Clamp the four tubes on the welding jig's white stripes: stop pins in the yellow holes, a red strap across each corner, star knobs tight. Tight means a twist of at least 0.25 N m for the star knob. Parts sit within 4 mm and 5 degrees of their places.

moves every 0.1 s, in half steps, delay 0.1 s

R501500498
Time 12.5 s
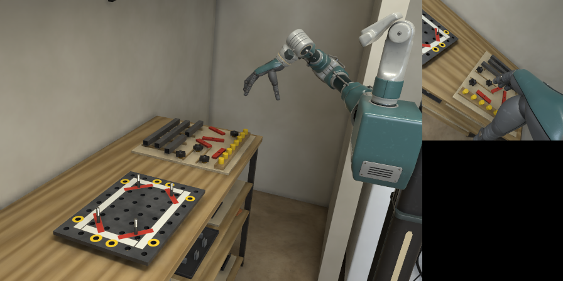C523 R554592577501600500405501532096t515488623i521606624m504606625r487607622l472604602e626576628

B503500502
B510502508
B520504516
B530505523
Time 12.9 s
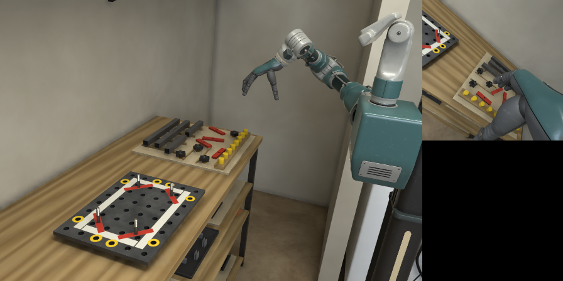C523 R551592576500600500405500531096t515488623i521606624m504606625r487607622l472604602e623576628

B539506529
R496500499 B545508534
B549510538
B551510540
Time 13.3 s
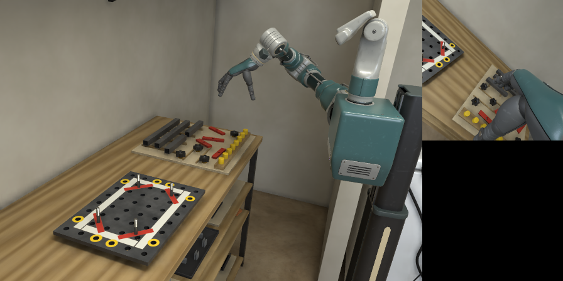C523 R527592570501600500402501522096t515488623i521606624m504606625r487607622l472604602e597576628

B552510541
B551510540
B548509537
B542508533
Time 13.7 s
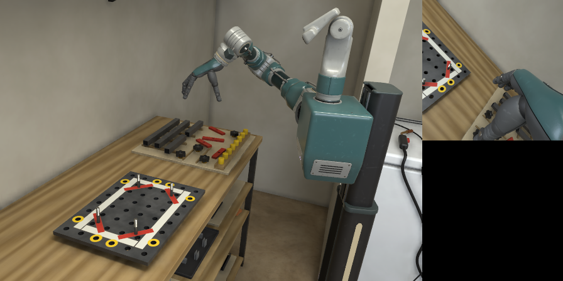C523 R496592558501600500400501510096t515488623i521606624m504606625r487607622l472604602e559576624

B535507528
B527505521
B518503514
B508501506
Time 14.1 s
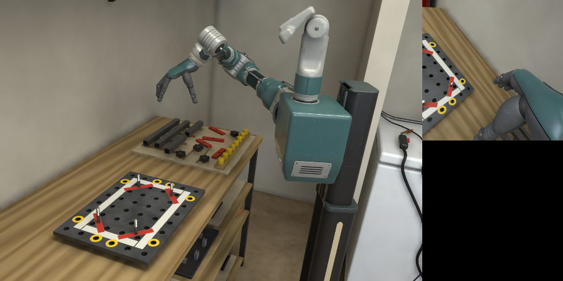C523 R478592548501600500400501502096t515488623i521606624m504606625r487607622l472604602e533576619

hold
hold
hold
hold
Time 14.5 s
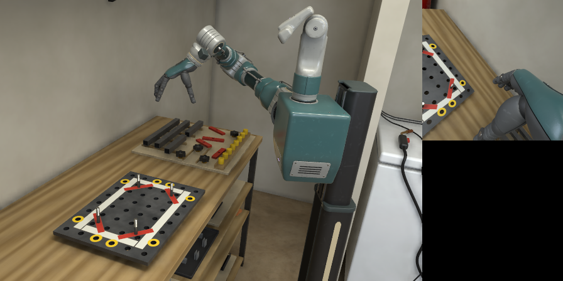C523 R478592548500600500400500501096t515488623i521606624m504606625r487607622l472604602e530576618

hold
hold
hold
hold
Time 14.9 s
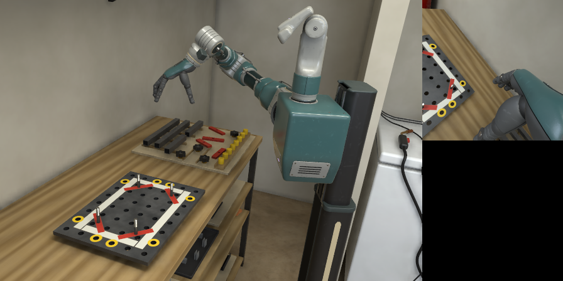C523 R477592547501600500400501501096t515488623i521606624m504606625r487607622l472604602e530576618

hold
R503500495500500498500
R504504493497500497500
R508508492493498496500
R514512488490498492500
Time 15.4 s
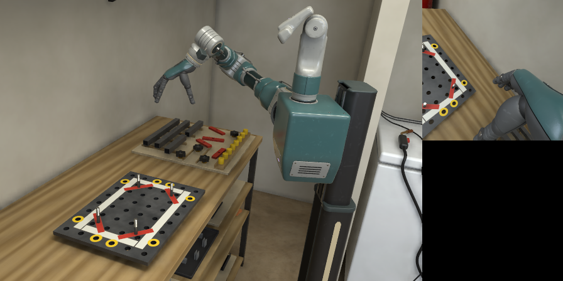C523 R477593547502600498400502501096t515488623i521606624m504606625r487607622l472604602e530576618

R519514485487498489500
R520516481484498485500e517504510
R524518480479498482500
R529518476474500480500
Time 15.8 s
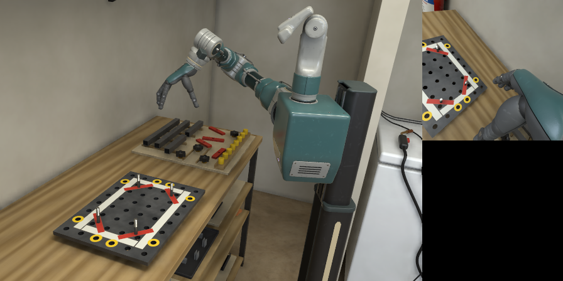C523 R481596543512599488401512499096t515488623i521606624m504606625r487607622l472604602e532577619

R533518473472500478500
R535514469469500475500e524512513
R539510466466502471500e528508514
R541504465461506468500e530512513
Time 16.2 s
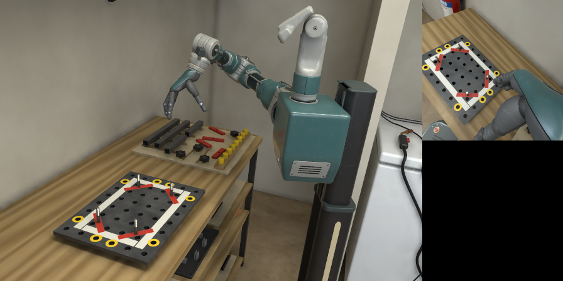C523 R489600537529590467404529494096t515488623i521606624m504606625r487607622l472604602e535580622

R543496465456508465500e535518516
R541488465454510462500e534518514
R538480464451512461500e536516514
R533470465448516457500
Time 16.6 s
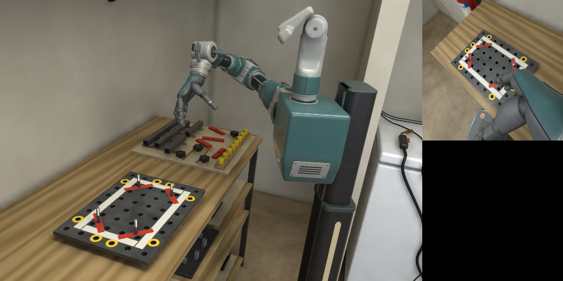C523 R498597529547564439415550487096t515488623i521606624m504606625r487607622l472604602e542583624

R526458471447520453500
R518448479444524450500
R505440486442526448500
R493436498439528445500
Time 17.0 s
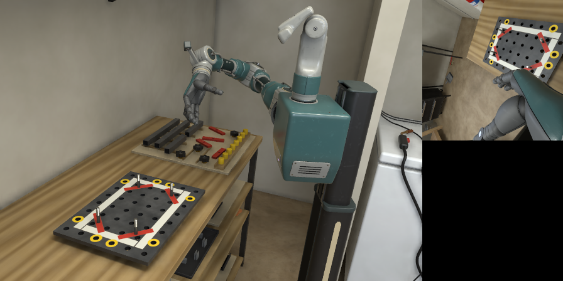C523 R503586522549516415434570474096t515488623i521606624m504606625r487607622l472604602e549586627

R480432509439532443500
R466430523440534441500
R457432535440534439500
R450436547439534437500
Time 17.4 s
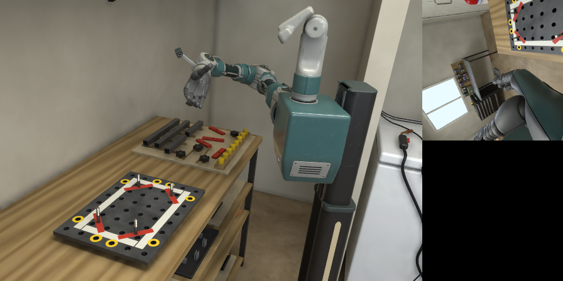C523 R496569526522459412458578453096t515488623i521606624m504606625r487607622l472604602e559590629

R447442559439532437500
R446448567440530439500
R447454571440528441500
R451460570442524442500
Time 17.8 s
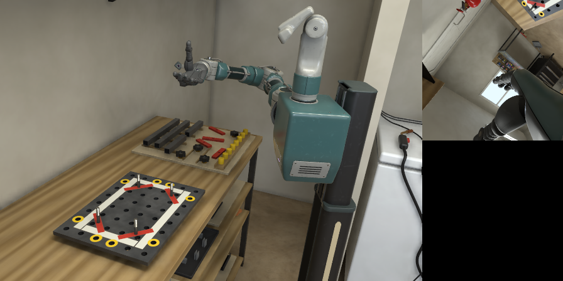C523 R482555540475425439479566427096t515488623i521606624m504606625r487607622l472604602e568590630

R459466566443518444500
R466472562443514446500
R471478557445510446500
R476486551447508445500
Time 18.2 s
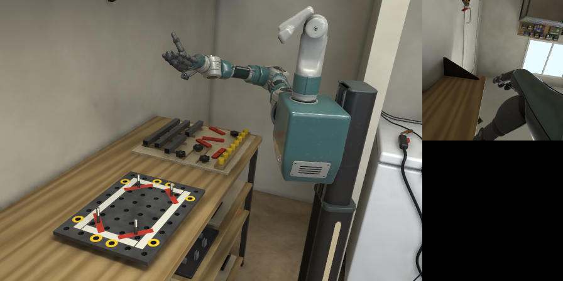C523 R471549556437426477491537407096t515488623i521606624m504606625r487607622l472604602e574590630

R478498545450506447500
R481510538452506446500
R481528531455506441500
R482550529457508436500
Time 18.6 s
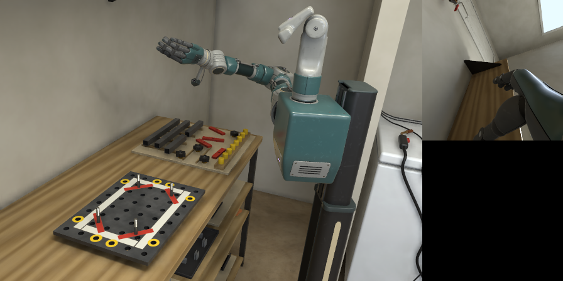C523 R465550567411455502496503400096t515488623i521606624m504606625r487607622l472604602e577590629

R484580529464510429500
R490608525473510422500e521470495
R501630520482508420500e514488497
R516634517491504424500e510502500
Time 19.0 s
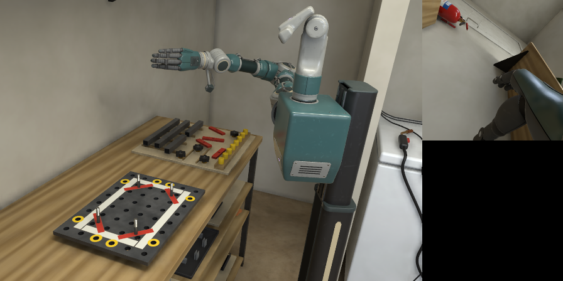C523 R461572574402510514484484402096t515488623i521606624m504606625r487607622l472604602e582585629

R530632513497502429500e504508499
R544624510500498434500e504510499
R553616507503494437500e506510501
R561602505504492439500e500508500
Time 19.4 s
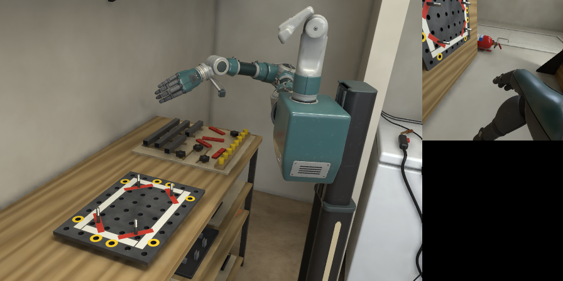C523 R468602578419557514479493403096t515488623i521606624m504606625r487607622l472604602e583586628

R566590502505490443500e500512502
R570578499504488448500e500508500
R572566499502486450500e500508502
R572556499501484454500e502508501
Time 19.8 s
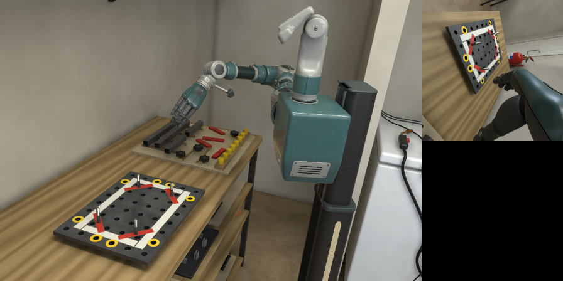C523 R483622578447584510486503401096t515488623i521606624m504606625r487607622l472604602e583588629

R570544499498484459500e502506500
R567536498499484461500e502506501
R561528497500484465500e499508502
R555520499499486469500e500508502
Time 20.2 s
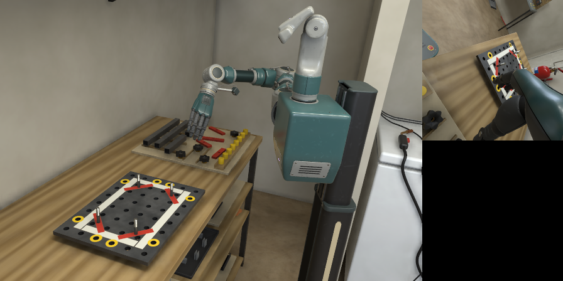C523 R499632578473596505500505400096t515488623i521606624m504606625r487607622l472604602e583589629

R549514500498488474500e502506501
R545510499498488476500e502504501
R539508499497490480500e500502500
R531506499498492484500e500502502
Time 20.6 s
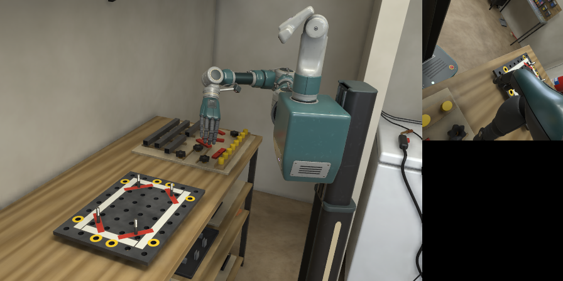C523 R510635579492600501511502401096t515488623i521606624m504606625r487607622l472604602e583591629

R524502498499492488500e500502500
R518500498500494492500e500502502
R510500500e502502500
R506500499500500498500
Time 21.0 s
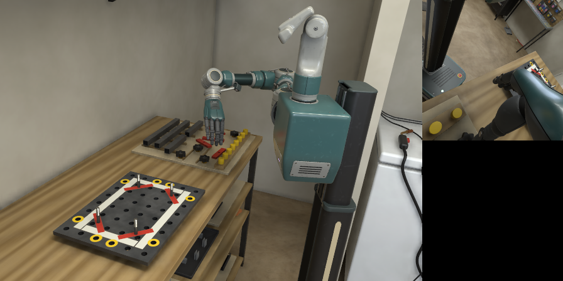C523 R515636579499600500516500401096t515488623i521606624m504606625r487607622l472604602e583591629

R501500498
hold
hold
hold
hold
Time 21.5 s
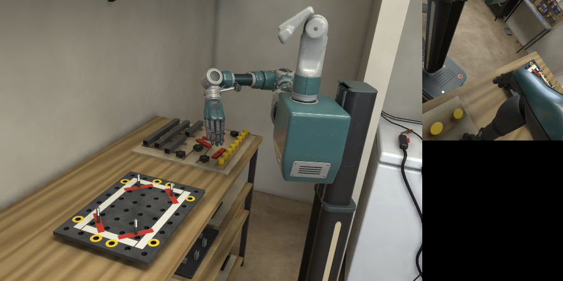C523 R515636579500600500516500401096t515488623i521606624m504606625r487607622l472604602e583591629

hold
R503498495
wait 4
Ri501500500r500495501
Rm501500500r500472499l501485506
Ri502500500m502500500r501440477l505454502
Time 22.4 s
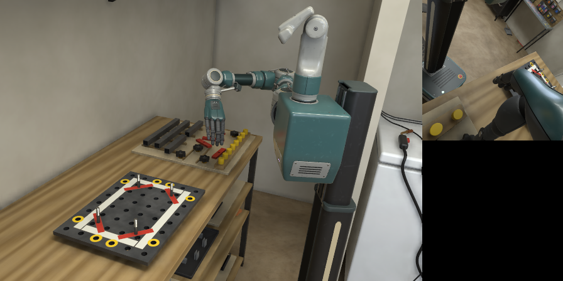C523 R515636578500600500516500401096t515488623i521606624m504606625r488606622l472604602e583591629

Rr502443452l507438477
Rr505469448l506455454
Rr502494470l504484459
Rr500500490l501499481
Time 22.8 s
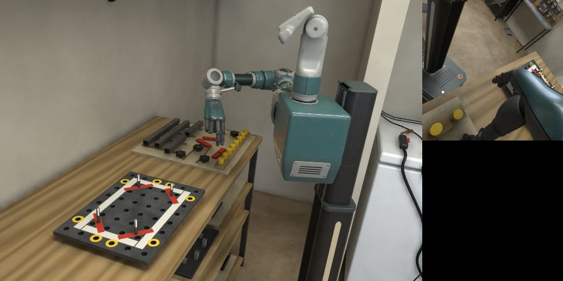C523 R515636578500600500516500401096t515488623i523606624m506606625r490540577l478539581e583591629

Rr500500498l501500497
R501500498t500504501i500493501m500496500r500500498l501500497
R504502499t500510501i500487501m500490500
R504504499t500511501i501486501m500488500
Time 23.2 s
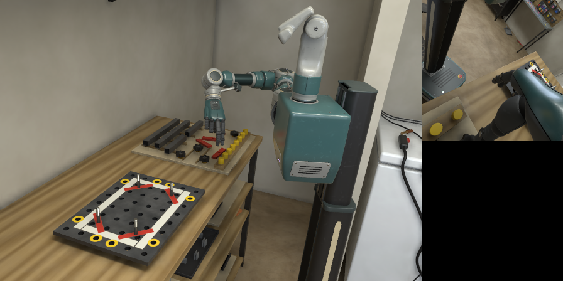C523 R515636578500600500516500401096t515489623i523603625m506605625r490540567l479538562e583591629

R504504499t500513500i501489500m500488500l500500499
R502504500t500512500i500489500m500488500
R502506500t500512500i500489500m500488500
R504508501t500513500i500489500m500488500
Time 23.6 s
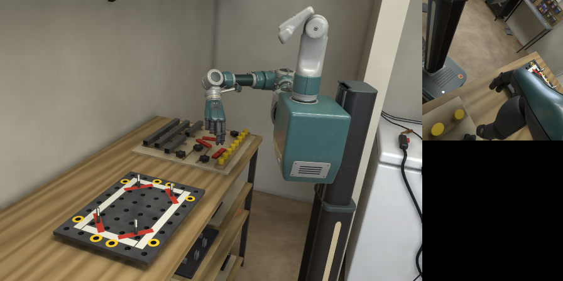C523 R516637579500600500516500401068t515505624i524586626m506590625r490540566l479539560e584591629

R509516502t500511500i500495500m500488500
R511522503500498500500t500508500i500495500m501495500
R511524503t500502500i500496500m501495500
R510524506t500498500i500499500m500499500
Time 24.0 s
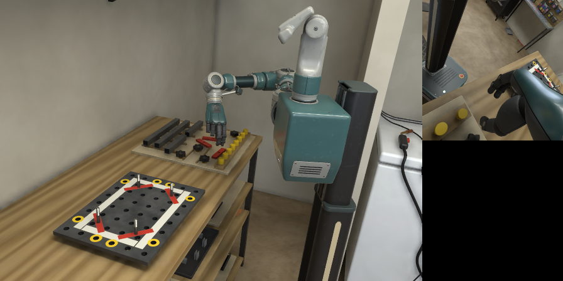C523 R517640580500600500516500401043t515518624i524576626m506576625r490540566l479539560e585591628

R510524506t500504499i500497499m500496499
R510526506t500501500i500499500m500499500
R509526504t500503500i500498500m500498500
R511524503t500500501i500501500m500501500
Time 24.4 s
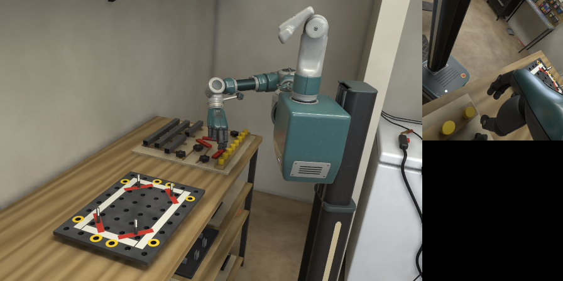C523 R519646581500600500516500401037t515520624i524573625m506573625r490540566l479539560e588591628

R512524505
R510524506i500501500m500501500
R509524504
R509522502
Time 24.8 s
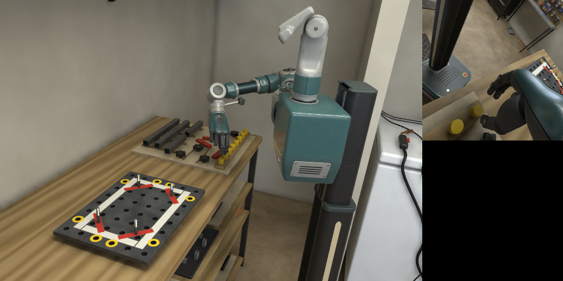C523 R521652583500600500516500401038t515520625i524573625m506573625r490540566l479539560e589590627

R507514502
R504506501
R502504500
R502504500
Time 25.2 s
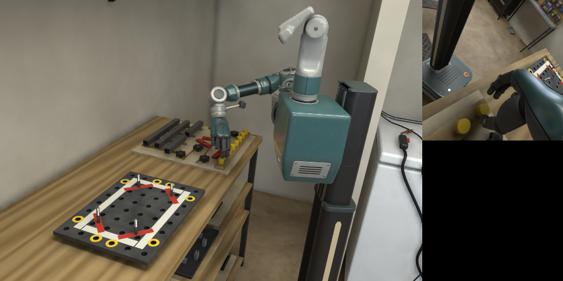C523 R522655584500600500516500401038t515520625i524573625m506574625r490540566l479539560e590590627

R502504500
R502504500
R501502498
hold
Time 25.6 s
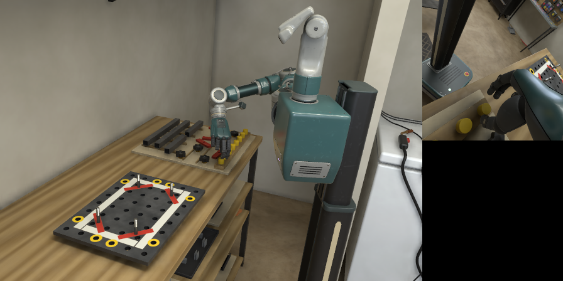C523 R522656584500600500516500401038t515520625i524573625m506574625r490540566l479539560e590590627

hold
R498510499t500504499i500498500m500499500
R495522497t500507499i500495500m500495500
R495528497i500495500
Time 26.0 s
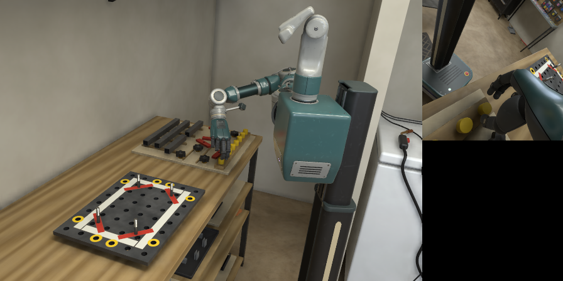C523 R522658584500600500516500401035t515522624i524572625m506573625r490540566l479539560e590590627

R498526499i500495500m500495500
R500516498t500503500i500495500m500495500
R501506498i500495500m500495500
Rt500503500i500495500m500495500
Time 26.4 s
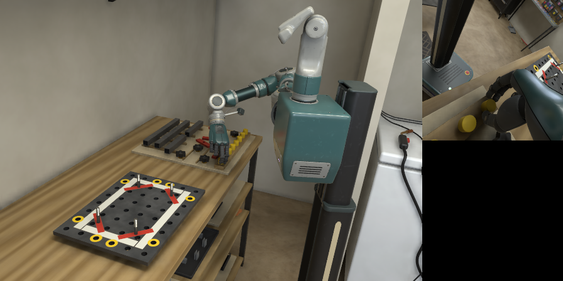C523 R521662584500600500516500401023t515527624i524566625m506566625r490540566l479539560e587590628

Rt500503500i500495500m500495500
Rt500499500i500495500m500495500
Ri500494500m500501500
Rt500508499i499497499m500497499
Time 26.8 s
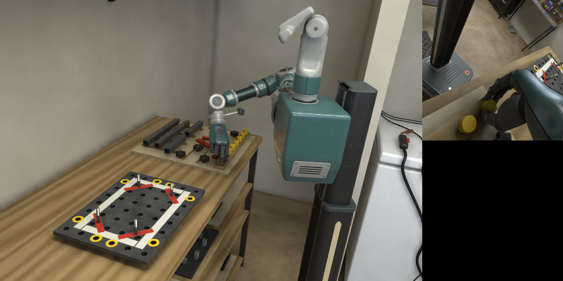C523 R521662584500600500516500401019t515527624i524560626m507561626r490540566l479539560e587590628

Rt501517496i499496498m499495498r500500497l500500498
Rm499494498l501500497
Ri499495498m500494497r500500497
R501498498t501514496i498492498m500492497r500500497l501501497
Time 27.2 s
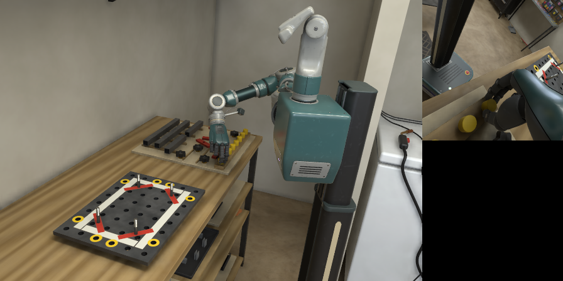C523 R521662584500600500516500401016t515530624i524560625m506562625r490540563l479539557e587590628

R501494498t501515496m500491497
R501486498r500500497l500500498
R499472496t501516495i499492497r500500497l500500498e508508500
R498460490l500500498
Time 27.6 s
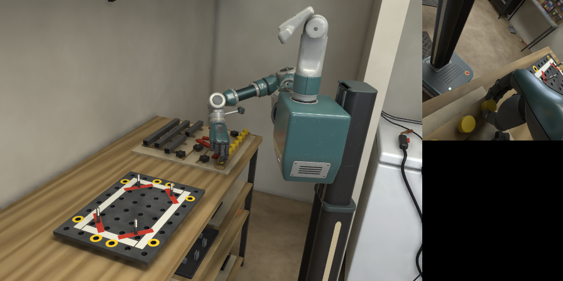C523 R521660584500600500516500401016t515530624i523560626m506561626r491540560l479539554e588590628

R487460466t502518495i499492497m500491496r499501498l500501498
R476468436t502520494i498491497m500490496r499501498
R460482405t502520493m499489495l500501499
R453494384r500501499l500501499
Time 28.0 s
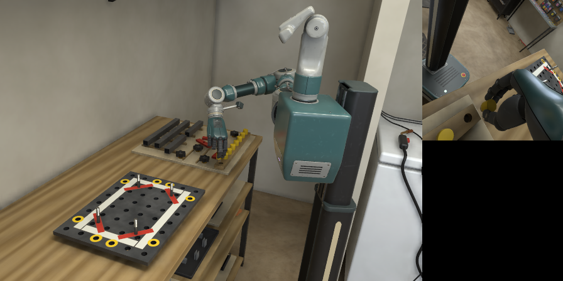C523 R518653575500600500516500401015t515530624i524560625m507561626r490541557l479540552e585591628

R450498372
R449500368
R448500366i498490496r500501499
R448500366e353508464
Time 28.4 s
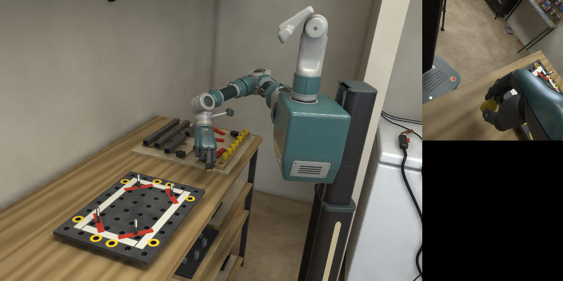C523 R507653548501600500517500401015t515531624i524560626m506561626r490542557l478541551e558593629

R449500370499502502500e360500452
R453500378
R463504400
R473508424
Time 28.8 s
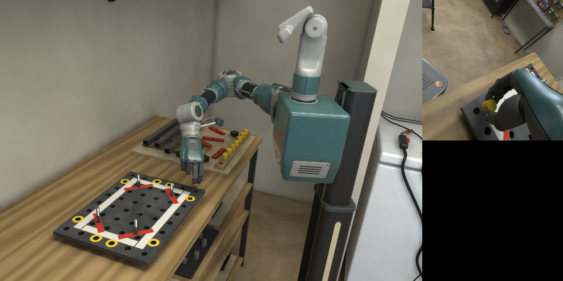C523 R497653521501600500516500401015t515531624i523560625m506561626r490542556l478541551e527594618

R486512458499500502500
R496512483
hold
hold
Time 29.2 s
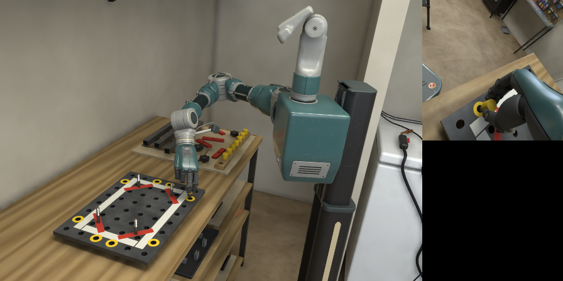C523 R494655513500600500516500401015t515531624i523560625m506561626r490542556l478541551e517596611

hold
R501502498t500520494i499490497r500501500
R504504499
R506506499
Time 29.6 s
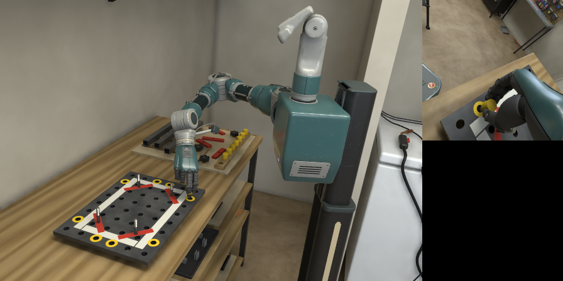C523 R494656513500600500516500401015t515531624i524559625m506561626r490543556l478541551e517596611

R506506499
R504506499
R502506500
R501508498
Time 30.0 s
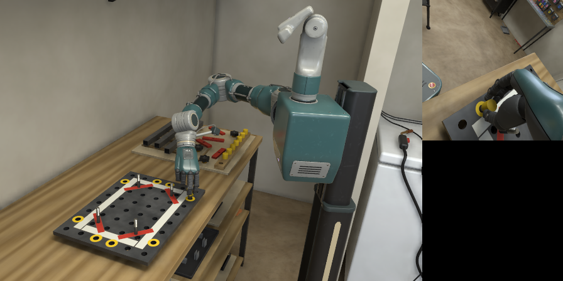C523 R494657514500600500516500401014t515531624i524559625m506561626r490543556l478541551e517597611

R501510498
R501510498
R501510498
R501510498
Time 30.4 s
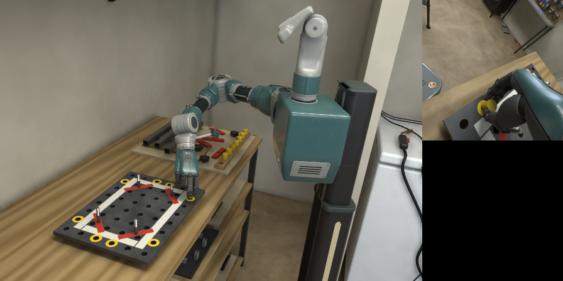C523 R494659514500600500516500401014t515531624i524559625m506561626r490543556l478541551e517598611

R501510498e500498502
R501508498
R501506498
R501498498
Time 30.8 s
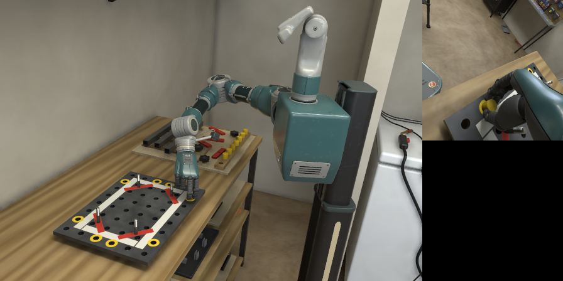C523 R494661514500600500516500401014t515530624i524559625m506561625r490543556l478541551e517598611

R501498498
hold
hold
hold
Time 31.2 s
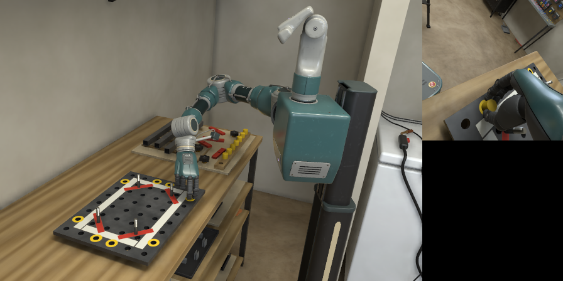C523 R494661514500600500516500401014t515530624i524558625m506561626r490543556l478541551e517598611

Rt502520493
Rt502517495i498493498m500490496
Rt501507498i499497499m500496498
R503498497t499500500i500500499m500501500
Rt499499500i500501500
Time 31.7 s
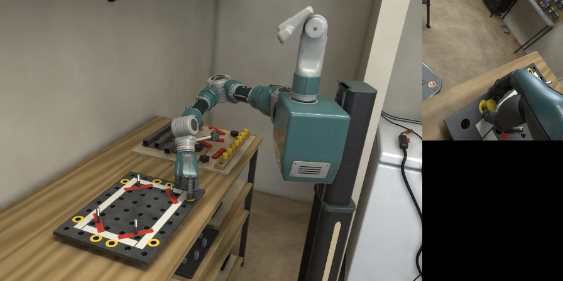C523 R494661514500600500516500401016t515530625i524559626m505561626r490543556l478541551e517598611

Rt500499500i500502500m500502500
Rt500498500i500502500m500502500
R502498500t500496500i500505500m500504500
R502494500t500493500i500510500m500507500r500500503l500499504
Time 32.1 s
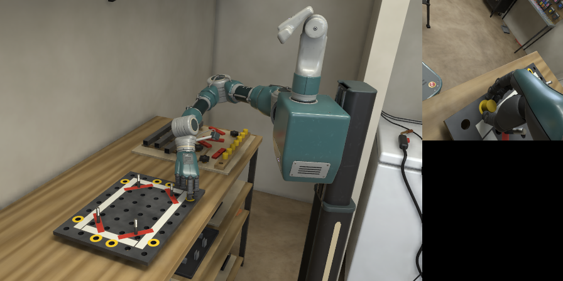C523 R494661513500600500516500401021t515527625i524561625m506564626r490543556l478541551e517598611

R501488498t500501500i500503500m501501500r500499504l500499503
R502474500t500498500i500505500m501504500r500496505l501497504
R505460503t500497500i499505500m500505500r500498505l501499504
R513460528r500500504l501500504
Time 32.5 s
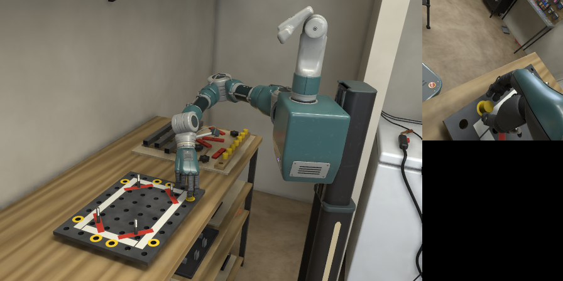C523 R494657514500600500516500401030t515524625i524569625m506569626r490540561l479539556e517597611

R525468560r500501503
R537482592i500501500r500500502l500500502
R546494610
R550500619r500499501
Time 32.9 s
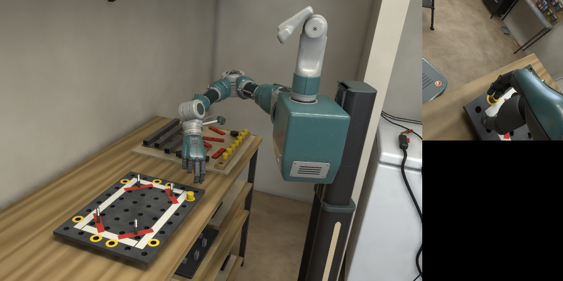C523 R500651529500600499516499401038t514520625i523573625m506573626r490541565l479539559e531595620

R551500621
R553500623
R551500623501500498500
R552500625e626488500
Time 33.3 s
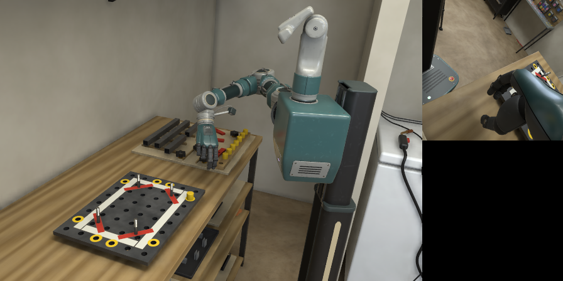C523 R510651556499600499516499401038t514520625i523573625m506573626r490540566l479539560e562593629

R552502625e617494492
R549500622e601498485
R547500616e580494480
R538510596e552496485
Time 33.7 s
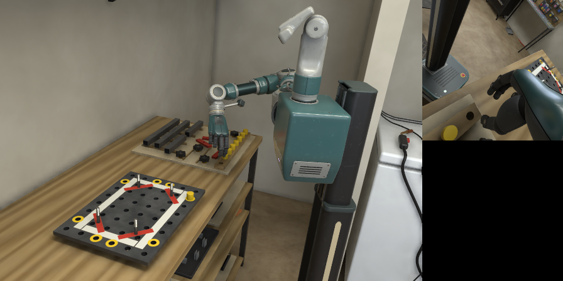C523 R521651582499600499516499401038t515520625i523573625m506573626r490540566l479539560e588591628

R527518569e531498490
R516520539e511500495
R506516515
R500510502501500498500
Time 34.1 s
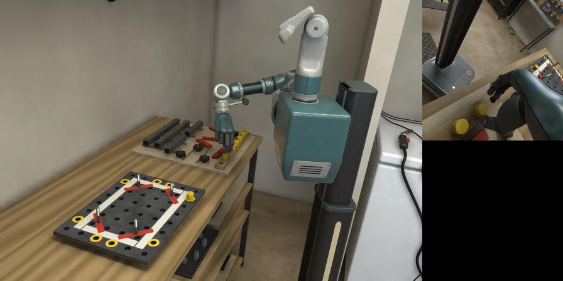C523 R526655596499600499516499401038t515520625i523573625m506573626r490540566l479539560e597590625

R500502498
hold
hold
R500512498t500503500i500498500m500497500
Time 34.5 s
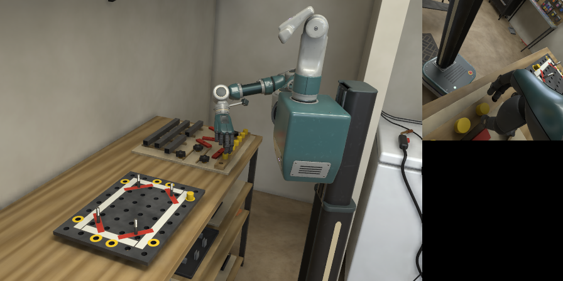C523 R526656596500600500516500401038t515520625i523573625m506573626r490540566l479539560e596590626

R500524500t500507500i500495500m500494500
R500530500
R500528498t500506500i500495500m501494500
R500518498t500506500i500495500m501494500
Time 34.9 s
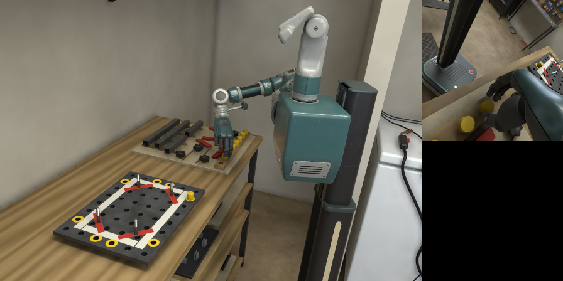C523 R526661596500600500516500401027t515526625i523569625m506568626r490540566l479539560e595590626

Rt500505500i500495500m500494500
Rt500506499i500495500m500494499
Rt500501499i500495500m500499499
Ri500495500
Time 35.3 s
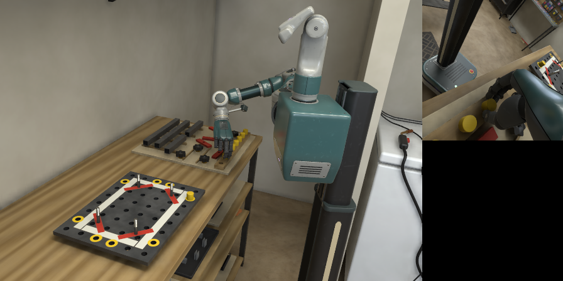C523 R525662596500600500516500401018t515530625i524563626m507563626r490540566l479539560e594590626

Rt501507498i500498499m500496498
Rt502515496i499496498m499492497r500501498l500500498
Rt502518495i499495498m499491497r500500497l501500497
Ri499494498
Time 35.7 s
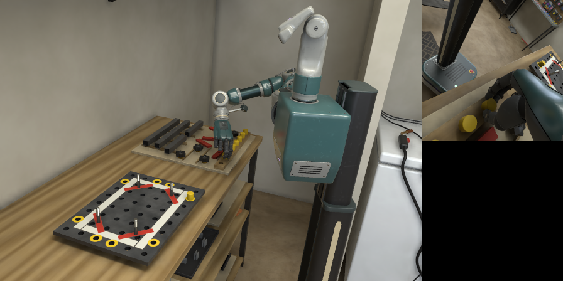C523 R525662596500600500516500401016t515531624i524562625m506562625r490540565l479539559e594590626

Ri499493498r500500497l501501497
Rt501516495r500500497
R500494498t501517495l500500498
R500488498m500491497r500500497l500500498
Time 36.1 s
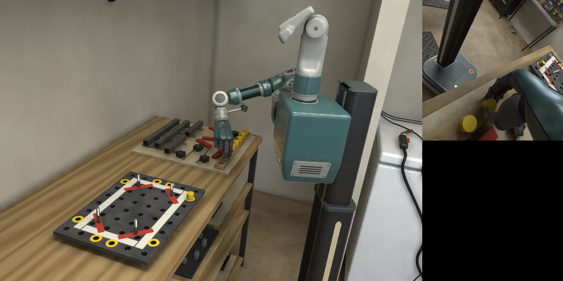C523 R525662596500600500516500401016t515531624i524561625m506562626r491540561l479540555e594590626

R501476498l500500498
R499466494i498492497m500490496r499501497l500501498
R485460479t501518494l500501498
R468464461t501520493i498491497m499489495
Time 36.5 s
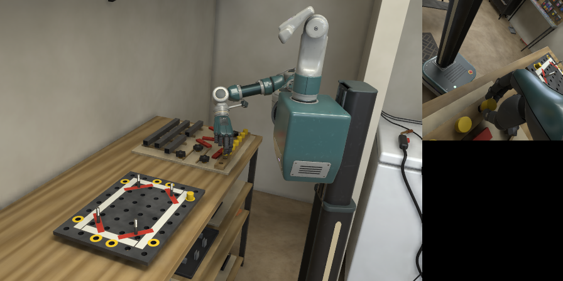C523 R525657595500600500515500401016t515531624i524561625m506563626r490541558l479540553e595590626

R447478437t501521493r500501499l500501499
R432492416
R423498404i499490497r500502499l500501499
R420500400500500502500
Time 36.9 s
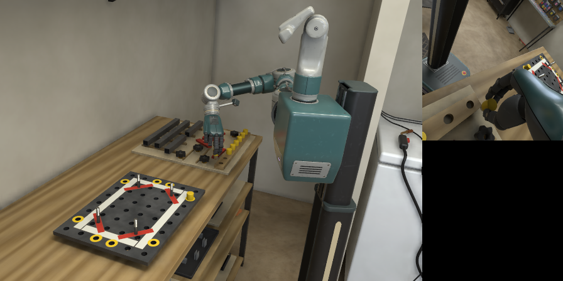C523 R513653581501600500516500401015t515532624i523562625m506562626r490542557l478542551e583591629

R417500399
R417500399
R417498399e373506480
R419498398e375500469
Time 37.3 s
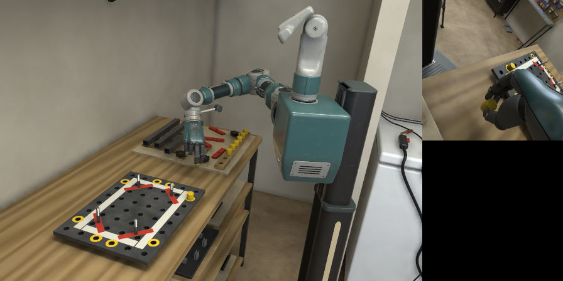C523 R495653559501600500516500401015t515532624i524561625m505562626r490543556l478542551e557593629

R423498404
R431500412
R443504430
R460510448
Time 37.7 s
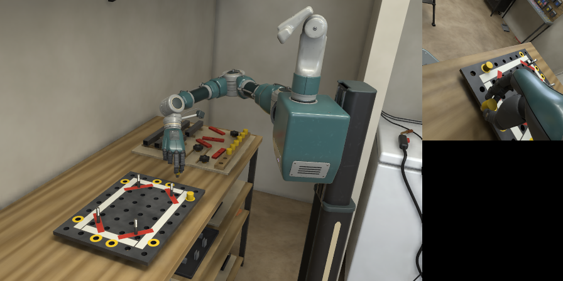C523 R479653539501600500516500401015t515532624i524561625m505562626r490543556l478542551e531594620

R479510472
R495508489
R501504498500500502500
hold
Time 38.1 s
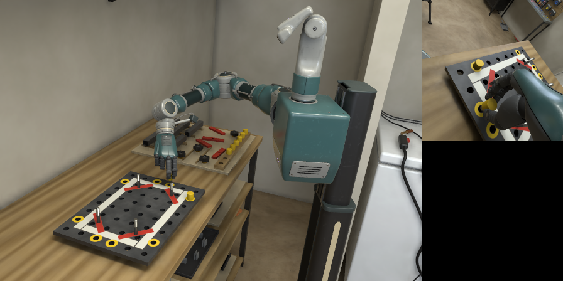C523 R475655534501600500516500401015t515532624i524561625m505562626r490543556l478542551e523595616

hold
R501500498
R500502498
R500506498
R502506500
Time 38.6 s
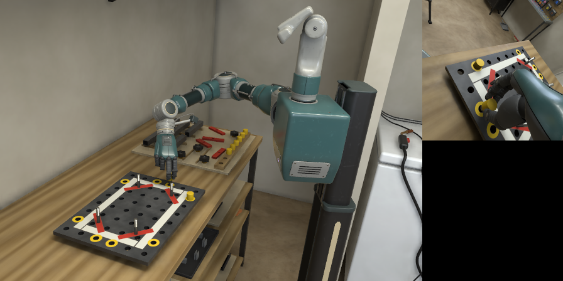C523 R475655534500600500516500401015t515532624i524561625m505562626r490543556l478542551e523596615

R504506499
R502506500
R501506498
R501508498
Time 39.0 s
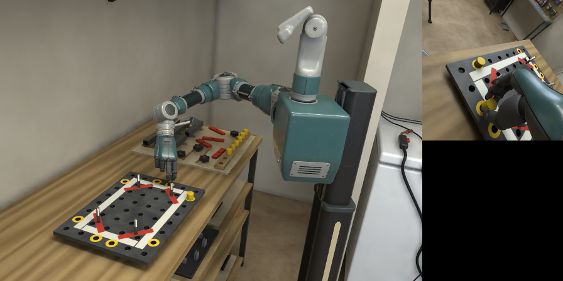C523 R475657535500600500516500401015t515532624i524561625m505562626r490543556l478542551e523596615

R503510497
R503510497
R501510498t500520493
R502510500e500498500
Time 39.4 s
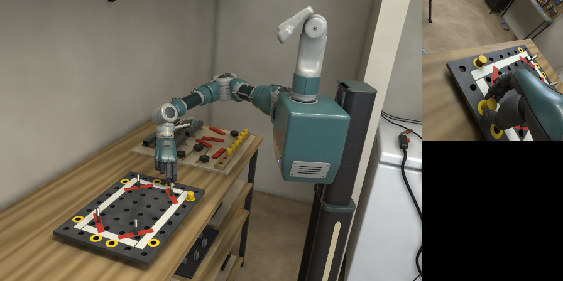C523 R475659534500600500516500401015t515532624i524561625m505562626r490543556l478542551e523597615

R502508500
R501506498
hold
R501498498
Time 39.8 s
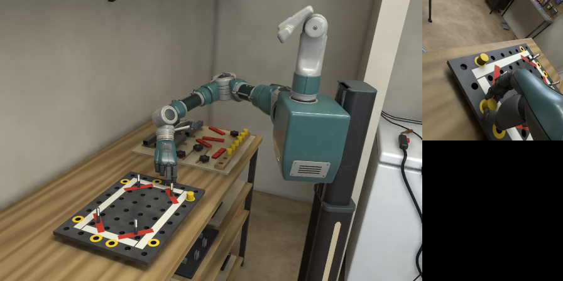C523 R475661534500600500516500401015t514532624i524560625m505562626r490543556l478542551e522597615

hold
hold
hold
hold
hold
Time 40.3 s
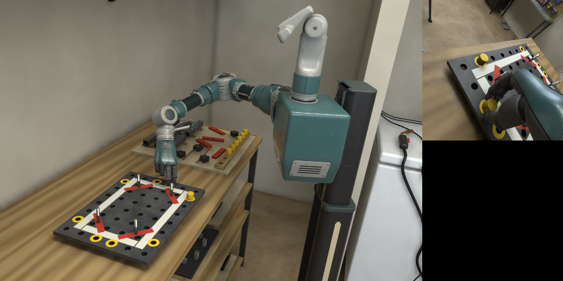C523 R475661534500600500516500401015t514532624i524560625m505562626r490543556l478542551e522597615

Rt501515496i498493498m500491497
R502498500t500505499i499498499m500497499
Rt500499500i500501500m500501500
Rm500501500
Rt500499500i500502500m500502500
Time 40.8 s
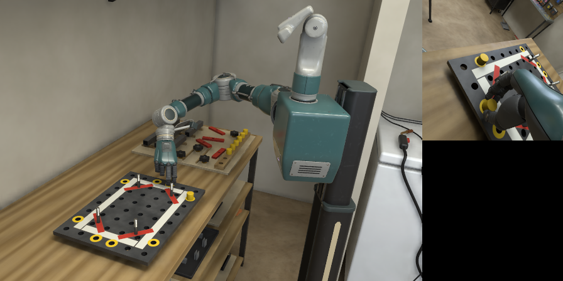C523 R475661534500600500516500401018t514530625i524562625m505564626r490543556l478542551e522597615

R501498498t500498500i500502500m500502500
R501492498t500495500i500506500m500505500r500499501l500499501
R501484498t501498500i500502500m500501500r500498503
R504468501t501495499i500506500m501506499r500497503l501498505
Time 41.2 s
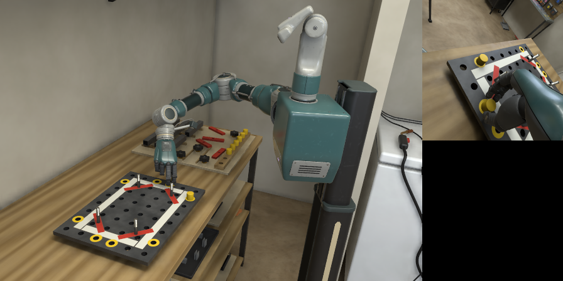C523 R475660534500600500516500401025t514526625i524566625m505568626r490542557l478542551e522597615

R510456508t501494499i500507500m501506499r500499506l500499504
R529460532r500500504
R548474560t500497500m500502500r500499503l501498503
R568486584r500500502l501499503
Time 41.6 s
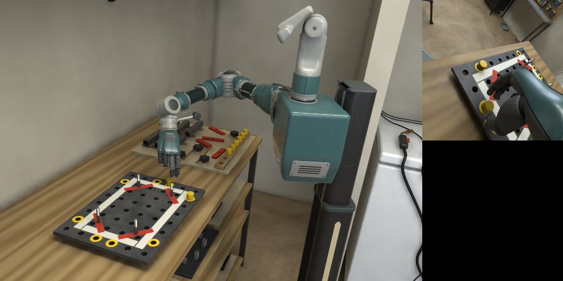C523 R479652539500600500516500401037t515521624i524573625m506573625r490540562l478540556e527594618

R580494598r500500502l501499503
R584500605r500500502
R587500608r500500502
R587500608
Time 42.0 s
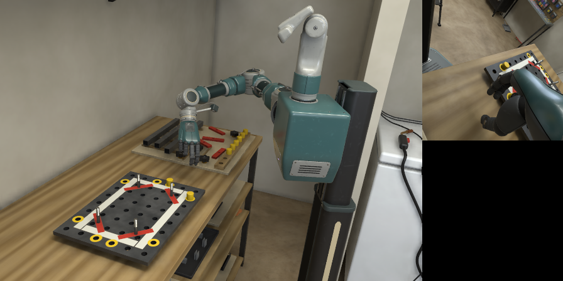C523 R495651561499600500516500401038t515520624i524573625m506573625r490540565l479539559e551593628

R587500608
R587500608e620492495
R585500609e612496487
R582500605500500498500e596496480
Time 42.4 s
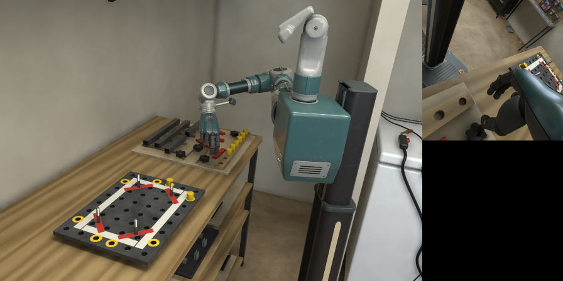C523 R513652585499600500516500401038t515520624i524573625m506573625r490540566l479539559e580590629

R578502600e579494478
R565510581e559496481
R547518558501500498500
R524518531
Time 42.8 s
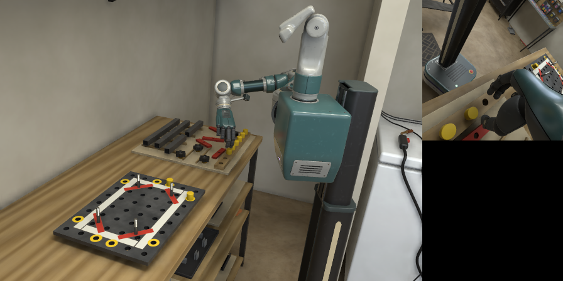C523 R528653605499600499516499401038t515520624i524573625m506573625r490540566l479539559e599590625

R507514511
R500508500
hold
R500500498
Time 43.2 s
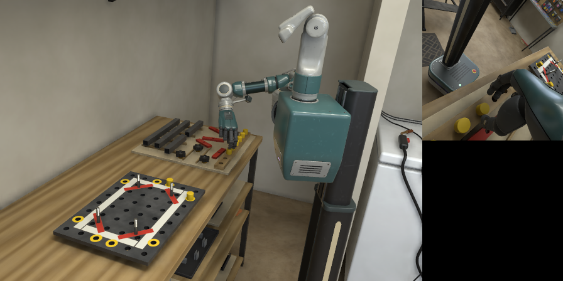C523 R530656608500600500516500401038t515520624i524573625m506573625r490540566l479539559e600589624

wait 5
R498498499
hold
R500500498
hold
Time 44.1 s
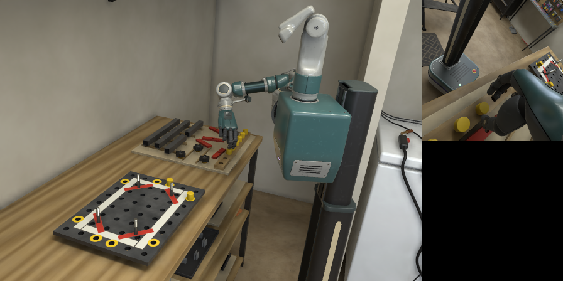C523 R530656608500600500516500401038t515520624i524573625m506573625r490540566l479539559e600589624

R501506498t500504500i500495500m500495500
R500518500
R500528500t500504500i500495500m500495500
R502530500t500503500i500495500m500495500
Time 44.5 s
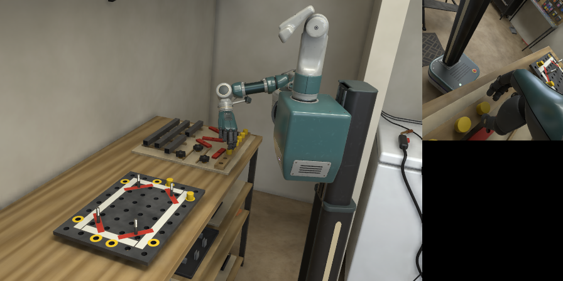C523 R530658608500600500516500401032t515523624i524570625m506570625r490540566l479539559e599589624

R501522498t500503500i500495500m500495500
R500510498t500503500i500495500m500495500
Rt500504500i500495500m500495500
Rt500504500i500495500m500495500
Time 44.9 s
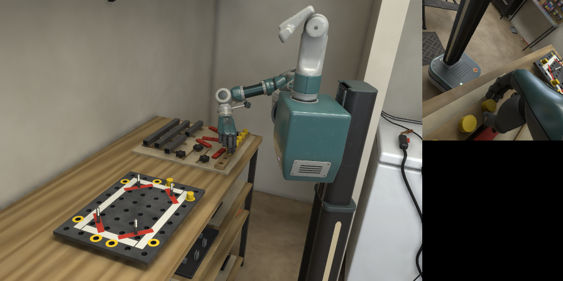C523 R530662608500600500516500401022t515526624i524564625m506564625r490540566l479539559e598589625

Rt500504500i500495500m500498500
Ri499498499
Rt501511497i499495498m500495498r500501498l500501499
Rt502518494i498492497m500491496r500500497l501500497
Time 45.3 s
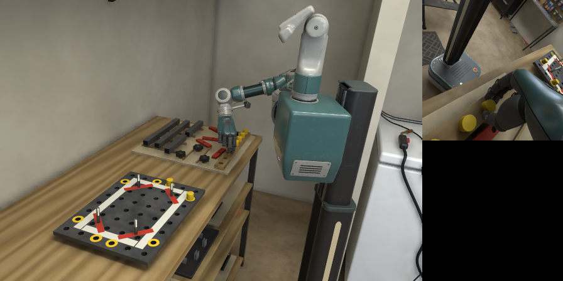C523 R530662608500600500516500401018t515528625i524560626m506561626r490540566l479539559e598589625

Rt501514496i499494498m500493497r500500497l501500497
Rr500500497l501500497
Ri499493498r500500497
Rr500500497l500500498
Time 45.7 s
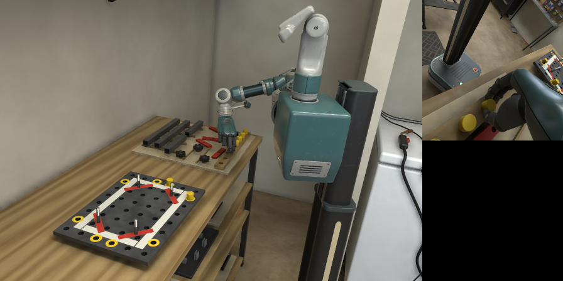C523 R530662608500600500516500401016t515530624i524560625m506561625r490540562l479539556e598589625

hold
R501496498t501514496m499492497r500501497l500500498
R501492498i498493497m499492496l500501498
R501482498t501515495i498492497
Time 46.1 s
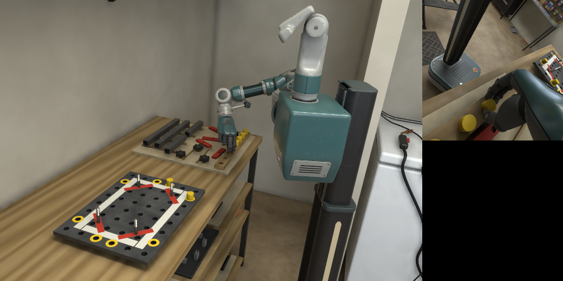C523 R530662608500600500516500401016t515530624i524560625m506561625r491540559l479539553e598589625

R500468498r499501498l500501499
R495456487t501516495l500501499
R488446470t502517495
R480452443t502518494i498491497m500491496r500502499l500501499
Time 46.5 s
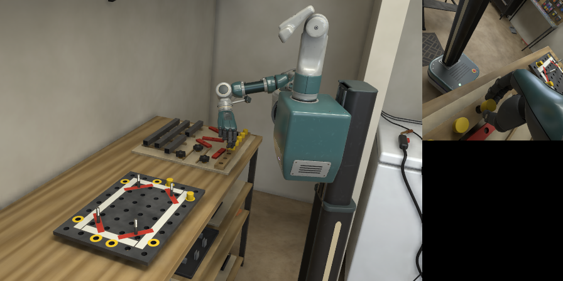C523 R529655606500600500516500401015t515530624i524560625m506560625r490541557l478541552e599589624

R467468416e474512511
R457482393
R452492382
R453500376500500502500
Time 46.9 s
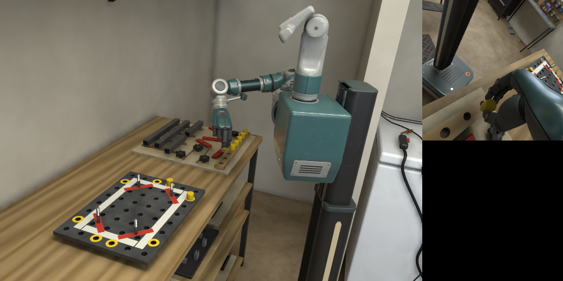C523 R522648588500600500516500401015t515530624i524560625m506560625r490543556l478541551e594590626

R452502374
R452500374
R450500374
R452500372
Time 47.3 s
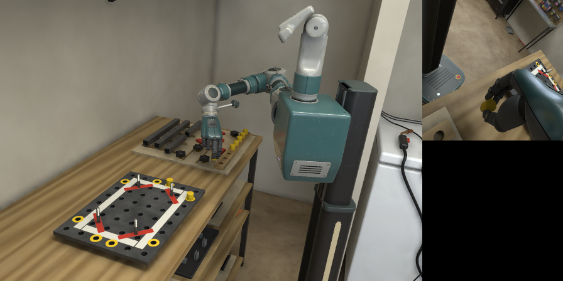C523 R512648561500600501516501401015t515530624i524560625m506560625r490543556l478541551e573591630

R452500372
R452500374e360506467
R452500374499500502500e363498456
R452500374
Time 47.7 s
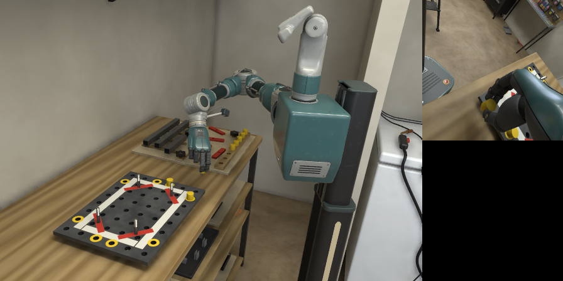C523 R502648534501600501516501401015t515530624i524560625m506560625r490543556l478541551e543593625

R452500374
R452500372
R452500372e390500404
R452500374e403496400
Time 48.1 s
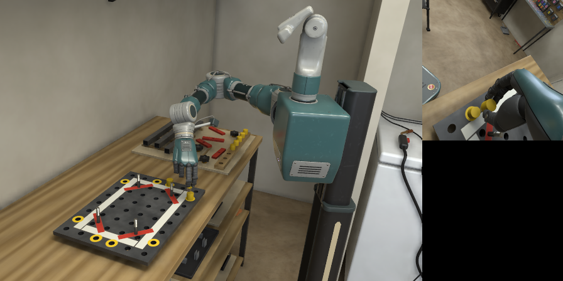C523 R492648507501600501517500401015t515530624i524560625m506560625r490543556l478541551e515594609

R452500374e413498392
R452502374t501518494e427504388
R452500374499502502500e439508385
R453502378e449504385
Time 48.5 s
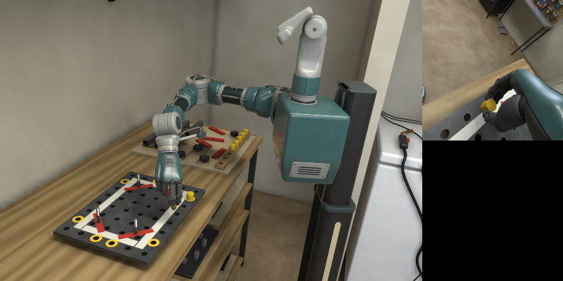C523 R482648481501600501516500401015t515530624i524560625m506560625r490543556l478541551e495594586

R457510383e462510388
R464514404e475518405
R474526430e484518428
R485534463e494526460
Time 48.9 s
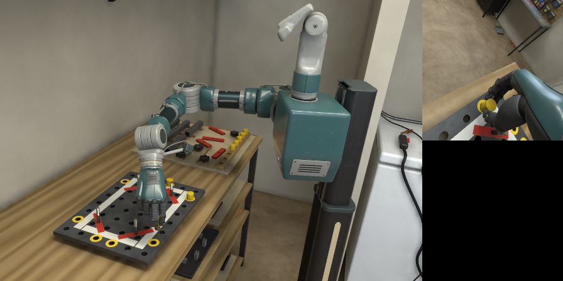C523 R473651458501600500516500401015t515530624i524560625m506560625r490543556l478541551e487595562

R492522483e497514480
R499510496e501508496
Re500504500
R502500500
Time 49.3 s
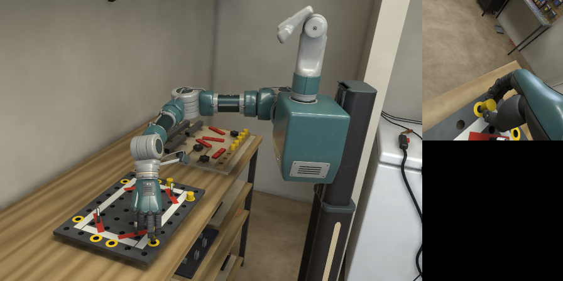C523 R472655455501600500516500401015t515530624i524560625m506560625r490543556l478541551e486598557

hold
hold
R501502498
R501506498
R503508497
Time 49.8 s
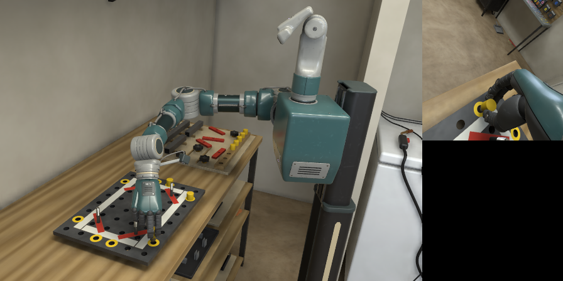C523 R472655455500600500516500401015t515530624i524560625m506560625r490543556l478541551e486598557

R504508499
R504506499
R502506500t500517494
R502508500
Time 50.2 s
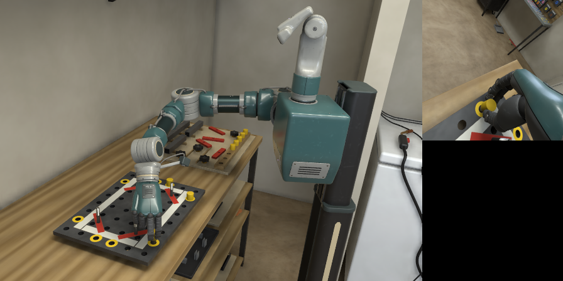C523 R472657455500600500516500401015t515530624i524560625m506560625r490543556l478541551e486599557

R501510498
R501510498
R502510500
R502510500
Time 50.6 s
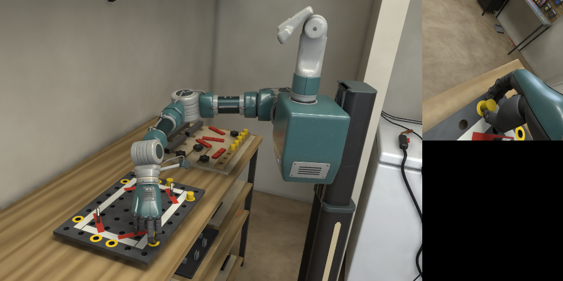C523 R472659455500600500516500401015t514530623i524560625m506560625r490543556l478541551e486600556

R501510498
R501508498
R502506500
R501498498
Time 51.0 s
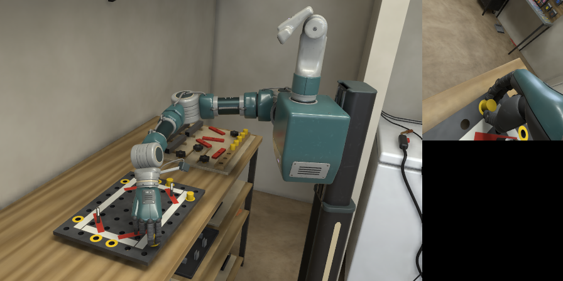C523 R472661455500600500516500401015t514530623i524559625m506560625r490543556l478541551e486602556

R501498498
hold
hold
Rt502518494i499492497
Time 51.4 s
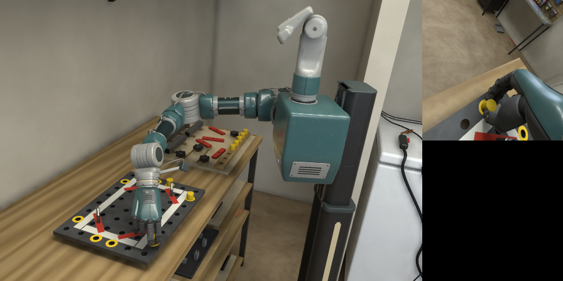C523 R472661455500600500516500401015t514530623i524559625m506560625r490543556l478541551e486602556

hold
Rt501512497i499495498m500494498
Rt500503500i499499500m500499500
Rt500499500i499501500m500501500
Rt500499500i500501500m500501500
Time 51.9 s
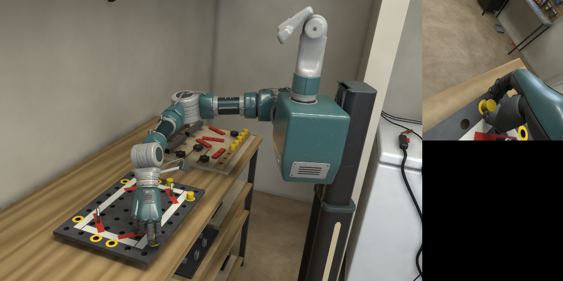C523 R472661455500600500516500401017t514528624i524560625m506561625r490543556l478541551e486602556

Rt500499500i500502500m500502500
Rt500498500i500503500m500503500
R504496499t500494500i500509500m500508500r500499502l500499501
R504492499t501494500r500497503l501497503
R502482500t501498500i500504500m500504500r500499505l501498505
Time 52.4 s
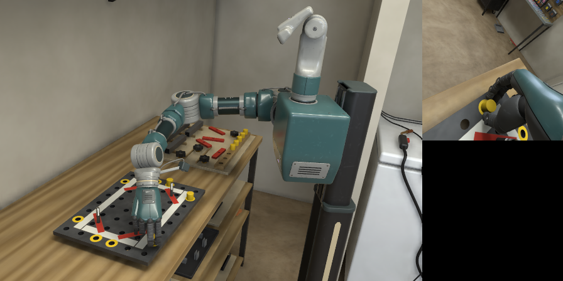C523 R472661455500600500516500401025t514525624i524565625m506565625r490543556l478541551e486602556

R502468501t501497500i500505500m500505500r500499503
R507458513t500499500r500500502
R518462541t500499500i500503500r500500502l500500502
R528474571r500500502e517482576
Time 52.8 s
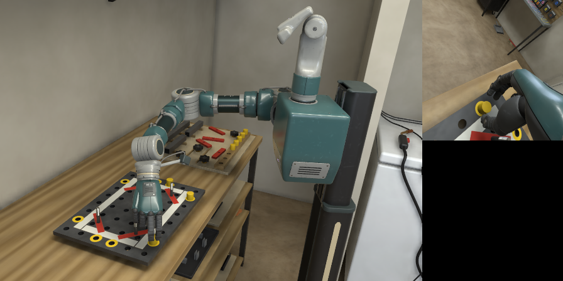C523 R472655456500600500516500401037t515521624i524572625m506573625r490541561l479539556e486598558

R539488600r500500502l500500502e527486600
R547498616r500500502e540490612
R551500623r500500502l501500502
R552498625r500500502
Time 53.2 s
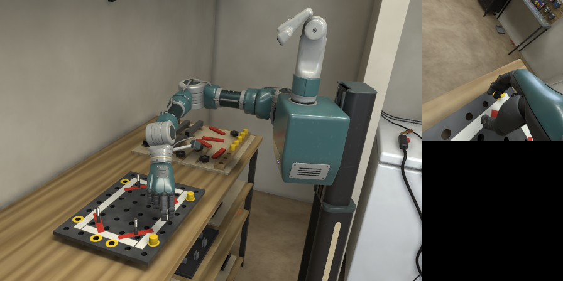C523 R480652476500600500516500401038t515520624i524573625m506574625r490541563l478539558e492595579

R552502625
R552500625r500499501e593500609
R552500625e606494604
R552502625e619496596
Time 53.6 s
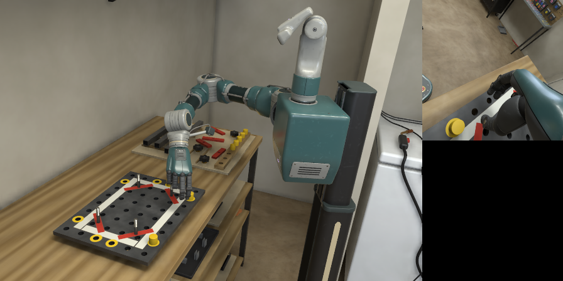C523 R490651504500600499515499401038t515520624i524573625m506574625r490541565l479539559e509595604

R552502625e627500582
R550502626501498498500e635498570
R550500626e642490558
R552500625
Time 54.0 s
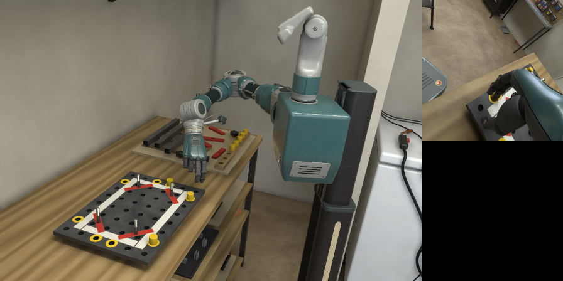C523 R501652531499600499516499401038t515520624i524573625m506574625r490540566l479539559e536594623

R552500625
R552500625
R550500628
R550500628
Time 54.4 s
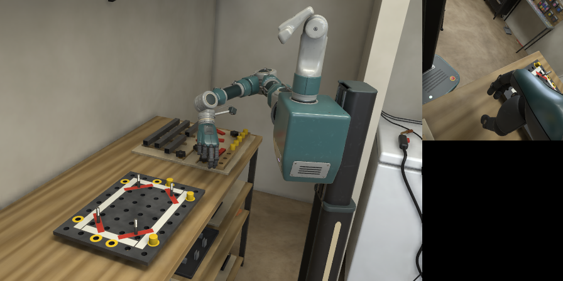C523 R511652558499600499516499401038t515520624i524573625m506574625r490540566l479539559e568592630

R550500628501500498500
R550500628e588496482
R550500628e573500480
R550500626501498498500e555498482
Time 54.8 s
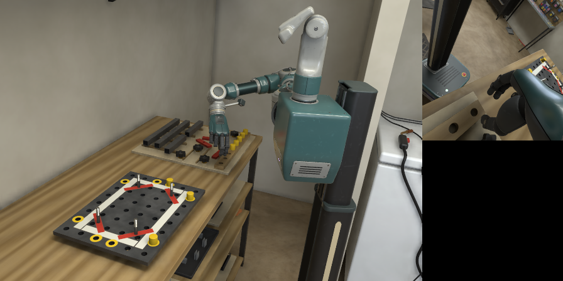C523 R521652585499600499515499401038t515520624i524573625m506574625r490540566l479539559e591590627

R549500622e544498485
R542502611
R534510586
R523518560
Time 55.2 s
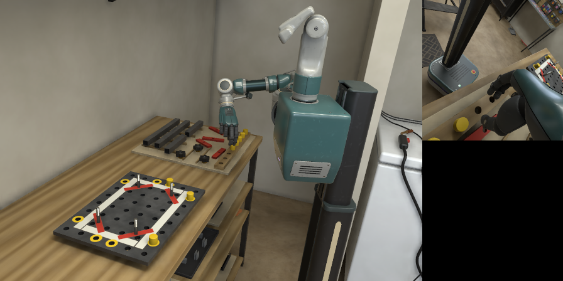C523 R531652611499600499516499401038t515520624i524573625m506574625r490540566l479539559e602590623

R512518530
R502512510
R500506500
hold
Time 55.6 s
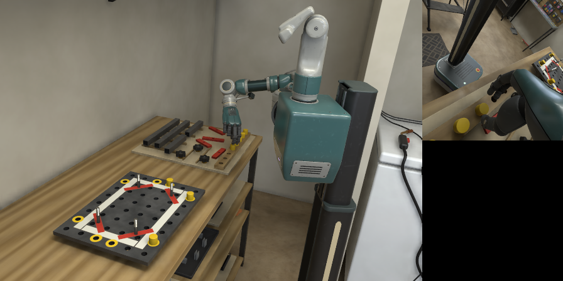C523 R534656620500600500516500401038t515520624i524573625m506574625r490540566l479539559e602589623

hold
R500512498m500499500
R500524500t500504500i500496500m500495500
R500528500
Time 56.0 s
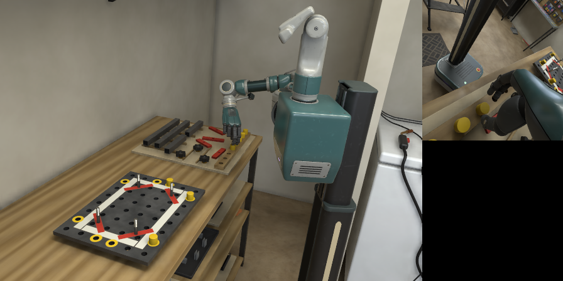C523 R534657620500600500516500401038t515520624i524573625m506573625r490540566l479539559e602589623

R500526500t500504500i500496500m500495500
R500516498t500503500i500496500m500495500
Rt500503500i500496500m500495500
Rt500503500i500496500m500495500
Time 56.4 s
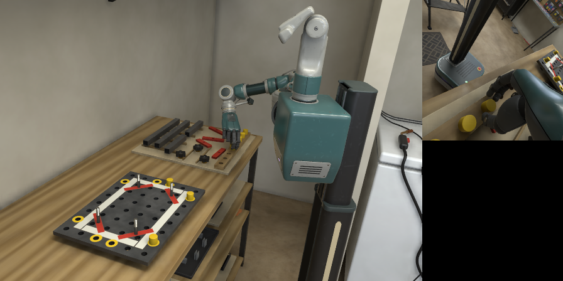C523 R534662620500600500516500401028t515525624i524568625m506567625r490540566l479539559e600589624

Rt500504500i500495500m500495500
R500500498i500495500m500495500
Rt500499500i500495500m500499500
Ri500495500
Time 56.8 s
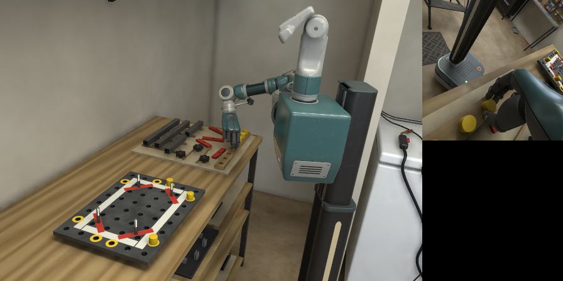C523 R534662620500600500516500401019t515528624i524562625m506562626r490540566l479539559e600589624

Ri500497500
Rt501509498i499498499m500495498
Rt502516496i499496498m500492497r500500497l500500498
Rt501514497m500494498
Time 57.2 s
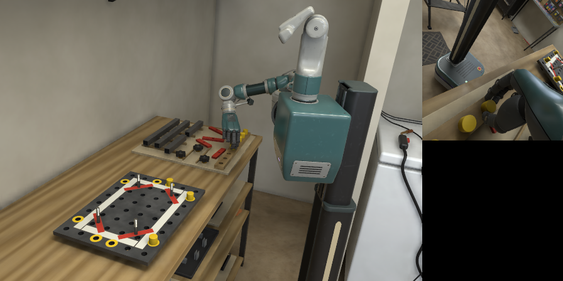C523 R534662620500600500516500401018t515527624i524559626m506561625r490540566l479539559e600589624

Rt501514496i499494498m500493497r500500497l501500497
Rr500500497
R500494498t501514496m500492497r500500497l501501497
R500488498i499493498r500500497
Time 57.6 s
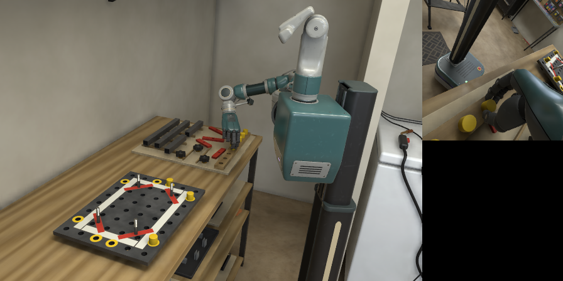C523 R534663620500600500516500401016t516529624i524560625m506560625r490540562l479539556e600589624

R500476498t501515496r500500497l500500498
R499466494m499491496r500501497l500500498
R485460479
R468462461t501517495i498492497m499490496l500501498
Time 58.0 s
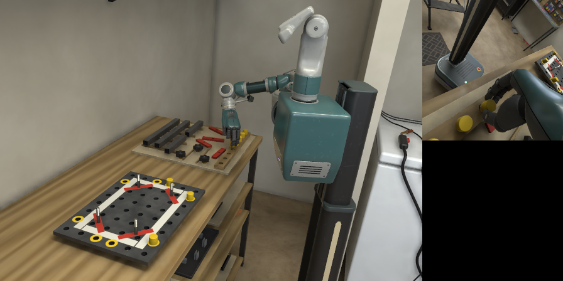C523 R534658620500600500516500401016t516529624i524560625m507561626r491540558l479539553e601589624

R445476437t501519494m499490495r499501499
R426492419l500501499
R417500407r499501499
R414500404r500501499l500501499
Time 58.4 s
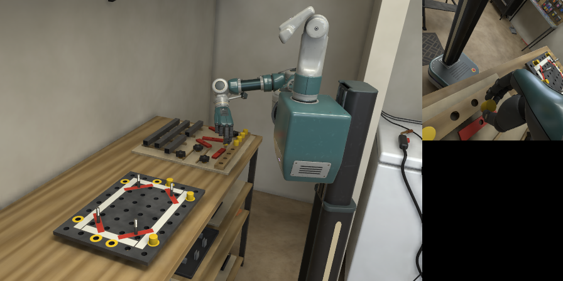C523 R523653607500600500516500401015t515529624i524559625m506560625r490541557l479541551e594589626

R414500402
R415500399
R415500399
R414500402
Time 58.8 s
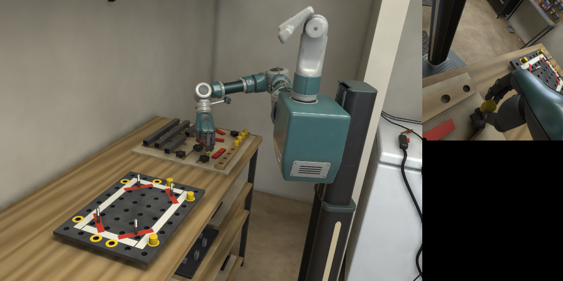C523 R505653587501600500517500401015t515529624i524559625m505560625r490542556l478542551e574591630

R414500402500502502500
R414498402e386504481
R416498401e386498471
R416498403501500504500
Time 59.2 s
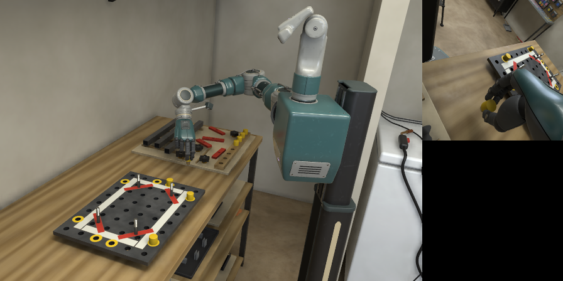C523 R487653565501600500516500401015t515529624i524559625m505560625r490542556l478542551e548594627

R419500407
R425500413
R441504430
R458506448
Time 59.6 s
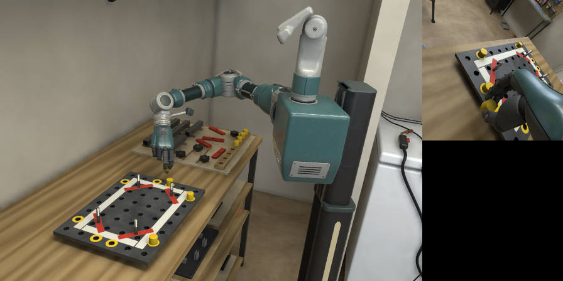C523 R469653545501600501516501401015t515529624i524559625m505560625r490542556l478542551e525594617

R479506472
R493506489
R501504498t500519494m500491496r500501500
hold
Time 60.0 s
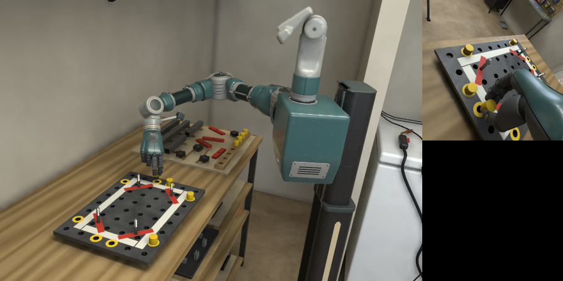C523 R463655538500600500516500401015t515529624i524559625m505560625r490542556l478542551e518596612

hold
hold
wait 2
R504498499
hold
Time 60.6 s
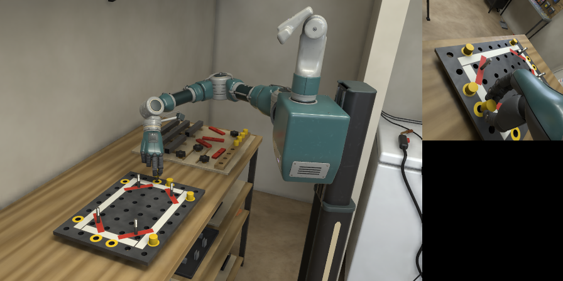C523 R463655538500600500516500401015t515529624i524559625m506560625r490543556l478542551e518596612

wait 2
R501500498
R503504497
R503508495
R503506497
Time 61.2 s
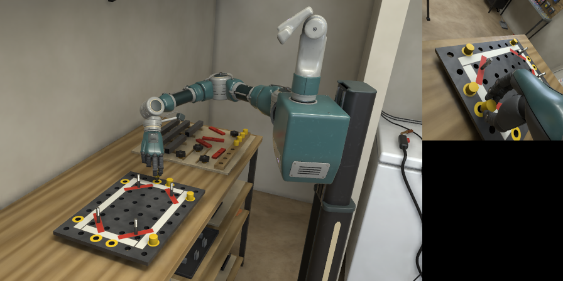C523 R463655538500600500516500401015t515529624i524559625m506560625r490543556l478542551e518596612

R501506498
R501506498
R503506497
R503508497
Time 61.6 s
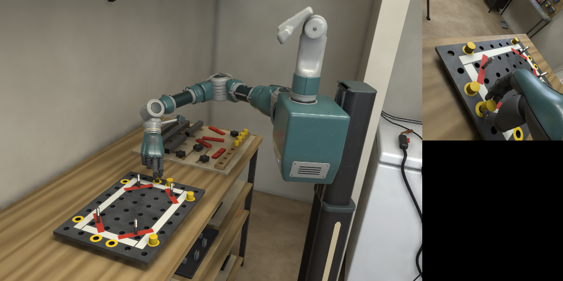C523 R463657538500600500516500401015t515529624i524559625m506560625r490543556l478542551e518597612

R504510499
R502510500
R501510498e500498500
R501510498
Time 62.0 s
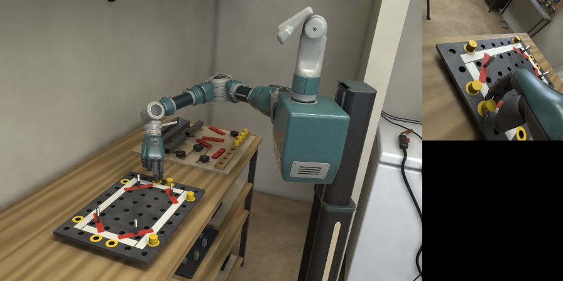C523 R463659538500600500516500401015t514529624i524559625m506560625r490543556l478542551e518598612

R501506498
R501506498
hold
R501498498
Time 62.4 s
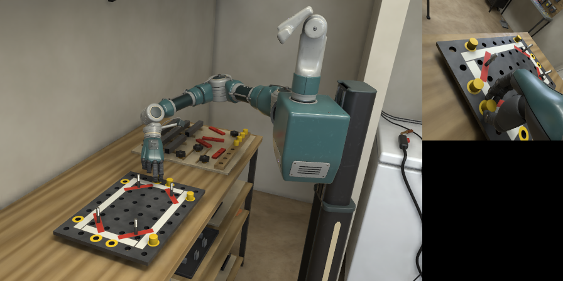C523 R463661538500600500516500401015t514529624i524559625m506560625r490543556l478542551e518598611

hold
hold
hold
hold
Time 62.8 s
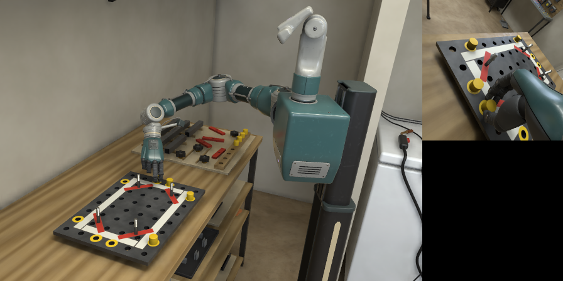C523 R463661538500600500516500401015t514529624i524559625m506560625r490543556l478542551e518598611

hold
R503498497t501515496i499493498m500492497
Rt500506499i500497499m500497499
Rt500499500i500501500m500501500
Rt500499500m500501500
Rt500499500i500502500m500502500
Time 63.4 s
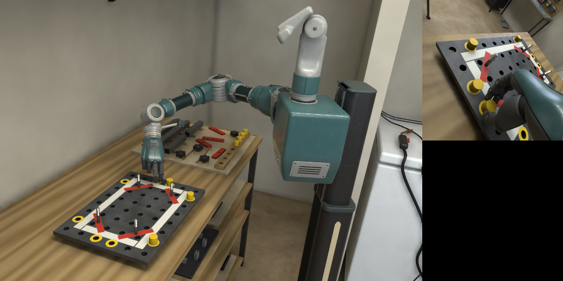C523 R463661538500600500516500401017t514528624i524559625m506561625r490543556l478542551e518598612

R502498500t500499500i500503500m500502500
R502492500t500496500i500507500m500506500r500500501l500500501
R501484498t501499500i500504500m500504500r500498502l500498502
R504468499t501494500i500508500m500508500r500498504l501498505
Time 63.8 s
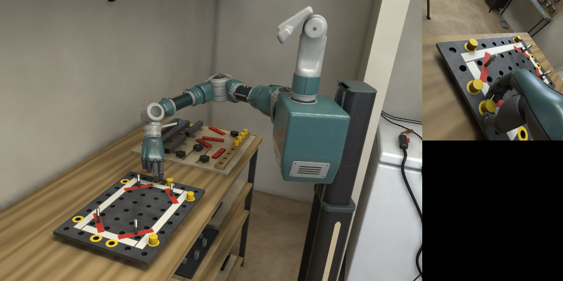C523 R463660538500600500516500401026t514525624i524565625m506566625r490543557l478541551e518597612

R508458506i500507500m500507500l500499503
R529460532t500497500i500506500r500499503l500500502
R549472558t500499500l500500502
R570486582r500500502
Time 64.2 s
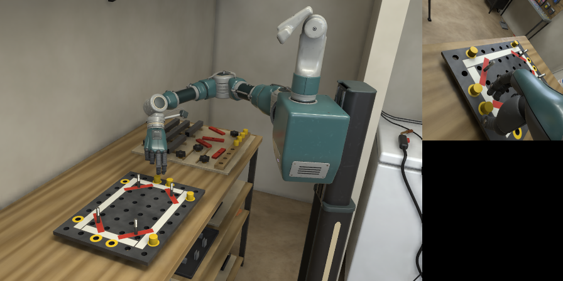C523 R467652543500600500516500401037t515520624i524572625m506573626r490540561l478540555e521595614

R581494595r500500502
R587498602r500500502l500500502
R589500604500500498500r500500502
R589500604r500500502
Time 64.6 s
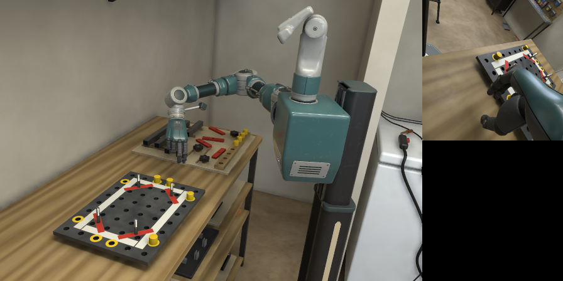C523 R484651564499600500516500401038t515520624i524573625m506573626r490540563l478539557e544594626

R589500604r500500502l501500502
R589500604r500500502
R589500604e609490500
R588498604e601494493
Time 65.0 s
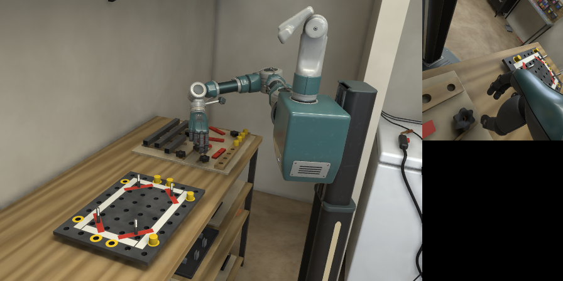C523 R503652587499600500516500401038t515520624i524573625m506573626r490540566l479539559e570592630

R588498606e592496488
R588500606e583498484
R589500604
R587500600500500498500
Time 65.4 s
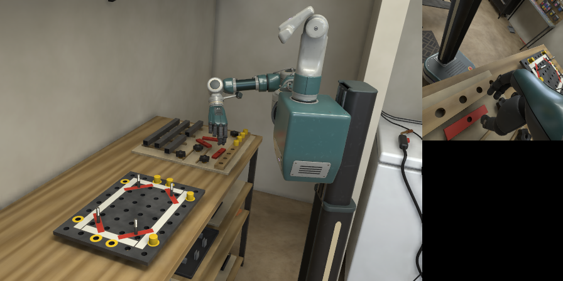C523 R522652610499600500516500401038t515520624i524573625m506573626r490540566l479539560e591590627

R579502596
R562510577501498498500
R544518555
R524518529501500498500
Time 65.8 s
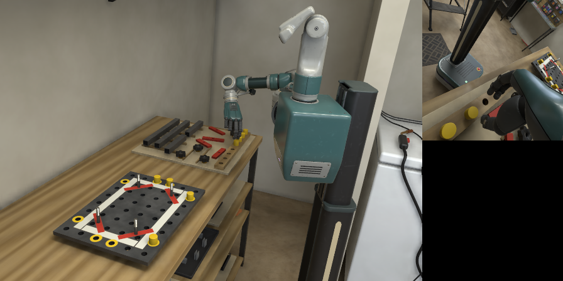C523 R537653629499600499516500401038t515520624i524573625m506573626r490540566l479539560e602589623

R509514510
hold
hold
hold
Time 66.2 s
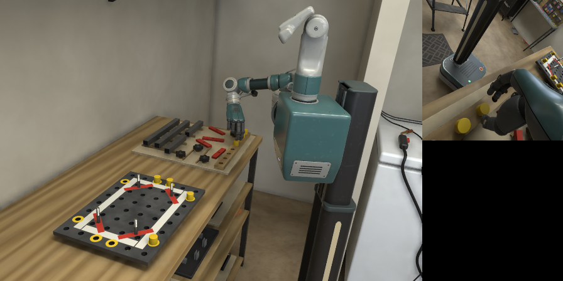C523 R539656632500600500516500401038t515520624i524573625m506573626r490540566l479539560e603589623

R500500498
hold
R498500499
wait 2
R500500498
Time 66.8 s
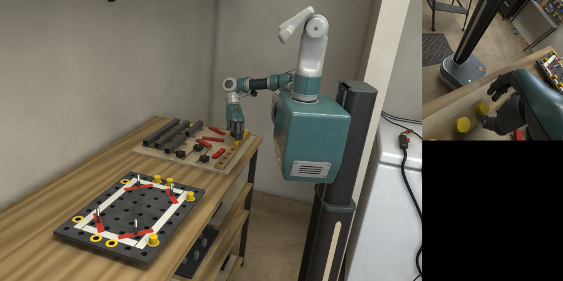C523 R539656632500600500516500401038t515520624i524573625m506573626r490540566l479539560e602589623

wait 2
R500512498t500505500i500496500m501495500
R500524500
R500528500t500505500i500496500m500495500
R501526498t500504500i500496500m500494500
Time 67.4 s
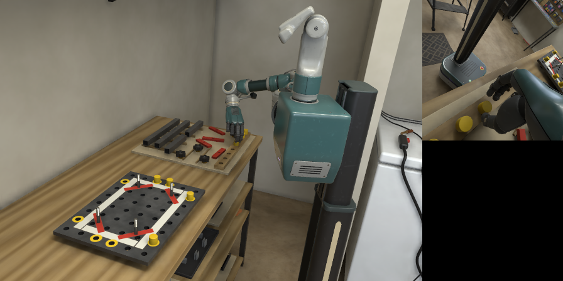C523 R539660632500600500516500401030t515524624i524569625m507569626r490540566l479539560e601589624

R501516498t500504500i500496500m500494500
Rt500504500i500496500m500494500
Rt500504500i500496500m500494500
Rt500502500i500496500m500499499
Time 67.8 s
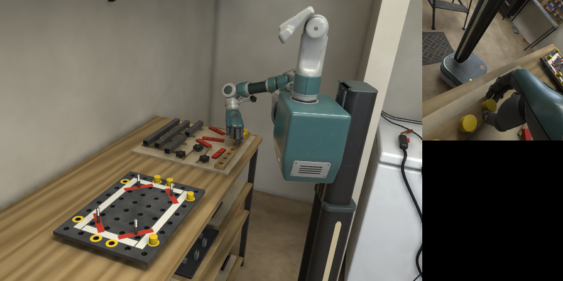C523 R539663632500600500516500401020t515528625i524565625m506563626r490540566l479539560e600589624

Rt500499500i500496500m500500499
Ri500496500
hold
Rt501510498i499498499m500496499r500500499l500500499
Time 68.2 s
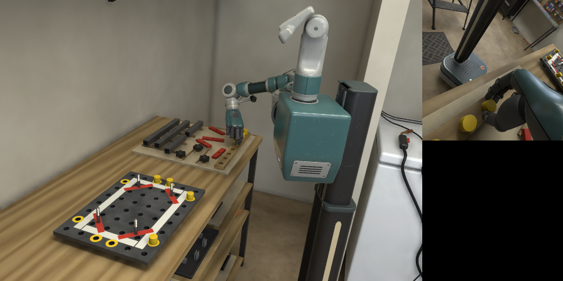C523 R539663632500600500516500401020t515527625i524560625m507563625r490540566l479539560e600589624

Rt501517495i499496498m499493497r500500497l500500497
Rt501515496m499494498
Rt501514496i499494498m500493497r500500497l501500497
R500494498r500500497
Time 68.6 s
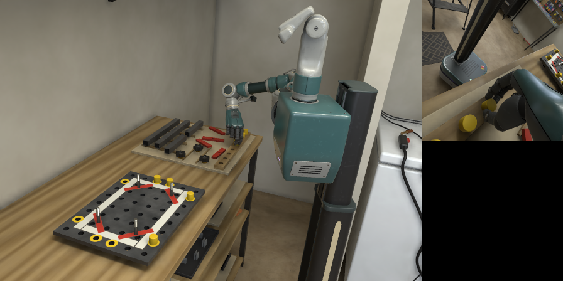C523 R539663632500600500516500401016t515530624i524561625m506562625r490540563l479540557e600589624

R500486498m500493497l501501498
R499472496r500500497l500500498e504506499
R499456494
R492436483t501515496r500500497l500500498
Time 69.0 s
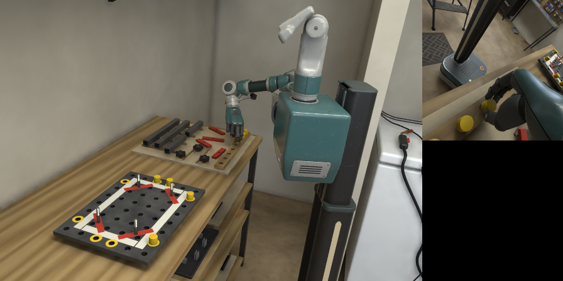C523 R539658632500600500516500401016t515530624i524561625m506562625r491540560l479540554e601589624

R484426469t501517495i499493498m500492497l500501498
R469430442t501518494i498491497m500491496r499501498
R455442416500502500500t501519494m499490496l500501499
R443458397500504500500l500501499
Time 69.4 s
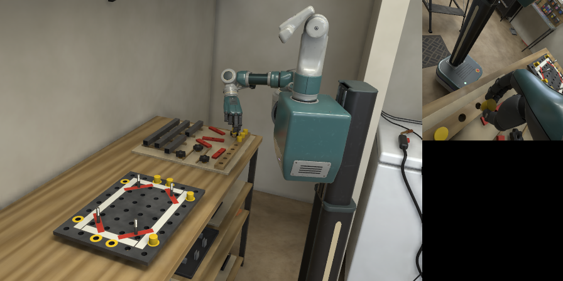C523 R534644623500600500516500401015t515531624i524561625m507562625r490541557l479541552e603589623

R439474385500504500500r500501499e462506513
R435486380e451510518
R435494380500504500500
R435498380r500502499
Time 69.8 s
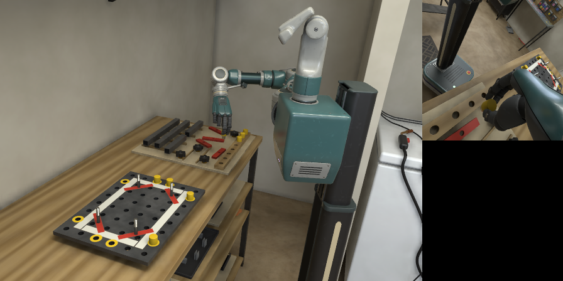C523 R521639599501600501514500401015t515531624i523561625m506562625r490542556l478542551e595590626

R435502378499504502500
R435502378499504502500
R435502378499504502500
R435500378499504502500
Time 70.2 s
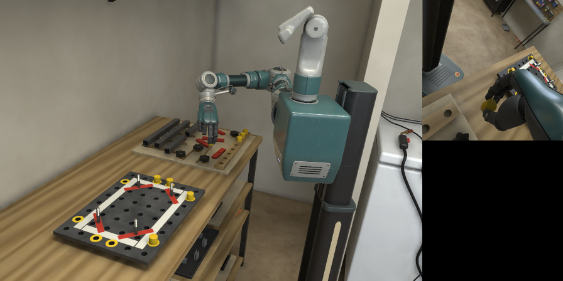C523 R508639573501600501511500401015t515531624i523561625m505562625r490543556l478542551e577590629

R435500378499506502500
R435500378e374506482
R435500378499504502500e371500470
R435500378500504502500
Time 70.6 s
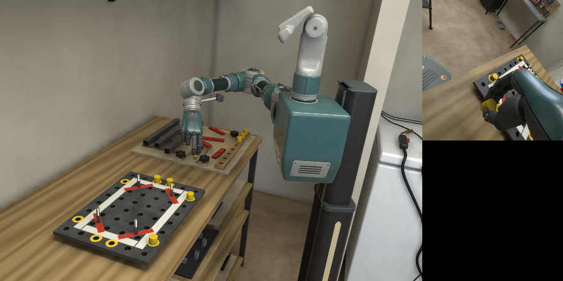C523 R494638547501600500508500400015t515531624i523561625m505562625r490543556l478542551e550593627

R437502378500504502500
R437500378499504502500
R435500378499504502500t500518494e389496426
R435500378499506504500
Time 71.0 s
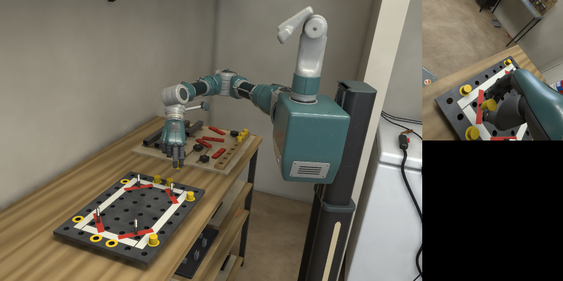C523 R481639521501600500506500400015t515531624i523561625m505562625r490543556l478542551e522593615

R435502378
R435502380500504502500
R435502378500504502500e422498394
R435502378499504502500e430494385
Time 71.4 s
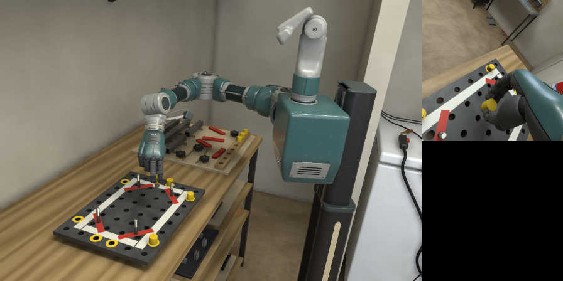C523 R467639496501600500503500400015t514531624i523561625m505562625r490543556l478542551e501592595

R435502380499504502500e440496383
R435510380500504502500
R436518382501504504500
R443536393
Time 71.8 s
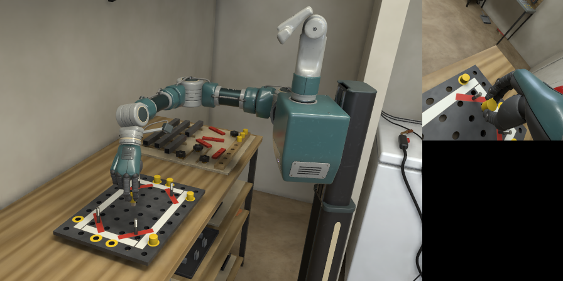C523 R454640470502600500500500400015t514531624i523561625m505562625r490543556l478542551e488592570

R453550411
R469562440499502502500e496536425
R480560468e502532456
R489544488e500520475
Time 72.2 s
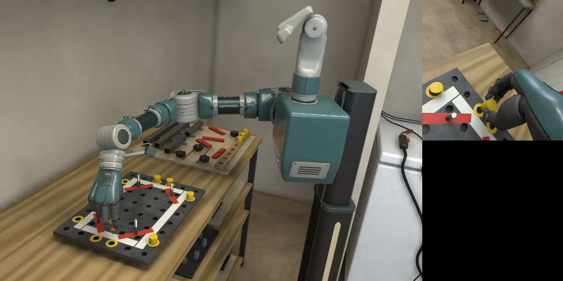C523 R445650453501600500499500400015t514531624i523561625m505562625r490543556l478542551e485598548

R497524497500500502500e501514489
R500506500
hold
hold
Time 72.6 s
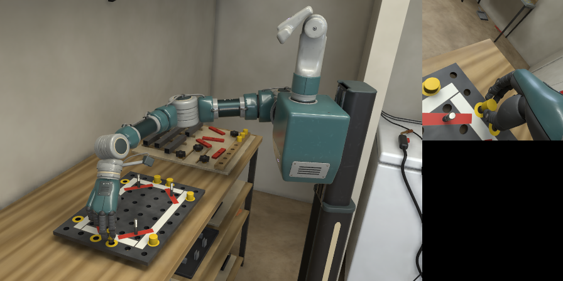C523 R444655452500600500499500400015t514531624i523561625m505562625r490543556l478542551e485601545

hold
hold
R504500501
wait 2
Rt500518494m500489495
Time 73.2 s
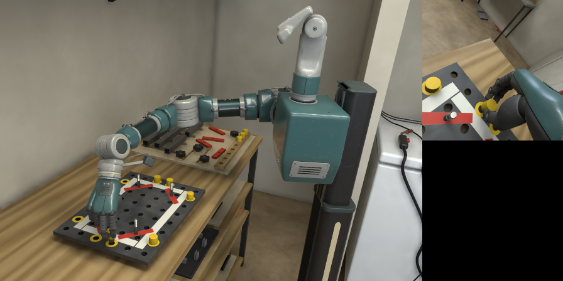C523 R444655452500600500499500400015t514531624i523561625m505562625r490543556l478542551e485601545

hold
hold
R502500500
R502504500
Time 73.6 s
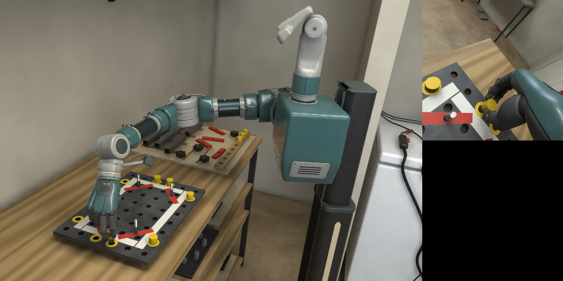C523 R444655452500600500499500400015t514531624i523560625m506562625r490543556l478542551e485601545

R502504500
R501504498
R501506498
R502508500
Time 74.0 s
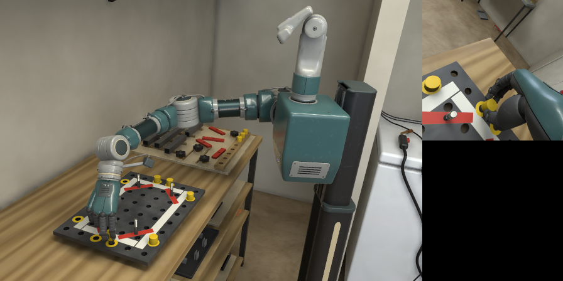C523 R444656452500600500499500400015t514531624i523560625m506562625r490543556l478542551e485602545

R502508500
R502508500
R504510499
R504510499
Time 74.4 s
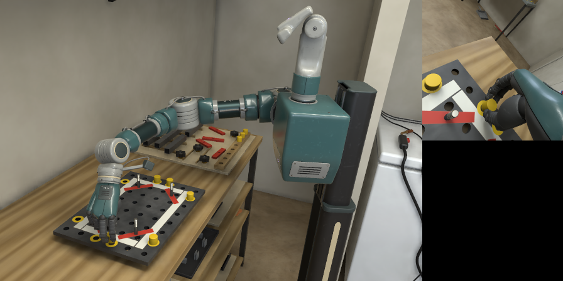C523 R444659452500600500499500400015t514531624i523560625m506562625r490543556l478542551e486603545

R502510500
R502510500
hold
R502504500
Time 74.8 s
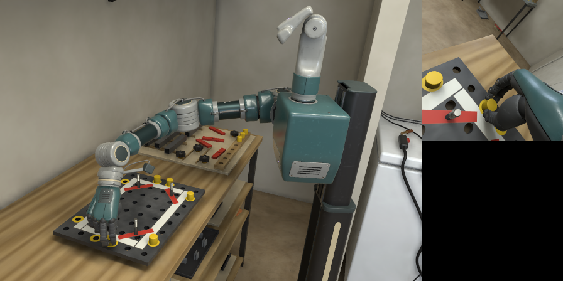C523 R444661452500600500499500400015t514531624i523560625m506562625r490543556l478542551e486604545

hold
R502498500
hold
hold
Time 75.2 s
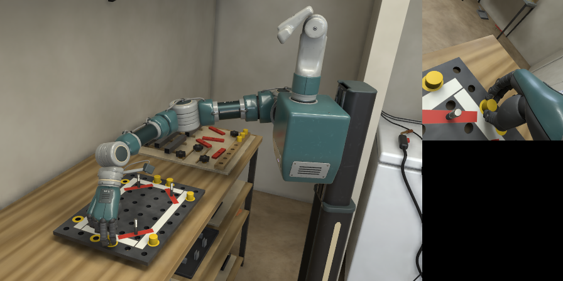C523 R444661452500600500499500400015t514531624i523560625m506561625r490543556l478542551e486605545

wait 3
Rt501517495i499493498m500491496
Rt501508498i500497499m500496498
Rt500499500i500501500m499500500
Rt500499500m500501500
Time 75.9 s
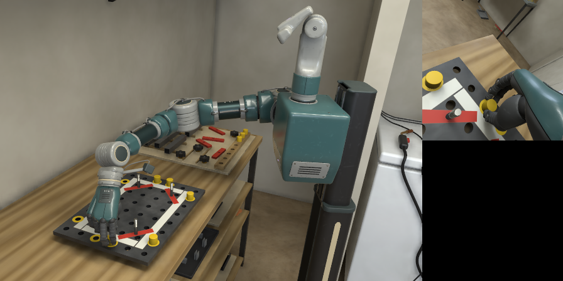C523 R444661452500600500499500400016t514530624i524560625m506562625r490543556l478542551e486605545

Rt500499500i500502500m500502500
R503498497t500499500i500502500m500502500
R503492497t500497500i500504500m500504500
R502484500t500498500m500502500r500499502l500499501
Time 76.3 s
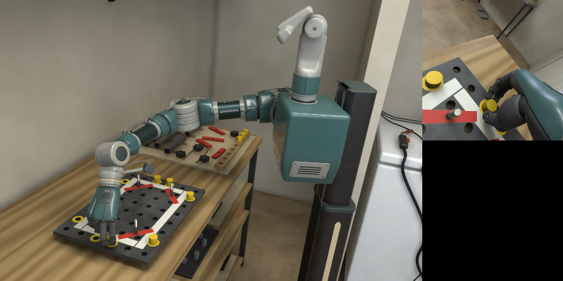C523 R444661452500600500499500400020t514528624i524562625m505564625r490543556l478542551e486605545

R502468501t501493500i500508500m501507500l500499504
R506454507i500508500m501507500r500498506l500499503
R517446529r500499503l501499505
R530450556r500497504
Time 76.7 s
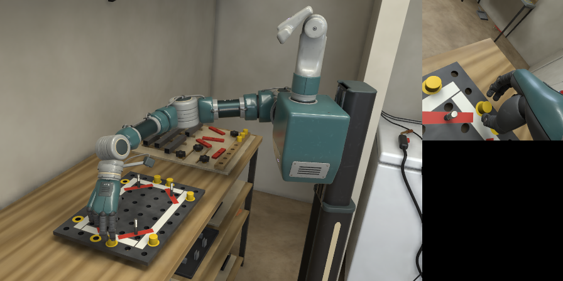C523 R444654453500600500499500400034t515522625i524570625m506571625r490542559l478540554e485601546

R544466586r500498503l501499504e510472598
R557482605r500499503
R563492614r500500502
R566498618l500500501
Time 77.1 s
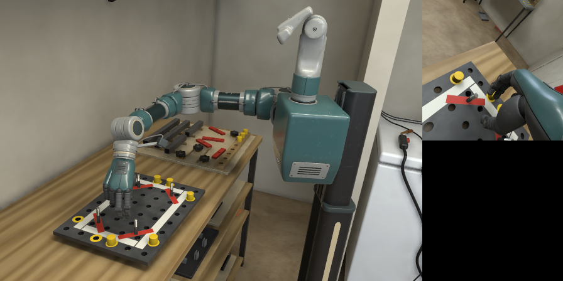C523 R453647470500600500499500400038t515520624i524573625m506573625r490539564l479539559e488596567

R567502619r500501501e558498619
R567502619r500501501
R566500618r500501501
R564500618
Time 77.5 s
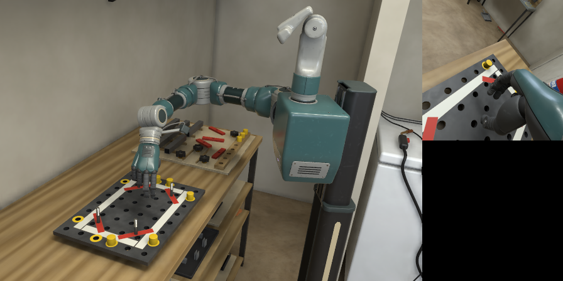C523 R467647496499600500499500400038t515520624i524573625m506573625r490540565l479539560e500595593

R565500620e600498597
R567500619e610496588
R567500619501504498500e623496581
R565502620501508498500e636490574
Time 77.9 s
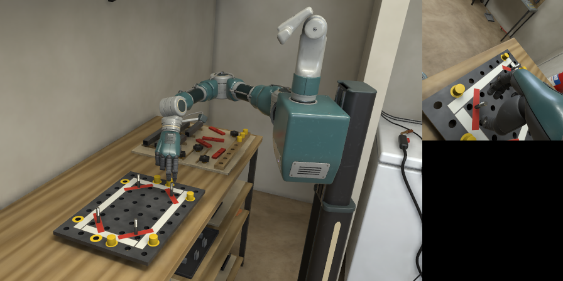C523 R480647522499600500498500400038t515520624i524573625m506573625r490540566l479539560e522595615

R565502620501516498500
R565498620501524498500
R567500619502528500500
R566500618502528500500
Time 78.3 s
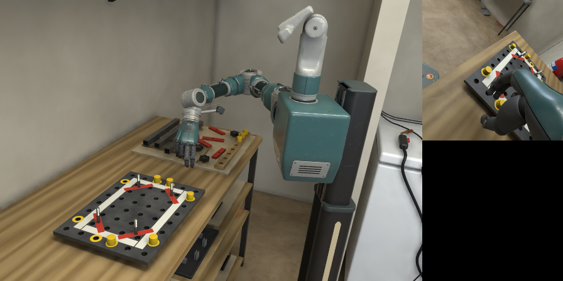C523 R494647548500600500487500401038t515520624i524573625m506573625r490540566l479539560e553593628

R566500618501528498500
R564498618500528498500e652484481
R564498618500528500500e638488468
R564498618502528500500e624492461
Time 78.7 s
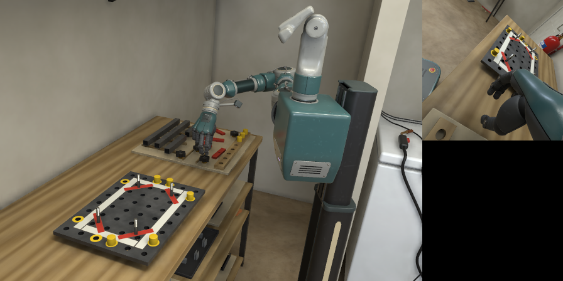C523 R507647574500600499466499406038t515520624i524573625m506573625r490540566l479539560e587589628

R566500618501530498500e609494457
R564500618501530498500e590496455
R564500618501528498500e572498459
R562498619502528500500
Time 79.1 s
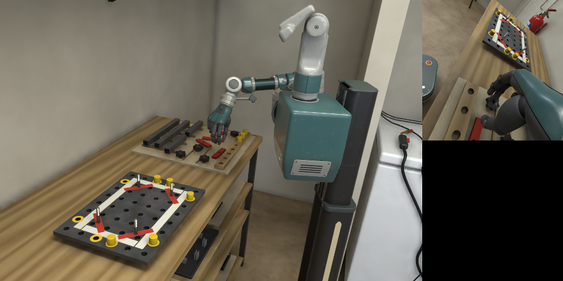C523 R521647600500600499446499416038t515520624i524573625m506573625r490540566l479539560e611587619

R562498617502530500500
R562502617501528498500
R558508609500524498500
R551518597500518500500
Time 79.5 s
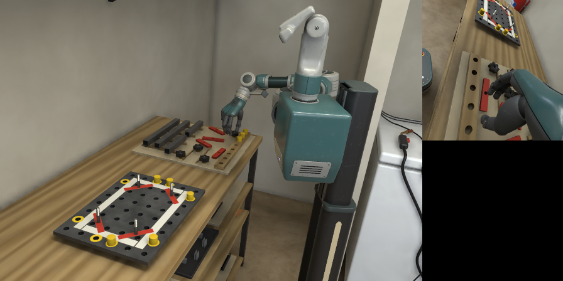C523 R535647627500600500429500429038t515520624i524573625m506573625r490540566l479539560e622587612

R538532571502512500500
R523540542
R509532518
R501518504
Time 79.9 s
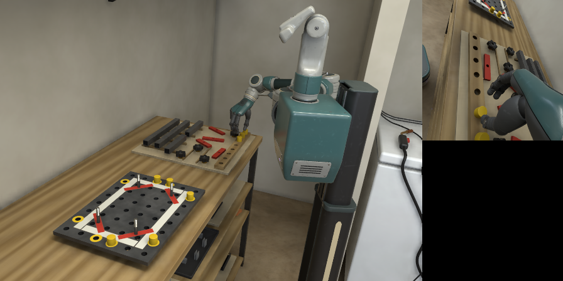C523 R544653643500600499423499437038t515520624i524573625m506573625r490540566l479539560e622590612

R498508499
R497502497
hold
hold
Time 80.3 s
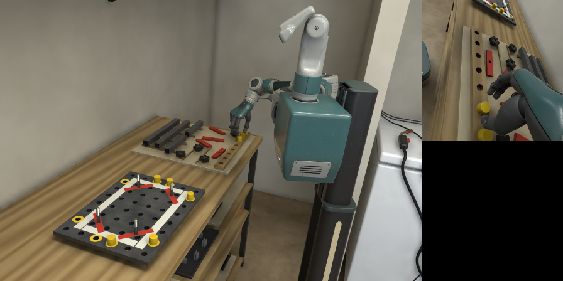C523 R544656644500600500423500436038t515520624i524573625m506573625r490540566l479539560e622590612

hold
R500500498500502500500
R498506499t500505500i500496500m500495500
R498518499
R498526499t500505500i500496500m500495500
R498528499t500505500i500496500m500495500
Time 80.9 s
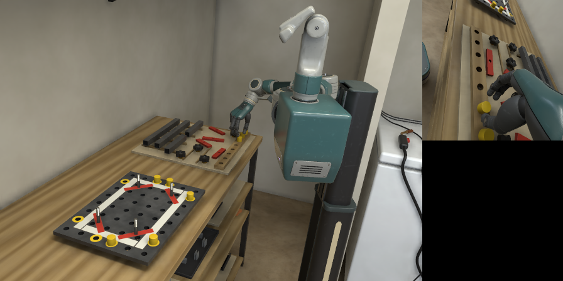C523 R544658644500600500422500437031t515524624i524570625m506570625r490540566l479539560e622591612

R498522499t500504500i500496500m500495500
Rt500504500i500496500m500495500
Rt500504500i500496500m500495500
Rt500504500i500496500m500498500
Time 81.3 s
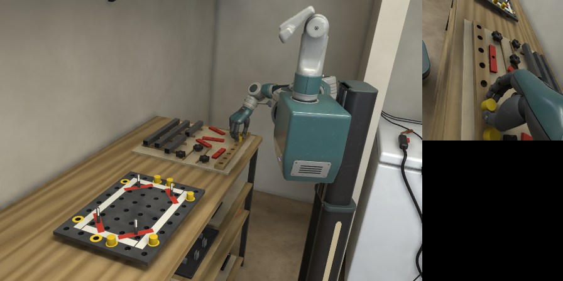C523 R543662644500600500422500437021t515529625i524565625m506564625r490540566l479539560e621592613

R500500498t500499500i500496501m500501500
Rt500502499i500501500m500499499
Rt501510497i499498499m500494498l500500499
Rt501516495i499495497m500492497r500500497l500500497
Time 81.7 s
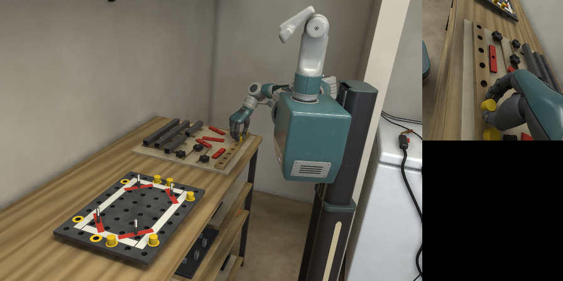C523 R543662644500600500422500437019t515529625i524562626m506563625r490540566l479539560e621592613

Rt501515496i499494498m499492497l501500497
Rt501515496i499494498r500500497
Rr500500497l501501498
Ri499493498m500492497l501500498
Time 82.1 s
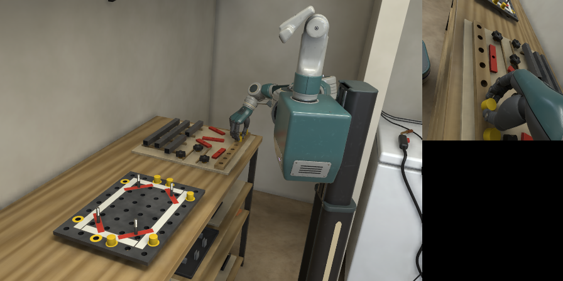C523 R543662644500600500422500437016t516531624i523562625m506562625r490540563l479539557e621592613

Rr500500497l500500498
R497498495t500514496r500500497l500500498
hold
Rr499501498l500501498
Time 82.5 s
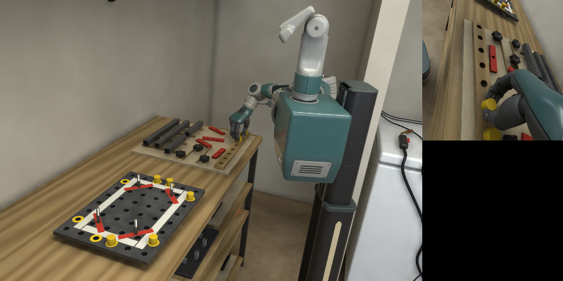C523 R543662644500600500422500437016t515531624i524562625m506562625r491540559l479540554e621592613

hold
hold
R498494499i499494498r500501499l500501499
R498486499
R497470497
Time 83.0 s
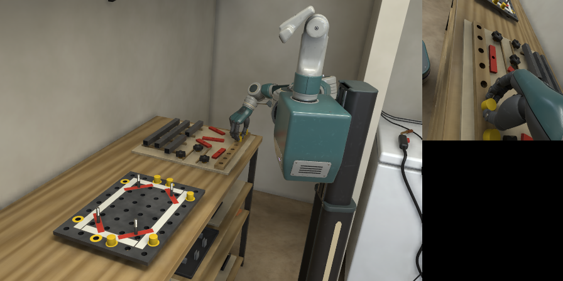C523 R543662644500600500422500437016t515531624i523562625m506562625r490541557l479541552e621592613

R496454493r500501499
R485438479t501515495
R470430462t501517495i499493498m500491497r500501499
R450434438t501519494i499492498m500490496
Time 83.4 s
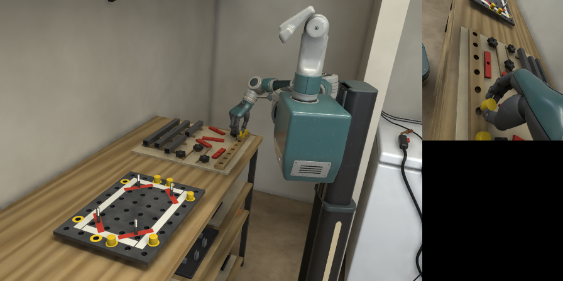C523 R542653642500600500422500437016t515531624i523562625m506562625r490542556l478541551e622589612

R432444416i499491497
R420458402m500489495
R417468397500500500500
R414478394
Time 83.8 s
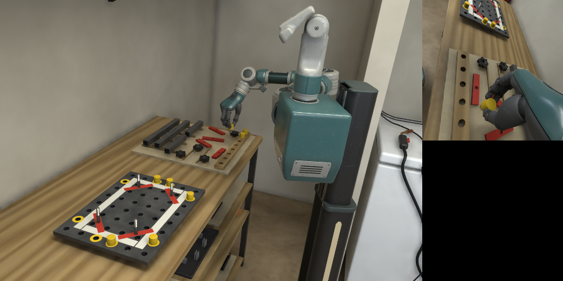C523 R529641626500600500423500437015t515532624i524562625m507562626r490543556l478541551e620585613

R413482392500500502500e447498534
R416486393e435500537
R416488393e423504540
R413494392
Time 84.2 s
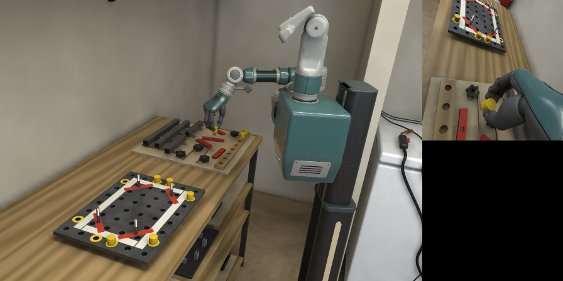C523 R511637603500600500423500437015t515532624i524561625m507562625r490543556l478541551e608583620

R413496392
R415498391500502502500
R415500391
R415502391
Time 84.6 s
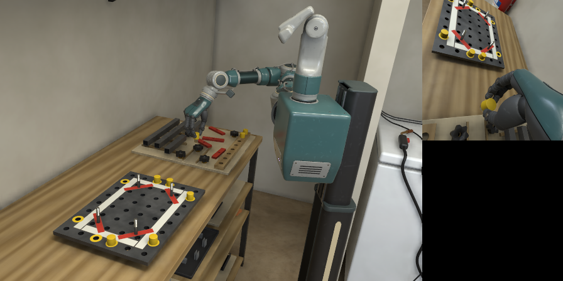C523 R493636580501600500423501436015t515532624i524561625m507562625r490543556l478541551e585586628

R415504391
R415506391
R417506389e356532468
R419506390e363526454
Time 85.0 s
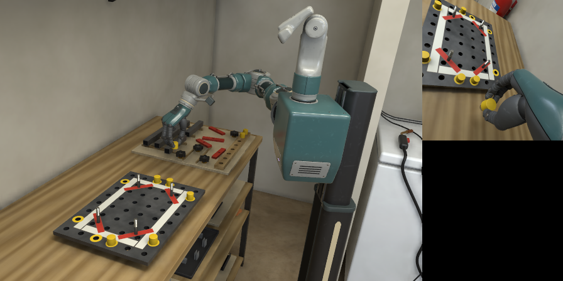C523 R474637557501600500423501437015t515532624i524561625m507562625r490543556l478541551e552595628

R419508390t502519493e373522445
R420512392e380520433
R420512392
R420512392
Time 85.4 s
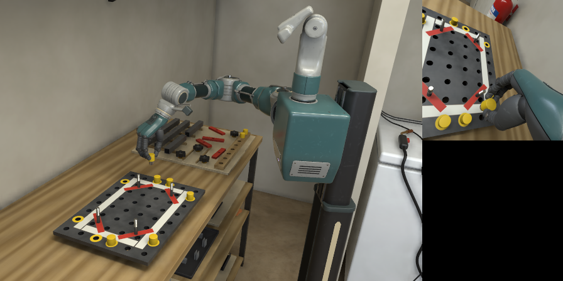C523 R456639533501600500423501437015t515532624i524561625m507562625r490543556l478541551e523600615

R418510393
R418512393
R418512393
R418512395499500504500e436500392
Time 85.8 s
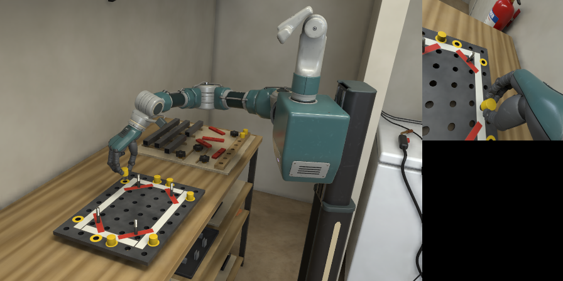C523 R438642510501600500423501437015t515532624i524561625m507562625r490543556l478541551e501604594

R421514396
R424520401500500502500
R431528412
R449538436
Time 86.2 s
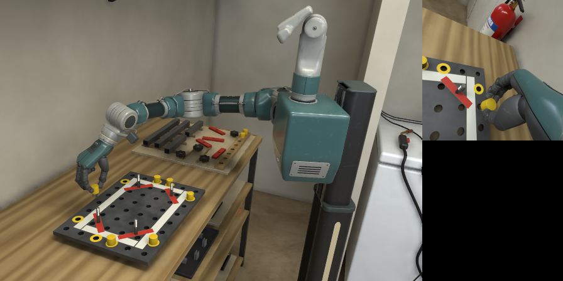C523 R421645487501600500423501437015t515532624i524561625m507562625r490543556l478541551e489604568

R470544462
R486534487
R497520497
hold
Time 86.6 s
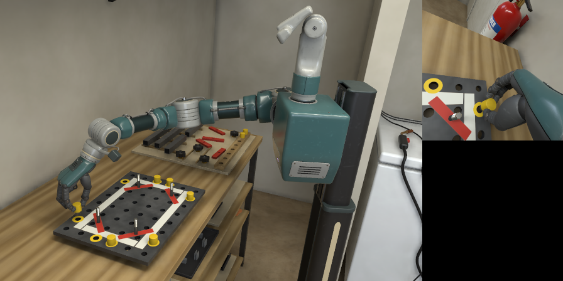C523 R413653477501600500423501437015t515532624i524561625m507562625r490543556l478541551e487607554

hold
hold
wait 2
R504498501
hold
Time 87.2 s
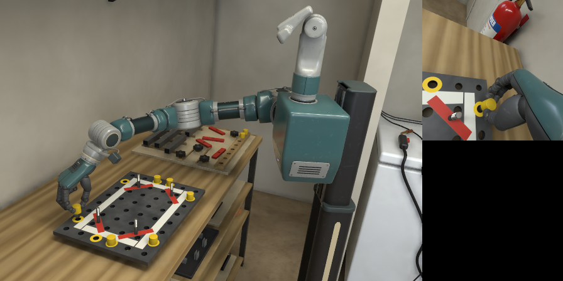C523 R413654477500600500423500437015t515532624i524561625m507562625r490543556l478541551e487608555

R504500499
hold
Rt503519494i498491497
hold
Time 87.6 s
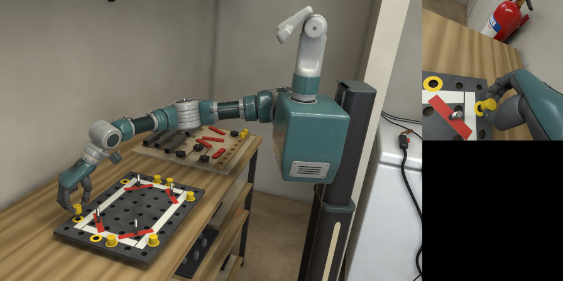C523 R413654477500600500423500437015t515532624i524561625m507562625r490543556l478541551e487608555

R501502498
R501508498
R501508498
R503506497
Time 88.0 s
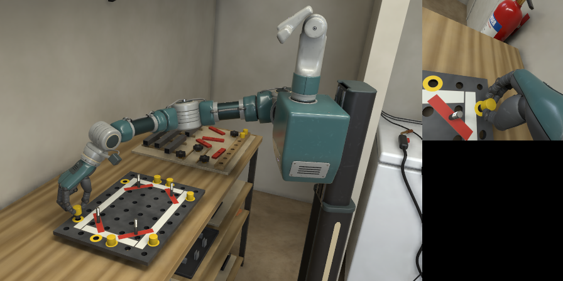C523 R413656477500600500423500437015t516531624i524561625m507562625r490543556l478541551e487608555

R504504499
R504506499
R502508500
R501510498
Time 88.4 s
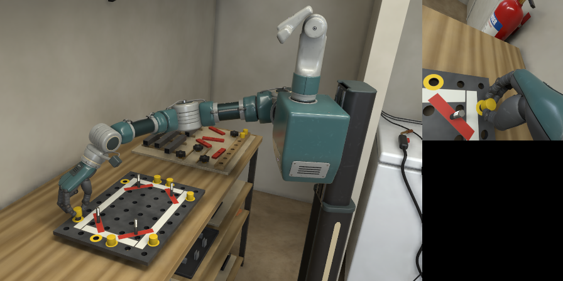C523 R413657477500600500423500437015t516531624i524561625m507562625r490543556l478541551e487609555

R503510497
R503510497
R504510499
R504510499
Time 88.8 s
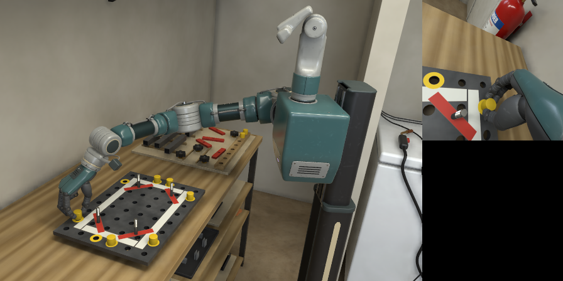C523 R413660477500600500423500437015t516531624i524561625m507562625r490543556l478541551e488610554

R501508498
R501504498
R504498499
Rt501519494m499490496
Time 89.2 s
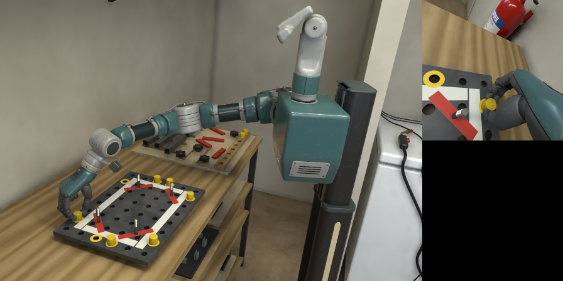C523 R413661477500600500423500437015t516531624i524561625m507562625r490543556l478541551e488611554

hold
hold
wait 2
R503498497t501515496i498493498m500492497
Rt500506499i499497499m500497499
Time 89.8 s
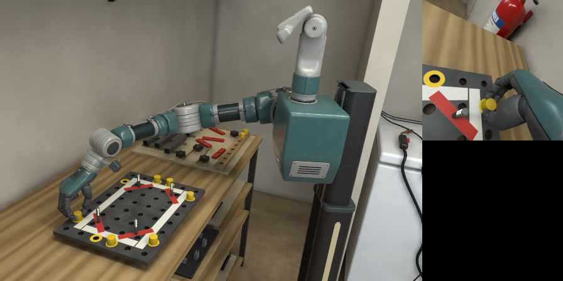C523 R413661477500600500423500437015t516531624i524562625m506562625r490543556l478541551e488611554

Rt500499500i500501500m500501500
R501498498m500501500
Rt500499500i500502500m500502500
Rt500498500i500502500m500502500
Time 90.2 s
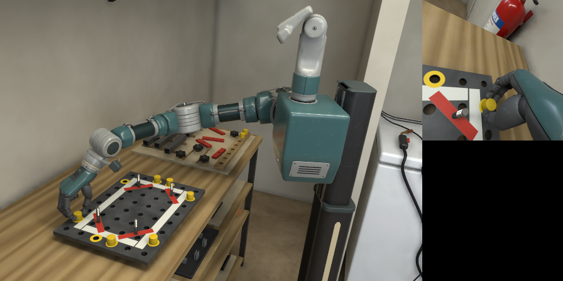C523 R413661477500600500423500437019t516529625i524563625m506564626r490543556l478541551e488611554

R503492497t500495500i500505500m500505500r500500501l500500501
R504484499t500498500i500502500m500502500r500499502
R502470501t500494499i500507500m500506499r500499504l500499502
R505456505t500494500m500506500r500497504l501497504
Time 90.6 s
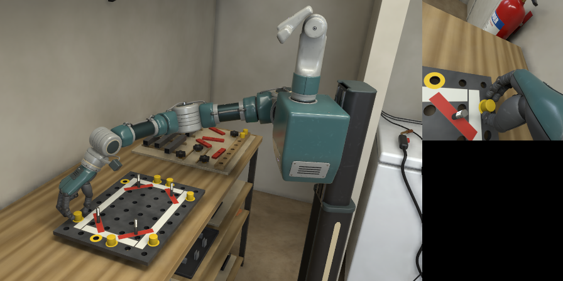C523 R413659477500600500423500437026t516526625i524567625m506567626r490542557l478541552e488611554

R520446522i500505500m500505500r500499506l500499503
R536448545l500500502
R555464571r500501503l500500502
R570480590r500500502e533496609
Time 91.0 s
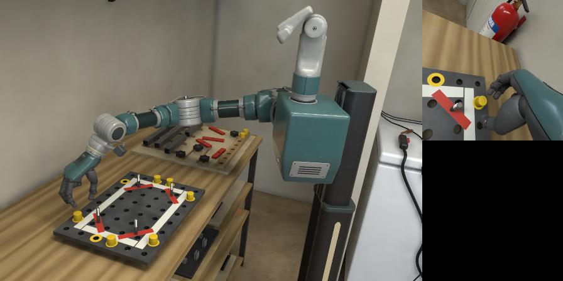C523 R417649482500600500423500437038t515520625i524573625m507573625r490540563l478540556e488607562

R578492600r500500502e548500618
R583496603l501500502e560502617
R583500603e569502611
R583502603e577498604
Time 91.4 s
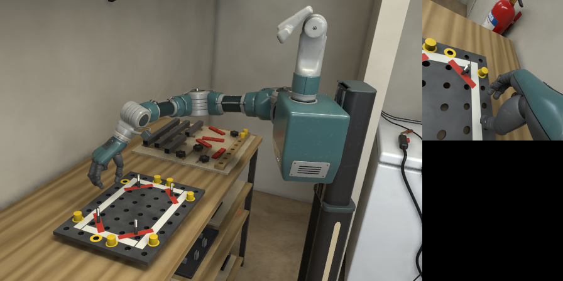C523 R433646503499600500423499437038t515520625i524573625m507573625r490541566l478539558e498607587

R583500603l500500501e586494598
R584500605e598490595
R584500605e606486587
R584500605e614478579
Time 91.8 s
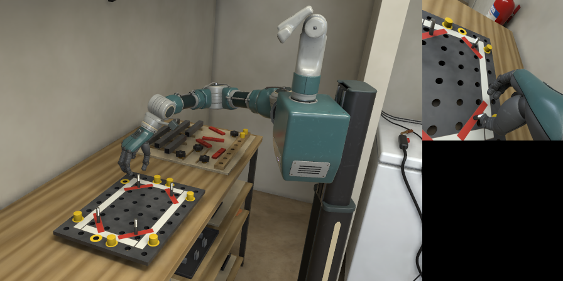C523 R450646526499600500423499437038t515520625i524573625m507573625r490541566l479539559e516605609

R581500604
R583502603
R583500603
R583498603
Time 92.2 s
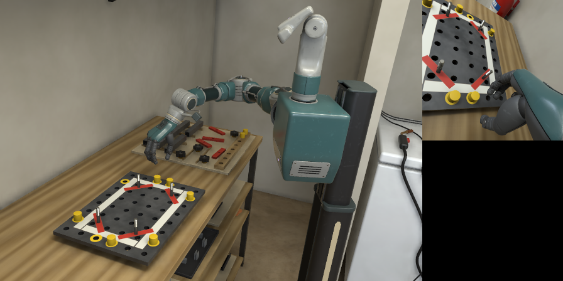C523 R467647549499600500422499437038t515520625i524573625m507573625r490541566l479539559e543600625

R581498604
R581500604
R583500603500498498500
R583500603e621454480
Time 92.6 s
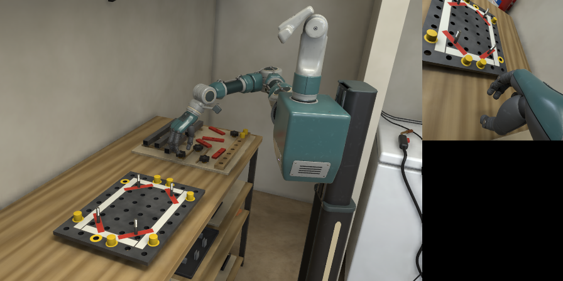C523 R485647572499600500422499437038t515520625i524573625m507573625r490541566l479539559e573589630

R581498604501500498500e615464474
R581498604e603476468
R583500603
R583500603500498498500
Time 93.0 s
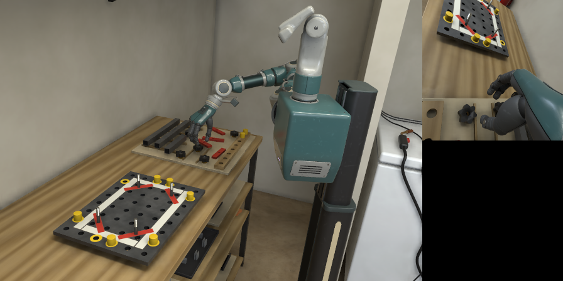C523 R502647595500600500422500437038t515520625i524573625m507573625r490541566l479539559e598581624

R581498604
R581498602
R581500602
R579500602
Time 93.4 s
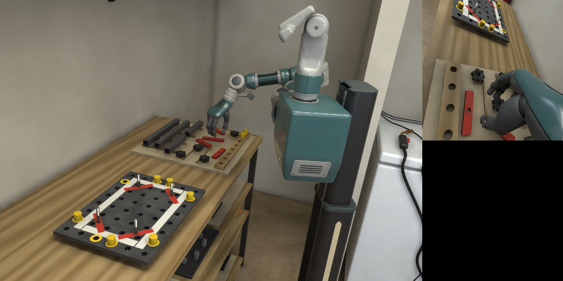C523 R520647618499600500423499437038t515520625i524573625m507573625r490541566l479539559e613580617

R579498604500500498500
R579500602
R573510595
R564520583
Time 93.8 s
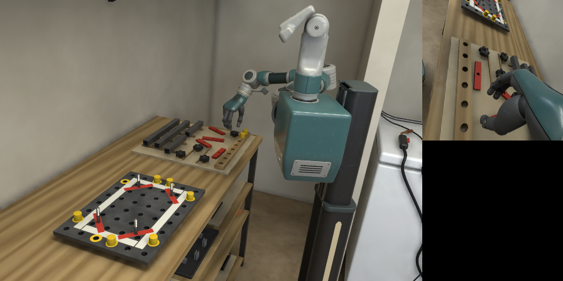C523 R537647641499600499422499437038t515520625i524573625m507573625r490541566l479539559e619582614

R545532559
R527540533
R512532514
R501518504
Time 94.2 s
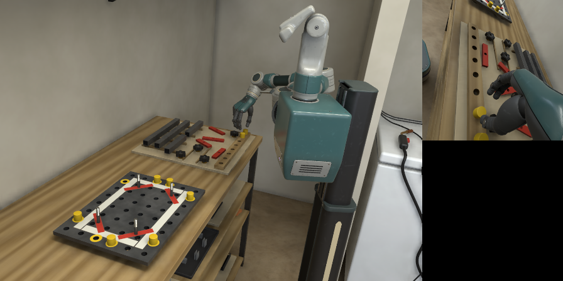C523 R547653655499600499422499437038t515520625i524573625m507573625r490541566l479539559e617585615

hold
hold
hold
R500500498
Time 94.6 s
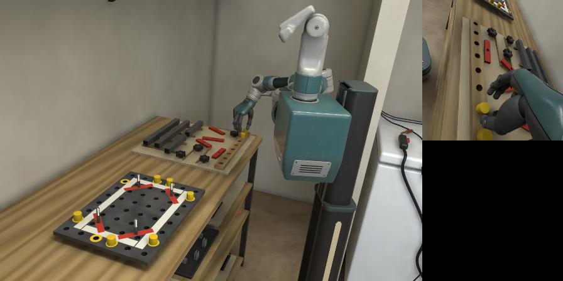C523 R548656656500600500422500437038t515520625i524573625m507573625r490541566l479539559e617586616

R500502498t500504500i500498500m500497500
R500512498t500506500i500496500m500495500
R498522499t499506500m500495500
R498530499t499506500i500496501m500495500
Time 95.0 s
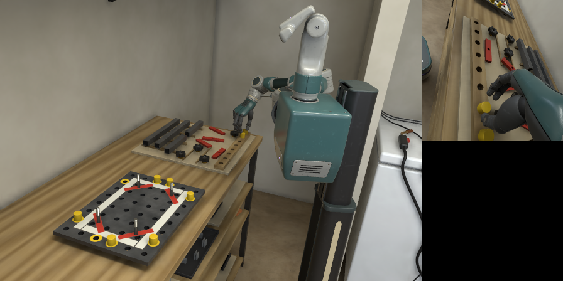C523 R548658656500600500423500437031t516524625i524570625m506569625r490541566l479539559e616586616

R500528498500500500500t500505500i500496500m500495500
R500516498t500505500i500495500m500495500
Rt500505500i500494500m500495500
R499500496t500501500i500495500m500499500
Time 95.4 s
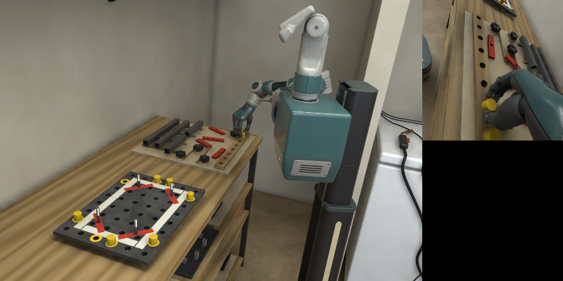C523 R548662656500600500423500437020t515530625i524565625m507564626r490541566l479539559e615588616

Ri500494500
Rt500504499i500499500m500498499
Rt501512497i499497499m500494498r500500499l500500499
Rt502518495i498494498m499492497r500500497l500500497
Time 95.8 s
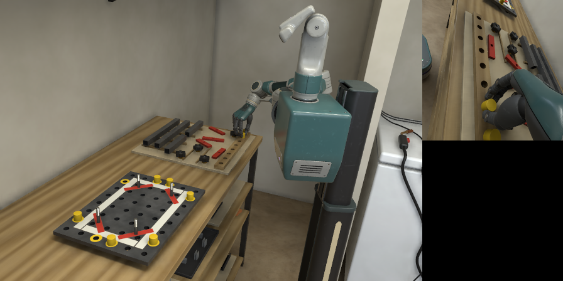C523 R548662656500600500423500437018t515530625i524562626m507563626r490541566l479539559e615588616

Ri498493497m499492497l501500497
Ri499492497r500500497
Rt501516495m500492497r500500497l501501498
Rt501517495l500500498
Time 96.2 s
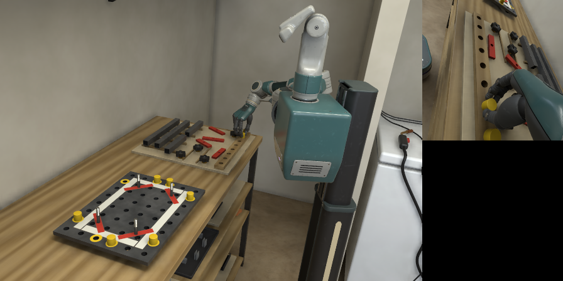C523 R548663656500600500423500437016t515531625i524561625m506563625r490541562l479539556e615588616

Rm500491497r500500497l500500498
R497498497t501518494l500500498
R495498497r499500497l500501498
Ri498492497m500491496l500501498
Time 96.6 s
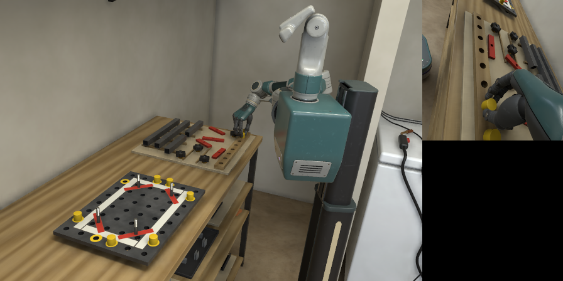C523 R548662656500600500422500437015t515532625i524561625m506563626r491540559l479540553e615588616

Rt501519494r500501498
Rm500490496l500501499
Ri498491497r500501499l500501499
R499496496t501520493r500501499
R499492496
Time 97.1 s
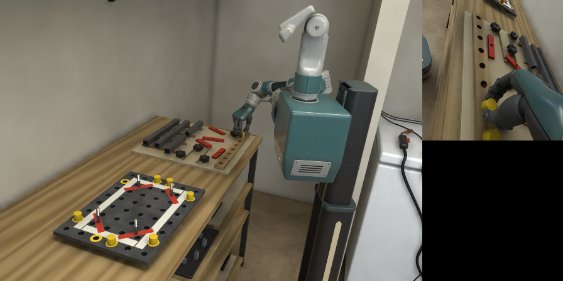C523 R547662656500600500422500437015t515531625i524561625m507563626r490541557l478541551e615588617

R500482498t502521492r500501499
R498470499m499489495
R489462488
R474460471
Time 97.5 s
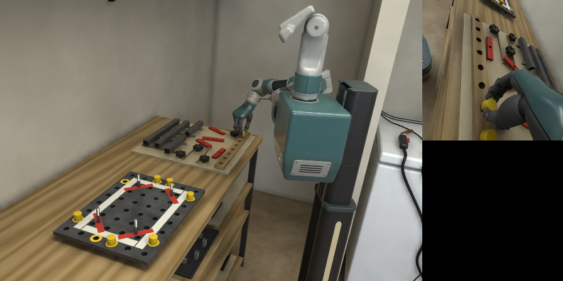C523 R547659656500600500423500437015t515532624i524561625m506563626r490542556l478542551e616587616

R455468449
R433484430500498500500
R417496415500496500500
R411500409500496500500
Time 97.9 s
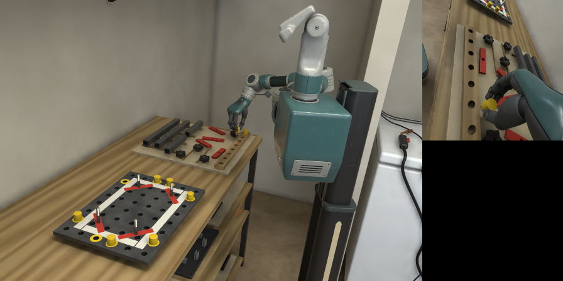C523 R538653646500600500423500436015t515532624i524561625m506563625r490542556l478542551e616584615

R410500405500496502500
R410500403500496502500
R410498405500496500500
R409498405500496500500
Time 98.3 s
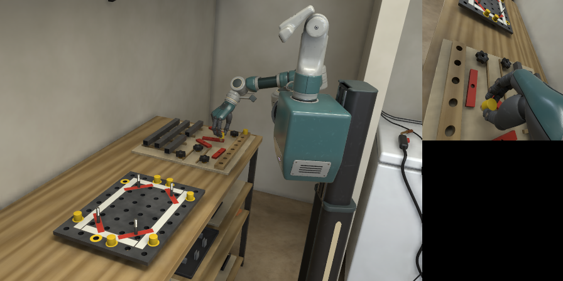C523 R520653626500600500425500434015t515532624i524561625m506563625r490542556l478542551e610583619

R410500405500496502500
R410500405500496502500
R410498405500496502500
R410498405500496502500
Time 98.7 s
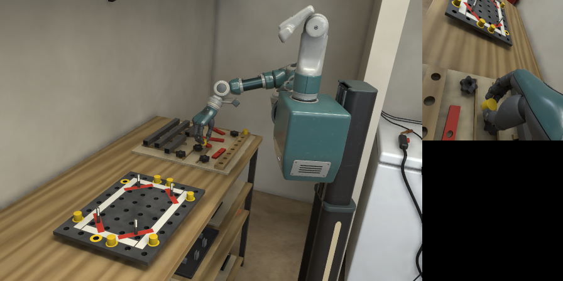C523 R500653606500600500427500431015t515532624i524561625m506563625r490542556l478542551e594584626

R410498403500496502500
R412500404500496500500t501520493i499490497
R412500404500496500500
R412498404500496502500
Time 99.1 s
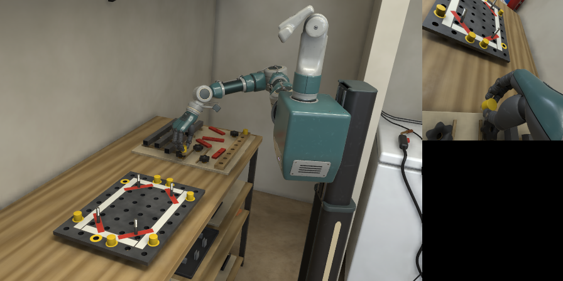C523 R481653585501600500430501429015t515532624i524561625m506563625r490542556l478542551e572590630

R412496404499496502500
R412496404499496502500
R412498404500496502500e384524463
R412500404500496502500e386514454
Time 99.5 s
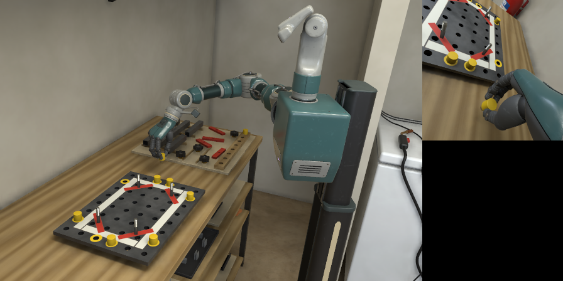C523 R462653565501600499432500426015t515532624i525561625m506563625r490542556l478542551e546598626

R415498408500496502500
R420498411
R433500422500498502500
R448504441
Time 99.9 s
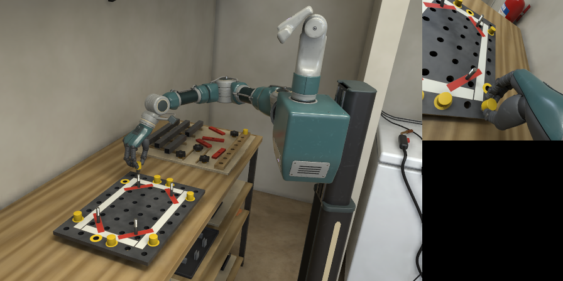C523 R443653545501600500434500425015t515532624i525561625m506563625r490542556l478542551e522601614

R468506463
R487508483
R499506494
hold
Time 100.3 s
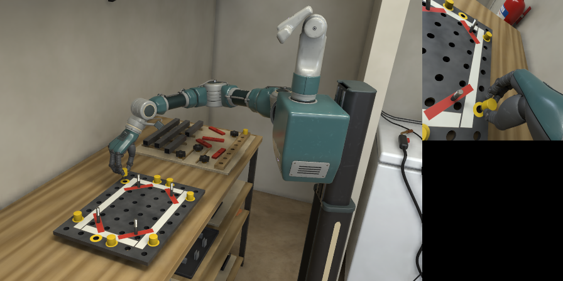C523 R435654535500600500435500424015t515532624i525561625m506563625r490542556l478542551e513603607

hold
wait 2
R504498499
R506498499
hold
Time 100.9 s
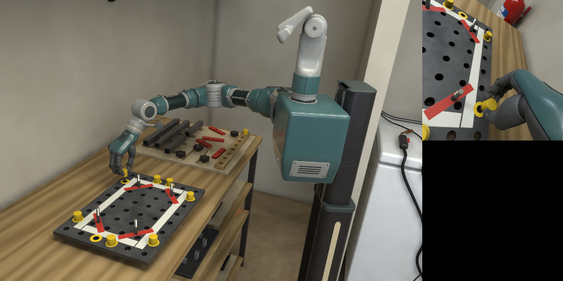C523 R435655536500600500435500424015t515532624i525561625m506563625r490542556l478542551e513603607

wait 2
R502500500
R504504499
R503506497
R503506497
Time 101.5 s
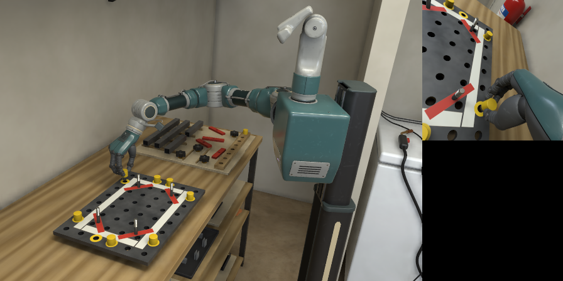C523 R435655536500600500435500424015t515532624i525561625m506563625r490542556l478542551e513603607

R501506498
R501506498
R503506497
R503508497
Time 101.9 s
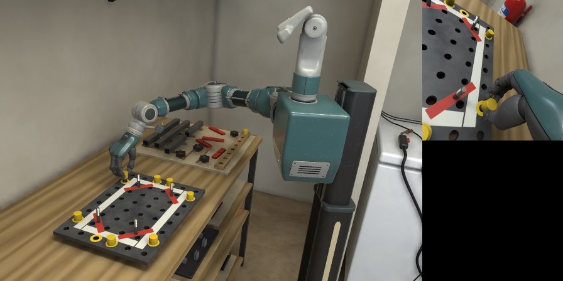C523 R435657536500600500435500424015t515532624i525561625m506563625r490542556l478542551e513604607

R502508500
R501510498
R501510498
R503510497
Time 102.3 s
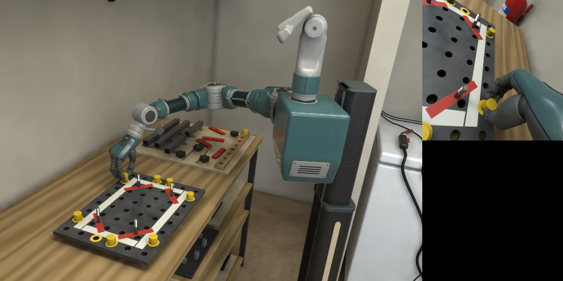C523 R435659536500600500435500424015t515532624i525561625m506563625r490543556l478542551e513605607

R503508497
hold
R501498498
hold
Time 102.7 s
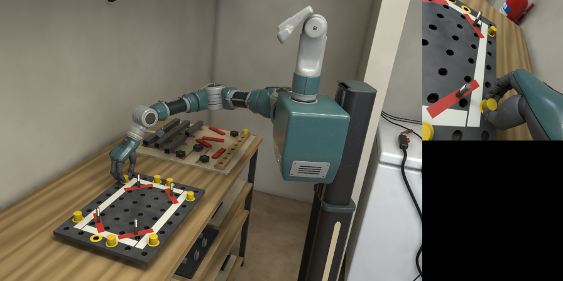C523 R435661536500600500435500424015t515532624i524561625m506562625r490542556l478542551e513606607

hold
hold
Ri497490496
hold
Rt501517495i498491497m500491496
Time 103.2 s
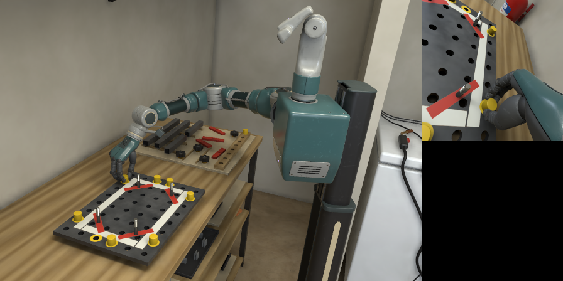C523 R435661536500600500435500424015t515532624i524561625m506562625r490542556l478542551e513606606

Rt501507498i500496499m500496498
Rt501500500i501500500m500501500
Rt500499500i500501500
Rt500499500i500502500m500502500
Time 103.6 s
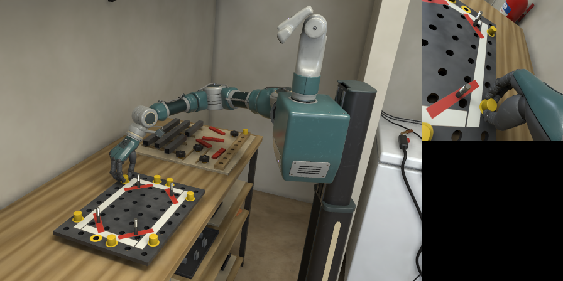C523 R435661536500600500435500424018t515530625i524561625m506563625r490542556l478542551e513606606

Rt500499500i500503500m500502500
R502496500t500496500i500505500m500504500r500500501
R502492500t500493499i500508500m500506500r500498503l501498503
R501488498t500499500i500501500m501500500r500498506l500498505
R504474499t500497500i500504500m500504500r500499504l500499504
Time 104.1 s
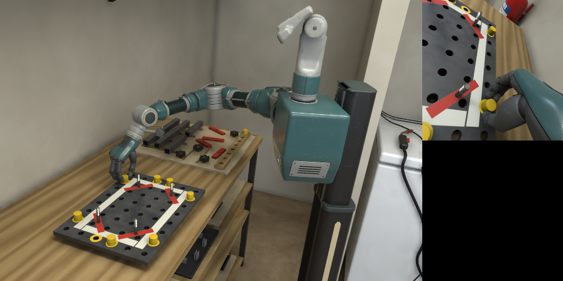C523 R435660536500600500435500424027t515525625i524567625m506568625r490542557l478541552e513606607

R507458502t500496500i499505500m500505500l500500502
R524458523m500505500r500500502l500500502
R545468547
R567482572r500500502
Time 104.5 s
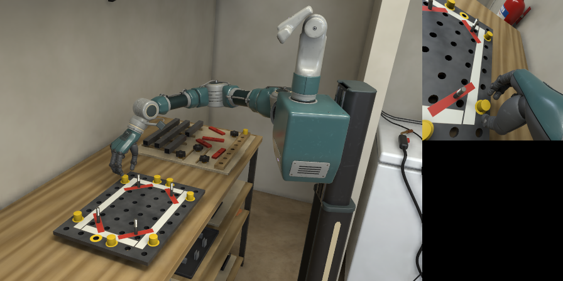C523 R437653538500600500435500424037t515521624i524573625m506573625r490541562l478540556e515603609

R582492589r500500502l501500502
R590498595
R592500597r500500502
R592500599l500500501
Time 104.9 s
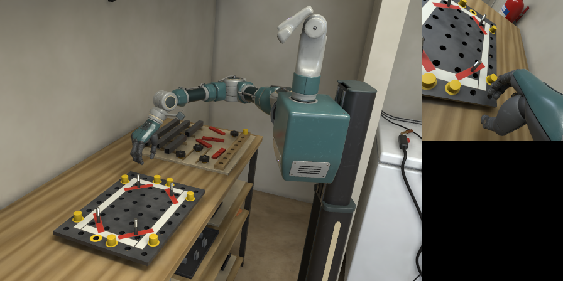C523 R453651556499600500435499424038t515520624i523573625m506573626r490541564l479539558e535600622

R592498599
R592500599
R592500597
R592498597500500498500
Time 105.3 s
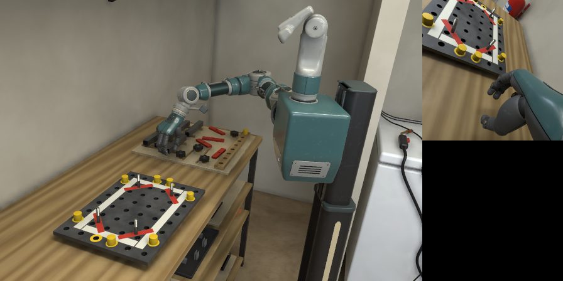C523 R473651578499600500434499424038t515520624i523573625m506573626r490541566l479539559e562594629

R592498599e603468493
R590500599500498498500e596476487
R590500599500498498500e588480482
R592498599
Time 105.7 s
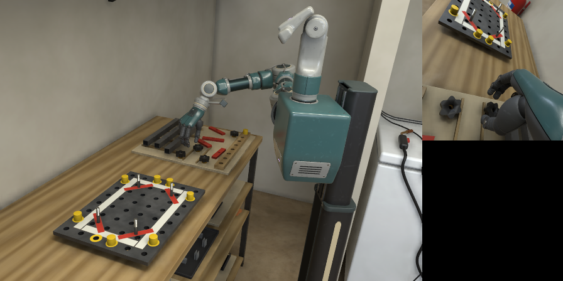C523 R492651600499600500435499424038t515520624i523573625m506573626r490541566l479539559e585586628

R592498599
R592500599
R590500599
R590500597
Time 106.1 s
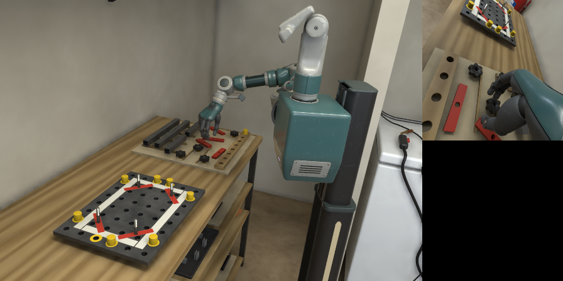C523 R512651622499600500435499424038t515520624i523573625m506573626r490541566l479539559e601582623

R590498597
R590498599500500498500
R590500597
R585500594
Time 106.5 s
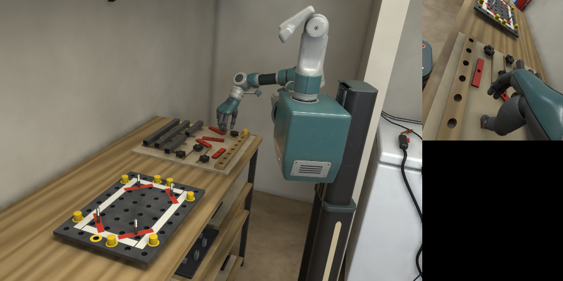C523 R531651644499600499435499424038t515520624i523573625m506573626r490541566l479539559e609582620

R582500589
R567506572
R548516554
R526518531
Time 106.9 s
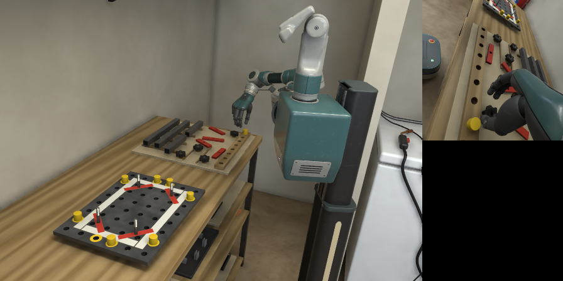C523 R549652664499600499435499424038t515520624i523573625m506573626r490541566l479539559e608584621

R507514511
R500508498
hold
hold
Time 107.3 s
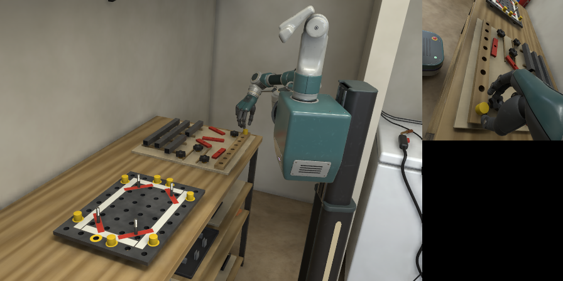C523 R552656668499600500435499424038t515520624i523573625m506573626r490541566l479539559e605586622

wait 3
R497498497
hold
R497500497
hold
hold
R500510498t500502500i500499500m500498500
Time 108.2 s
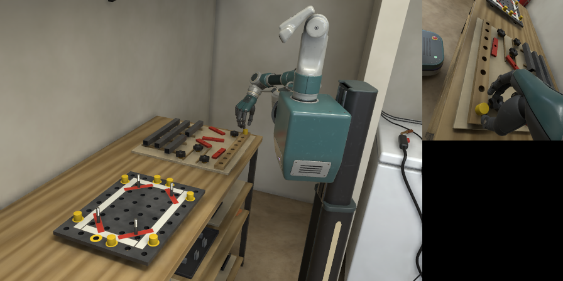C523 R552656668500600500435500424038t515520624i523573625m506573626r490541566l479539559e605586622

R502522500t500505500i500496500m500495500
R502530500m500495500
R500528498t500504500i500496500m500494500
R499516496t500504500i500496500m500494500
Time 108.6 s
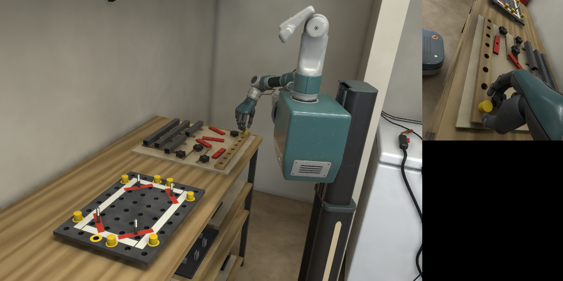C523 R552660668500600500435500424031t515524624i523570625m506569626r490541566l479539559e604587622

Rt500504500i500496500m500494500
Rt500504500i500496500m500494500
Rt500504500i500496500m500494500
Rt500499500i500495500m500499499
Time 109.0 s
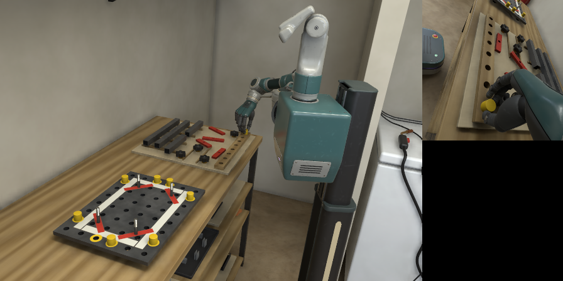C523 R552662668500600500435500424021t515528624i523565625m506562626r490541566l479539559e604588623

Ri500495500m500500499
Ri500495500
Rt500502500i500499500m500499500
Rt501510498i500498499m500496499l500500499
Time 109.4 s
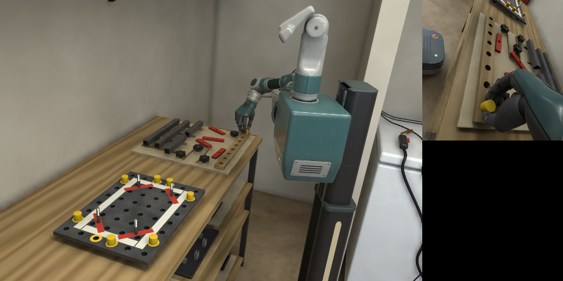C523 R552662668500600500435500424020t515526625i524560626m507562625r490541566l479539559e604588623

Rt501514497i499496498m499494498r500500497l500500497
R500498498i499495498l501500497
R500494498t501513496i499494498m500494497r500500497
R499486496t501514496i499493498m500493497r500500497l501501498
R499472496t501515496i499492498m500492497l500500498
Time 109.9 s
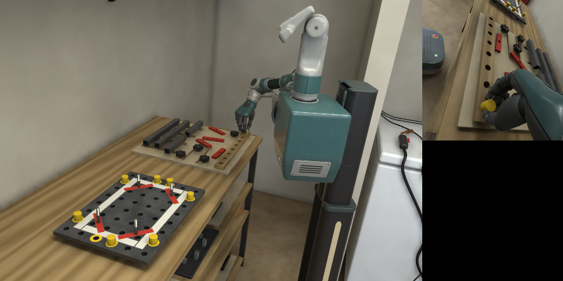C523 R552662668500600500435500424016t515529624i524561625m506561625r491540563l479539556e604588623

R496458493r499500497l500500498
R486448477t501516495i499491497m499491496r499500497l500500498
R474446455t502518495i498491497m499490496l500501498
R457460428t502520493i498490496r500501498l500501498
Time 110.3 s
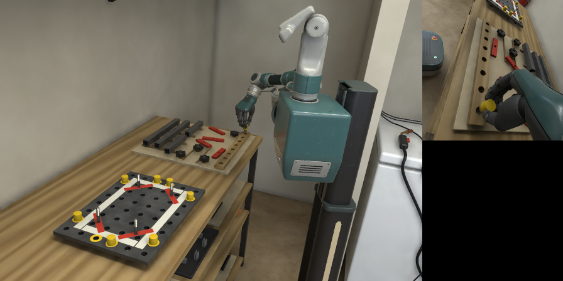C523 R551654666500600500435500424016t515529624i524560625m506561625r490540559l479540554e607585621

R445476404r500501498l500501498
R435490388
R431498381500500500500
R429500381m500490495r500502499l500501499
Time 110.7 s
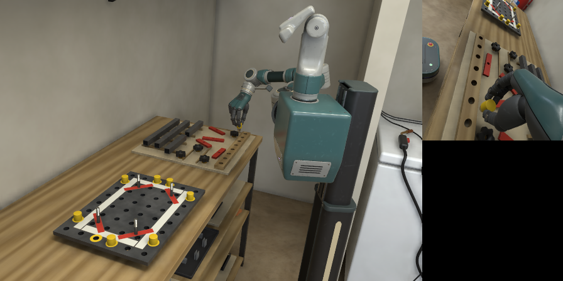C523 R540648647500600500435500424015t515530624i524560625m506560625r490541557l478541551e614581617

R429500381
R429500381
R431500381
R429500381500500502500
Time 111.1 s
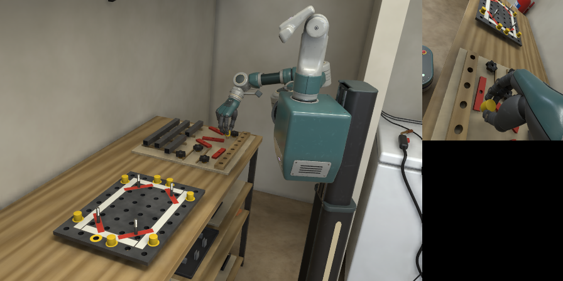C523 R526648622501600500435501424015t515530624i524560625m506560625r490543556l478542551e613579617

R429500381
R429500381
R431500381
R431498381
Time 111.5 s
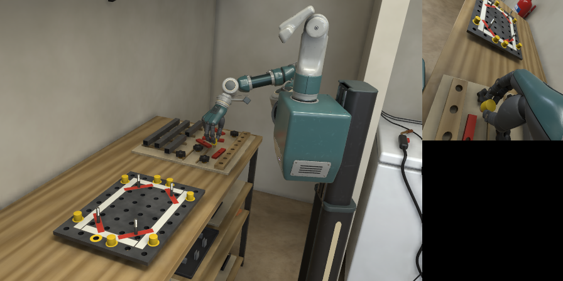C523 R511648597501600500435501424015t515530624i524560625m506560625r490543556l478542550e602579622

R431498379
R431500379500502502500
R431500381
R431498381
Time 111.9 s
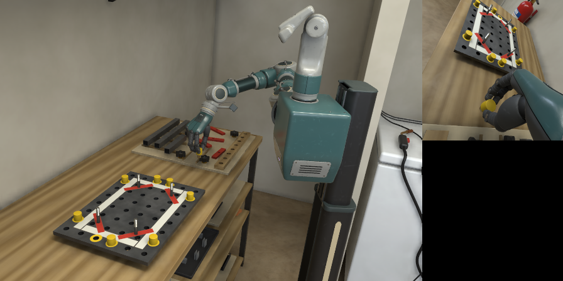C523 R497648571501600500435501424015t515530624i524560625m506560625r490543556l478542550e580585629

R431498381499502502500
R431498381
R433498381
R435498378e360548442
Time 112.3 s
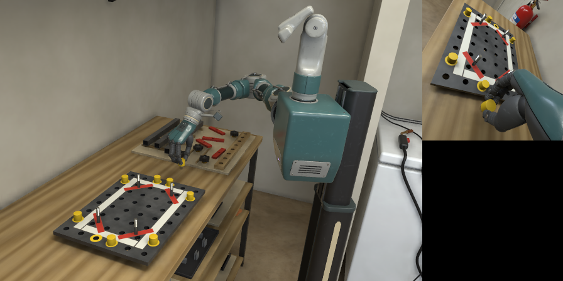C523 R482648546500600500435500424015t515530624i524560625m506560625r490543556l478542550e549600627

R435498378e367534430
R433498381
R435498380
R435500380
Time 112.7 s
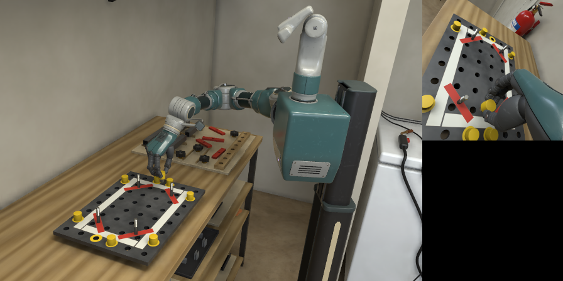C523 R467648520501600500435501424015t515530624i524560625m506560625r490543556l478542550e520609611

R435500380
R436498382e423506396
R436498382e431498389
R434500382e440496383
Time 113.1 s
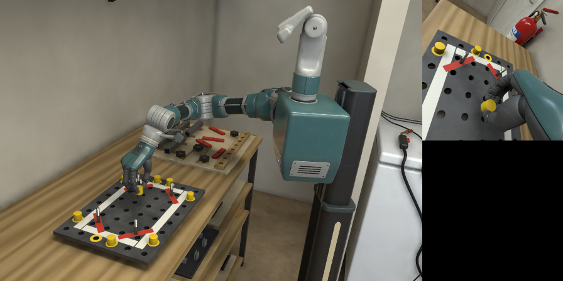C523 R453648494501600500435501424015t515530624i524560625m506560625r490543556l478542550e500612588

R434500382e452496382
R437502386e462492380
R443506395
R456518420
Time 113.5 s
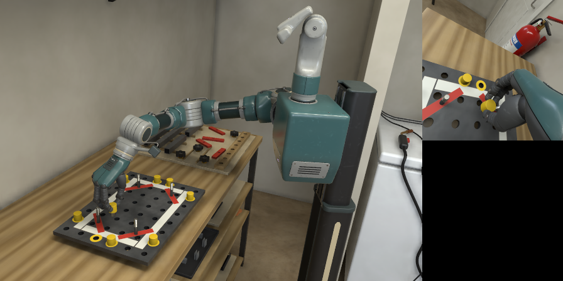C523 R439648469501600500435501424015t515530624i524560625m506560625r490543556l478542550e489610562

R471528448
R486528477
R496518493
R500508502
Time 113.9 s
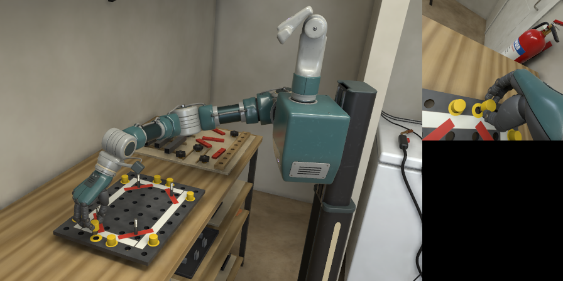C523 R432653456501600500435501424015t515530624i524560625m506560625r490543556l478542550e487611547

hold
R502500500500500502500
hold
hold
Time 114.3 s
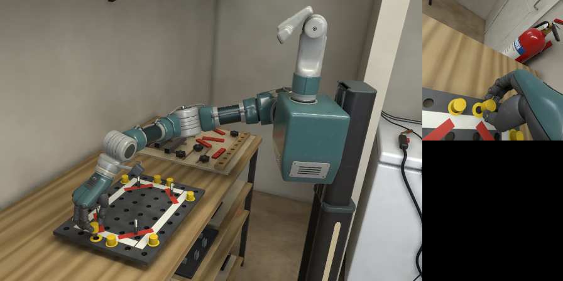C523 R431654456500600500435500424015t515530624i524560625m506560625r490543556l478542550e487612547

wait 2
R502498501
R504498501
hold
Rt501519494i498489496
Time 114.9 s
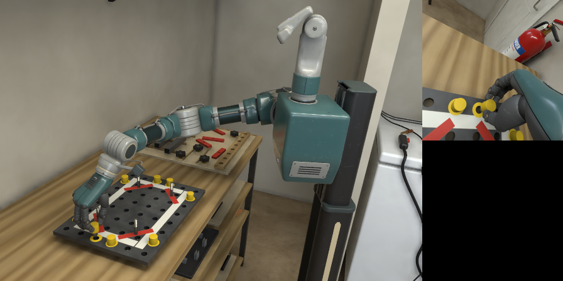C523 R432654456500600500435500424015t515530624i524560625m506560625r490543556l478542550e487612547

hold
hold
R502502500
R504506499
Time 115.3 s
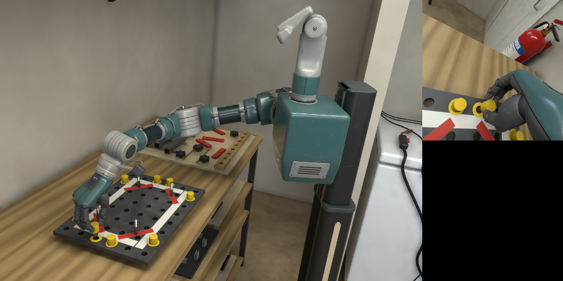C523 R432654456500600500435500424015t515530624i524559625m506560625r490543556l478542550e487612547

R504508499
R504506499
R504506499
R504506499
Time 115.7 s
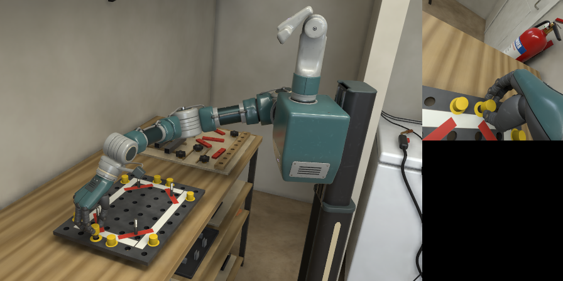C523 R432656457500600500435500424015t514530624i524559625m506560625r490543556l478542550e488613547

R502506500
R502508500
R502510500
R502512500
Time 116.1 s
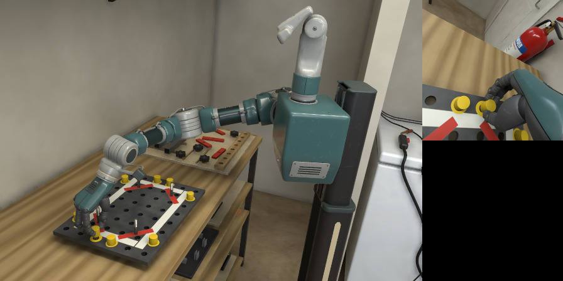C523 R432658457500600500435500424015t515530624i524559625m506560625r490543556l478542550e488614548

R501510498
R501510498
R502508500
R502506500
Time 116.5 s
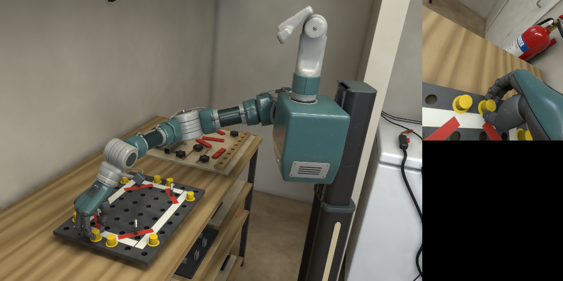C523 R432661456500600500435500424015t514530624i524559625m506560625r490543556l478542550e488615547

R502504500
R502498500
hold
hold
hold
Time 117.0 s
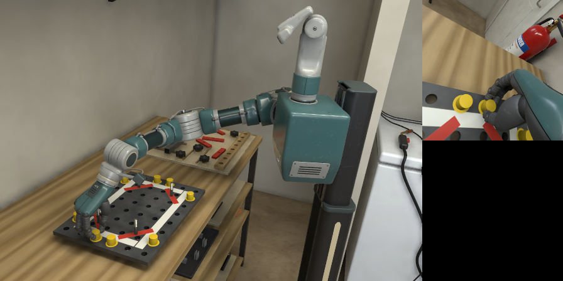C523 R432661457500600500435500424015t514529624i524559625m506560625r490543556l478542550e488615547

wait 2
Rt502518495i498491497m500491496
Rt501508498i499496498m500496498
Rt500499500i500501500m500501500
hold
Rt500499500i500502500m500502500
R502498500t500499500i500502500m500502500
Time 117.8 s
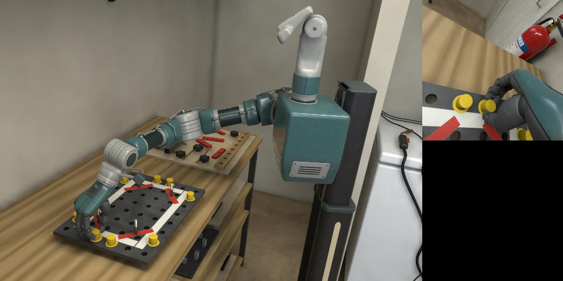C523 R432661457500600500435500424019t514527624i524561625m506562625r490543556l478542550e488615547

R502492500t500497500i500504500m500504500
R502484500i500504500r500499502l500499501
R502468501t500494500i500508500m500508500l501497503
R504452509t501497500i500507500r500498506l500499504
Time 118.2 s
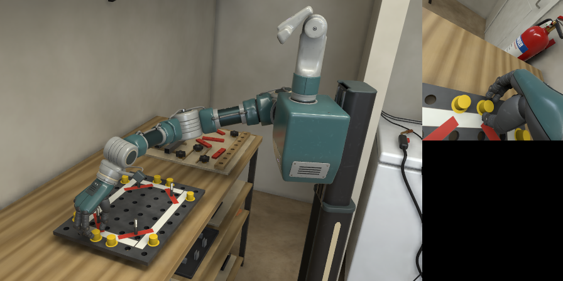C523 R432658457500600500435500424026t514525624i524565625m506566625r490542557l478541551e488615548

R507446537500502500500r500499504l501498504
R509450570500506500500l501499505
R509462603500512500500r500500502
R514476622500518498500l500501503e523492608
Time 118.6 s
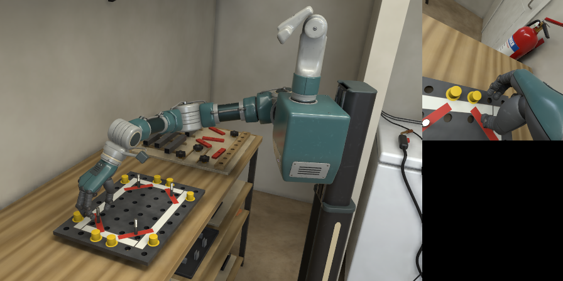C523 R433647467499600500432499426035t515522624i524571625m506572625r490541562l479539557e488611556

R516482632500524498500r500500502l500500502e532492612
R516482632500526500500r500500502e541492609
R514484632502528500500r500500502
R514486632502528500500
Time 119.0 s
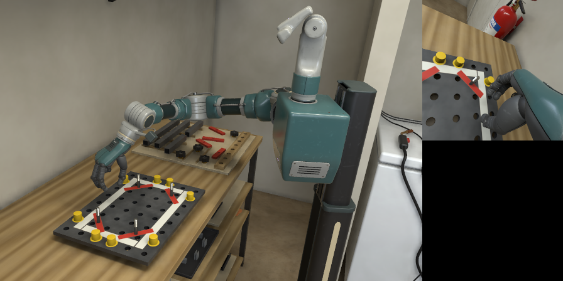C523 R436643496499600499420499439035t515522624i524571625m506572625r490541564l479539559e495609580

R514488632502528500500r500499501
R514488632502528500500
R516488632501528498500e567486578
R516490632500528498500e572480575
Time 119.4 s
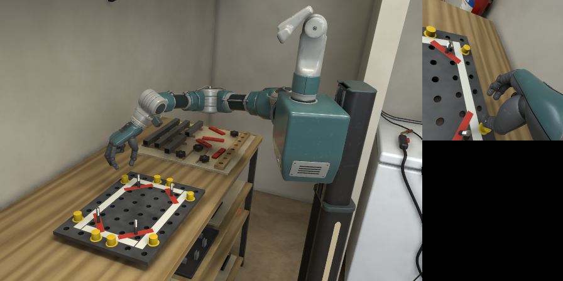C523 R438641526500600500409500458035t515522624i524571625m506572625r490540566l479539559e507608600

R514490632500528500500e577480570
R515494634502528500500
R517496634502528500500
R514498632502528500500
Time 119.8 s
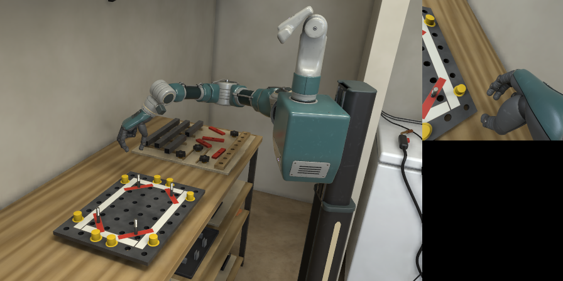C523 R441640555500600500403500478035t515522624i524571625m506572625r490540566l479539559e523604615

R514500632502528500500
R514504632500528500500
R516508632500528500500
R517512634502530500500
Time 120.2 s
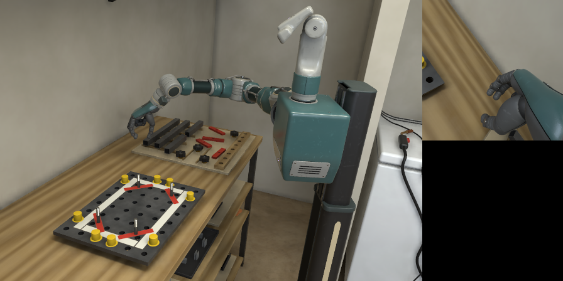C523 R443640584500600499400500499035t515522624i524571625m506572625r490540566l479539559e539601623

R516514632502530500500
R516516632502528500500
R516518630502526500500
R516518630500526502500
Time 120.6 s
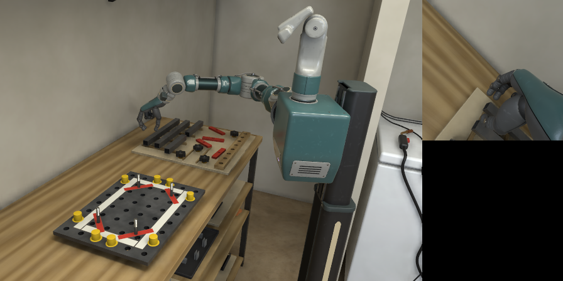C523 R446644614501600500402501520035t515522624i524571625m506572625r490540566l479539559e550598627

R515518626500522502500
R515518620502516500500e507494502
R513524594502510500500e498498500
R508526566e496504499
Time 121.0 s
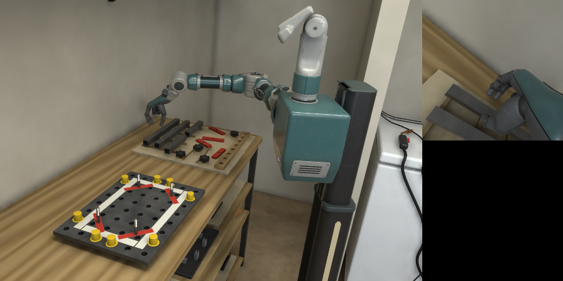C523 R449648641500600500406500534035t515522624i524571625m506572625r490540566l479539559e555597628

R506522532e496506499
R502514510e494502499
hold
hold
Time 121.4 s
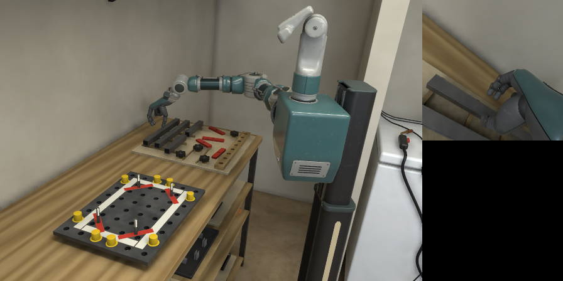C523 R449653648500600500406500535035t515522624i524571625m506572625r490540566l479539559e554597628

hold
R503500497
hold
R504498499
R507500511
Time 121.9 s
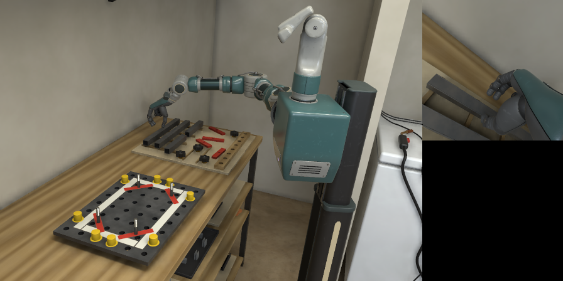C523 R449653647500600500406500535035t515522624i524571625m506572625r490540566l479539559e554597628

R513504526
R517508537500502500500
R518512539t500503500i500498500m500497500
R515520529t500505500i500496500m500495500
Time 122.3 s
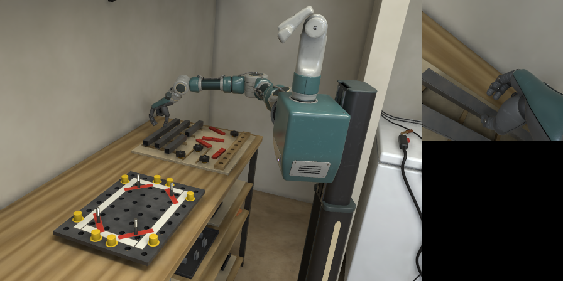C523 R451654653500600500407500536035t515522624i524571625m506572625r490540566l479539559e555597628

R511528518500500500500t500505500
R506532507t500505500i500496500m500495500
R504532499t500504500i500496500m500495500
R501518496t500501500m500495500
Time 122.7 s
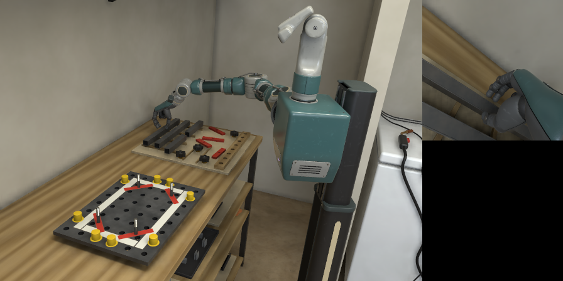C523 R453660658500600500407500536024t515527624i524567625m506566625r490540566l479539559e555598628

R501506498t500499500i499496501m501500500
Rt500508498i499498500m500496499
Rt502523493i498492498m500491496r500501498l500501498
Rt504535486i498486495m499484493r500500497l501500497
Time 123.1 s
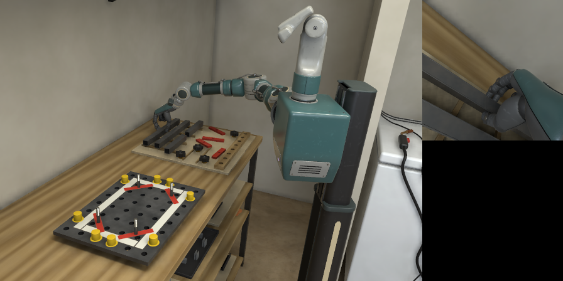C523 R453663658500600500407500536021t515527624i524564626m506564626r490540566l479539559e555599628

Rt504536484i498484494m499483492r500500497l501501497
Rt504536484i498483493m499482491r500500497l501501497
Rr500500497
Rr500500497l500500498
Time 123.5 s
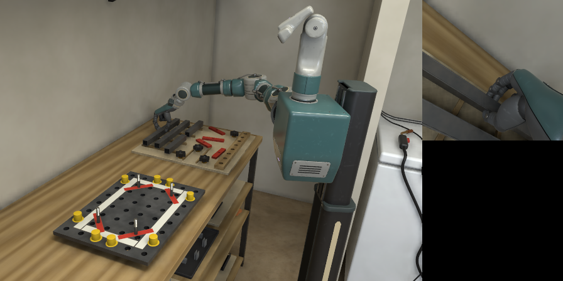C523 R453663658500600500407500536019t515530624i524563625m507563625r490540561l479540555e555599628

Rr500500497l500500498
hold
Rr500501498l500501498
R501496496
R501496494
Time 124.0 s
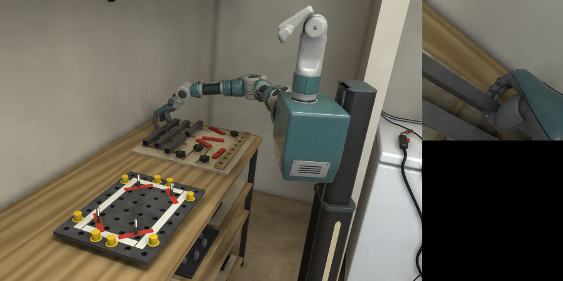C523 R453663658500600500407500536019t515530624i524563625m508563625r490541558l479541552e555599628

Rr499501499l500501499
hold
hold
R503490497r500501499
R503484497
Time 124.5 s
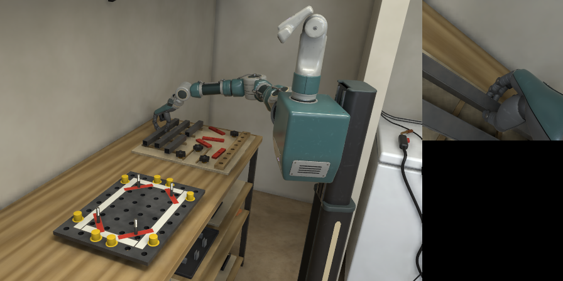C523 R453663657500600500407500536019t515530624i524563625m508564625r490542557l478542551e555599628

R500468492
R499458480
R496458450
R490464420
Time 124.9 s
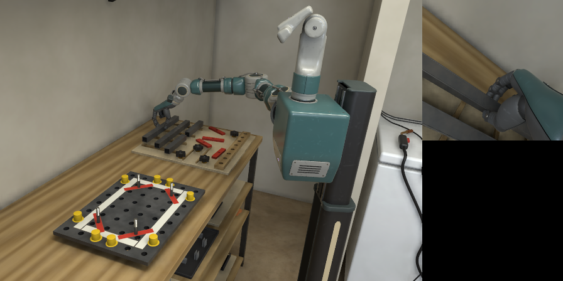C523 R453657655500600500407500536019t515530624i524563625m508564625r490542556l478542551e556598628

R484474393
R482484377
R481490367
R481490367
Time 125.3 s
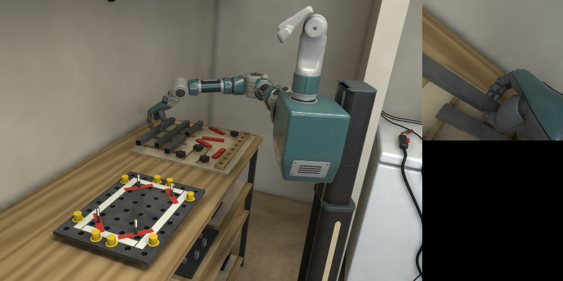C523 R449653631500600500407500536019t515530624i524563625m508564625r490542556l478542551e556597628

R481490367500500502500
R482490369e449516486
R481490367e444516483
R481488367e432518476
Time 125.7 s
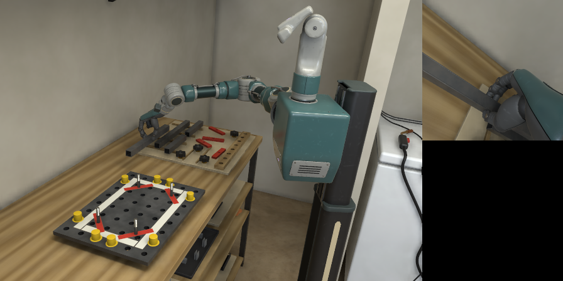C523 R445652603500600500407500536019t515530624i524563625m508564625r490542556l478542551e548601626

R483490366
R481490367
R481490367
R481488367
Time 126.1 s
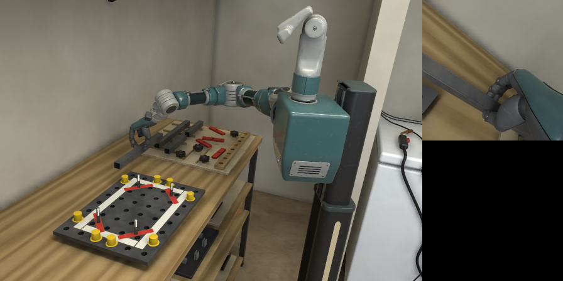C523 R441651574500600500407500536019t515530624i524563625m508564625r490542556l478542551e532606619

R484488368e416520436
R484490368e419514431
R484490368e419508421
R481490367500500502500e423510412
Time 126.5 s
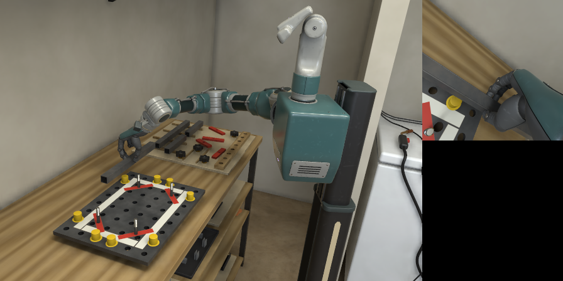C523 R437649546501600500407501535019t515530624i524563625m508563625r490542556l478542551e513610605

R481490367e429508406
R484490370t505536484m498481491r500501500e436506400
R485490380e447502404
R488494394e459502411
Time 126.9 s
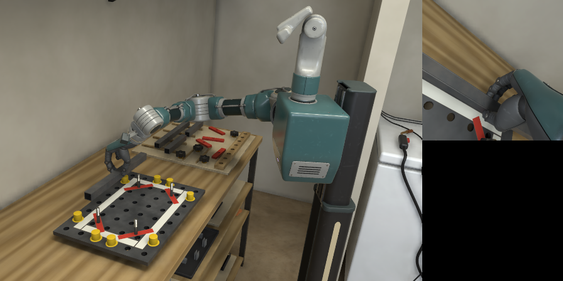C523 R433648518500600500407500535019t516530624i524563625m508563625r490543556l478542551e498612585

R491506424e473500434
R496516451
R499516480
R502510493
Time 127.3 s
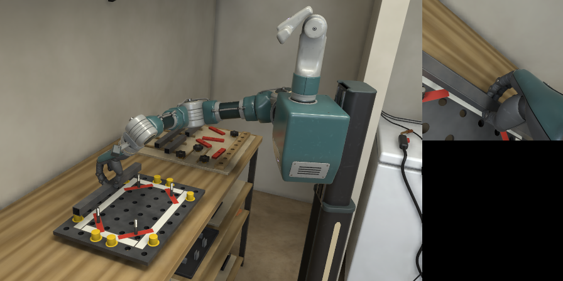C523 R431650503500600501407500536019t516530624i524563625m508563625r490543556l478542551e491612570

R502504500
hold
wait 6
R504498499
R504500499498498500500
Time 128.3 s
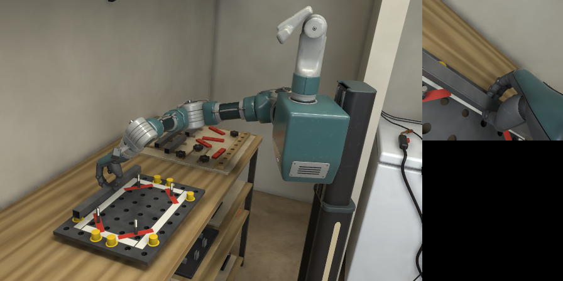C523 R431652503500600500407500536019t516530624i524563625m508563625r490543556l478542551e491613569

R502502500
R502504500500498500500
R501506498
R503508497
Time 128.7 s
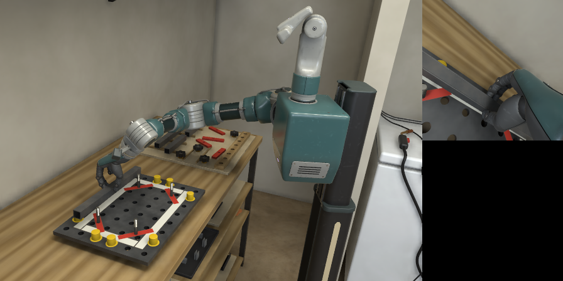C523 R431653504500600500406500534019t516530624i524563625m508563625r490543556l478542551e492614570

R503508497
R503508497
R502508500
R502508500
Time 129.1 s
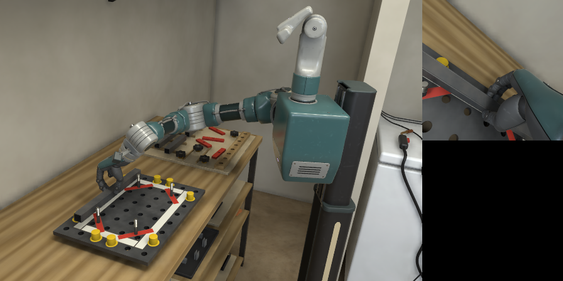C523 R431656504500600500406500534019t516530624i524563625m508563625r490543556l478542551e492615570

R502508500i498484494m497481491
R501508498
R501508498
R503506497
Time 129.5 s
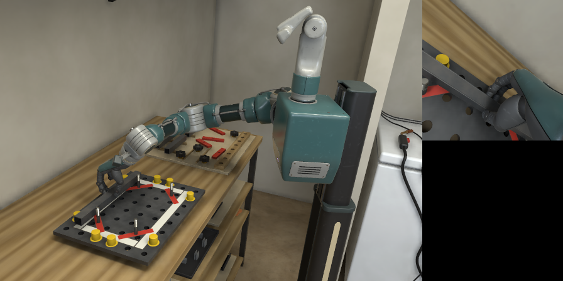C523 R431658504500600500406500534019t516529624i525563625m507563625r490543556l478542551e493617570

R503506497
R501508498
R502506500
hold
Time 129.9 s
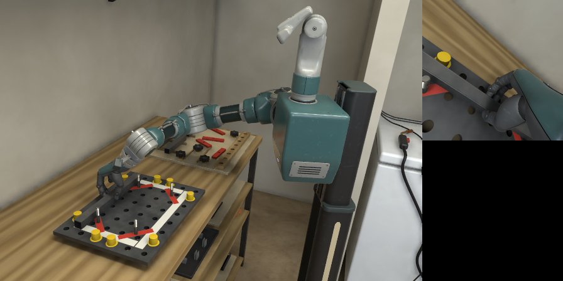C523 R431661503500600500406500534019t516529624i525563625m507563625r490543556l478542551e493618570

R501496498
R501496498
hold
hold
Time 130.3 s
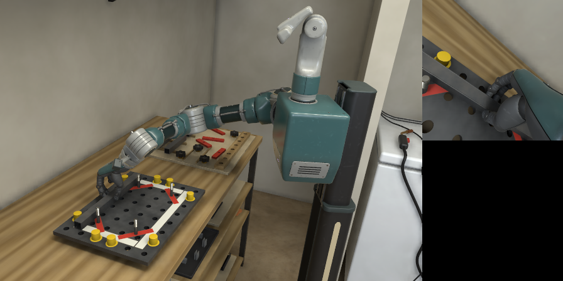C523 R431661504500600500406500534019t516529624i525563625m507563625r490543556l478542551e493618570

Ri497485494m498482492
hold
hold
R500498500i497484494m501484493
R496498501
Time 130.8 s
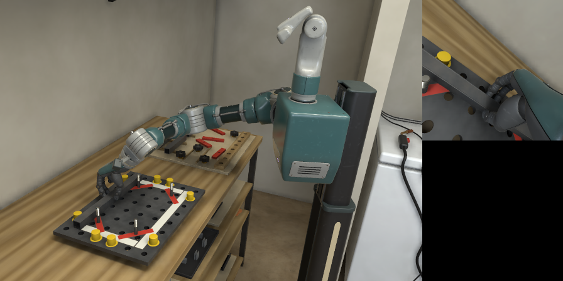C523 R431661504500600500406500534019t516530624i525564625m503563625r490543556l478542551e493618570

R494496501
R494500501t502522493i499490497m500490496
Rt500504499i500498499m499498499
R498500500t500499500i500501500m499501500
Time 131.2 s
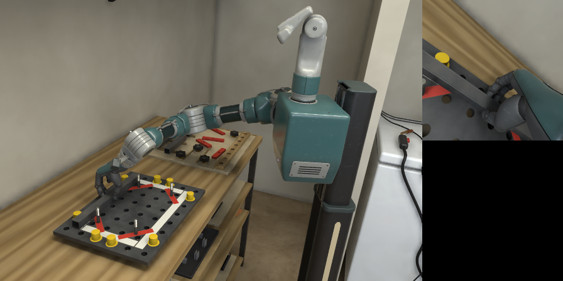C523 R430661504500600500406500534020t516529624i525564625m505563625r490543556l478542551e493618570

Rt500499500i500502500m500501500
Rt500499500i500502500m500502500
Rt500499500i500503500m500503500
R503498497t500495499i500506500m500506500r500498502l500499502
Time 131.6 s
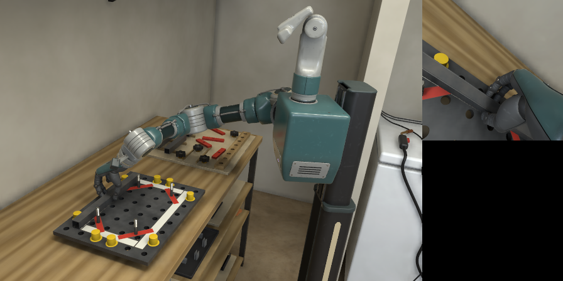C523 R429661504500600500406500534025t516526625i525566625m504566626r490543556l478542551e493618570

R503492497t499495499i499504500m501505500r500497504
R501482498t499497500m502503500r500499503l501497504
R502466500i499501500m502502499r500499506l501498504
R505458513l500499502
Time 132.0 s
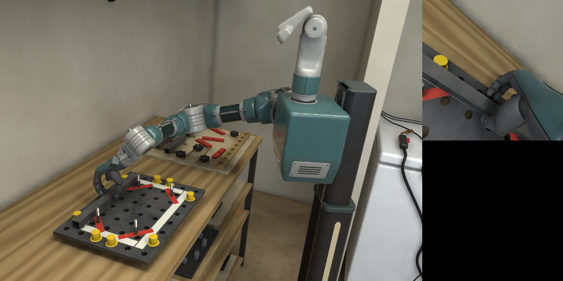C523 R430658504500600500406500534034t515522624i524571625m505571626r490541560l479540555e493617570

R513458542m500501500r500500504l500500502
R520470573r500500502l500500502
R527484600r500500502e539488589
R531496616l501500502e554490600
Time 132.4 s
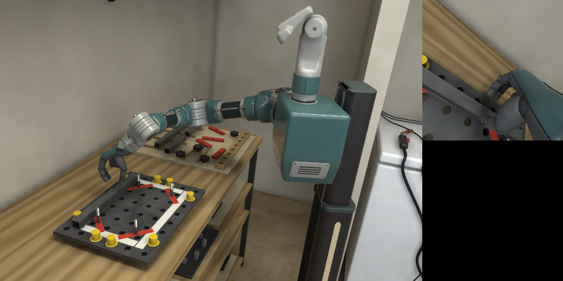C523 R432651516500600500406500534035t515522625i523571625m506572625r490540565l478539558e495614578

R532500622e564492600
R533500624e573490597
R533498626l500500501e580486591
R533498626e590482587
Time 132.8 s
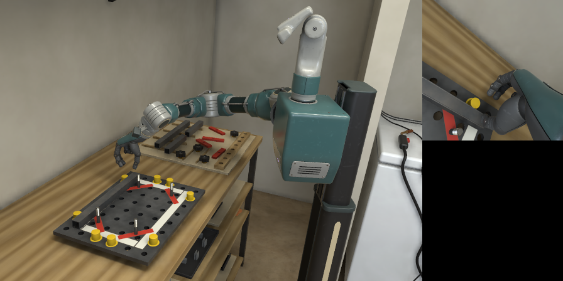C523 R439651543500600500406500534035t515522625i523571625m506572625r490540566l479539559e509612600

R533500626e591476576
R533498626
R533500626
R533498624502502500500
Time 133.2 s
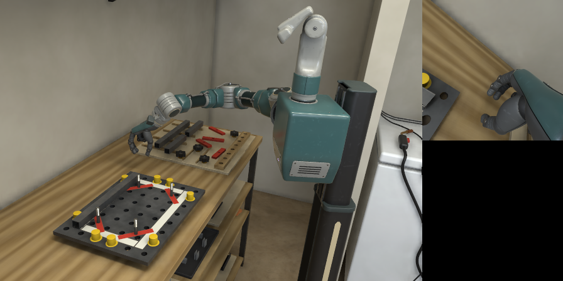C523 R445651571500600499406500534035t515522625i523571625m506572625r490540566l479539560e528607617

R533498626
R533498626
R535498625500500498500
R535500625
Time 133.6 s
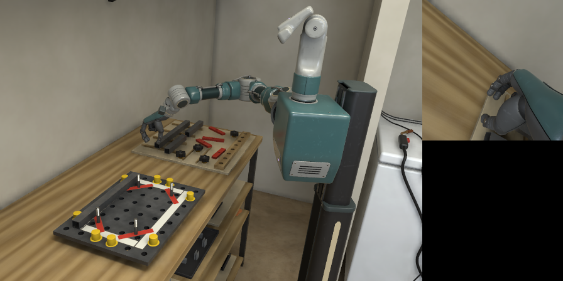C523 R452651598500600500406500535035t515522625i523571625m506572625r490540566l479539560e548601626

R533500626
R532498622
R531498616
R528500604
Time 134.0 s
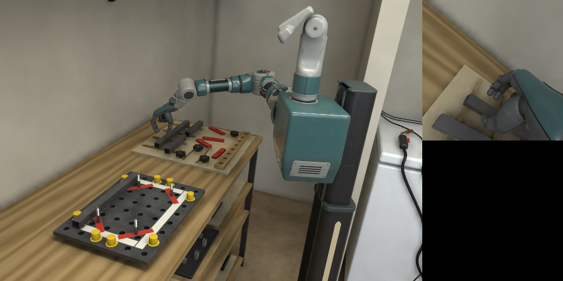C523 R458651625500600500406500535035t515522625i523571625m506572625r490540566l479539560e562594629

R525502583
R518506555
R509508527
R504506507
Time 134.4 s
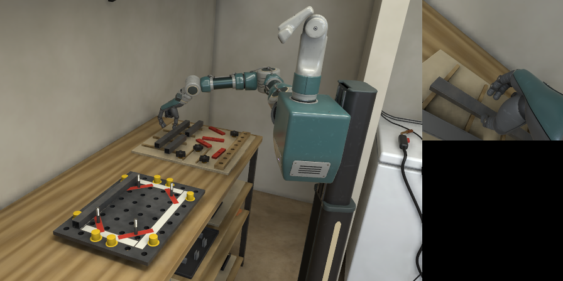C523 R462652642500600500406500535035t515522625i523571625m506572625r490540566l479539560e568591630

hold
hold
hold
R507502511
R513506526
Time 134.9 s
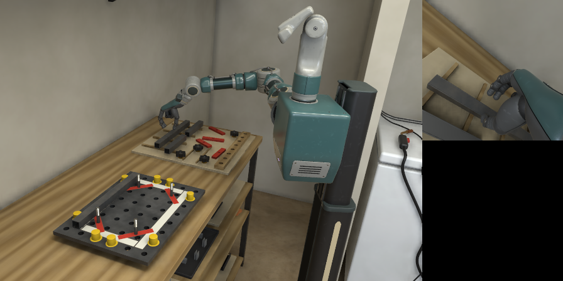C523 R462653642500600500406500535035t515522625i523571625m506572625r490540566l479539560e568591630

R517510537
R518512539t500503500i500498500m500497500
R516520531t500506500i500496500m500495500
R511528518m500495500
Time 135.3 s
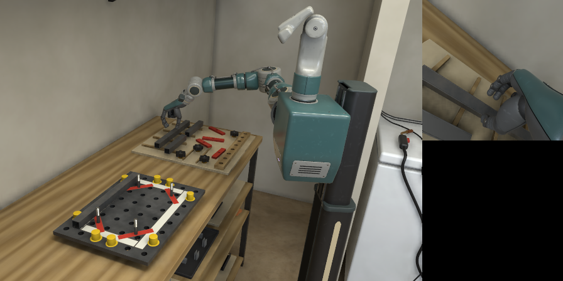C523 R465655650500600500406500535034t515522625i523571625m506571625r490540566l479539560e569591630

R505534505t500505500i500496500m501495500
R502532500t500505500i500496500m501495500
R501520498t500502500i500496500m500495500
Rt500500499i500496501m499500500
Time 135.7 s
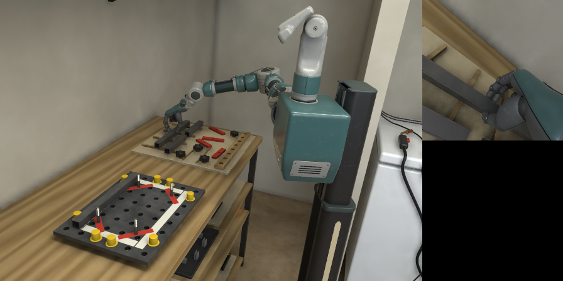C523 R466662653500600500407500535023t515527625i523566625m507565626r490540566l479539560e568591630

Rt501508498i500498500m500496499
Rt502523493i499492497m500490496r500500498l500500498
Rt504535486i498486494m499484492r500500497l501500497
Rt504537484i498484494m499483492r500500497
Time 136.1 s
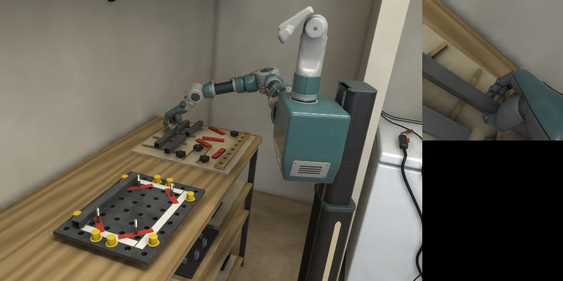C523 R466663653500600500407500536021t515528624i524564626m507564626r490540566l479539559e568592630

Ri498483494m499482492r500500497l501501497
Rr500500497
Rr500500497l500500498
Rr500500497l500500498
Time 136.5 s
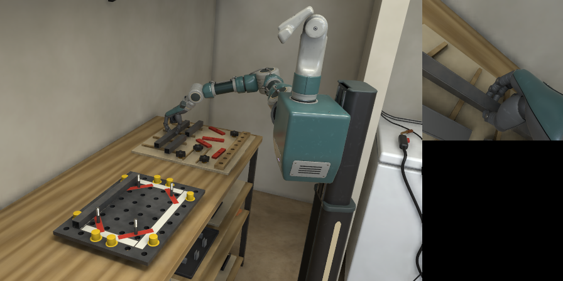C523 R466663653500600500407500536019t515530624i524564625m507564625r490540562l479540555e568592630

hold
R501492498r500501497l500501498
R501484498
R501464494500500500500
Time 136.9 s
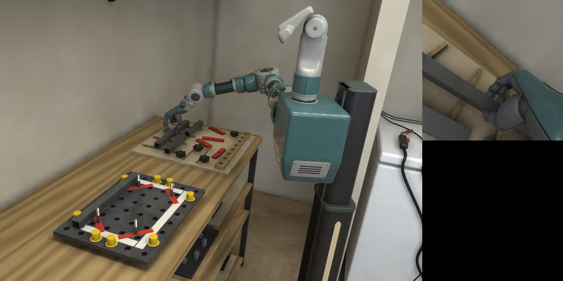C523 R466663653500600500407500536019t515530624i525564625m507564626r491540558l479540553e568592630

R501444487m498481491r499501499l500501499
R500428465
R500420440
R498430410i497483493r500501499
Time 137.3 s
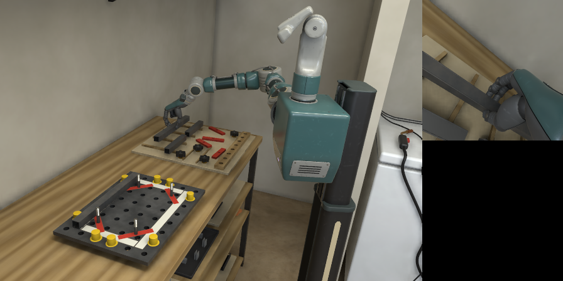C523 R466653650500600500406500535019t515530624i524564625m505564626r490541557l478541552e570590630

R494448386
R493466372500502500500
R494478366
R495488361
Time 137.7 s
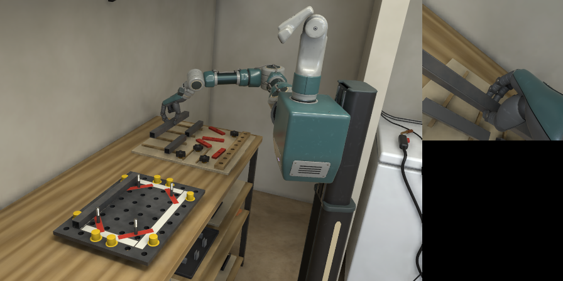C523 R465642627500600500407500536019t515530624i524564625m505564626r490542556l478542551e571589630

R495494361
R495496361
R496496361
R498496360500500502500e418528485
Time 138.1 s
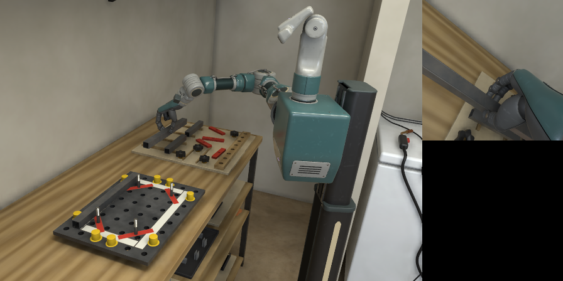C523 R464641598500600500407500536019t515530624i524564625m505564626r490542556l478542551e560595629

R499496362e408520477
R501494362e399532467
R503498361e389540451
R503498361498498500500e388536437
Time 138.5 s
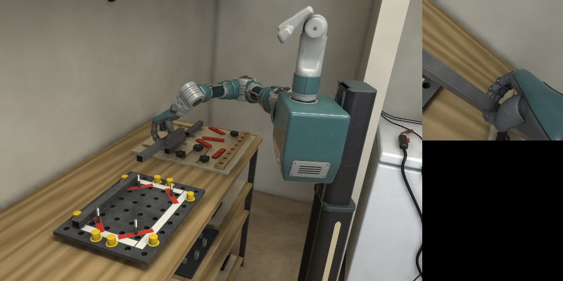C523 R464641568500600501407500536019t515530624i524564625m505564626r490542556l478542551e540602623

R505496361e389532426
R509496362e389526410
R511496361e394510403
R517496362e399472399
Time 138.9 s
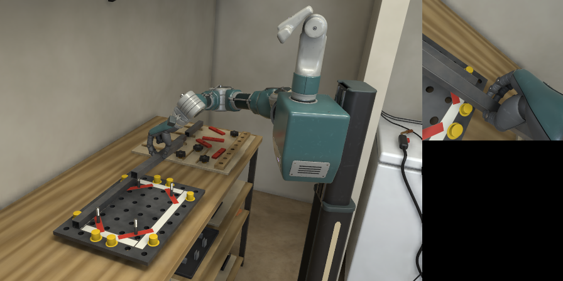C523 R465641539500600500406500535019t515530624i524564625m505564626r490542556l478542551e515609607

R522494363e407442397
R528496365e417426391
R531500369498500500500e433422379
R532512381e449428385
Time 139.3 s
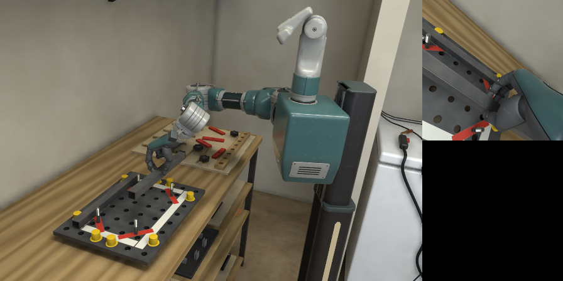C523 R469641510500600500406500535019t515530624i524564625m505564626r490542556l478542551e494600583

R529524400e468438395
R519538434e482464428
R510542465e492498459
R505530486e496512484
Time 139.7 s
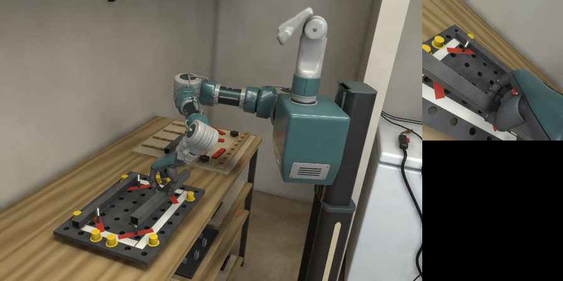C523 R475647489500600500407500536019t515530624i524564625m505563626r490542556l478542551e486587560

R503518497e499510496
R502504500e500506502
Re500502502
hold
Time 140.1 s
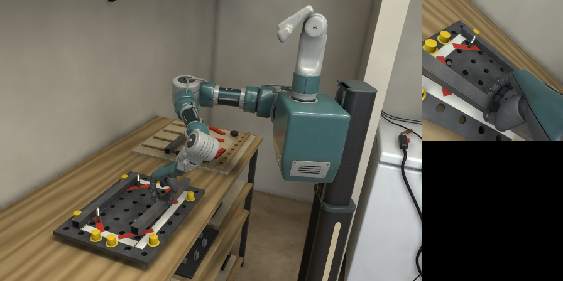C523 R475652487500600500407500536019t515530624i524564625m505563626r490542556l478542551e486589558

hold
Rt503535484i497482493r500501500
hold
R502498500500498500500
R504500499502496500500
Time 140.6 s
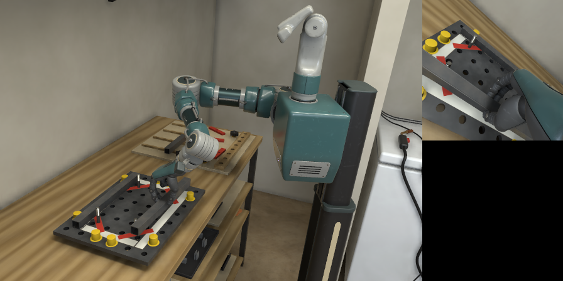C523 R475652487500600500407500536019t515530624i523564625m505564626r490543556l478542551e486589558

R506502501502496500500
R504506499
R501508498
R501508498
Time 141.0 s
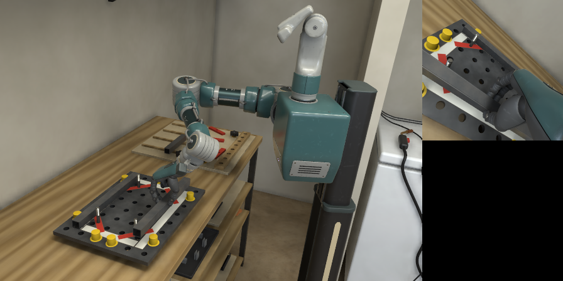C523 R476654488501600500406500533019t514530624i523564625m505564626r490543556l478542551e486590559

R503508497
R501508498
R501508498
R502508500
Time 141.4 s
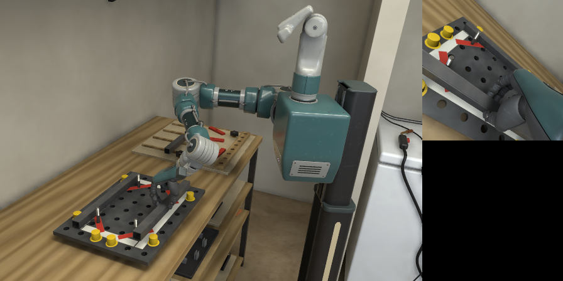C523 R476656487500600500406500533019t514530624i523564625m505564626r490543556l478542551e486591558

R504508499
R504508499
R501508498
R501508498
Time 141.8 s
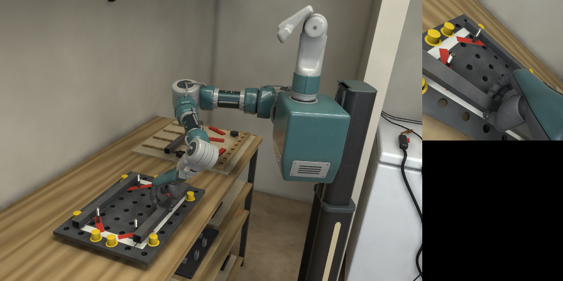C523 R476659487501600500406501534019t514530624i523564625m505564626r490543556l478542551e486593558

R501508498
R502508500
R502506500
hold
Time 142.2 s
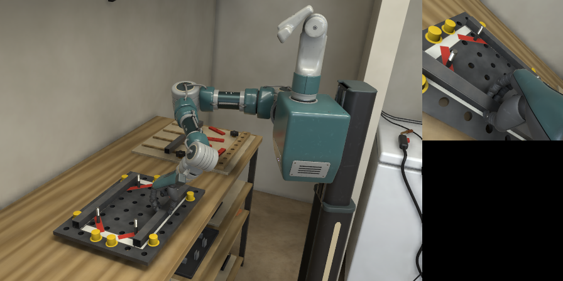C523 R476661487501600500406500533019t514530624i523564625m505564626r490543556l478542551e486594558

R501496498t503534485m501481490
hold
hold
R504498499m497483492
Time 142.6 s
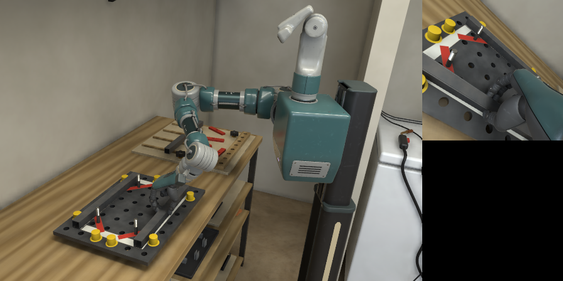C523 R476661487501600500406501534019t515530624i524563625m509563625r490543556l478542551e486594558

hold
hold
R505498497
R509498496
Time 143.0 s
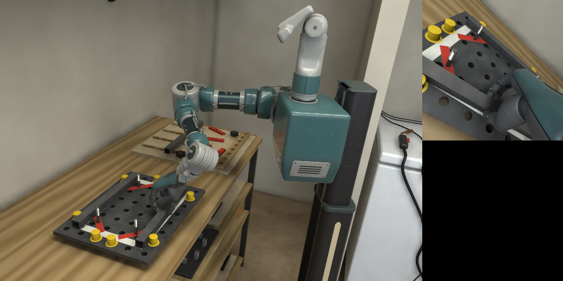C523 R476661487501600500406500534019t514530624i523563625m508564625r490543556l478542551e486595558

R511498495
R509500494t503527490i498486495m498486494
R507500494t500509498i499495499m499495499
R507500496t500499500i500501500m500501500
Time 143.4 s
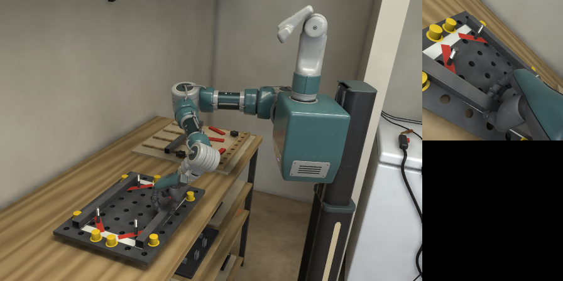C523 R477661487500600500406500534019t515530624i523564625m508564625r490543556l478542551e486595557

Rt499499500i500501500
Rt499498500i500501500m501501500
Rt499498500i500501500m500502500
Rt500494499i500505499m500505499r500499501l500499501
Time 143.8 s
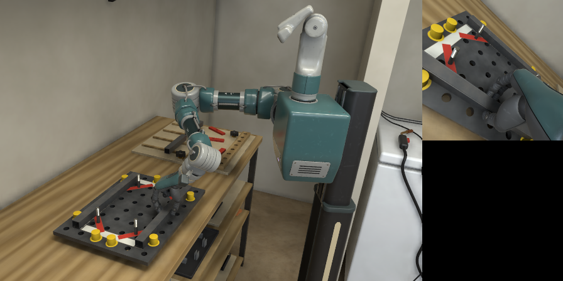C523 R478661487500600500406500534024t514528624i523567625m508566626r490543556l478542551e486595557

R501494498t500495500i500507500m499506499r500498504l500499504
R501486498t501497500i500505500m498503500r500499503l500499503
R501466498i500501500r500499506l501498503
R501450498i500498500m499499500r500499505l501498503
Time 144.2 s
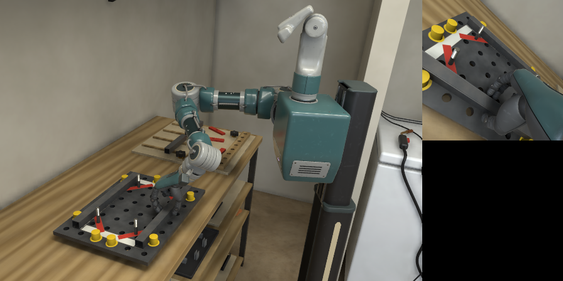C523 R478660487501600500406500533035t514523624i523573625m507572625r490541559l478540554e486594557

R500440500r500499505l501499503
R500442500r500500502e502462508
R501460498r500500502l500500502e501464504
R501478498e501472498
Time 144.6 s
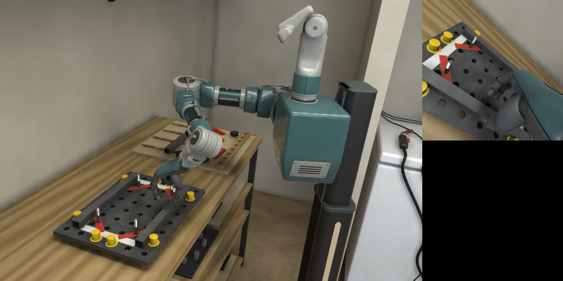C523 R478648487500600500406500533033t515523624i523571625m507571625r490540565l479539558e486588558

Re500482502
hold
hold
hold
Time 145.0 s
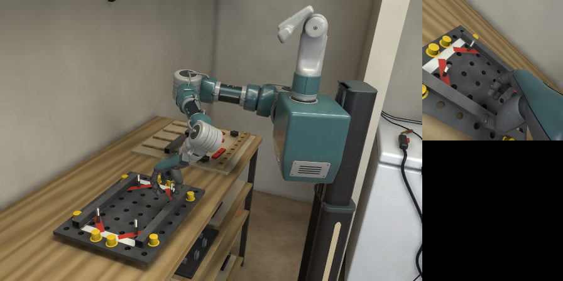C523 R477646487501600500406500533033t515523624i523571625m507571625r490540566l479538559e486584558

hold
hold
R503500497
hold
hold
R501500498
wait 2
Rt500496501i500505502m499496498
Rt500486502i498516502m499483487
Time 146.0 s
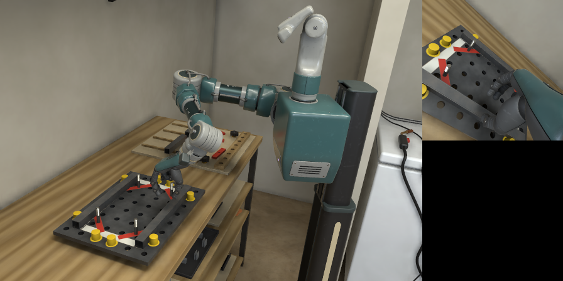C523 R478646487501600500406500533034t515523624i523571625m506571625r490540566l479538559e486584558

Rt500474501i494526500m499474469
Rt500472498i493526497m500478460
Rt500480496i494518496m501491469
Rt500490497m501499481
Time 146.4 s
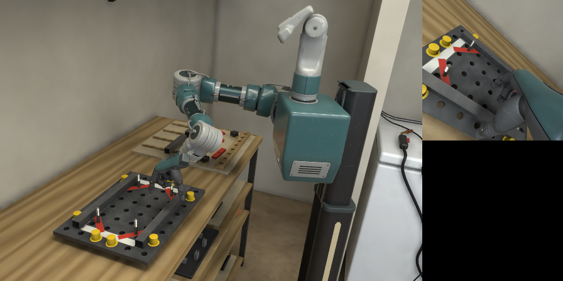C523 R478646487501600500406500533062t515495625i517600625m505543587r490540566l479538559e486584558

hold
Rm500500496
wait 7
R502500500t500502501i500498501
R501500504t500512502i500487502
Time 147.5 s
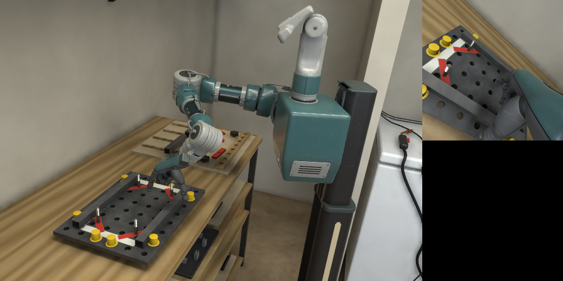C523 R478646487501600500406500533071t515488623i515605623m506543575r490540566l479538559e486584558

R499500513t500517502i500482502
R494500534e509474537
R488500561t500509500i500490500e518464564
R485500590t500509500i500489500e531474591
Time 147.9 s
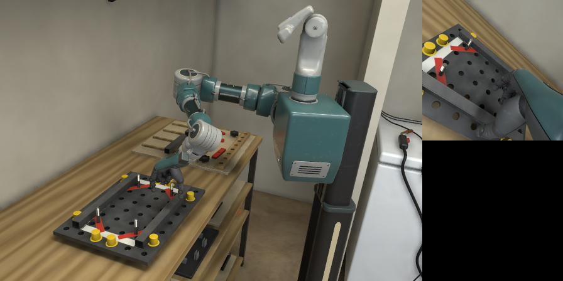C523 R477646490501600500406500533048t515504625i515589626m506543575r490540566l479538559e487582562

R485502613t500510500i500489500
R488500625t500509500i500489500
R491502630t500508500i500495500
R495504629t500498499
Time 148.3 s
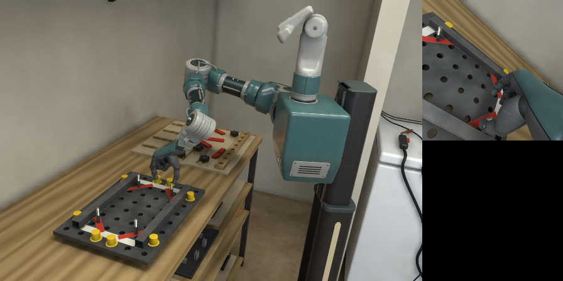C523 R473646513500600500406500533030t515514625i515576626m506543574r490540566l479538559e496579586

R497504630502502500500t501508499i501488498m500500498r500500499l500501499
R502504631t500502500i499498500m500501500r499500500l500501501
R504506631t500505500i499501500
R508506632m500500501e638518581
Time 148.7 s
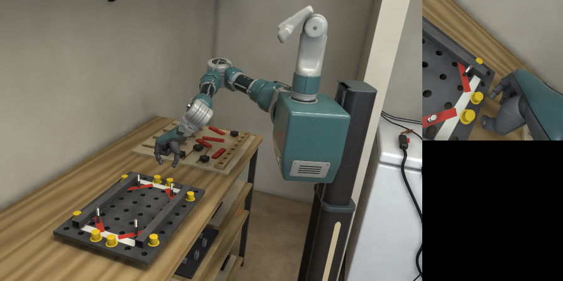C523 R472647542501600500406501534020t515520624i516567625m506543573r490540566l478539559e518582612

R510506631
R514506631502502500500r501500500
R514508631
R516508630
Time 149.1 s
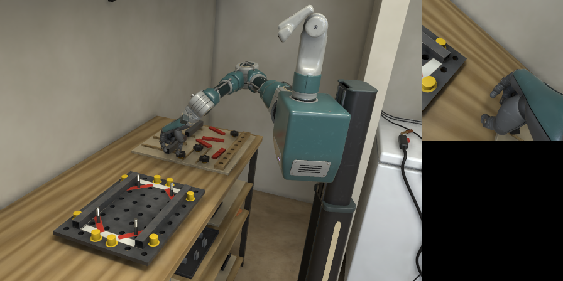C523 R473649571500600500406500534021t515522624i515572625m506544574r490540566l478539560e548587627

R518508630
R522508629500500500500
R522508631e591524494
R524508630e576524491
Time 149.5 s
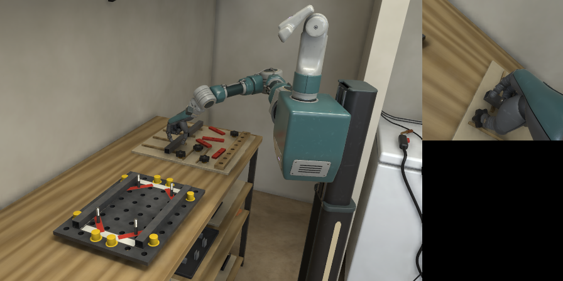C523 R476651599500600500406500535021t515522624i515572625m506544574r490540566l478539560e573593630

R525508628500502500500e562516491
R527508627e545512491
R527508627502500500500e531512492
R527508627
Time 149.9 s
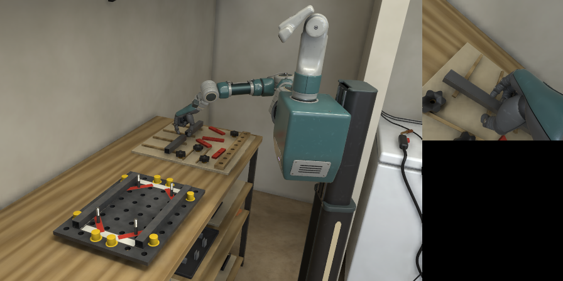C523 R481653628500600499407500536021t515522624i515572625m506544574r490540566l478539560e586596628

R529510625
R530510622500500500500
R530508614e488504503
R525506595e483506504
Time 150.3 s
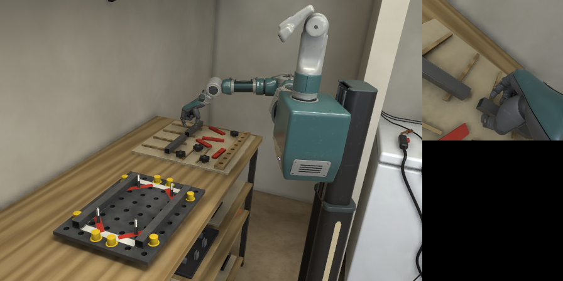C523 R486655656500600499407500536021t515522624i515572625m506544574r490540566l478539560e589597627

R518504572502500500500
R513500542
R507500519
hold
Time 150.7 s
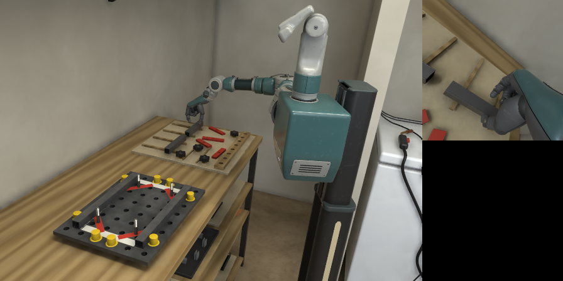C523 R490656672500600499407500536021t515522624i515572625m506544574r490540566l478539560e586597628

hold
R501498498
hold
R501500496t500503500i500497500
R498510490t500505500i500494500
R495522489t500505500
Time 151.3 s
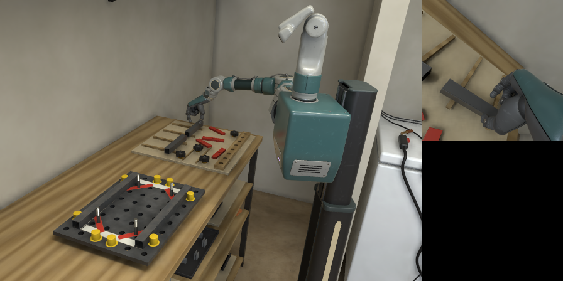C523 R490656673500600500407500536020t515522624i515571626m506544574r490540566l478539560e586597628

R496528491t500505500i500494500
R501528494t500504500i500494500
R501516498t500499500i501494500
R501506498t500506498i501493498l500500499
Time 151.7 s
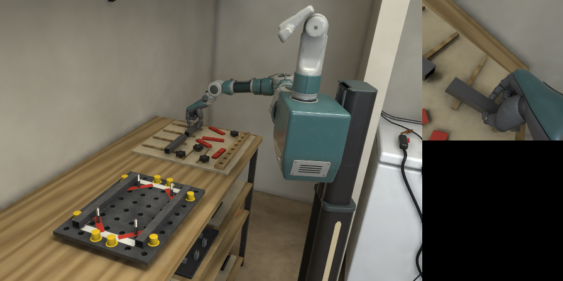C523 R489662672500600500407500536012t515527625i515565626m506543574r490540566l478539560e585597628

R501500498t501521494i503480493m500500497r500500497l500500498
Rt503534487i505470486l501500497
Rt504537484i506467483m500500497r500500497
Rt505537484i507466483m500500497r500500497l501501497
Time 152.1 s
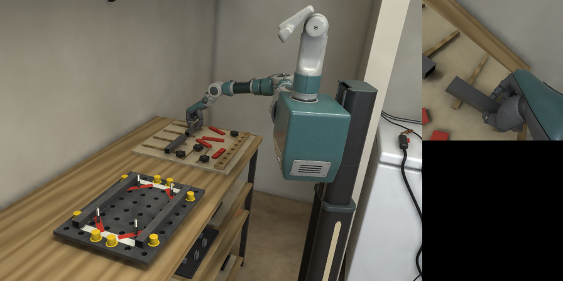C523 R490663672500600500407500536010t515528624i516562625m506544572r490540564l479539558e585597628

Ri506466482m500500497
Rm500500497r500500497l500500498
Ri507466483m500500497r500500497l500500498
hold
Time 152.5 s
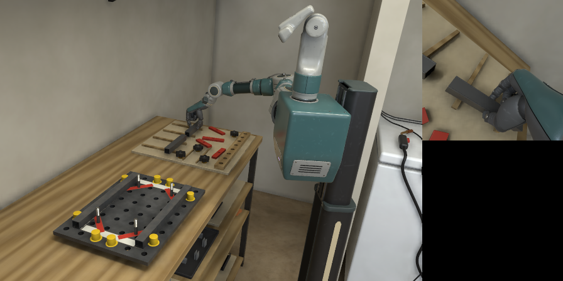C523 R490663672500600500407500536009t515529624i515562625m506544568r491540561l479540555e585597628

Rm500500497r499501497l500501498
hold
Rm500500497l500501498
R499496496
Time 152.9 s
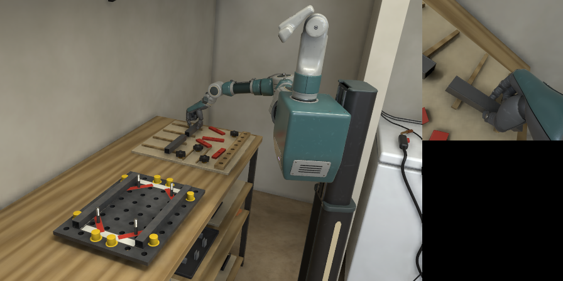C523 R490663672500600500407500536009t515529624i515562625m506544565r490541557l478541553e585597628

Rm500501498r500501499
hold
hold
R501492498r500502499
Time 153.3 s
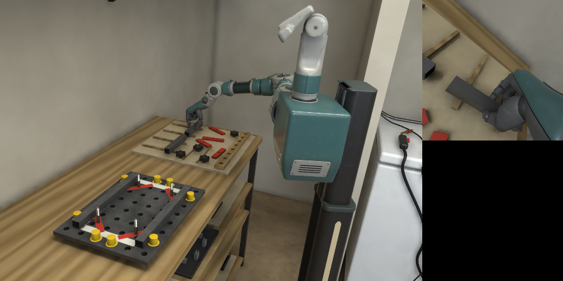C523 R489663672500600500407500536010t515529624i515562625m506545562r490542556l478542551e584597628

R503484495
R502468491
R500454482500498500500
R493448454500492500500
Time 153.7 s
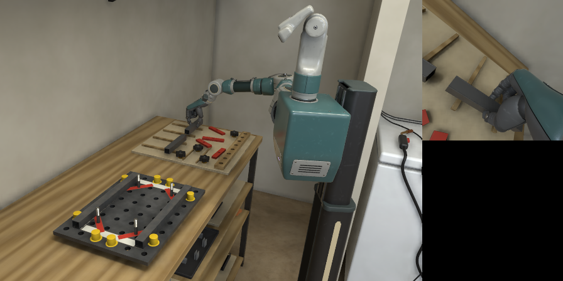C523 R489659671500600500407500536010t515529624i515562625m506545562r490543556l478542551e585597628

R487450423500486500500e516508496
R482464393500474500500e514508497
R479478375500462500500e510504498
R479490365500454500500e502500500
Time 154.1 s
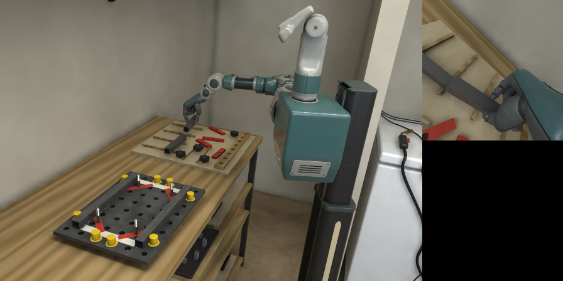C523 R486650653500600500402500521010t515529624i515562625m506545562r490543556l478542551e589598627

R478492363498452500500e494498501
R478492363498452499500e483498504
R476492362498452499500e471494507
R476494362498452500500e459490508
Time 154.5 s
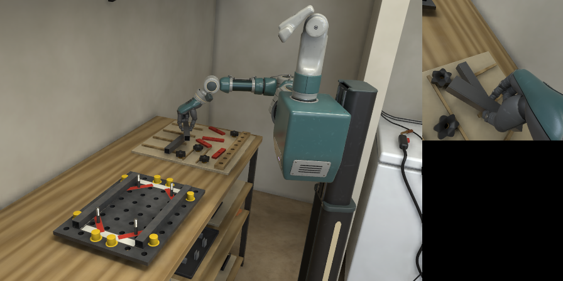C523 R482649624500600501401500486010t515529624i515562625m506545562r490543556l478542551e588598627

R477494364498452500500e455486509
R478494363498452500500e440484509
R478492363498452500500
R478492363498452500500
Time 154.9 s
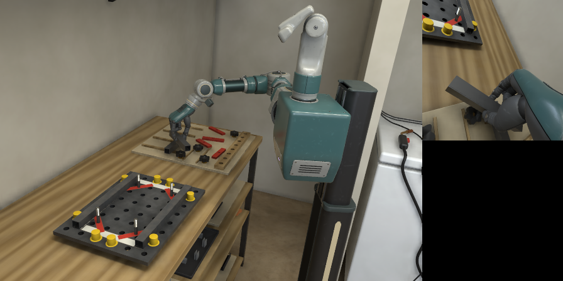C523 R477648595500600500412500452010t515529624i515562625m506545562r490543556l478542551e578595629

R477492366498452500500
R479492365500452500500
R478492363500452500500e393470483
R478492363498452500500e384466471
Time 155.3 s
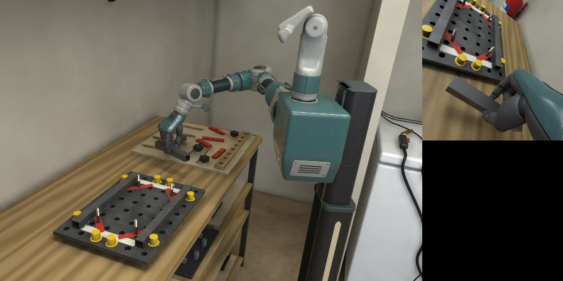C523 R472647566500600501435501424010t515529624i515562625m506545562r490543556l478542551e558590629

R479492367498456500500
R481494373498464500500
R484500386500474500500
R488514417500486500500
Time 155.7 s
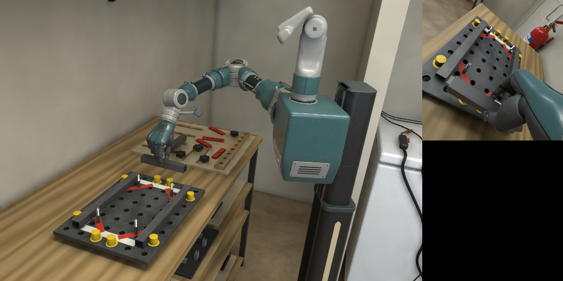C523 R468646538500600500460500408010t515529624i515562625m506545562r490543556l478542551e533583621

R493526448498494500500
R499526478
R501516496
R502506500
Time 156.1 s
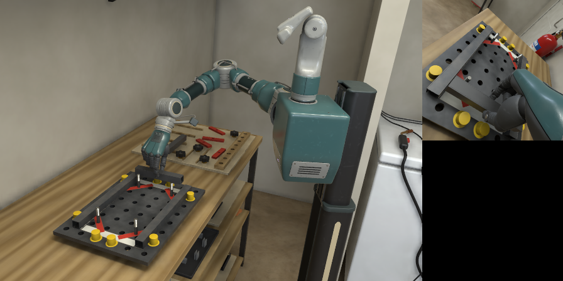C523 R466651529501600500465500406010t515529624i515562625m506545562r490543556l478542551e522584614

hold
hold
R504498499500500502500
R504500501499502502500
R504502501499502502500
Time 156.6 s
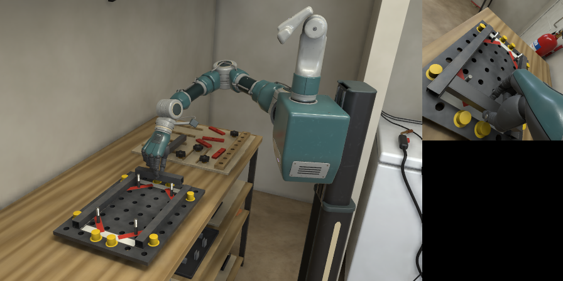C523 R466652529500600500465500406010t515529624i515562625m506545562r490543556l478542551e522585614

R504506499e500498500
R501510498
R501510498
R501510498
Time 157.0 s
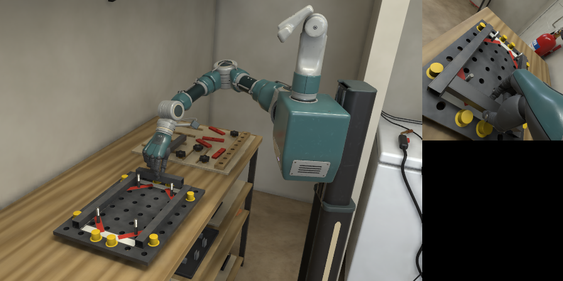C523 R466653529499600499464499407010t515529624i515562625m506545562r490543556l478542551e522584615

R503508497
R503510497
R503510497
R501510498
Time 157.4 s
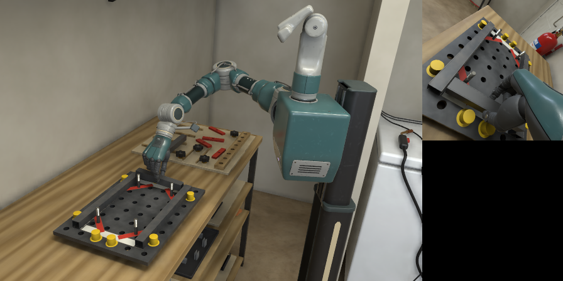C523 R466656529499600499464499407010t515529624i515562625m506545562r490543556l478542551e522585614

R501508498
R501510498
R502498500
hold
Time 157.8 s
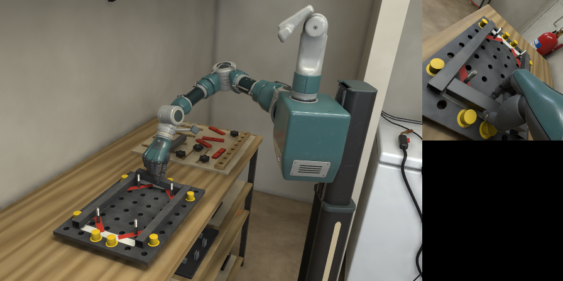C523 R466657529499600499464498407009t515529624i515562625m506545562r490543556l478542551e521586614

hold
R503498497
hold
hold
R501496498
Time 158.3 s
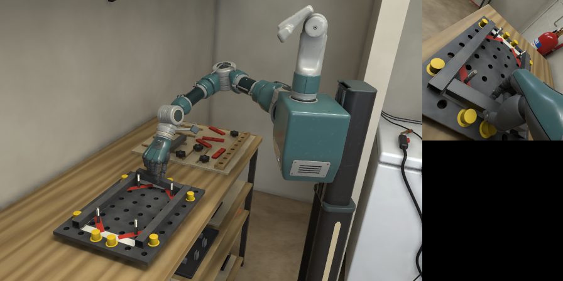C523 R466657529499600499464499407009t515529624i515562625m506545562r490543556l478542551e521586614

R501492498
R501490498
R505492497
R505496497
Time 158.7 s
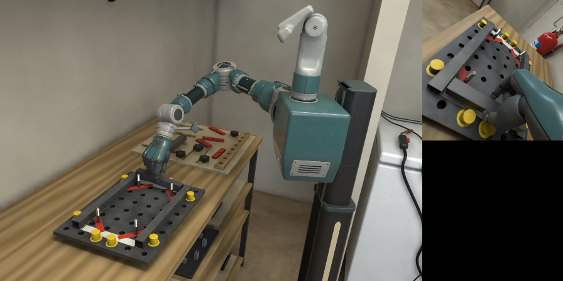C523 R466656529499600499464499407009t515529624i515562625m506545562r490543556l478542551e521586614

R503500497
R501504498
R501508498
R503508497
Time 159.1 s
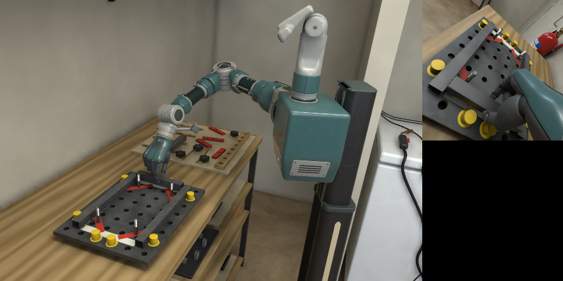C523 R466657529499600499464499407009t515529624i515562625m506545562r490543556l478542551e522586614

R503508497
R503508497
R501510498
R501508498
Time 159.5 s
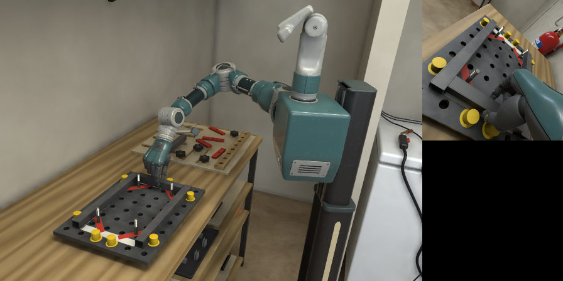C523 R467659529499600499464499407009t515529624i515562625m506545562r490543556l478542551e521587614

R501506498
hold
hold
R502498500
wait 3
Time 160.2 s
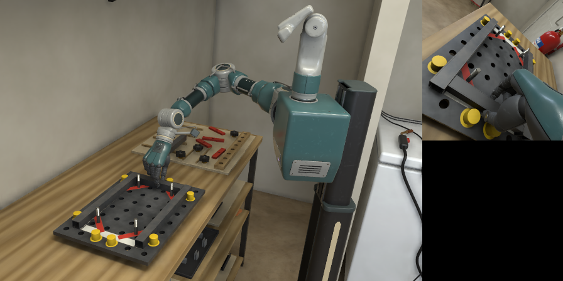C523 R466660529499600499464499407009t515529624i515562625m506545562r490543556l478542551e521588614

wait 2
R504498501
R505500505t504528489i505473488
R505500505t501510497i501490497
R505500503t500499500i500501500
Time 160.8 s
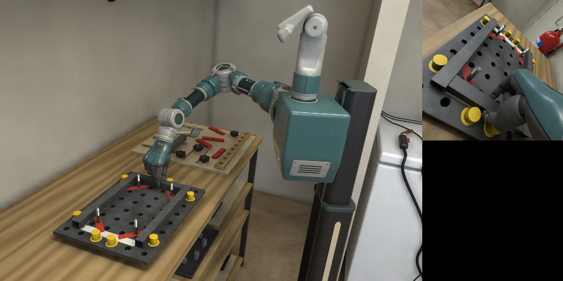C523 R467660530499600499464499407010t516529624i516562625m506545562r490543556l478542551e522588615

Rt500499500
Rt500498500i500501500
Rt500498500i500501500
R503498497t500495500i500505500m500500502r500499501l500499501
R503492497i500507500r500499502l500499504
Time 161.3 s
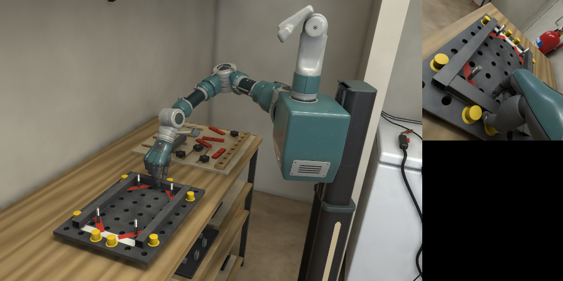C523 R467660530499600499464499407014t515526624i515565626m506545562r490543556l478542551e522588615

R502484500t500499500i500503500m500498507r500498506l500499503
R500470502t500498500i500502500m500498508r500499504l501499506
R502458510500502500500t500499500m500499507r500499507l501499504
R503462538500512500500m500500502r500499505l501499504
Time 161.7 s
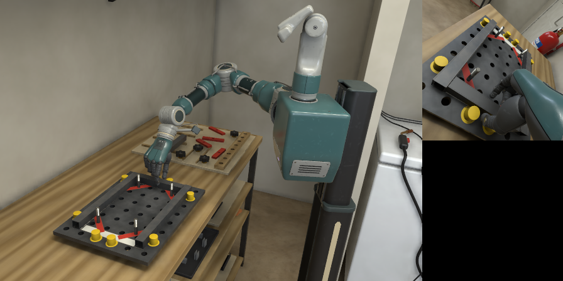C523 R467657530499600499464499407019t515523624i515571626m506543569r490541561l478540555e523587616

R505474571500524500500m500500502r500499503l500500502
R510486598500540500500r500500502l500500501
R511496611500556500500r500500501e598504540
R510500615502562500500m500501501
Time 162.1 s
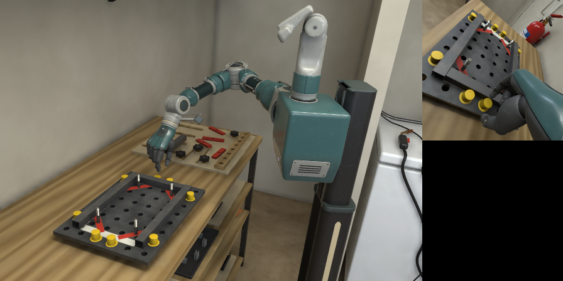C523 R468651545499600499448498415020t515522624i515572626m507543573r490540565l479539559e536587623

R507500614502564501500m500501501
R508500615502564500500
R508500617502564500500
R508500615502564500500
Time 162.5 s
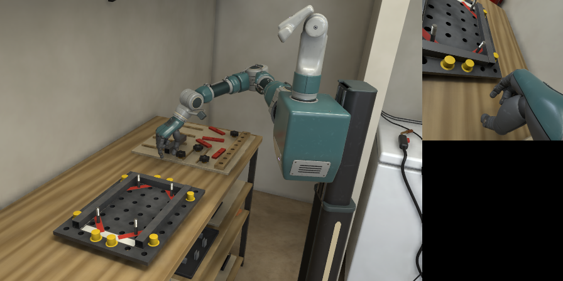C523 R469651570499600499415499448021t515522624i515572626m507543574r490540566l479539559e557589629

R508500615502564500500
R508500615502564500500
R508498615502564500500
R509498613502562500500
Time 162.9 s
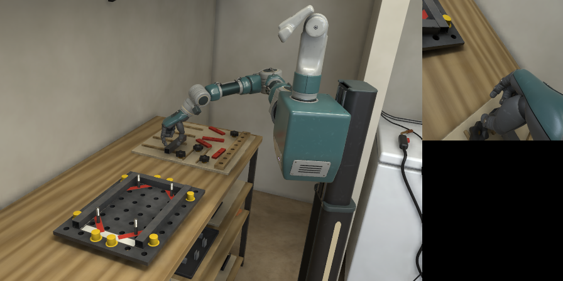C523 R471652596500600499400500493021t515522624i515572626m507543574r490540566l479539559e571592630

R508500609502556500500e524508496
R508508591502538500500e516510498
R506518566502520500500
R504518534502508500500
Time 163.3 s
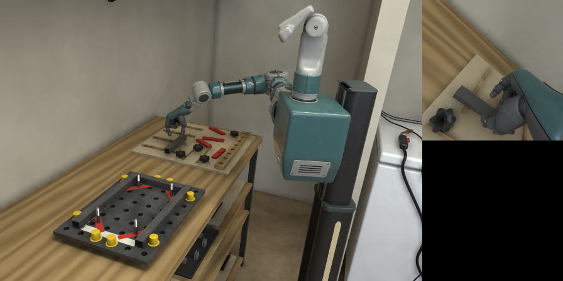C523 R472653619500600499405500531021t515522624i515572626m507543574r490540566l479539559e576594629

R502512510
R500506500
R501502498500500502500
hold
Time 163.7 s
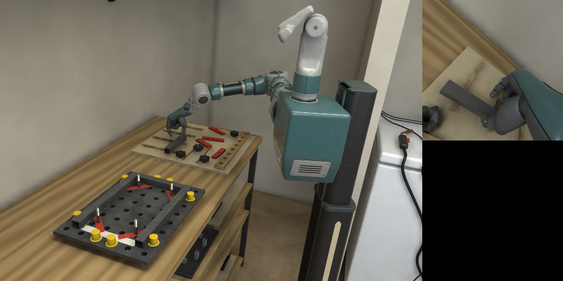C523 R472656624500600500406500535021t515522624i515572626m507543574r490540566l479539559e576594629

hold
R500510490500502500500
R497522486t500503500i500496500
R499530488t500505500i500493500
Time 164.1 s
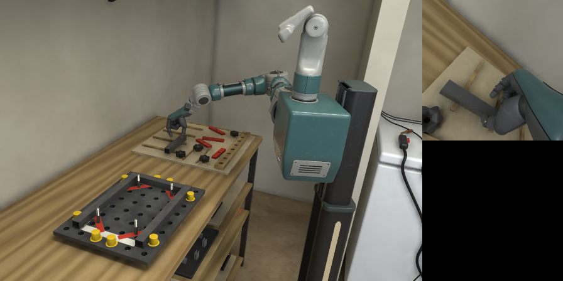C523 R472657623500600500407500536021t515522624i515572626m507543574r490540566l479539559e576594629

R501530496
R501518498t500504500i500493500
Rt500504500i501493500
Rt499500500i500497499
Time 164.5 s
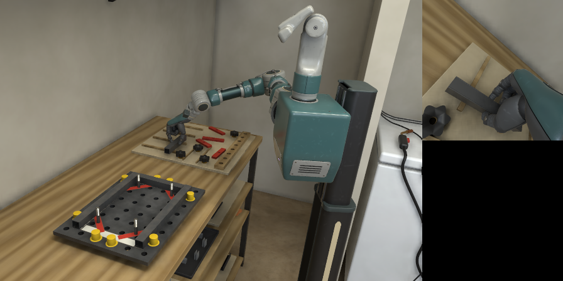C523 R472663622500600500407500536013t515526624i515565626m507543574r490540566l479539559e574594630

Rt501513496i502486495m500500499r500500499l500500499
Rt503527490i505474488m500500497r500500497l500500497
Rt504536484i507466482l501500497
Rt504535485i507467483m500500497r500500497
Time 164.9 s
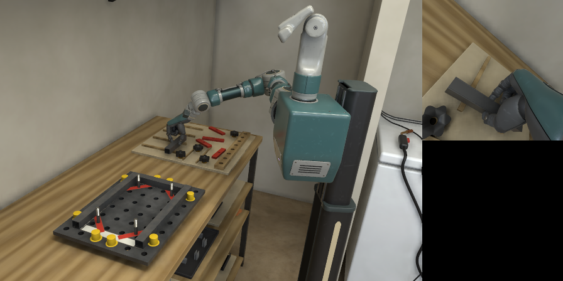C523 R472663622500600500407500536010t515527624i515562625m507544573r490540565l478539558e574594630

Rt504535485i507467483m500500497r500500497l501501498
Rm500500497r500500497l501501498
Rm500500497r500500497l500500498
Rm500500497r500500497l500500498
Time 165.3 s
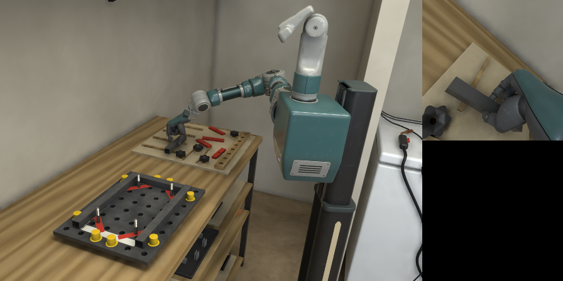C523 R472663622500600500407500536009t515528624i515561625m507544569r490540561l479540555e574594630

hold
Rm500500497r500501498l500501498
hold
R504498499
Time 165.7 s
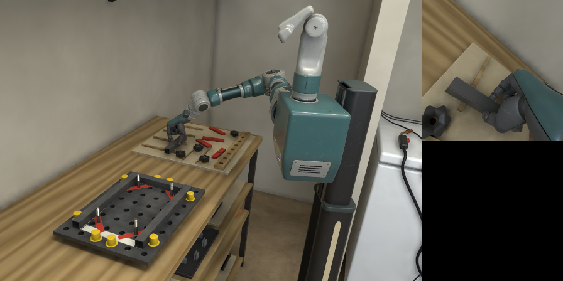C523 R472663622500600500407500536009t515528624i515561625m507544565r491541558l479541552e574594630

Rm500501498r499501499l500501499
hold
hold
R501492498r500501499
R501484498
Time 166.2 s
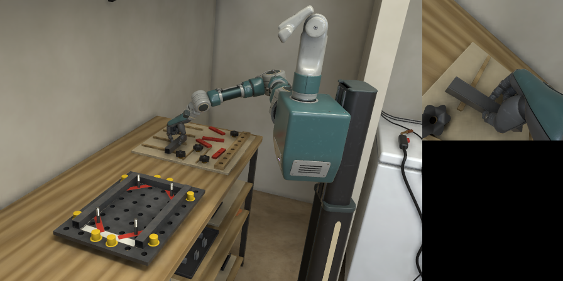C523 R472663622500600500407500536010t515528624i515561625m507545563r490542557l478542551e574594630

R501466496
R499446488500498500500
R494430467500494500500
R490426443500490500500
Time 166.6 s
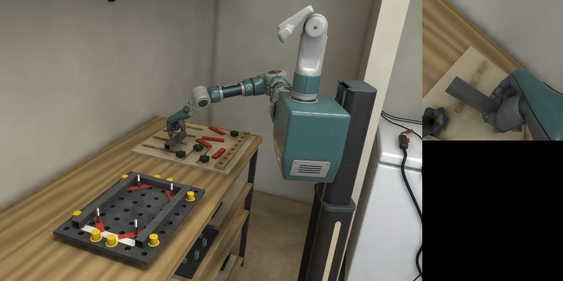C523 R472656622500600500406500535010t515528624i515562625m507545563r490542556l478542551e575594629

R483434414500480500500
R477450390500472500500
R475468374500464500500
R476480368500460500500
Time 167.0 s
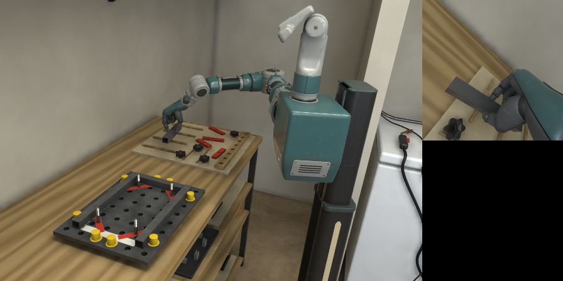C523 R468643605500600500402500522010t515528624i515561625m507545563r490542556l478542551e570592630

R475490366500460500500
R475494366500460500500e418472485
R475498364500460500500e411466481
R475496366498460500500e406466472
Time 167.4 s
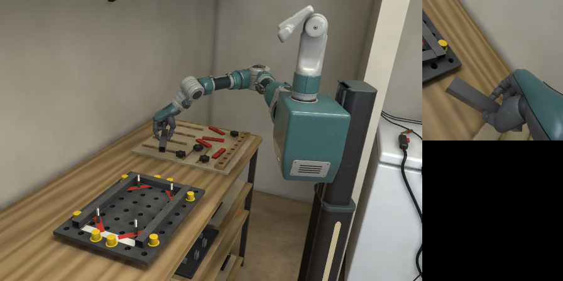C523 R463641576500600500400500492010t515528624i515561625m507545563r490542556l478542551e553588628

R475498366498460500500e407476467
R475496366498460500500e403478456
R475496366500460500500
R475498366500460500500
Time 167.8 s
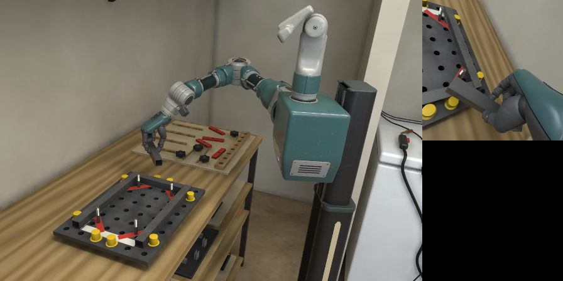C523 R457641548500600500407500463010t515528624i515561625m507545563r490542556l478542551e532581620

R475498366498460500500
R475496366498458500500e411492423
R477496366498458500500e415492414
R477498366500460500500e422498410
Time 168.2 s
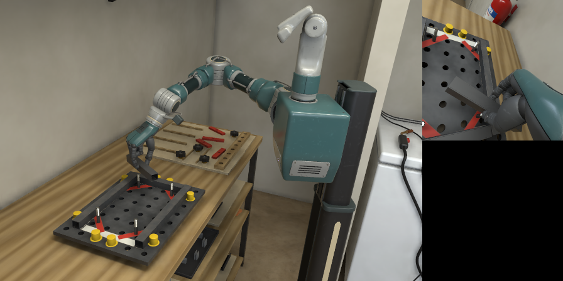C523 R451641519501600500423501437010t515528624i515561625m507545563r490542556l478542551e511579605

R475498366500460500500e426510401
R475496366498460500500e436514398
R476498368498462500500
R477502372499466502500
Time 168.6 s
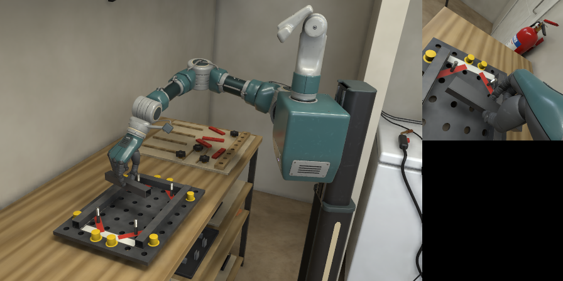C523 R446641490501600500445501416010t515528624i515561625m507545563r490542556l478542551e495579583

R481514383499474502500
R484528401500482500500e475534405
R490540434e486532434
R496544466500498502500e492528461
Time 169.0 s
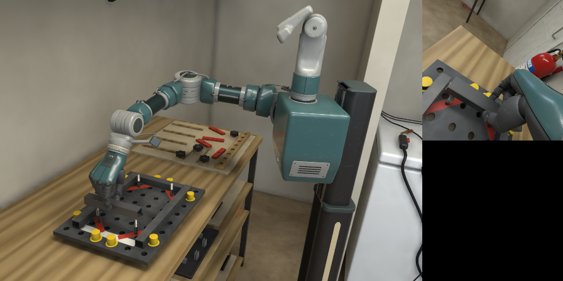C523 R441644465501600500463501407010t515528624i515561625m507545563r490542556l478542551e486586560

R500534490e497522486
R502518500e500514498
R500506502498500500500e500508502
hold
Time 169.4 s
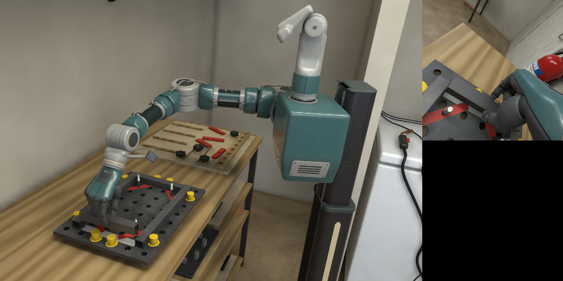C523 R440651460500600500464500407010t515528624i515561625m507545563r490542556l478542551e485591555

R502498500
hold
hold
hold
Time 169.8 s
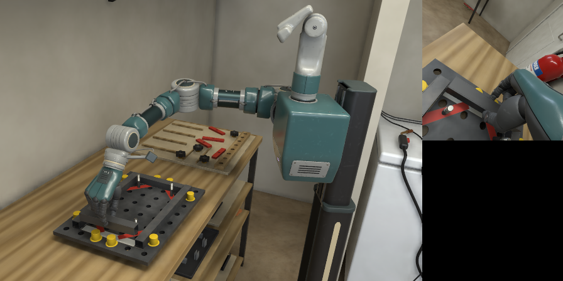C523 R440652460500600500465500407010t515528624i515561625m507545563r490542556l478542551e485591555

hold
R502498500
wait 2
R504498499
R504500501
R504502501500500502500
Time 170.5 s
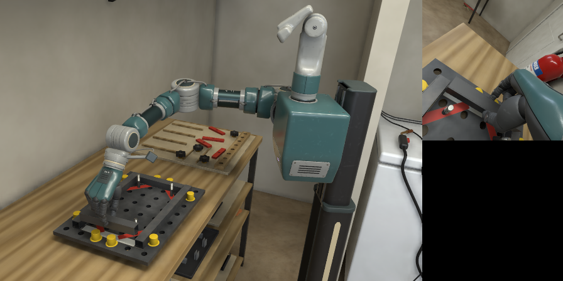C523 R440652461500600500465500407010t515528624i515561625m507545563r490542556l478542551e485591555

R502506500
R502508500
R503510497
R503510497
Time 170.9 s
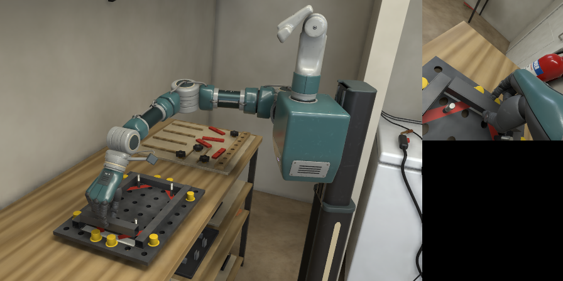C523 R440654461500600500465500407010t515528624i515561625m507545563r490542556l478542551e485592556

R503510497
R502508500
R502508500
R502510500
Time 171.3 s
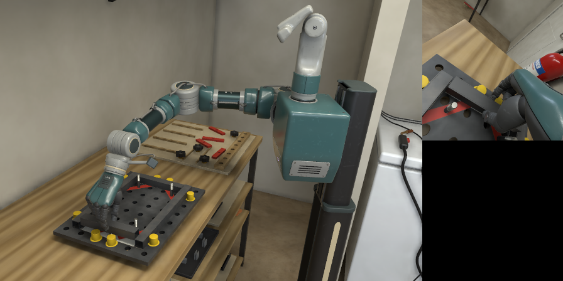C523 R441656461500600500465500407010t515528624i515561625m507545563r490542556l478542551e485593555

R502510500
R501510498
R503510497
R504510499
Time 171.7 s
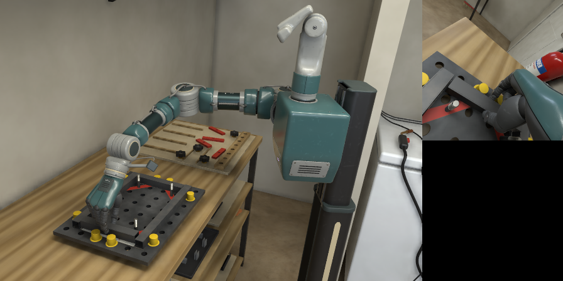C523 R440659461500600500464500407010t515528624i515561625m507545563r490542556l478542551e485595555

R502506500
R502504500
R501504498
R501498498
hold
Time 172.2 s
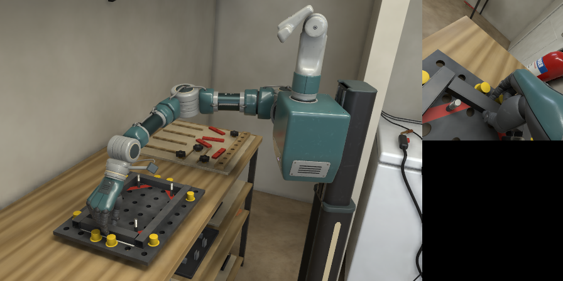C523 R440660461499600500464500407010t515528624i515561625m507545563r490542556l478542551e486596555

hold
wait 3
R501498496
R500500492t503527490i505475489
R500500492t501510498i502491498
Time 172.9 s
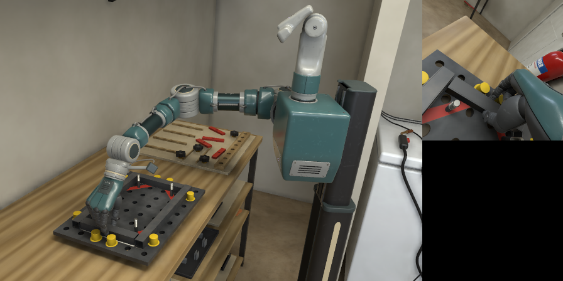C523 R440660461500600500464500407010t515528624i515561625m507545563r490542556l478542551e485596555

R502500493t500499500i500501500
R503500495t500499500i500501500
Rt500499500i500501500
Rt500499500i500502500
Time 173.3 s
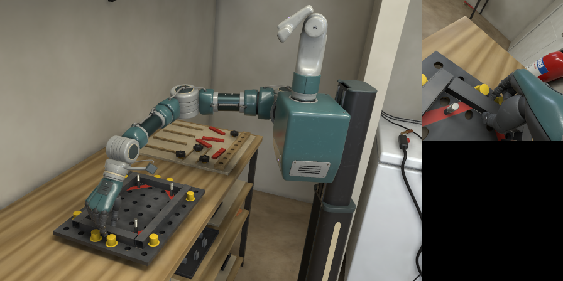C523 R440660460500600500464500407014t515525624i515564626m507545563r490542556l478542551e485596554

Rt500496500i500506500m500500502r500499501l500499501
R501496498t500495500i500506500r500497503l500500503
R501486498t500498500m500498507r500499506l500499503
R502466500m499498508r500499505l501497504
R502450500t500501500m499499507l501498505
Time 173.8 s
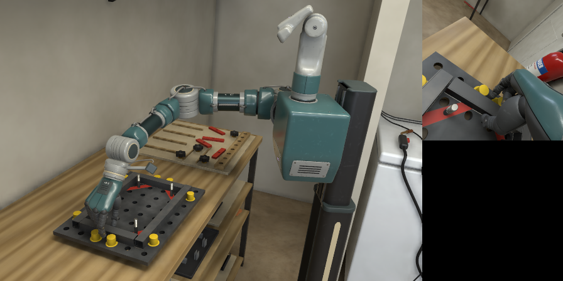C523 R440659459500600500465500407021t515521624i515570626m507544566r490540559l478541554e485595554

R501442498m500500502r500500502
R501446498m500500502r500500502
R501460498m500501502r500500502l500500502
R502480500r500500502
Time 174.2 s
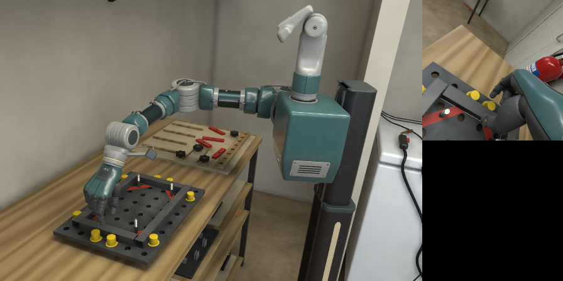C523 R440648459499600500465500406019t515522624i515570626m506543572r490540564l479539558e485590555

R502492500r500500502
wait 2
Ri500501500
Rt500497501i500506501m500500505
Rt500486502i502516502m499505523
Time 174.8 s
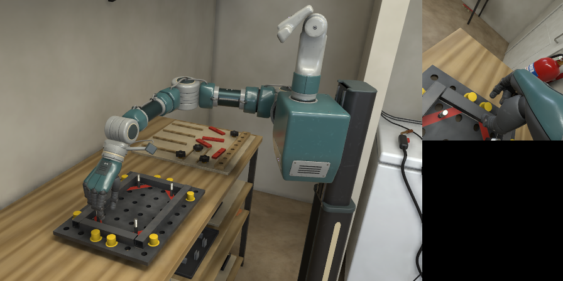C523 R440645460500600500465500406020t515522624i515571626m506544574r490540566l479539560e485589555

Rt500475500i505526500m498528543
Rt500471498i507526498m499551543
Rt500479497i506517497m501554525
Ri504508498m502536507
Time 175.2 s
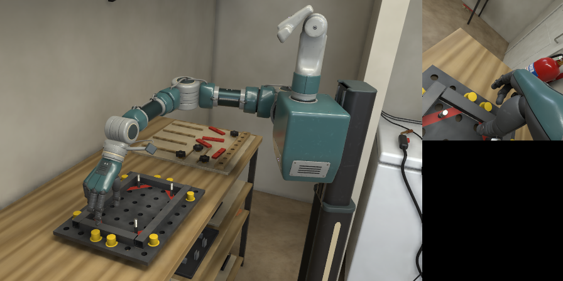C523 R440645460500600500465500406070t515499625i520597626m504570619r490540566l479539560e485589555

Rm502516500
hold
Rt500502501i500497501m500498500
R505498503t500508502i500491501m500491500e501496504
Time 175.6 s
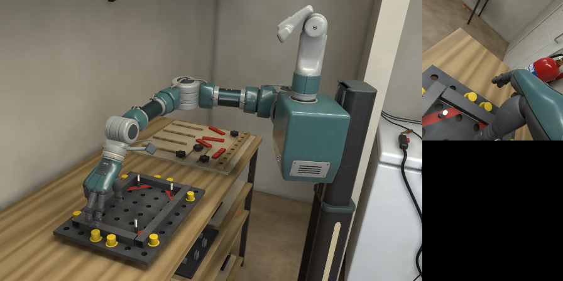C523 R440645460500600500465500406096t515488623i524605625m507606626r490540566l479539560e485589555

R507498513t500511501i500488500m500489499e504492517
R517496535t500513501i500490500m500489500e508492541
R526494562i500491499m500488500e515494568
R537488590i500488500m500488500e525490595
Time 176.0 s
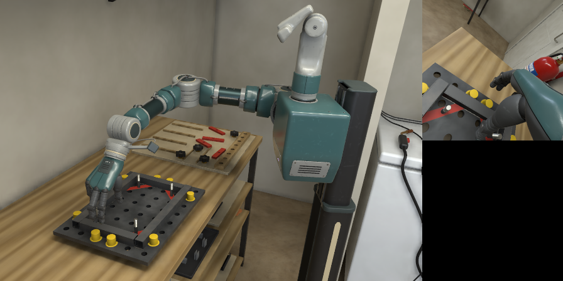C523 R442645463500600500465500407079t515499626i524592625m506594625r490540566l479539560e486587559

R543488609t500503498i500489500m500488500e535494609
R550488619500498498500t500507499i500488500m500488500e547494614
R551490623500496498500t500509500i500489500m500488500e560498617
R551494623501496498500t500511500i500495500m500495500e569504611
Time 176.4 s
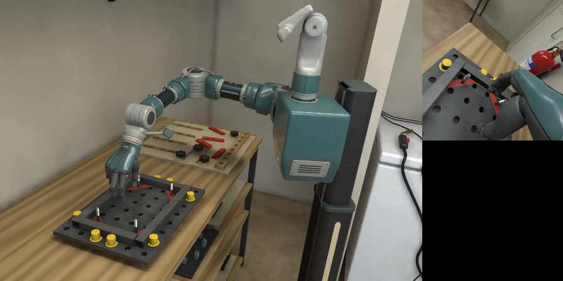C523 R450642486499600499465499406057t515507624i524578626m506579625r490540566l479539560e494585582

R551492623502496500500t500511500i500497500m500496500e577504603
R551492623502494500500t500502500m500499500e589508602
R552496625501494498500t501507499i499494499m500494499r500500499l500500499e595514592
R552498625t500502500i500499500m500499500r500501500l501500500e603512584
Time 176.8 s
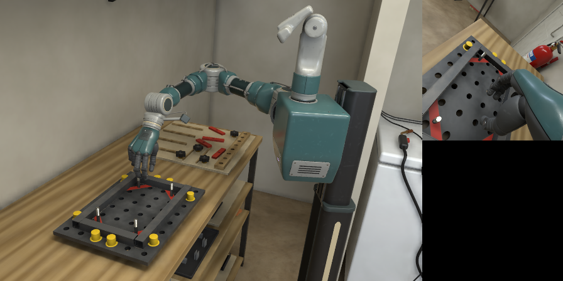C523 R460641513499600499468499405038t515518625i524572625m506572625r490540566l479539560e510586605

R552500625501496498500t500505500i500498500m500498500e609510574
R552502625501494498500t501514497i500495499m500495498r500500498l500500498
R552504625t500502500i500501500m500502500r500499500l499500500
R552506625501496498500m500503501r500500501l500500501
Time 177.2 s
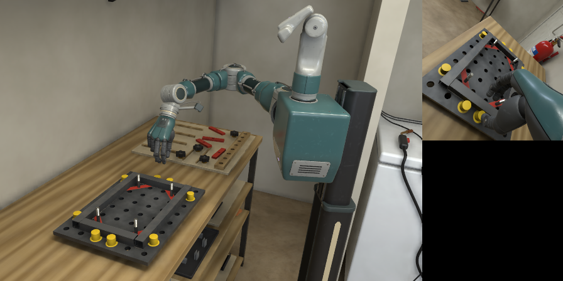C523 R471641540499600499471499404027t515525624i524568625m506568625r490541565l479539559e533588621

R552506625500496498500
R552510625500496498500
R552512625502494500500i500501500
R552514625t500499500
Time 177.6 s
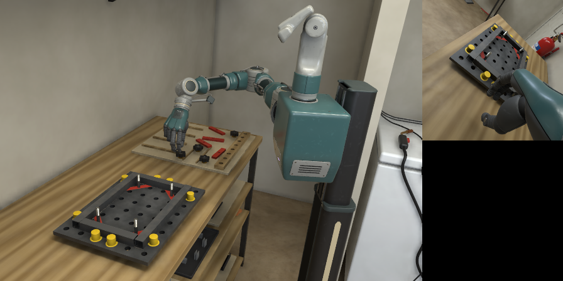C523 R481643568500600499473499404032t515524624i524570625m506570625r490540566l479539560e557591629

R551516623501496498500
R549518624501496498500
R549520622501496498500
R551524621500496498500
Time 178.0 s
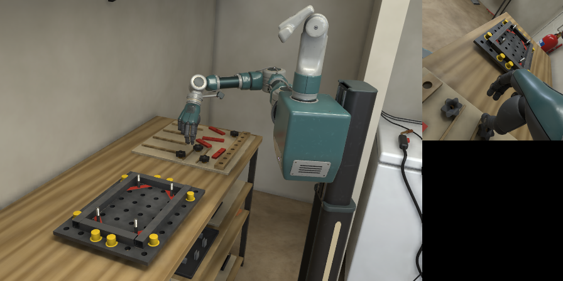C523 R492646595500600500476499403033t515523624i524571625m506571626r490540566l479539560e574591630

R551526621500496498500
R550528619502496500500
R550532618502496500500
R549534614502496500500
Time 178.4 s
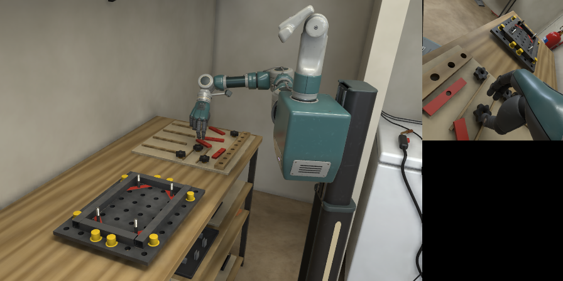C523 R502652622500600499479499402033t515523624i524571625m506571626r490540566l479539560e581590629

R545536608
R537532590
R527526569
R516514539
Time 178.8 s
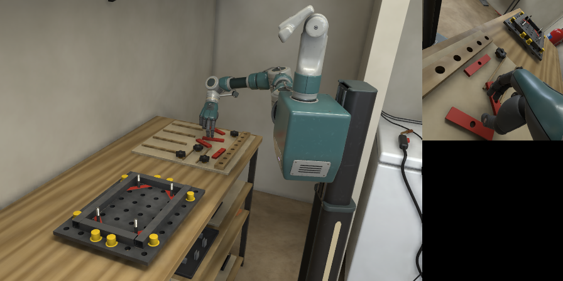C523 R511660645500600500480499402033t515523624i524571625m506571626r490540566l479539560e579590629

R509506518
Re488510501
R502500500
R501500498500500500500
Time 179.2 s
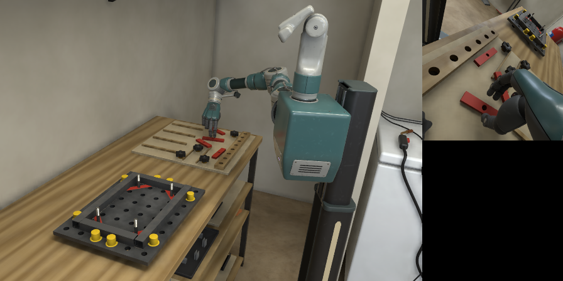C523 R513662652500600500480500402033t515523624i524571625m506571626r490540566l479539560e576591629

hold
R501500496t500503500i500498500m500497500
R501510498500498500500t500505500i500496500m500494500
R503522497t500505500i500496500
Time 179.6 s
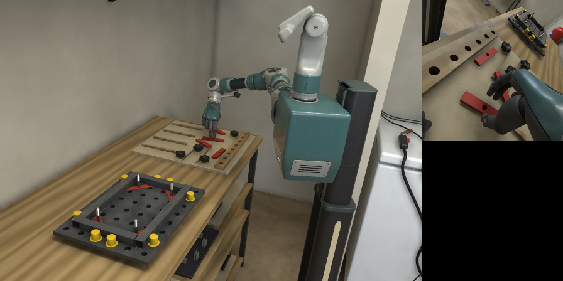C523 R513662652500600500480500402032t515523624i524570625m506570626r490540566l479539560e576591629

R503528497t500504500i500496500m500494500
R501524498t500504500i500496500m500494500
R501514498t500504500i500496500m500494500
Rt500499500i500495500m500500499
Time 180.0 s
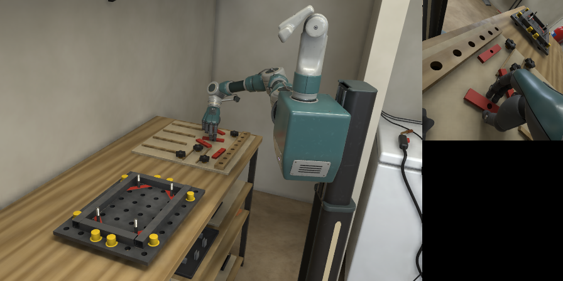C523 R514668652500600500481500402021t515529624i524565625m506563626r490540566l479539560e574592630

Ri500495500
Rt500505499i500499500m500497499
Rt501513497i499496498m500493498r500500498l500500498
Rt502521494i499493497m499490497r500500497
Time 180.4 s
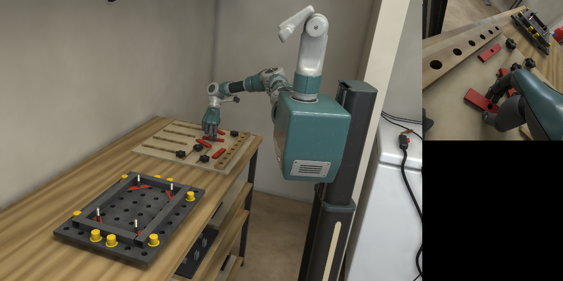C523 R513668651500600500481500402020t515527625i524562626m506562625r490540566l479539560e574592630

R501502498t502522493i499491497m499489496l501500497
Rr500500497
Rr500500497l501501497
Rr500500497
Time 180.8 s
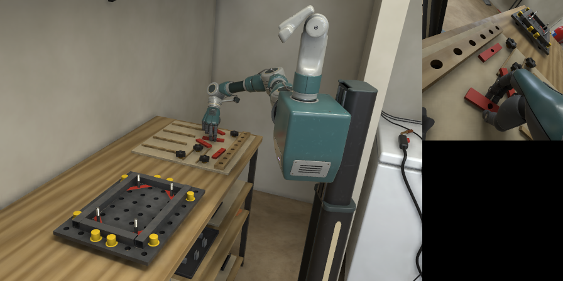C523 R514668652500600500481500402017t515529624i524562625m506561625r490540563l479539557e574592630

hold
R501496498r500500497l500500498
R501490496
R501470494
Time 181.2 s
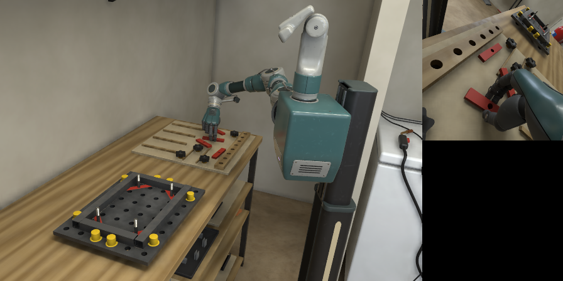C523 R514668652500600500481500402017t515530624i524562625m506561625r490540560l479540554e574592630

R499450486r499501498l500501498
R491436463500498500500
R482434436500496500500
R473446408500494500500m499489495r500501499l500501499
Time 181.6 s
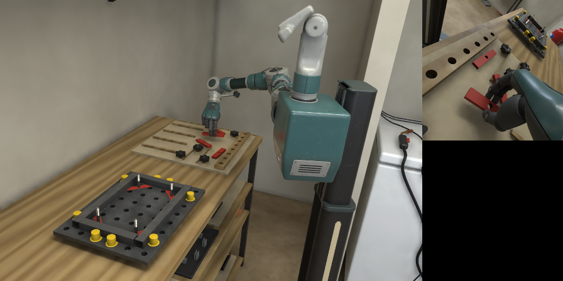C523 R513659648500600500482500402017t515530624i524562625m506561626r490541557l479541552e578591629

R468462386500492500500
R463478377500490500500
R462486373500488500500m500489495r500502499
R462492371500486500500
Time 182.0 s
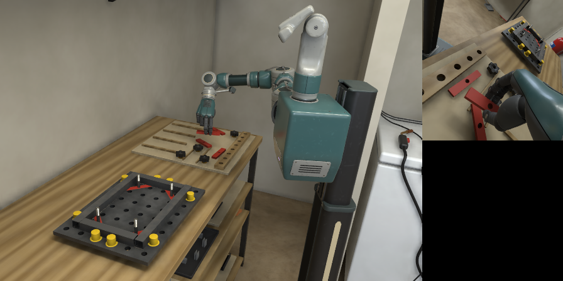C523 R506651626500600500488500401017t515530624i524562625m506561626r490542556l478542551e582590629

R462492371498486500500
R462492373498488500500
R464492373499488502500
R464492373499486502500
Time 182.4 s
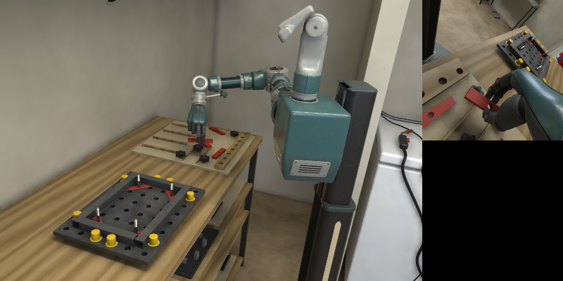C523 R498649599501600500498500400017t515530624i524562625m506561626r490543556l478542551e574590630

R464490371498486500500e421506499
R462490371500488500500
R462492373500488502500
R464492373499486502500
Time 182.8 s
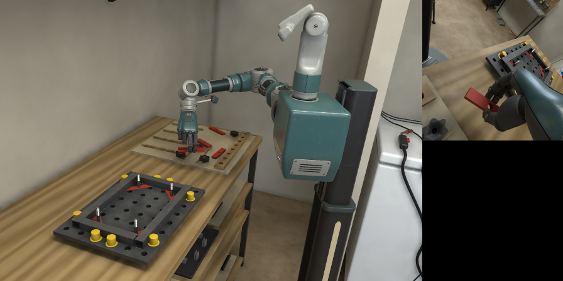C523 R490647571501600500508500400017t515530624i524562625m506561626r490543556l478542551e557592629

R464490373498486500500
R464490373498488500500e387474460
R464492373499488502500e388460447
R463490375500488502500e394476438
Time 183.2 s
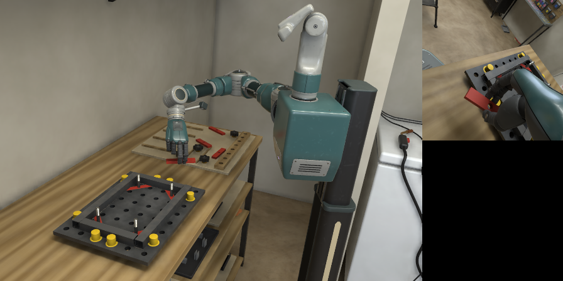C523 R482646544501600500518500402017t515530624i524562625m506561626r490543556l478542551e533592621

R464492373500488502500e395496427
R464490373499488502500e401496415
R464490373498486500500e407492406
R464492373498486500500
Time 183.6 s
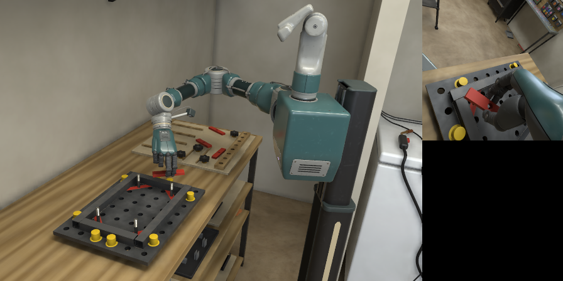C523 R474644516500600500527500404017t515530624i524562625m506561626r490543556l478542551e510589605

R464490373499488502500
R464490373500488502500e435504388
R465492375500488502500e444502380
R468496380498492500500e454504382
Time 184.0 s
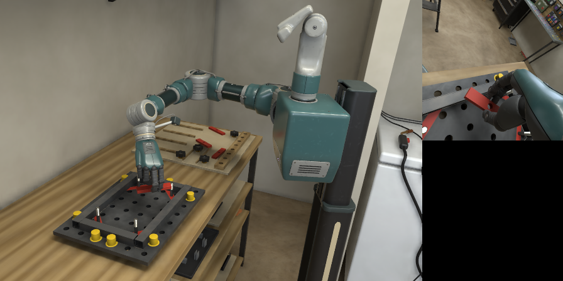C523 R466643489500600500536500407017t515530624i524562625m506561626r490543556l478542551e493589581

R471502392498494500500e467510391
R478514419e479514415
R487526448e490518443
R494522475
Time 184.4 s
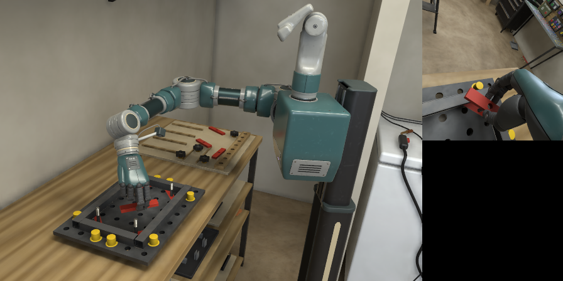C523 R460644466501600500541500409017t515530624i524562625m506561626r490543556l478542551e486590558

R498514492
R500506500i498491497m499488494
hold
hold
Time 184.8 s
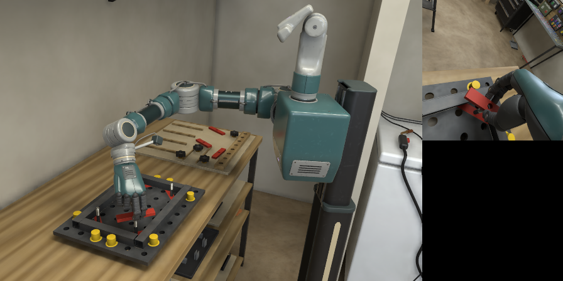C523 R459648463500600500541500409017t515530624i524562625m506561625r490543556l478542551e485592554

hold
R502502500500498502500
R502506500501494504500
R502506500500494502500
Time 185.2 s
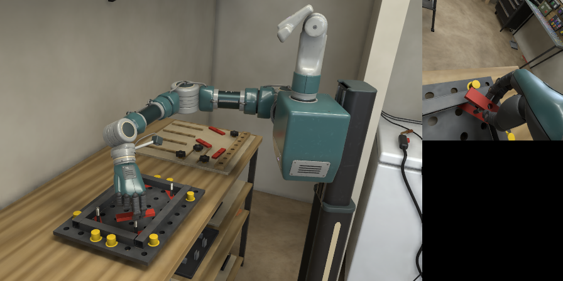C523 R459648463500600500541500409017t515530624i523562625m506561625r490543556l478542551e485592554

R502506500
R502506500
R504506499
R504506499
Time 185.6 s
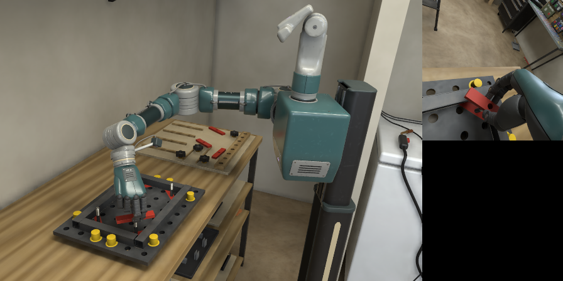C523 R458650463499600500544500410017t515530624i523562625m506561625r490543556l478542551e485594554

R502508500
R501510498
R501510498
R504508499
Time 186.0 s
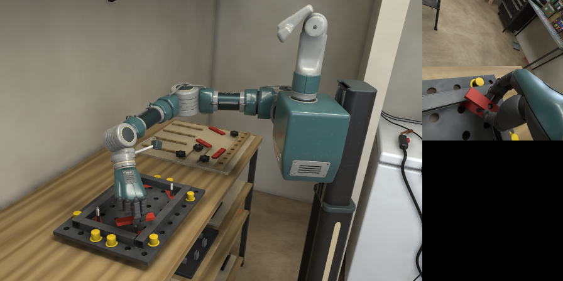C523 R458652463499600500544500410017t515530624i523562625m506561625r490543556l478542551e485595554

R504508499
R502510500
R501512498
R501510498
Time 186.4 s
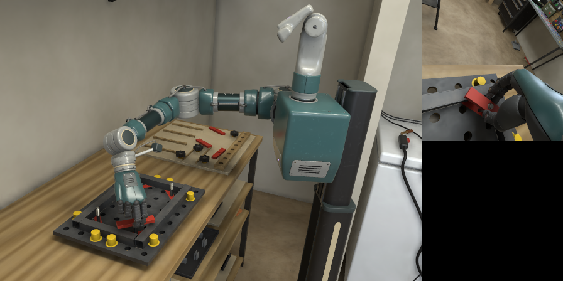C523 R459654463499600500544500410017t515530624i523562625m506561625r490543556l478542551e485596554

R504508499
R504506499
hold
hold
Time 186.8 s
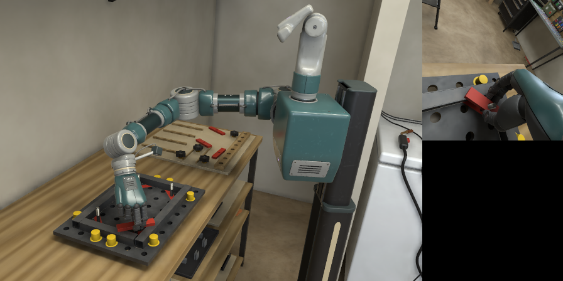C523 R459656463499600500544500410017t515530624i523562625m506561625r490543556l478542551e486598554

hold
R502498500500494500500
R502500500500492500500t501515496i499494498m500491496
R501498498500494500500t500505499i500498500m500497499
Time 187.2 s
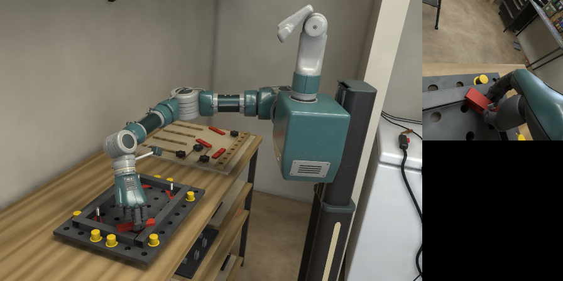C523 R459656464499600500545500411017t515529624i523562625m506561625r490543556l478542551e486598553

Rt500499500i500501500m500501500
Rt500499500i500501500m500501500
Rt500499500i500502500m500502500
Rt500498500i500502500m500502500
R502498500t500495500i500506500m500507500r500499501l500499501
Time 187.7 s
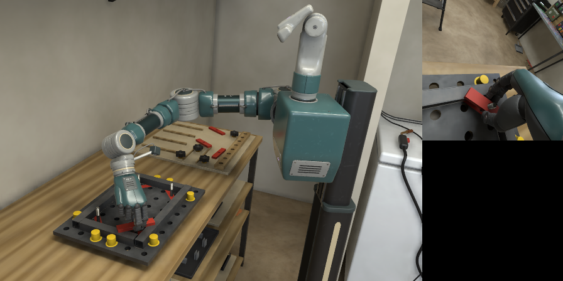C523 R459656463499600500548500412021t516527625i524564625m506563625r490543556l478542551e485598553

R502494500r500499502l500500503
R501486498t500501500i500502500m500503500r500498506l500499503
R501468498t500500499i500502500m500503500r500499504l501498506e497478497
R502454501i500502500r500499507
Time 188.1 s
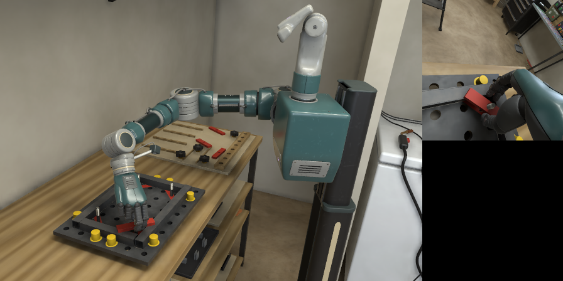C523 R459655463499600500547500412031t515523625i524569625m506569625r490542559l478541553e485597553

R509446518r500499505l500500503
R518448541r500499503l500500502
R532466572r500500501e515480579
R542488597r500500501e525488601
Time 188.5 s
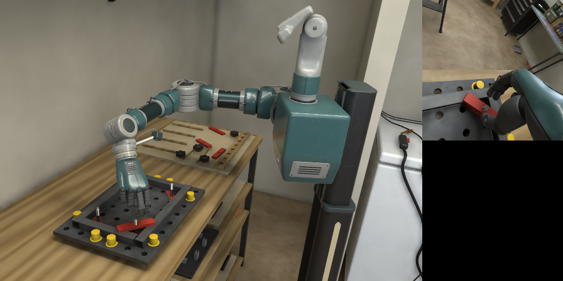C523 R460644468499600500548500412033t515523624i524571625m506571625r490540565l478540558e486591558

R549502614e539496616
R552508619e547504616
R552510619
R552510617e566504607
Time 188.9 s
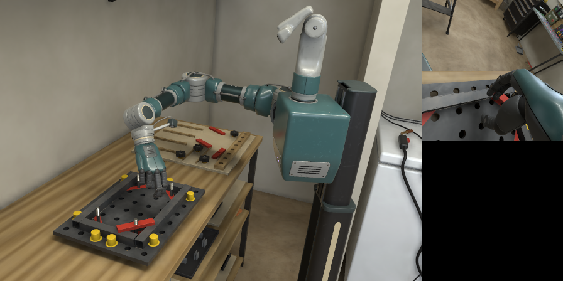C523 R470644491499600499547500412033t515523624i524571625m506571625r490540566l478539559e494590583

R554512618e574506601
R552508619e583504595
R552510619502494500500e587504586
R552510619502488500500e591504574
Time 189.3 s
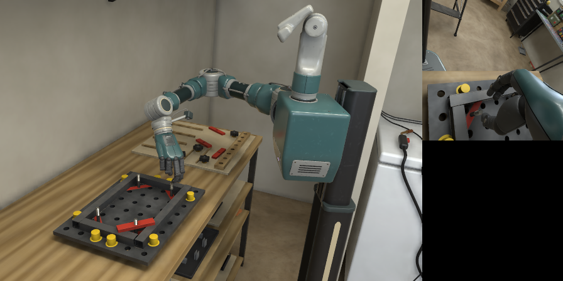C523 R481646517498600499547500412033t515523624i524571625m506571625r490540566l478539559e510590605

R552510619501482498500e590504564
R551510621501476498500
R551510621501474498500
R550510619501474498500
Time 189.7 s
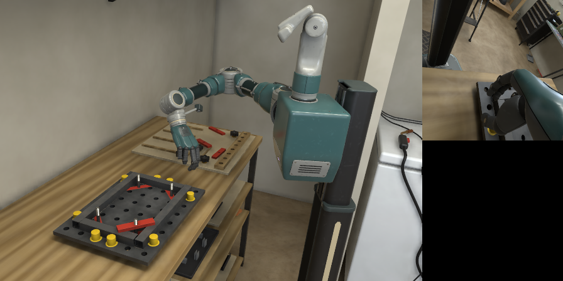C523 R491648544498600499558500418033t515523624i524571625m506571625r490540566l478539559e530591620

R552508619501472498500
R553510621501472498500
R551510621501472498500
R551508621501472498500
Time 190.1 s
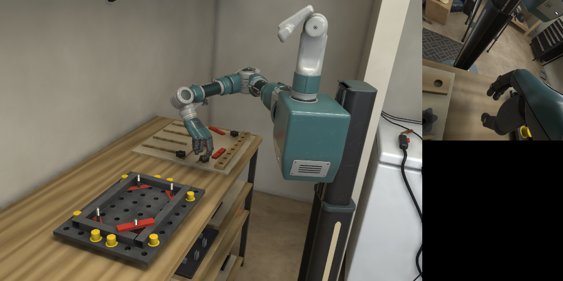C523 R502650570499600499573500431033t515523624i524571625m506571625r490540566l478539559e549592627

R551508621503474497500
R550510619503474497500
R546516612501476498500
R541522601501480498500
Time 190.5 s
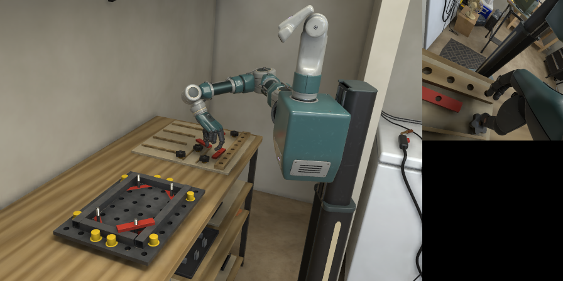C523 R513653596500600499584500446033t515523624i524571625m506571625r490540566l478539559e565592630

R533532574502486500500
R520540547502492500500
R509532520
R501518506
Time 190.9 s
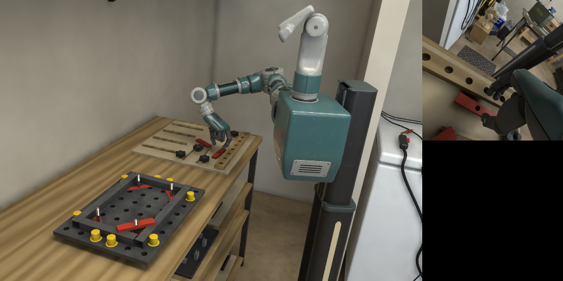C523 R520660613500600499590500456033t515523624i524571625m506571625r490540566l478539559e572591630

hold
R501502498
hold
hold
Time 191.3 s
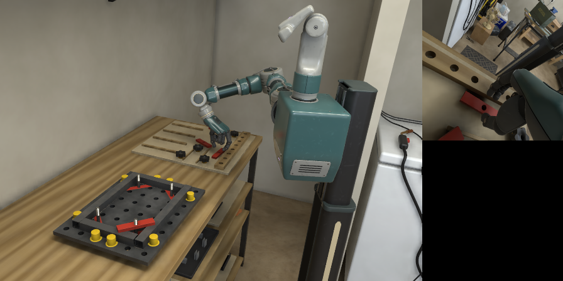C523 R520662613500600500590500456033t515523624i524571625m506571625r490540566l478539559e571591630

R501498498500504500500
R501498496500510498500
R501500496497522497500
R499500494496532493500
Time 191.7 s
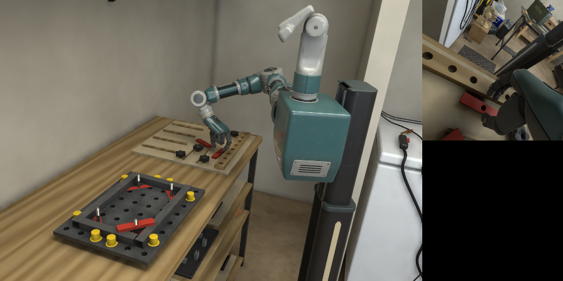C523 R520662613501600499587499451033t515523624i524571625m506571625r490540566l478539559e571591630

R501500496494540493500
R501500494494544493500
R501500496494544493500
R501500496492544494500
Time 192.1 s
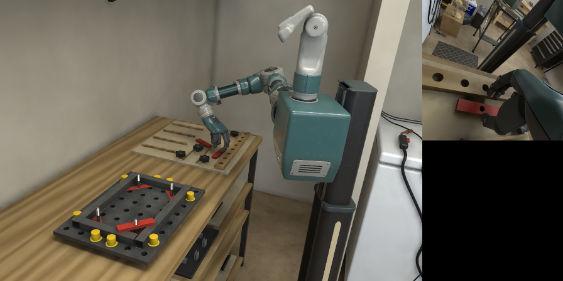C523 R519662612506600494569491428033t515523624i524571625m506571625r490540566l478539559e572591630

R503500495490546494500
R503500495491546496500
R501500496491544496500
R503500495491544496500
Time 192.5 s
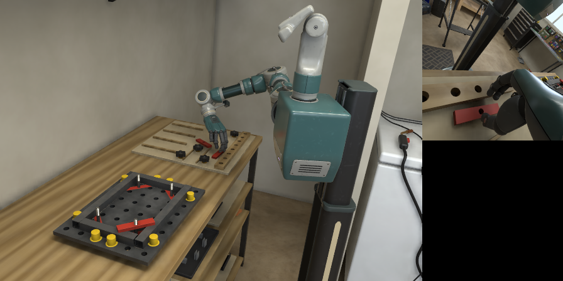C523 R519663611507599485540483410033t515523624i524571625m506571625r490540566l478539559e576590629

R503500495491544498500
R503500495490546500500
R503502495490546500500
R503502495490544500500
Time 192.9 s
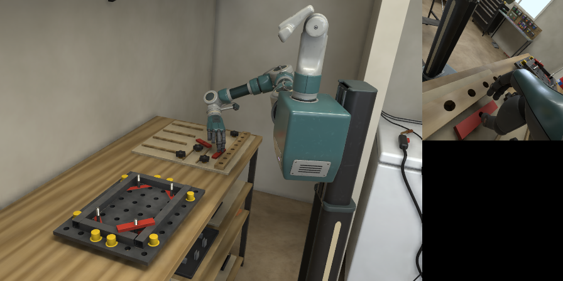C523 R519663611502597475508475403033t515523624i524571625m506571625r490540566l478539559e582588629

R502504491492538502500
R501504489492530502500
R501508489496518501500
R501510494
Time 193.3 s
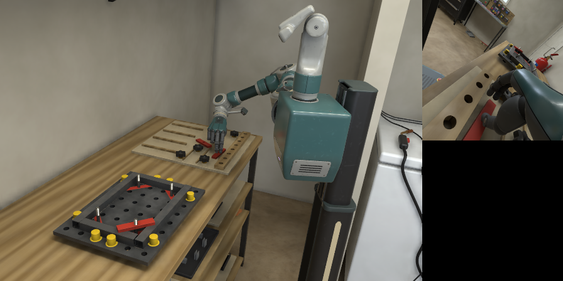C523 R519664609495595470483469406033t515523624i524571625m506571625r490540566l478539559e589586627

R499510504t499499501
R499508515
R500506525
R499504529t498492502
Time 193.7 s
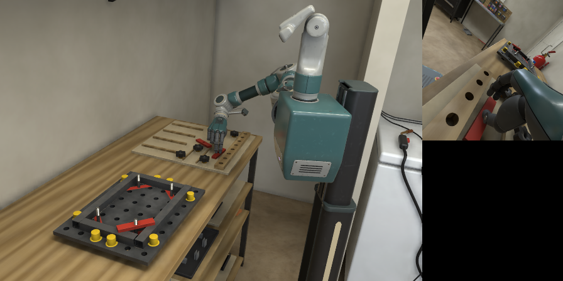C523 R519665611494595470481469407027t516529623i524571625m506571625r490540566l478539559e589586627

R499504531t498491502
R499504531t498489502
R501504529t498488502
R499504529t498487502
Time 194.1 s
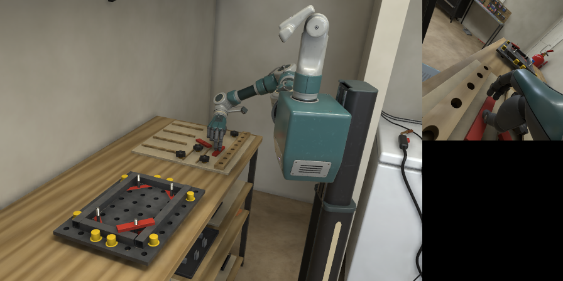C523 R518665618494595470481469407027t516529624i524571625m506571625r490540566l478539559e587587628

R499504529t498486501
R500504527t498486501
R501496514t498486501
R501488504500496500500
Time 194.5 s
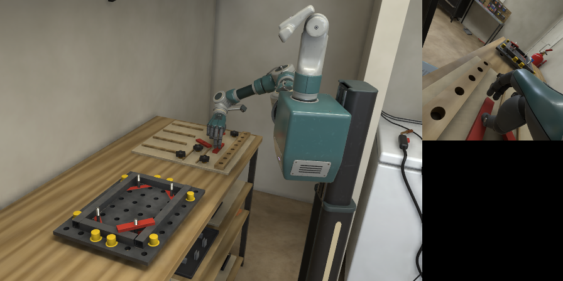C523 R518664624494595470481469407033t515523624i524571625m506571625r490540566l478539559e584588628

R500484500504482499500
R498482499508466498500t500498500
R498484499510454500500t501505500
R498486500510450500500t501508499
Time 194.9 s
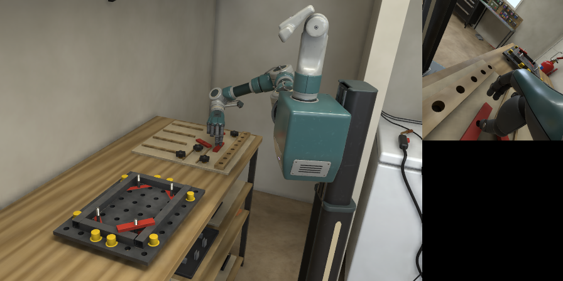C523 R518661624499596473498473404043t513513625i524571625m506571625r490540566l478539559e582588629

R499490502513448501500t501508499
R501492504513448503500
R501494506511448503500
R501496506509450504500
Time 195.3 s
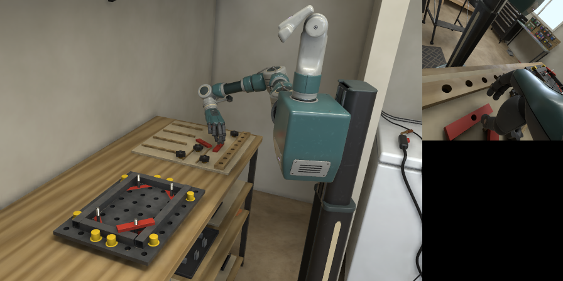C523 R518660626506598483535482408034t515522624i524571625m506571625r490540566l478539559e575590630

R503498505509450504500t500501500
R503498505510450506500
R503502505510448508500
R503504505508450508500
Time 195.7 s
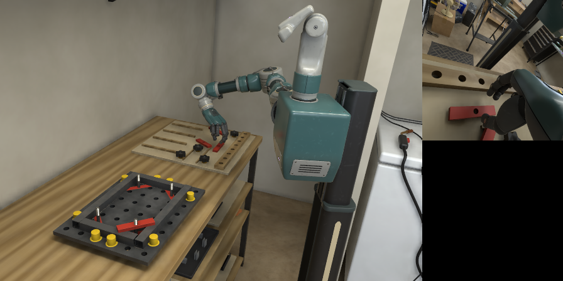C523 R519660628506600493567491427034t515522624i524571625m506571625r490540566l478539559e571591630

R505506503506452509500
R504506501506458507500
R502506500503472505500
R502506500503484503500
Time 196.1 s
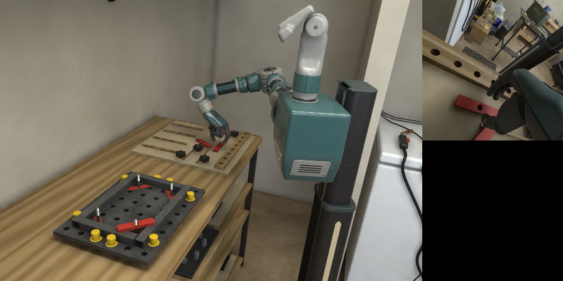C523 R519661629501600499588499453033t515522624i524571625m506571625r490540566l478539559e571591630

hold
hold
hold
R505510505500490500500t500505500i500495500m500495500
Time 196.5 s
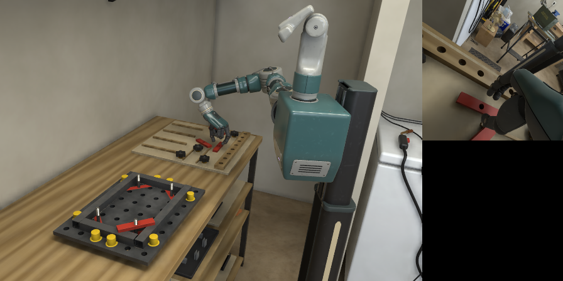C523 R519662629500600500590500457033t515522624i524571625m506571625r490540566l478539559e571591630

R507522511500480500500
R506528507500484500500i500495500m500495500
R504528501500492500500t500504500i500495500m500494500
R502518500t500504500i500495500m500495500
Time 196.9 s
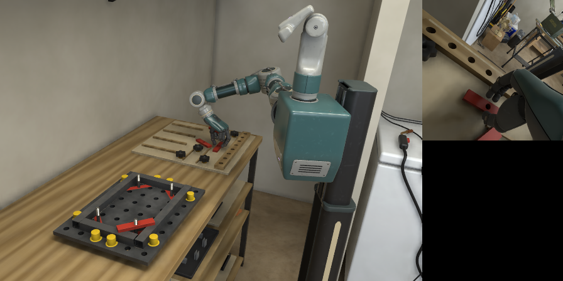C523 R520667631500600500594500466023t515527624i524565625m506566626r490540566l478539559e570591630

R501506498t500504500i500495500m500494500
Rt500503499i500498499m500498499
Rt501511497i499495498m499495497r500500498l500500499
Rt502519494i499492497m499492496r500500497l501500497
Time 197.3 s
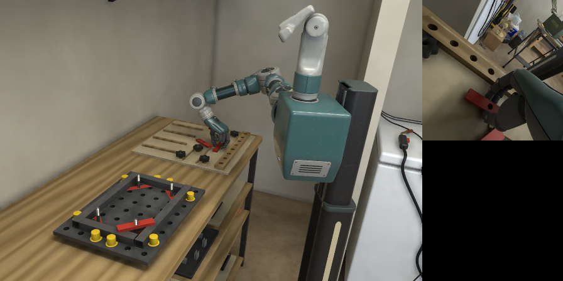C523 R520668631500600500594500467019t515528624i524562625m507562626r490540566l478539559e569591630

Rt502520493
Ri498491497m500491496r500500497l501501497
Rt502519494r500500497
Ri498490497r500500497l500500498
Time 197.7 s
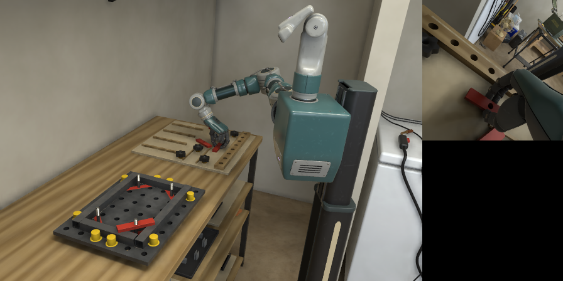C523 R519669631500600500594500467017t515530624i523562625m506562625r490540562l479540556e569592630

Rr500500497l500500498
R503500497
R503496497i499491497r500501497l500501498
R503488497
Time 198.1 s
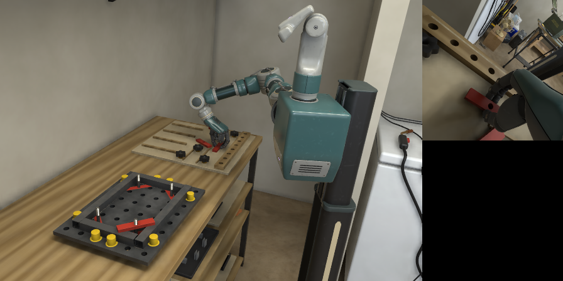C523 R520669631500600500594500467017t515530624i523562625m506562625r491540559l479540553e569592630

R499472494
R495456487500504500500r499501499l500501499
R482448467500512500500
R464446445500520502500
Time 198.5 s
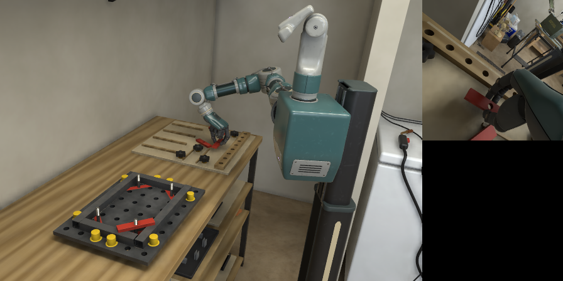C523 R519662629500600500594500465017t515530624i523562625m506562625r490541557l478541552e570591630

R447458420500528502500t501519494m499491497r500501499
R435472405500536500500
R428482394500542500500
R426486391500544502500
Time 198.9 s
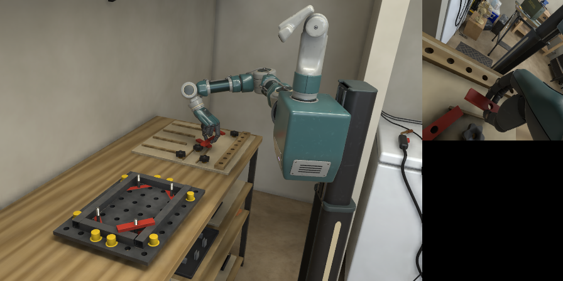C523 R507654612500600500583500445017t514530624i523562625m506562625r490542556l478542551e564592629

R428486390500544502500
R428486390500544502500
R428488390500544502500e439504486
R427486388499542502500
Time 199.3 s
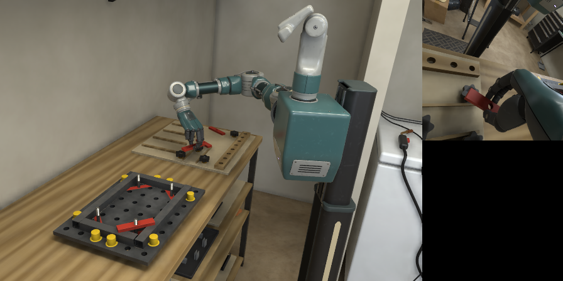C523 R491651589501600501561500421017t514530624i523562625m506562626r490542556l478542551e551595627

R427484388499536502500
R428486390499526502500
R426488391
R425486389500504502500e403504448
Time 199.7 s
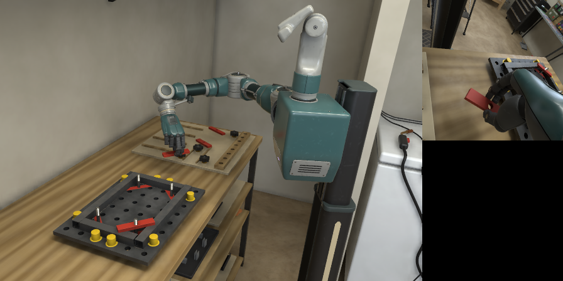C523 R475648565501600500542500409017t514530624i523562625m506562626r490542556l478542551e536597622

R425486389
R428486392
R431486397
R437488404e429498429
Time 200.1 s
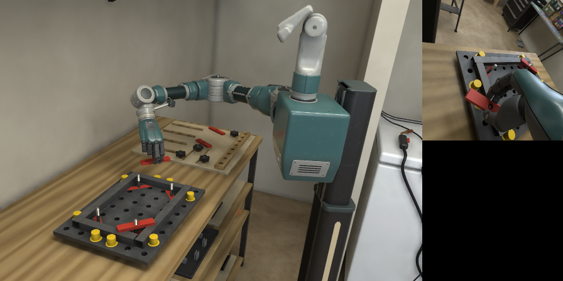C523 R459646542501600500541500409017t514530624i523562625m506562626r490542556l478542551e515598609

R452500423e446500439
R468510446e464502455
R485514473e484508477
R496510491
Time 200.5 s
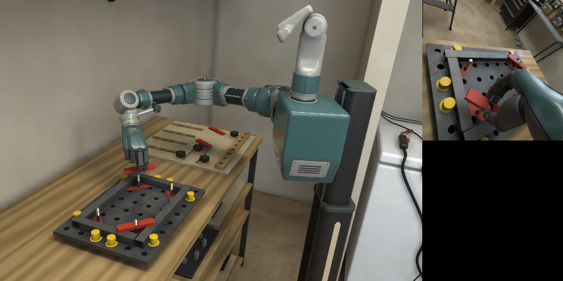C523 R450646527501600500541500409017t514530624i523562625m506562626r490542556l478542551e502598595

hold
R501500498500500502500
hold
hold
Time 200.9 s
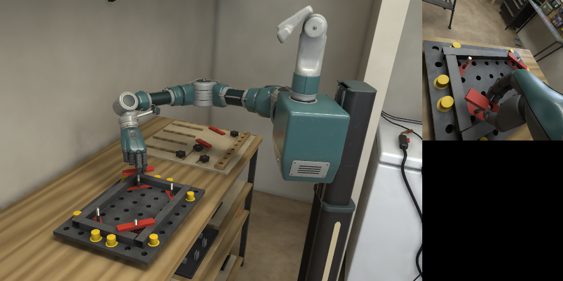C523 R449648527500600500541500409017t514530624i523562625m506562626r490542556l478542551e501599594

hold
R504502501498500500500
R504506501
R502506501
R501504498500500502500
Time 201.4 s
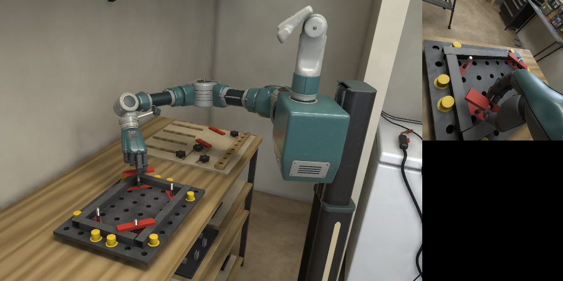C523 R449649527500600499541499409017t514530624i523562625m506562626r490542556l478542551e502600595

R501506498
R503506497
R502506500
R501508498
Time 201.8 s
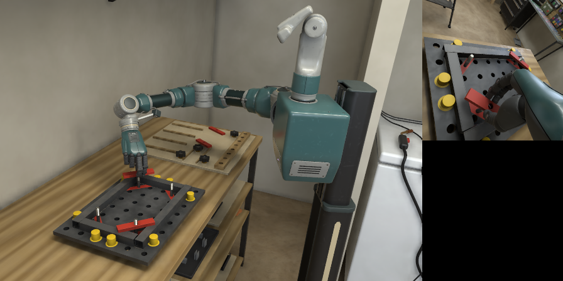C523 R449650527500600500541500409017t514530624i523562625m506562626r490542556l478542551e502601595

R501510498
R503510497
R504510499
R504508499
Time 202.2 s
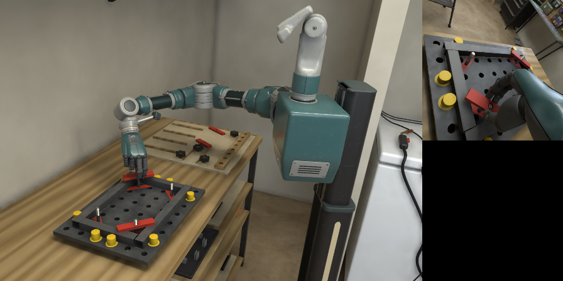C523 R449653527499600499541500409017t514530624i523562625m506562626r490542556l478542551e502602595

R501508498t503519494m500490495r500501500
R501508498
R501510498
R501508498
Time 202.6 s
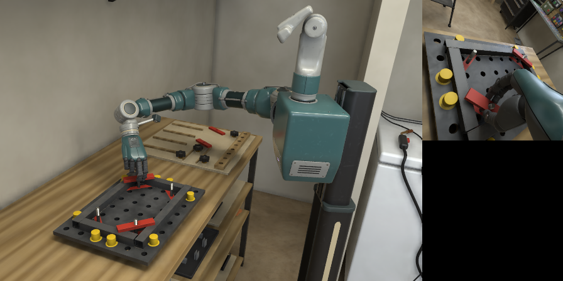C523 R449655527500600499541500409017t515530624i523562625m506561625r490543556l478542551e502603595

R503504497
hold
hold
hold
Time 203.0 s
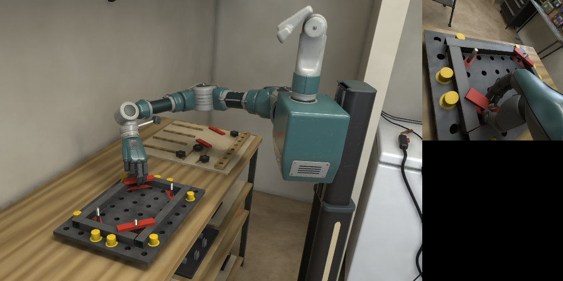C523 R449656527499600499541500409017t515530624i523562625m506561625r490543556l478542551e502604595

R500498500500496500500
R500500500500494500500t501514496i499493498m500493497
R501498498t500505499i500498499m500498499
Rt500499500i500501500m500501500
Rt500499500i500501500m500501500
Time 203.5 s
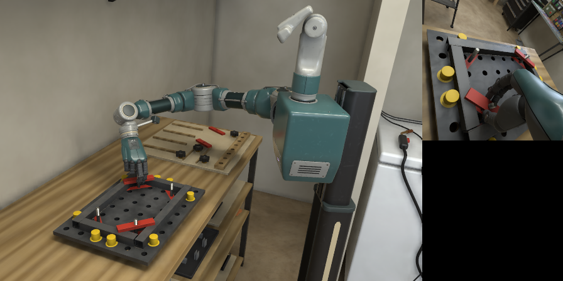C523 R449656527500600499543500410018t515529624i524562625m507562625r490543556l478542551e502604594

Rt500499500i500502500m500502500
R502498500t500498500i500503500m500502500
Rt500496500i500506500m500506500r500499501l500499501
R502492500r500500503l500500503
R501486498t500499500i500502500r500498506l500498505
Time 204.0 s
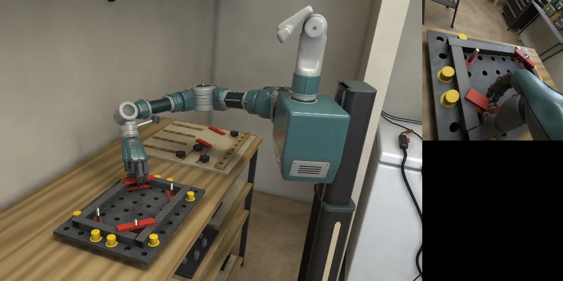C523 R449656527500600499544500410028t515525624i524568625m507567625r490542557l478541552e502604594

R501470498t500499500i500502500m500503500r500499503l500499503
R504456501t500499500r500497504l501498504e501476506
R513448519500504500500r500498503
R523452544500510500500r500499503l501499503
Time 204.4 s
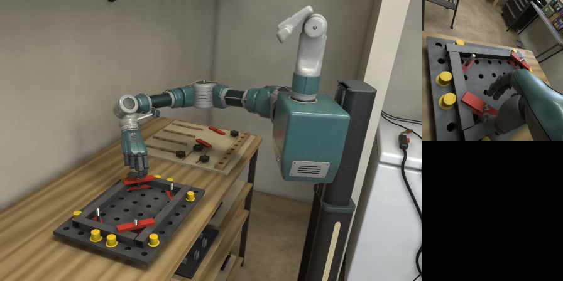C523 R450649528499600499543500410032t515524624i524570625m507571625r490540562l478539557e502601595

R535462576500524500500r500500502
R547474598500538500500
R554482610500548500500r500501501e609482592
R557486614502554500500r500501501
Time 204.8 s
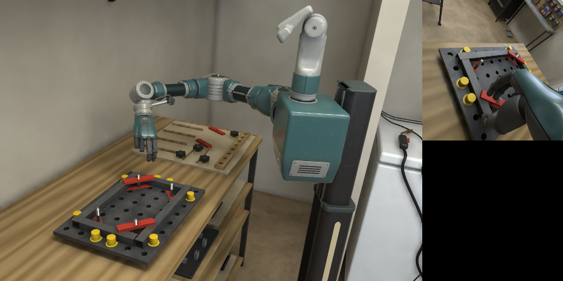C523 R457642546499600499523499403033t515523624i524570625m507571625r490539565l479539559e514597609

R557490614502556500500
R557496616500556500500
R556500618500556500500
R556502618502556500500
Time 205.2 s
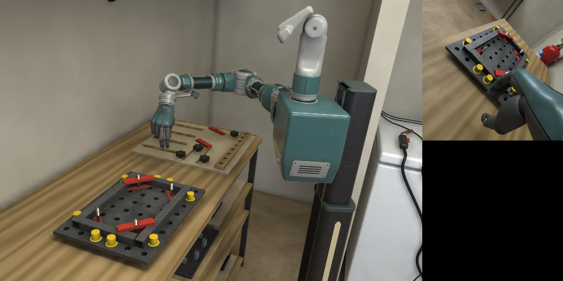C523 R469640572499600500481499402033t515523624i524570625m507571625r490540566l479539559e542594625

R556506616502554500500
R557510616500554500500
R557514616500554500500
R557516616502552500500
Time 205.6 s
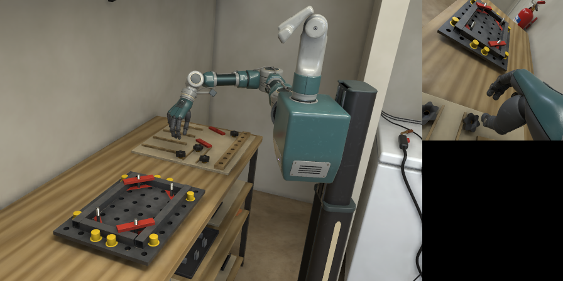C523 R481642597499600500443499418033t515523624i524570625m507571625r490540566l479539559e570591630

R556518616501540498500
R555520614500524498500
R555522614500510500500e537498493
R555526614e522510497
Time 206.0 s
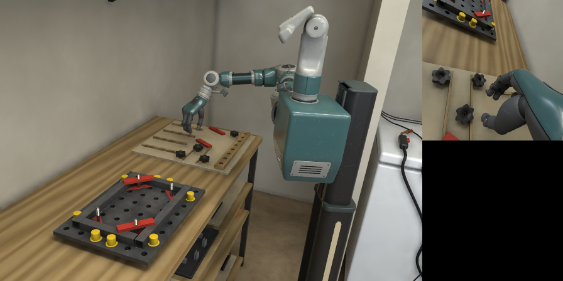C523 R493647623500600499424500435033t515523624i524570625m507571625r490540566l479539559e587587628

R555526614e506506499
R555528612e494502501
R555530612e483508504
R552530611
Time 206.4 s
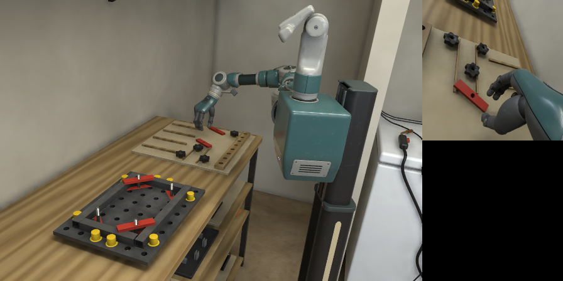C523 R504653648500600500424499435033t515523624i524570625m507571625r490540566l479539559e590588627

R552530609500500498500
R550528601
R541524583
R532518562
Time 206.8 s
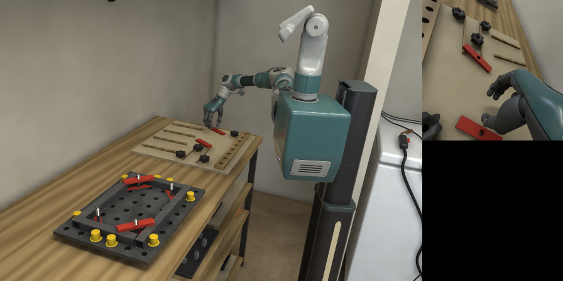C523 R514660672500600499424499435033t515523624i524570625m507571625r490540566l479539559e581590629

R520510538
R511502518
hold
hold
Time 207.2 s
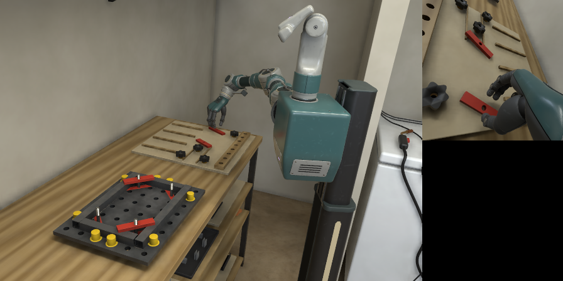C523 R518662680500600500424500435033t515523624i524570625m507571625r490540566l479539559e571592630

hold
R501498496
R501500496t500502500i500498500m500497500
R502510493t500505500i500496500m500495500
R502522493i500496500m500495500
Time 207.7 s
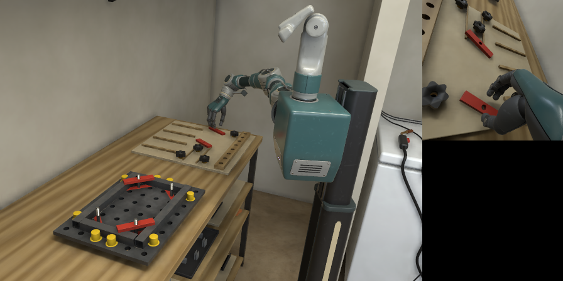C523 R518662680500600500424500435032t515523624i524570625m507570625r490540566l479539559e571592630

R503526495t500504500i500496500m500495500
R501524496t500504500i500496500m500495500
R501514494t500504500i500496500m500495500
Rt500499500i500495500m499500500
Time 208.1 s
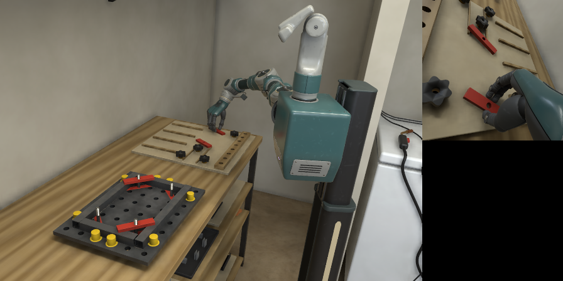C523 R518668680500600500424500435021t515529624i524565625m507564625r490540566l479539559e568594630

Rt500501500i500499500m499500500
Rt501509498i499497499m500496499r500500499
Rt502517495i499494498m500493497r500500497l500501498
Rt502521493i499491497m500490496l501500497
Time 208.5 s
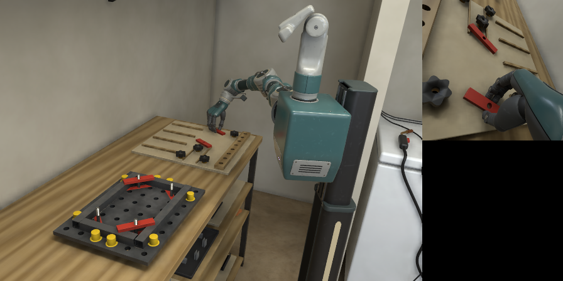C523 R518668680500600500424500435019t515529625i524563625m506563625r490540566l479539559e567594630

Rr500500497l501500497
Ri499490497m499490496r500500497l501500498
Rl500500498
Rt501519494r500500497l500500498
hold
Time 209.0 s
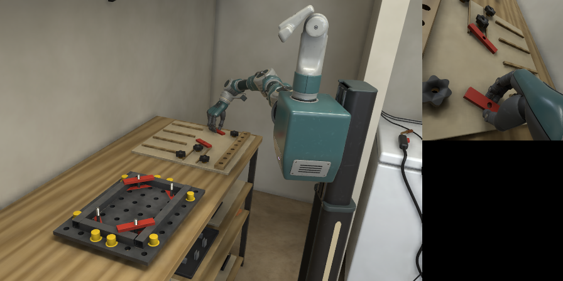C523 R518668680500600500424500435017t515531624i524563625m506562625r491540561l479539555e567594630

R503496495r500500497l500501498
R502490493
R501474489
R499460480i498491497r499501499l500501499
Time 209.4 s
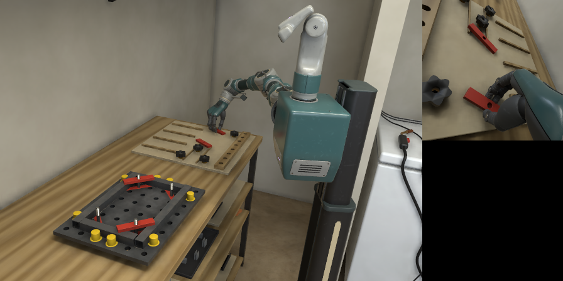C523 R518668680500600500424500435017t515530624i524562625m506562625r491540558l479540553e568594630

R494460452
R485464423
R477472399r500501499l500501499
R471482382e567492488
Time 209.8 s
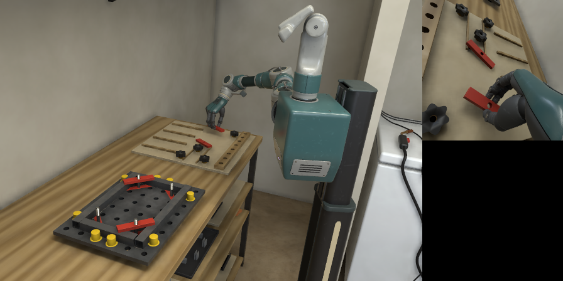C523 R515660669500600500424500435017t515530624i524562625m506562625r490541557l478541552e581590629

R469488374500500502500
R466488372r500502499
R468488372
R468486372
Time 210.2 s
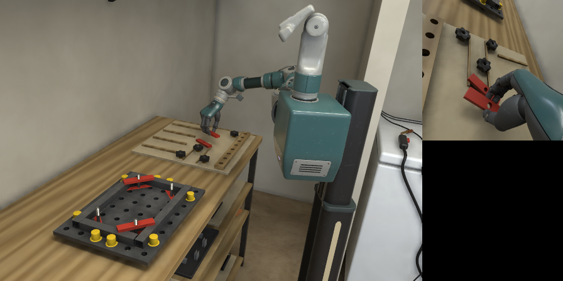C523 R509657642500600501424500435017t515531624i524562625m506562625r490543556l478542551e595587626

R469486374
R469488374
R469488374500502500500
R466486372500506502500
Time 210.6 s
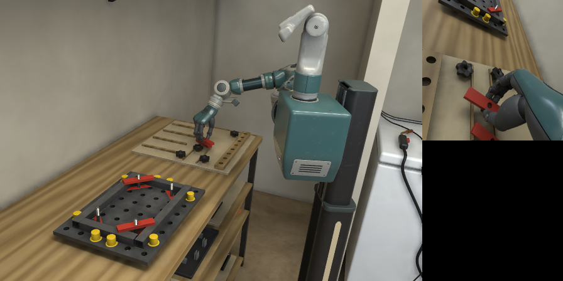C523 R502655615500600500424500435017t515531624i524562625m506562625r490543556l478542551e597584625

R467486374500510502500
R469488374498512500500e462508512
R469488374498512500500
R467486374500512502500
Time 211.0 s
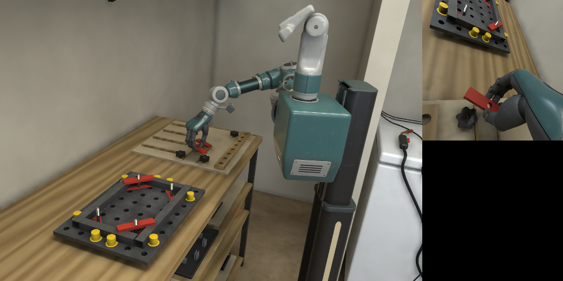C523 R496653588500600500420500440017t515530624i524562625m506562625r490543556l478542551e590584627

R467486374500514502500
R466488372498514500500
R466486372498514500500
R469486374500514502500
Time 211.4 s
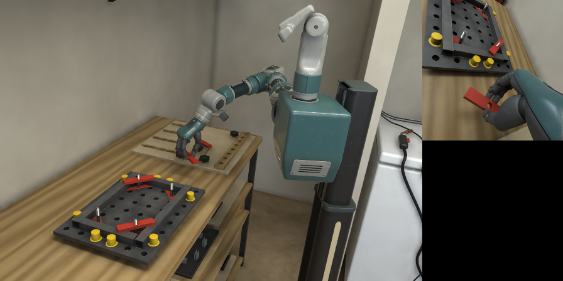C523 R489650561501600500415500448017t515530624i524562625m506562625r490543556l478542551e572589630

R469486374500514502500
R469486374499512502500e348542453
R470486378499510502500e353532438
R474488387498510500500
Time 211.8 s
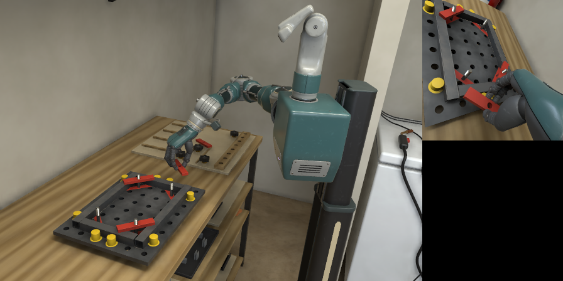C523 R482648534500600500411500455017t515530624i524562625m506562625r490543556l478542551e540600624

R482494410
R488500435500502500500
R495504464
R501506485
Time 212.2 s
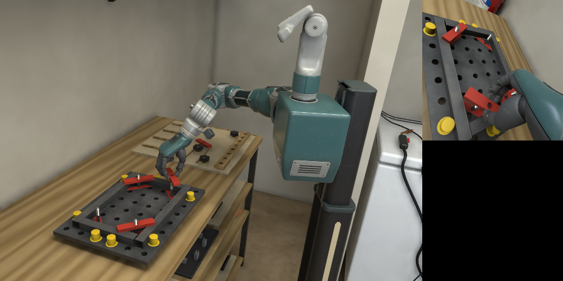C523 R478647517500600500409500459017t515531624i524562625m506562625r490543556l478542551e517605610

R501504496
hold
R501500498
hold
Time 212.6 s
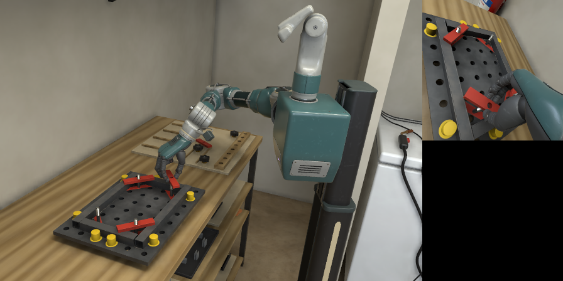C523 R478648516500600500409500459017t515530624i524562625m506562625r490543556l478542551e515606608

hold
hold
R503500497t500519494
R503504497502502500500
R505506497
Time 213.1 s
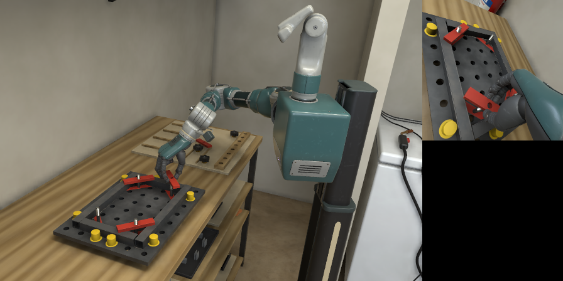C523 R478649516500600500409500459017t514531624i523562625m506562625r490543556l478542551e516606608

R503506497
R504504499
R502506500
R501508498
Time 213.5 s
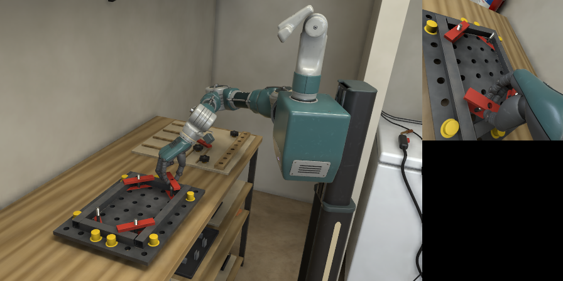C523 R478650516501600501409501459017t514531624i523562625m506562625r490543556l478542551e515607608

R501508498
R503508497
R502510500
R502510500
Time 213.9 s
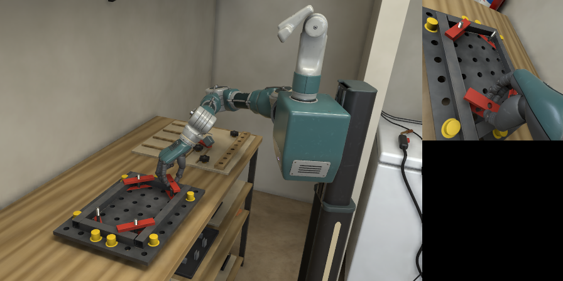C523 R478652516501600501409501459017t514531624i523562625m506562625r490543556l478542551e516608608

R501510498
R501510498
R501510498
R503508497
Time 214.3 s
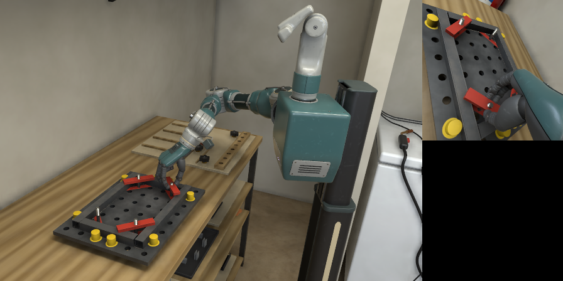C523 R478655516501600501409501459017t514531624i523562625m506562625r490543556l478542551e516609608

R503508497t502519494i498490497m500490496
R501506498
hold
R502500500
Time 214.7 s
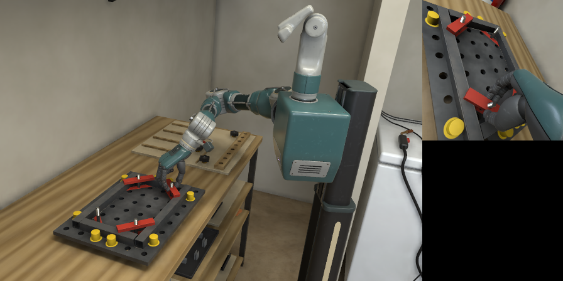C523 R478657516501600501409501459017t514530624i523562625m506562625r490543556l478542551e516611608

hold
hold
Rt501510497i500495498m500495498
Rt499500500i500499500m500499500
R501496498t500499500i500501500m500501500
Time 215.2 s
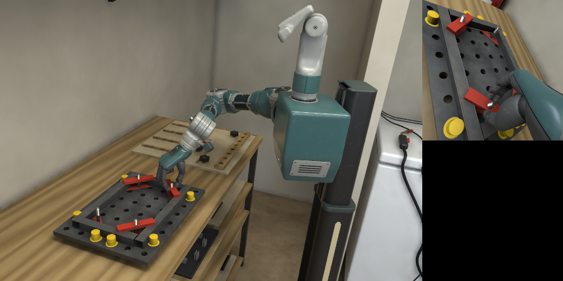C523 R478657516501600501409501459017t514530624i523562625m506563625r490543556l478542551e517611608

Rt500499500i499502500m500502500
Rt500499500i500502500m500502500
Rt500498500i500503500m500503500
R501494498t501495500i500505500m500505500r500498504l500499503
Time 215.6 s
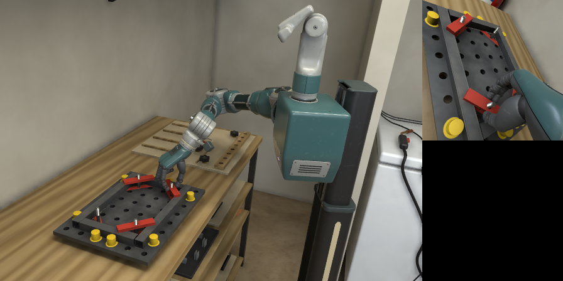C523 R478656516501600501409501459022t513527624i523564625m507565626r490543556l478542551e517611608

R501486498t501498500i500502500m500502500r500499504l500498504
R501468498t501497500i501504500m500504500r500497504l500499502
R500454502r500499505l501498503e498470507
R498450523r500499505l501499503
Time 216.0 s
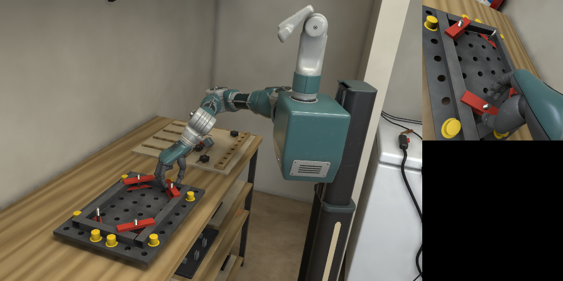C523 R478652516500600501409501459030t514524624i523569625m507570626r490541560l478540554e516609608

R490454550r500500504l501499503
R483470582500498498500
R479488608500496498500r500500502l500500502
R482500626500494498500
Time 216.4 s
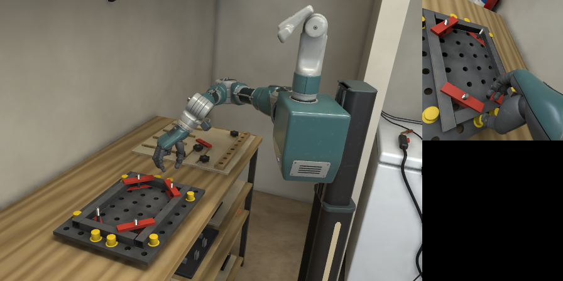C523 R475644530501600501409501458033t515523624i524570625m507571626r490540565l479539558e524602616

R487504631499494496500
R498506632499494496500l500500501
R508510632499494496500
R518512631500494498500
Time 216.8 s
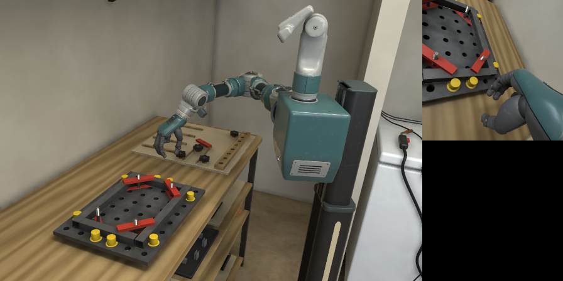C523 R473645559503600499411503455033t515523624i524571625m507571626r490540566l478539559e549596627

R528514629500494498500
R537516625499494496500
R545518623499494496500
R551518621499494496500e573476496
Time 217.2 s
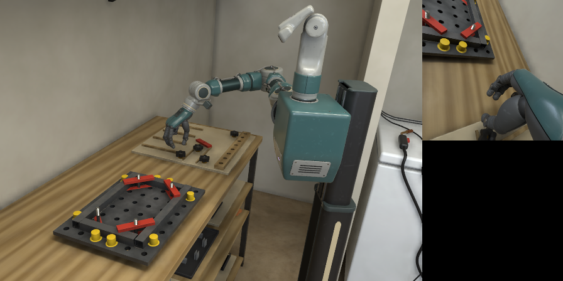C523 R478648587505600498413503451033t515523624i524571625m507571626r490540566l478539560e570590630

R556520618499494496500e562482493
R559520615499494496500e556490492
R561520615499494496500
R560520611500494498500
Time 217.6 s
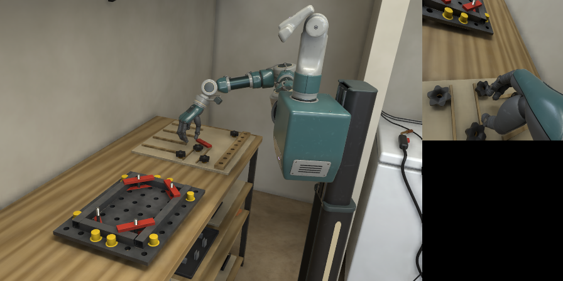C523 R490653613507600497415505448033t515523624i524571625m507571626r490540566l478539560e584586628

R557520603500496498500
R545524582500496498500
R530528556
R515524529
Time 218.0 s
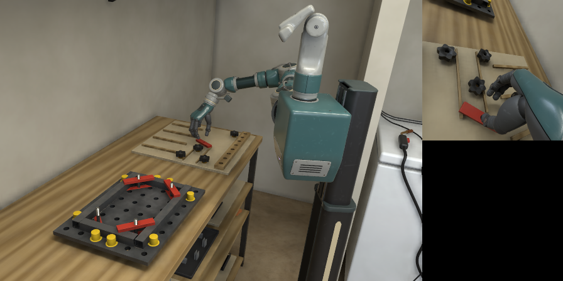C523 R501658634508600496416505446033t515523624i524571625m507571626r490540566l478539560e589585627

R506514509
R501506498
hold
hold
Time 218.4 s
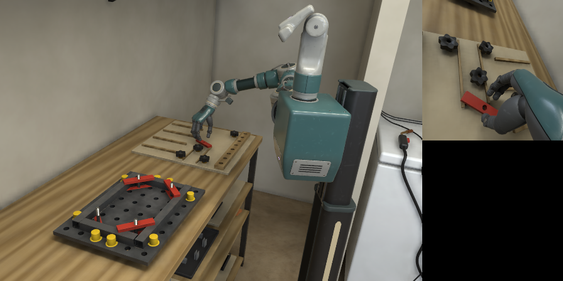C523 R502661636508600497416505446033t515523624i524571625m507571626r490540566l478539560e589585627

hold
hold
hold
R500498498
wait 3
R496500493498500507500
R493500489496500516500
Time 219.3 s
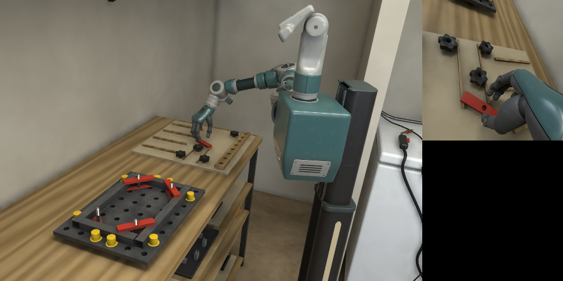C523 R501661636508600497416505446033t515523624i524571625m507571626r490540566l478539560e589585627

R491504488493500529500
R488508486491500537500
R489512488494502526500
R492514492
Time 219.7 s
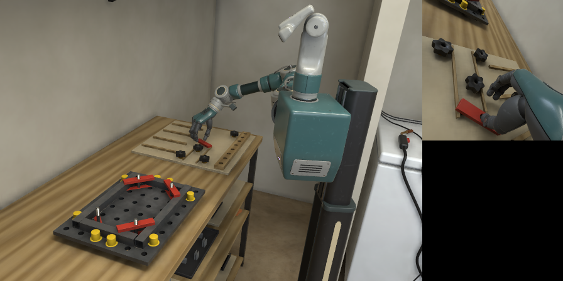C523 R498662634487599491417484446033t515523624i524571625m507571626r490540566l478539560e592587627

R499512502499500502500
R505506513
R509504520
R511504520
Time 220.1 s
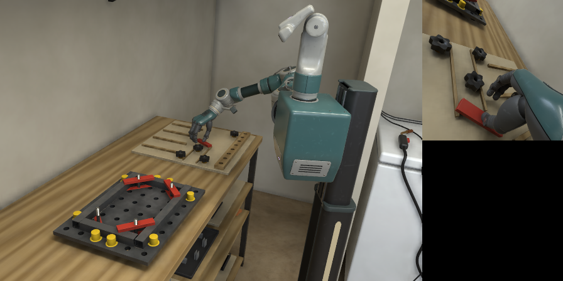C523 R498664635485598490417482447031t515525624i524571625m507571626r490540566l478539560e592588627

R512504522t499497500
R512504522t499495501
R512504522
R511502520t498493501
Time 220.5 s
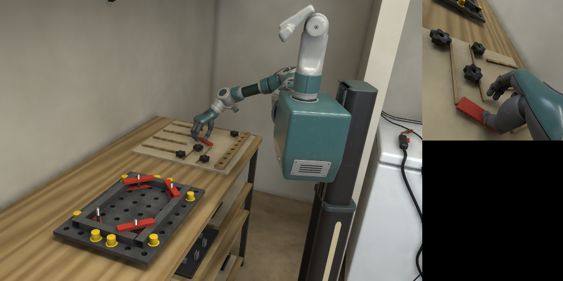C523 R500665640485598490417482447030t516526624i524571625m507571626r490540566l478539560e592588627

R505492513
R505484505501500498500
R511482503507500488500
R518484506514500480500t500501500
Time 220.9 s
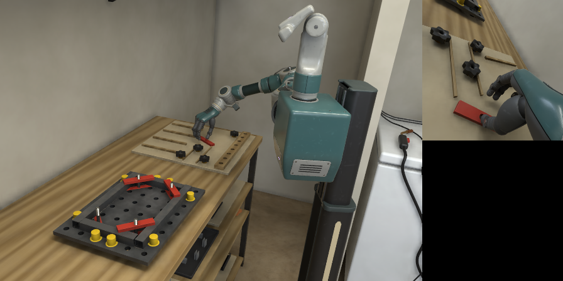C523 R501663643487599491417484447035t514521625i524571625m507571626r490540566l478539560e592588627

R520492507514500480500
R518496508511500485500t501502500
R509498504506500492500
hold
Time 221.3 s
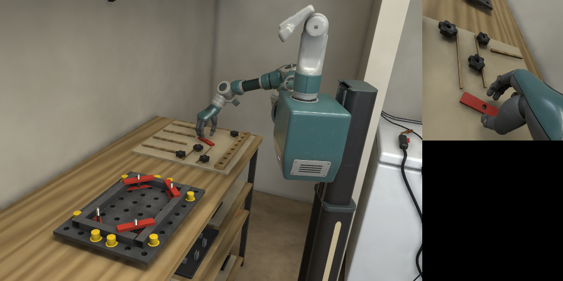C523 R506662646499600500416499446034t515522625i524571625m507571626r490540566l478539560e593585626

hold
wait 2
R499512494500492500500t500506500i500495500m500494500
R496524493500486498500
R497528495500490498500t500505500i500495500m500494500
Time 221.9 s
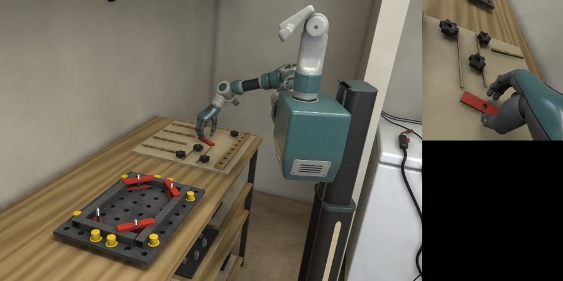C523 R505663645500600500417500444031t515524625i524569625m507570626r490540566l478539560e592586627

R499526496500496500500t500505500i500495500m500494500
R501516498t500505500i500495500m500494500
Rt500500499i500495500m500497500
R502504500500500500500t500505499i500499500m500498499
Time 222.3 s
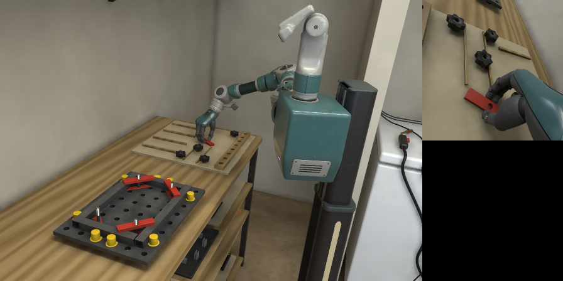C523 R505668645500600500420500440019t515528625i524563626m507562626r490540566l478539560e588587628

Rt501513496i499496498m499495497r500500498l501501498
Rt502521494i498493497m499492496r500500497
Rt502522493i498491497m499490496l501500497
R501502498r500500497l500500497
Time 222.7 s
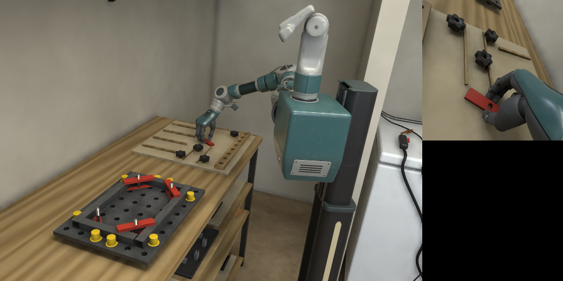C523 R505668645500600500420499440017t515530624i524562625m506562625r490540565l479540558e588587628

Rr500500497
Rr500500497l500500498
Ri499491497r500500497l501501498
hold
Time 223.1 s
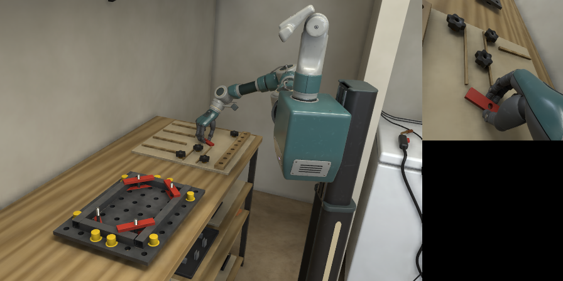C523 R505668645500600500420500440017t515530624i523562625m506561625r490540561l479540555e588587628

R501496498r500501497l500501498
R501488498
R501468496
R497448486t501520493r499501499l500501499
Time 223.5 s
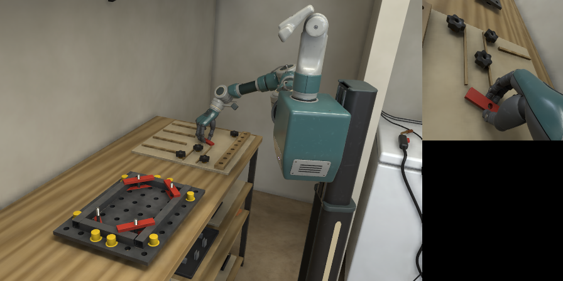C523 R505667645500600500420500440017t515530624i523562625m506562625r491541558l479541552e589587628

R484436461
R472434435
R459446409r500501499l500500499
R450464391e488500503
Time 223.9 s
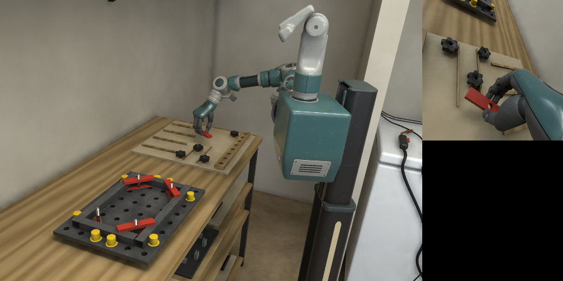C523 R501654635500600500420500440017t515530624i523562625m506562625r490542557l478542552e592584626

R445478380e473506507
R445486376e461510510
R445490376
R443490376500500502500
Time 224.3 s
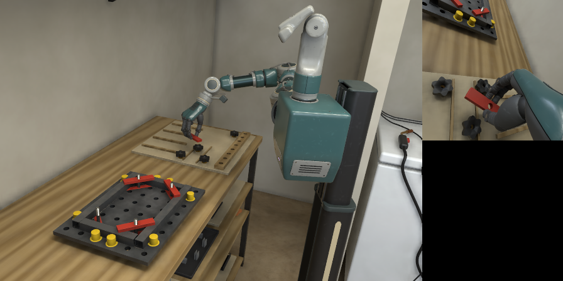C523 R489650609500600500420500440017t515530624i523562625m506562625r490542556l478542551e588585628

R445492376
R445492376500502502500
R447492377
R447490377500504500500
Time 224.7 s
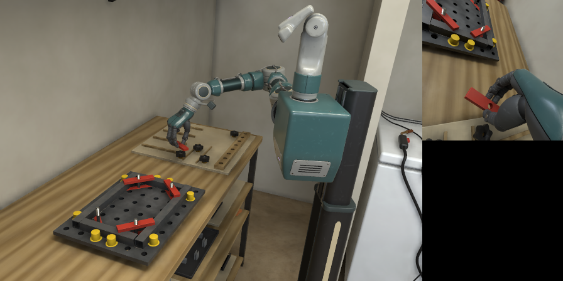C523 R477648583500600500420500440017t515530624i523562625m506562625r490542556l478542551e572589630

R445488376499506502500
R445490376499508502500e388528478
R446490375500510502500
R446490375500510502500
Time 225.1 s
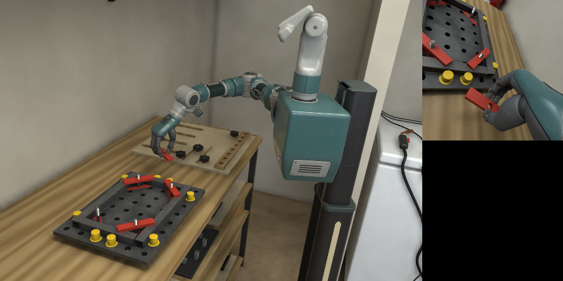C523 R465647556500600500418500443017t515530624i523562625m506562625r490542556l478542551e549596627

R446490375500510500500
R447490377500508500500
R447490377499508502500e390510420
R449490377499508502500
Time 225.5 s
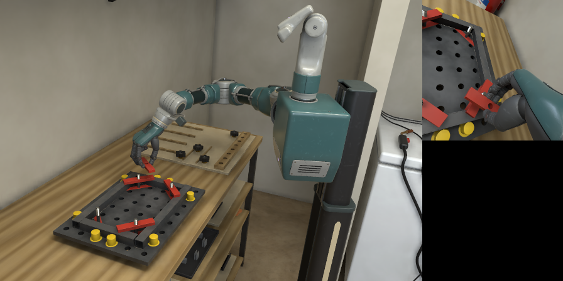C523 R453645530501600500414501448017t515530624i523562625m506562625r490542556l478542551e522602614

R449490377500508502500
R446490375500510502500
R446490375500510502500
R449492377500508502500e434494384
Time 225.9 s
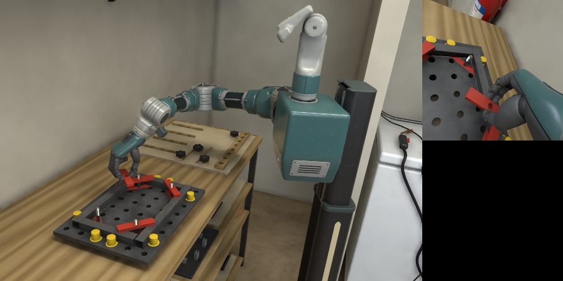C523 R441643503500600500411500454017t515530624i523562625m506562625r490542556l478542551e501603592

R450494382499506502500e447492387
R455498394499506502500e461498394
R465514418e474504412
R478526446
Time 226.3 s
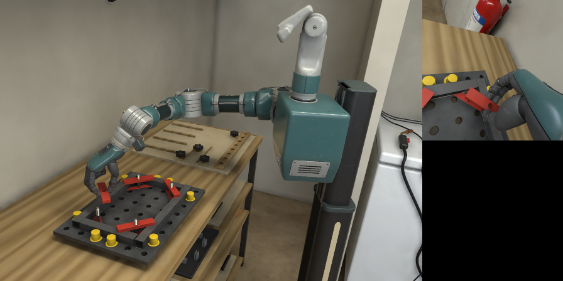C523 R431643479500600500409500459017t515530624i523562625m506562625r490542556l478542551e489602568

R489524474
R498516492
hold
Rt501519494m500489495
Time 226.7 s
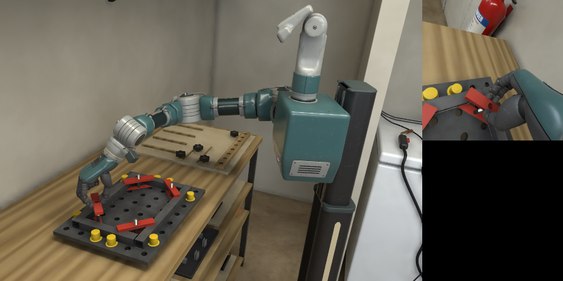C523 R429648474500600500409500459017t515530624i523562625m506562625r490542556l478542551e487604560

R502498500
hold
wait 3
R504500499
hold
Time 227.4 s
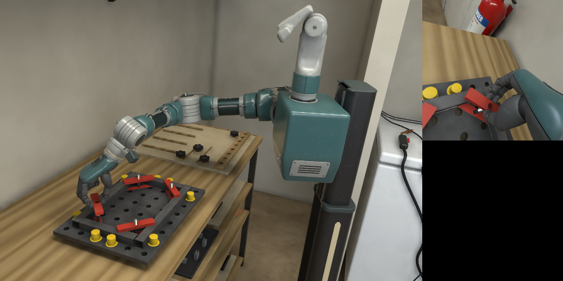C523 R429648474500600500409500459017t515530624i524562625m507562625r490542556l478542551e487604560

hold
hold
R501500498502500500500
R503502497504500499500
R503504497
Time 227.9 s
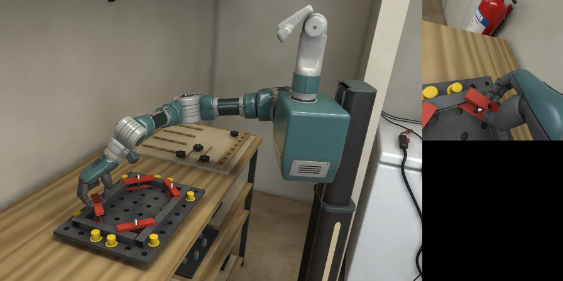C523 R429648474500600500409500459017t515530624i524562625m507562625r490542556l478542551e487605560

R503504497
R502506500
R502506500
R502508500
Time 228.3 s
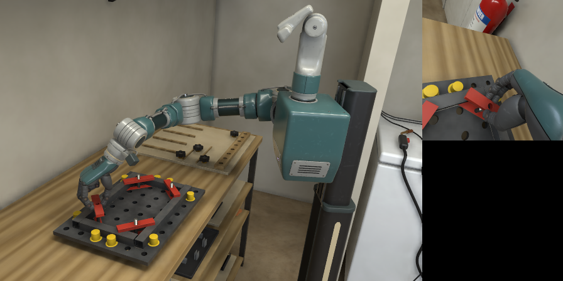C523 R429649474500600501409501459017t515530624i524562625m507562625r490542556l478542551e487605559

R503508497
R503510497
R503510497
R501510498
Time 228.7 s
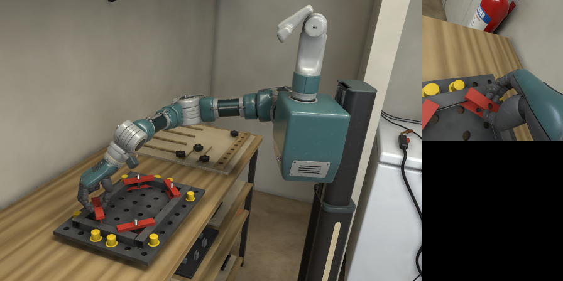C523 R429652474500600501409501459017t515530624i524562625m507562625r490542556l478542551e487606559

R501508498
R501508498
R502510500
R504510499
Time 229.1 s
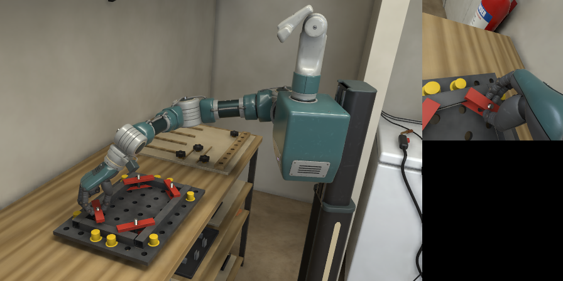C523 R429654474500600501409501459017t515530624i524562625m507562625r490542556l478542551e488607559

R503510497
R501506498
R501502498
hold
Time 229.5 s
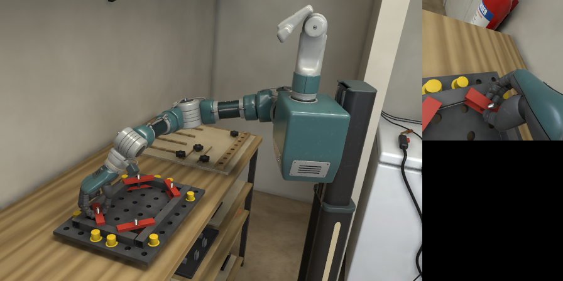C523 R429656474500600501409501459017t515530624i524562625m507562625r490542556l478542551e488609559

hold
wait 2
Rt501515496i499493498m499491496
Rt500505499i500498499m500497499
R501496498t500499500i500501500m500501500
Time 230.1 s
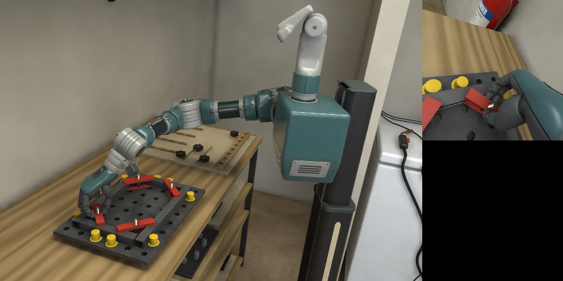C523 R429656474500600501409501459017t515530624i524562625m507562625r490542556l478542551e488609559

Rt500499500i500502500
Rt500499500i500502500m500502500
Rt500498500i500502500m500502500
Rt500495499i500505500m500507499r500499501l500499501
R503494497t500496500m500506500r500497503
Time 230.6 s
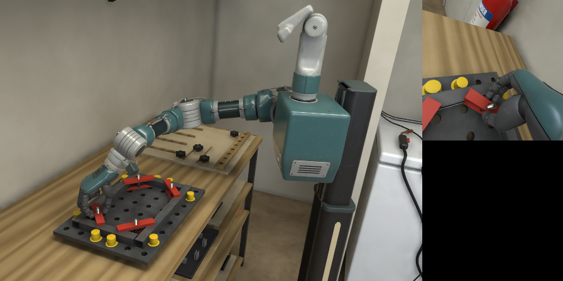C523 R429656474500600501409501459022t515527625i524565625m507564626r490542556l478542551e488609559

R503486497t500499500i500502500m500502500r500499506l501498505
R502468500t500496500i500506500m500505500r500499505l501499504
R503454503t500492500i500510500m499509500
R511446520500498500500r500500502l500500502
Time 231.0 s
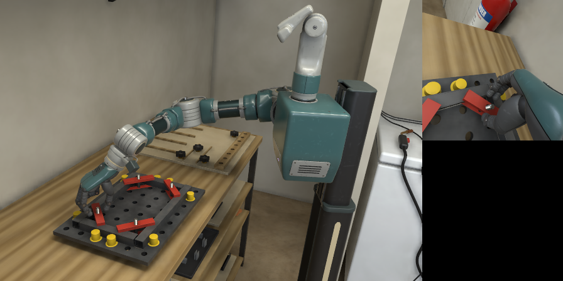C523 R429653474500600501409501459031t515523624i524569625m507570625r490540561l479540555e488607559

R521448542500496500500r500500502e505472546
R531466575500492500500r500500502l500500502e517478578
R541486599500486498500r500500502
R549502616500482498500r500500502l500500502
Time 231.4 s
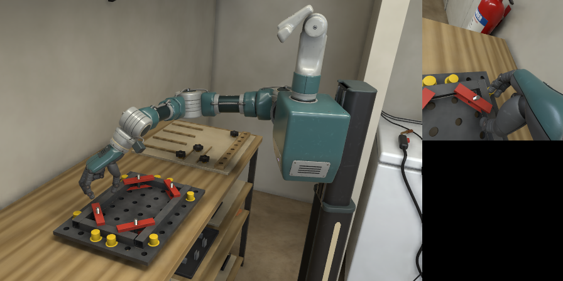C523 R433643483500600501410500456047t515516624i524578625m506578625r490540564l478539557e489602570

R550508619500478498500
R552510619502476500500
R552512619502476500500l501500501
R553510621500476498500e593492601
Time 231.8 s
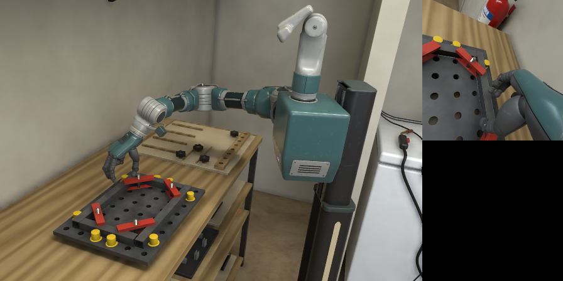C523 R443644509500600501418500443048t515515624i524578625m506578625r490540566l478539559e503604595

R553510621500476498500
R551510621500476498500
R551510621500476498500
R553508621500476498500
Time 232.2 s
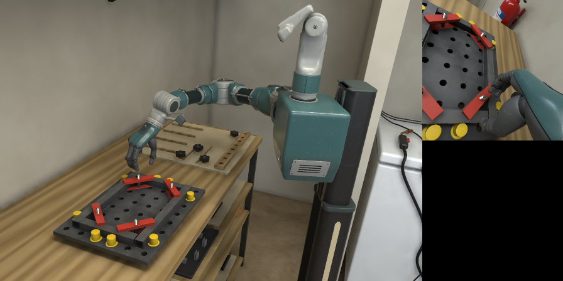C523 R454646536499600501429500429048t515515624i524578625m506578625r490540566l479539560e524602615

R553508621500476498500
R550508619500476498500
R550510619501476498500
R552510619501476498500
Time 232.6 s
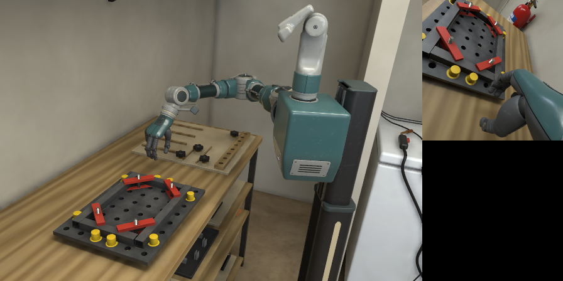C523 R464648562500600500443500418048t515515624i524578625m506578625r490540566l479539560e546598626

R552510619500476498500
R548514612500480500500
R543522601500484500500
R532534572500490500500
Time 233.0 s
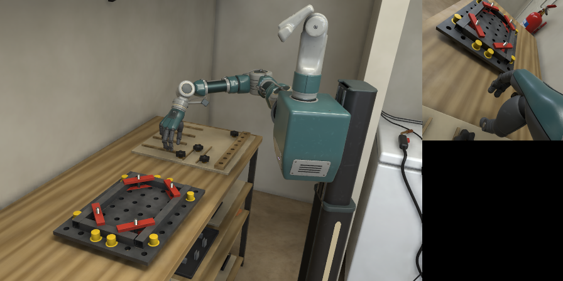C523 R474651588500600500456500410048t515515624i524578625m506578625r490540566l479539560e561594629

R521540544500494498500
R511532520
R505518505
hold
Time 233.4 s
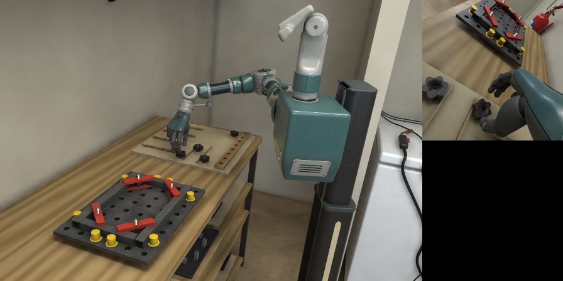C523 R479658600500600499461499408048t515515624i524578625m506578625r490540566l479539560e564593629

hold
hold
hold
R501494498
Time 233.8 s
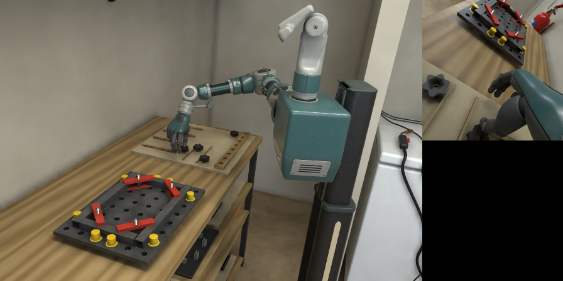C523 R479659600500600499461500408048t515515624i524578625m506578625r490540566l479539560e564593629

R503490503
R505490519
R507492537500498502500
R511498545
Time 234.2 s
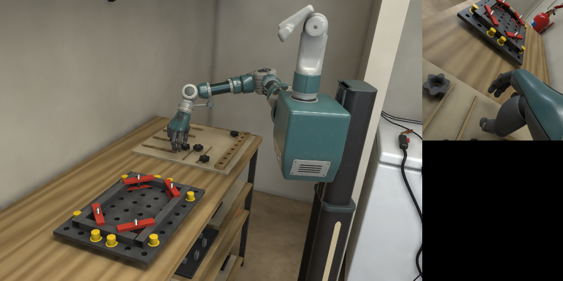C523 R479658602500600499461500408048t515515624i524578625m506578625r490540566l479539560e565592629

R511502543
R507506527
R502508510
R502506500502498500500
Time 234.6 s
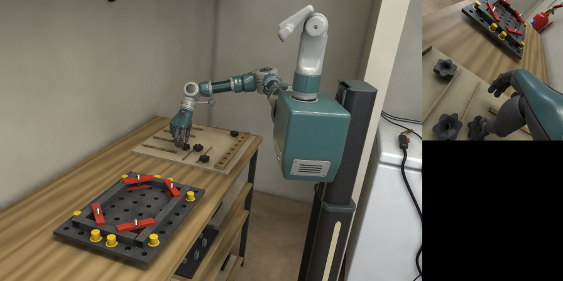C523 R481658611499600499462499408048t515515624i524578625m506578625r490540566l479539560e566592630

hold
hold
hold
R503498505
R505498513
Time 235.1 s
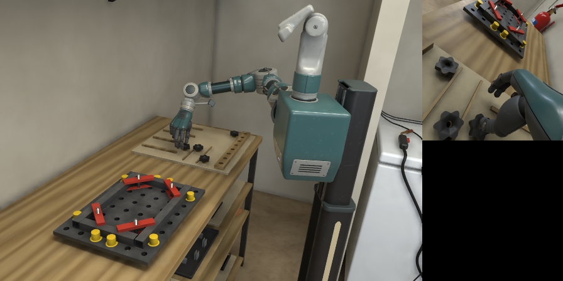C523 R481659611500600500463500407048t515515624i524578625m506578625r490540566l479539560e565592630

R509498527
R509498537500498498500
R508498533
R505498519
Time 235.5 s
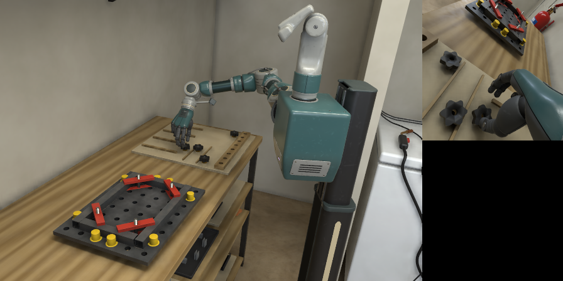C523 R482659617500600500463500407048t515515624i524578625m506578625r490540566l479539560e566592630

hold
hold
hold
hold
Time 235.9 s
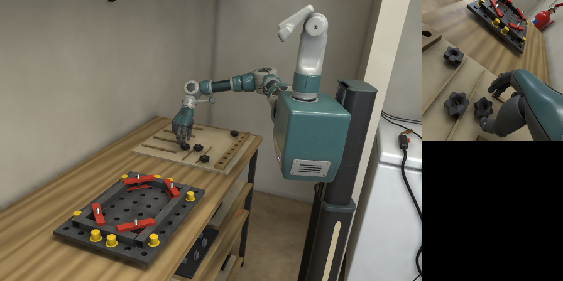C523 R482659620500600500463500407048t515515624i524578625m506578625r490540566l479539560e565592630

R501512498
R501524498500502502500t500503500i500498500m500497500
R501528498t500505500i500495500m500495500
R503526497500502500500m500495500
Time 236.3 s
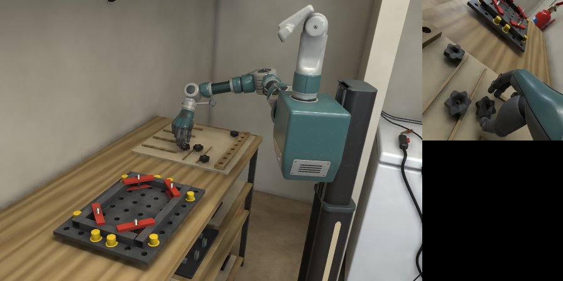C523 R482663620500600500463500407045t515517624i524577625m506577625r490540566l479539560e565593630

R503516497t500505500i500496500m500495500
Rt500504500i500496500m500495500
Rt500504500i500496500m500495500
R501498498t500499500i500499501m501500500
Rt501508499i500498500m500497499r500500499l500500499
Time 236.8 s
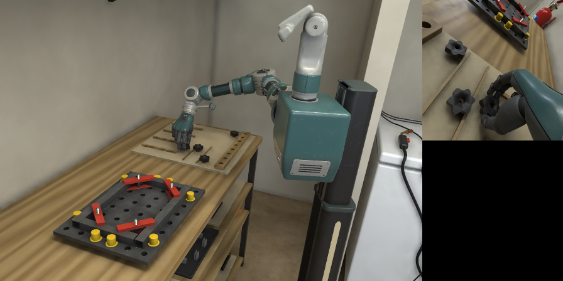C523 R482666619500600500462500407036t515520625i524572625m506571626r490540566l479539560e564593629

Rt501516496i499495498m500493497r500500497l500500497
Rt502522494i499492497m500490496
Rr500500497l501500497
Ri499490498m499489497r500500497
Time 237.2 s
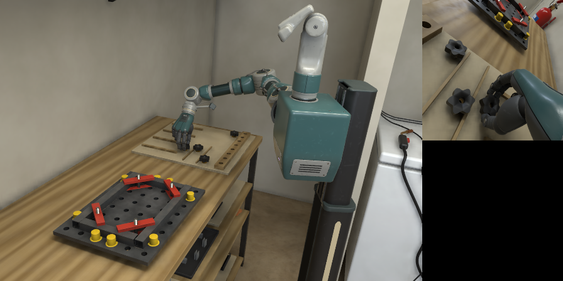C523 R482666620500600500462500407034t515523624i524572625m506571625r490540564l479540557e564593629

R501498498t501519495r500500497l501501498
Rr500500497l500500498
hold
Rr500501497l500500498
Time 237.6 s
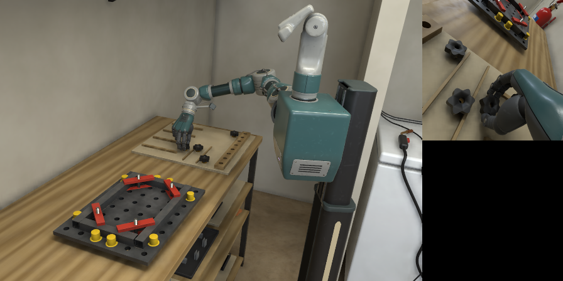C523 R482666620500600500462500407033t515523624i524571625m506571625r490540560l479540554e564593629

R501494498
R501486498
R501472494r499501499l500501499
R496462484
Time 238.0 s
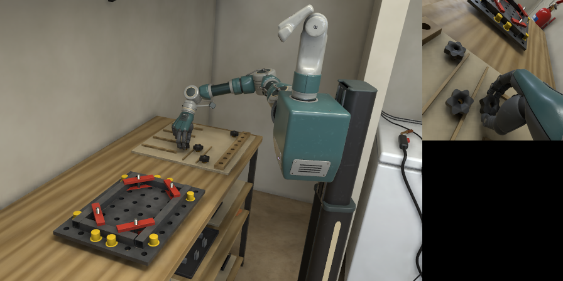C523 R482664619500600500462500407033t515523624i524571625m506571625r490541557l479540552e565593629

R487460458500496500500
R476464430500490500500r500501499l500501499
R465472401500484500500
R458478387500480500500e445520495
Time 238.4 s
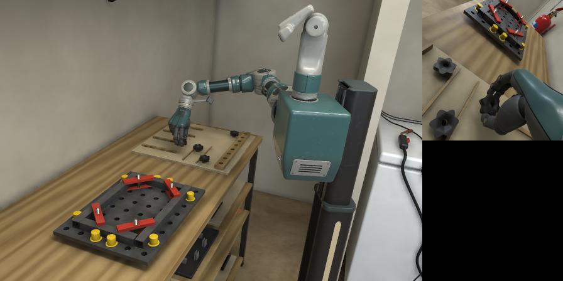C523 R478656609500600500467500406033t515523624i524571625m506571625r490542556l478542551e564593629

R456480381500478500500e434520490
R456480379500478502500e428522485
R458482379500478502500e420524478
R458480379500476500500e415522472
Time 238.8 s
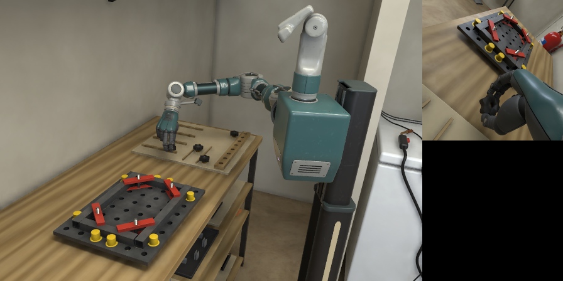C523 R469652583500600500483500401033t515523624i524571625m506571625r490542556l478542551e550598627

R458480379498476500500e406516463
R458480379498478500500
R458480379500478502500
R458480379500478502500t500519495r500501499
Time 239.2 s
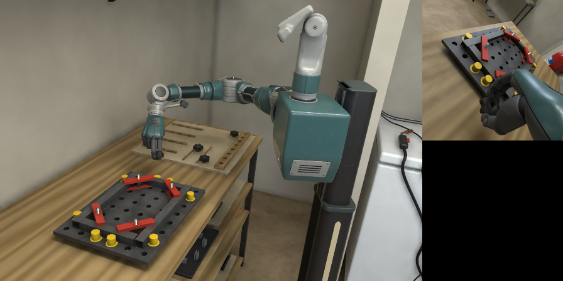C523 R459648557500600500500500400033t515523624i524571625m506571625r490542556l478542551e531601619

R459482384500480500500e409506432
R463484394498482500500e420496433
R473490416498488500500e441500445
R481496439
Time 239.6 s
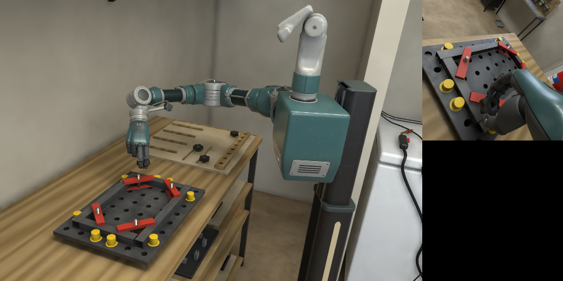C523 R451645533500600500515500401033t514523624i524571625m506571625r490543556l478542551e511602605

R491502465500498502500
R499506486
R501504496
hold
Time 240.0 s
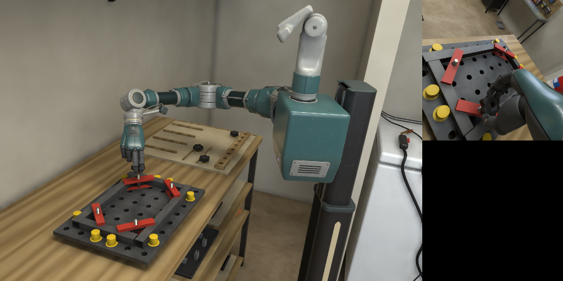C523 R449646527500600500516500401033t514523624i524571625m506571625r490543556l478542551e506603599

hold
R502500500
R504504499
R504506499
R504506499
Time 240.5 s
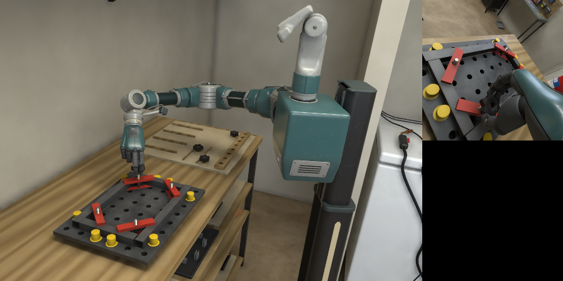C523 R449646527500600500516500401033t514523624i524571625m506571625r490543556l478542551e506604599

R502506500
R501506498
R501506498
R503508497
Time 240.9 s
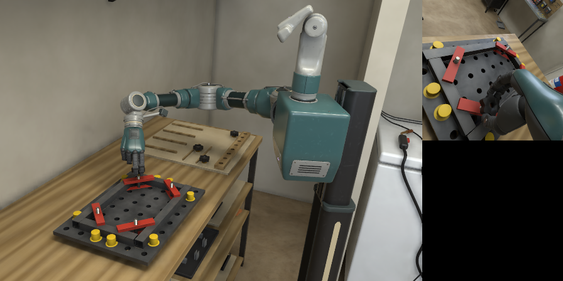C523 R449648527500600500516500401033t514523624i524571625m506571625r490543556l478542551e506604599

R503510497
R502510500
R502508500
R501506498
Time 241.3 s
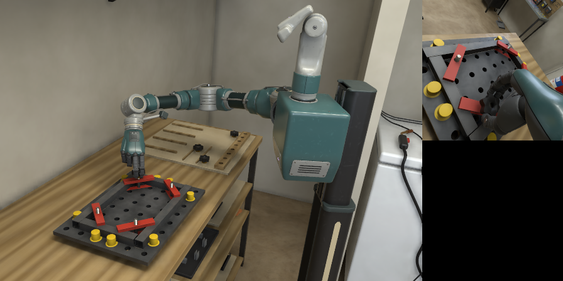C523 R449650527500600500516500401033t514523624i524571625m506571625r490543556l478542551e506605599

hold
hold
R501502498500540500500
R501502498502578500500e543488547
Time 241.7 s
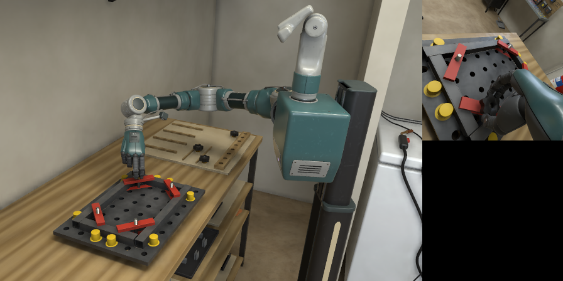C523 R449651527500600500513500401033t515522624i524571625m506570625r490543556l478542551e506606599

R502500500500592502500
R500502500500592502500
R500500500500588502500
R500500500500584502500
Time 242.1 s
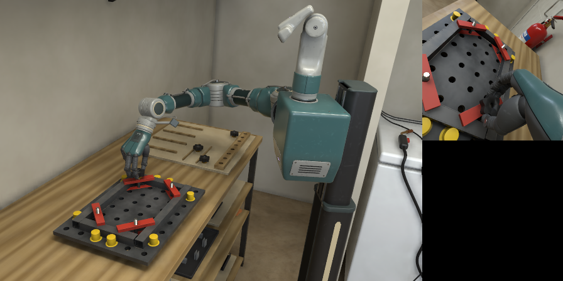C523 R449651527500600500450500414033t514522624i524571625m506571625r490543556l478542551e514603608

R502500500500586502500
R502500500500588502500
R500498500500592502500
R500498500500594502500
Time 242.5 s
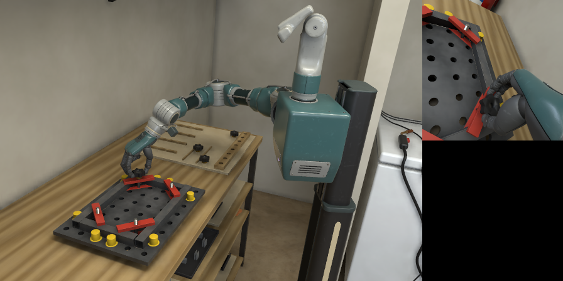C523 R449651527500600500408500460033t514523624i524571625m506571625r490543556l478542551e515602609

R502498500500594502500
R502498500500594502500
R502496500500574502500
R504496499502538500500
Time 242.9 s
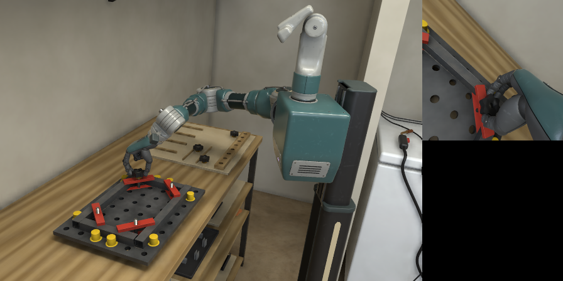C523 R449651527500600499404500527033t514523624i524571625m506571626r490543555l478542551e507607599

R504496499502510500500t503520496m500489496
hold
hold
R502496500t500510498i499495499m500494498
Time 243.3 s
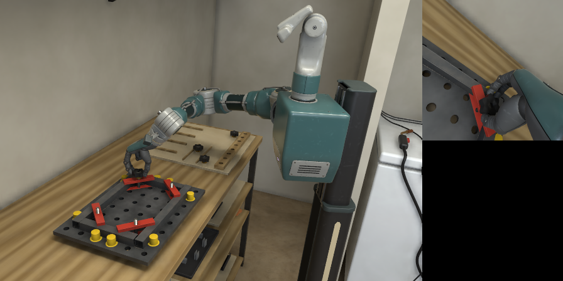C523 R449651527500600500407500536033t515523624i524571625m506571626r490543555l478542551e504608596

Rt499500500i500499500m499500500
Rt499499500i500501500m500501500
Rt499499500i500501500m500501500
Rt499498500i500502500m500502500
R501498498i500503500m500503500
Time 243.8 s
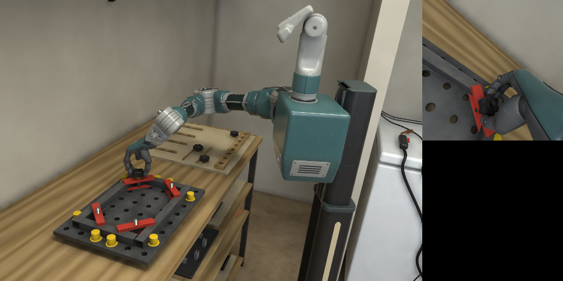C523 R449651528500600500407500536037t515520625i524573625m506573626r490543555l478542551e504607596

R501494498t500495500i500505500m500505500r500499504l501498502e498488500
R503486497t500499500i500501500m500502500l501498503e499486502
R504472499t500497499i500502500m500503499r500498507l500498506
R505462505r500499504
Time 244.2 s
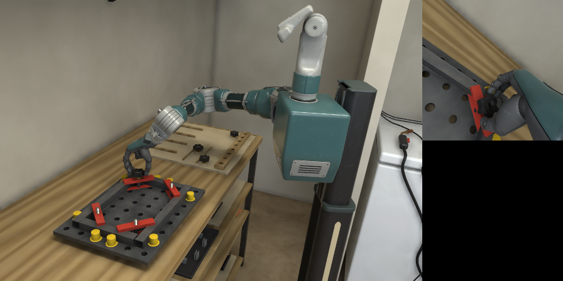C523 R449650528500600500406500535045t515517625i524577625m506577626r490542559l479540553e504606596

R517472529500492500500t500498500i500502500l500500502
R532490556500480500500r500500502l501500502
R544504578500462498500
R548512587500446498500r500500502
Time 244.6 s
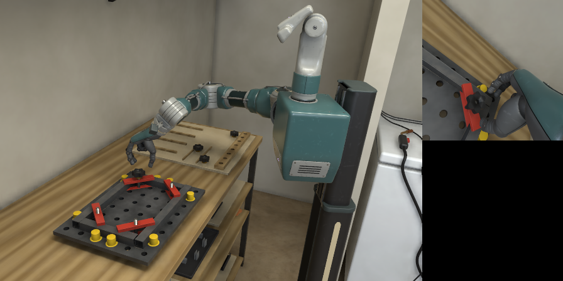C523 R452644534500600500404500529048t514515624i524578625m506579625r490541563l478539557e509603603

R550516586500438498500r500500502l500500502
R549516583500436498500l500500501
R547516581500434498500
R547516581500434498500
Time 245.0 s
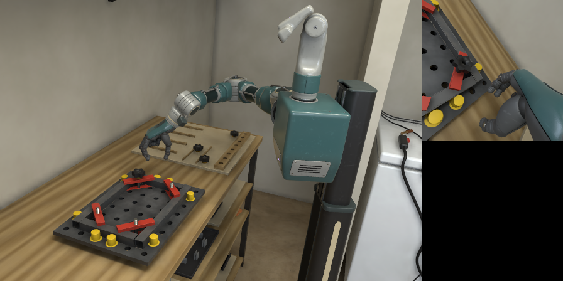C523 R462648553501600500401501486048t514515625i524578625m506579625r490541566l479539559e537600623

R544514580500438500500
R542514576500440500500
R541514574500440498500
R543514572500440498500
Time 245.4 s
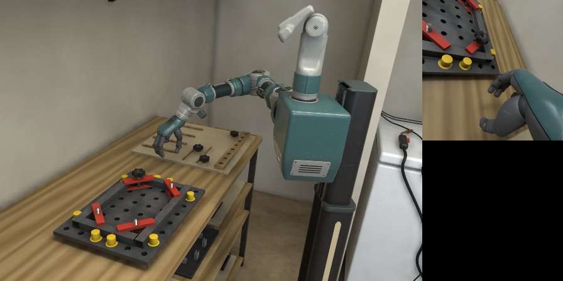C523 R471651570500600500418500443048t514515625i524578625m506579625r490541566l479539559e559594629

R545514575500438498500
R546512579498436500500
R547512581498434500500
R547512581498432499500
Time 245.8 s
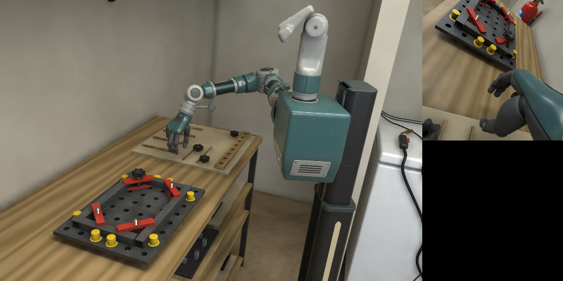C523 R480654588500600500450500413048t514515625i524578625m506579625r490541566l479539559e567591630

R549514583500434498500
R550516585500436498500
R547514581500446498500
R542512570501464498500
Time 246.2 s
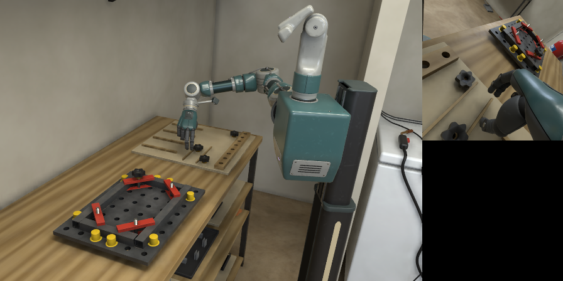C523 R490657606499600499495499400048t514515625i524578625m506579625r490541566l479539559e567592630

R533508551501480498500
R520504530
R509502510
hold
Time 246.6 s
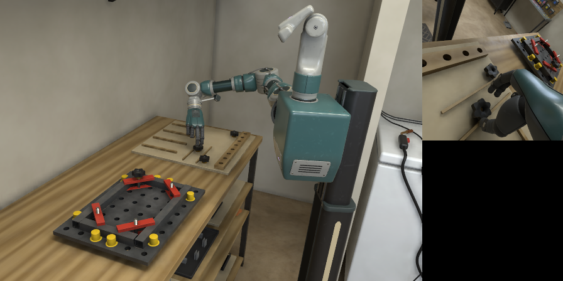C523 R496659618500600499513499401048t514515625i524578625m506579625r490541566l479539559e567592630

R501500498
hold
hold
R501510498t501505500i500495500m500496500
R502520500
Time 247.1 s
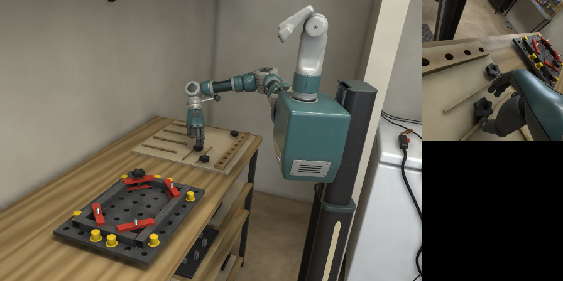C523 R497660619500600500513500401048t514515625i524578625m506579625r490541566l479539559e566592630

R504526499t500505500i500495500m500496500
R503524497502502501500t500505500i500495500m500496500
R501514498t500504500i500495500m500496500
R501504498500500500500t500499500i499500500m500496500
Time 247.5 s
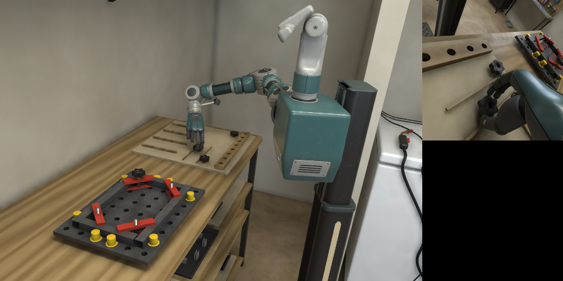C523 R497665619500600500512500401037t515520625i524572625m506574625r490541566l479539559e566593630

Rt500504499i500499500m500499500
Rt501512498i499495499m500497499r500500498l500500499
Rt502520495i499491498m500494498r500500497l501500497
Rt502521495i499490498m500492498
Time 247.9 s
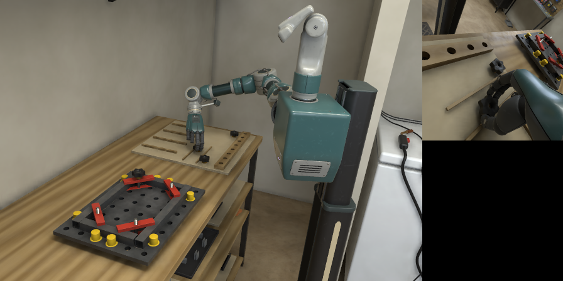C523 R497665619500600500512500401035t515521624i524571625m506572625r490541565l479539559e565593630

Ri499489497m500491497r500500497l501501497
Rr500500497
Rl500500498
Ri499489498r500500497l500500498
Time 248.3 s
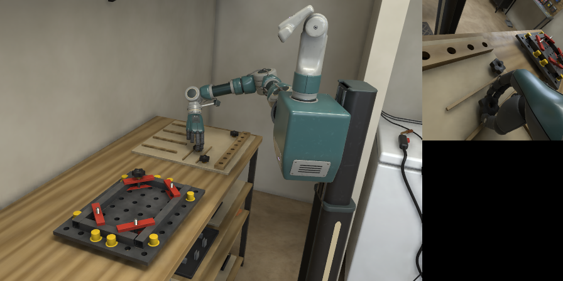C523 R497665619500600500512500401033t515523624i524571625m507571625r490541561l479540555e565593630

hold
R502492500r500501497l500501498
R501484498
R501466494
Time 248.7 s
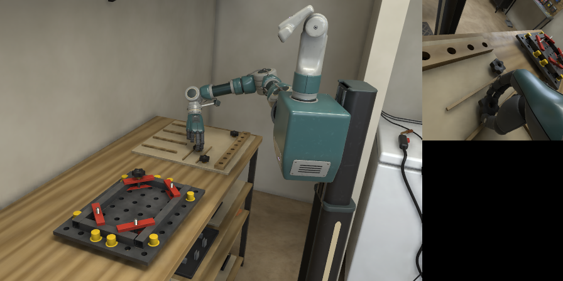C523 R497665619500600500512500401033t515523624i524571625m507571625r490541558l479540553e565593630

R498450484r499501499l500501498
R490438459500498500500
R482436428500494500500
R475448399500488500500r500501499
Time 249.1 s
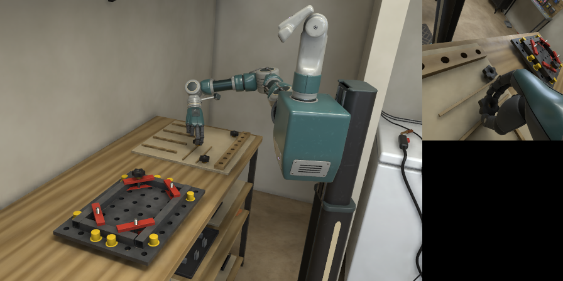C523 R496656615500600500513500401033t515523624i524571625m507571625r490542557l478541551e567591630

R470464380500484500500
R466478370500482500500e441514496
R467486368500480500500e428512491
R467490368499480502500
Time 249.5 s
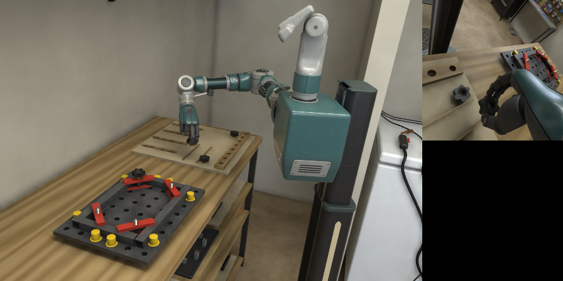C523 R490647591501600500524500403033t515523624i524571625m507571625r490543556l478542551e559594629

R469492368499482502500
R469492366498482500500
R469492366500480500500e394516456
R467492366500480500500e392512446
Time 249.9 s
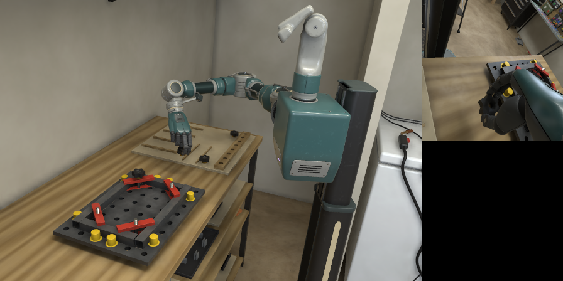C523 R483645563500600500538500407033t515523624i524571625m507571625r490543556l478542551e539598624

R467490368498480500500e396508439
R467490368499480502500
R469490368499480502500
R469492368498482500500
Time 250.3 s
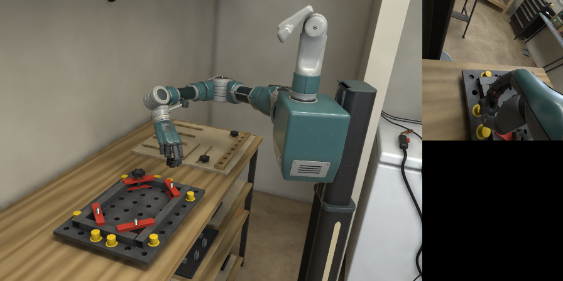C523 R475644534500600500552500414033t515523624i524571625m507571625r490543556l478542551e516600610

R469492368500482500500e412500396
R469490368500480502500e421494388
R469490368499480502500e428494376
R469492368498480500500e441496370
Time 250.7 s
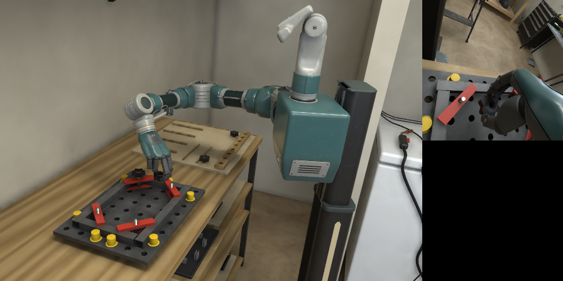C523 R468642506500600501563500423033t515523624i524571625m507571625r490543556l478542551e497600587

R469492368500482500500e451492360
R471494373500484502500e466492362
R473498383499488502500e480492371
R480512412499492502500
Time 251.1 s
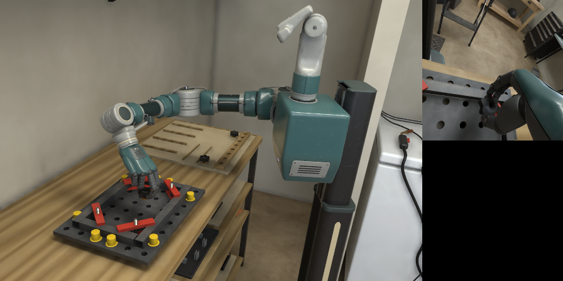C523 R461641477501600501573500432033t515523624i524571625m507571625r490543556l478542551e486598557

R488526441
R495526470
R500516490
R502506500
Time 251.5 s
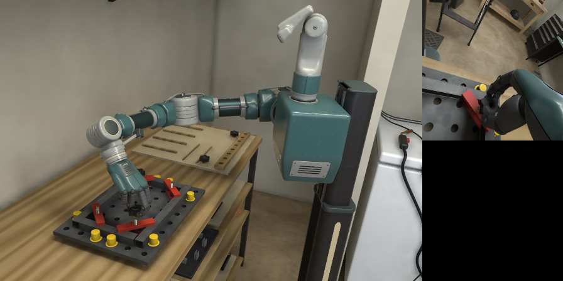C523 R458645463500600500576500435033t515523624i524571625m507571625r490543556l478542551e485600541

hold
hold
hold
R504502499
R504504501
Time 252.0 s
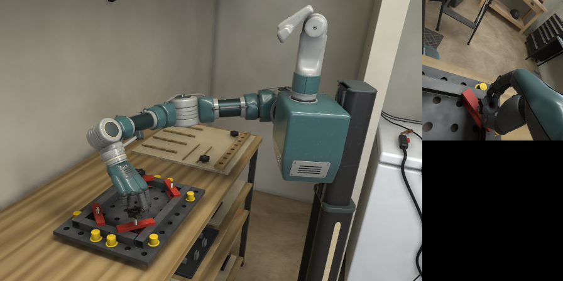C523 R458645463500600500576500435033t515523624i524571625m507571625r490543556l478542551e485600541

R504506501
R502506501
R502506500
R502506500
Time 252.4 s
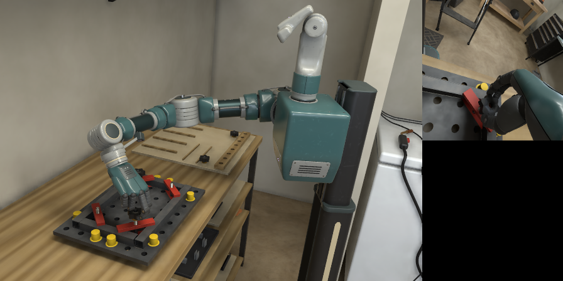C523 R458647463500600500576500435033t515523624i524571625m507571625r490543556l478542551e485601542

R502506500
R502508500
R502510500
R504512499
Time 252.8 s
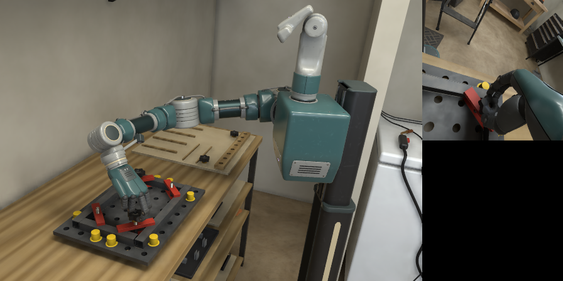C523 R458648464500600500576500435033t515523624i524571625m507571625r490543556l478542551e485602541

R504508499
R504504499
R503502497
R502500500
hold
R503500497t503520495m499492498
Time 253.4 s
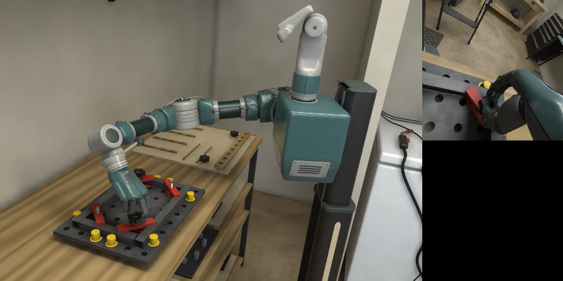C523 R458650464500600500576500435033t515522624i524570625m507571625r490543556l478542551e486603542

hold
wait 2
R503500497500506500500
R503500497500538500500
R501500498500574502500
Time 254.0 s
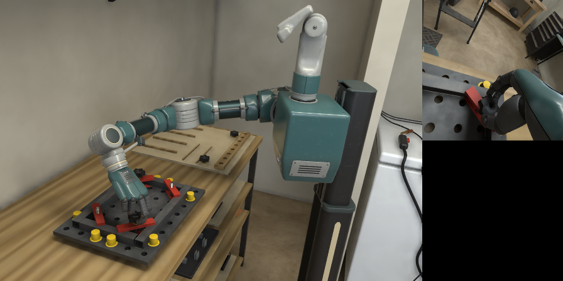C523 R458650463500600500572500431033t516522624i524570625m506570625r490543556l478542551e486603542

R502500500500592502500e505494587
R502500500499594502500
R501500498499590502500
R501500498500584502500
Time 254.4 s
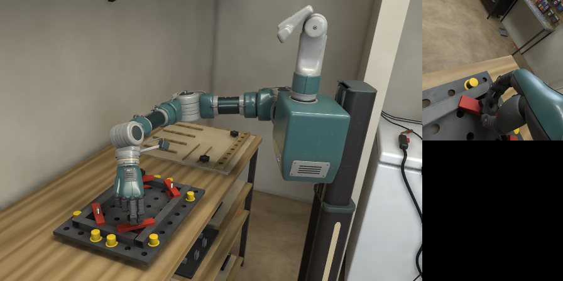C523 R458650464500600500515500401033t515522624i524570625m506571625r490543556l478542551e487602559

R501500498500580502500
R502500500498578500500e501476514
R504500499498580500500e503520503
R501498498500586500500
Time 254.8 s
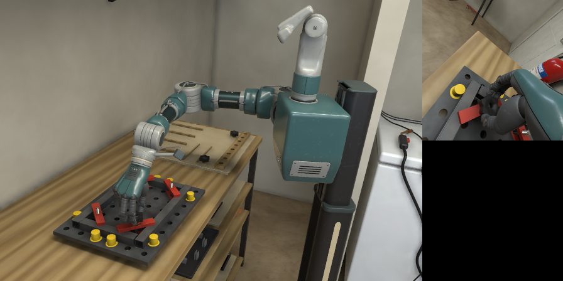C523 R458650464500600500458500409033t515522624i524570625m506571625r490543556l478542551e487595566

R501498498500594502500
R503498497500596502500
R501496498500584502500
R501496498500550500500
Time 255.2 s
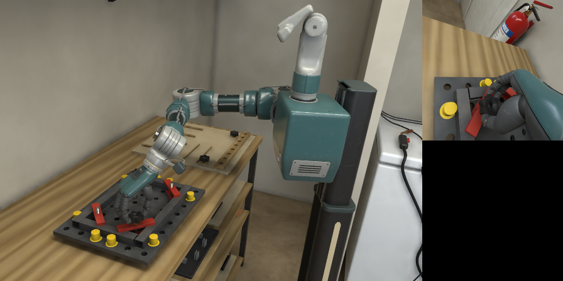C523 R458651464500600499411500454033t514523624i524570626m506571625r490543556l478542551e487600560

hold
hold
Rt504518496
Rt502508499i499495499m500496499
Rt499500500i500501500m500501500
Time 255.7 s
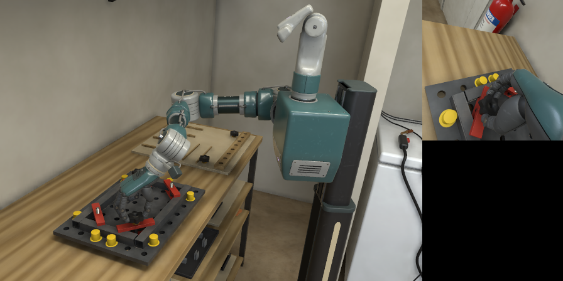C523 R458651464500600499406500467033t515522624i524570626m506571625r490543556l478542551e486600556

Rt500499500
R504496499t500499500i500502500m500502500
Rt500498500i500502500m500502500
R502494500t500496500i500504500m500504500
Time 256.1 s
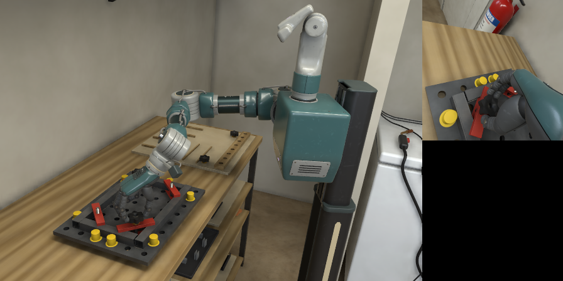C523 R459650463500600499406500467038t514520625i524573626m506574625r490543556l478542551e486600556

R500486500t500498500i500503500m500502500r500499502l500499501
R502472500t501496500i500504500m500504500r500497503
R503458505m500502500r500498506l500499504
R513456528502496500500r500499504
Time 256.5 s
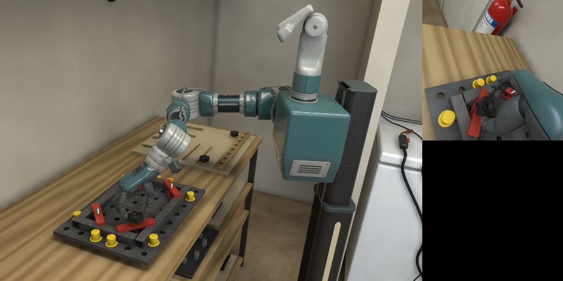C523 R459646464500600499406500467046t514517625i524577626m506578626r490541558l478541552e486599556

R522464556502490500500l501499506
R532482587500478500500r500500502e525488603
R539498608500466500500r500500502l501499504
R546510618500458500500r500500502l500500502
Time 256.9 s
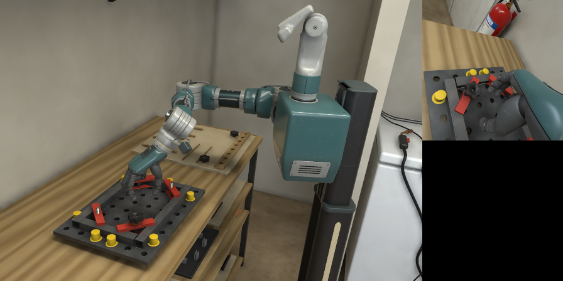C523 R464640478500600500410500456048t515515625i524578626m506578626r490540563l479539558e488595569

R548512620501452498500r500500502
R548514620501450498500r500500502
R546514620501450498500r500500502e611492625
R546514620501448498500
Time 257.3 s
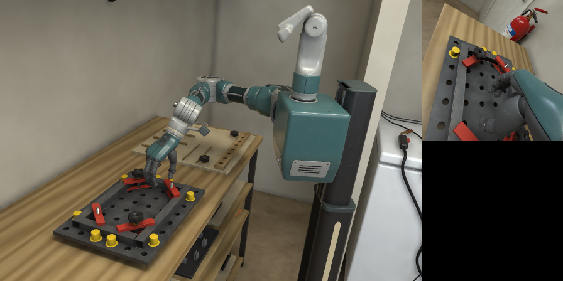C523 R473642505500600500431500428048t515515625i524578626m506578626r490540565l478539559e505596600

R546512620500448498500
R546512620500448498500
R547514622501450498500
R545514623501450498500
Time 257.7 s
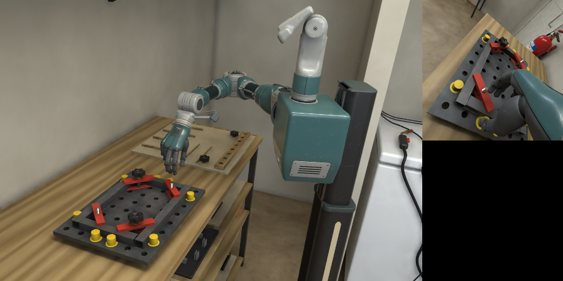C523 R483645531499600500462499407048t515515625i524578626m506578626r490540566l478539559e532595621

R547514622501448496500
R547512622501448496500
R544512621501448498500
R545512623500448498500
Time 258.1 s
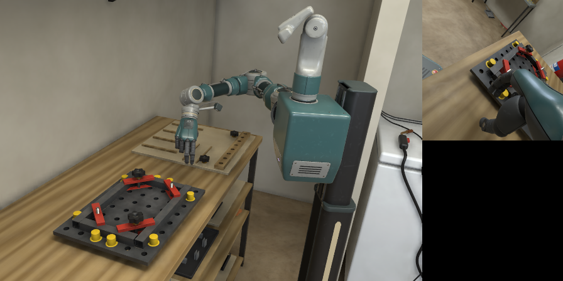C523 R492648558499600500499500400048t515515625i524578626m506578626r490540566l478539559e553594628

R546512620499450496500
R545518615501458496500
R540526601501466498500
R529536575501478498500
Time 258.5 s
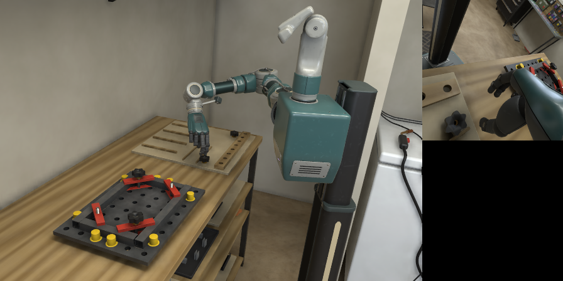C523 R501651583499600499531499405048t515515625i524578626m506578626r490540566l478539559e565592630

R518542547503490497500
R509534520503496497500
R503518505
R502506500
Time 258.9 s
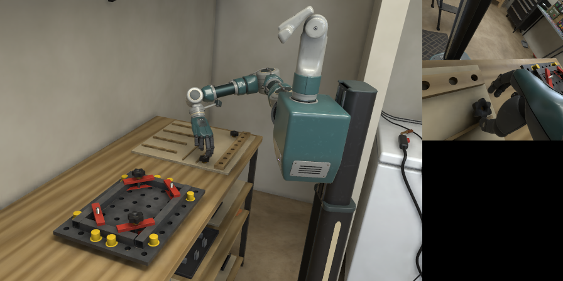C523 R504659592500600500538500408048t515515625i524578626m506578626r490540566l478539559e568592630

hold
hold
R503510497500502500500
R503522497t500503500i500496500m500497500
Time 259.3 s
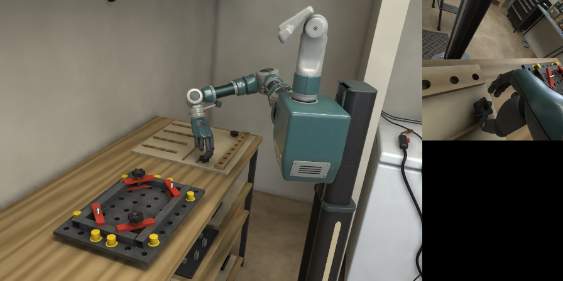C523 R504660592500600500538500408048t515515625i524578626m506578626r490540566l478539559e567592630

R504528499500502500500t500505500i500494500m500495500
R502524500t500505500i500494500m500495500
R501514498t500505500i500494500m500495500
Rt500505500i500494500m500495500
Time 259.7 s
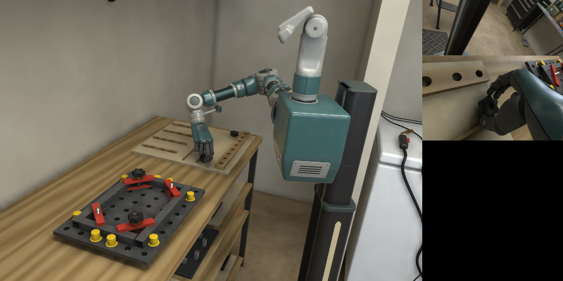C523 R504665592500600500537500407038t515519625i524572626m506573626r490540566l478539559e567593630

Rt500499500i500498500m500495500
Rt501504499i499497499m500498499
R502500500t501513497i499494498m500496498r500500498l501500498
Rt502521495i499491497m500493497r500500497
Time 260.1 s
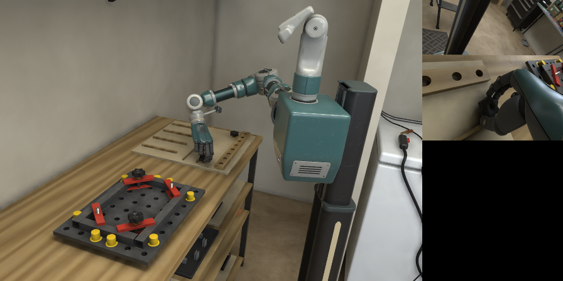C523 R504665592500600500537500407035t515519625i524570626m506570625r490540566l478539559e566593630

Rt502522495i499489497m500491497r500500497l501500497
Rr500500497
Rm499491497r500500497l500500498
Rr500500497l500500498
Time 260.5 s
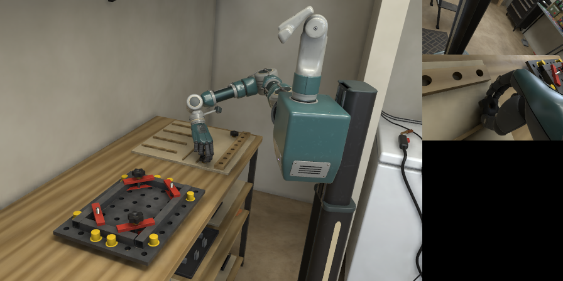C523 R504665592500600500537500407033t515522624i524569625m507570625r490540562l479539556e566593630

Rr500500497l500500498
hold
Rr500501497l500501498
R501494498
R501486496
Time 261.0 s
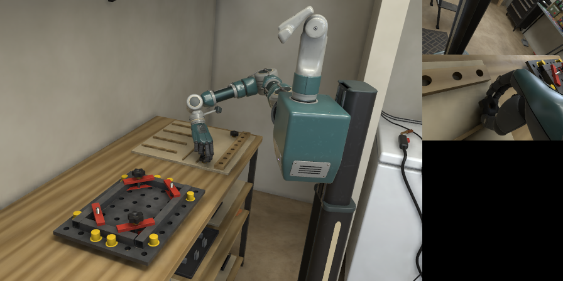C523 R504665592500600500537500407033t515522624i524569625m506570625r490540559l479540553e566593630

R498470490r500501499l500501498
R494456477
R482454445500498502500
R470462411500496500500t501520495r499501499e450506498
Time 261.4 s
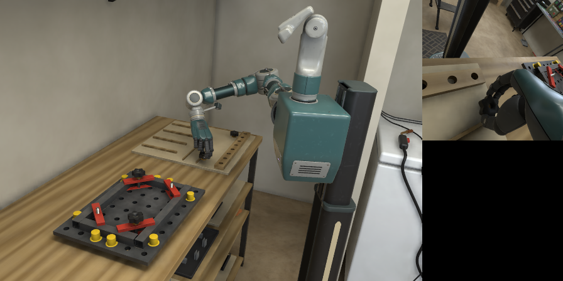C523 R504660590500600500537500407033t515521624i524569625m506570625r490541557l478541551e567592630

R460470386500494500500e424508494
R456476373500494500500e410512485
R455476369500492502500e397514476
R457476368500492502500e393512467
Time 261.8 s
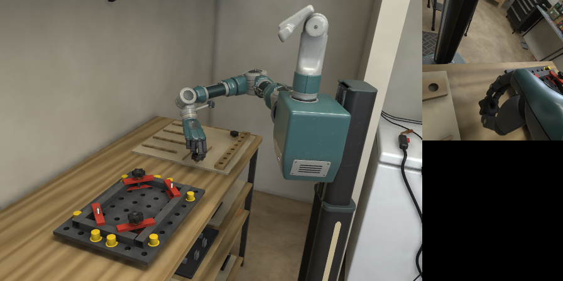C523 R496653568500600500541500409033t514522624i524569625m506570625r490542556l478541551e551594628

R457474368498494500500e388512454
R457476368498494500500e387508443
R456476373499494502500e391502434
R460478380500494502500
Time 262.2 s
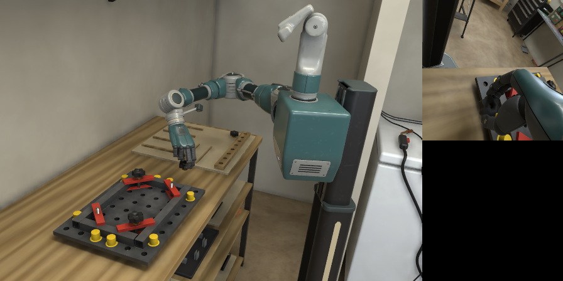C523 R486648539501600500546500411033t514522624i524569625m506570625r490542556l478541551e527597618

R469484400
R477492425498498500500
R487500458
R498506482
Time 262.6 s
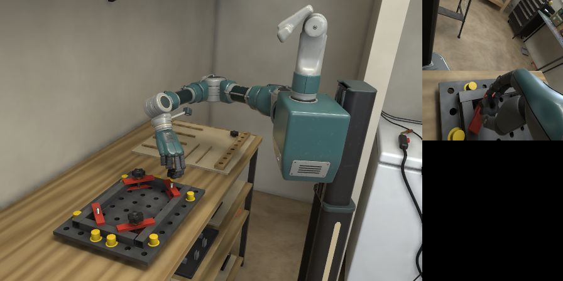C523 R479644518501600501549500413033t514522624i524569625m506570625r490542556l478541551e509597604

hold
R501502498
hold
hold
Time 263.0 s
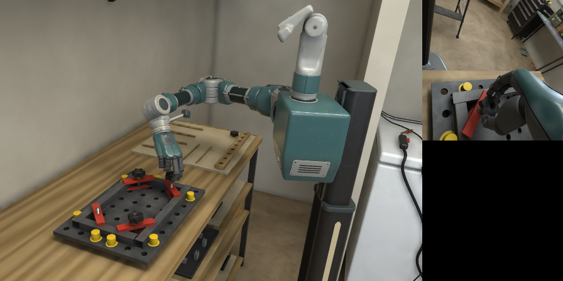C523 R478645516500600500549500413033t514522624i524569625m506570625r490542556l478541551e508598602

hold
R504502499
R504506499
R502508500
R502506500
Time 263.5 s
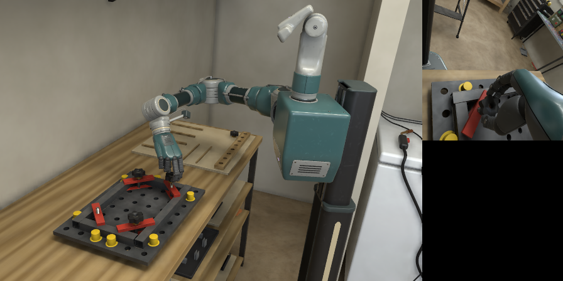C523 R478646516500600500549500413033t514522624i524569625m506570625r490542556l478541551e508598603

R501506498
R503506497
R503508497
R501510498
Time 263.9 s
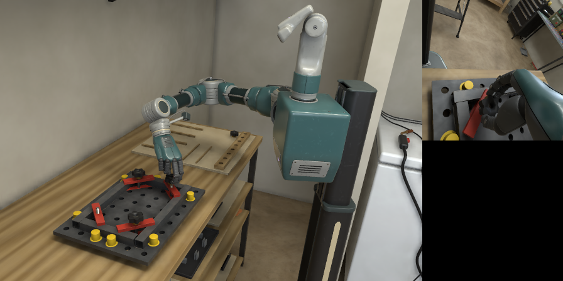C523 R478648516500600500549500413033t514521624i524569625m506570625r490542556l478541551e508599602

R501512498
R501510498t503521495r500501500
R501506498
R501498498
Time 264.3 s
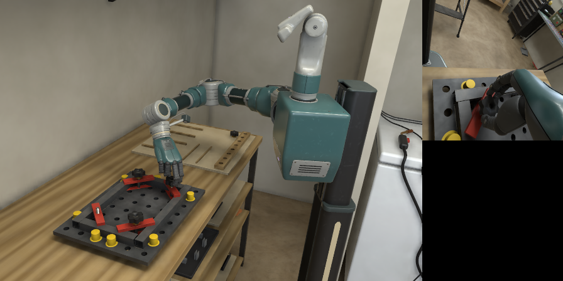C523 R478650516500600500549500413033t515521624i524569625m506570625r490542556l478541551e508600602

hold
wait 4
R501500498500538502500
R501500498500578502500
R501500498500594502500
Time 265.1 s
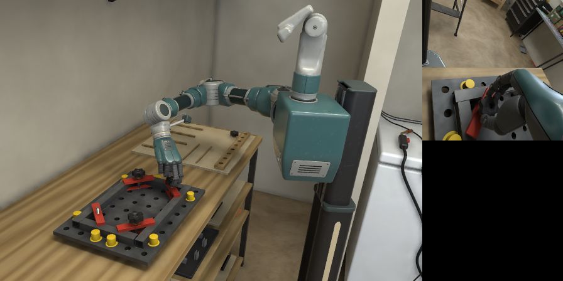C523 R478650516500600500540500408033t516521624i524569625m506570625r490543556l478541551e510600604

R501500498500594502500e542476537
R501498498500588502500
R502498500500582500500
R502498500500580500500e512508507
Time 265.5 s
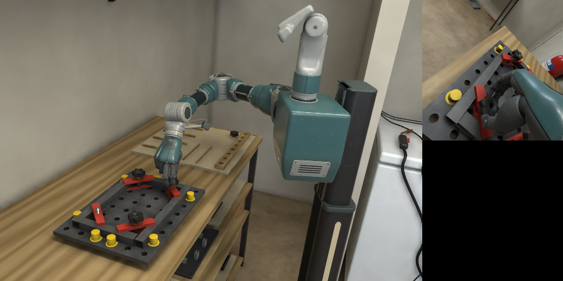C523 R478650516500600500473500404033t515521624i524569625m506570625r490543556l478541551e519596612

R504498499500582502500
R504498499500586502500
R501496498500590502500
R501496498500594502500
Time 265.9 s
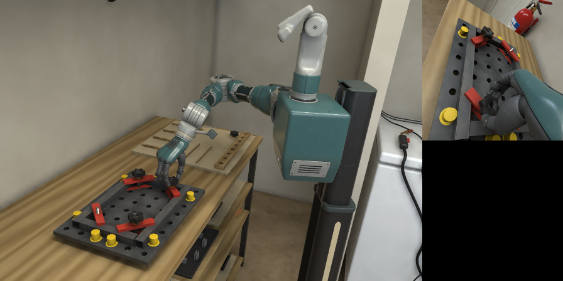C523 R478650516500600500424500435033t514522624i524570625m506571625r490543556l478541551e519599612

R503496497500596502500e438524439
R503496497500580502500
R503494497502544501500
R504494499502514500500
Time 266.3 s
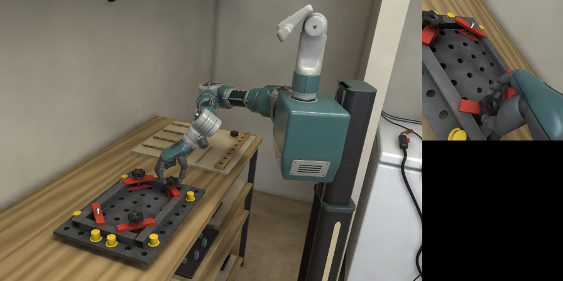C523 R478651516500600499400499495033t514522624i524570625m506571625r490543556l478541551e508604601

hold
hold
Rt501512498i499492499m500493498
Rt500502500i500499500m500499500
Rt500499500i500501500m500501500
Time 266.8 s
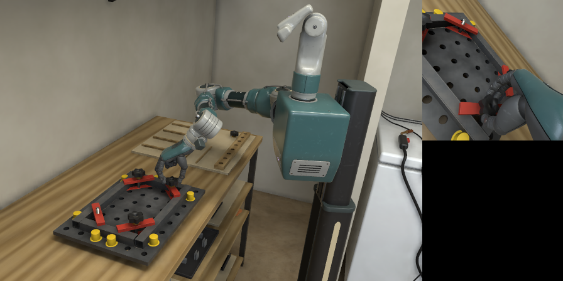C523 R478651516500600499400500501034t514522624i524570626m506571625r490543556l478541551e506605599

Rt500499500m500501500
Rt500498499i500501499m500501499
R501498498t500497500i500502500m500502500
R501494498t500495500i500506500m500505500r500499502l500499501
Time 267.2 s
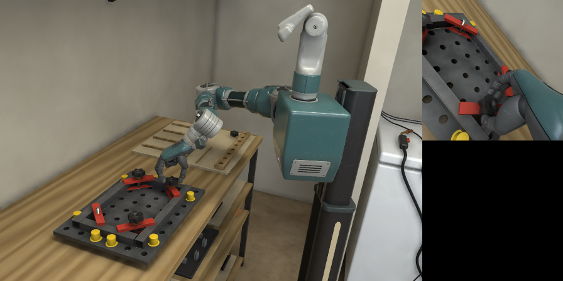C523 R478650516500600500400500501038t514521624i524573626m506574626r490543556l478541551e506604599

R502486500t500497500i499504500m500503500l500500503
R502472500t501497500i499503500m500503500r500498506l500499503
R499462506r500500504l501498506
R494468532r500499503l500499503e528470536
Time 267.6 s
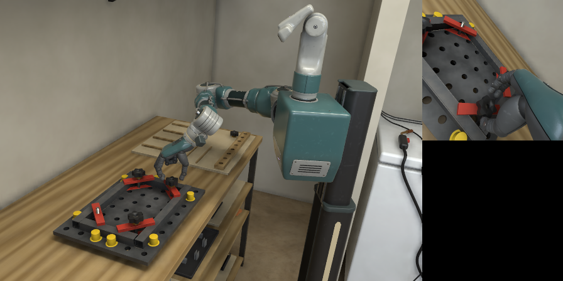C523 R479647516500600500400500501046t514516624i524578626m506578626r490541559l478541553e506603599

R487480565502496500500r500500502l500500503
R484492593500492500500r500500502l501500502
R484498609500486500500r500500502l501500502
R490502616500482500500r500500502
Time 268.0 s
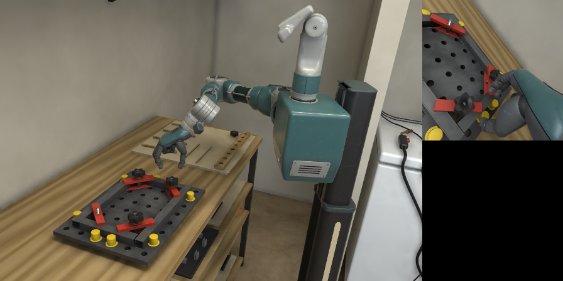C523 R476642529500600500400500498048t515515624i523578626m506579626r490541563l478539558e517598611

R498504616501478498500l500500501
R507508618501476498500r500500501
R513508620500476500500r500499501
R522508620500476500500
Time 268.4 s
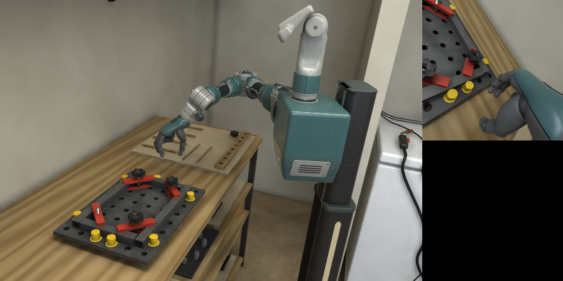C523 R474643554501600500402501483048t515515624i523578626m506579626r490541565l478539559e547595626

R530508620500474500500
R538512620500474500500
R546514618502474500500e600482496
R554514617502472500500
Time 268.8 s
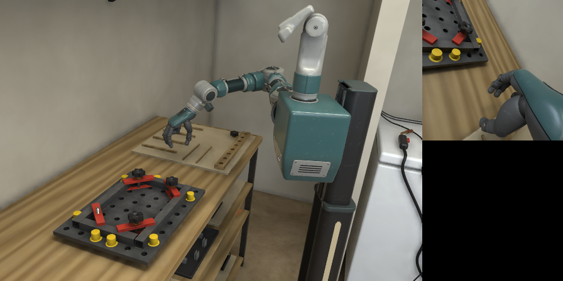C523 R480645581500600499406500465048t515515624i523578626m506579626r490540566l478539559e574589630

R557512616500470500500
R566516616500472498500
R569516613500472498500e550504488
R572516608500470500500
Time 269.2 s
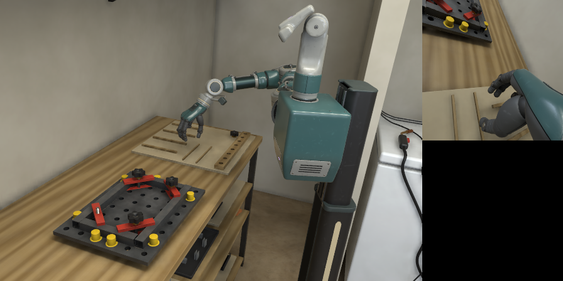C523 R491649607500600500415500448048t515515624i523578626m506579626r490540566l478539559e591586627

R575516605500470500500
R581516604500472498500
R585516603500472498500
R587518600500472500500
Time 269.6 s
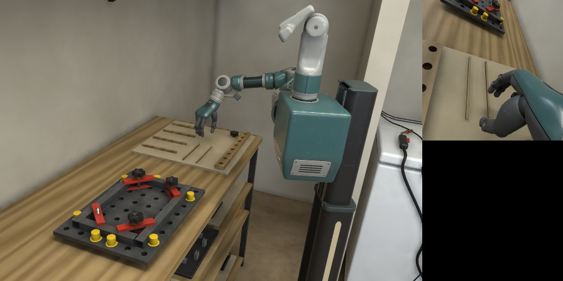C523 R507652631500600499427499432048t515515624i523578626m506579626r490540566l478539559e598588625

R588518598502474500500
R587518594501476498500
R585516586500482498500
R571514571500488498500
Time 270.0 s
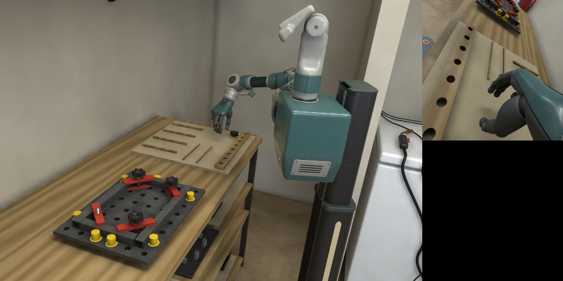C523 R526657653499600499441499419048t515515624i523578626m506579626r490540566l478539559e598589625

R554510553
R534506531
R518502514502498500500
hold
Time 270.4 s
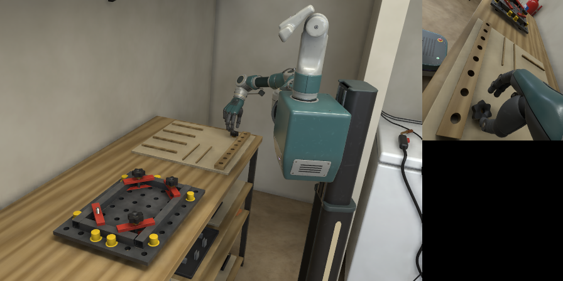C523 R538659666500600499445499416048t515515624i523578626m506579626r490540566l478539559e595590626

R500500498
hold
hold
hold
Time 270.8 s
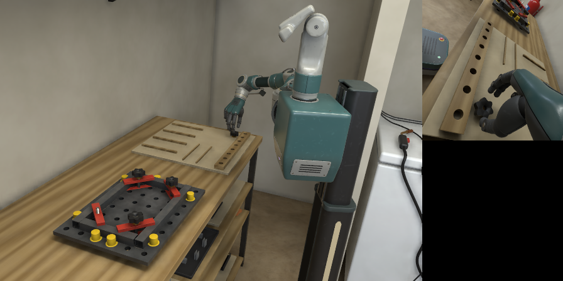C523 R539660666500600500446499416048t515515624i523578626m506579626r490540566l478539559e595590626

hold
hold
R497498497
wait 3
R501510496
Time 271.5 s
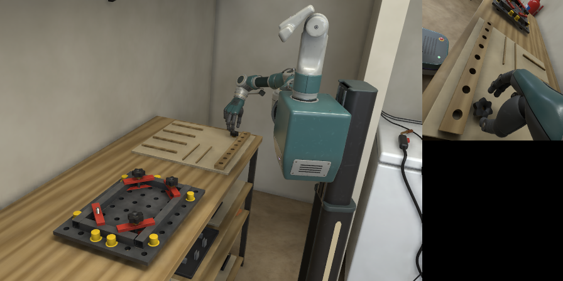C523 R539659666500600500446500416048t515515624i523578626m506579626r490540566l478539559e595590626

R501524496t500503500i500497500m500496500
R500530498t500505500i500494500m500494500
R500526498t500505500m500494500
R501514496t500504500i500494500m500494500
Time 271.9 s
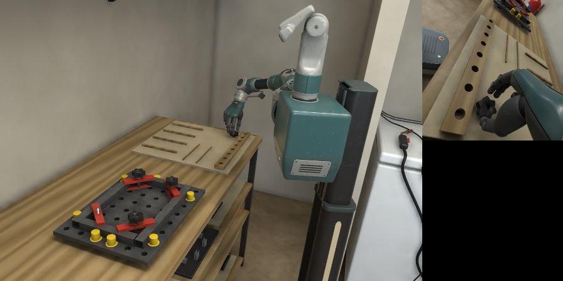C523 R539664666500600500446499416043t515518624i523575626m506575626r490540566l478539559e593591626

R501504496t500504500i500494500m500494500
Rt500499500i500497500m500497500
Rt500507499i500497499m500497498
Rt501516497i499494498m500494497r500500497l501500497
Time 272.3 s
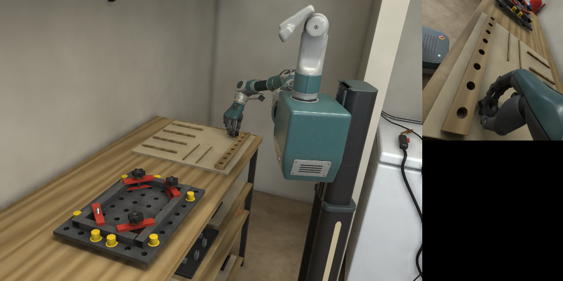C523 R539666666500600500446500416036t515519625i524570626m506570626r490540566l478539559e593591627

Rt502522495i499492498m500492497
Ri499491498r500500497
Rt502521495i499490498m499490497r500500497l501500498
Rl501500498
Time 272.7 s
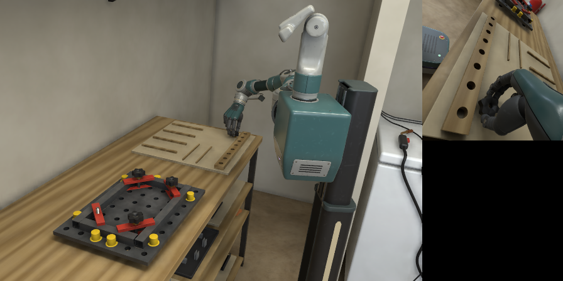C523 R539666666500600500446500416033t515521624i524570625m507570625r490540563l479539556e593591627

Rr500500497l500500498
Rr500500497l500500498
hold
Rr500501498l500501498
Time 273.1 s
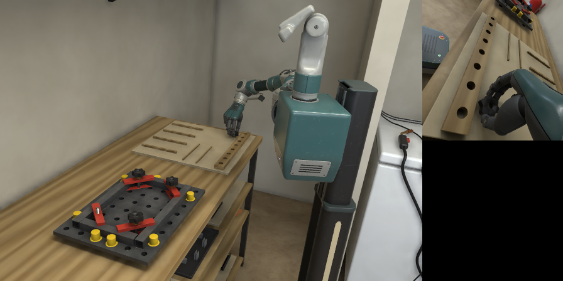C523 R539666666500600500446500416033t515521624i523569626m506569625r490540559l479539553e593591627

R500494498
R499486496
R496470491r500501499l500501499e507504496
R491456480
R476450454
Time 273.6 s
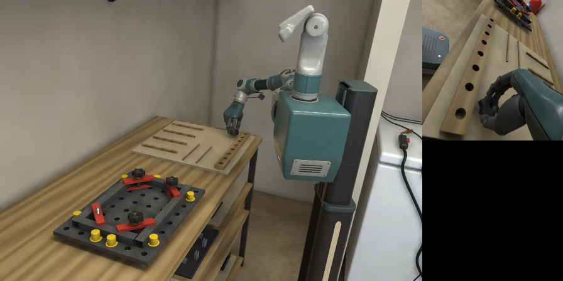C523 R538663666500600500446500416033t515521624i523569626m506569625r490541557l478541552e594591626

R459452426r499501499l500501499
R443456403502500500500
R436460392
R433462387
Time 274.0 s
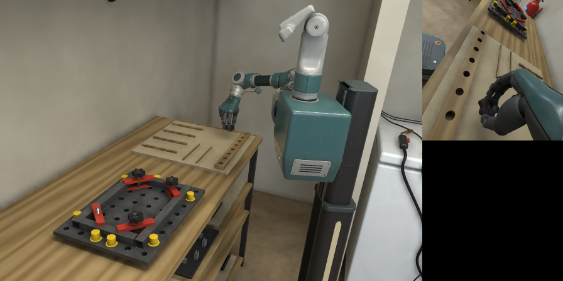C523 R530653652500600500446500416033t515521624i523569626m506569625r490542556l478542551e602589624

R433466387
R432468385
R432470383
R432472383
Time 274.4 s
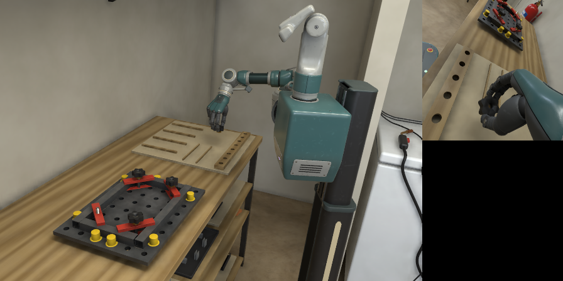C523 R516645627501600500446501416033t515521624i523569626m506569625r490542556l478542551e602587623

R432474385
R432476385500498502500
R432478383
R434480382
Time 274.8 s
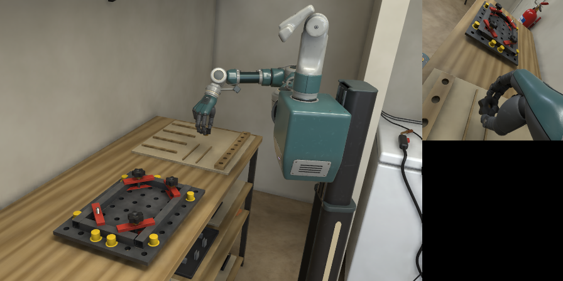C523 R502640602500600501447501415033t515521624i523569626m506569625r490542556l478542551e593587627

R433484381
R431488381
R431490381
R434492382
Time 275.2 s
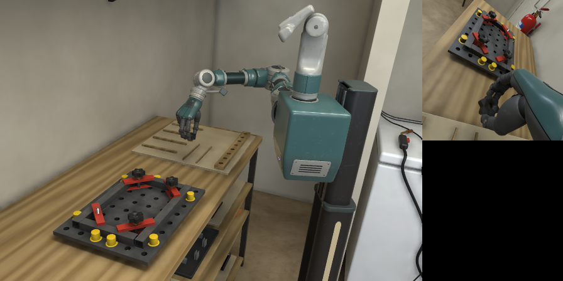C523 R487636577501600500448501415033t515521624i523569626m506569625r490542556l478542551e572589630

R434494382499500502500e379512485
R433498381e376506473
R433500381e375504461
R434506382500500502500
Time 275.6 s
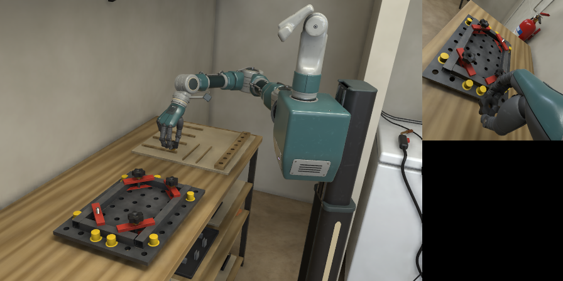C523 R473635552501600500448500415033t515521624i523569626m506569625r490542556l478542551e545592626

R436508382
R436512382
R434512382
R434514382e404504412
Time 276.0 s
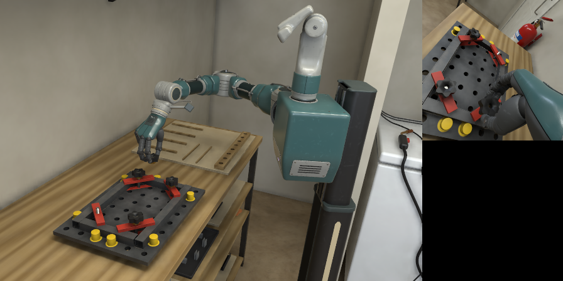C523 R458637526501600500448501414033t515521624i523569626m506569625r490542556l478542551e518594612

R434514384e412504404
R434514384e421504398
R434516384500498502500e429508390
R437514388e442510389
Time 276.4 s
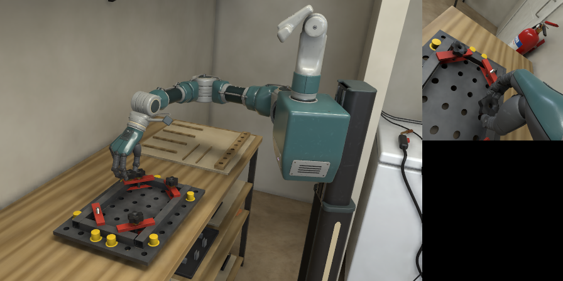C523 R444640501501600500448501414033t515521624i523569626m506569625r490542556l478542551e499595591

R441512395e452508388
R450514415
R464514439
R480514468
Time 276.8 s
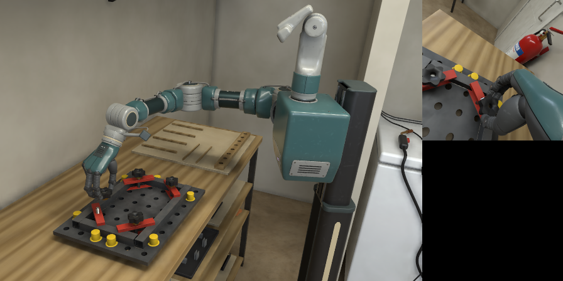C523 R431643478501600501449501414033t515521624i523569626m506569625r490542556l478542551e488596568

R491510488
hold
R502502500
hold
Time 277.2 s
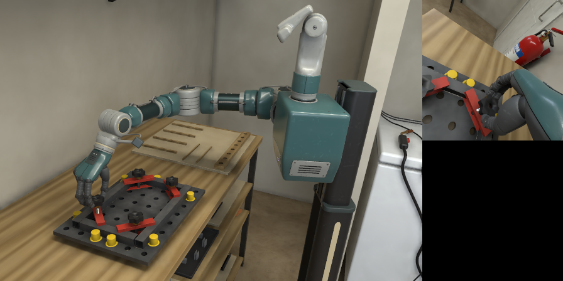C523 R428645474500600500449500414033t515521624i523569626m506569625r490542556l478542551e487598562

hold
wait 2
R504500499t501521495i499489497m500491498r500501500
R504500501
hold
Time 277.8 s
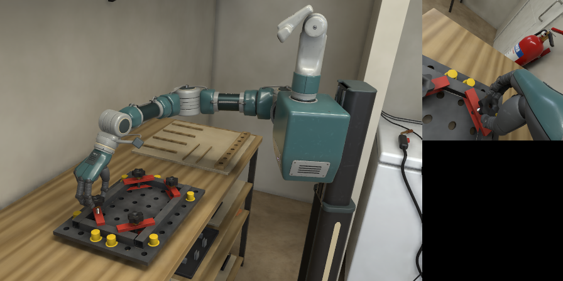C523 R429645474500600500449500414033t515521624i524569626m506570625r490542556l478542551e487598562

hold
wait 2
R502502500
R502506500
R502506500
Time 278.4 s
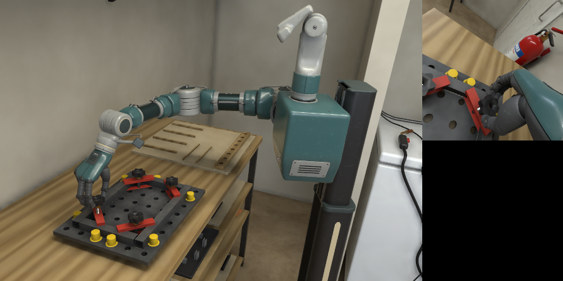C523 R429646474500600500449500414033t515521624i524569625m506570626r490543556l478542551e487598563

R501506498
R501506498
R503508497
R503508497
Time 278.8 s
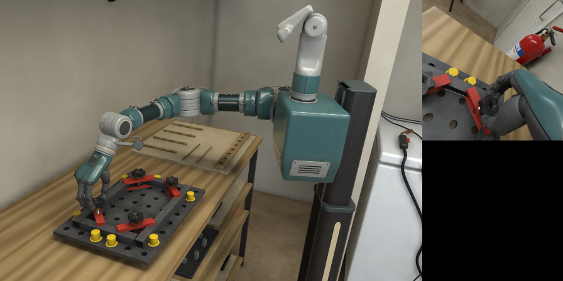C523 R428647474500600500449500414033t514521624i524569625m506570626r490543556l478542551e487599563

R504510499
R502510500
R502508500
R503504497
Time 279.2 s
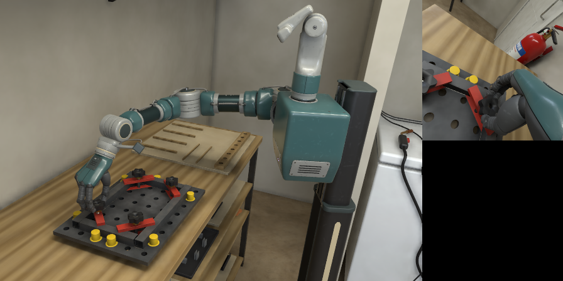C523 R429650474500600500449500414033t515521624i524569625m506570626r490543556l478542551e487600563

R501502498
hold
R501500498t503521495
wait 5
R501500498500534500500e503506505
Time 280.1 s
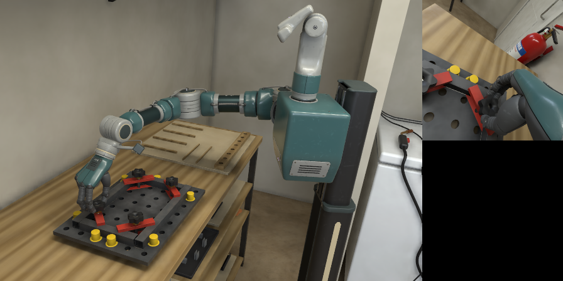C523 R429650474500600500449500414033t515521624i524569625m506569626r490543556l478542551e487601563

R501500498500568502500e502514501
R501498498500586502500
R501498498500592502500
R501498498500594502500
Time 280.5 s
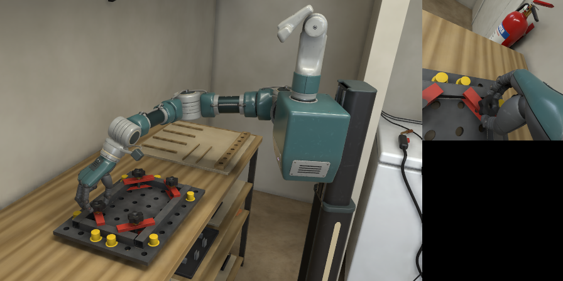C523 R429650474500600500419500441033t515521624i524569625m506569626r490543556l478542551e487602562

R501496498500594502500
R501496498500596502500
R503496497500596502500e493496415
R503496495500596502500
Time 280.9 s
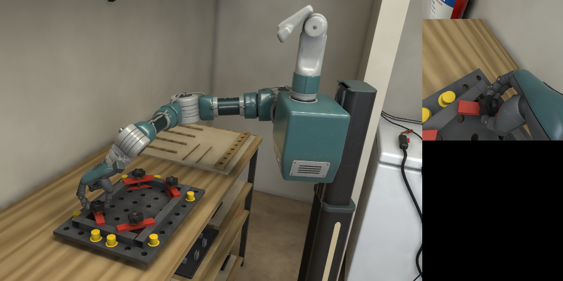C523 R428651475501600499400501506033t514521624i524569625m506569626r490543556l478542551e486602551

R503496495502594501500e506498398
R503496495502594501500t505521495e510484392
R503494497502594501500
R505494497500568502500
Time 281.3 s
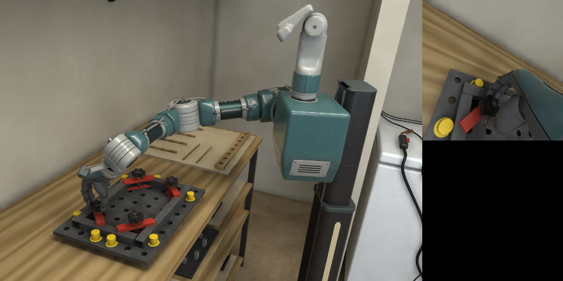C523 R428651475500600500427500569033t513521624i524569625m506570626r490543556l478542551e486601531

R505496495500530500500t506521495m500490496
hold
hold
R503494495t504518496i498490498
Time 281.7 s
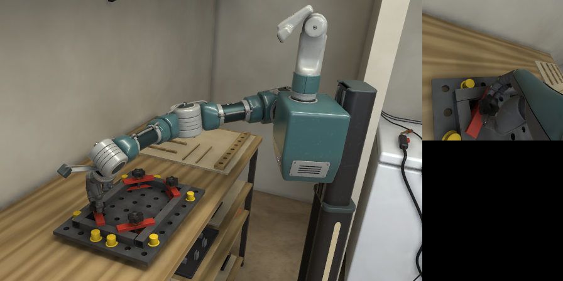C523 R429651475500600500452500588033t515522624i524570625m507571626r490543556l478542551e489601521

Rt502508499i499495499m499495499
R501494496t499500500i501500500m500501500
Rt500499500i501501500
Rt500498500i500501500m500501500
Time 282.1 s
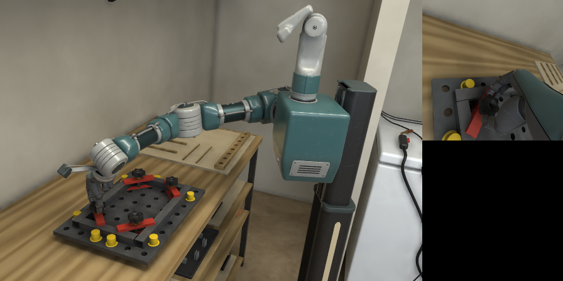C523 R428651475500600500452500587035t514521624i524571626m507571626r490543556l478542551e489600521

R503494497t500498500i499501500m500501500
R503482497t500496500i500503500m500503500e500480498
R502470500t501496500i500506499m500506499r500499502l500498504e498466499
R502462500m500505498r500498506l500499503e500468502
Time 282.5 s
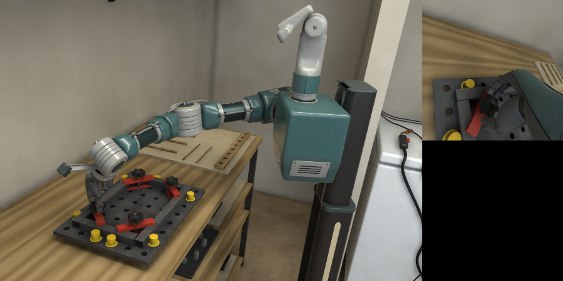C523 R428649474500600500451500587041t514519624i524574626m507575627r490543556l478542551e489599521

R502466501i500502500m500502499r500498506l501498506
R502478501r500500502l501500503
Rr500499503l500500503
Rr500499503l500500502
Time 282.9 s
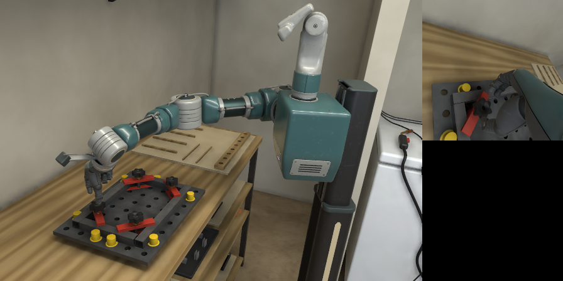C523 R428642474500600500451500587048t515516624i524578626m507579625r490541562l478540556e488593521

hold
Rr500500502
Rl501500501
hold
R502498501l500499501
Rl500499501
hold
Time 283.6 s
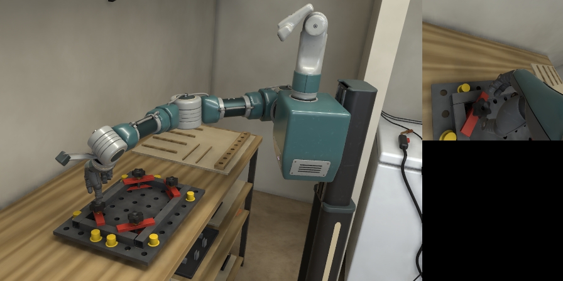C523 R428642474500600500451500587047t515516624i524578626m507579625r490540566l479539559e488593521

hold
Rt504502500i500504500
Rt529517498i501519499m500512502r500499504l500500501
Rt549539486i502543489m499538500r499509534l500500514
Rt547558468i502552478m498559488r494550554l493522540
Rt518565456i501540477m498556476r493595531l482565536
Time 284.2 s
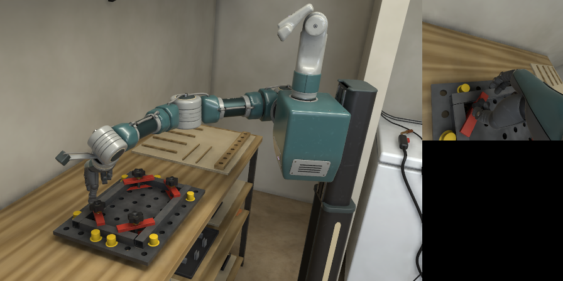C523 R428642474500600500451500587051t545532622i525600624m507595628r489538577l479538564e488593521

Rt488553463i501521483m498534478r494593495l481576512
Rt484530477i501509490l488555488
Rt490511492i501503497m500503497r500515489l498520488
Rt497497505i501495506m500481514r500494505l500504497
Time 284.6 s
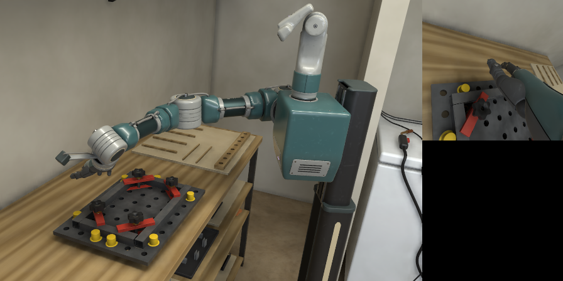C523 R428642474500600500451500587029t559601575i527641599m504651604r483640603l460613595e488593521

Rt495488514i501481517m500423519r503447521l502482510
Rt487481518i502475519m501394482r506405496l511438507
Rt479480515i502482512m501419445r507412454l517423474
Rt482487508i501489506m501467447r505453442l513447452
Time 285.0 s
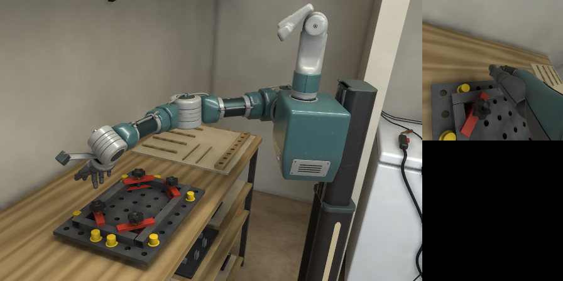C523 R428642474500600500451500587000t551592588i528625614m504572621r485583620l465590603e488593521

Rt490493502i500491504
Rt497498499m500500493r500500489l503500487
Rt499498500m500501495r500501494l501501496
R503500505500498500500t500499500
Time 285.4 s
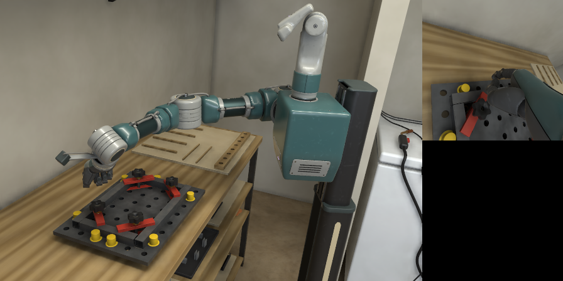C523 R428642474500600500451500587000t533579595i529611621m505539567r490537562l478537557e488593521

R503498512500492500500t499499500r500500498l500500498
R503498520500480500500t500499500r500500499l500500499
R502498524500464500500
R502498526500450500500
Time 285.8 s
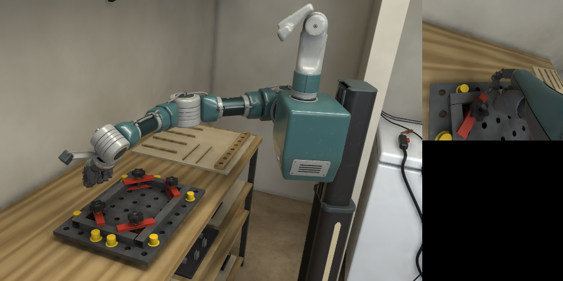C523 R429642477500600500445500584000t532578594i529610621m505540564r490537559l478537555e487593526

R502498524500442500500e490488583
R501500522500440500500
R501500522500440498500
R503498522500442498500
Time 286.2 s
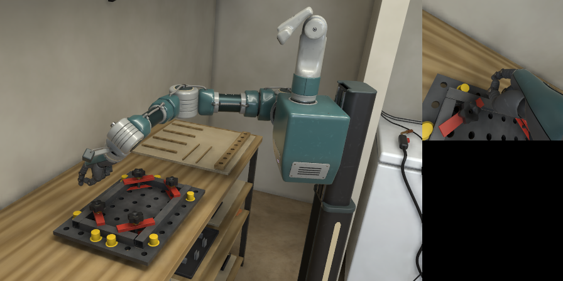C523 R428642482500600501416499555000t533578595i529610621m505540564r490537558l478538555e485592544

R503500522500442498500
R501500520500440500500
R501500520498440500500e515500570
R503500522500440498500
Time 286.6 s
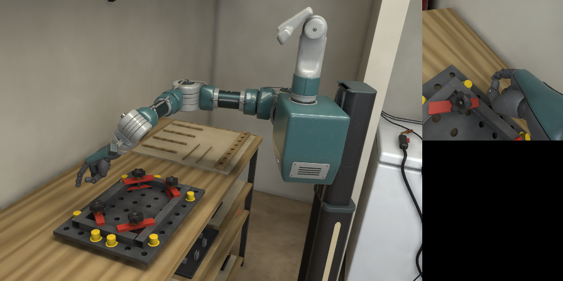C523 R429642487500600501401500514000t533578595i529610621m505540564r490537558l478538555e486592561

R503500522500442498500
R503504520500442498500
R501500520500440500500
R501500520500440500500
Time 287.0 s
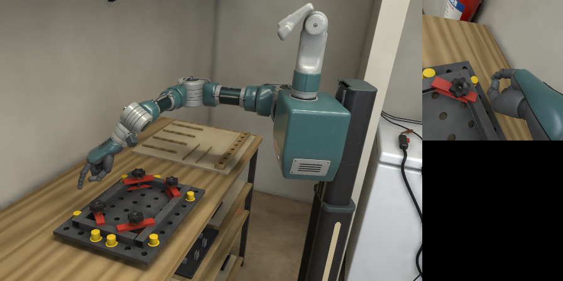C523 R429642492500600500405500470000t533578595i529610621m505540564r490537558l478538555e490593574

R503500522500440500500
R503504522500440498500
R503506520500440498500
R501512514500440500500
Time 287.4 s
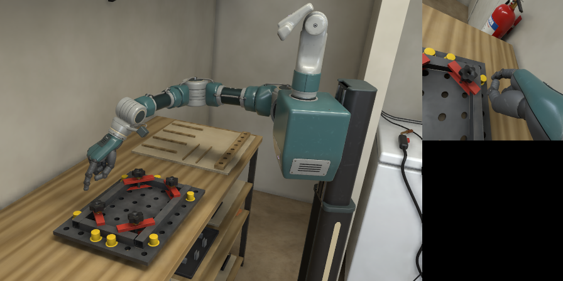C523 R429642497500600500427500432000t533578595i529610621m505540564r490537558l478538555e493595581

R503520505500442500500
R504522501500454500500
R504520499500472500500
R510522500500488500500
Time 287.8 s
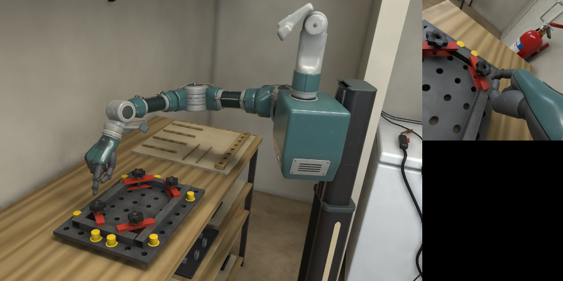C523 R429646499500600500459500409000t533578595i529610621m505540564r490537558l478538555e494601581

R524528498502496500500
R535524491e505504513
R536514479
R530502462
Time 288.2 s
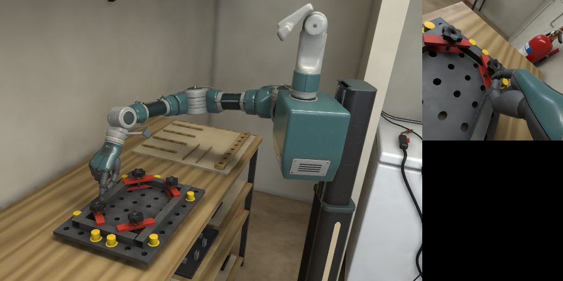C523 R433651499500600500465500406000t533578595i529610621m505540564r490537558l478538555e494603582

R521498445
R504500441
R480502445i500504498
R459502467i499505498
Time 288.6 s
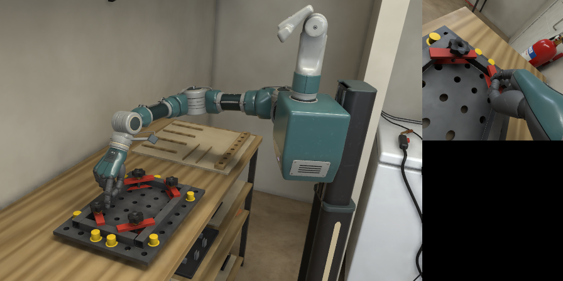C523 R437652489500600500465500406000t533578595i530605623m505540564r490537558l478538555e492603578

R447500495i498506498
R452500522i497504499
R468500547i496501500
R497500556i496498501
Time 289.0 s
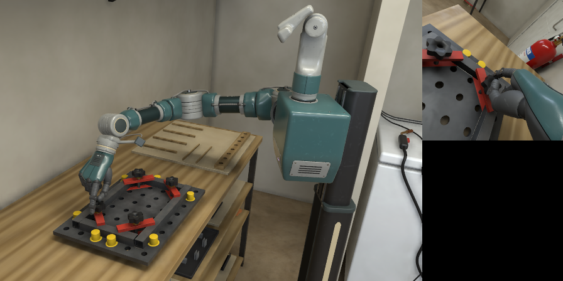C523 R428652486501600500465500406000t533578595i531614619m505540564r490537558l478538555e489604569

R525500551i498497501e519496551
R546500530i500496502
R558498502i504495502
R552500471i506495502
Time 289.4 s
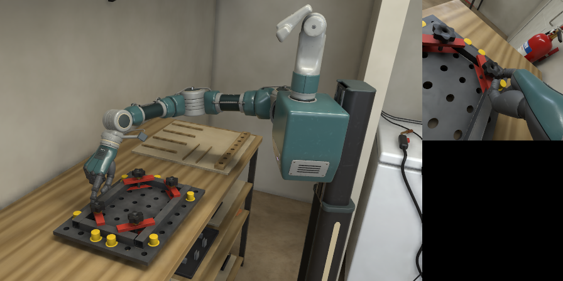C523 R430652497500600500463500407000t533578595i522615619m505540564r490537558l478538555e493603579

R534502446500496500500i508498501
R502502440i504501500
R474502447i503505499
R454500474i501505499
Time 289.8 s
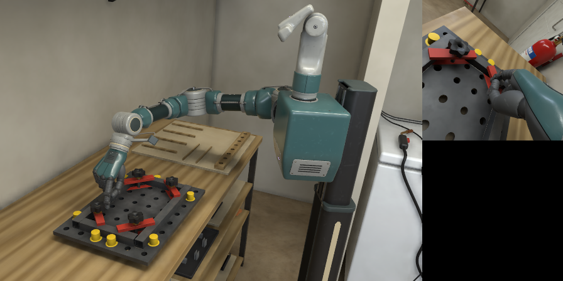C523 R437652489500600500465500407000t533578595i530603624m505540564r490537558l478538555e492604577

R448500505i500505498
R456500531i499503499
R476500551i498502499e504496517
R504500557i497498501
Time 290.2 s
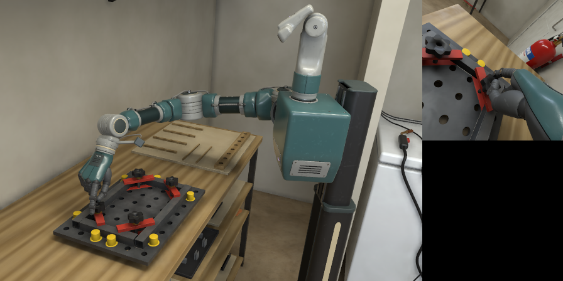C523 R427653486500600500465500406000t533578595i533614620m505540564r490537558l478538555e490605569

R533500550i498497502
R553500524i500492503
R562500491i502494503
R550500461i506494502
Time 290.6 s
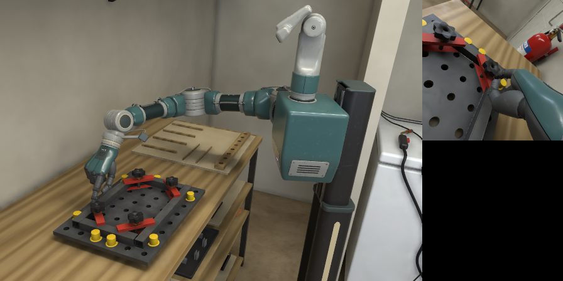C523 R430653497500600500463499407000t533578595i523614620m505540564r490537558l478538555e493604580

R525502444i506499500
R494502444
R468502454i503506498
R452500481i500506498
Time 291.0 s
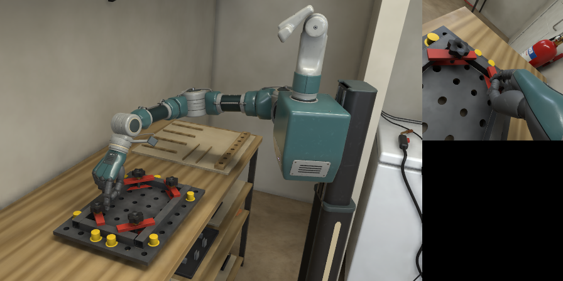C523 R436653488500600500465500406000t533578595i530602624m505540564r490537558l478538555e492604576

R447500511i500505498
R462500536i497504499e500496500
R484500553i496500500
R500500551i497498501
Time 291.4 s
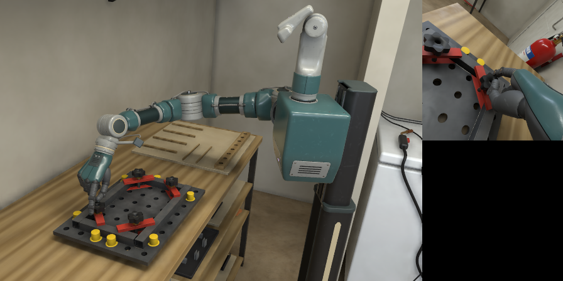C523 R427653487500600500465500406000t533578595i533615619m505540564r490537558l478538555e490604570

R507500529i499496502
Ri500495502
R506500499i501494503
Ri502494503
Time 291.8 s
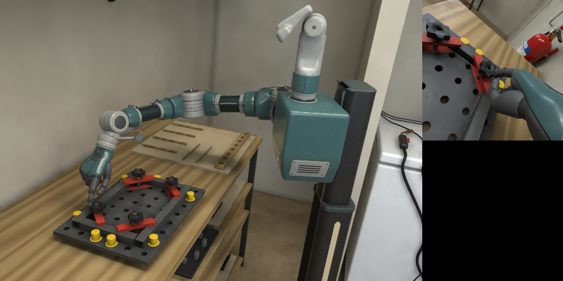C523 R426653494500600500464500407000t533578595i527616618m505540564r490537558l478538555e491604575

Ri502493503
R503500503i502491503
R503500512i503491503
R502494518
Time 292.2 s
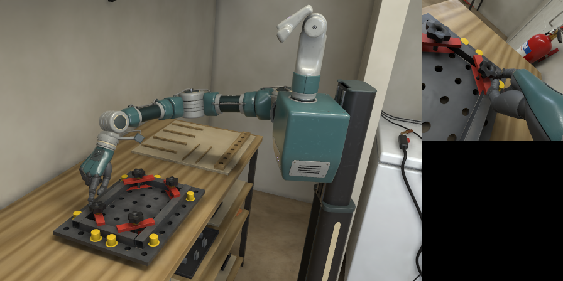C523 R426653494500600500464499407000t533578595i527611621m505540564r490537558l478538555e491604575

R502482518i501500500
R501478514i499504499
Ri499505499
hold
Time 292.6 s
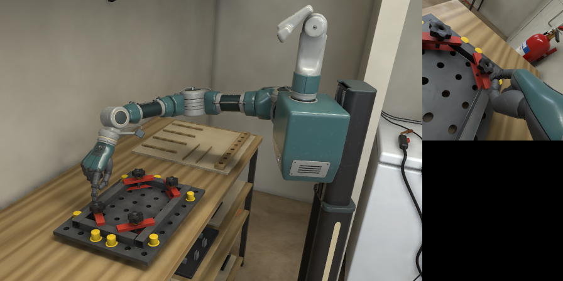C523 R426650498500600500464500407000t533578595i529606622m505540564r490537558l478538555e492603577

Ri500501499
hold
hold
hold
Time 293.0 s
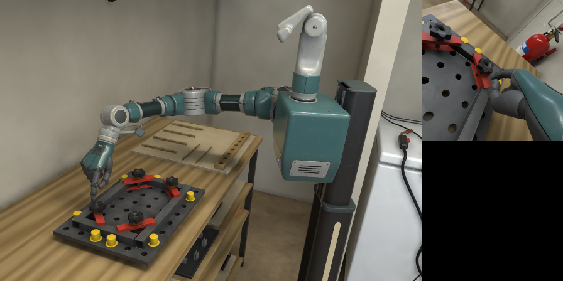C523 R426650498500600500464500407000t533578595i529609621m505540564r490537558l478538555e492603577

R501498498
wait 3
R503494497
R503488497
R511482493
R524478490
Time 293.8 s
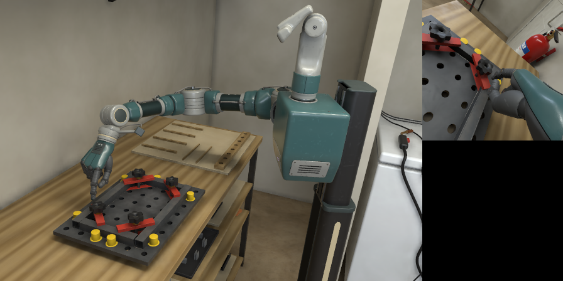C523 R426649498500600500465500406000t533578595i529610621m505540564r490537558l478538555e492603577

R550484479
R577492469e511490526
R595498460e510490524
R601498457e509490520
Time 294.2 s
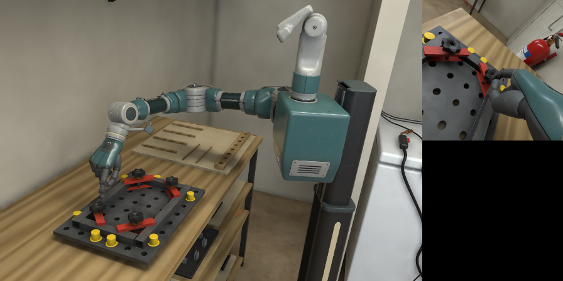C523 R436646494500600500465500406000t533578595i529610621m505540564r490537558l478538555e494601581

R585504462500500500500
R562508474
R535512485
R517514494
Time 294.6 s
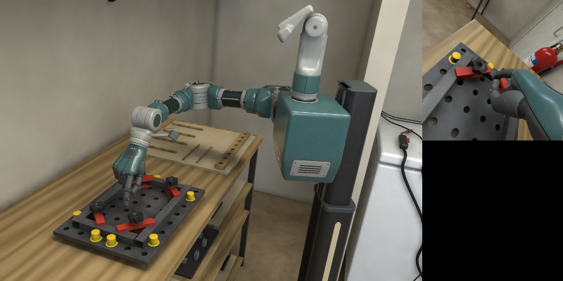C523 R454647487500600500465500407000t533578595i529610621m505540564r490537558l478538555e495599585

R519522502
R530526503
R538518497
R541508484
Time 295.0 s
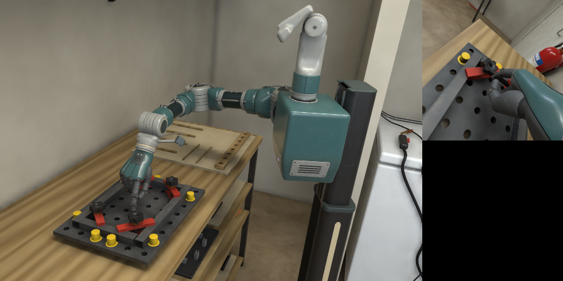C523 R458651487500600500465500406000t533578595i529610621m505540564r490537558l478538555e496602586

R539502466
R531500451
R510500442i501502499
R486502442i501505499
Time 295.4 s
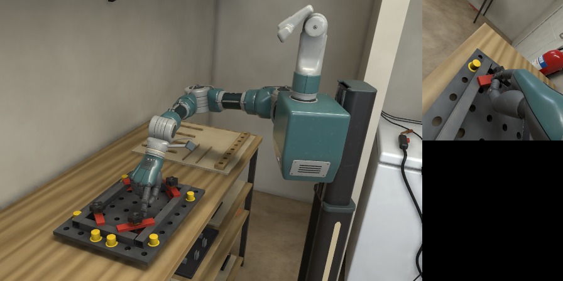C523 R466652482500600500464500407000t533578595i528604623m505540564r490537558l478538555e495603584

R460500463i500505499e482496461
R446500489i499506498e491496480
R450500521i498505498e501498504
R465500542i497503499
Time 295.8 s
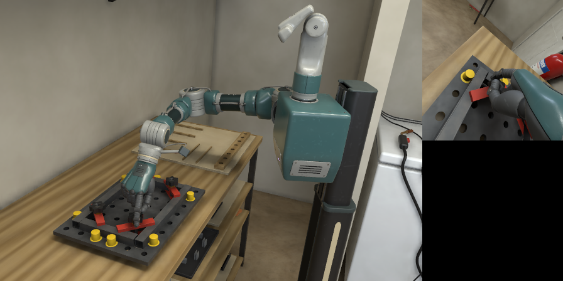C523 R460653473500600500465500406000t533578595i531610621m505540564r490537558l478538555e491603575

R493498553i496500500
R519498553i498498501
R543500533
R557498505i501495503
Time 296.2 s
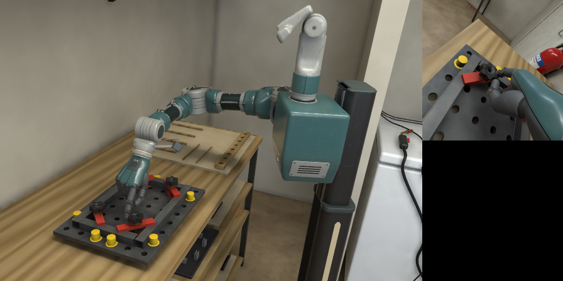C523 R456653483500600500464500407000t533578595i525618618m505540564r490537558l478538555e495603582

R555500472i504493503
R543502448i508495503
R511502437i508501500e476496454
R478502444i506507498
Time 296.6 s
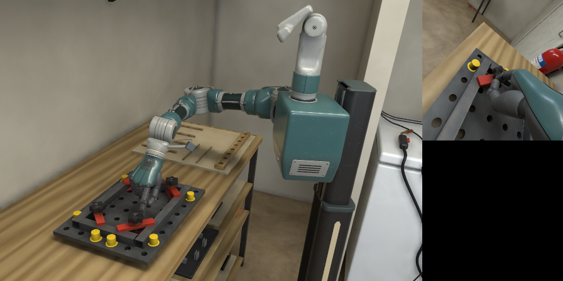C523 R466653481500600500463500407000t533578595i523600625m505540564r490537558l478538555e495603583

R454500470i504508497
R444500499i502507497
R453500528i501505498
R473500548i498502499
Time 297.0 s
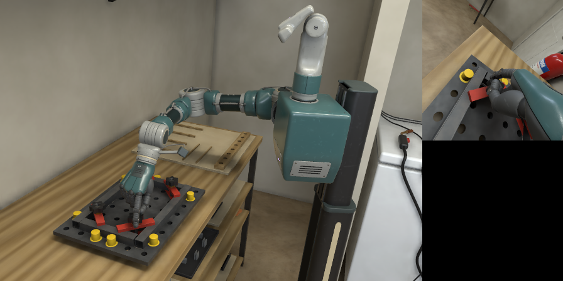C523 R459653473500600500465500406000t533578595i533610621m505540564r490537558l478538555e491603575

R501500555i499498501
R529498549i497493504
R552498526i501491504
R563500497i503492504
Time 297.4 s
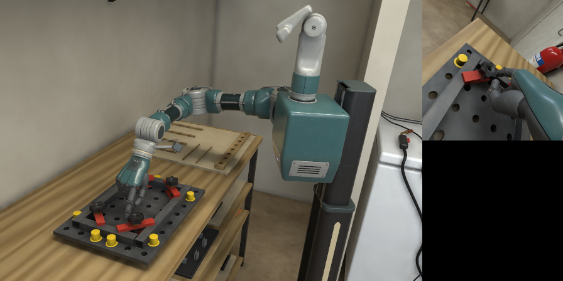C523 R456653484500600500463500407000t533578595i526617618m505540564r490537558l478538555e495603583

R553502464i506495502
R527500444e481498466
R496500443i504500499
R468500454i502503499
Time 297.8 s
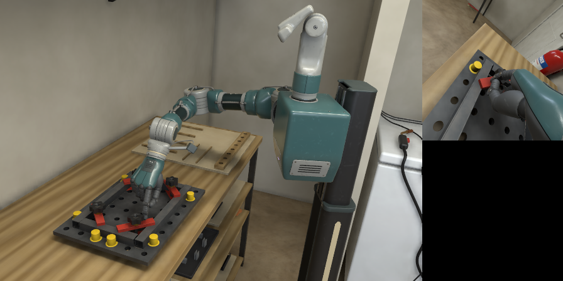C523 R467653480500600500464500407000t533578595i529603624m505540564r490537558l478538555e494603582

R452500479i501504499
R448500505i500506498
R459500533i498504498
R474500552i497502499
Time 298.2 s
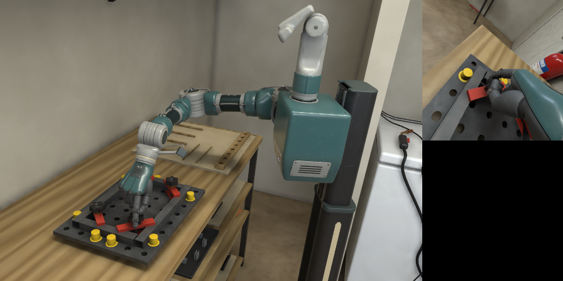C523 R459653474501600500466500406000t533578595i534610621m505540564r490537558l478538555e491604575

R485498547i497498501
R494496532i496496502
R497488521i497496502
R498480515i497494502
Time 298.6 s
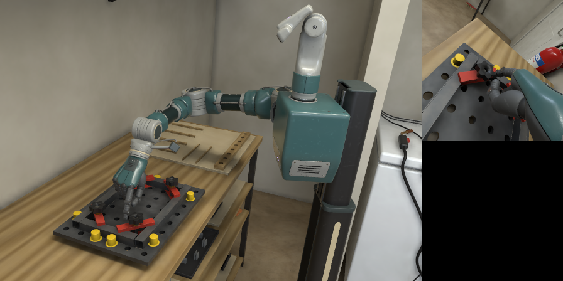C523 R454653483500600500464500407000t533578595i530615619m505540564r490537558l478538555e494604581

R498482509i500496502
Ri501498501
hold
hold
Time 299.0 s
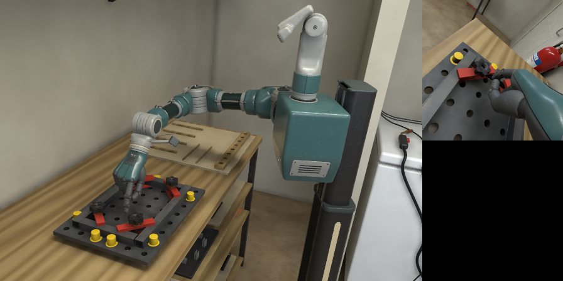C523 R453650485500600500465500406000t533578595i529610621m505540564r490537558l478538555e495602582

R501494498
R502488500
R506480509
R513478526e514484530
R525484558e530488554
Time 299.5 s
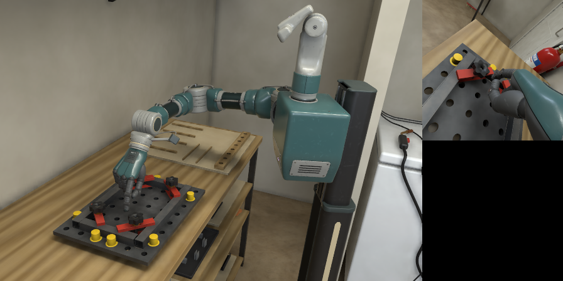C523 R453648486500600500465500406000t533578595i529610621m505540564r490537558l478538555e495601583

R536494588e551492580
R546500612
R551500623
R551498623
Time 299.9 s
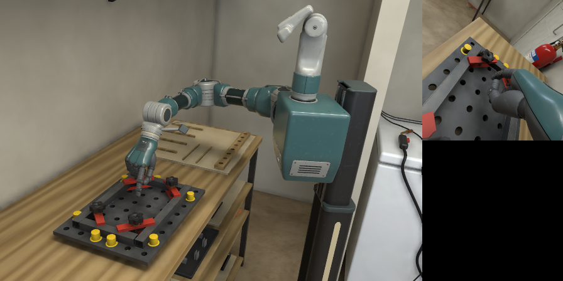C523 R460646504500600500464500407000t533578595i529610621m505540564r490537558l478538555e505599599

R550500618
R540504595
R529508569
R517512537
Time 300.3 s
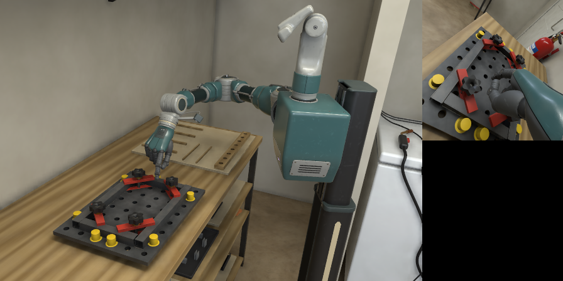C523 R470646529499600500464499407000t533578595i529610621m505540564r490537558l478538555e526599617

R508514515
R510522514
R518528522
R532520521
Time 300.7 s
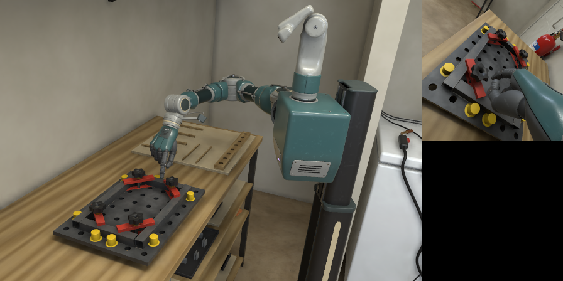C523 R472650535500600500464500407000t533578595i529610621m505540564r490537558l478538555e532599620

R542508512
R550500496e530488513
R554498478
R545500458
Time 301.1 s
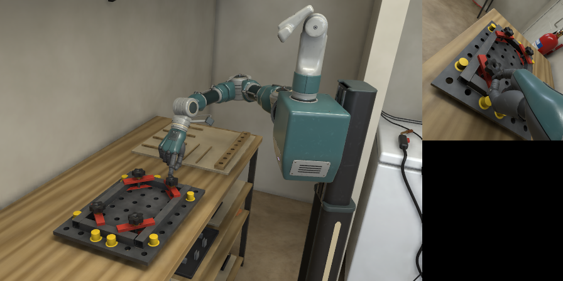C523 R480653538499600500464500407000t533578595i526608622m505540564r490537558l478538555e539598624

R523500445i503505498
R494500442i503506498
R468500452i501507498
R450500480i500507497
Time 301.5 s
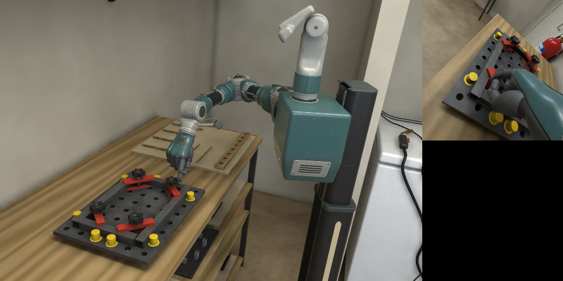C523 R486653529500600500465500406000t533578595i530605623m505540564r490537558l478538555e534600621

R446500507i499506498
R461500534i498503499
R483500549i497501500
R512500550i496498501
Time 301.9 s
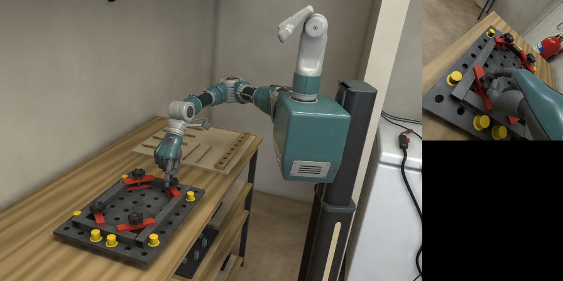C523 R476653529500600500465500406000t533578595i532617618m505540564r490537558l478538555e529601619

R539500540i498492504
R554500511i501491504
R557500482i504494503
R544502454i506497501
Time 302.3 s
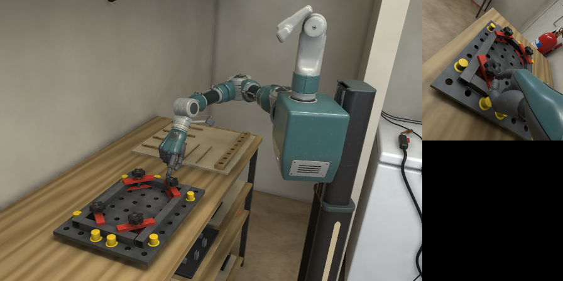C523 R480653538499600500463499407000t533578595i521612621m505540564r490537558l478538555e539599624

R518502440i505502499e464502486
R484502442i505507498
R457500459i505507497
R446500489i502506498
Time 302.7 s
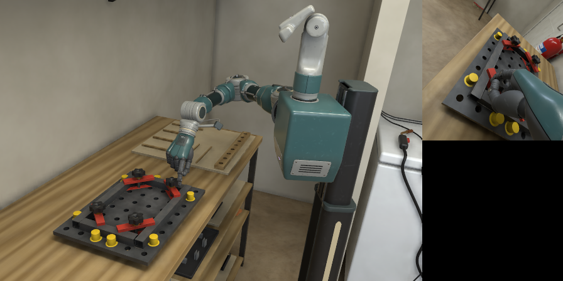C523 R485653528500600500465500406000t533578595i530603623m505540564r490537558l478538555e533600621

R449500517i501504498
R469500541
R492500551i498500501
R520498549i498497502
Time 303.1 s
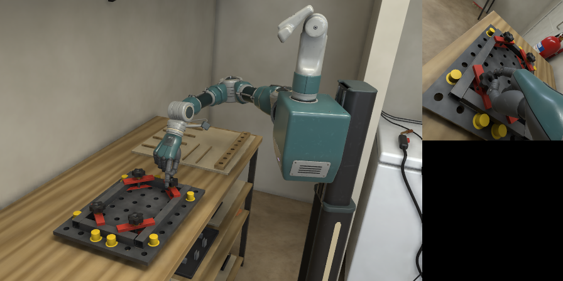C523 R475653530500600500465500406000t533578595i533617618m505540564r490537558l478538555e530600619

R546498534i499494503
R559500504i502494503
R559500473i504493503
R538502447i506495502
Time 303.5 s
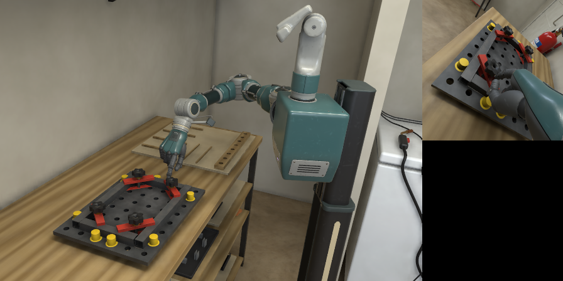C523 R481653538499600500462499408000t533578595i521612621m505540564r490537558l478538555e540599624

R507502436i505499500
R474502447i505505498
R454502466i503507498e451504475
R446500497i501504499
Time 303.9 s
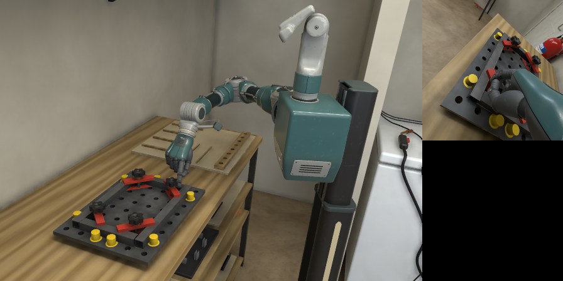C523 R485654528500600500465500406000t533578595i531603623m505540564r490537558l478538555e533601620

R450500521i498504499
R463498524i496501500
R475496516
R482486511i497497501
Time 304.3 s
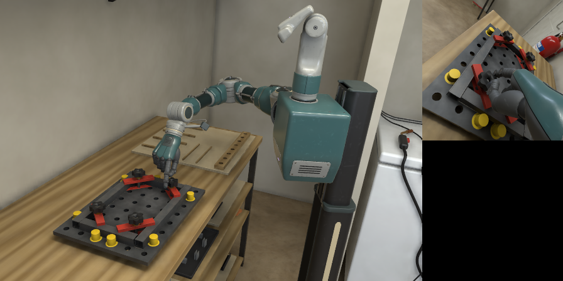C523 R474654529500600500465500406000t533578595i532614620m505540564r490537558l478538555e529601618

R485478506i498497501
R492482500
hold
hold
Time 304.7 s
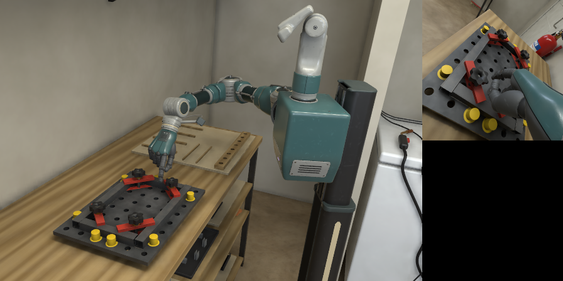C523 R471650531500600500464500407000t533578595i529610621m505540564r490537558l478538555e528600618

R502500500
R502498500
R501494498
R500488498
R491478498
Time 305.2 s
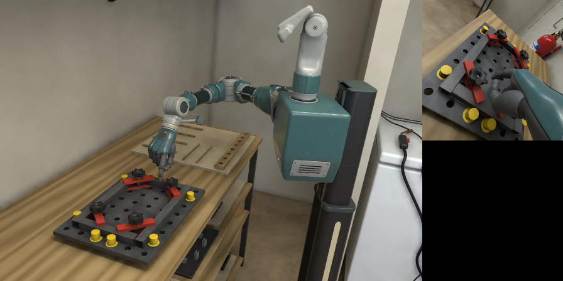C523 R471650531500600500464500407000t533578595i529610621m505540564r490537558l478538555e528600618

R478474501
R450482506
R424494509
R420504510e458502471
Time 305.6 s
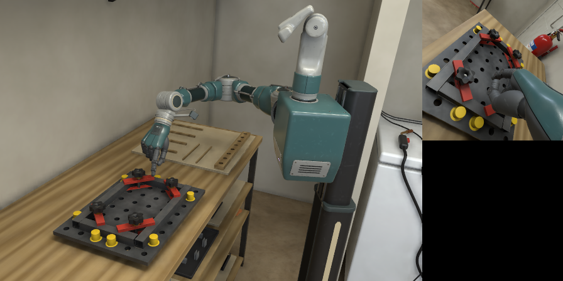C523 R463646532500600500464500407000t533578595i529610621m505540564r490537558l478538555e525599616

R434510508
R464510503500500500500
R486512501
R487520505
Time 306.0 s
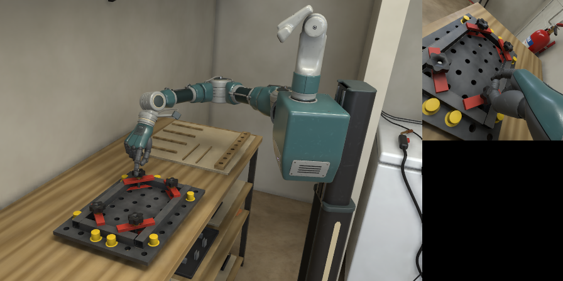C523 R451648534500600500465500406000t533578595i529610621m505540564r490537558l478538555e518600611

R478528510
R474522521
R480508534
R496500548
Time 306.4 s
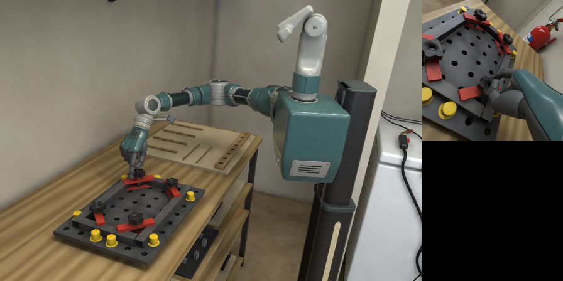C523 R446652537500600500465500406000t533578595i529610621m505540564r490537558l478538555e517602610

R512498555
R532500546
R550500527
R557500498i503496502e532492521
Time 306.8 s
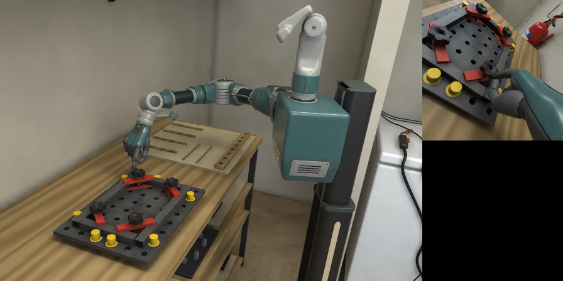C523 R448652548500600500463500407000t533578595i524612621m505540564r490537558l478538555e522602614

R554498468i507498501e517490512
R530498447
R504500439i504502499
R473502449i502504498
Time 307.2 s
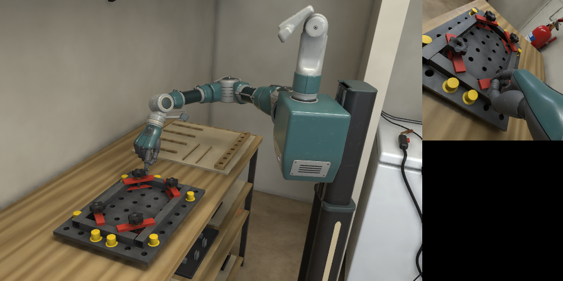C523 R457652543500600500464500407000t533578595i530603624m505540564r490537558l478538555e527601617

R453500468i501505498
R449498500i500507498
R455498528i499505498
R479500547i497502499
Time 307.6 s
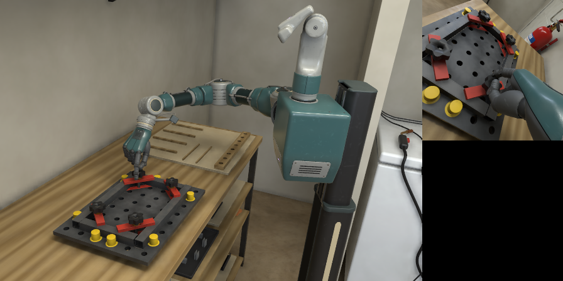C523 R447653538500600500465500406000t533578595i535613620m505540564r490537558l478538555e518602611

R505500552i496499501
R533498543i495494503
R555498521i498492504
R561500489i501493503
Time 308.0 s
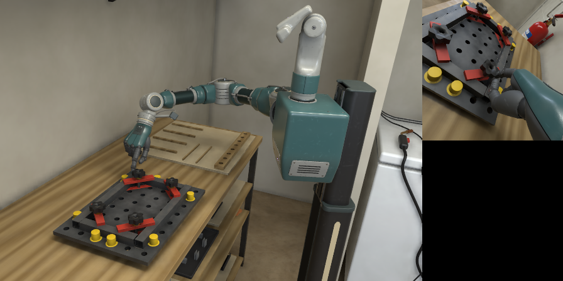C523 R448653548500600500463499407000t533578595i523615619m505540564r490537558l478538555e523602615

R552500460i506495502e510496506
R522502441i507500500e483498490
R493500438i506503499e463504476
R466502453e455508470
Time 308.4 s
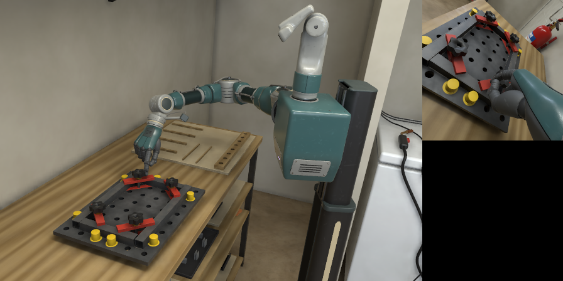C523 R456653542500600500464500407000t533578595i529601624m505540564r490537558l478538555e526601617

R451500477e460502473
R449500509i498507498e475502482
R461500534i497505499
R488500550i498501500
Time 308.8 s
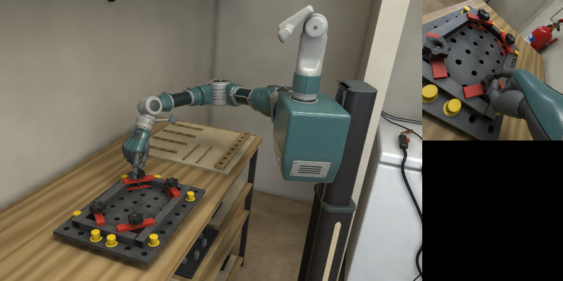C523 R447653539500600500465500406000t533578595i532613620m505540564r490537558l478538555e518602611

R515500552i497497501
R540500537i498494502
R557498513i501494502
R557500480i504495502
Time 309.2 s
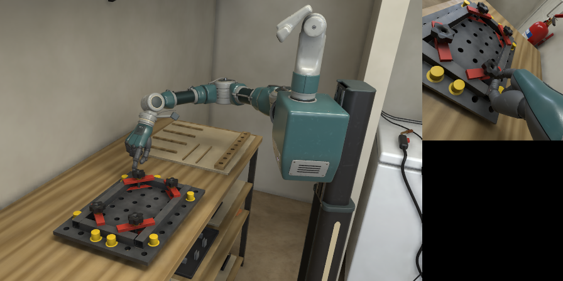C523 R449653549499600500463499407000t533578595i523613620m505540564r490537558l478538555e524602615

R546500454i507498501
R516500440
R489500439i505505499
R482500451i502506498
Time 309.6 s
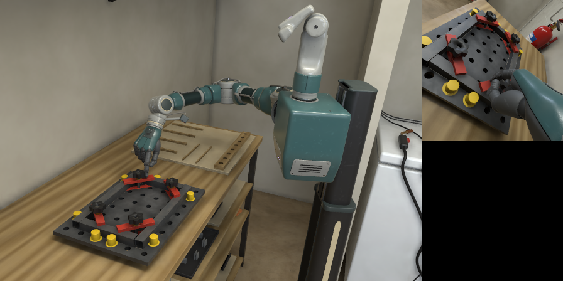C523 R456653541500600500464500407000t533578595i530603623m505540564r490537558l478538555e526602617

R490496467i500506498e478498485
R497486478i500505498e485490491
R498476482i498502499
R499482488i498500500
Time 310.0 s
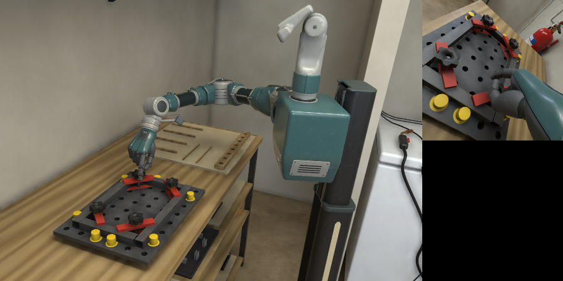C523 R453652534500600500465500406000t533578595i531610621m505540564r490537558l478538555e520602613

R501492494
hold
hold
R503494497
R503486497
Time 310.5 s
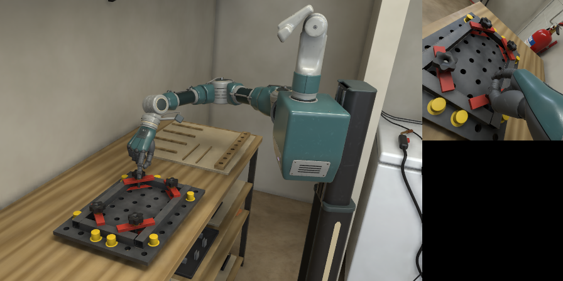C523 R453650534500600500465500407000t533578595i529610621m505540564r490537558l478538555e519601612

R501472498
R501462498
R501466498
R501478498
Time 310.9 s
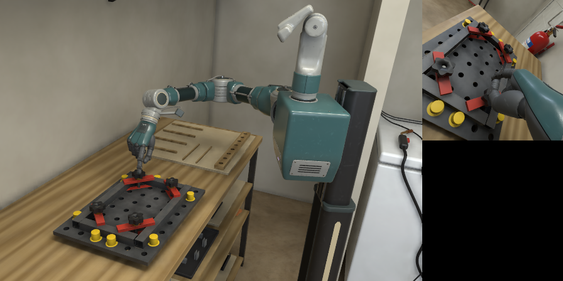C523 R453644534500600500465500406000t533578595i529610621m505540564r490537558l478538555e519600612

R501490498
hold
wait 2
Rt500494508i499499501m500499505
Rt497473524i497498502m500499522r500501501
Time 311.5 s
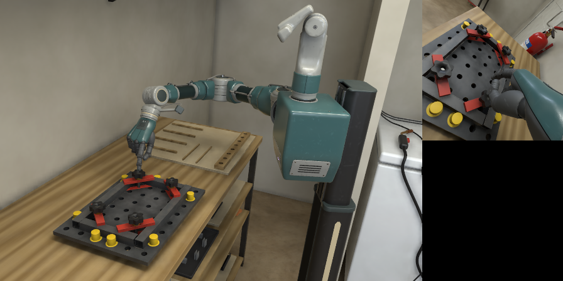C523 R453642534500600500465500406000t533578595i529610621m505540564r490537558l478538555e519599612

Rt491444530i496497502m500526552r500500502l500500501
Rt485423520i496497502m501559554r500501505l501500502
Rt486441506m501558534r500502507l501501504
Rt490463497m501537508
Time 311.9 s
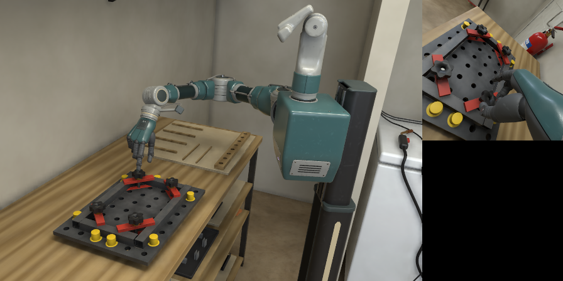C523 R453642533500600500465500406046t525525626i525608623m505563617r490538561l478537556e519599612

Rm500518500
hold
Rl500501501
Rt500506501i500497501m500498499
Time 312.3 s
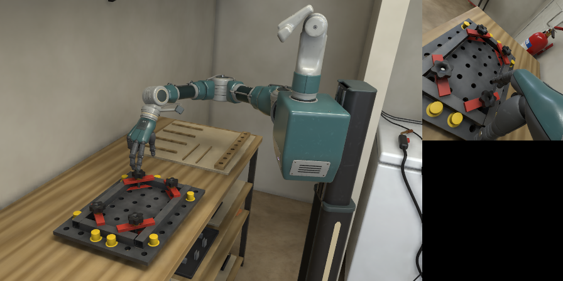C523 R453642533500600500465500406096t515489623i524606624m506605626r490540566l479538559e519599612

R501500496500504500500t500512501i500491501m500491499
R498502492500508500500t500515501i500489501m500489500
R496504491500514502500t500512500i500488500m500488500
R495504489500522502500t500512500i500488500m500488500
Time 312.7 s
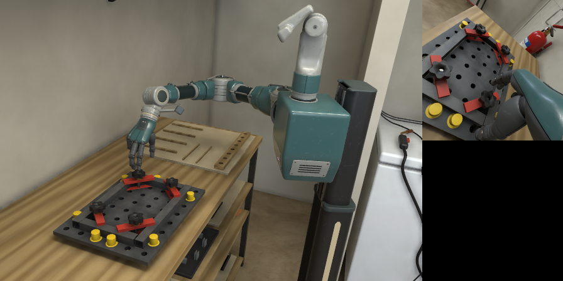C523 R453643533500600500462500408083t515500624i524597625m506598625r490540566l479539560e519599612

R495504487500530502500t500507500i500488500m500488500
R492504485500534500500t500508500i500489500m500488500
R492506483500536500500t500507500i500499500m500499500r500500499
R492506483500536502500t500501500i500499500m500499500r500501500e490492492
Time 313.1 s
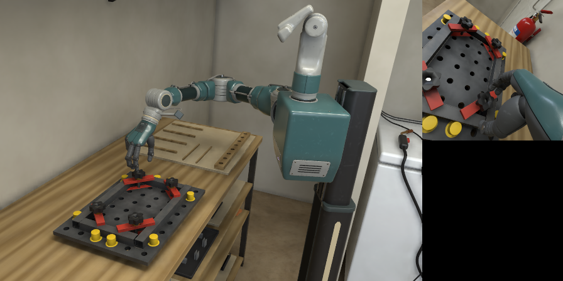C523 R451644531500600500444500417056t515511624i524582625m506582625r490540566l479539560e518598612

R494506485500532502500t500499500i500498500m500499500
R495504487500526502500t500507499i499493499m500493499r500500499l500500499
R495504489500518500500t500501500i500498500m500498500r499500500l501500500
R498502490502512500500t500504500i500498500m500498500
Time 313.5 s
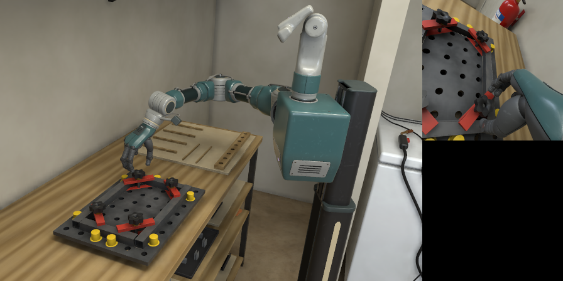C523 R449645528500600500426499433049t515515624i524579625m506579625r490540566l479539559e517598611

Rt500498500i500501500m500501500r500500501
hold
Rt500498500
R501500498
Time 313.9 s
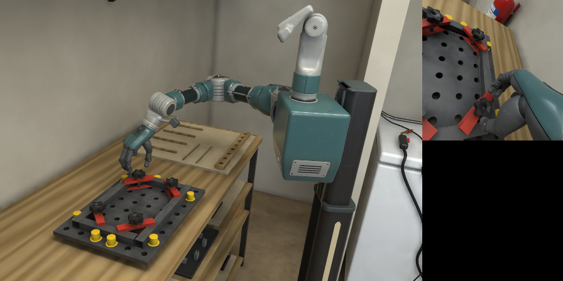C523 R449646527500600500423500437048t515516624i523578625m506579625r490540566l479539560e515598610

R501502498t500502500i500498500m500498500
R503512497t500505500i500495500m500496500
R503522497500502500500
R503528497t500504500i500496500m500496500
R502526500t500504500i500496500m500496500
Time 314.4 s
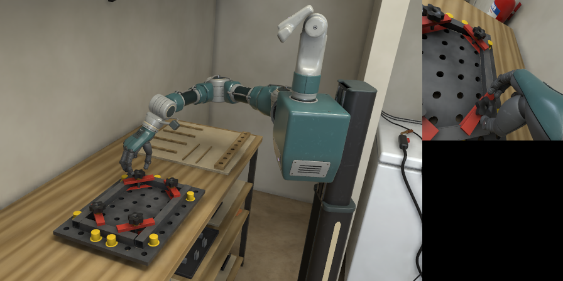C523 R449648527500600500422500437040t515519624i523574625m506575625r490540566l479539560e515599609

R502516500t500499500i500496500m500496500
Ri500499500m500496500
Rt500500499i500501500m500501500
Rt501514498i499494499m500495499r500500498l500500499
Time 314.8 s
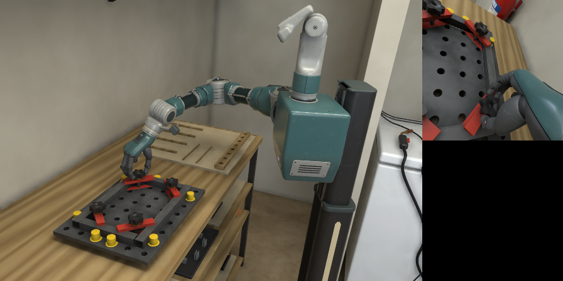C523 R449652527500600500422500437037t515519624i524572625m506571625r490540566l479539560e516600609

Rt502528493i499487497m500489496r500500497l500500497
Rt503536488i498482495m500483494r500500497
Rr500500497l501500497
Rt503535488i498481495m499482494r500500497
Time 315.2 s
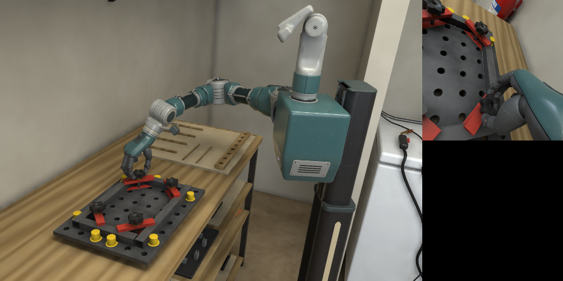C523 R449652527500600500422500437033t515523624i523571625m506571625r490540563l479539557e516601609

Rt503535487r500500497l501500498
Rr500500497l500500498
R501500498500506500500
R501500498500536500500r500501497l500500498
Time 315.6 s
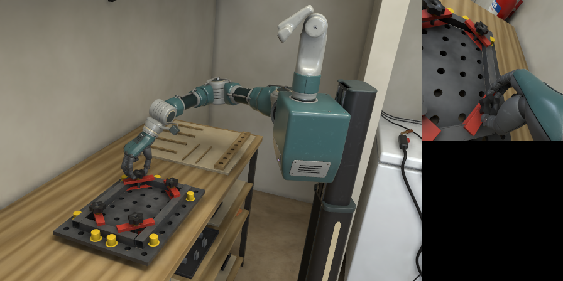C523 R449652527500600500422500438032t515523624i523570625m506570625r490540560l479539554e516601609

R501498498500570502500
R501498498500590502500
R500498498500594502500t505535487r499501499l500501499
R500498498500594502500
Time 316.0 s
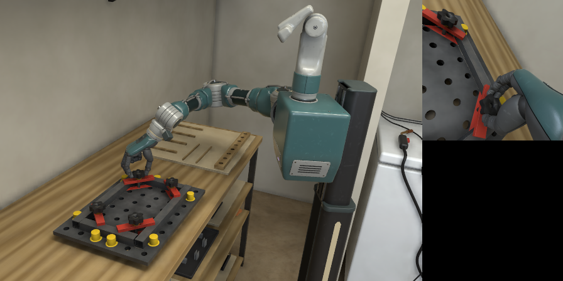C523 R449652527501600500401501484032t514523624i524570625m506570625r490541558l479540553e512603606

R501496498500596502500
R501496498500596502500r500501499l500501499
R501496498502592501500e450504430
R504496499502572501500t510535487i498484495m499481492r500501499l500501499e459484442
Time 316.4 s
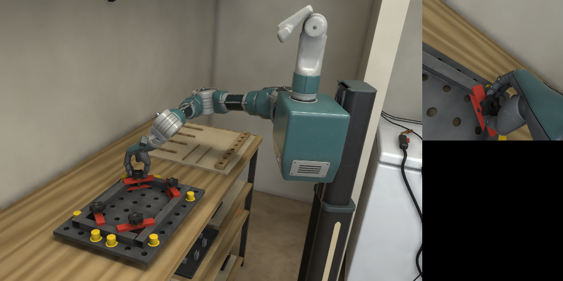C523 R448652527500600499414501551032t509523624i524569625m506572626r490542557l478541551e502607594

R504496499502548501500e475480465
R504496501500536500500t515535487m498479491r500501499e481478474
R504498499500486500500e506506509
Rt517535487i497484495
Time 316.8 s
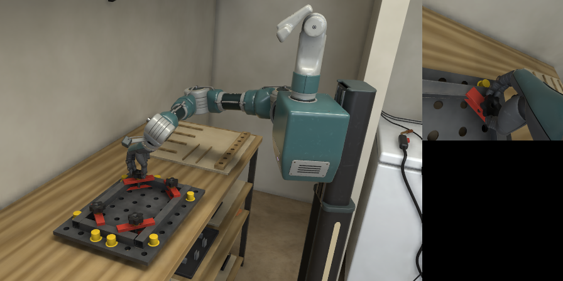C523 R448653527500600500434500575032t507524623i525568625m507573626r490543556l478542551e496604585

hold
hold
hold
R501496498t507519496i498491498m500489497
Rt501500500i501500500m500499500
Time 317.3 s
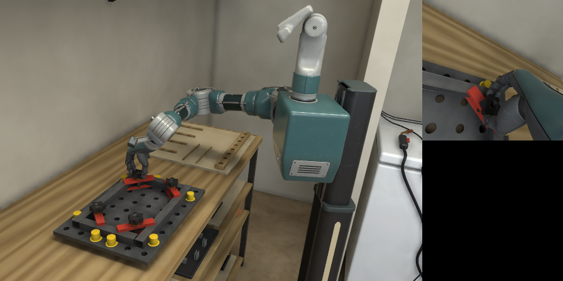C523 R449652527500600500425500566033t512523624i524570625m506572625r490543555l478542551e498606588

Rt500499500i500501500m500501500
Rt501499500i500502500m499502500
Rt501499500i500502500m500502500
Rt501498500i500502500m500502500
R501492498t502492500i500506500m500507500r500499504l500499503
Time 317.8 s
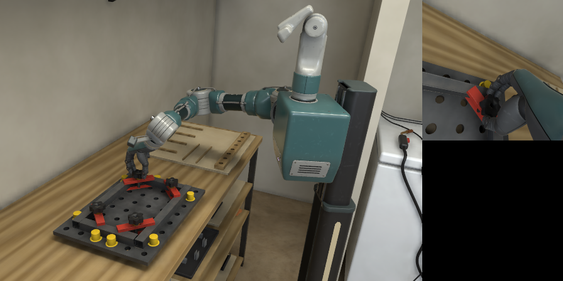C523 R449652527499600500426500567038t512521624i524573626m506575626r490543555l478542551e498606587

R503482497t502494500m500505500e496478501
R505470497500498500500m500502500r500498507l501498506e498462507
R509460496500492500500t501500500m500498499r500499503l500499503e501452512
R519468493500476500500r500500502l500500503e507450519
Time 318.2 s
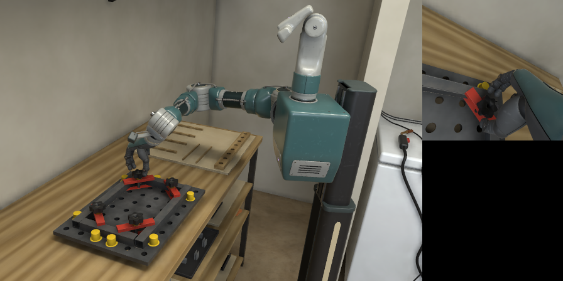C523 R449647527499600500425500566049t514515624i524578626m506580626r490541561l478540556e497601588

R528484489500458500500i499500500r500500502l500500502e518468533
R532494488500448498500t501500500
R532496486500442498500r500500502
R534502486500440500500r500500502l501500501
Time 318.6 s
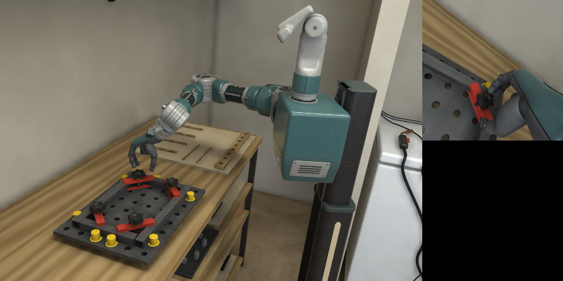C523 R455644525500600500408500539048t515515624i523578626m506578625r490541564l478540558e500594594

R534502486500440500500
R532500486500440500500
R532500486500440498500r500499501l500499501
R532502486500442498500
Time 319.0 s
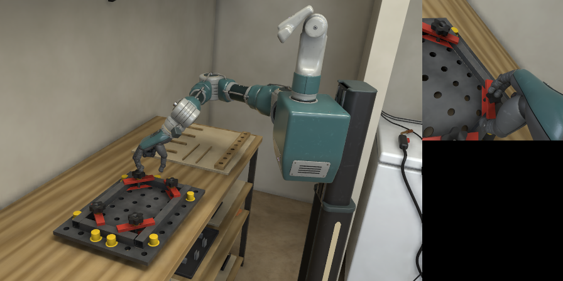C523 R461645522500600500400500495048t515515624i523578626m506578625r490541565l479540559e508595603

R534502486500442498500
R534502486500440500500
R532500486500440500500
R532500488500440500500
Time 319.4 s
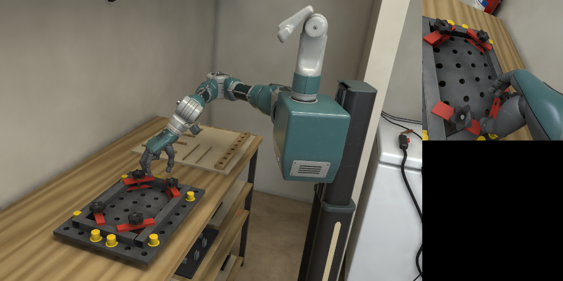C523 R468645519500600500412500452048t515515624i523578626m506578625r490540566l478539560e515595610

R532500488500440498500
R534502486500444498500
R534502486500452500500
R528502487500470500500
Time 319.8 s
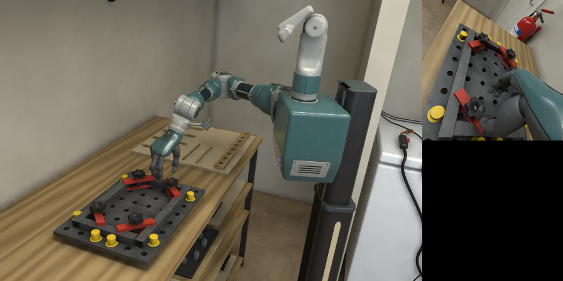C523 R475645517500600500439500421048t515515624i523578626m506578625r490540566l478539560e519594613

R520500491500486500500
R513500495
hold
hold
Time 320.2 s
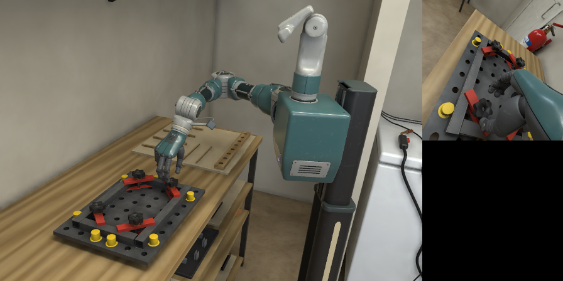C523 R478645516500600500448500415048t515515624i523578626m506578625r490540566l478539560e520595613

hold
R502512500500498500500t500505500i500495500m500496500e502496501
R502524500e502504500
R502528500500498500500t500505500i500495500m500496500
R503528497t500504500i500494500m500496500
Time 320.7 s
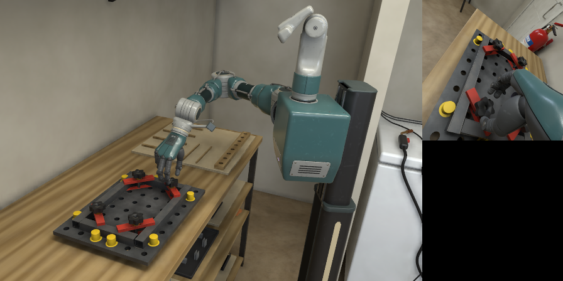C523 R478648516500600500448500414042t515518624i523574626m506575625r490540566l478539560e520595613

R503518497t500504500i500494500m500496500
Rt500499500i500497500m500496500
Ri500500499m500496500
Rt501508499i500495499m500498500
R502500500t502523495i499488497m500492497r500500498l501501498
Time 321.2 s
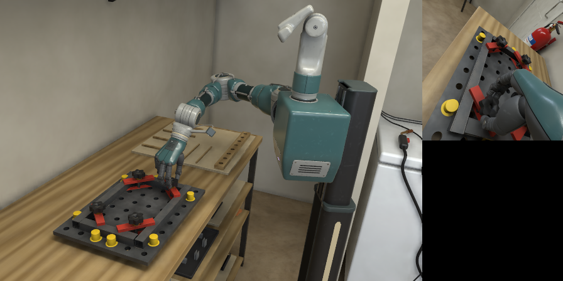C523 R478652516500600500449500414037t515519624i524571625m506570625r490540566l478539560e520597613

Rt503535489i498482495m500486494r500500497
Rt503537487i498480494m499484494r500500497l501500497
Ri498479494m499483494r500500497l501500497
Rr500500497
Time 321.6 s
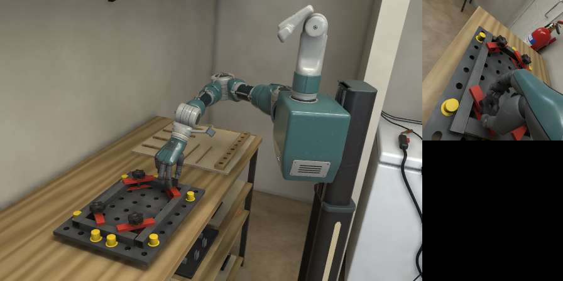C523 R478652516500600500449500414032t515522624i524569625m506570625r490540563l479539557e520597613

Rr500500497l500500498
Rt504536486r500500497l500500498
hold
R501500498502502500500r500501497l500501498
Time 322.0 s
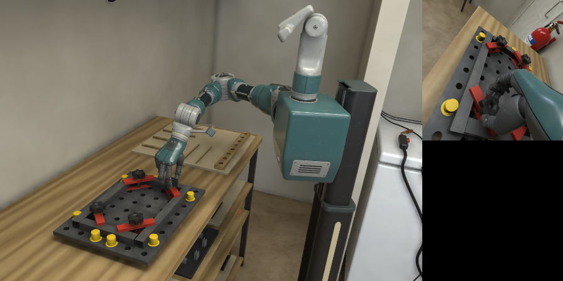C523 R478652516500600500449500414032t515522624i525569626m506570625r491540559l479539554e520597613

R501500498502528501500
R501500498500562502500
R501498498500584502500m499483493r499501499l500501499
R501498498500594500500
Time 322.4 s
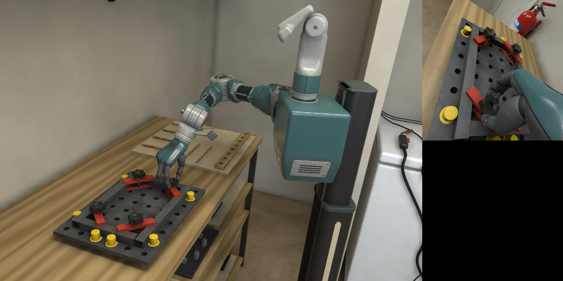C523 R478652516500600500426500433032t515522624i525569626m506570625r491541557l479540552e519598613

R501498498500600500500
R501498498500604502500t505536487r500502499l500501499
R501496498500604502500
R503496497500602500500e428496409
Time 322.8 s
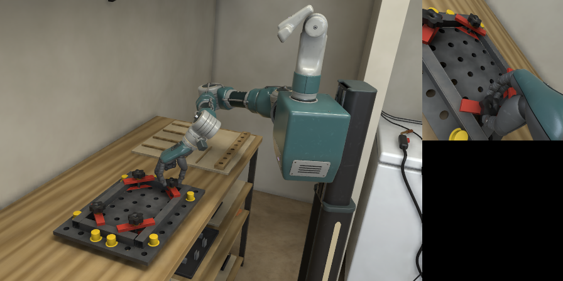C523 R478652516500600500400500500032t512522624i525568626m506571625r490542556l478542551e508605602

R503496497502602500500t510536487e427454407
R504496499502602501500m499480492e437428411
R504496501502592501500t515535487i496481494e455436427
R504498499500470500500t518535487m497478491e519526528
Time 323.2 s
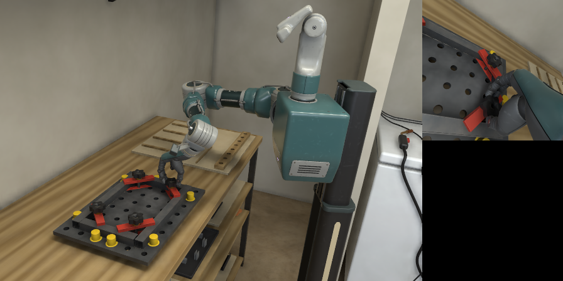C523 R478652516499600499425500567031t505524623i526566625m509573625r490543556l478542551e494599582

Rt521535487
R506498501500464500500
Ri496479492m499481492
R502498493501502498500
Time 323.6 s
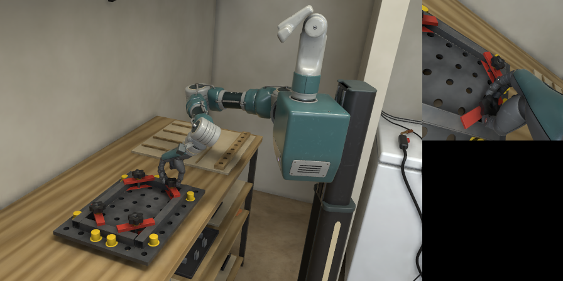C523 R478652516499600499413499549032t513523624i525568626m506571625r490543556l478542551e496602586

R503498495t508523494i497487496m499488496
Rt502504500i500498500m499498500e498486500
R503496495t500499500i501501500m499501500
Rt501498500i501501500m500501500
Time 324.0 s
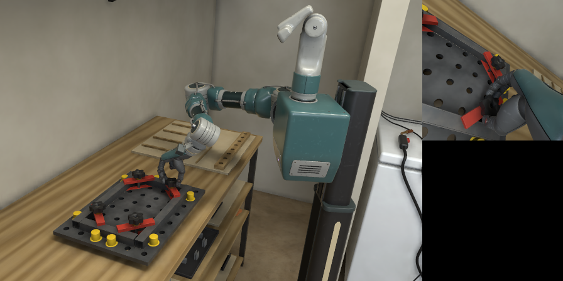C523 R478652516499600499413500550035t512521624i525570626m506572626r490543556l478542551e496601586

Rt501498500i500501500m500501500
Rt501498500i500501500m500501499
R501498498t501494500i499508499m500506499r500499502l500499502e500492502
R501490498t501494500i499510499m500509499r500499504e499480502
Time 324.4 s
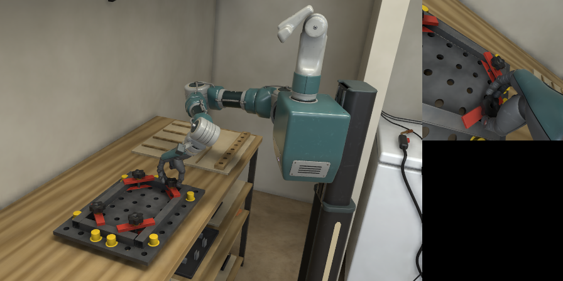C523 R478652516500600499413500550040t513519624i525572626m506575625r490543556l478542551e496600585

R501480498t501496500i499506499m500506500r500497505l501498505e497466505
R501464494500498500500t501499500i499501500m500500501r500499506l500499503e496448501
R496454484500490500500i499498500m500496500l501498504
R487462464500472500500t501501500m500497500r500501503l501498503e497432488
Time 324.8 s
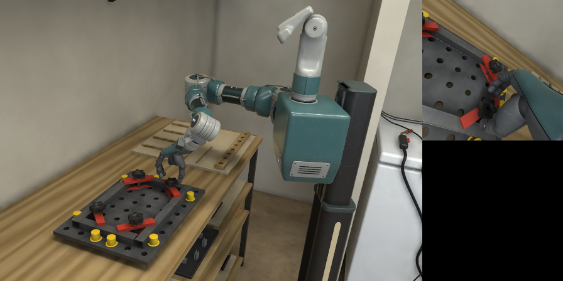C523 R478646515500600499413500549051t514514624i524580625m506581626r490540563l478540556e495593585

R481478449500456498500r500500502l501499503e498444492
R480488445500448500500r500500502e501470496
R483498447500442500500e503502503
R483500447500440500500e503516512
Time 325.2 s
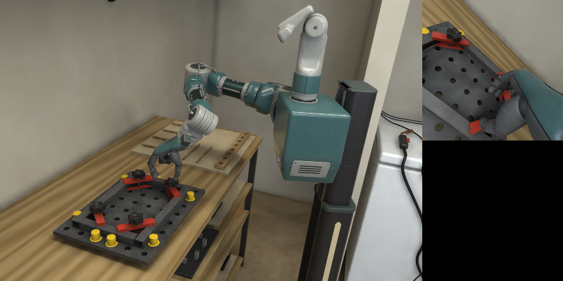C523 R474642505500600499402501518048t515515624i523579625m506579625r490541565l479539559e494583583

R481500447500440500500
R481500447500440500500r500499500l500500501
R483502447500440500500
R483502447498440499500
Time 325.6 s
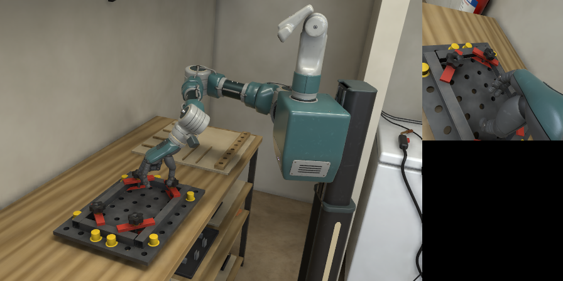C523 R469642494501600500404501473048t515515624i523578625m506579625r490540566l479539559e494584583

R481502447498440499500
R481500447498440500500e495500487
R483500447500440500500
R483500447500440500500
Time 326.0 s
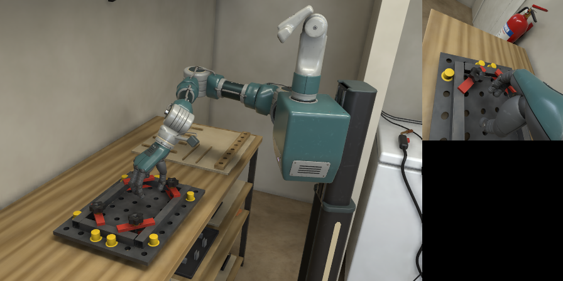C523 R465642482501600500425501434048t515515624i523578625m506579625r490540566l479539560e493585581

R483502447498440500500
R483502447498440500500
R483504447500444500500
R482510445500452500500
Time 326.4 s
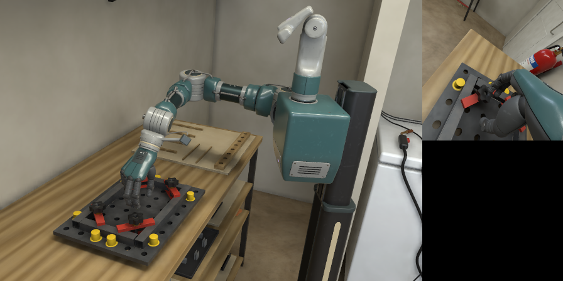C523 R461642471501600500460501408048t515515624i523578625m506579625r490540566l479539560e490587574

R486516452500464500500
R493516473500482500500
R498512490
hold
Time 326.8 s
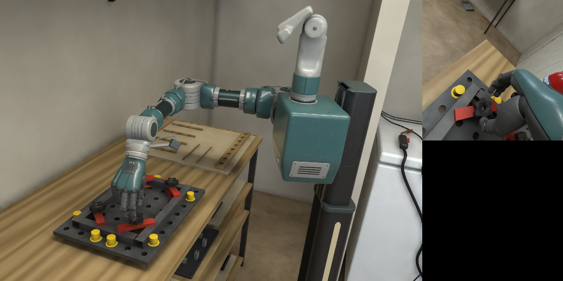C523 R458645463502600501480501402048t515515624i523578625m506579625r490540566l479539560e487592564

hold
hold
R506512499500502502500t500504500i500496500m500496500
R508522498499502502500t500505500i500495500m500495500
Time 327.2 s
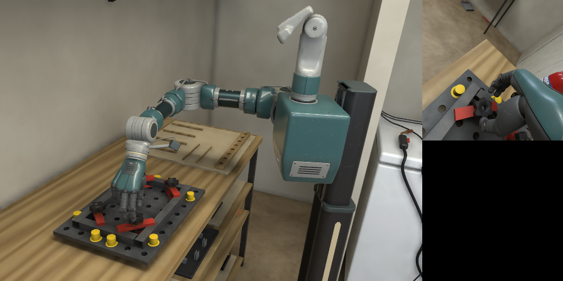C523 R458646463501600500480501402048t515515624i523578625m506578625r490540566l479539560e487593564

R506528499499502502500i500495500m500495500
R502526500t500504500i500495500m500495500
R502516500t500499500i500495500m500495500
R501506498i500495500m500495500
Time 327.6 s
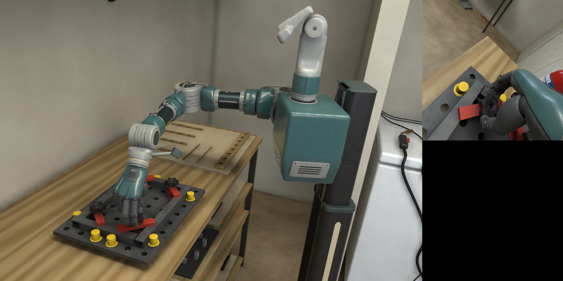C523 R458651463500600500478500402037t515520624i523572625m506572625r490540566l479539560e487595565

Rt500506499i500498499m500498499
Rt501521495i499493498m500493497r500501498l500501498
Rt503534490i498487496m499487495r500500497l501500497
Rt504536487i498484495m499484494r500500497l501500497
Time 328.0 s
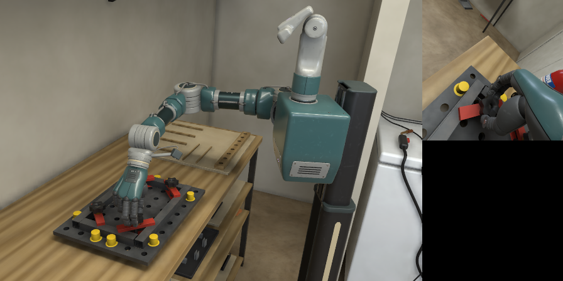C523 R458652463500600500478500402034t515521624i523570625m507570625r490540565l479539559e487596565

Rt504536488i498482495m499483494r500500497l501501497
Rr500500497l501500497
Rr500500497l500500498
Rt504536487r500500497l500500498
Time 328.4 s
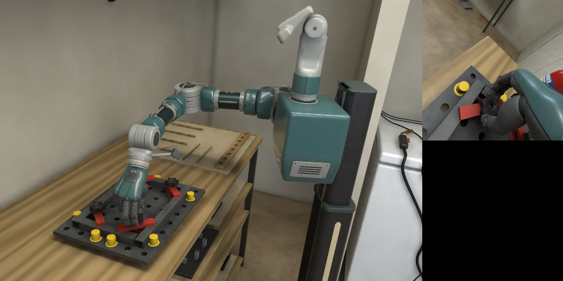C523 R458652463500600500479500402032t515522624i523569625m506569625r490540561l479539555e487596565

hold
R501500498500506500500r500501498l500501498e500492500
R501500498500532500500e500484502
R501500498500558502500e500502500
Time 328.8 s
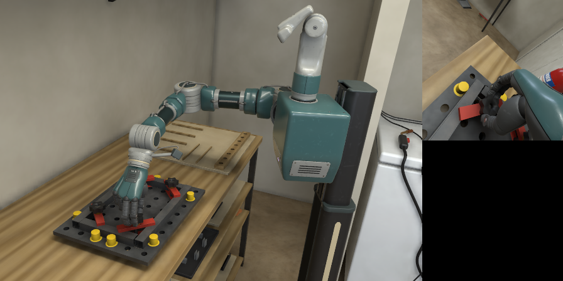C523 R458652463500600500474500403032t515522624i523569625m506569625r491541558l479540553e487595565

R501500498500574502500r499501499l500501499e500518498
R501498498500584500500
R501498498500590500500
R501498498500596502500r500501499l500501499
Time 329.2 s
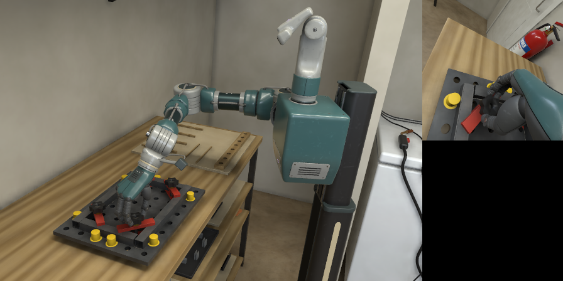C523 R458652463501600500427501432032t515522624i523569625m506570625r490541557l478541552e487596563

R501496498500600502500
R501496498500604502500
R502496500500606502500e497512406
R504496499500606502500t510535487i498484495m499481492r500501499
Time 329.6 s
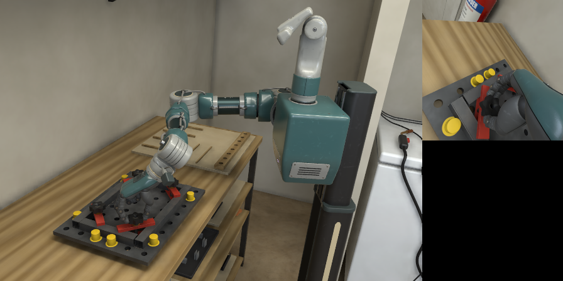C523 R458652463500600500400500499032t509523624i523568625m507571625r490542556l478542551e485599550

R504496501500602502500e508516407
R502498501500500500500t517535487m498478491
hold
Rt520535487
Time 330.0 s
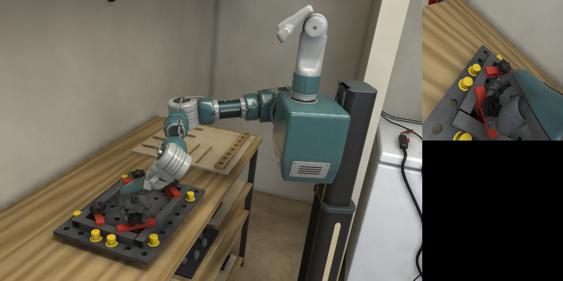C523 R458652463499600500404500528032t509523624i523568625m508571625r490543556l478542551e486601538

hold
hold
Rt514534488m497480492
Rt507517496i499493498m498490497
R503496497t499500500i500501500m501500500
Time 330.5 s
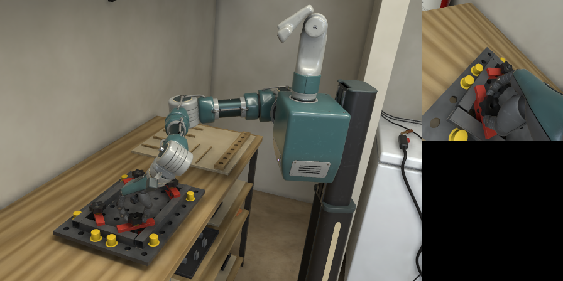C523 R458652463500600499403500526032t511523624i524568625m507571625r490543556l478542551e485600540

Rt500499500m501501500
Rt501499500i500501500m501501500
Rt501498500i500501500m500501500
R502498500t501497500i500503500m500502500
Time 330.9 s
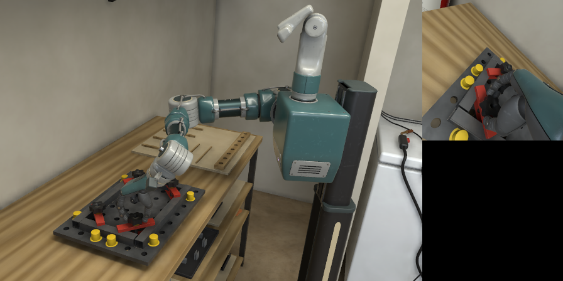C523 R458652463500600499404500527037t510520624i524571625m508574626r490543556l478542551e485600540

R502492500t502493500i500508500m499507499r500499502l500499501
R500484500t503495500m498506499r500498506l501498505
R499472502500498500500t503497500i500504500m498503500r500499504l500498504
R493462504500492500500t503500500m499499500r500499506l501498506
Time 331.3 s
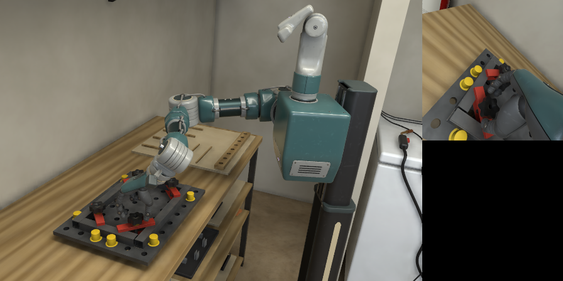C523 R458649463500600499404500527050t513515624i524578625m507580625r490541559l478540554e485599540

R482470509500476500500r500499505
R470484514500460500500r500499505l501500504
R461494518500448500500r500500502l500500502
R461500516500442500500r500500501e504490565
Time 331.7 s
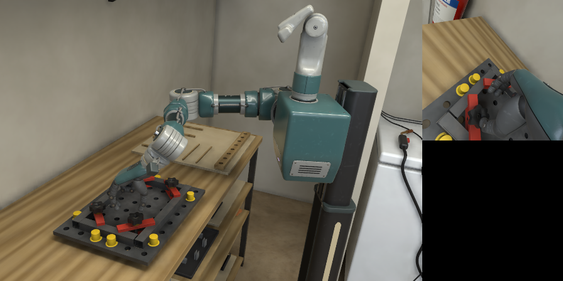C523 R453644465500600499400500505049t515515624i524578625m506579625r490540565l479539559e485596546

R463502515500440500500
R463502515500440500500
R461502516500440500500
R461504516500440500500
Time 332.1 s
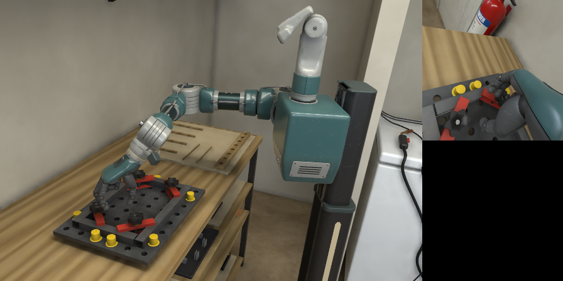C523 R444644469500600500408500462049t515515624i524578625m506579625r490540566l479539559e486595559

R461504516500440500500
R462504513500440500500
R463502515500444500500
R464502513500452500500
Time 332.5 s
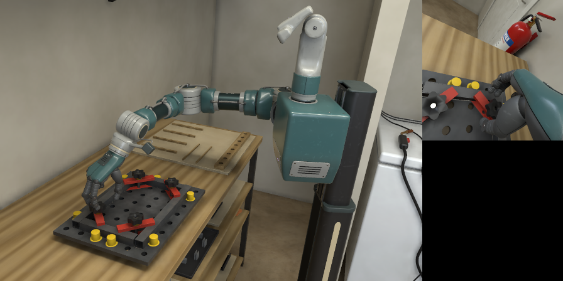C523 R435645472500600500433500426049t515515624i524578625m506579625r490540566l479539559e487597565

R472502511500468500500
R483502506500484502500
hold
hold
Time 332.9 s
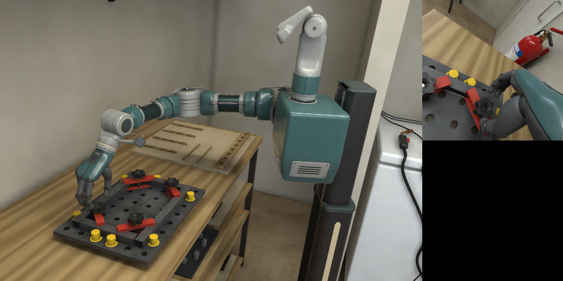C523 R429645474500600499449499414049t515515624i524578625m506579625r490540566l479539559e487600564

hold
R501504498502506500500e499490496
R500510498502514500500t500503500i500497500m500497500e499492496
R501516498500522500500t500505500i500495500m500495500
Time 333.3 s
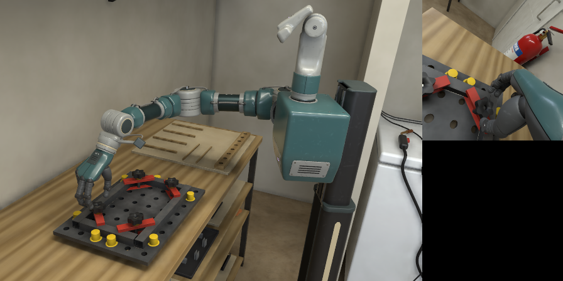C523 R429646475500600500446500416048t515515624i524578625m506579625r490540566l479539559e487599564

R501522498500528500500
R501522498500520500500t500504500i500495500m500495500
R503518497t500503500i500495500m500495500
R504510499t500498500i500495500m500495500
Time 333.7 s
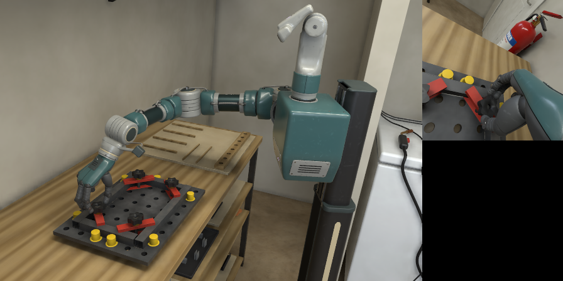C523 R429650474501600500434500425038t515520624i524572625m506572625r490540566l479539559e487600564

R502504500i499500500m500498500
Rt501513498i499495499m500495498r500500499l500500499
Rt502527494i498488497m499489496r500500497l501500497
Rt504536488i498482495m499484494
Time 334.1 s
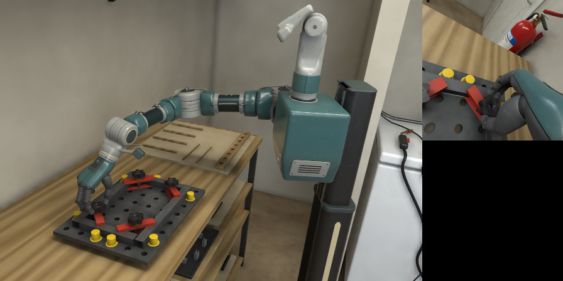C523 R429651474500600500434500425034t515521624i523570625m506570625r490540565l478539559e487600564

Rm499483493r500500497l501501497
Rt504535487i498480494m500481493r500500497l501501497
Rt503534488r500500497
Rr500500497l500500498
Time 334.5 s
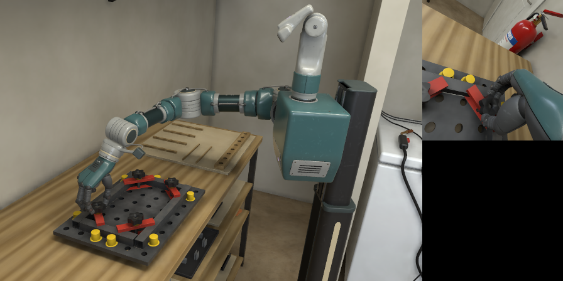C523 R429651474500600500434500425032t515523624i523570625m507570625r490540561l479540555e487600564

hold
Rt503535487i498481494m498482493r500501497l500500498
hold
hold
R501500498502526501500m500482493r499501499l500501499e500514492
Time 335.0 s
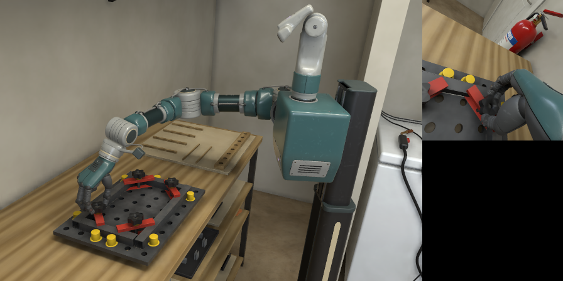C523 R429651474501600500434500425032t515522624i523570625m506570625r491541557l479540552e487600564

R502500500502564501500e501524485
R502498500500588502500
R502498500500598502500r500501499l500501499
R501498498500602502500
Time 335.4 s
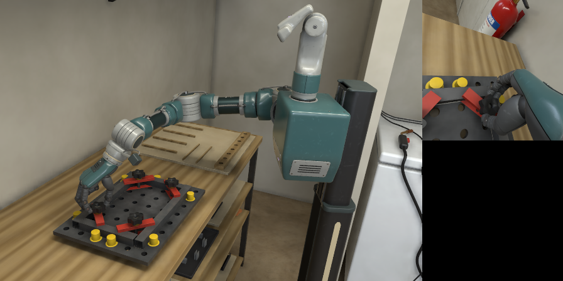C523 R429651474501600500411501455032t515523624i523570625m507570625r490542557l479541551e487603561

R501498498501604504500e492500418
R502496500501604504500
R504496499500604502500e500488399
R504496501502604501500t509535488m498480492r500501500e506478389
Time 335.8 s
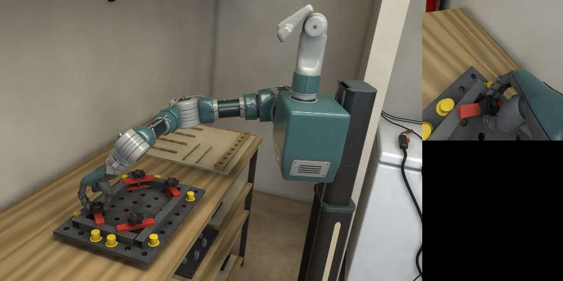C523 R429652474500600500404500529032t511523624i524569625m507571625r490542556l478542551e486604545

R505496503502604501500
R504498501498474500500t515534488i498484495m497478491
Rt519534488m497477491
hold
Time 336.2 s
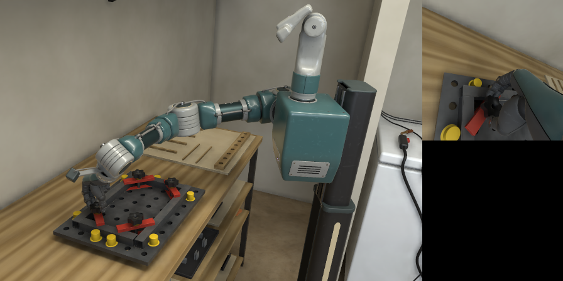C523 R428652474500600500425500567031t506523623i523568625m506572625r490543556l478542551e486602532

Rt509536486i497482494m499481492
R503498495
Rt505524493i498488497m500488496
Rt502506499i500497499m500497499
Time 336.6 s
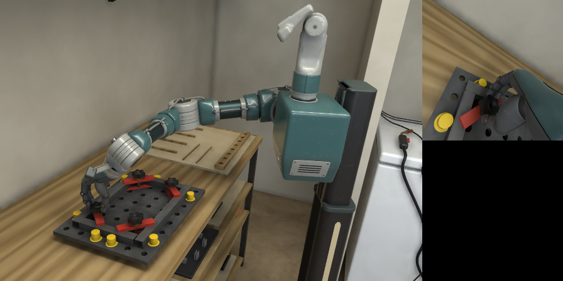C523 R428652475500600499415500553032t514522624i523569625m505570625r490543556l478542551e486602538

R503496497t501499500i501500500m501500500
Rt501498500i501501500m500501500
Rt501498500i501501500m500501500
Rt501498500i500502500m500502500
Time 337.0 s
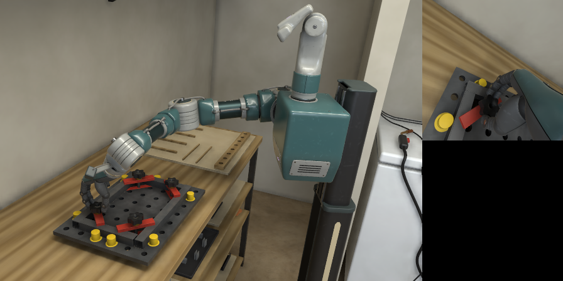C523 R429651474500600499415500553037t514520624i524571626m506573626r490543556l478542551e486602538

Rt500494500i500506500m500506500r500499502l500499501
R502492500i499508499m500508499r500500504l501498505
R502484500t500498500i499504500m500504499r500499503l500499504
R502468501t500495500i500506500m500506500r500497504l500499503
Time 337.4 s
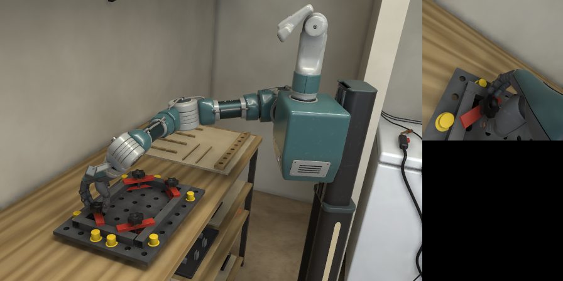C523 R429650474500600499415500553049t515515624i524578625m506580625r490542559l479540554e486601537

R507460511t500490500i500510500m500510500r500498504l500499504e495466512
R523460535t500490500m500509500r500498504l501499504e494462543
R540466562i500506500m500505500r500500502e498476577
R555470587r500500502e504488598
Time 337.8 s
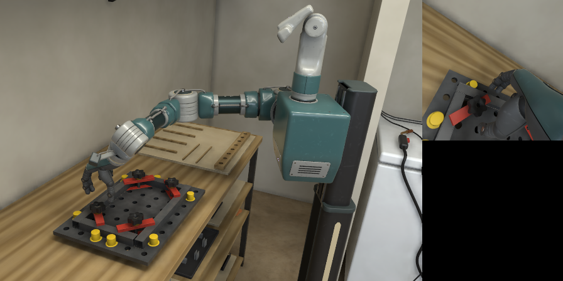C523 R432642479499600499415500553068t515506624i524588625m506589625r490540564l479539558e485596542

R564472602l500500501e514492614
R568472609r500500502e521464618
R569472611
R571472610503500497500e543446615
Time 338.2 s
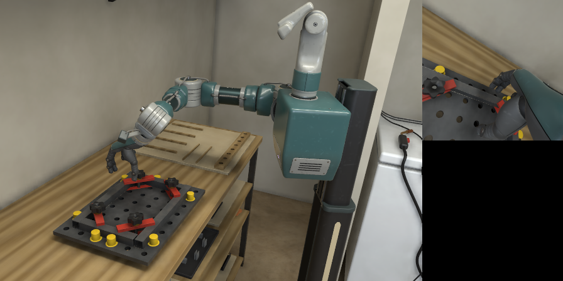C523 R445637501499600499415500553070t515504624i524589625m506590625r490540566l479539559e487591566

R570470608e554430610
R570470608e567444611
R570472608e577472611
R570474606
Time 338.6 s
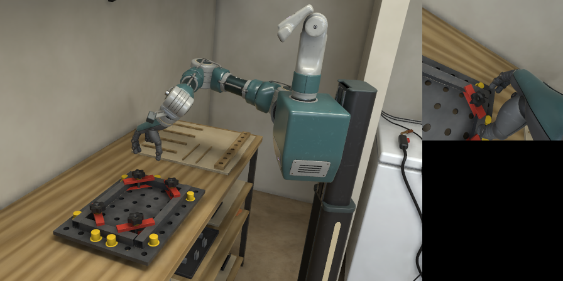C523 R460631525499600500415500553070t515504624i524589625m506590625r490540566l479539559e499579590

R563474598
R553478580
R539484558
R523490534
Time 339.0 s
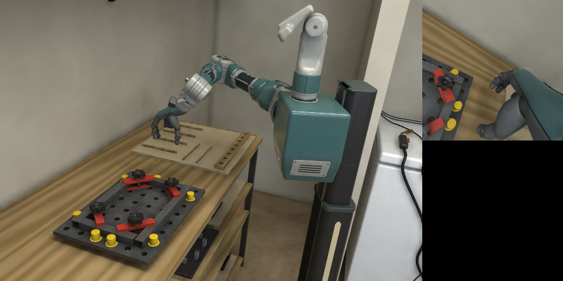C523 R472626545500600500415500553070t515504624i524589625m506590625r490540566l479539559e516579610

R512496514
R505498503
hold
hold
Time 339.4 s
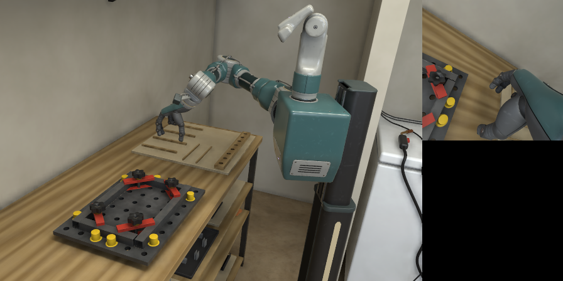C523 R474625548500600500415500552070t515504624i524589625m506590625r490540566l479539559e522579614

hold
hold
hold
hold
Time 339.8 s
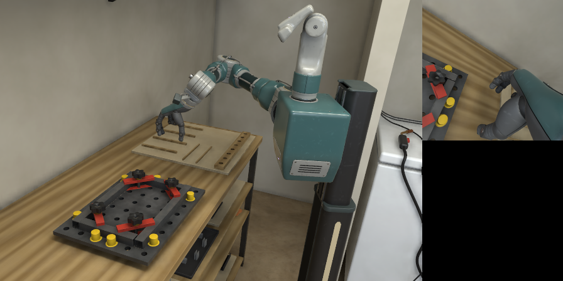C523 R474625549500600500415500553070t515504624i524589625m506590625r490540566l479539559e522579614

hold
hold
hold
hold
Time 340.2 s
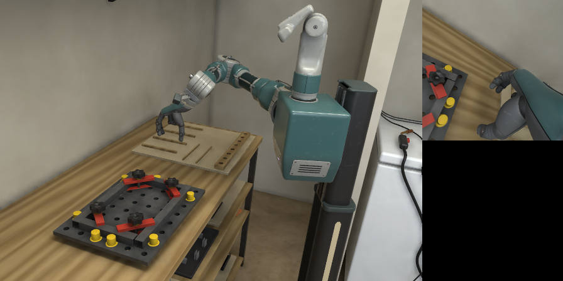C523 R474625549500600500415500553070t515504624i524589625m506590625r490540566l479539559e522579614

done
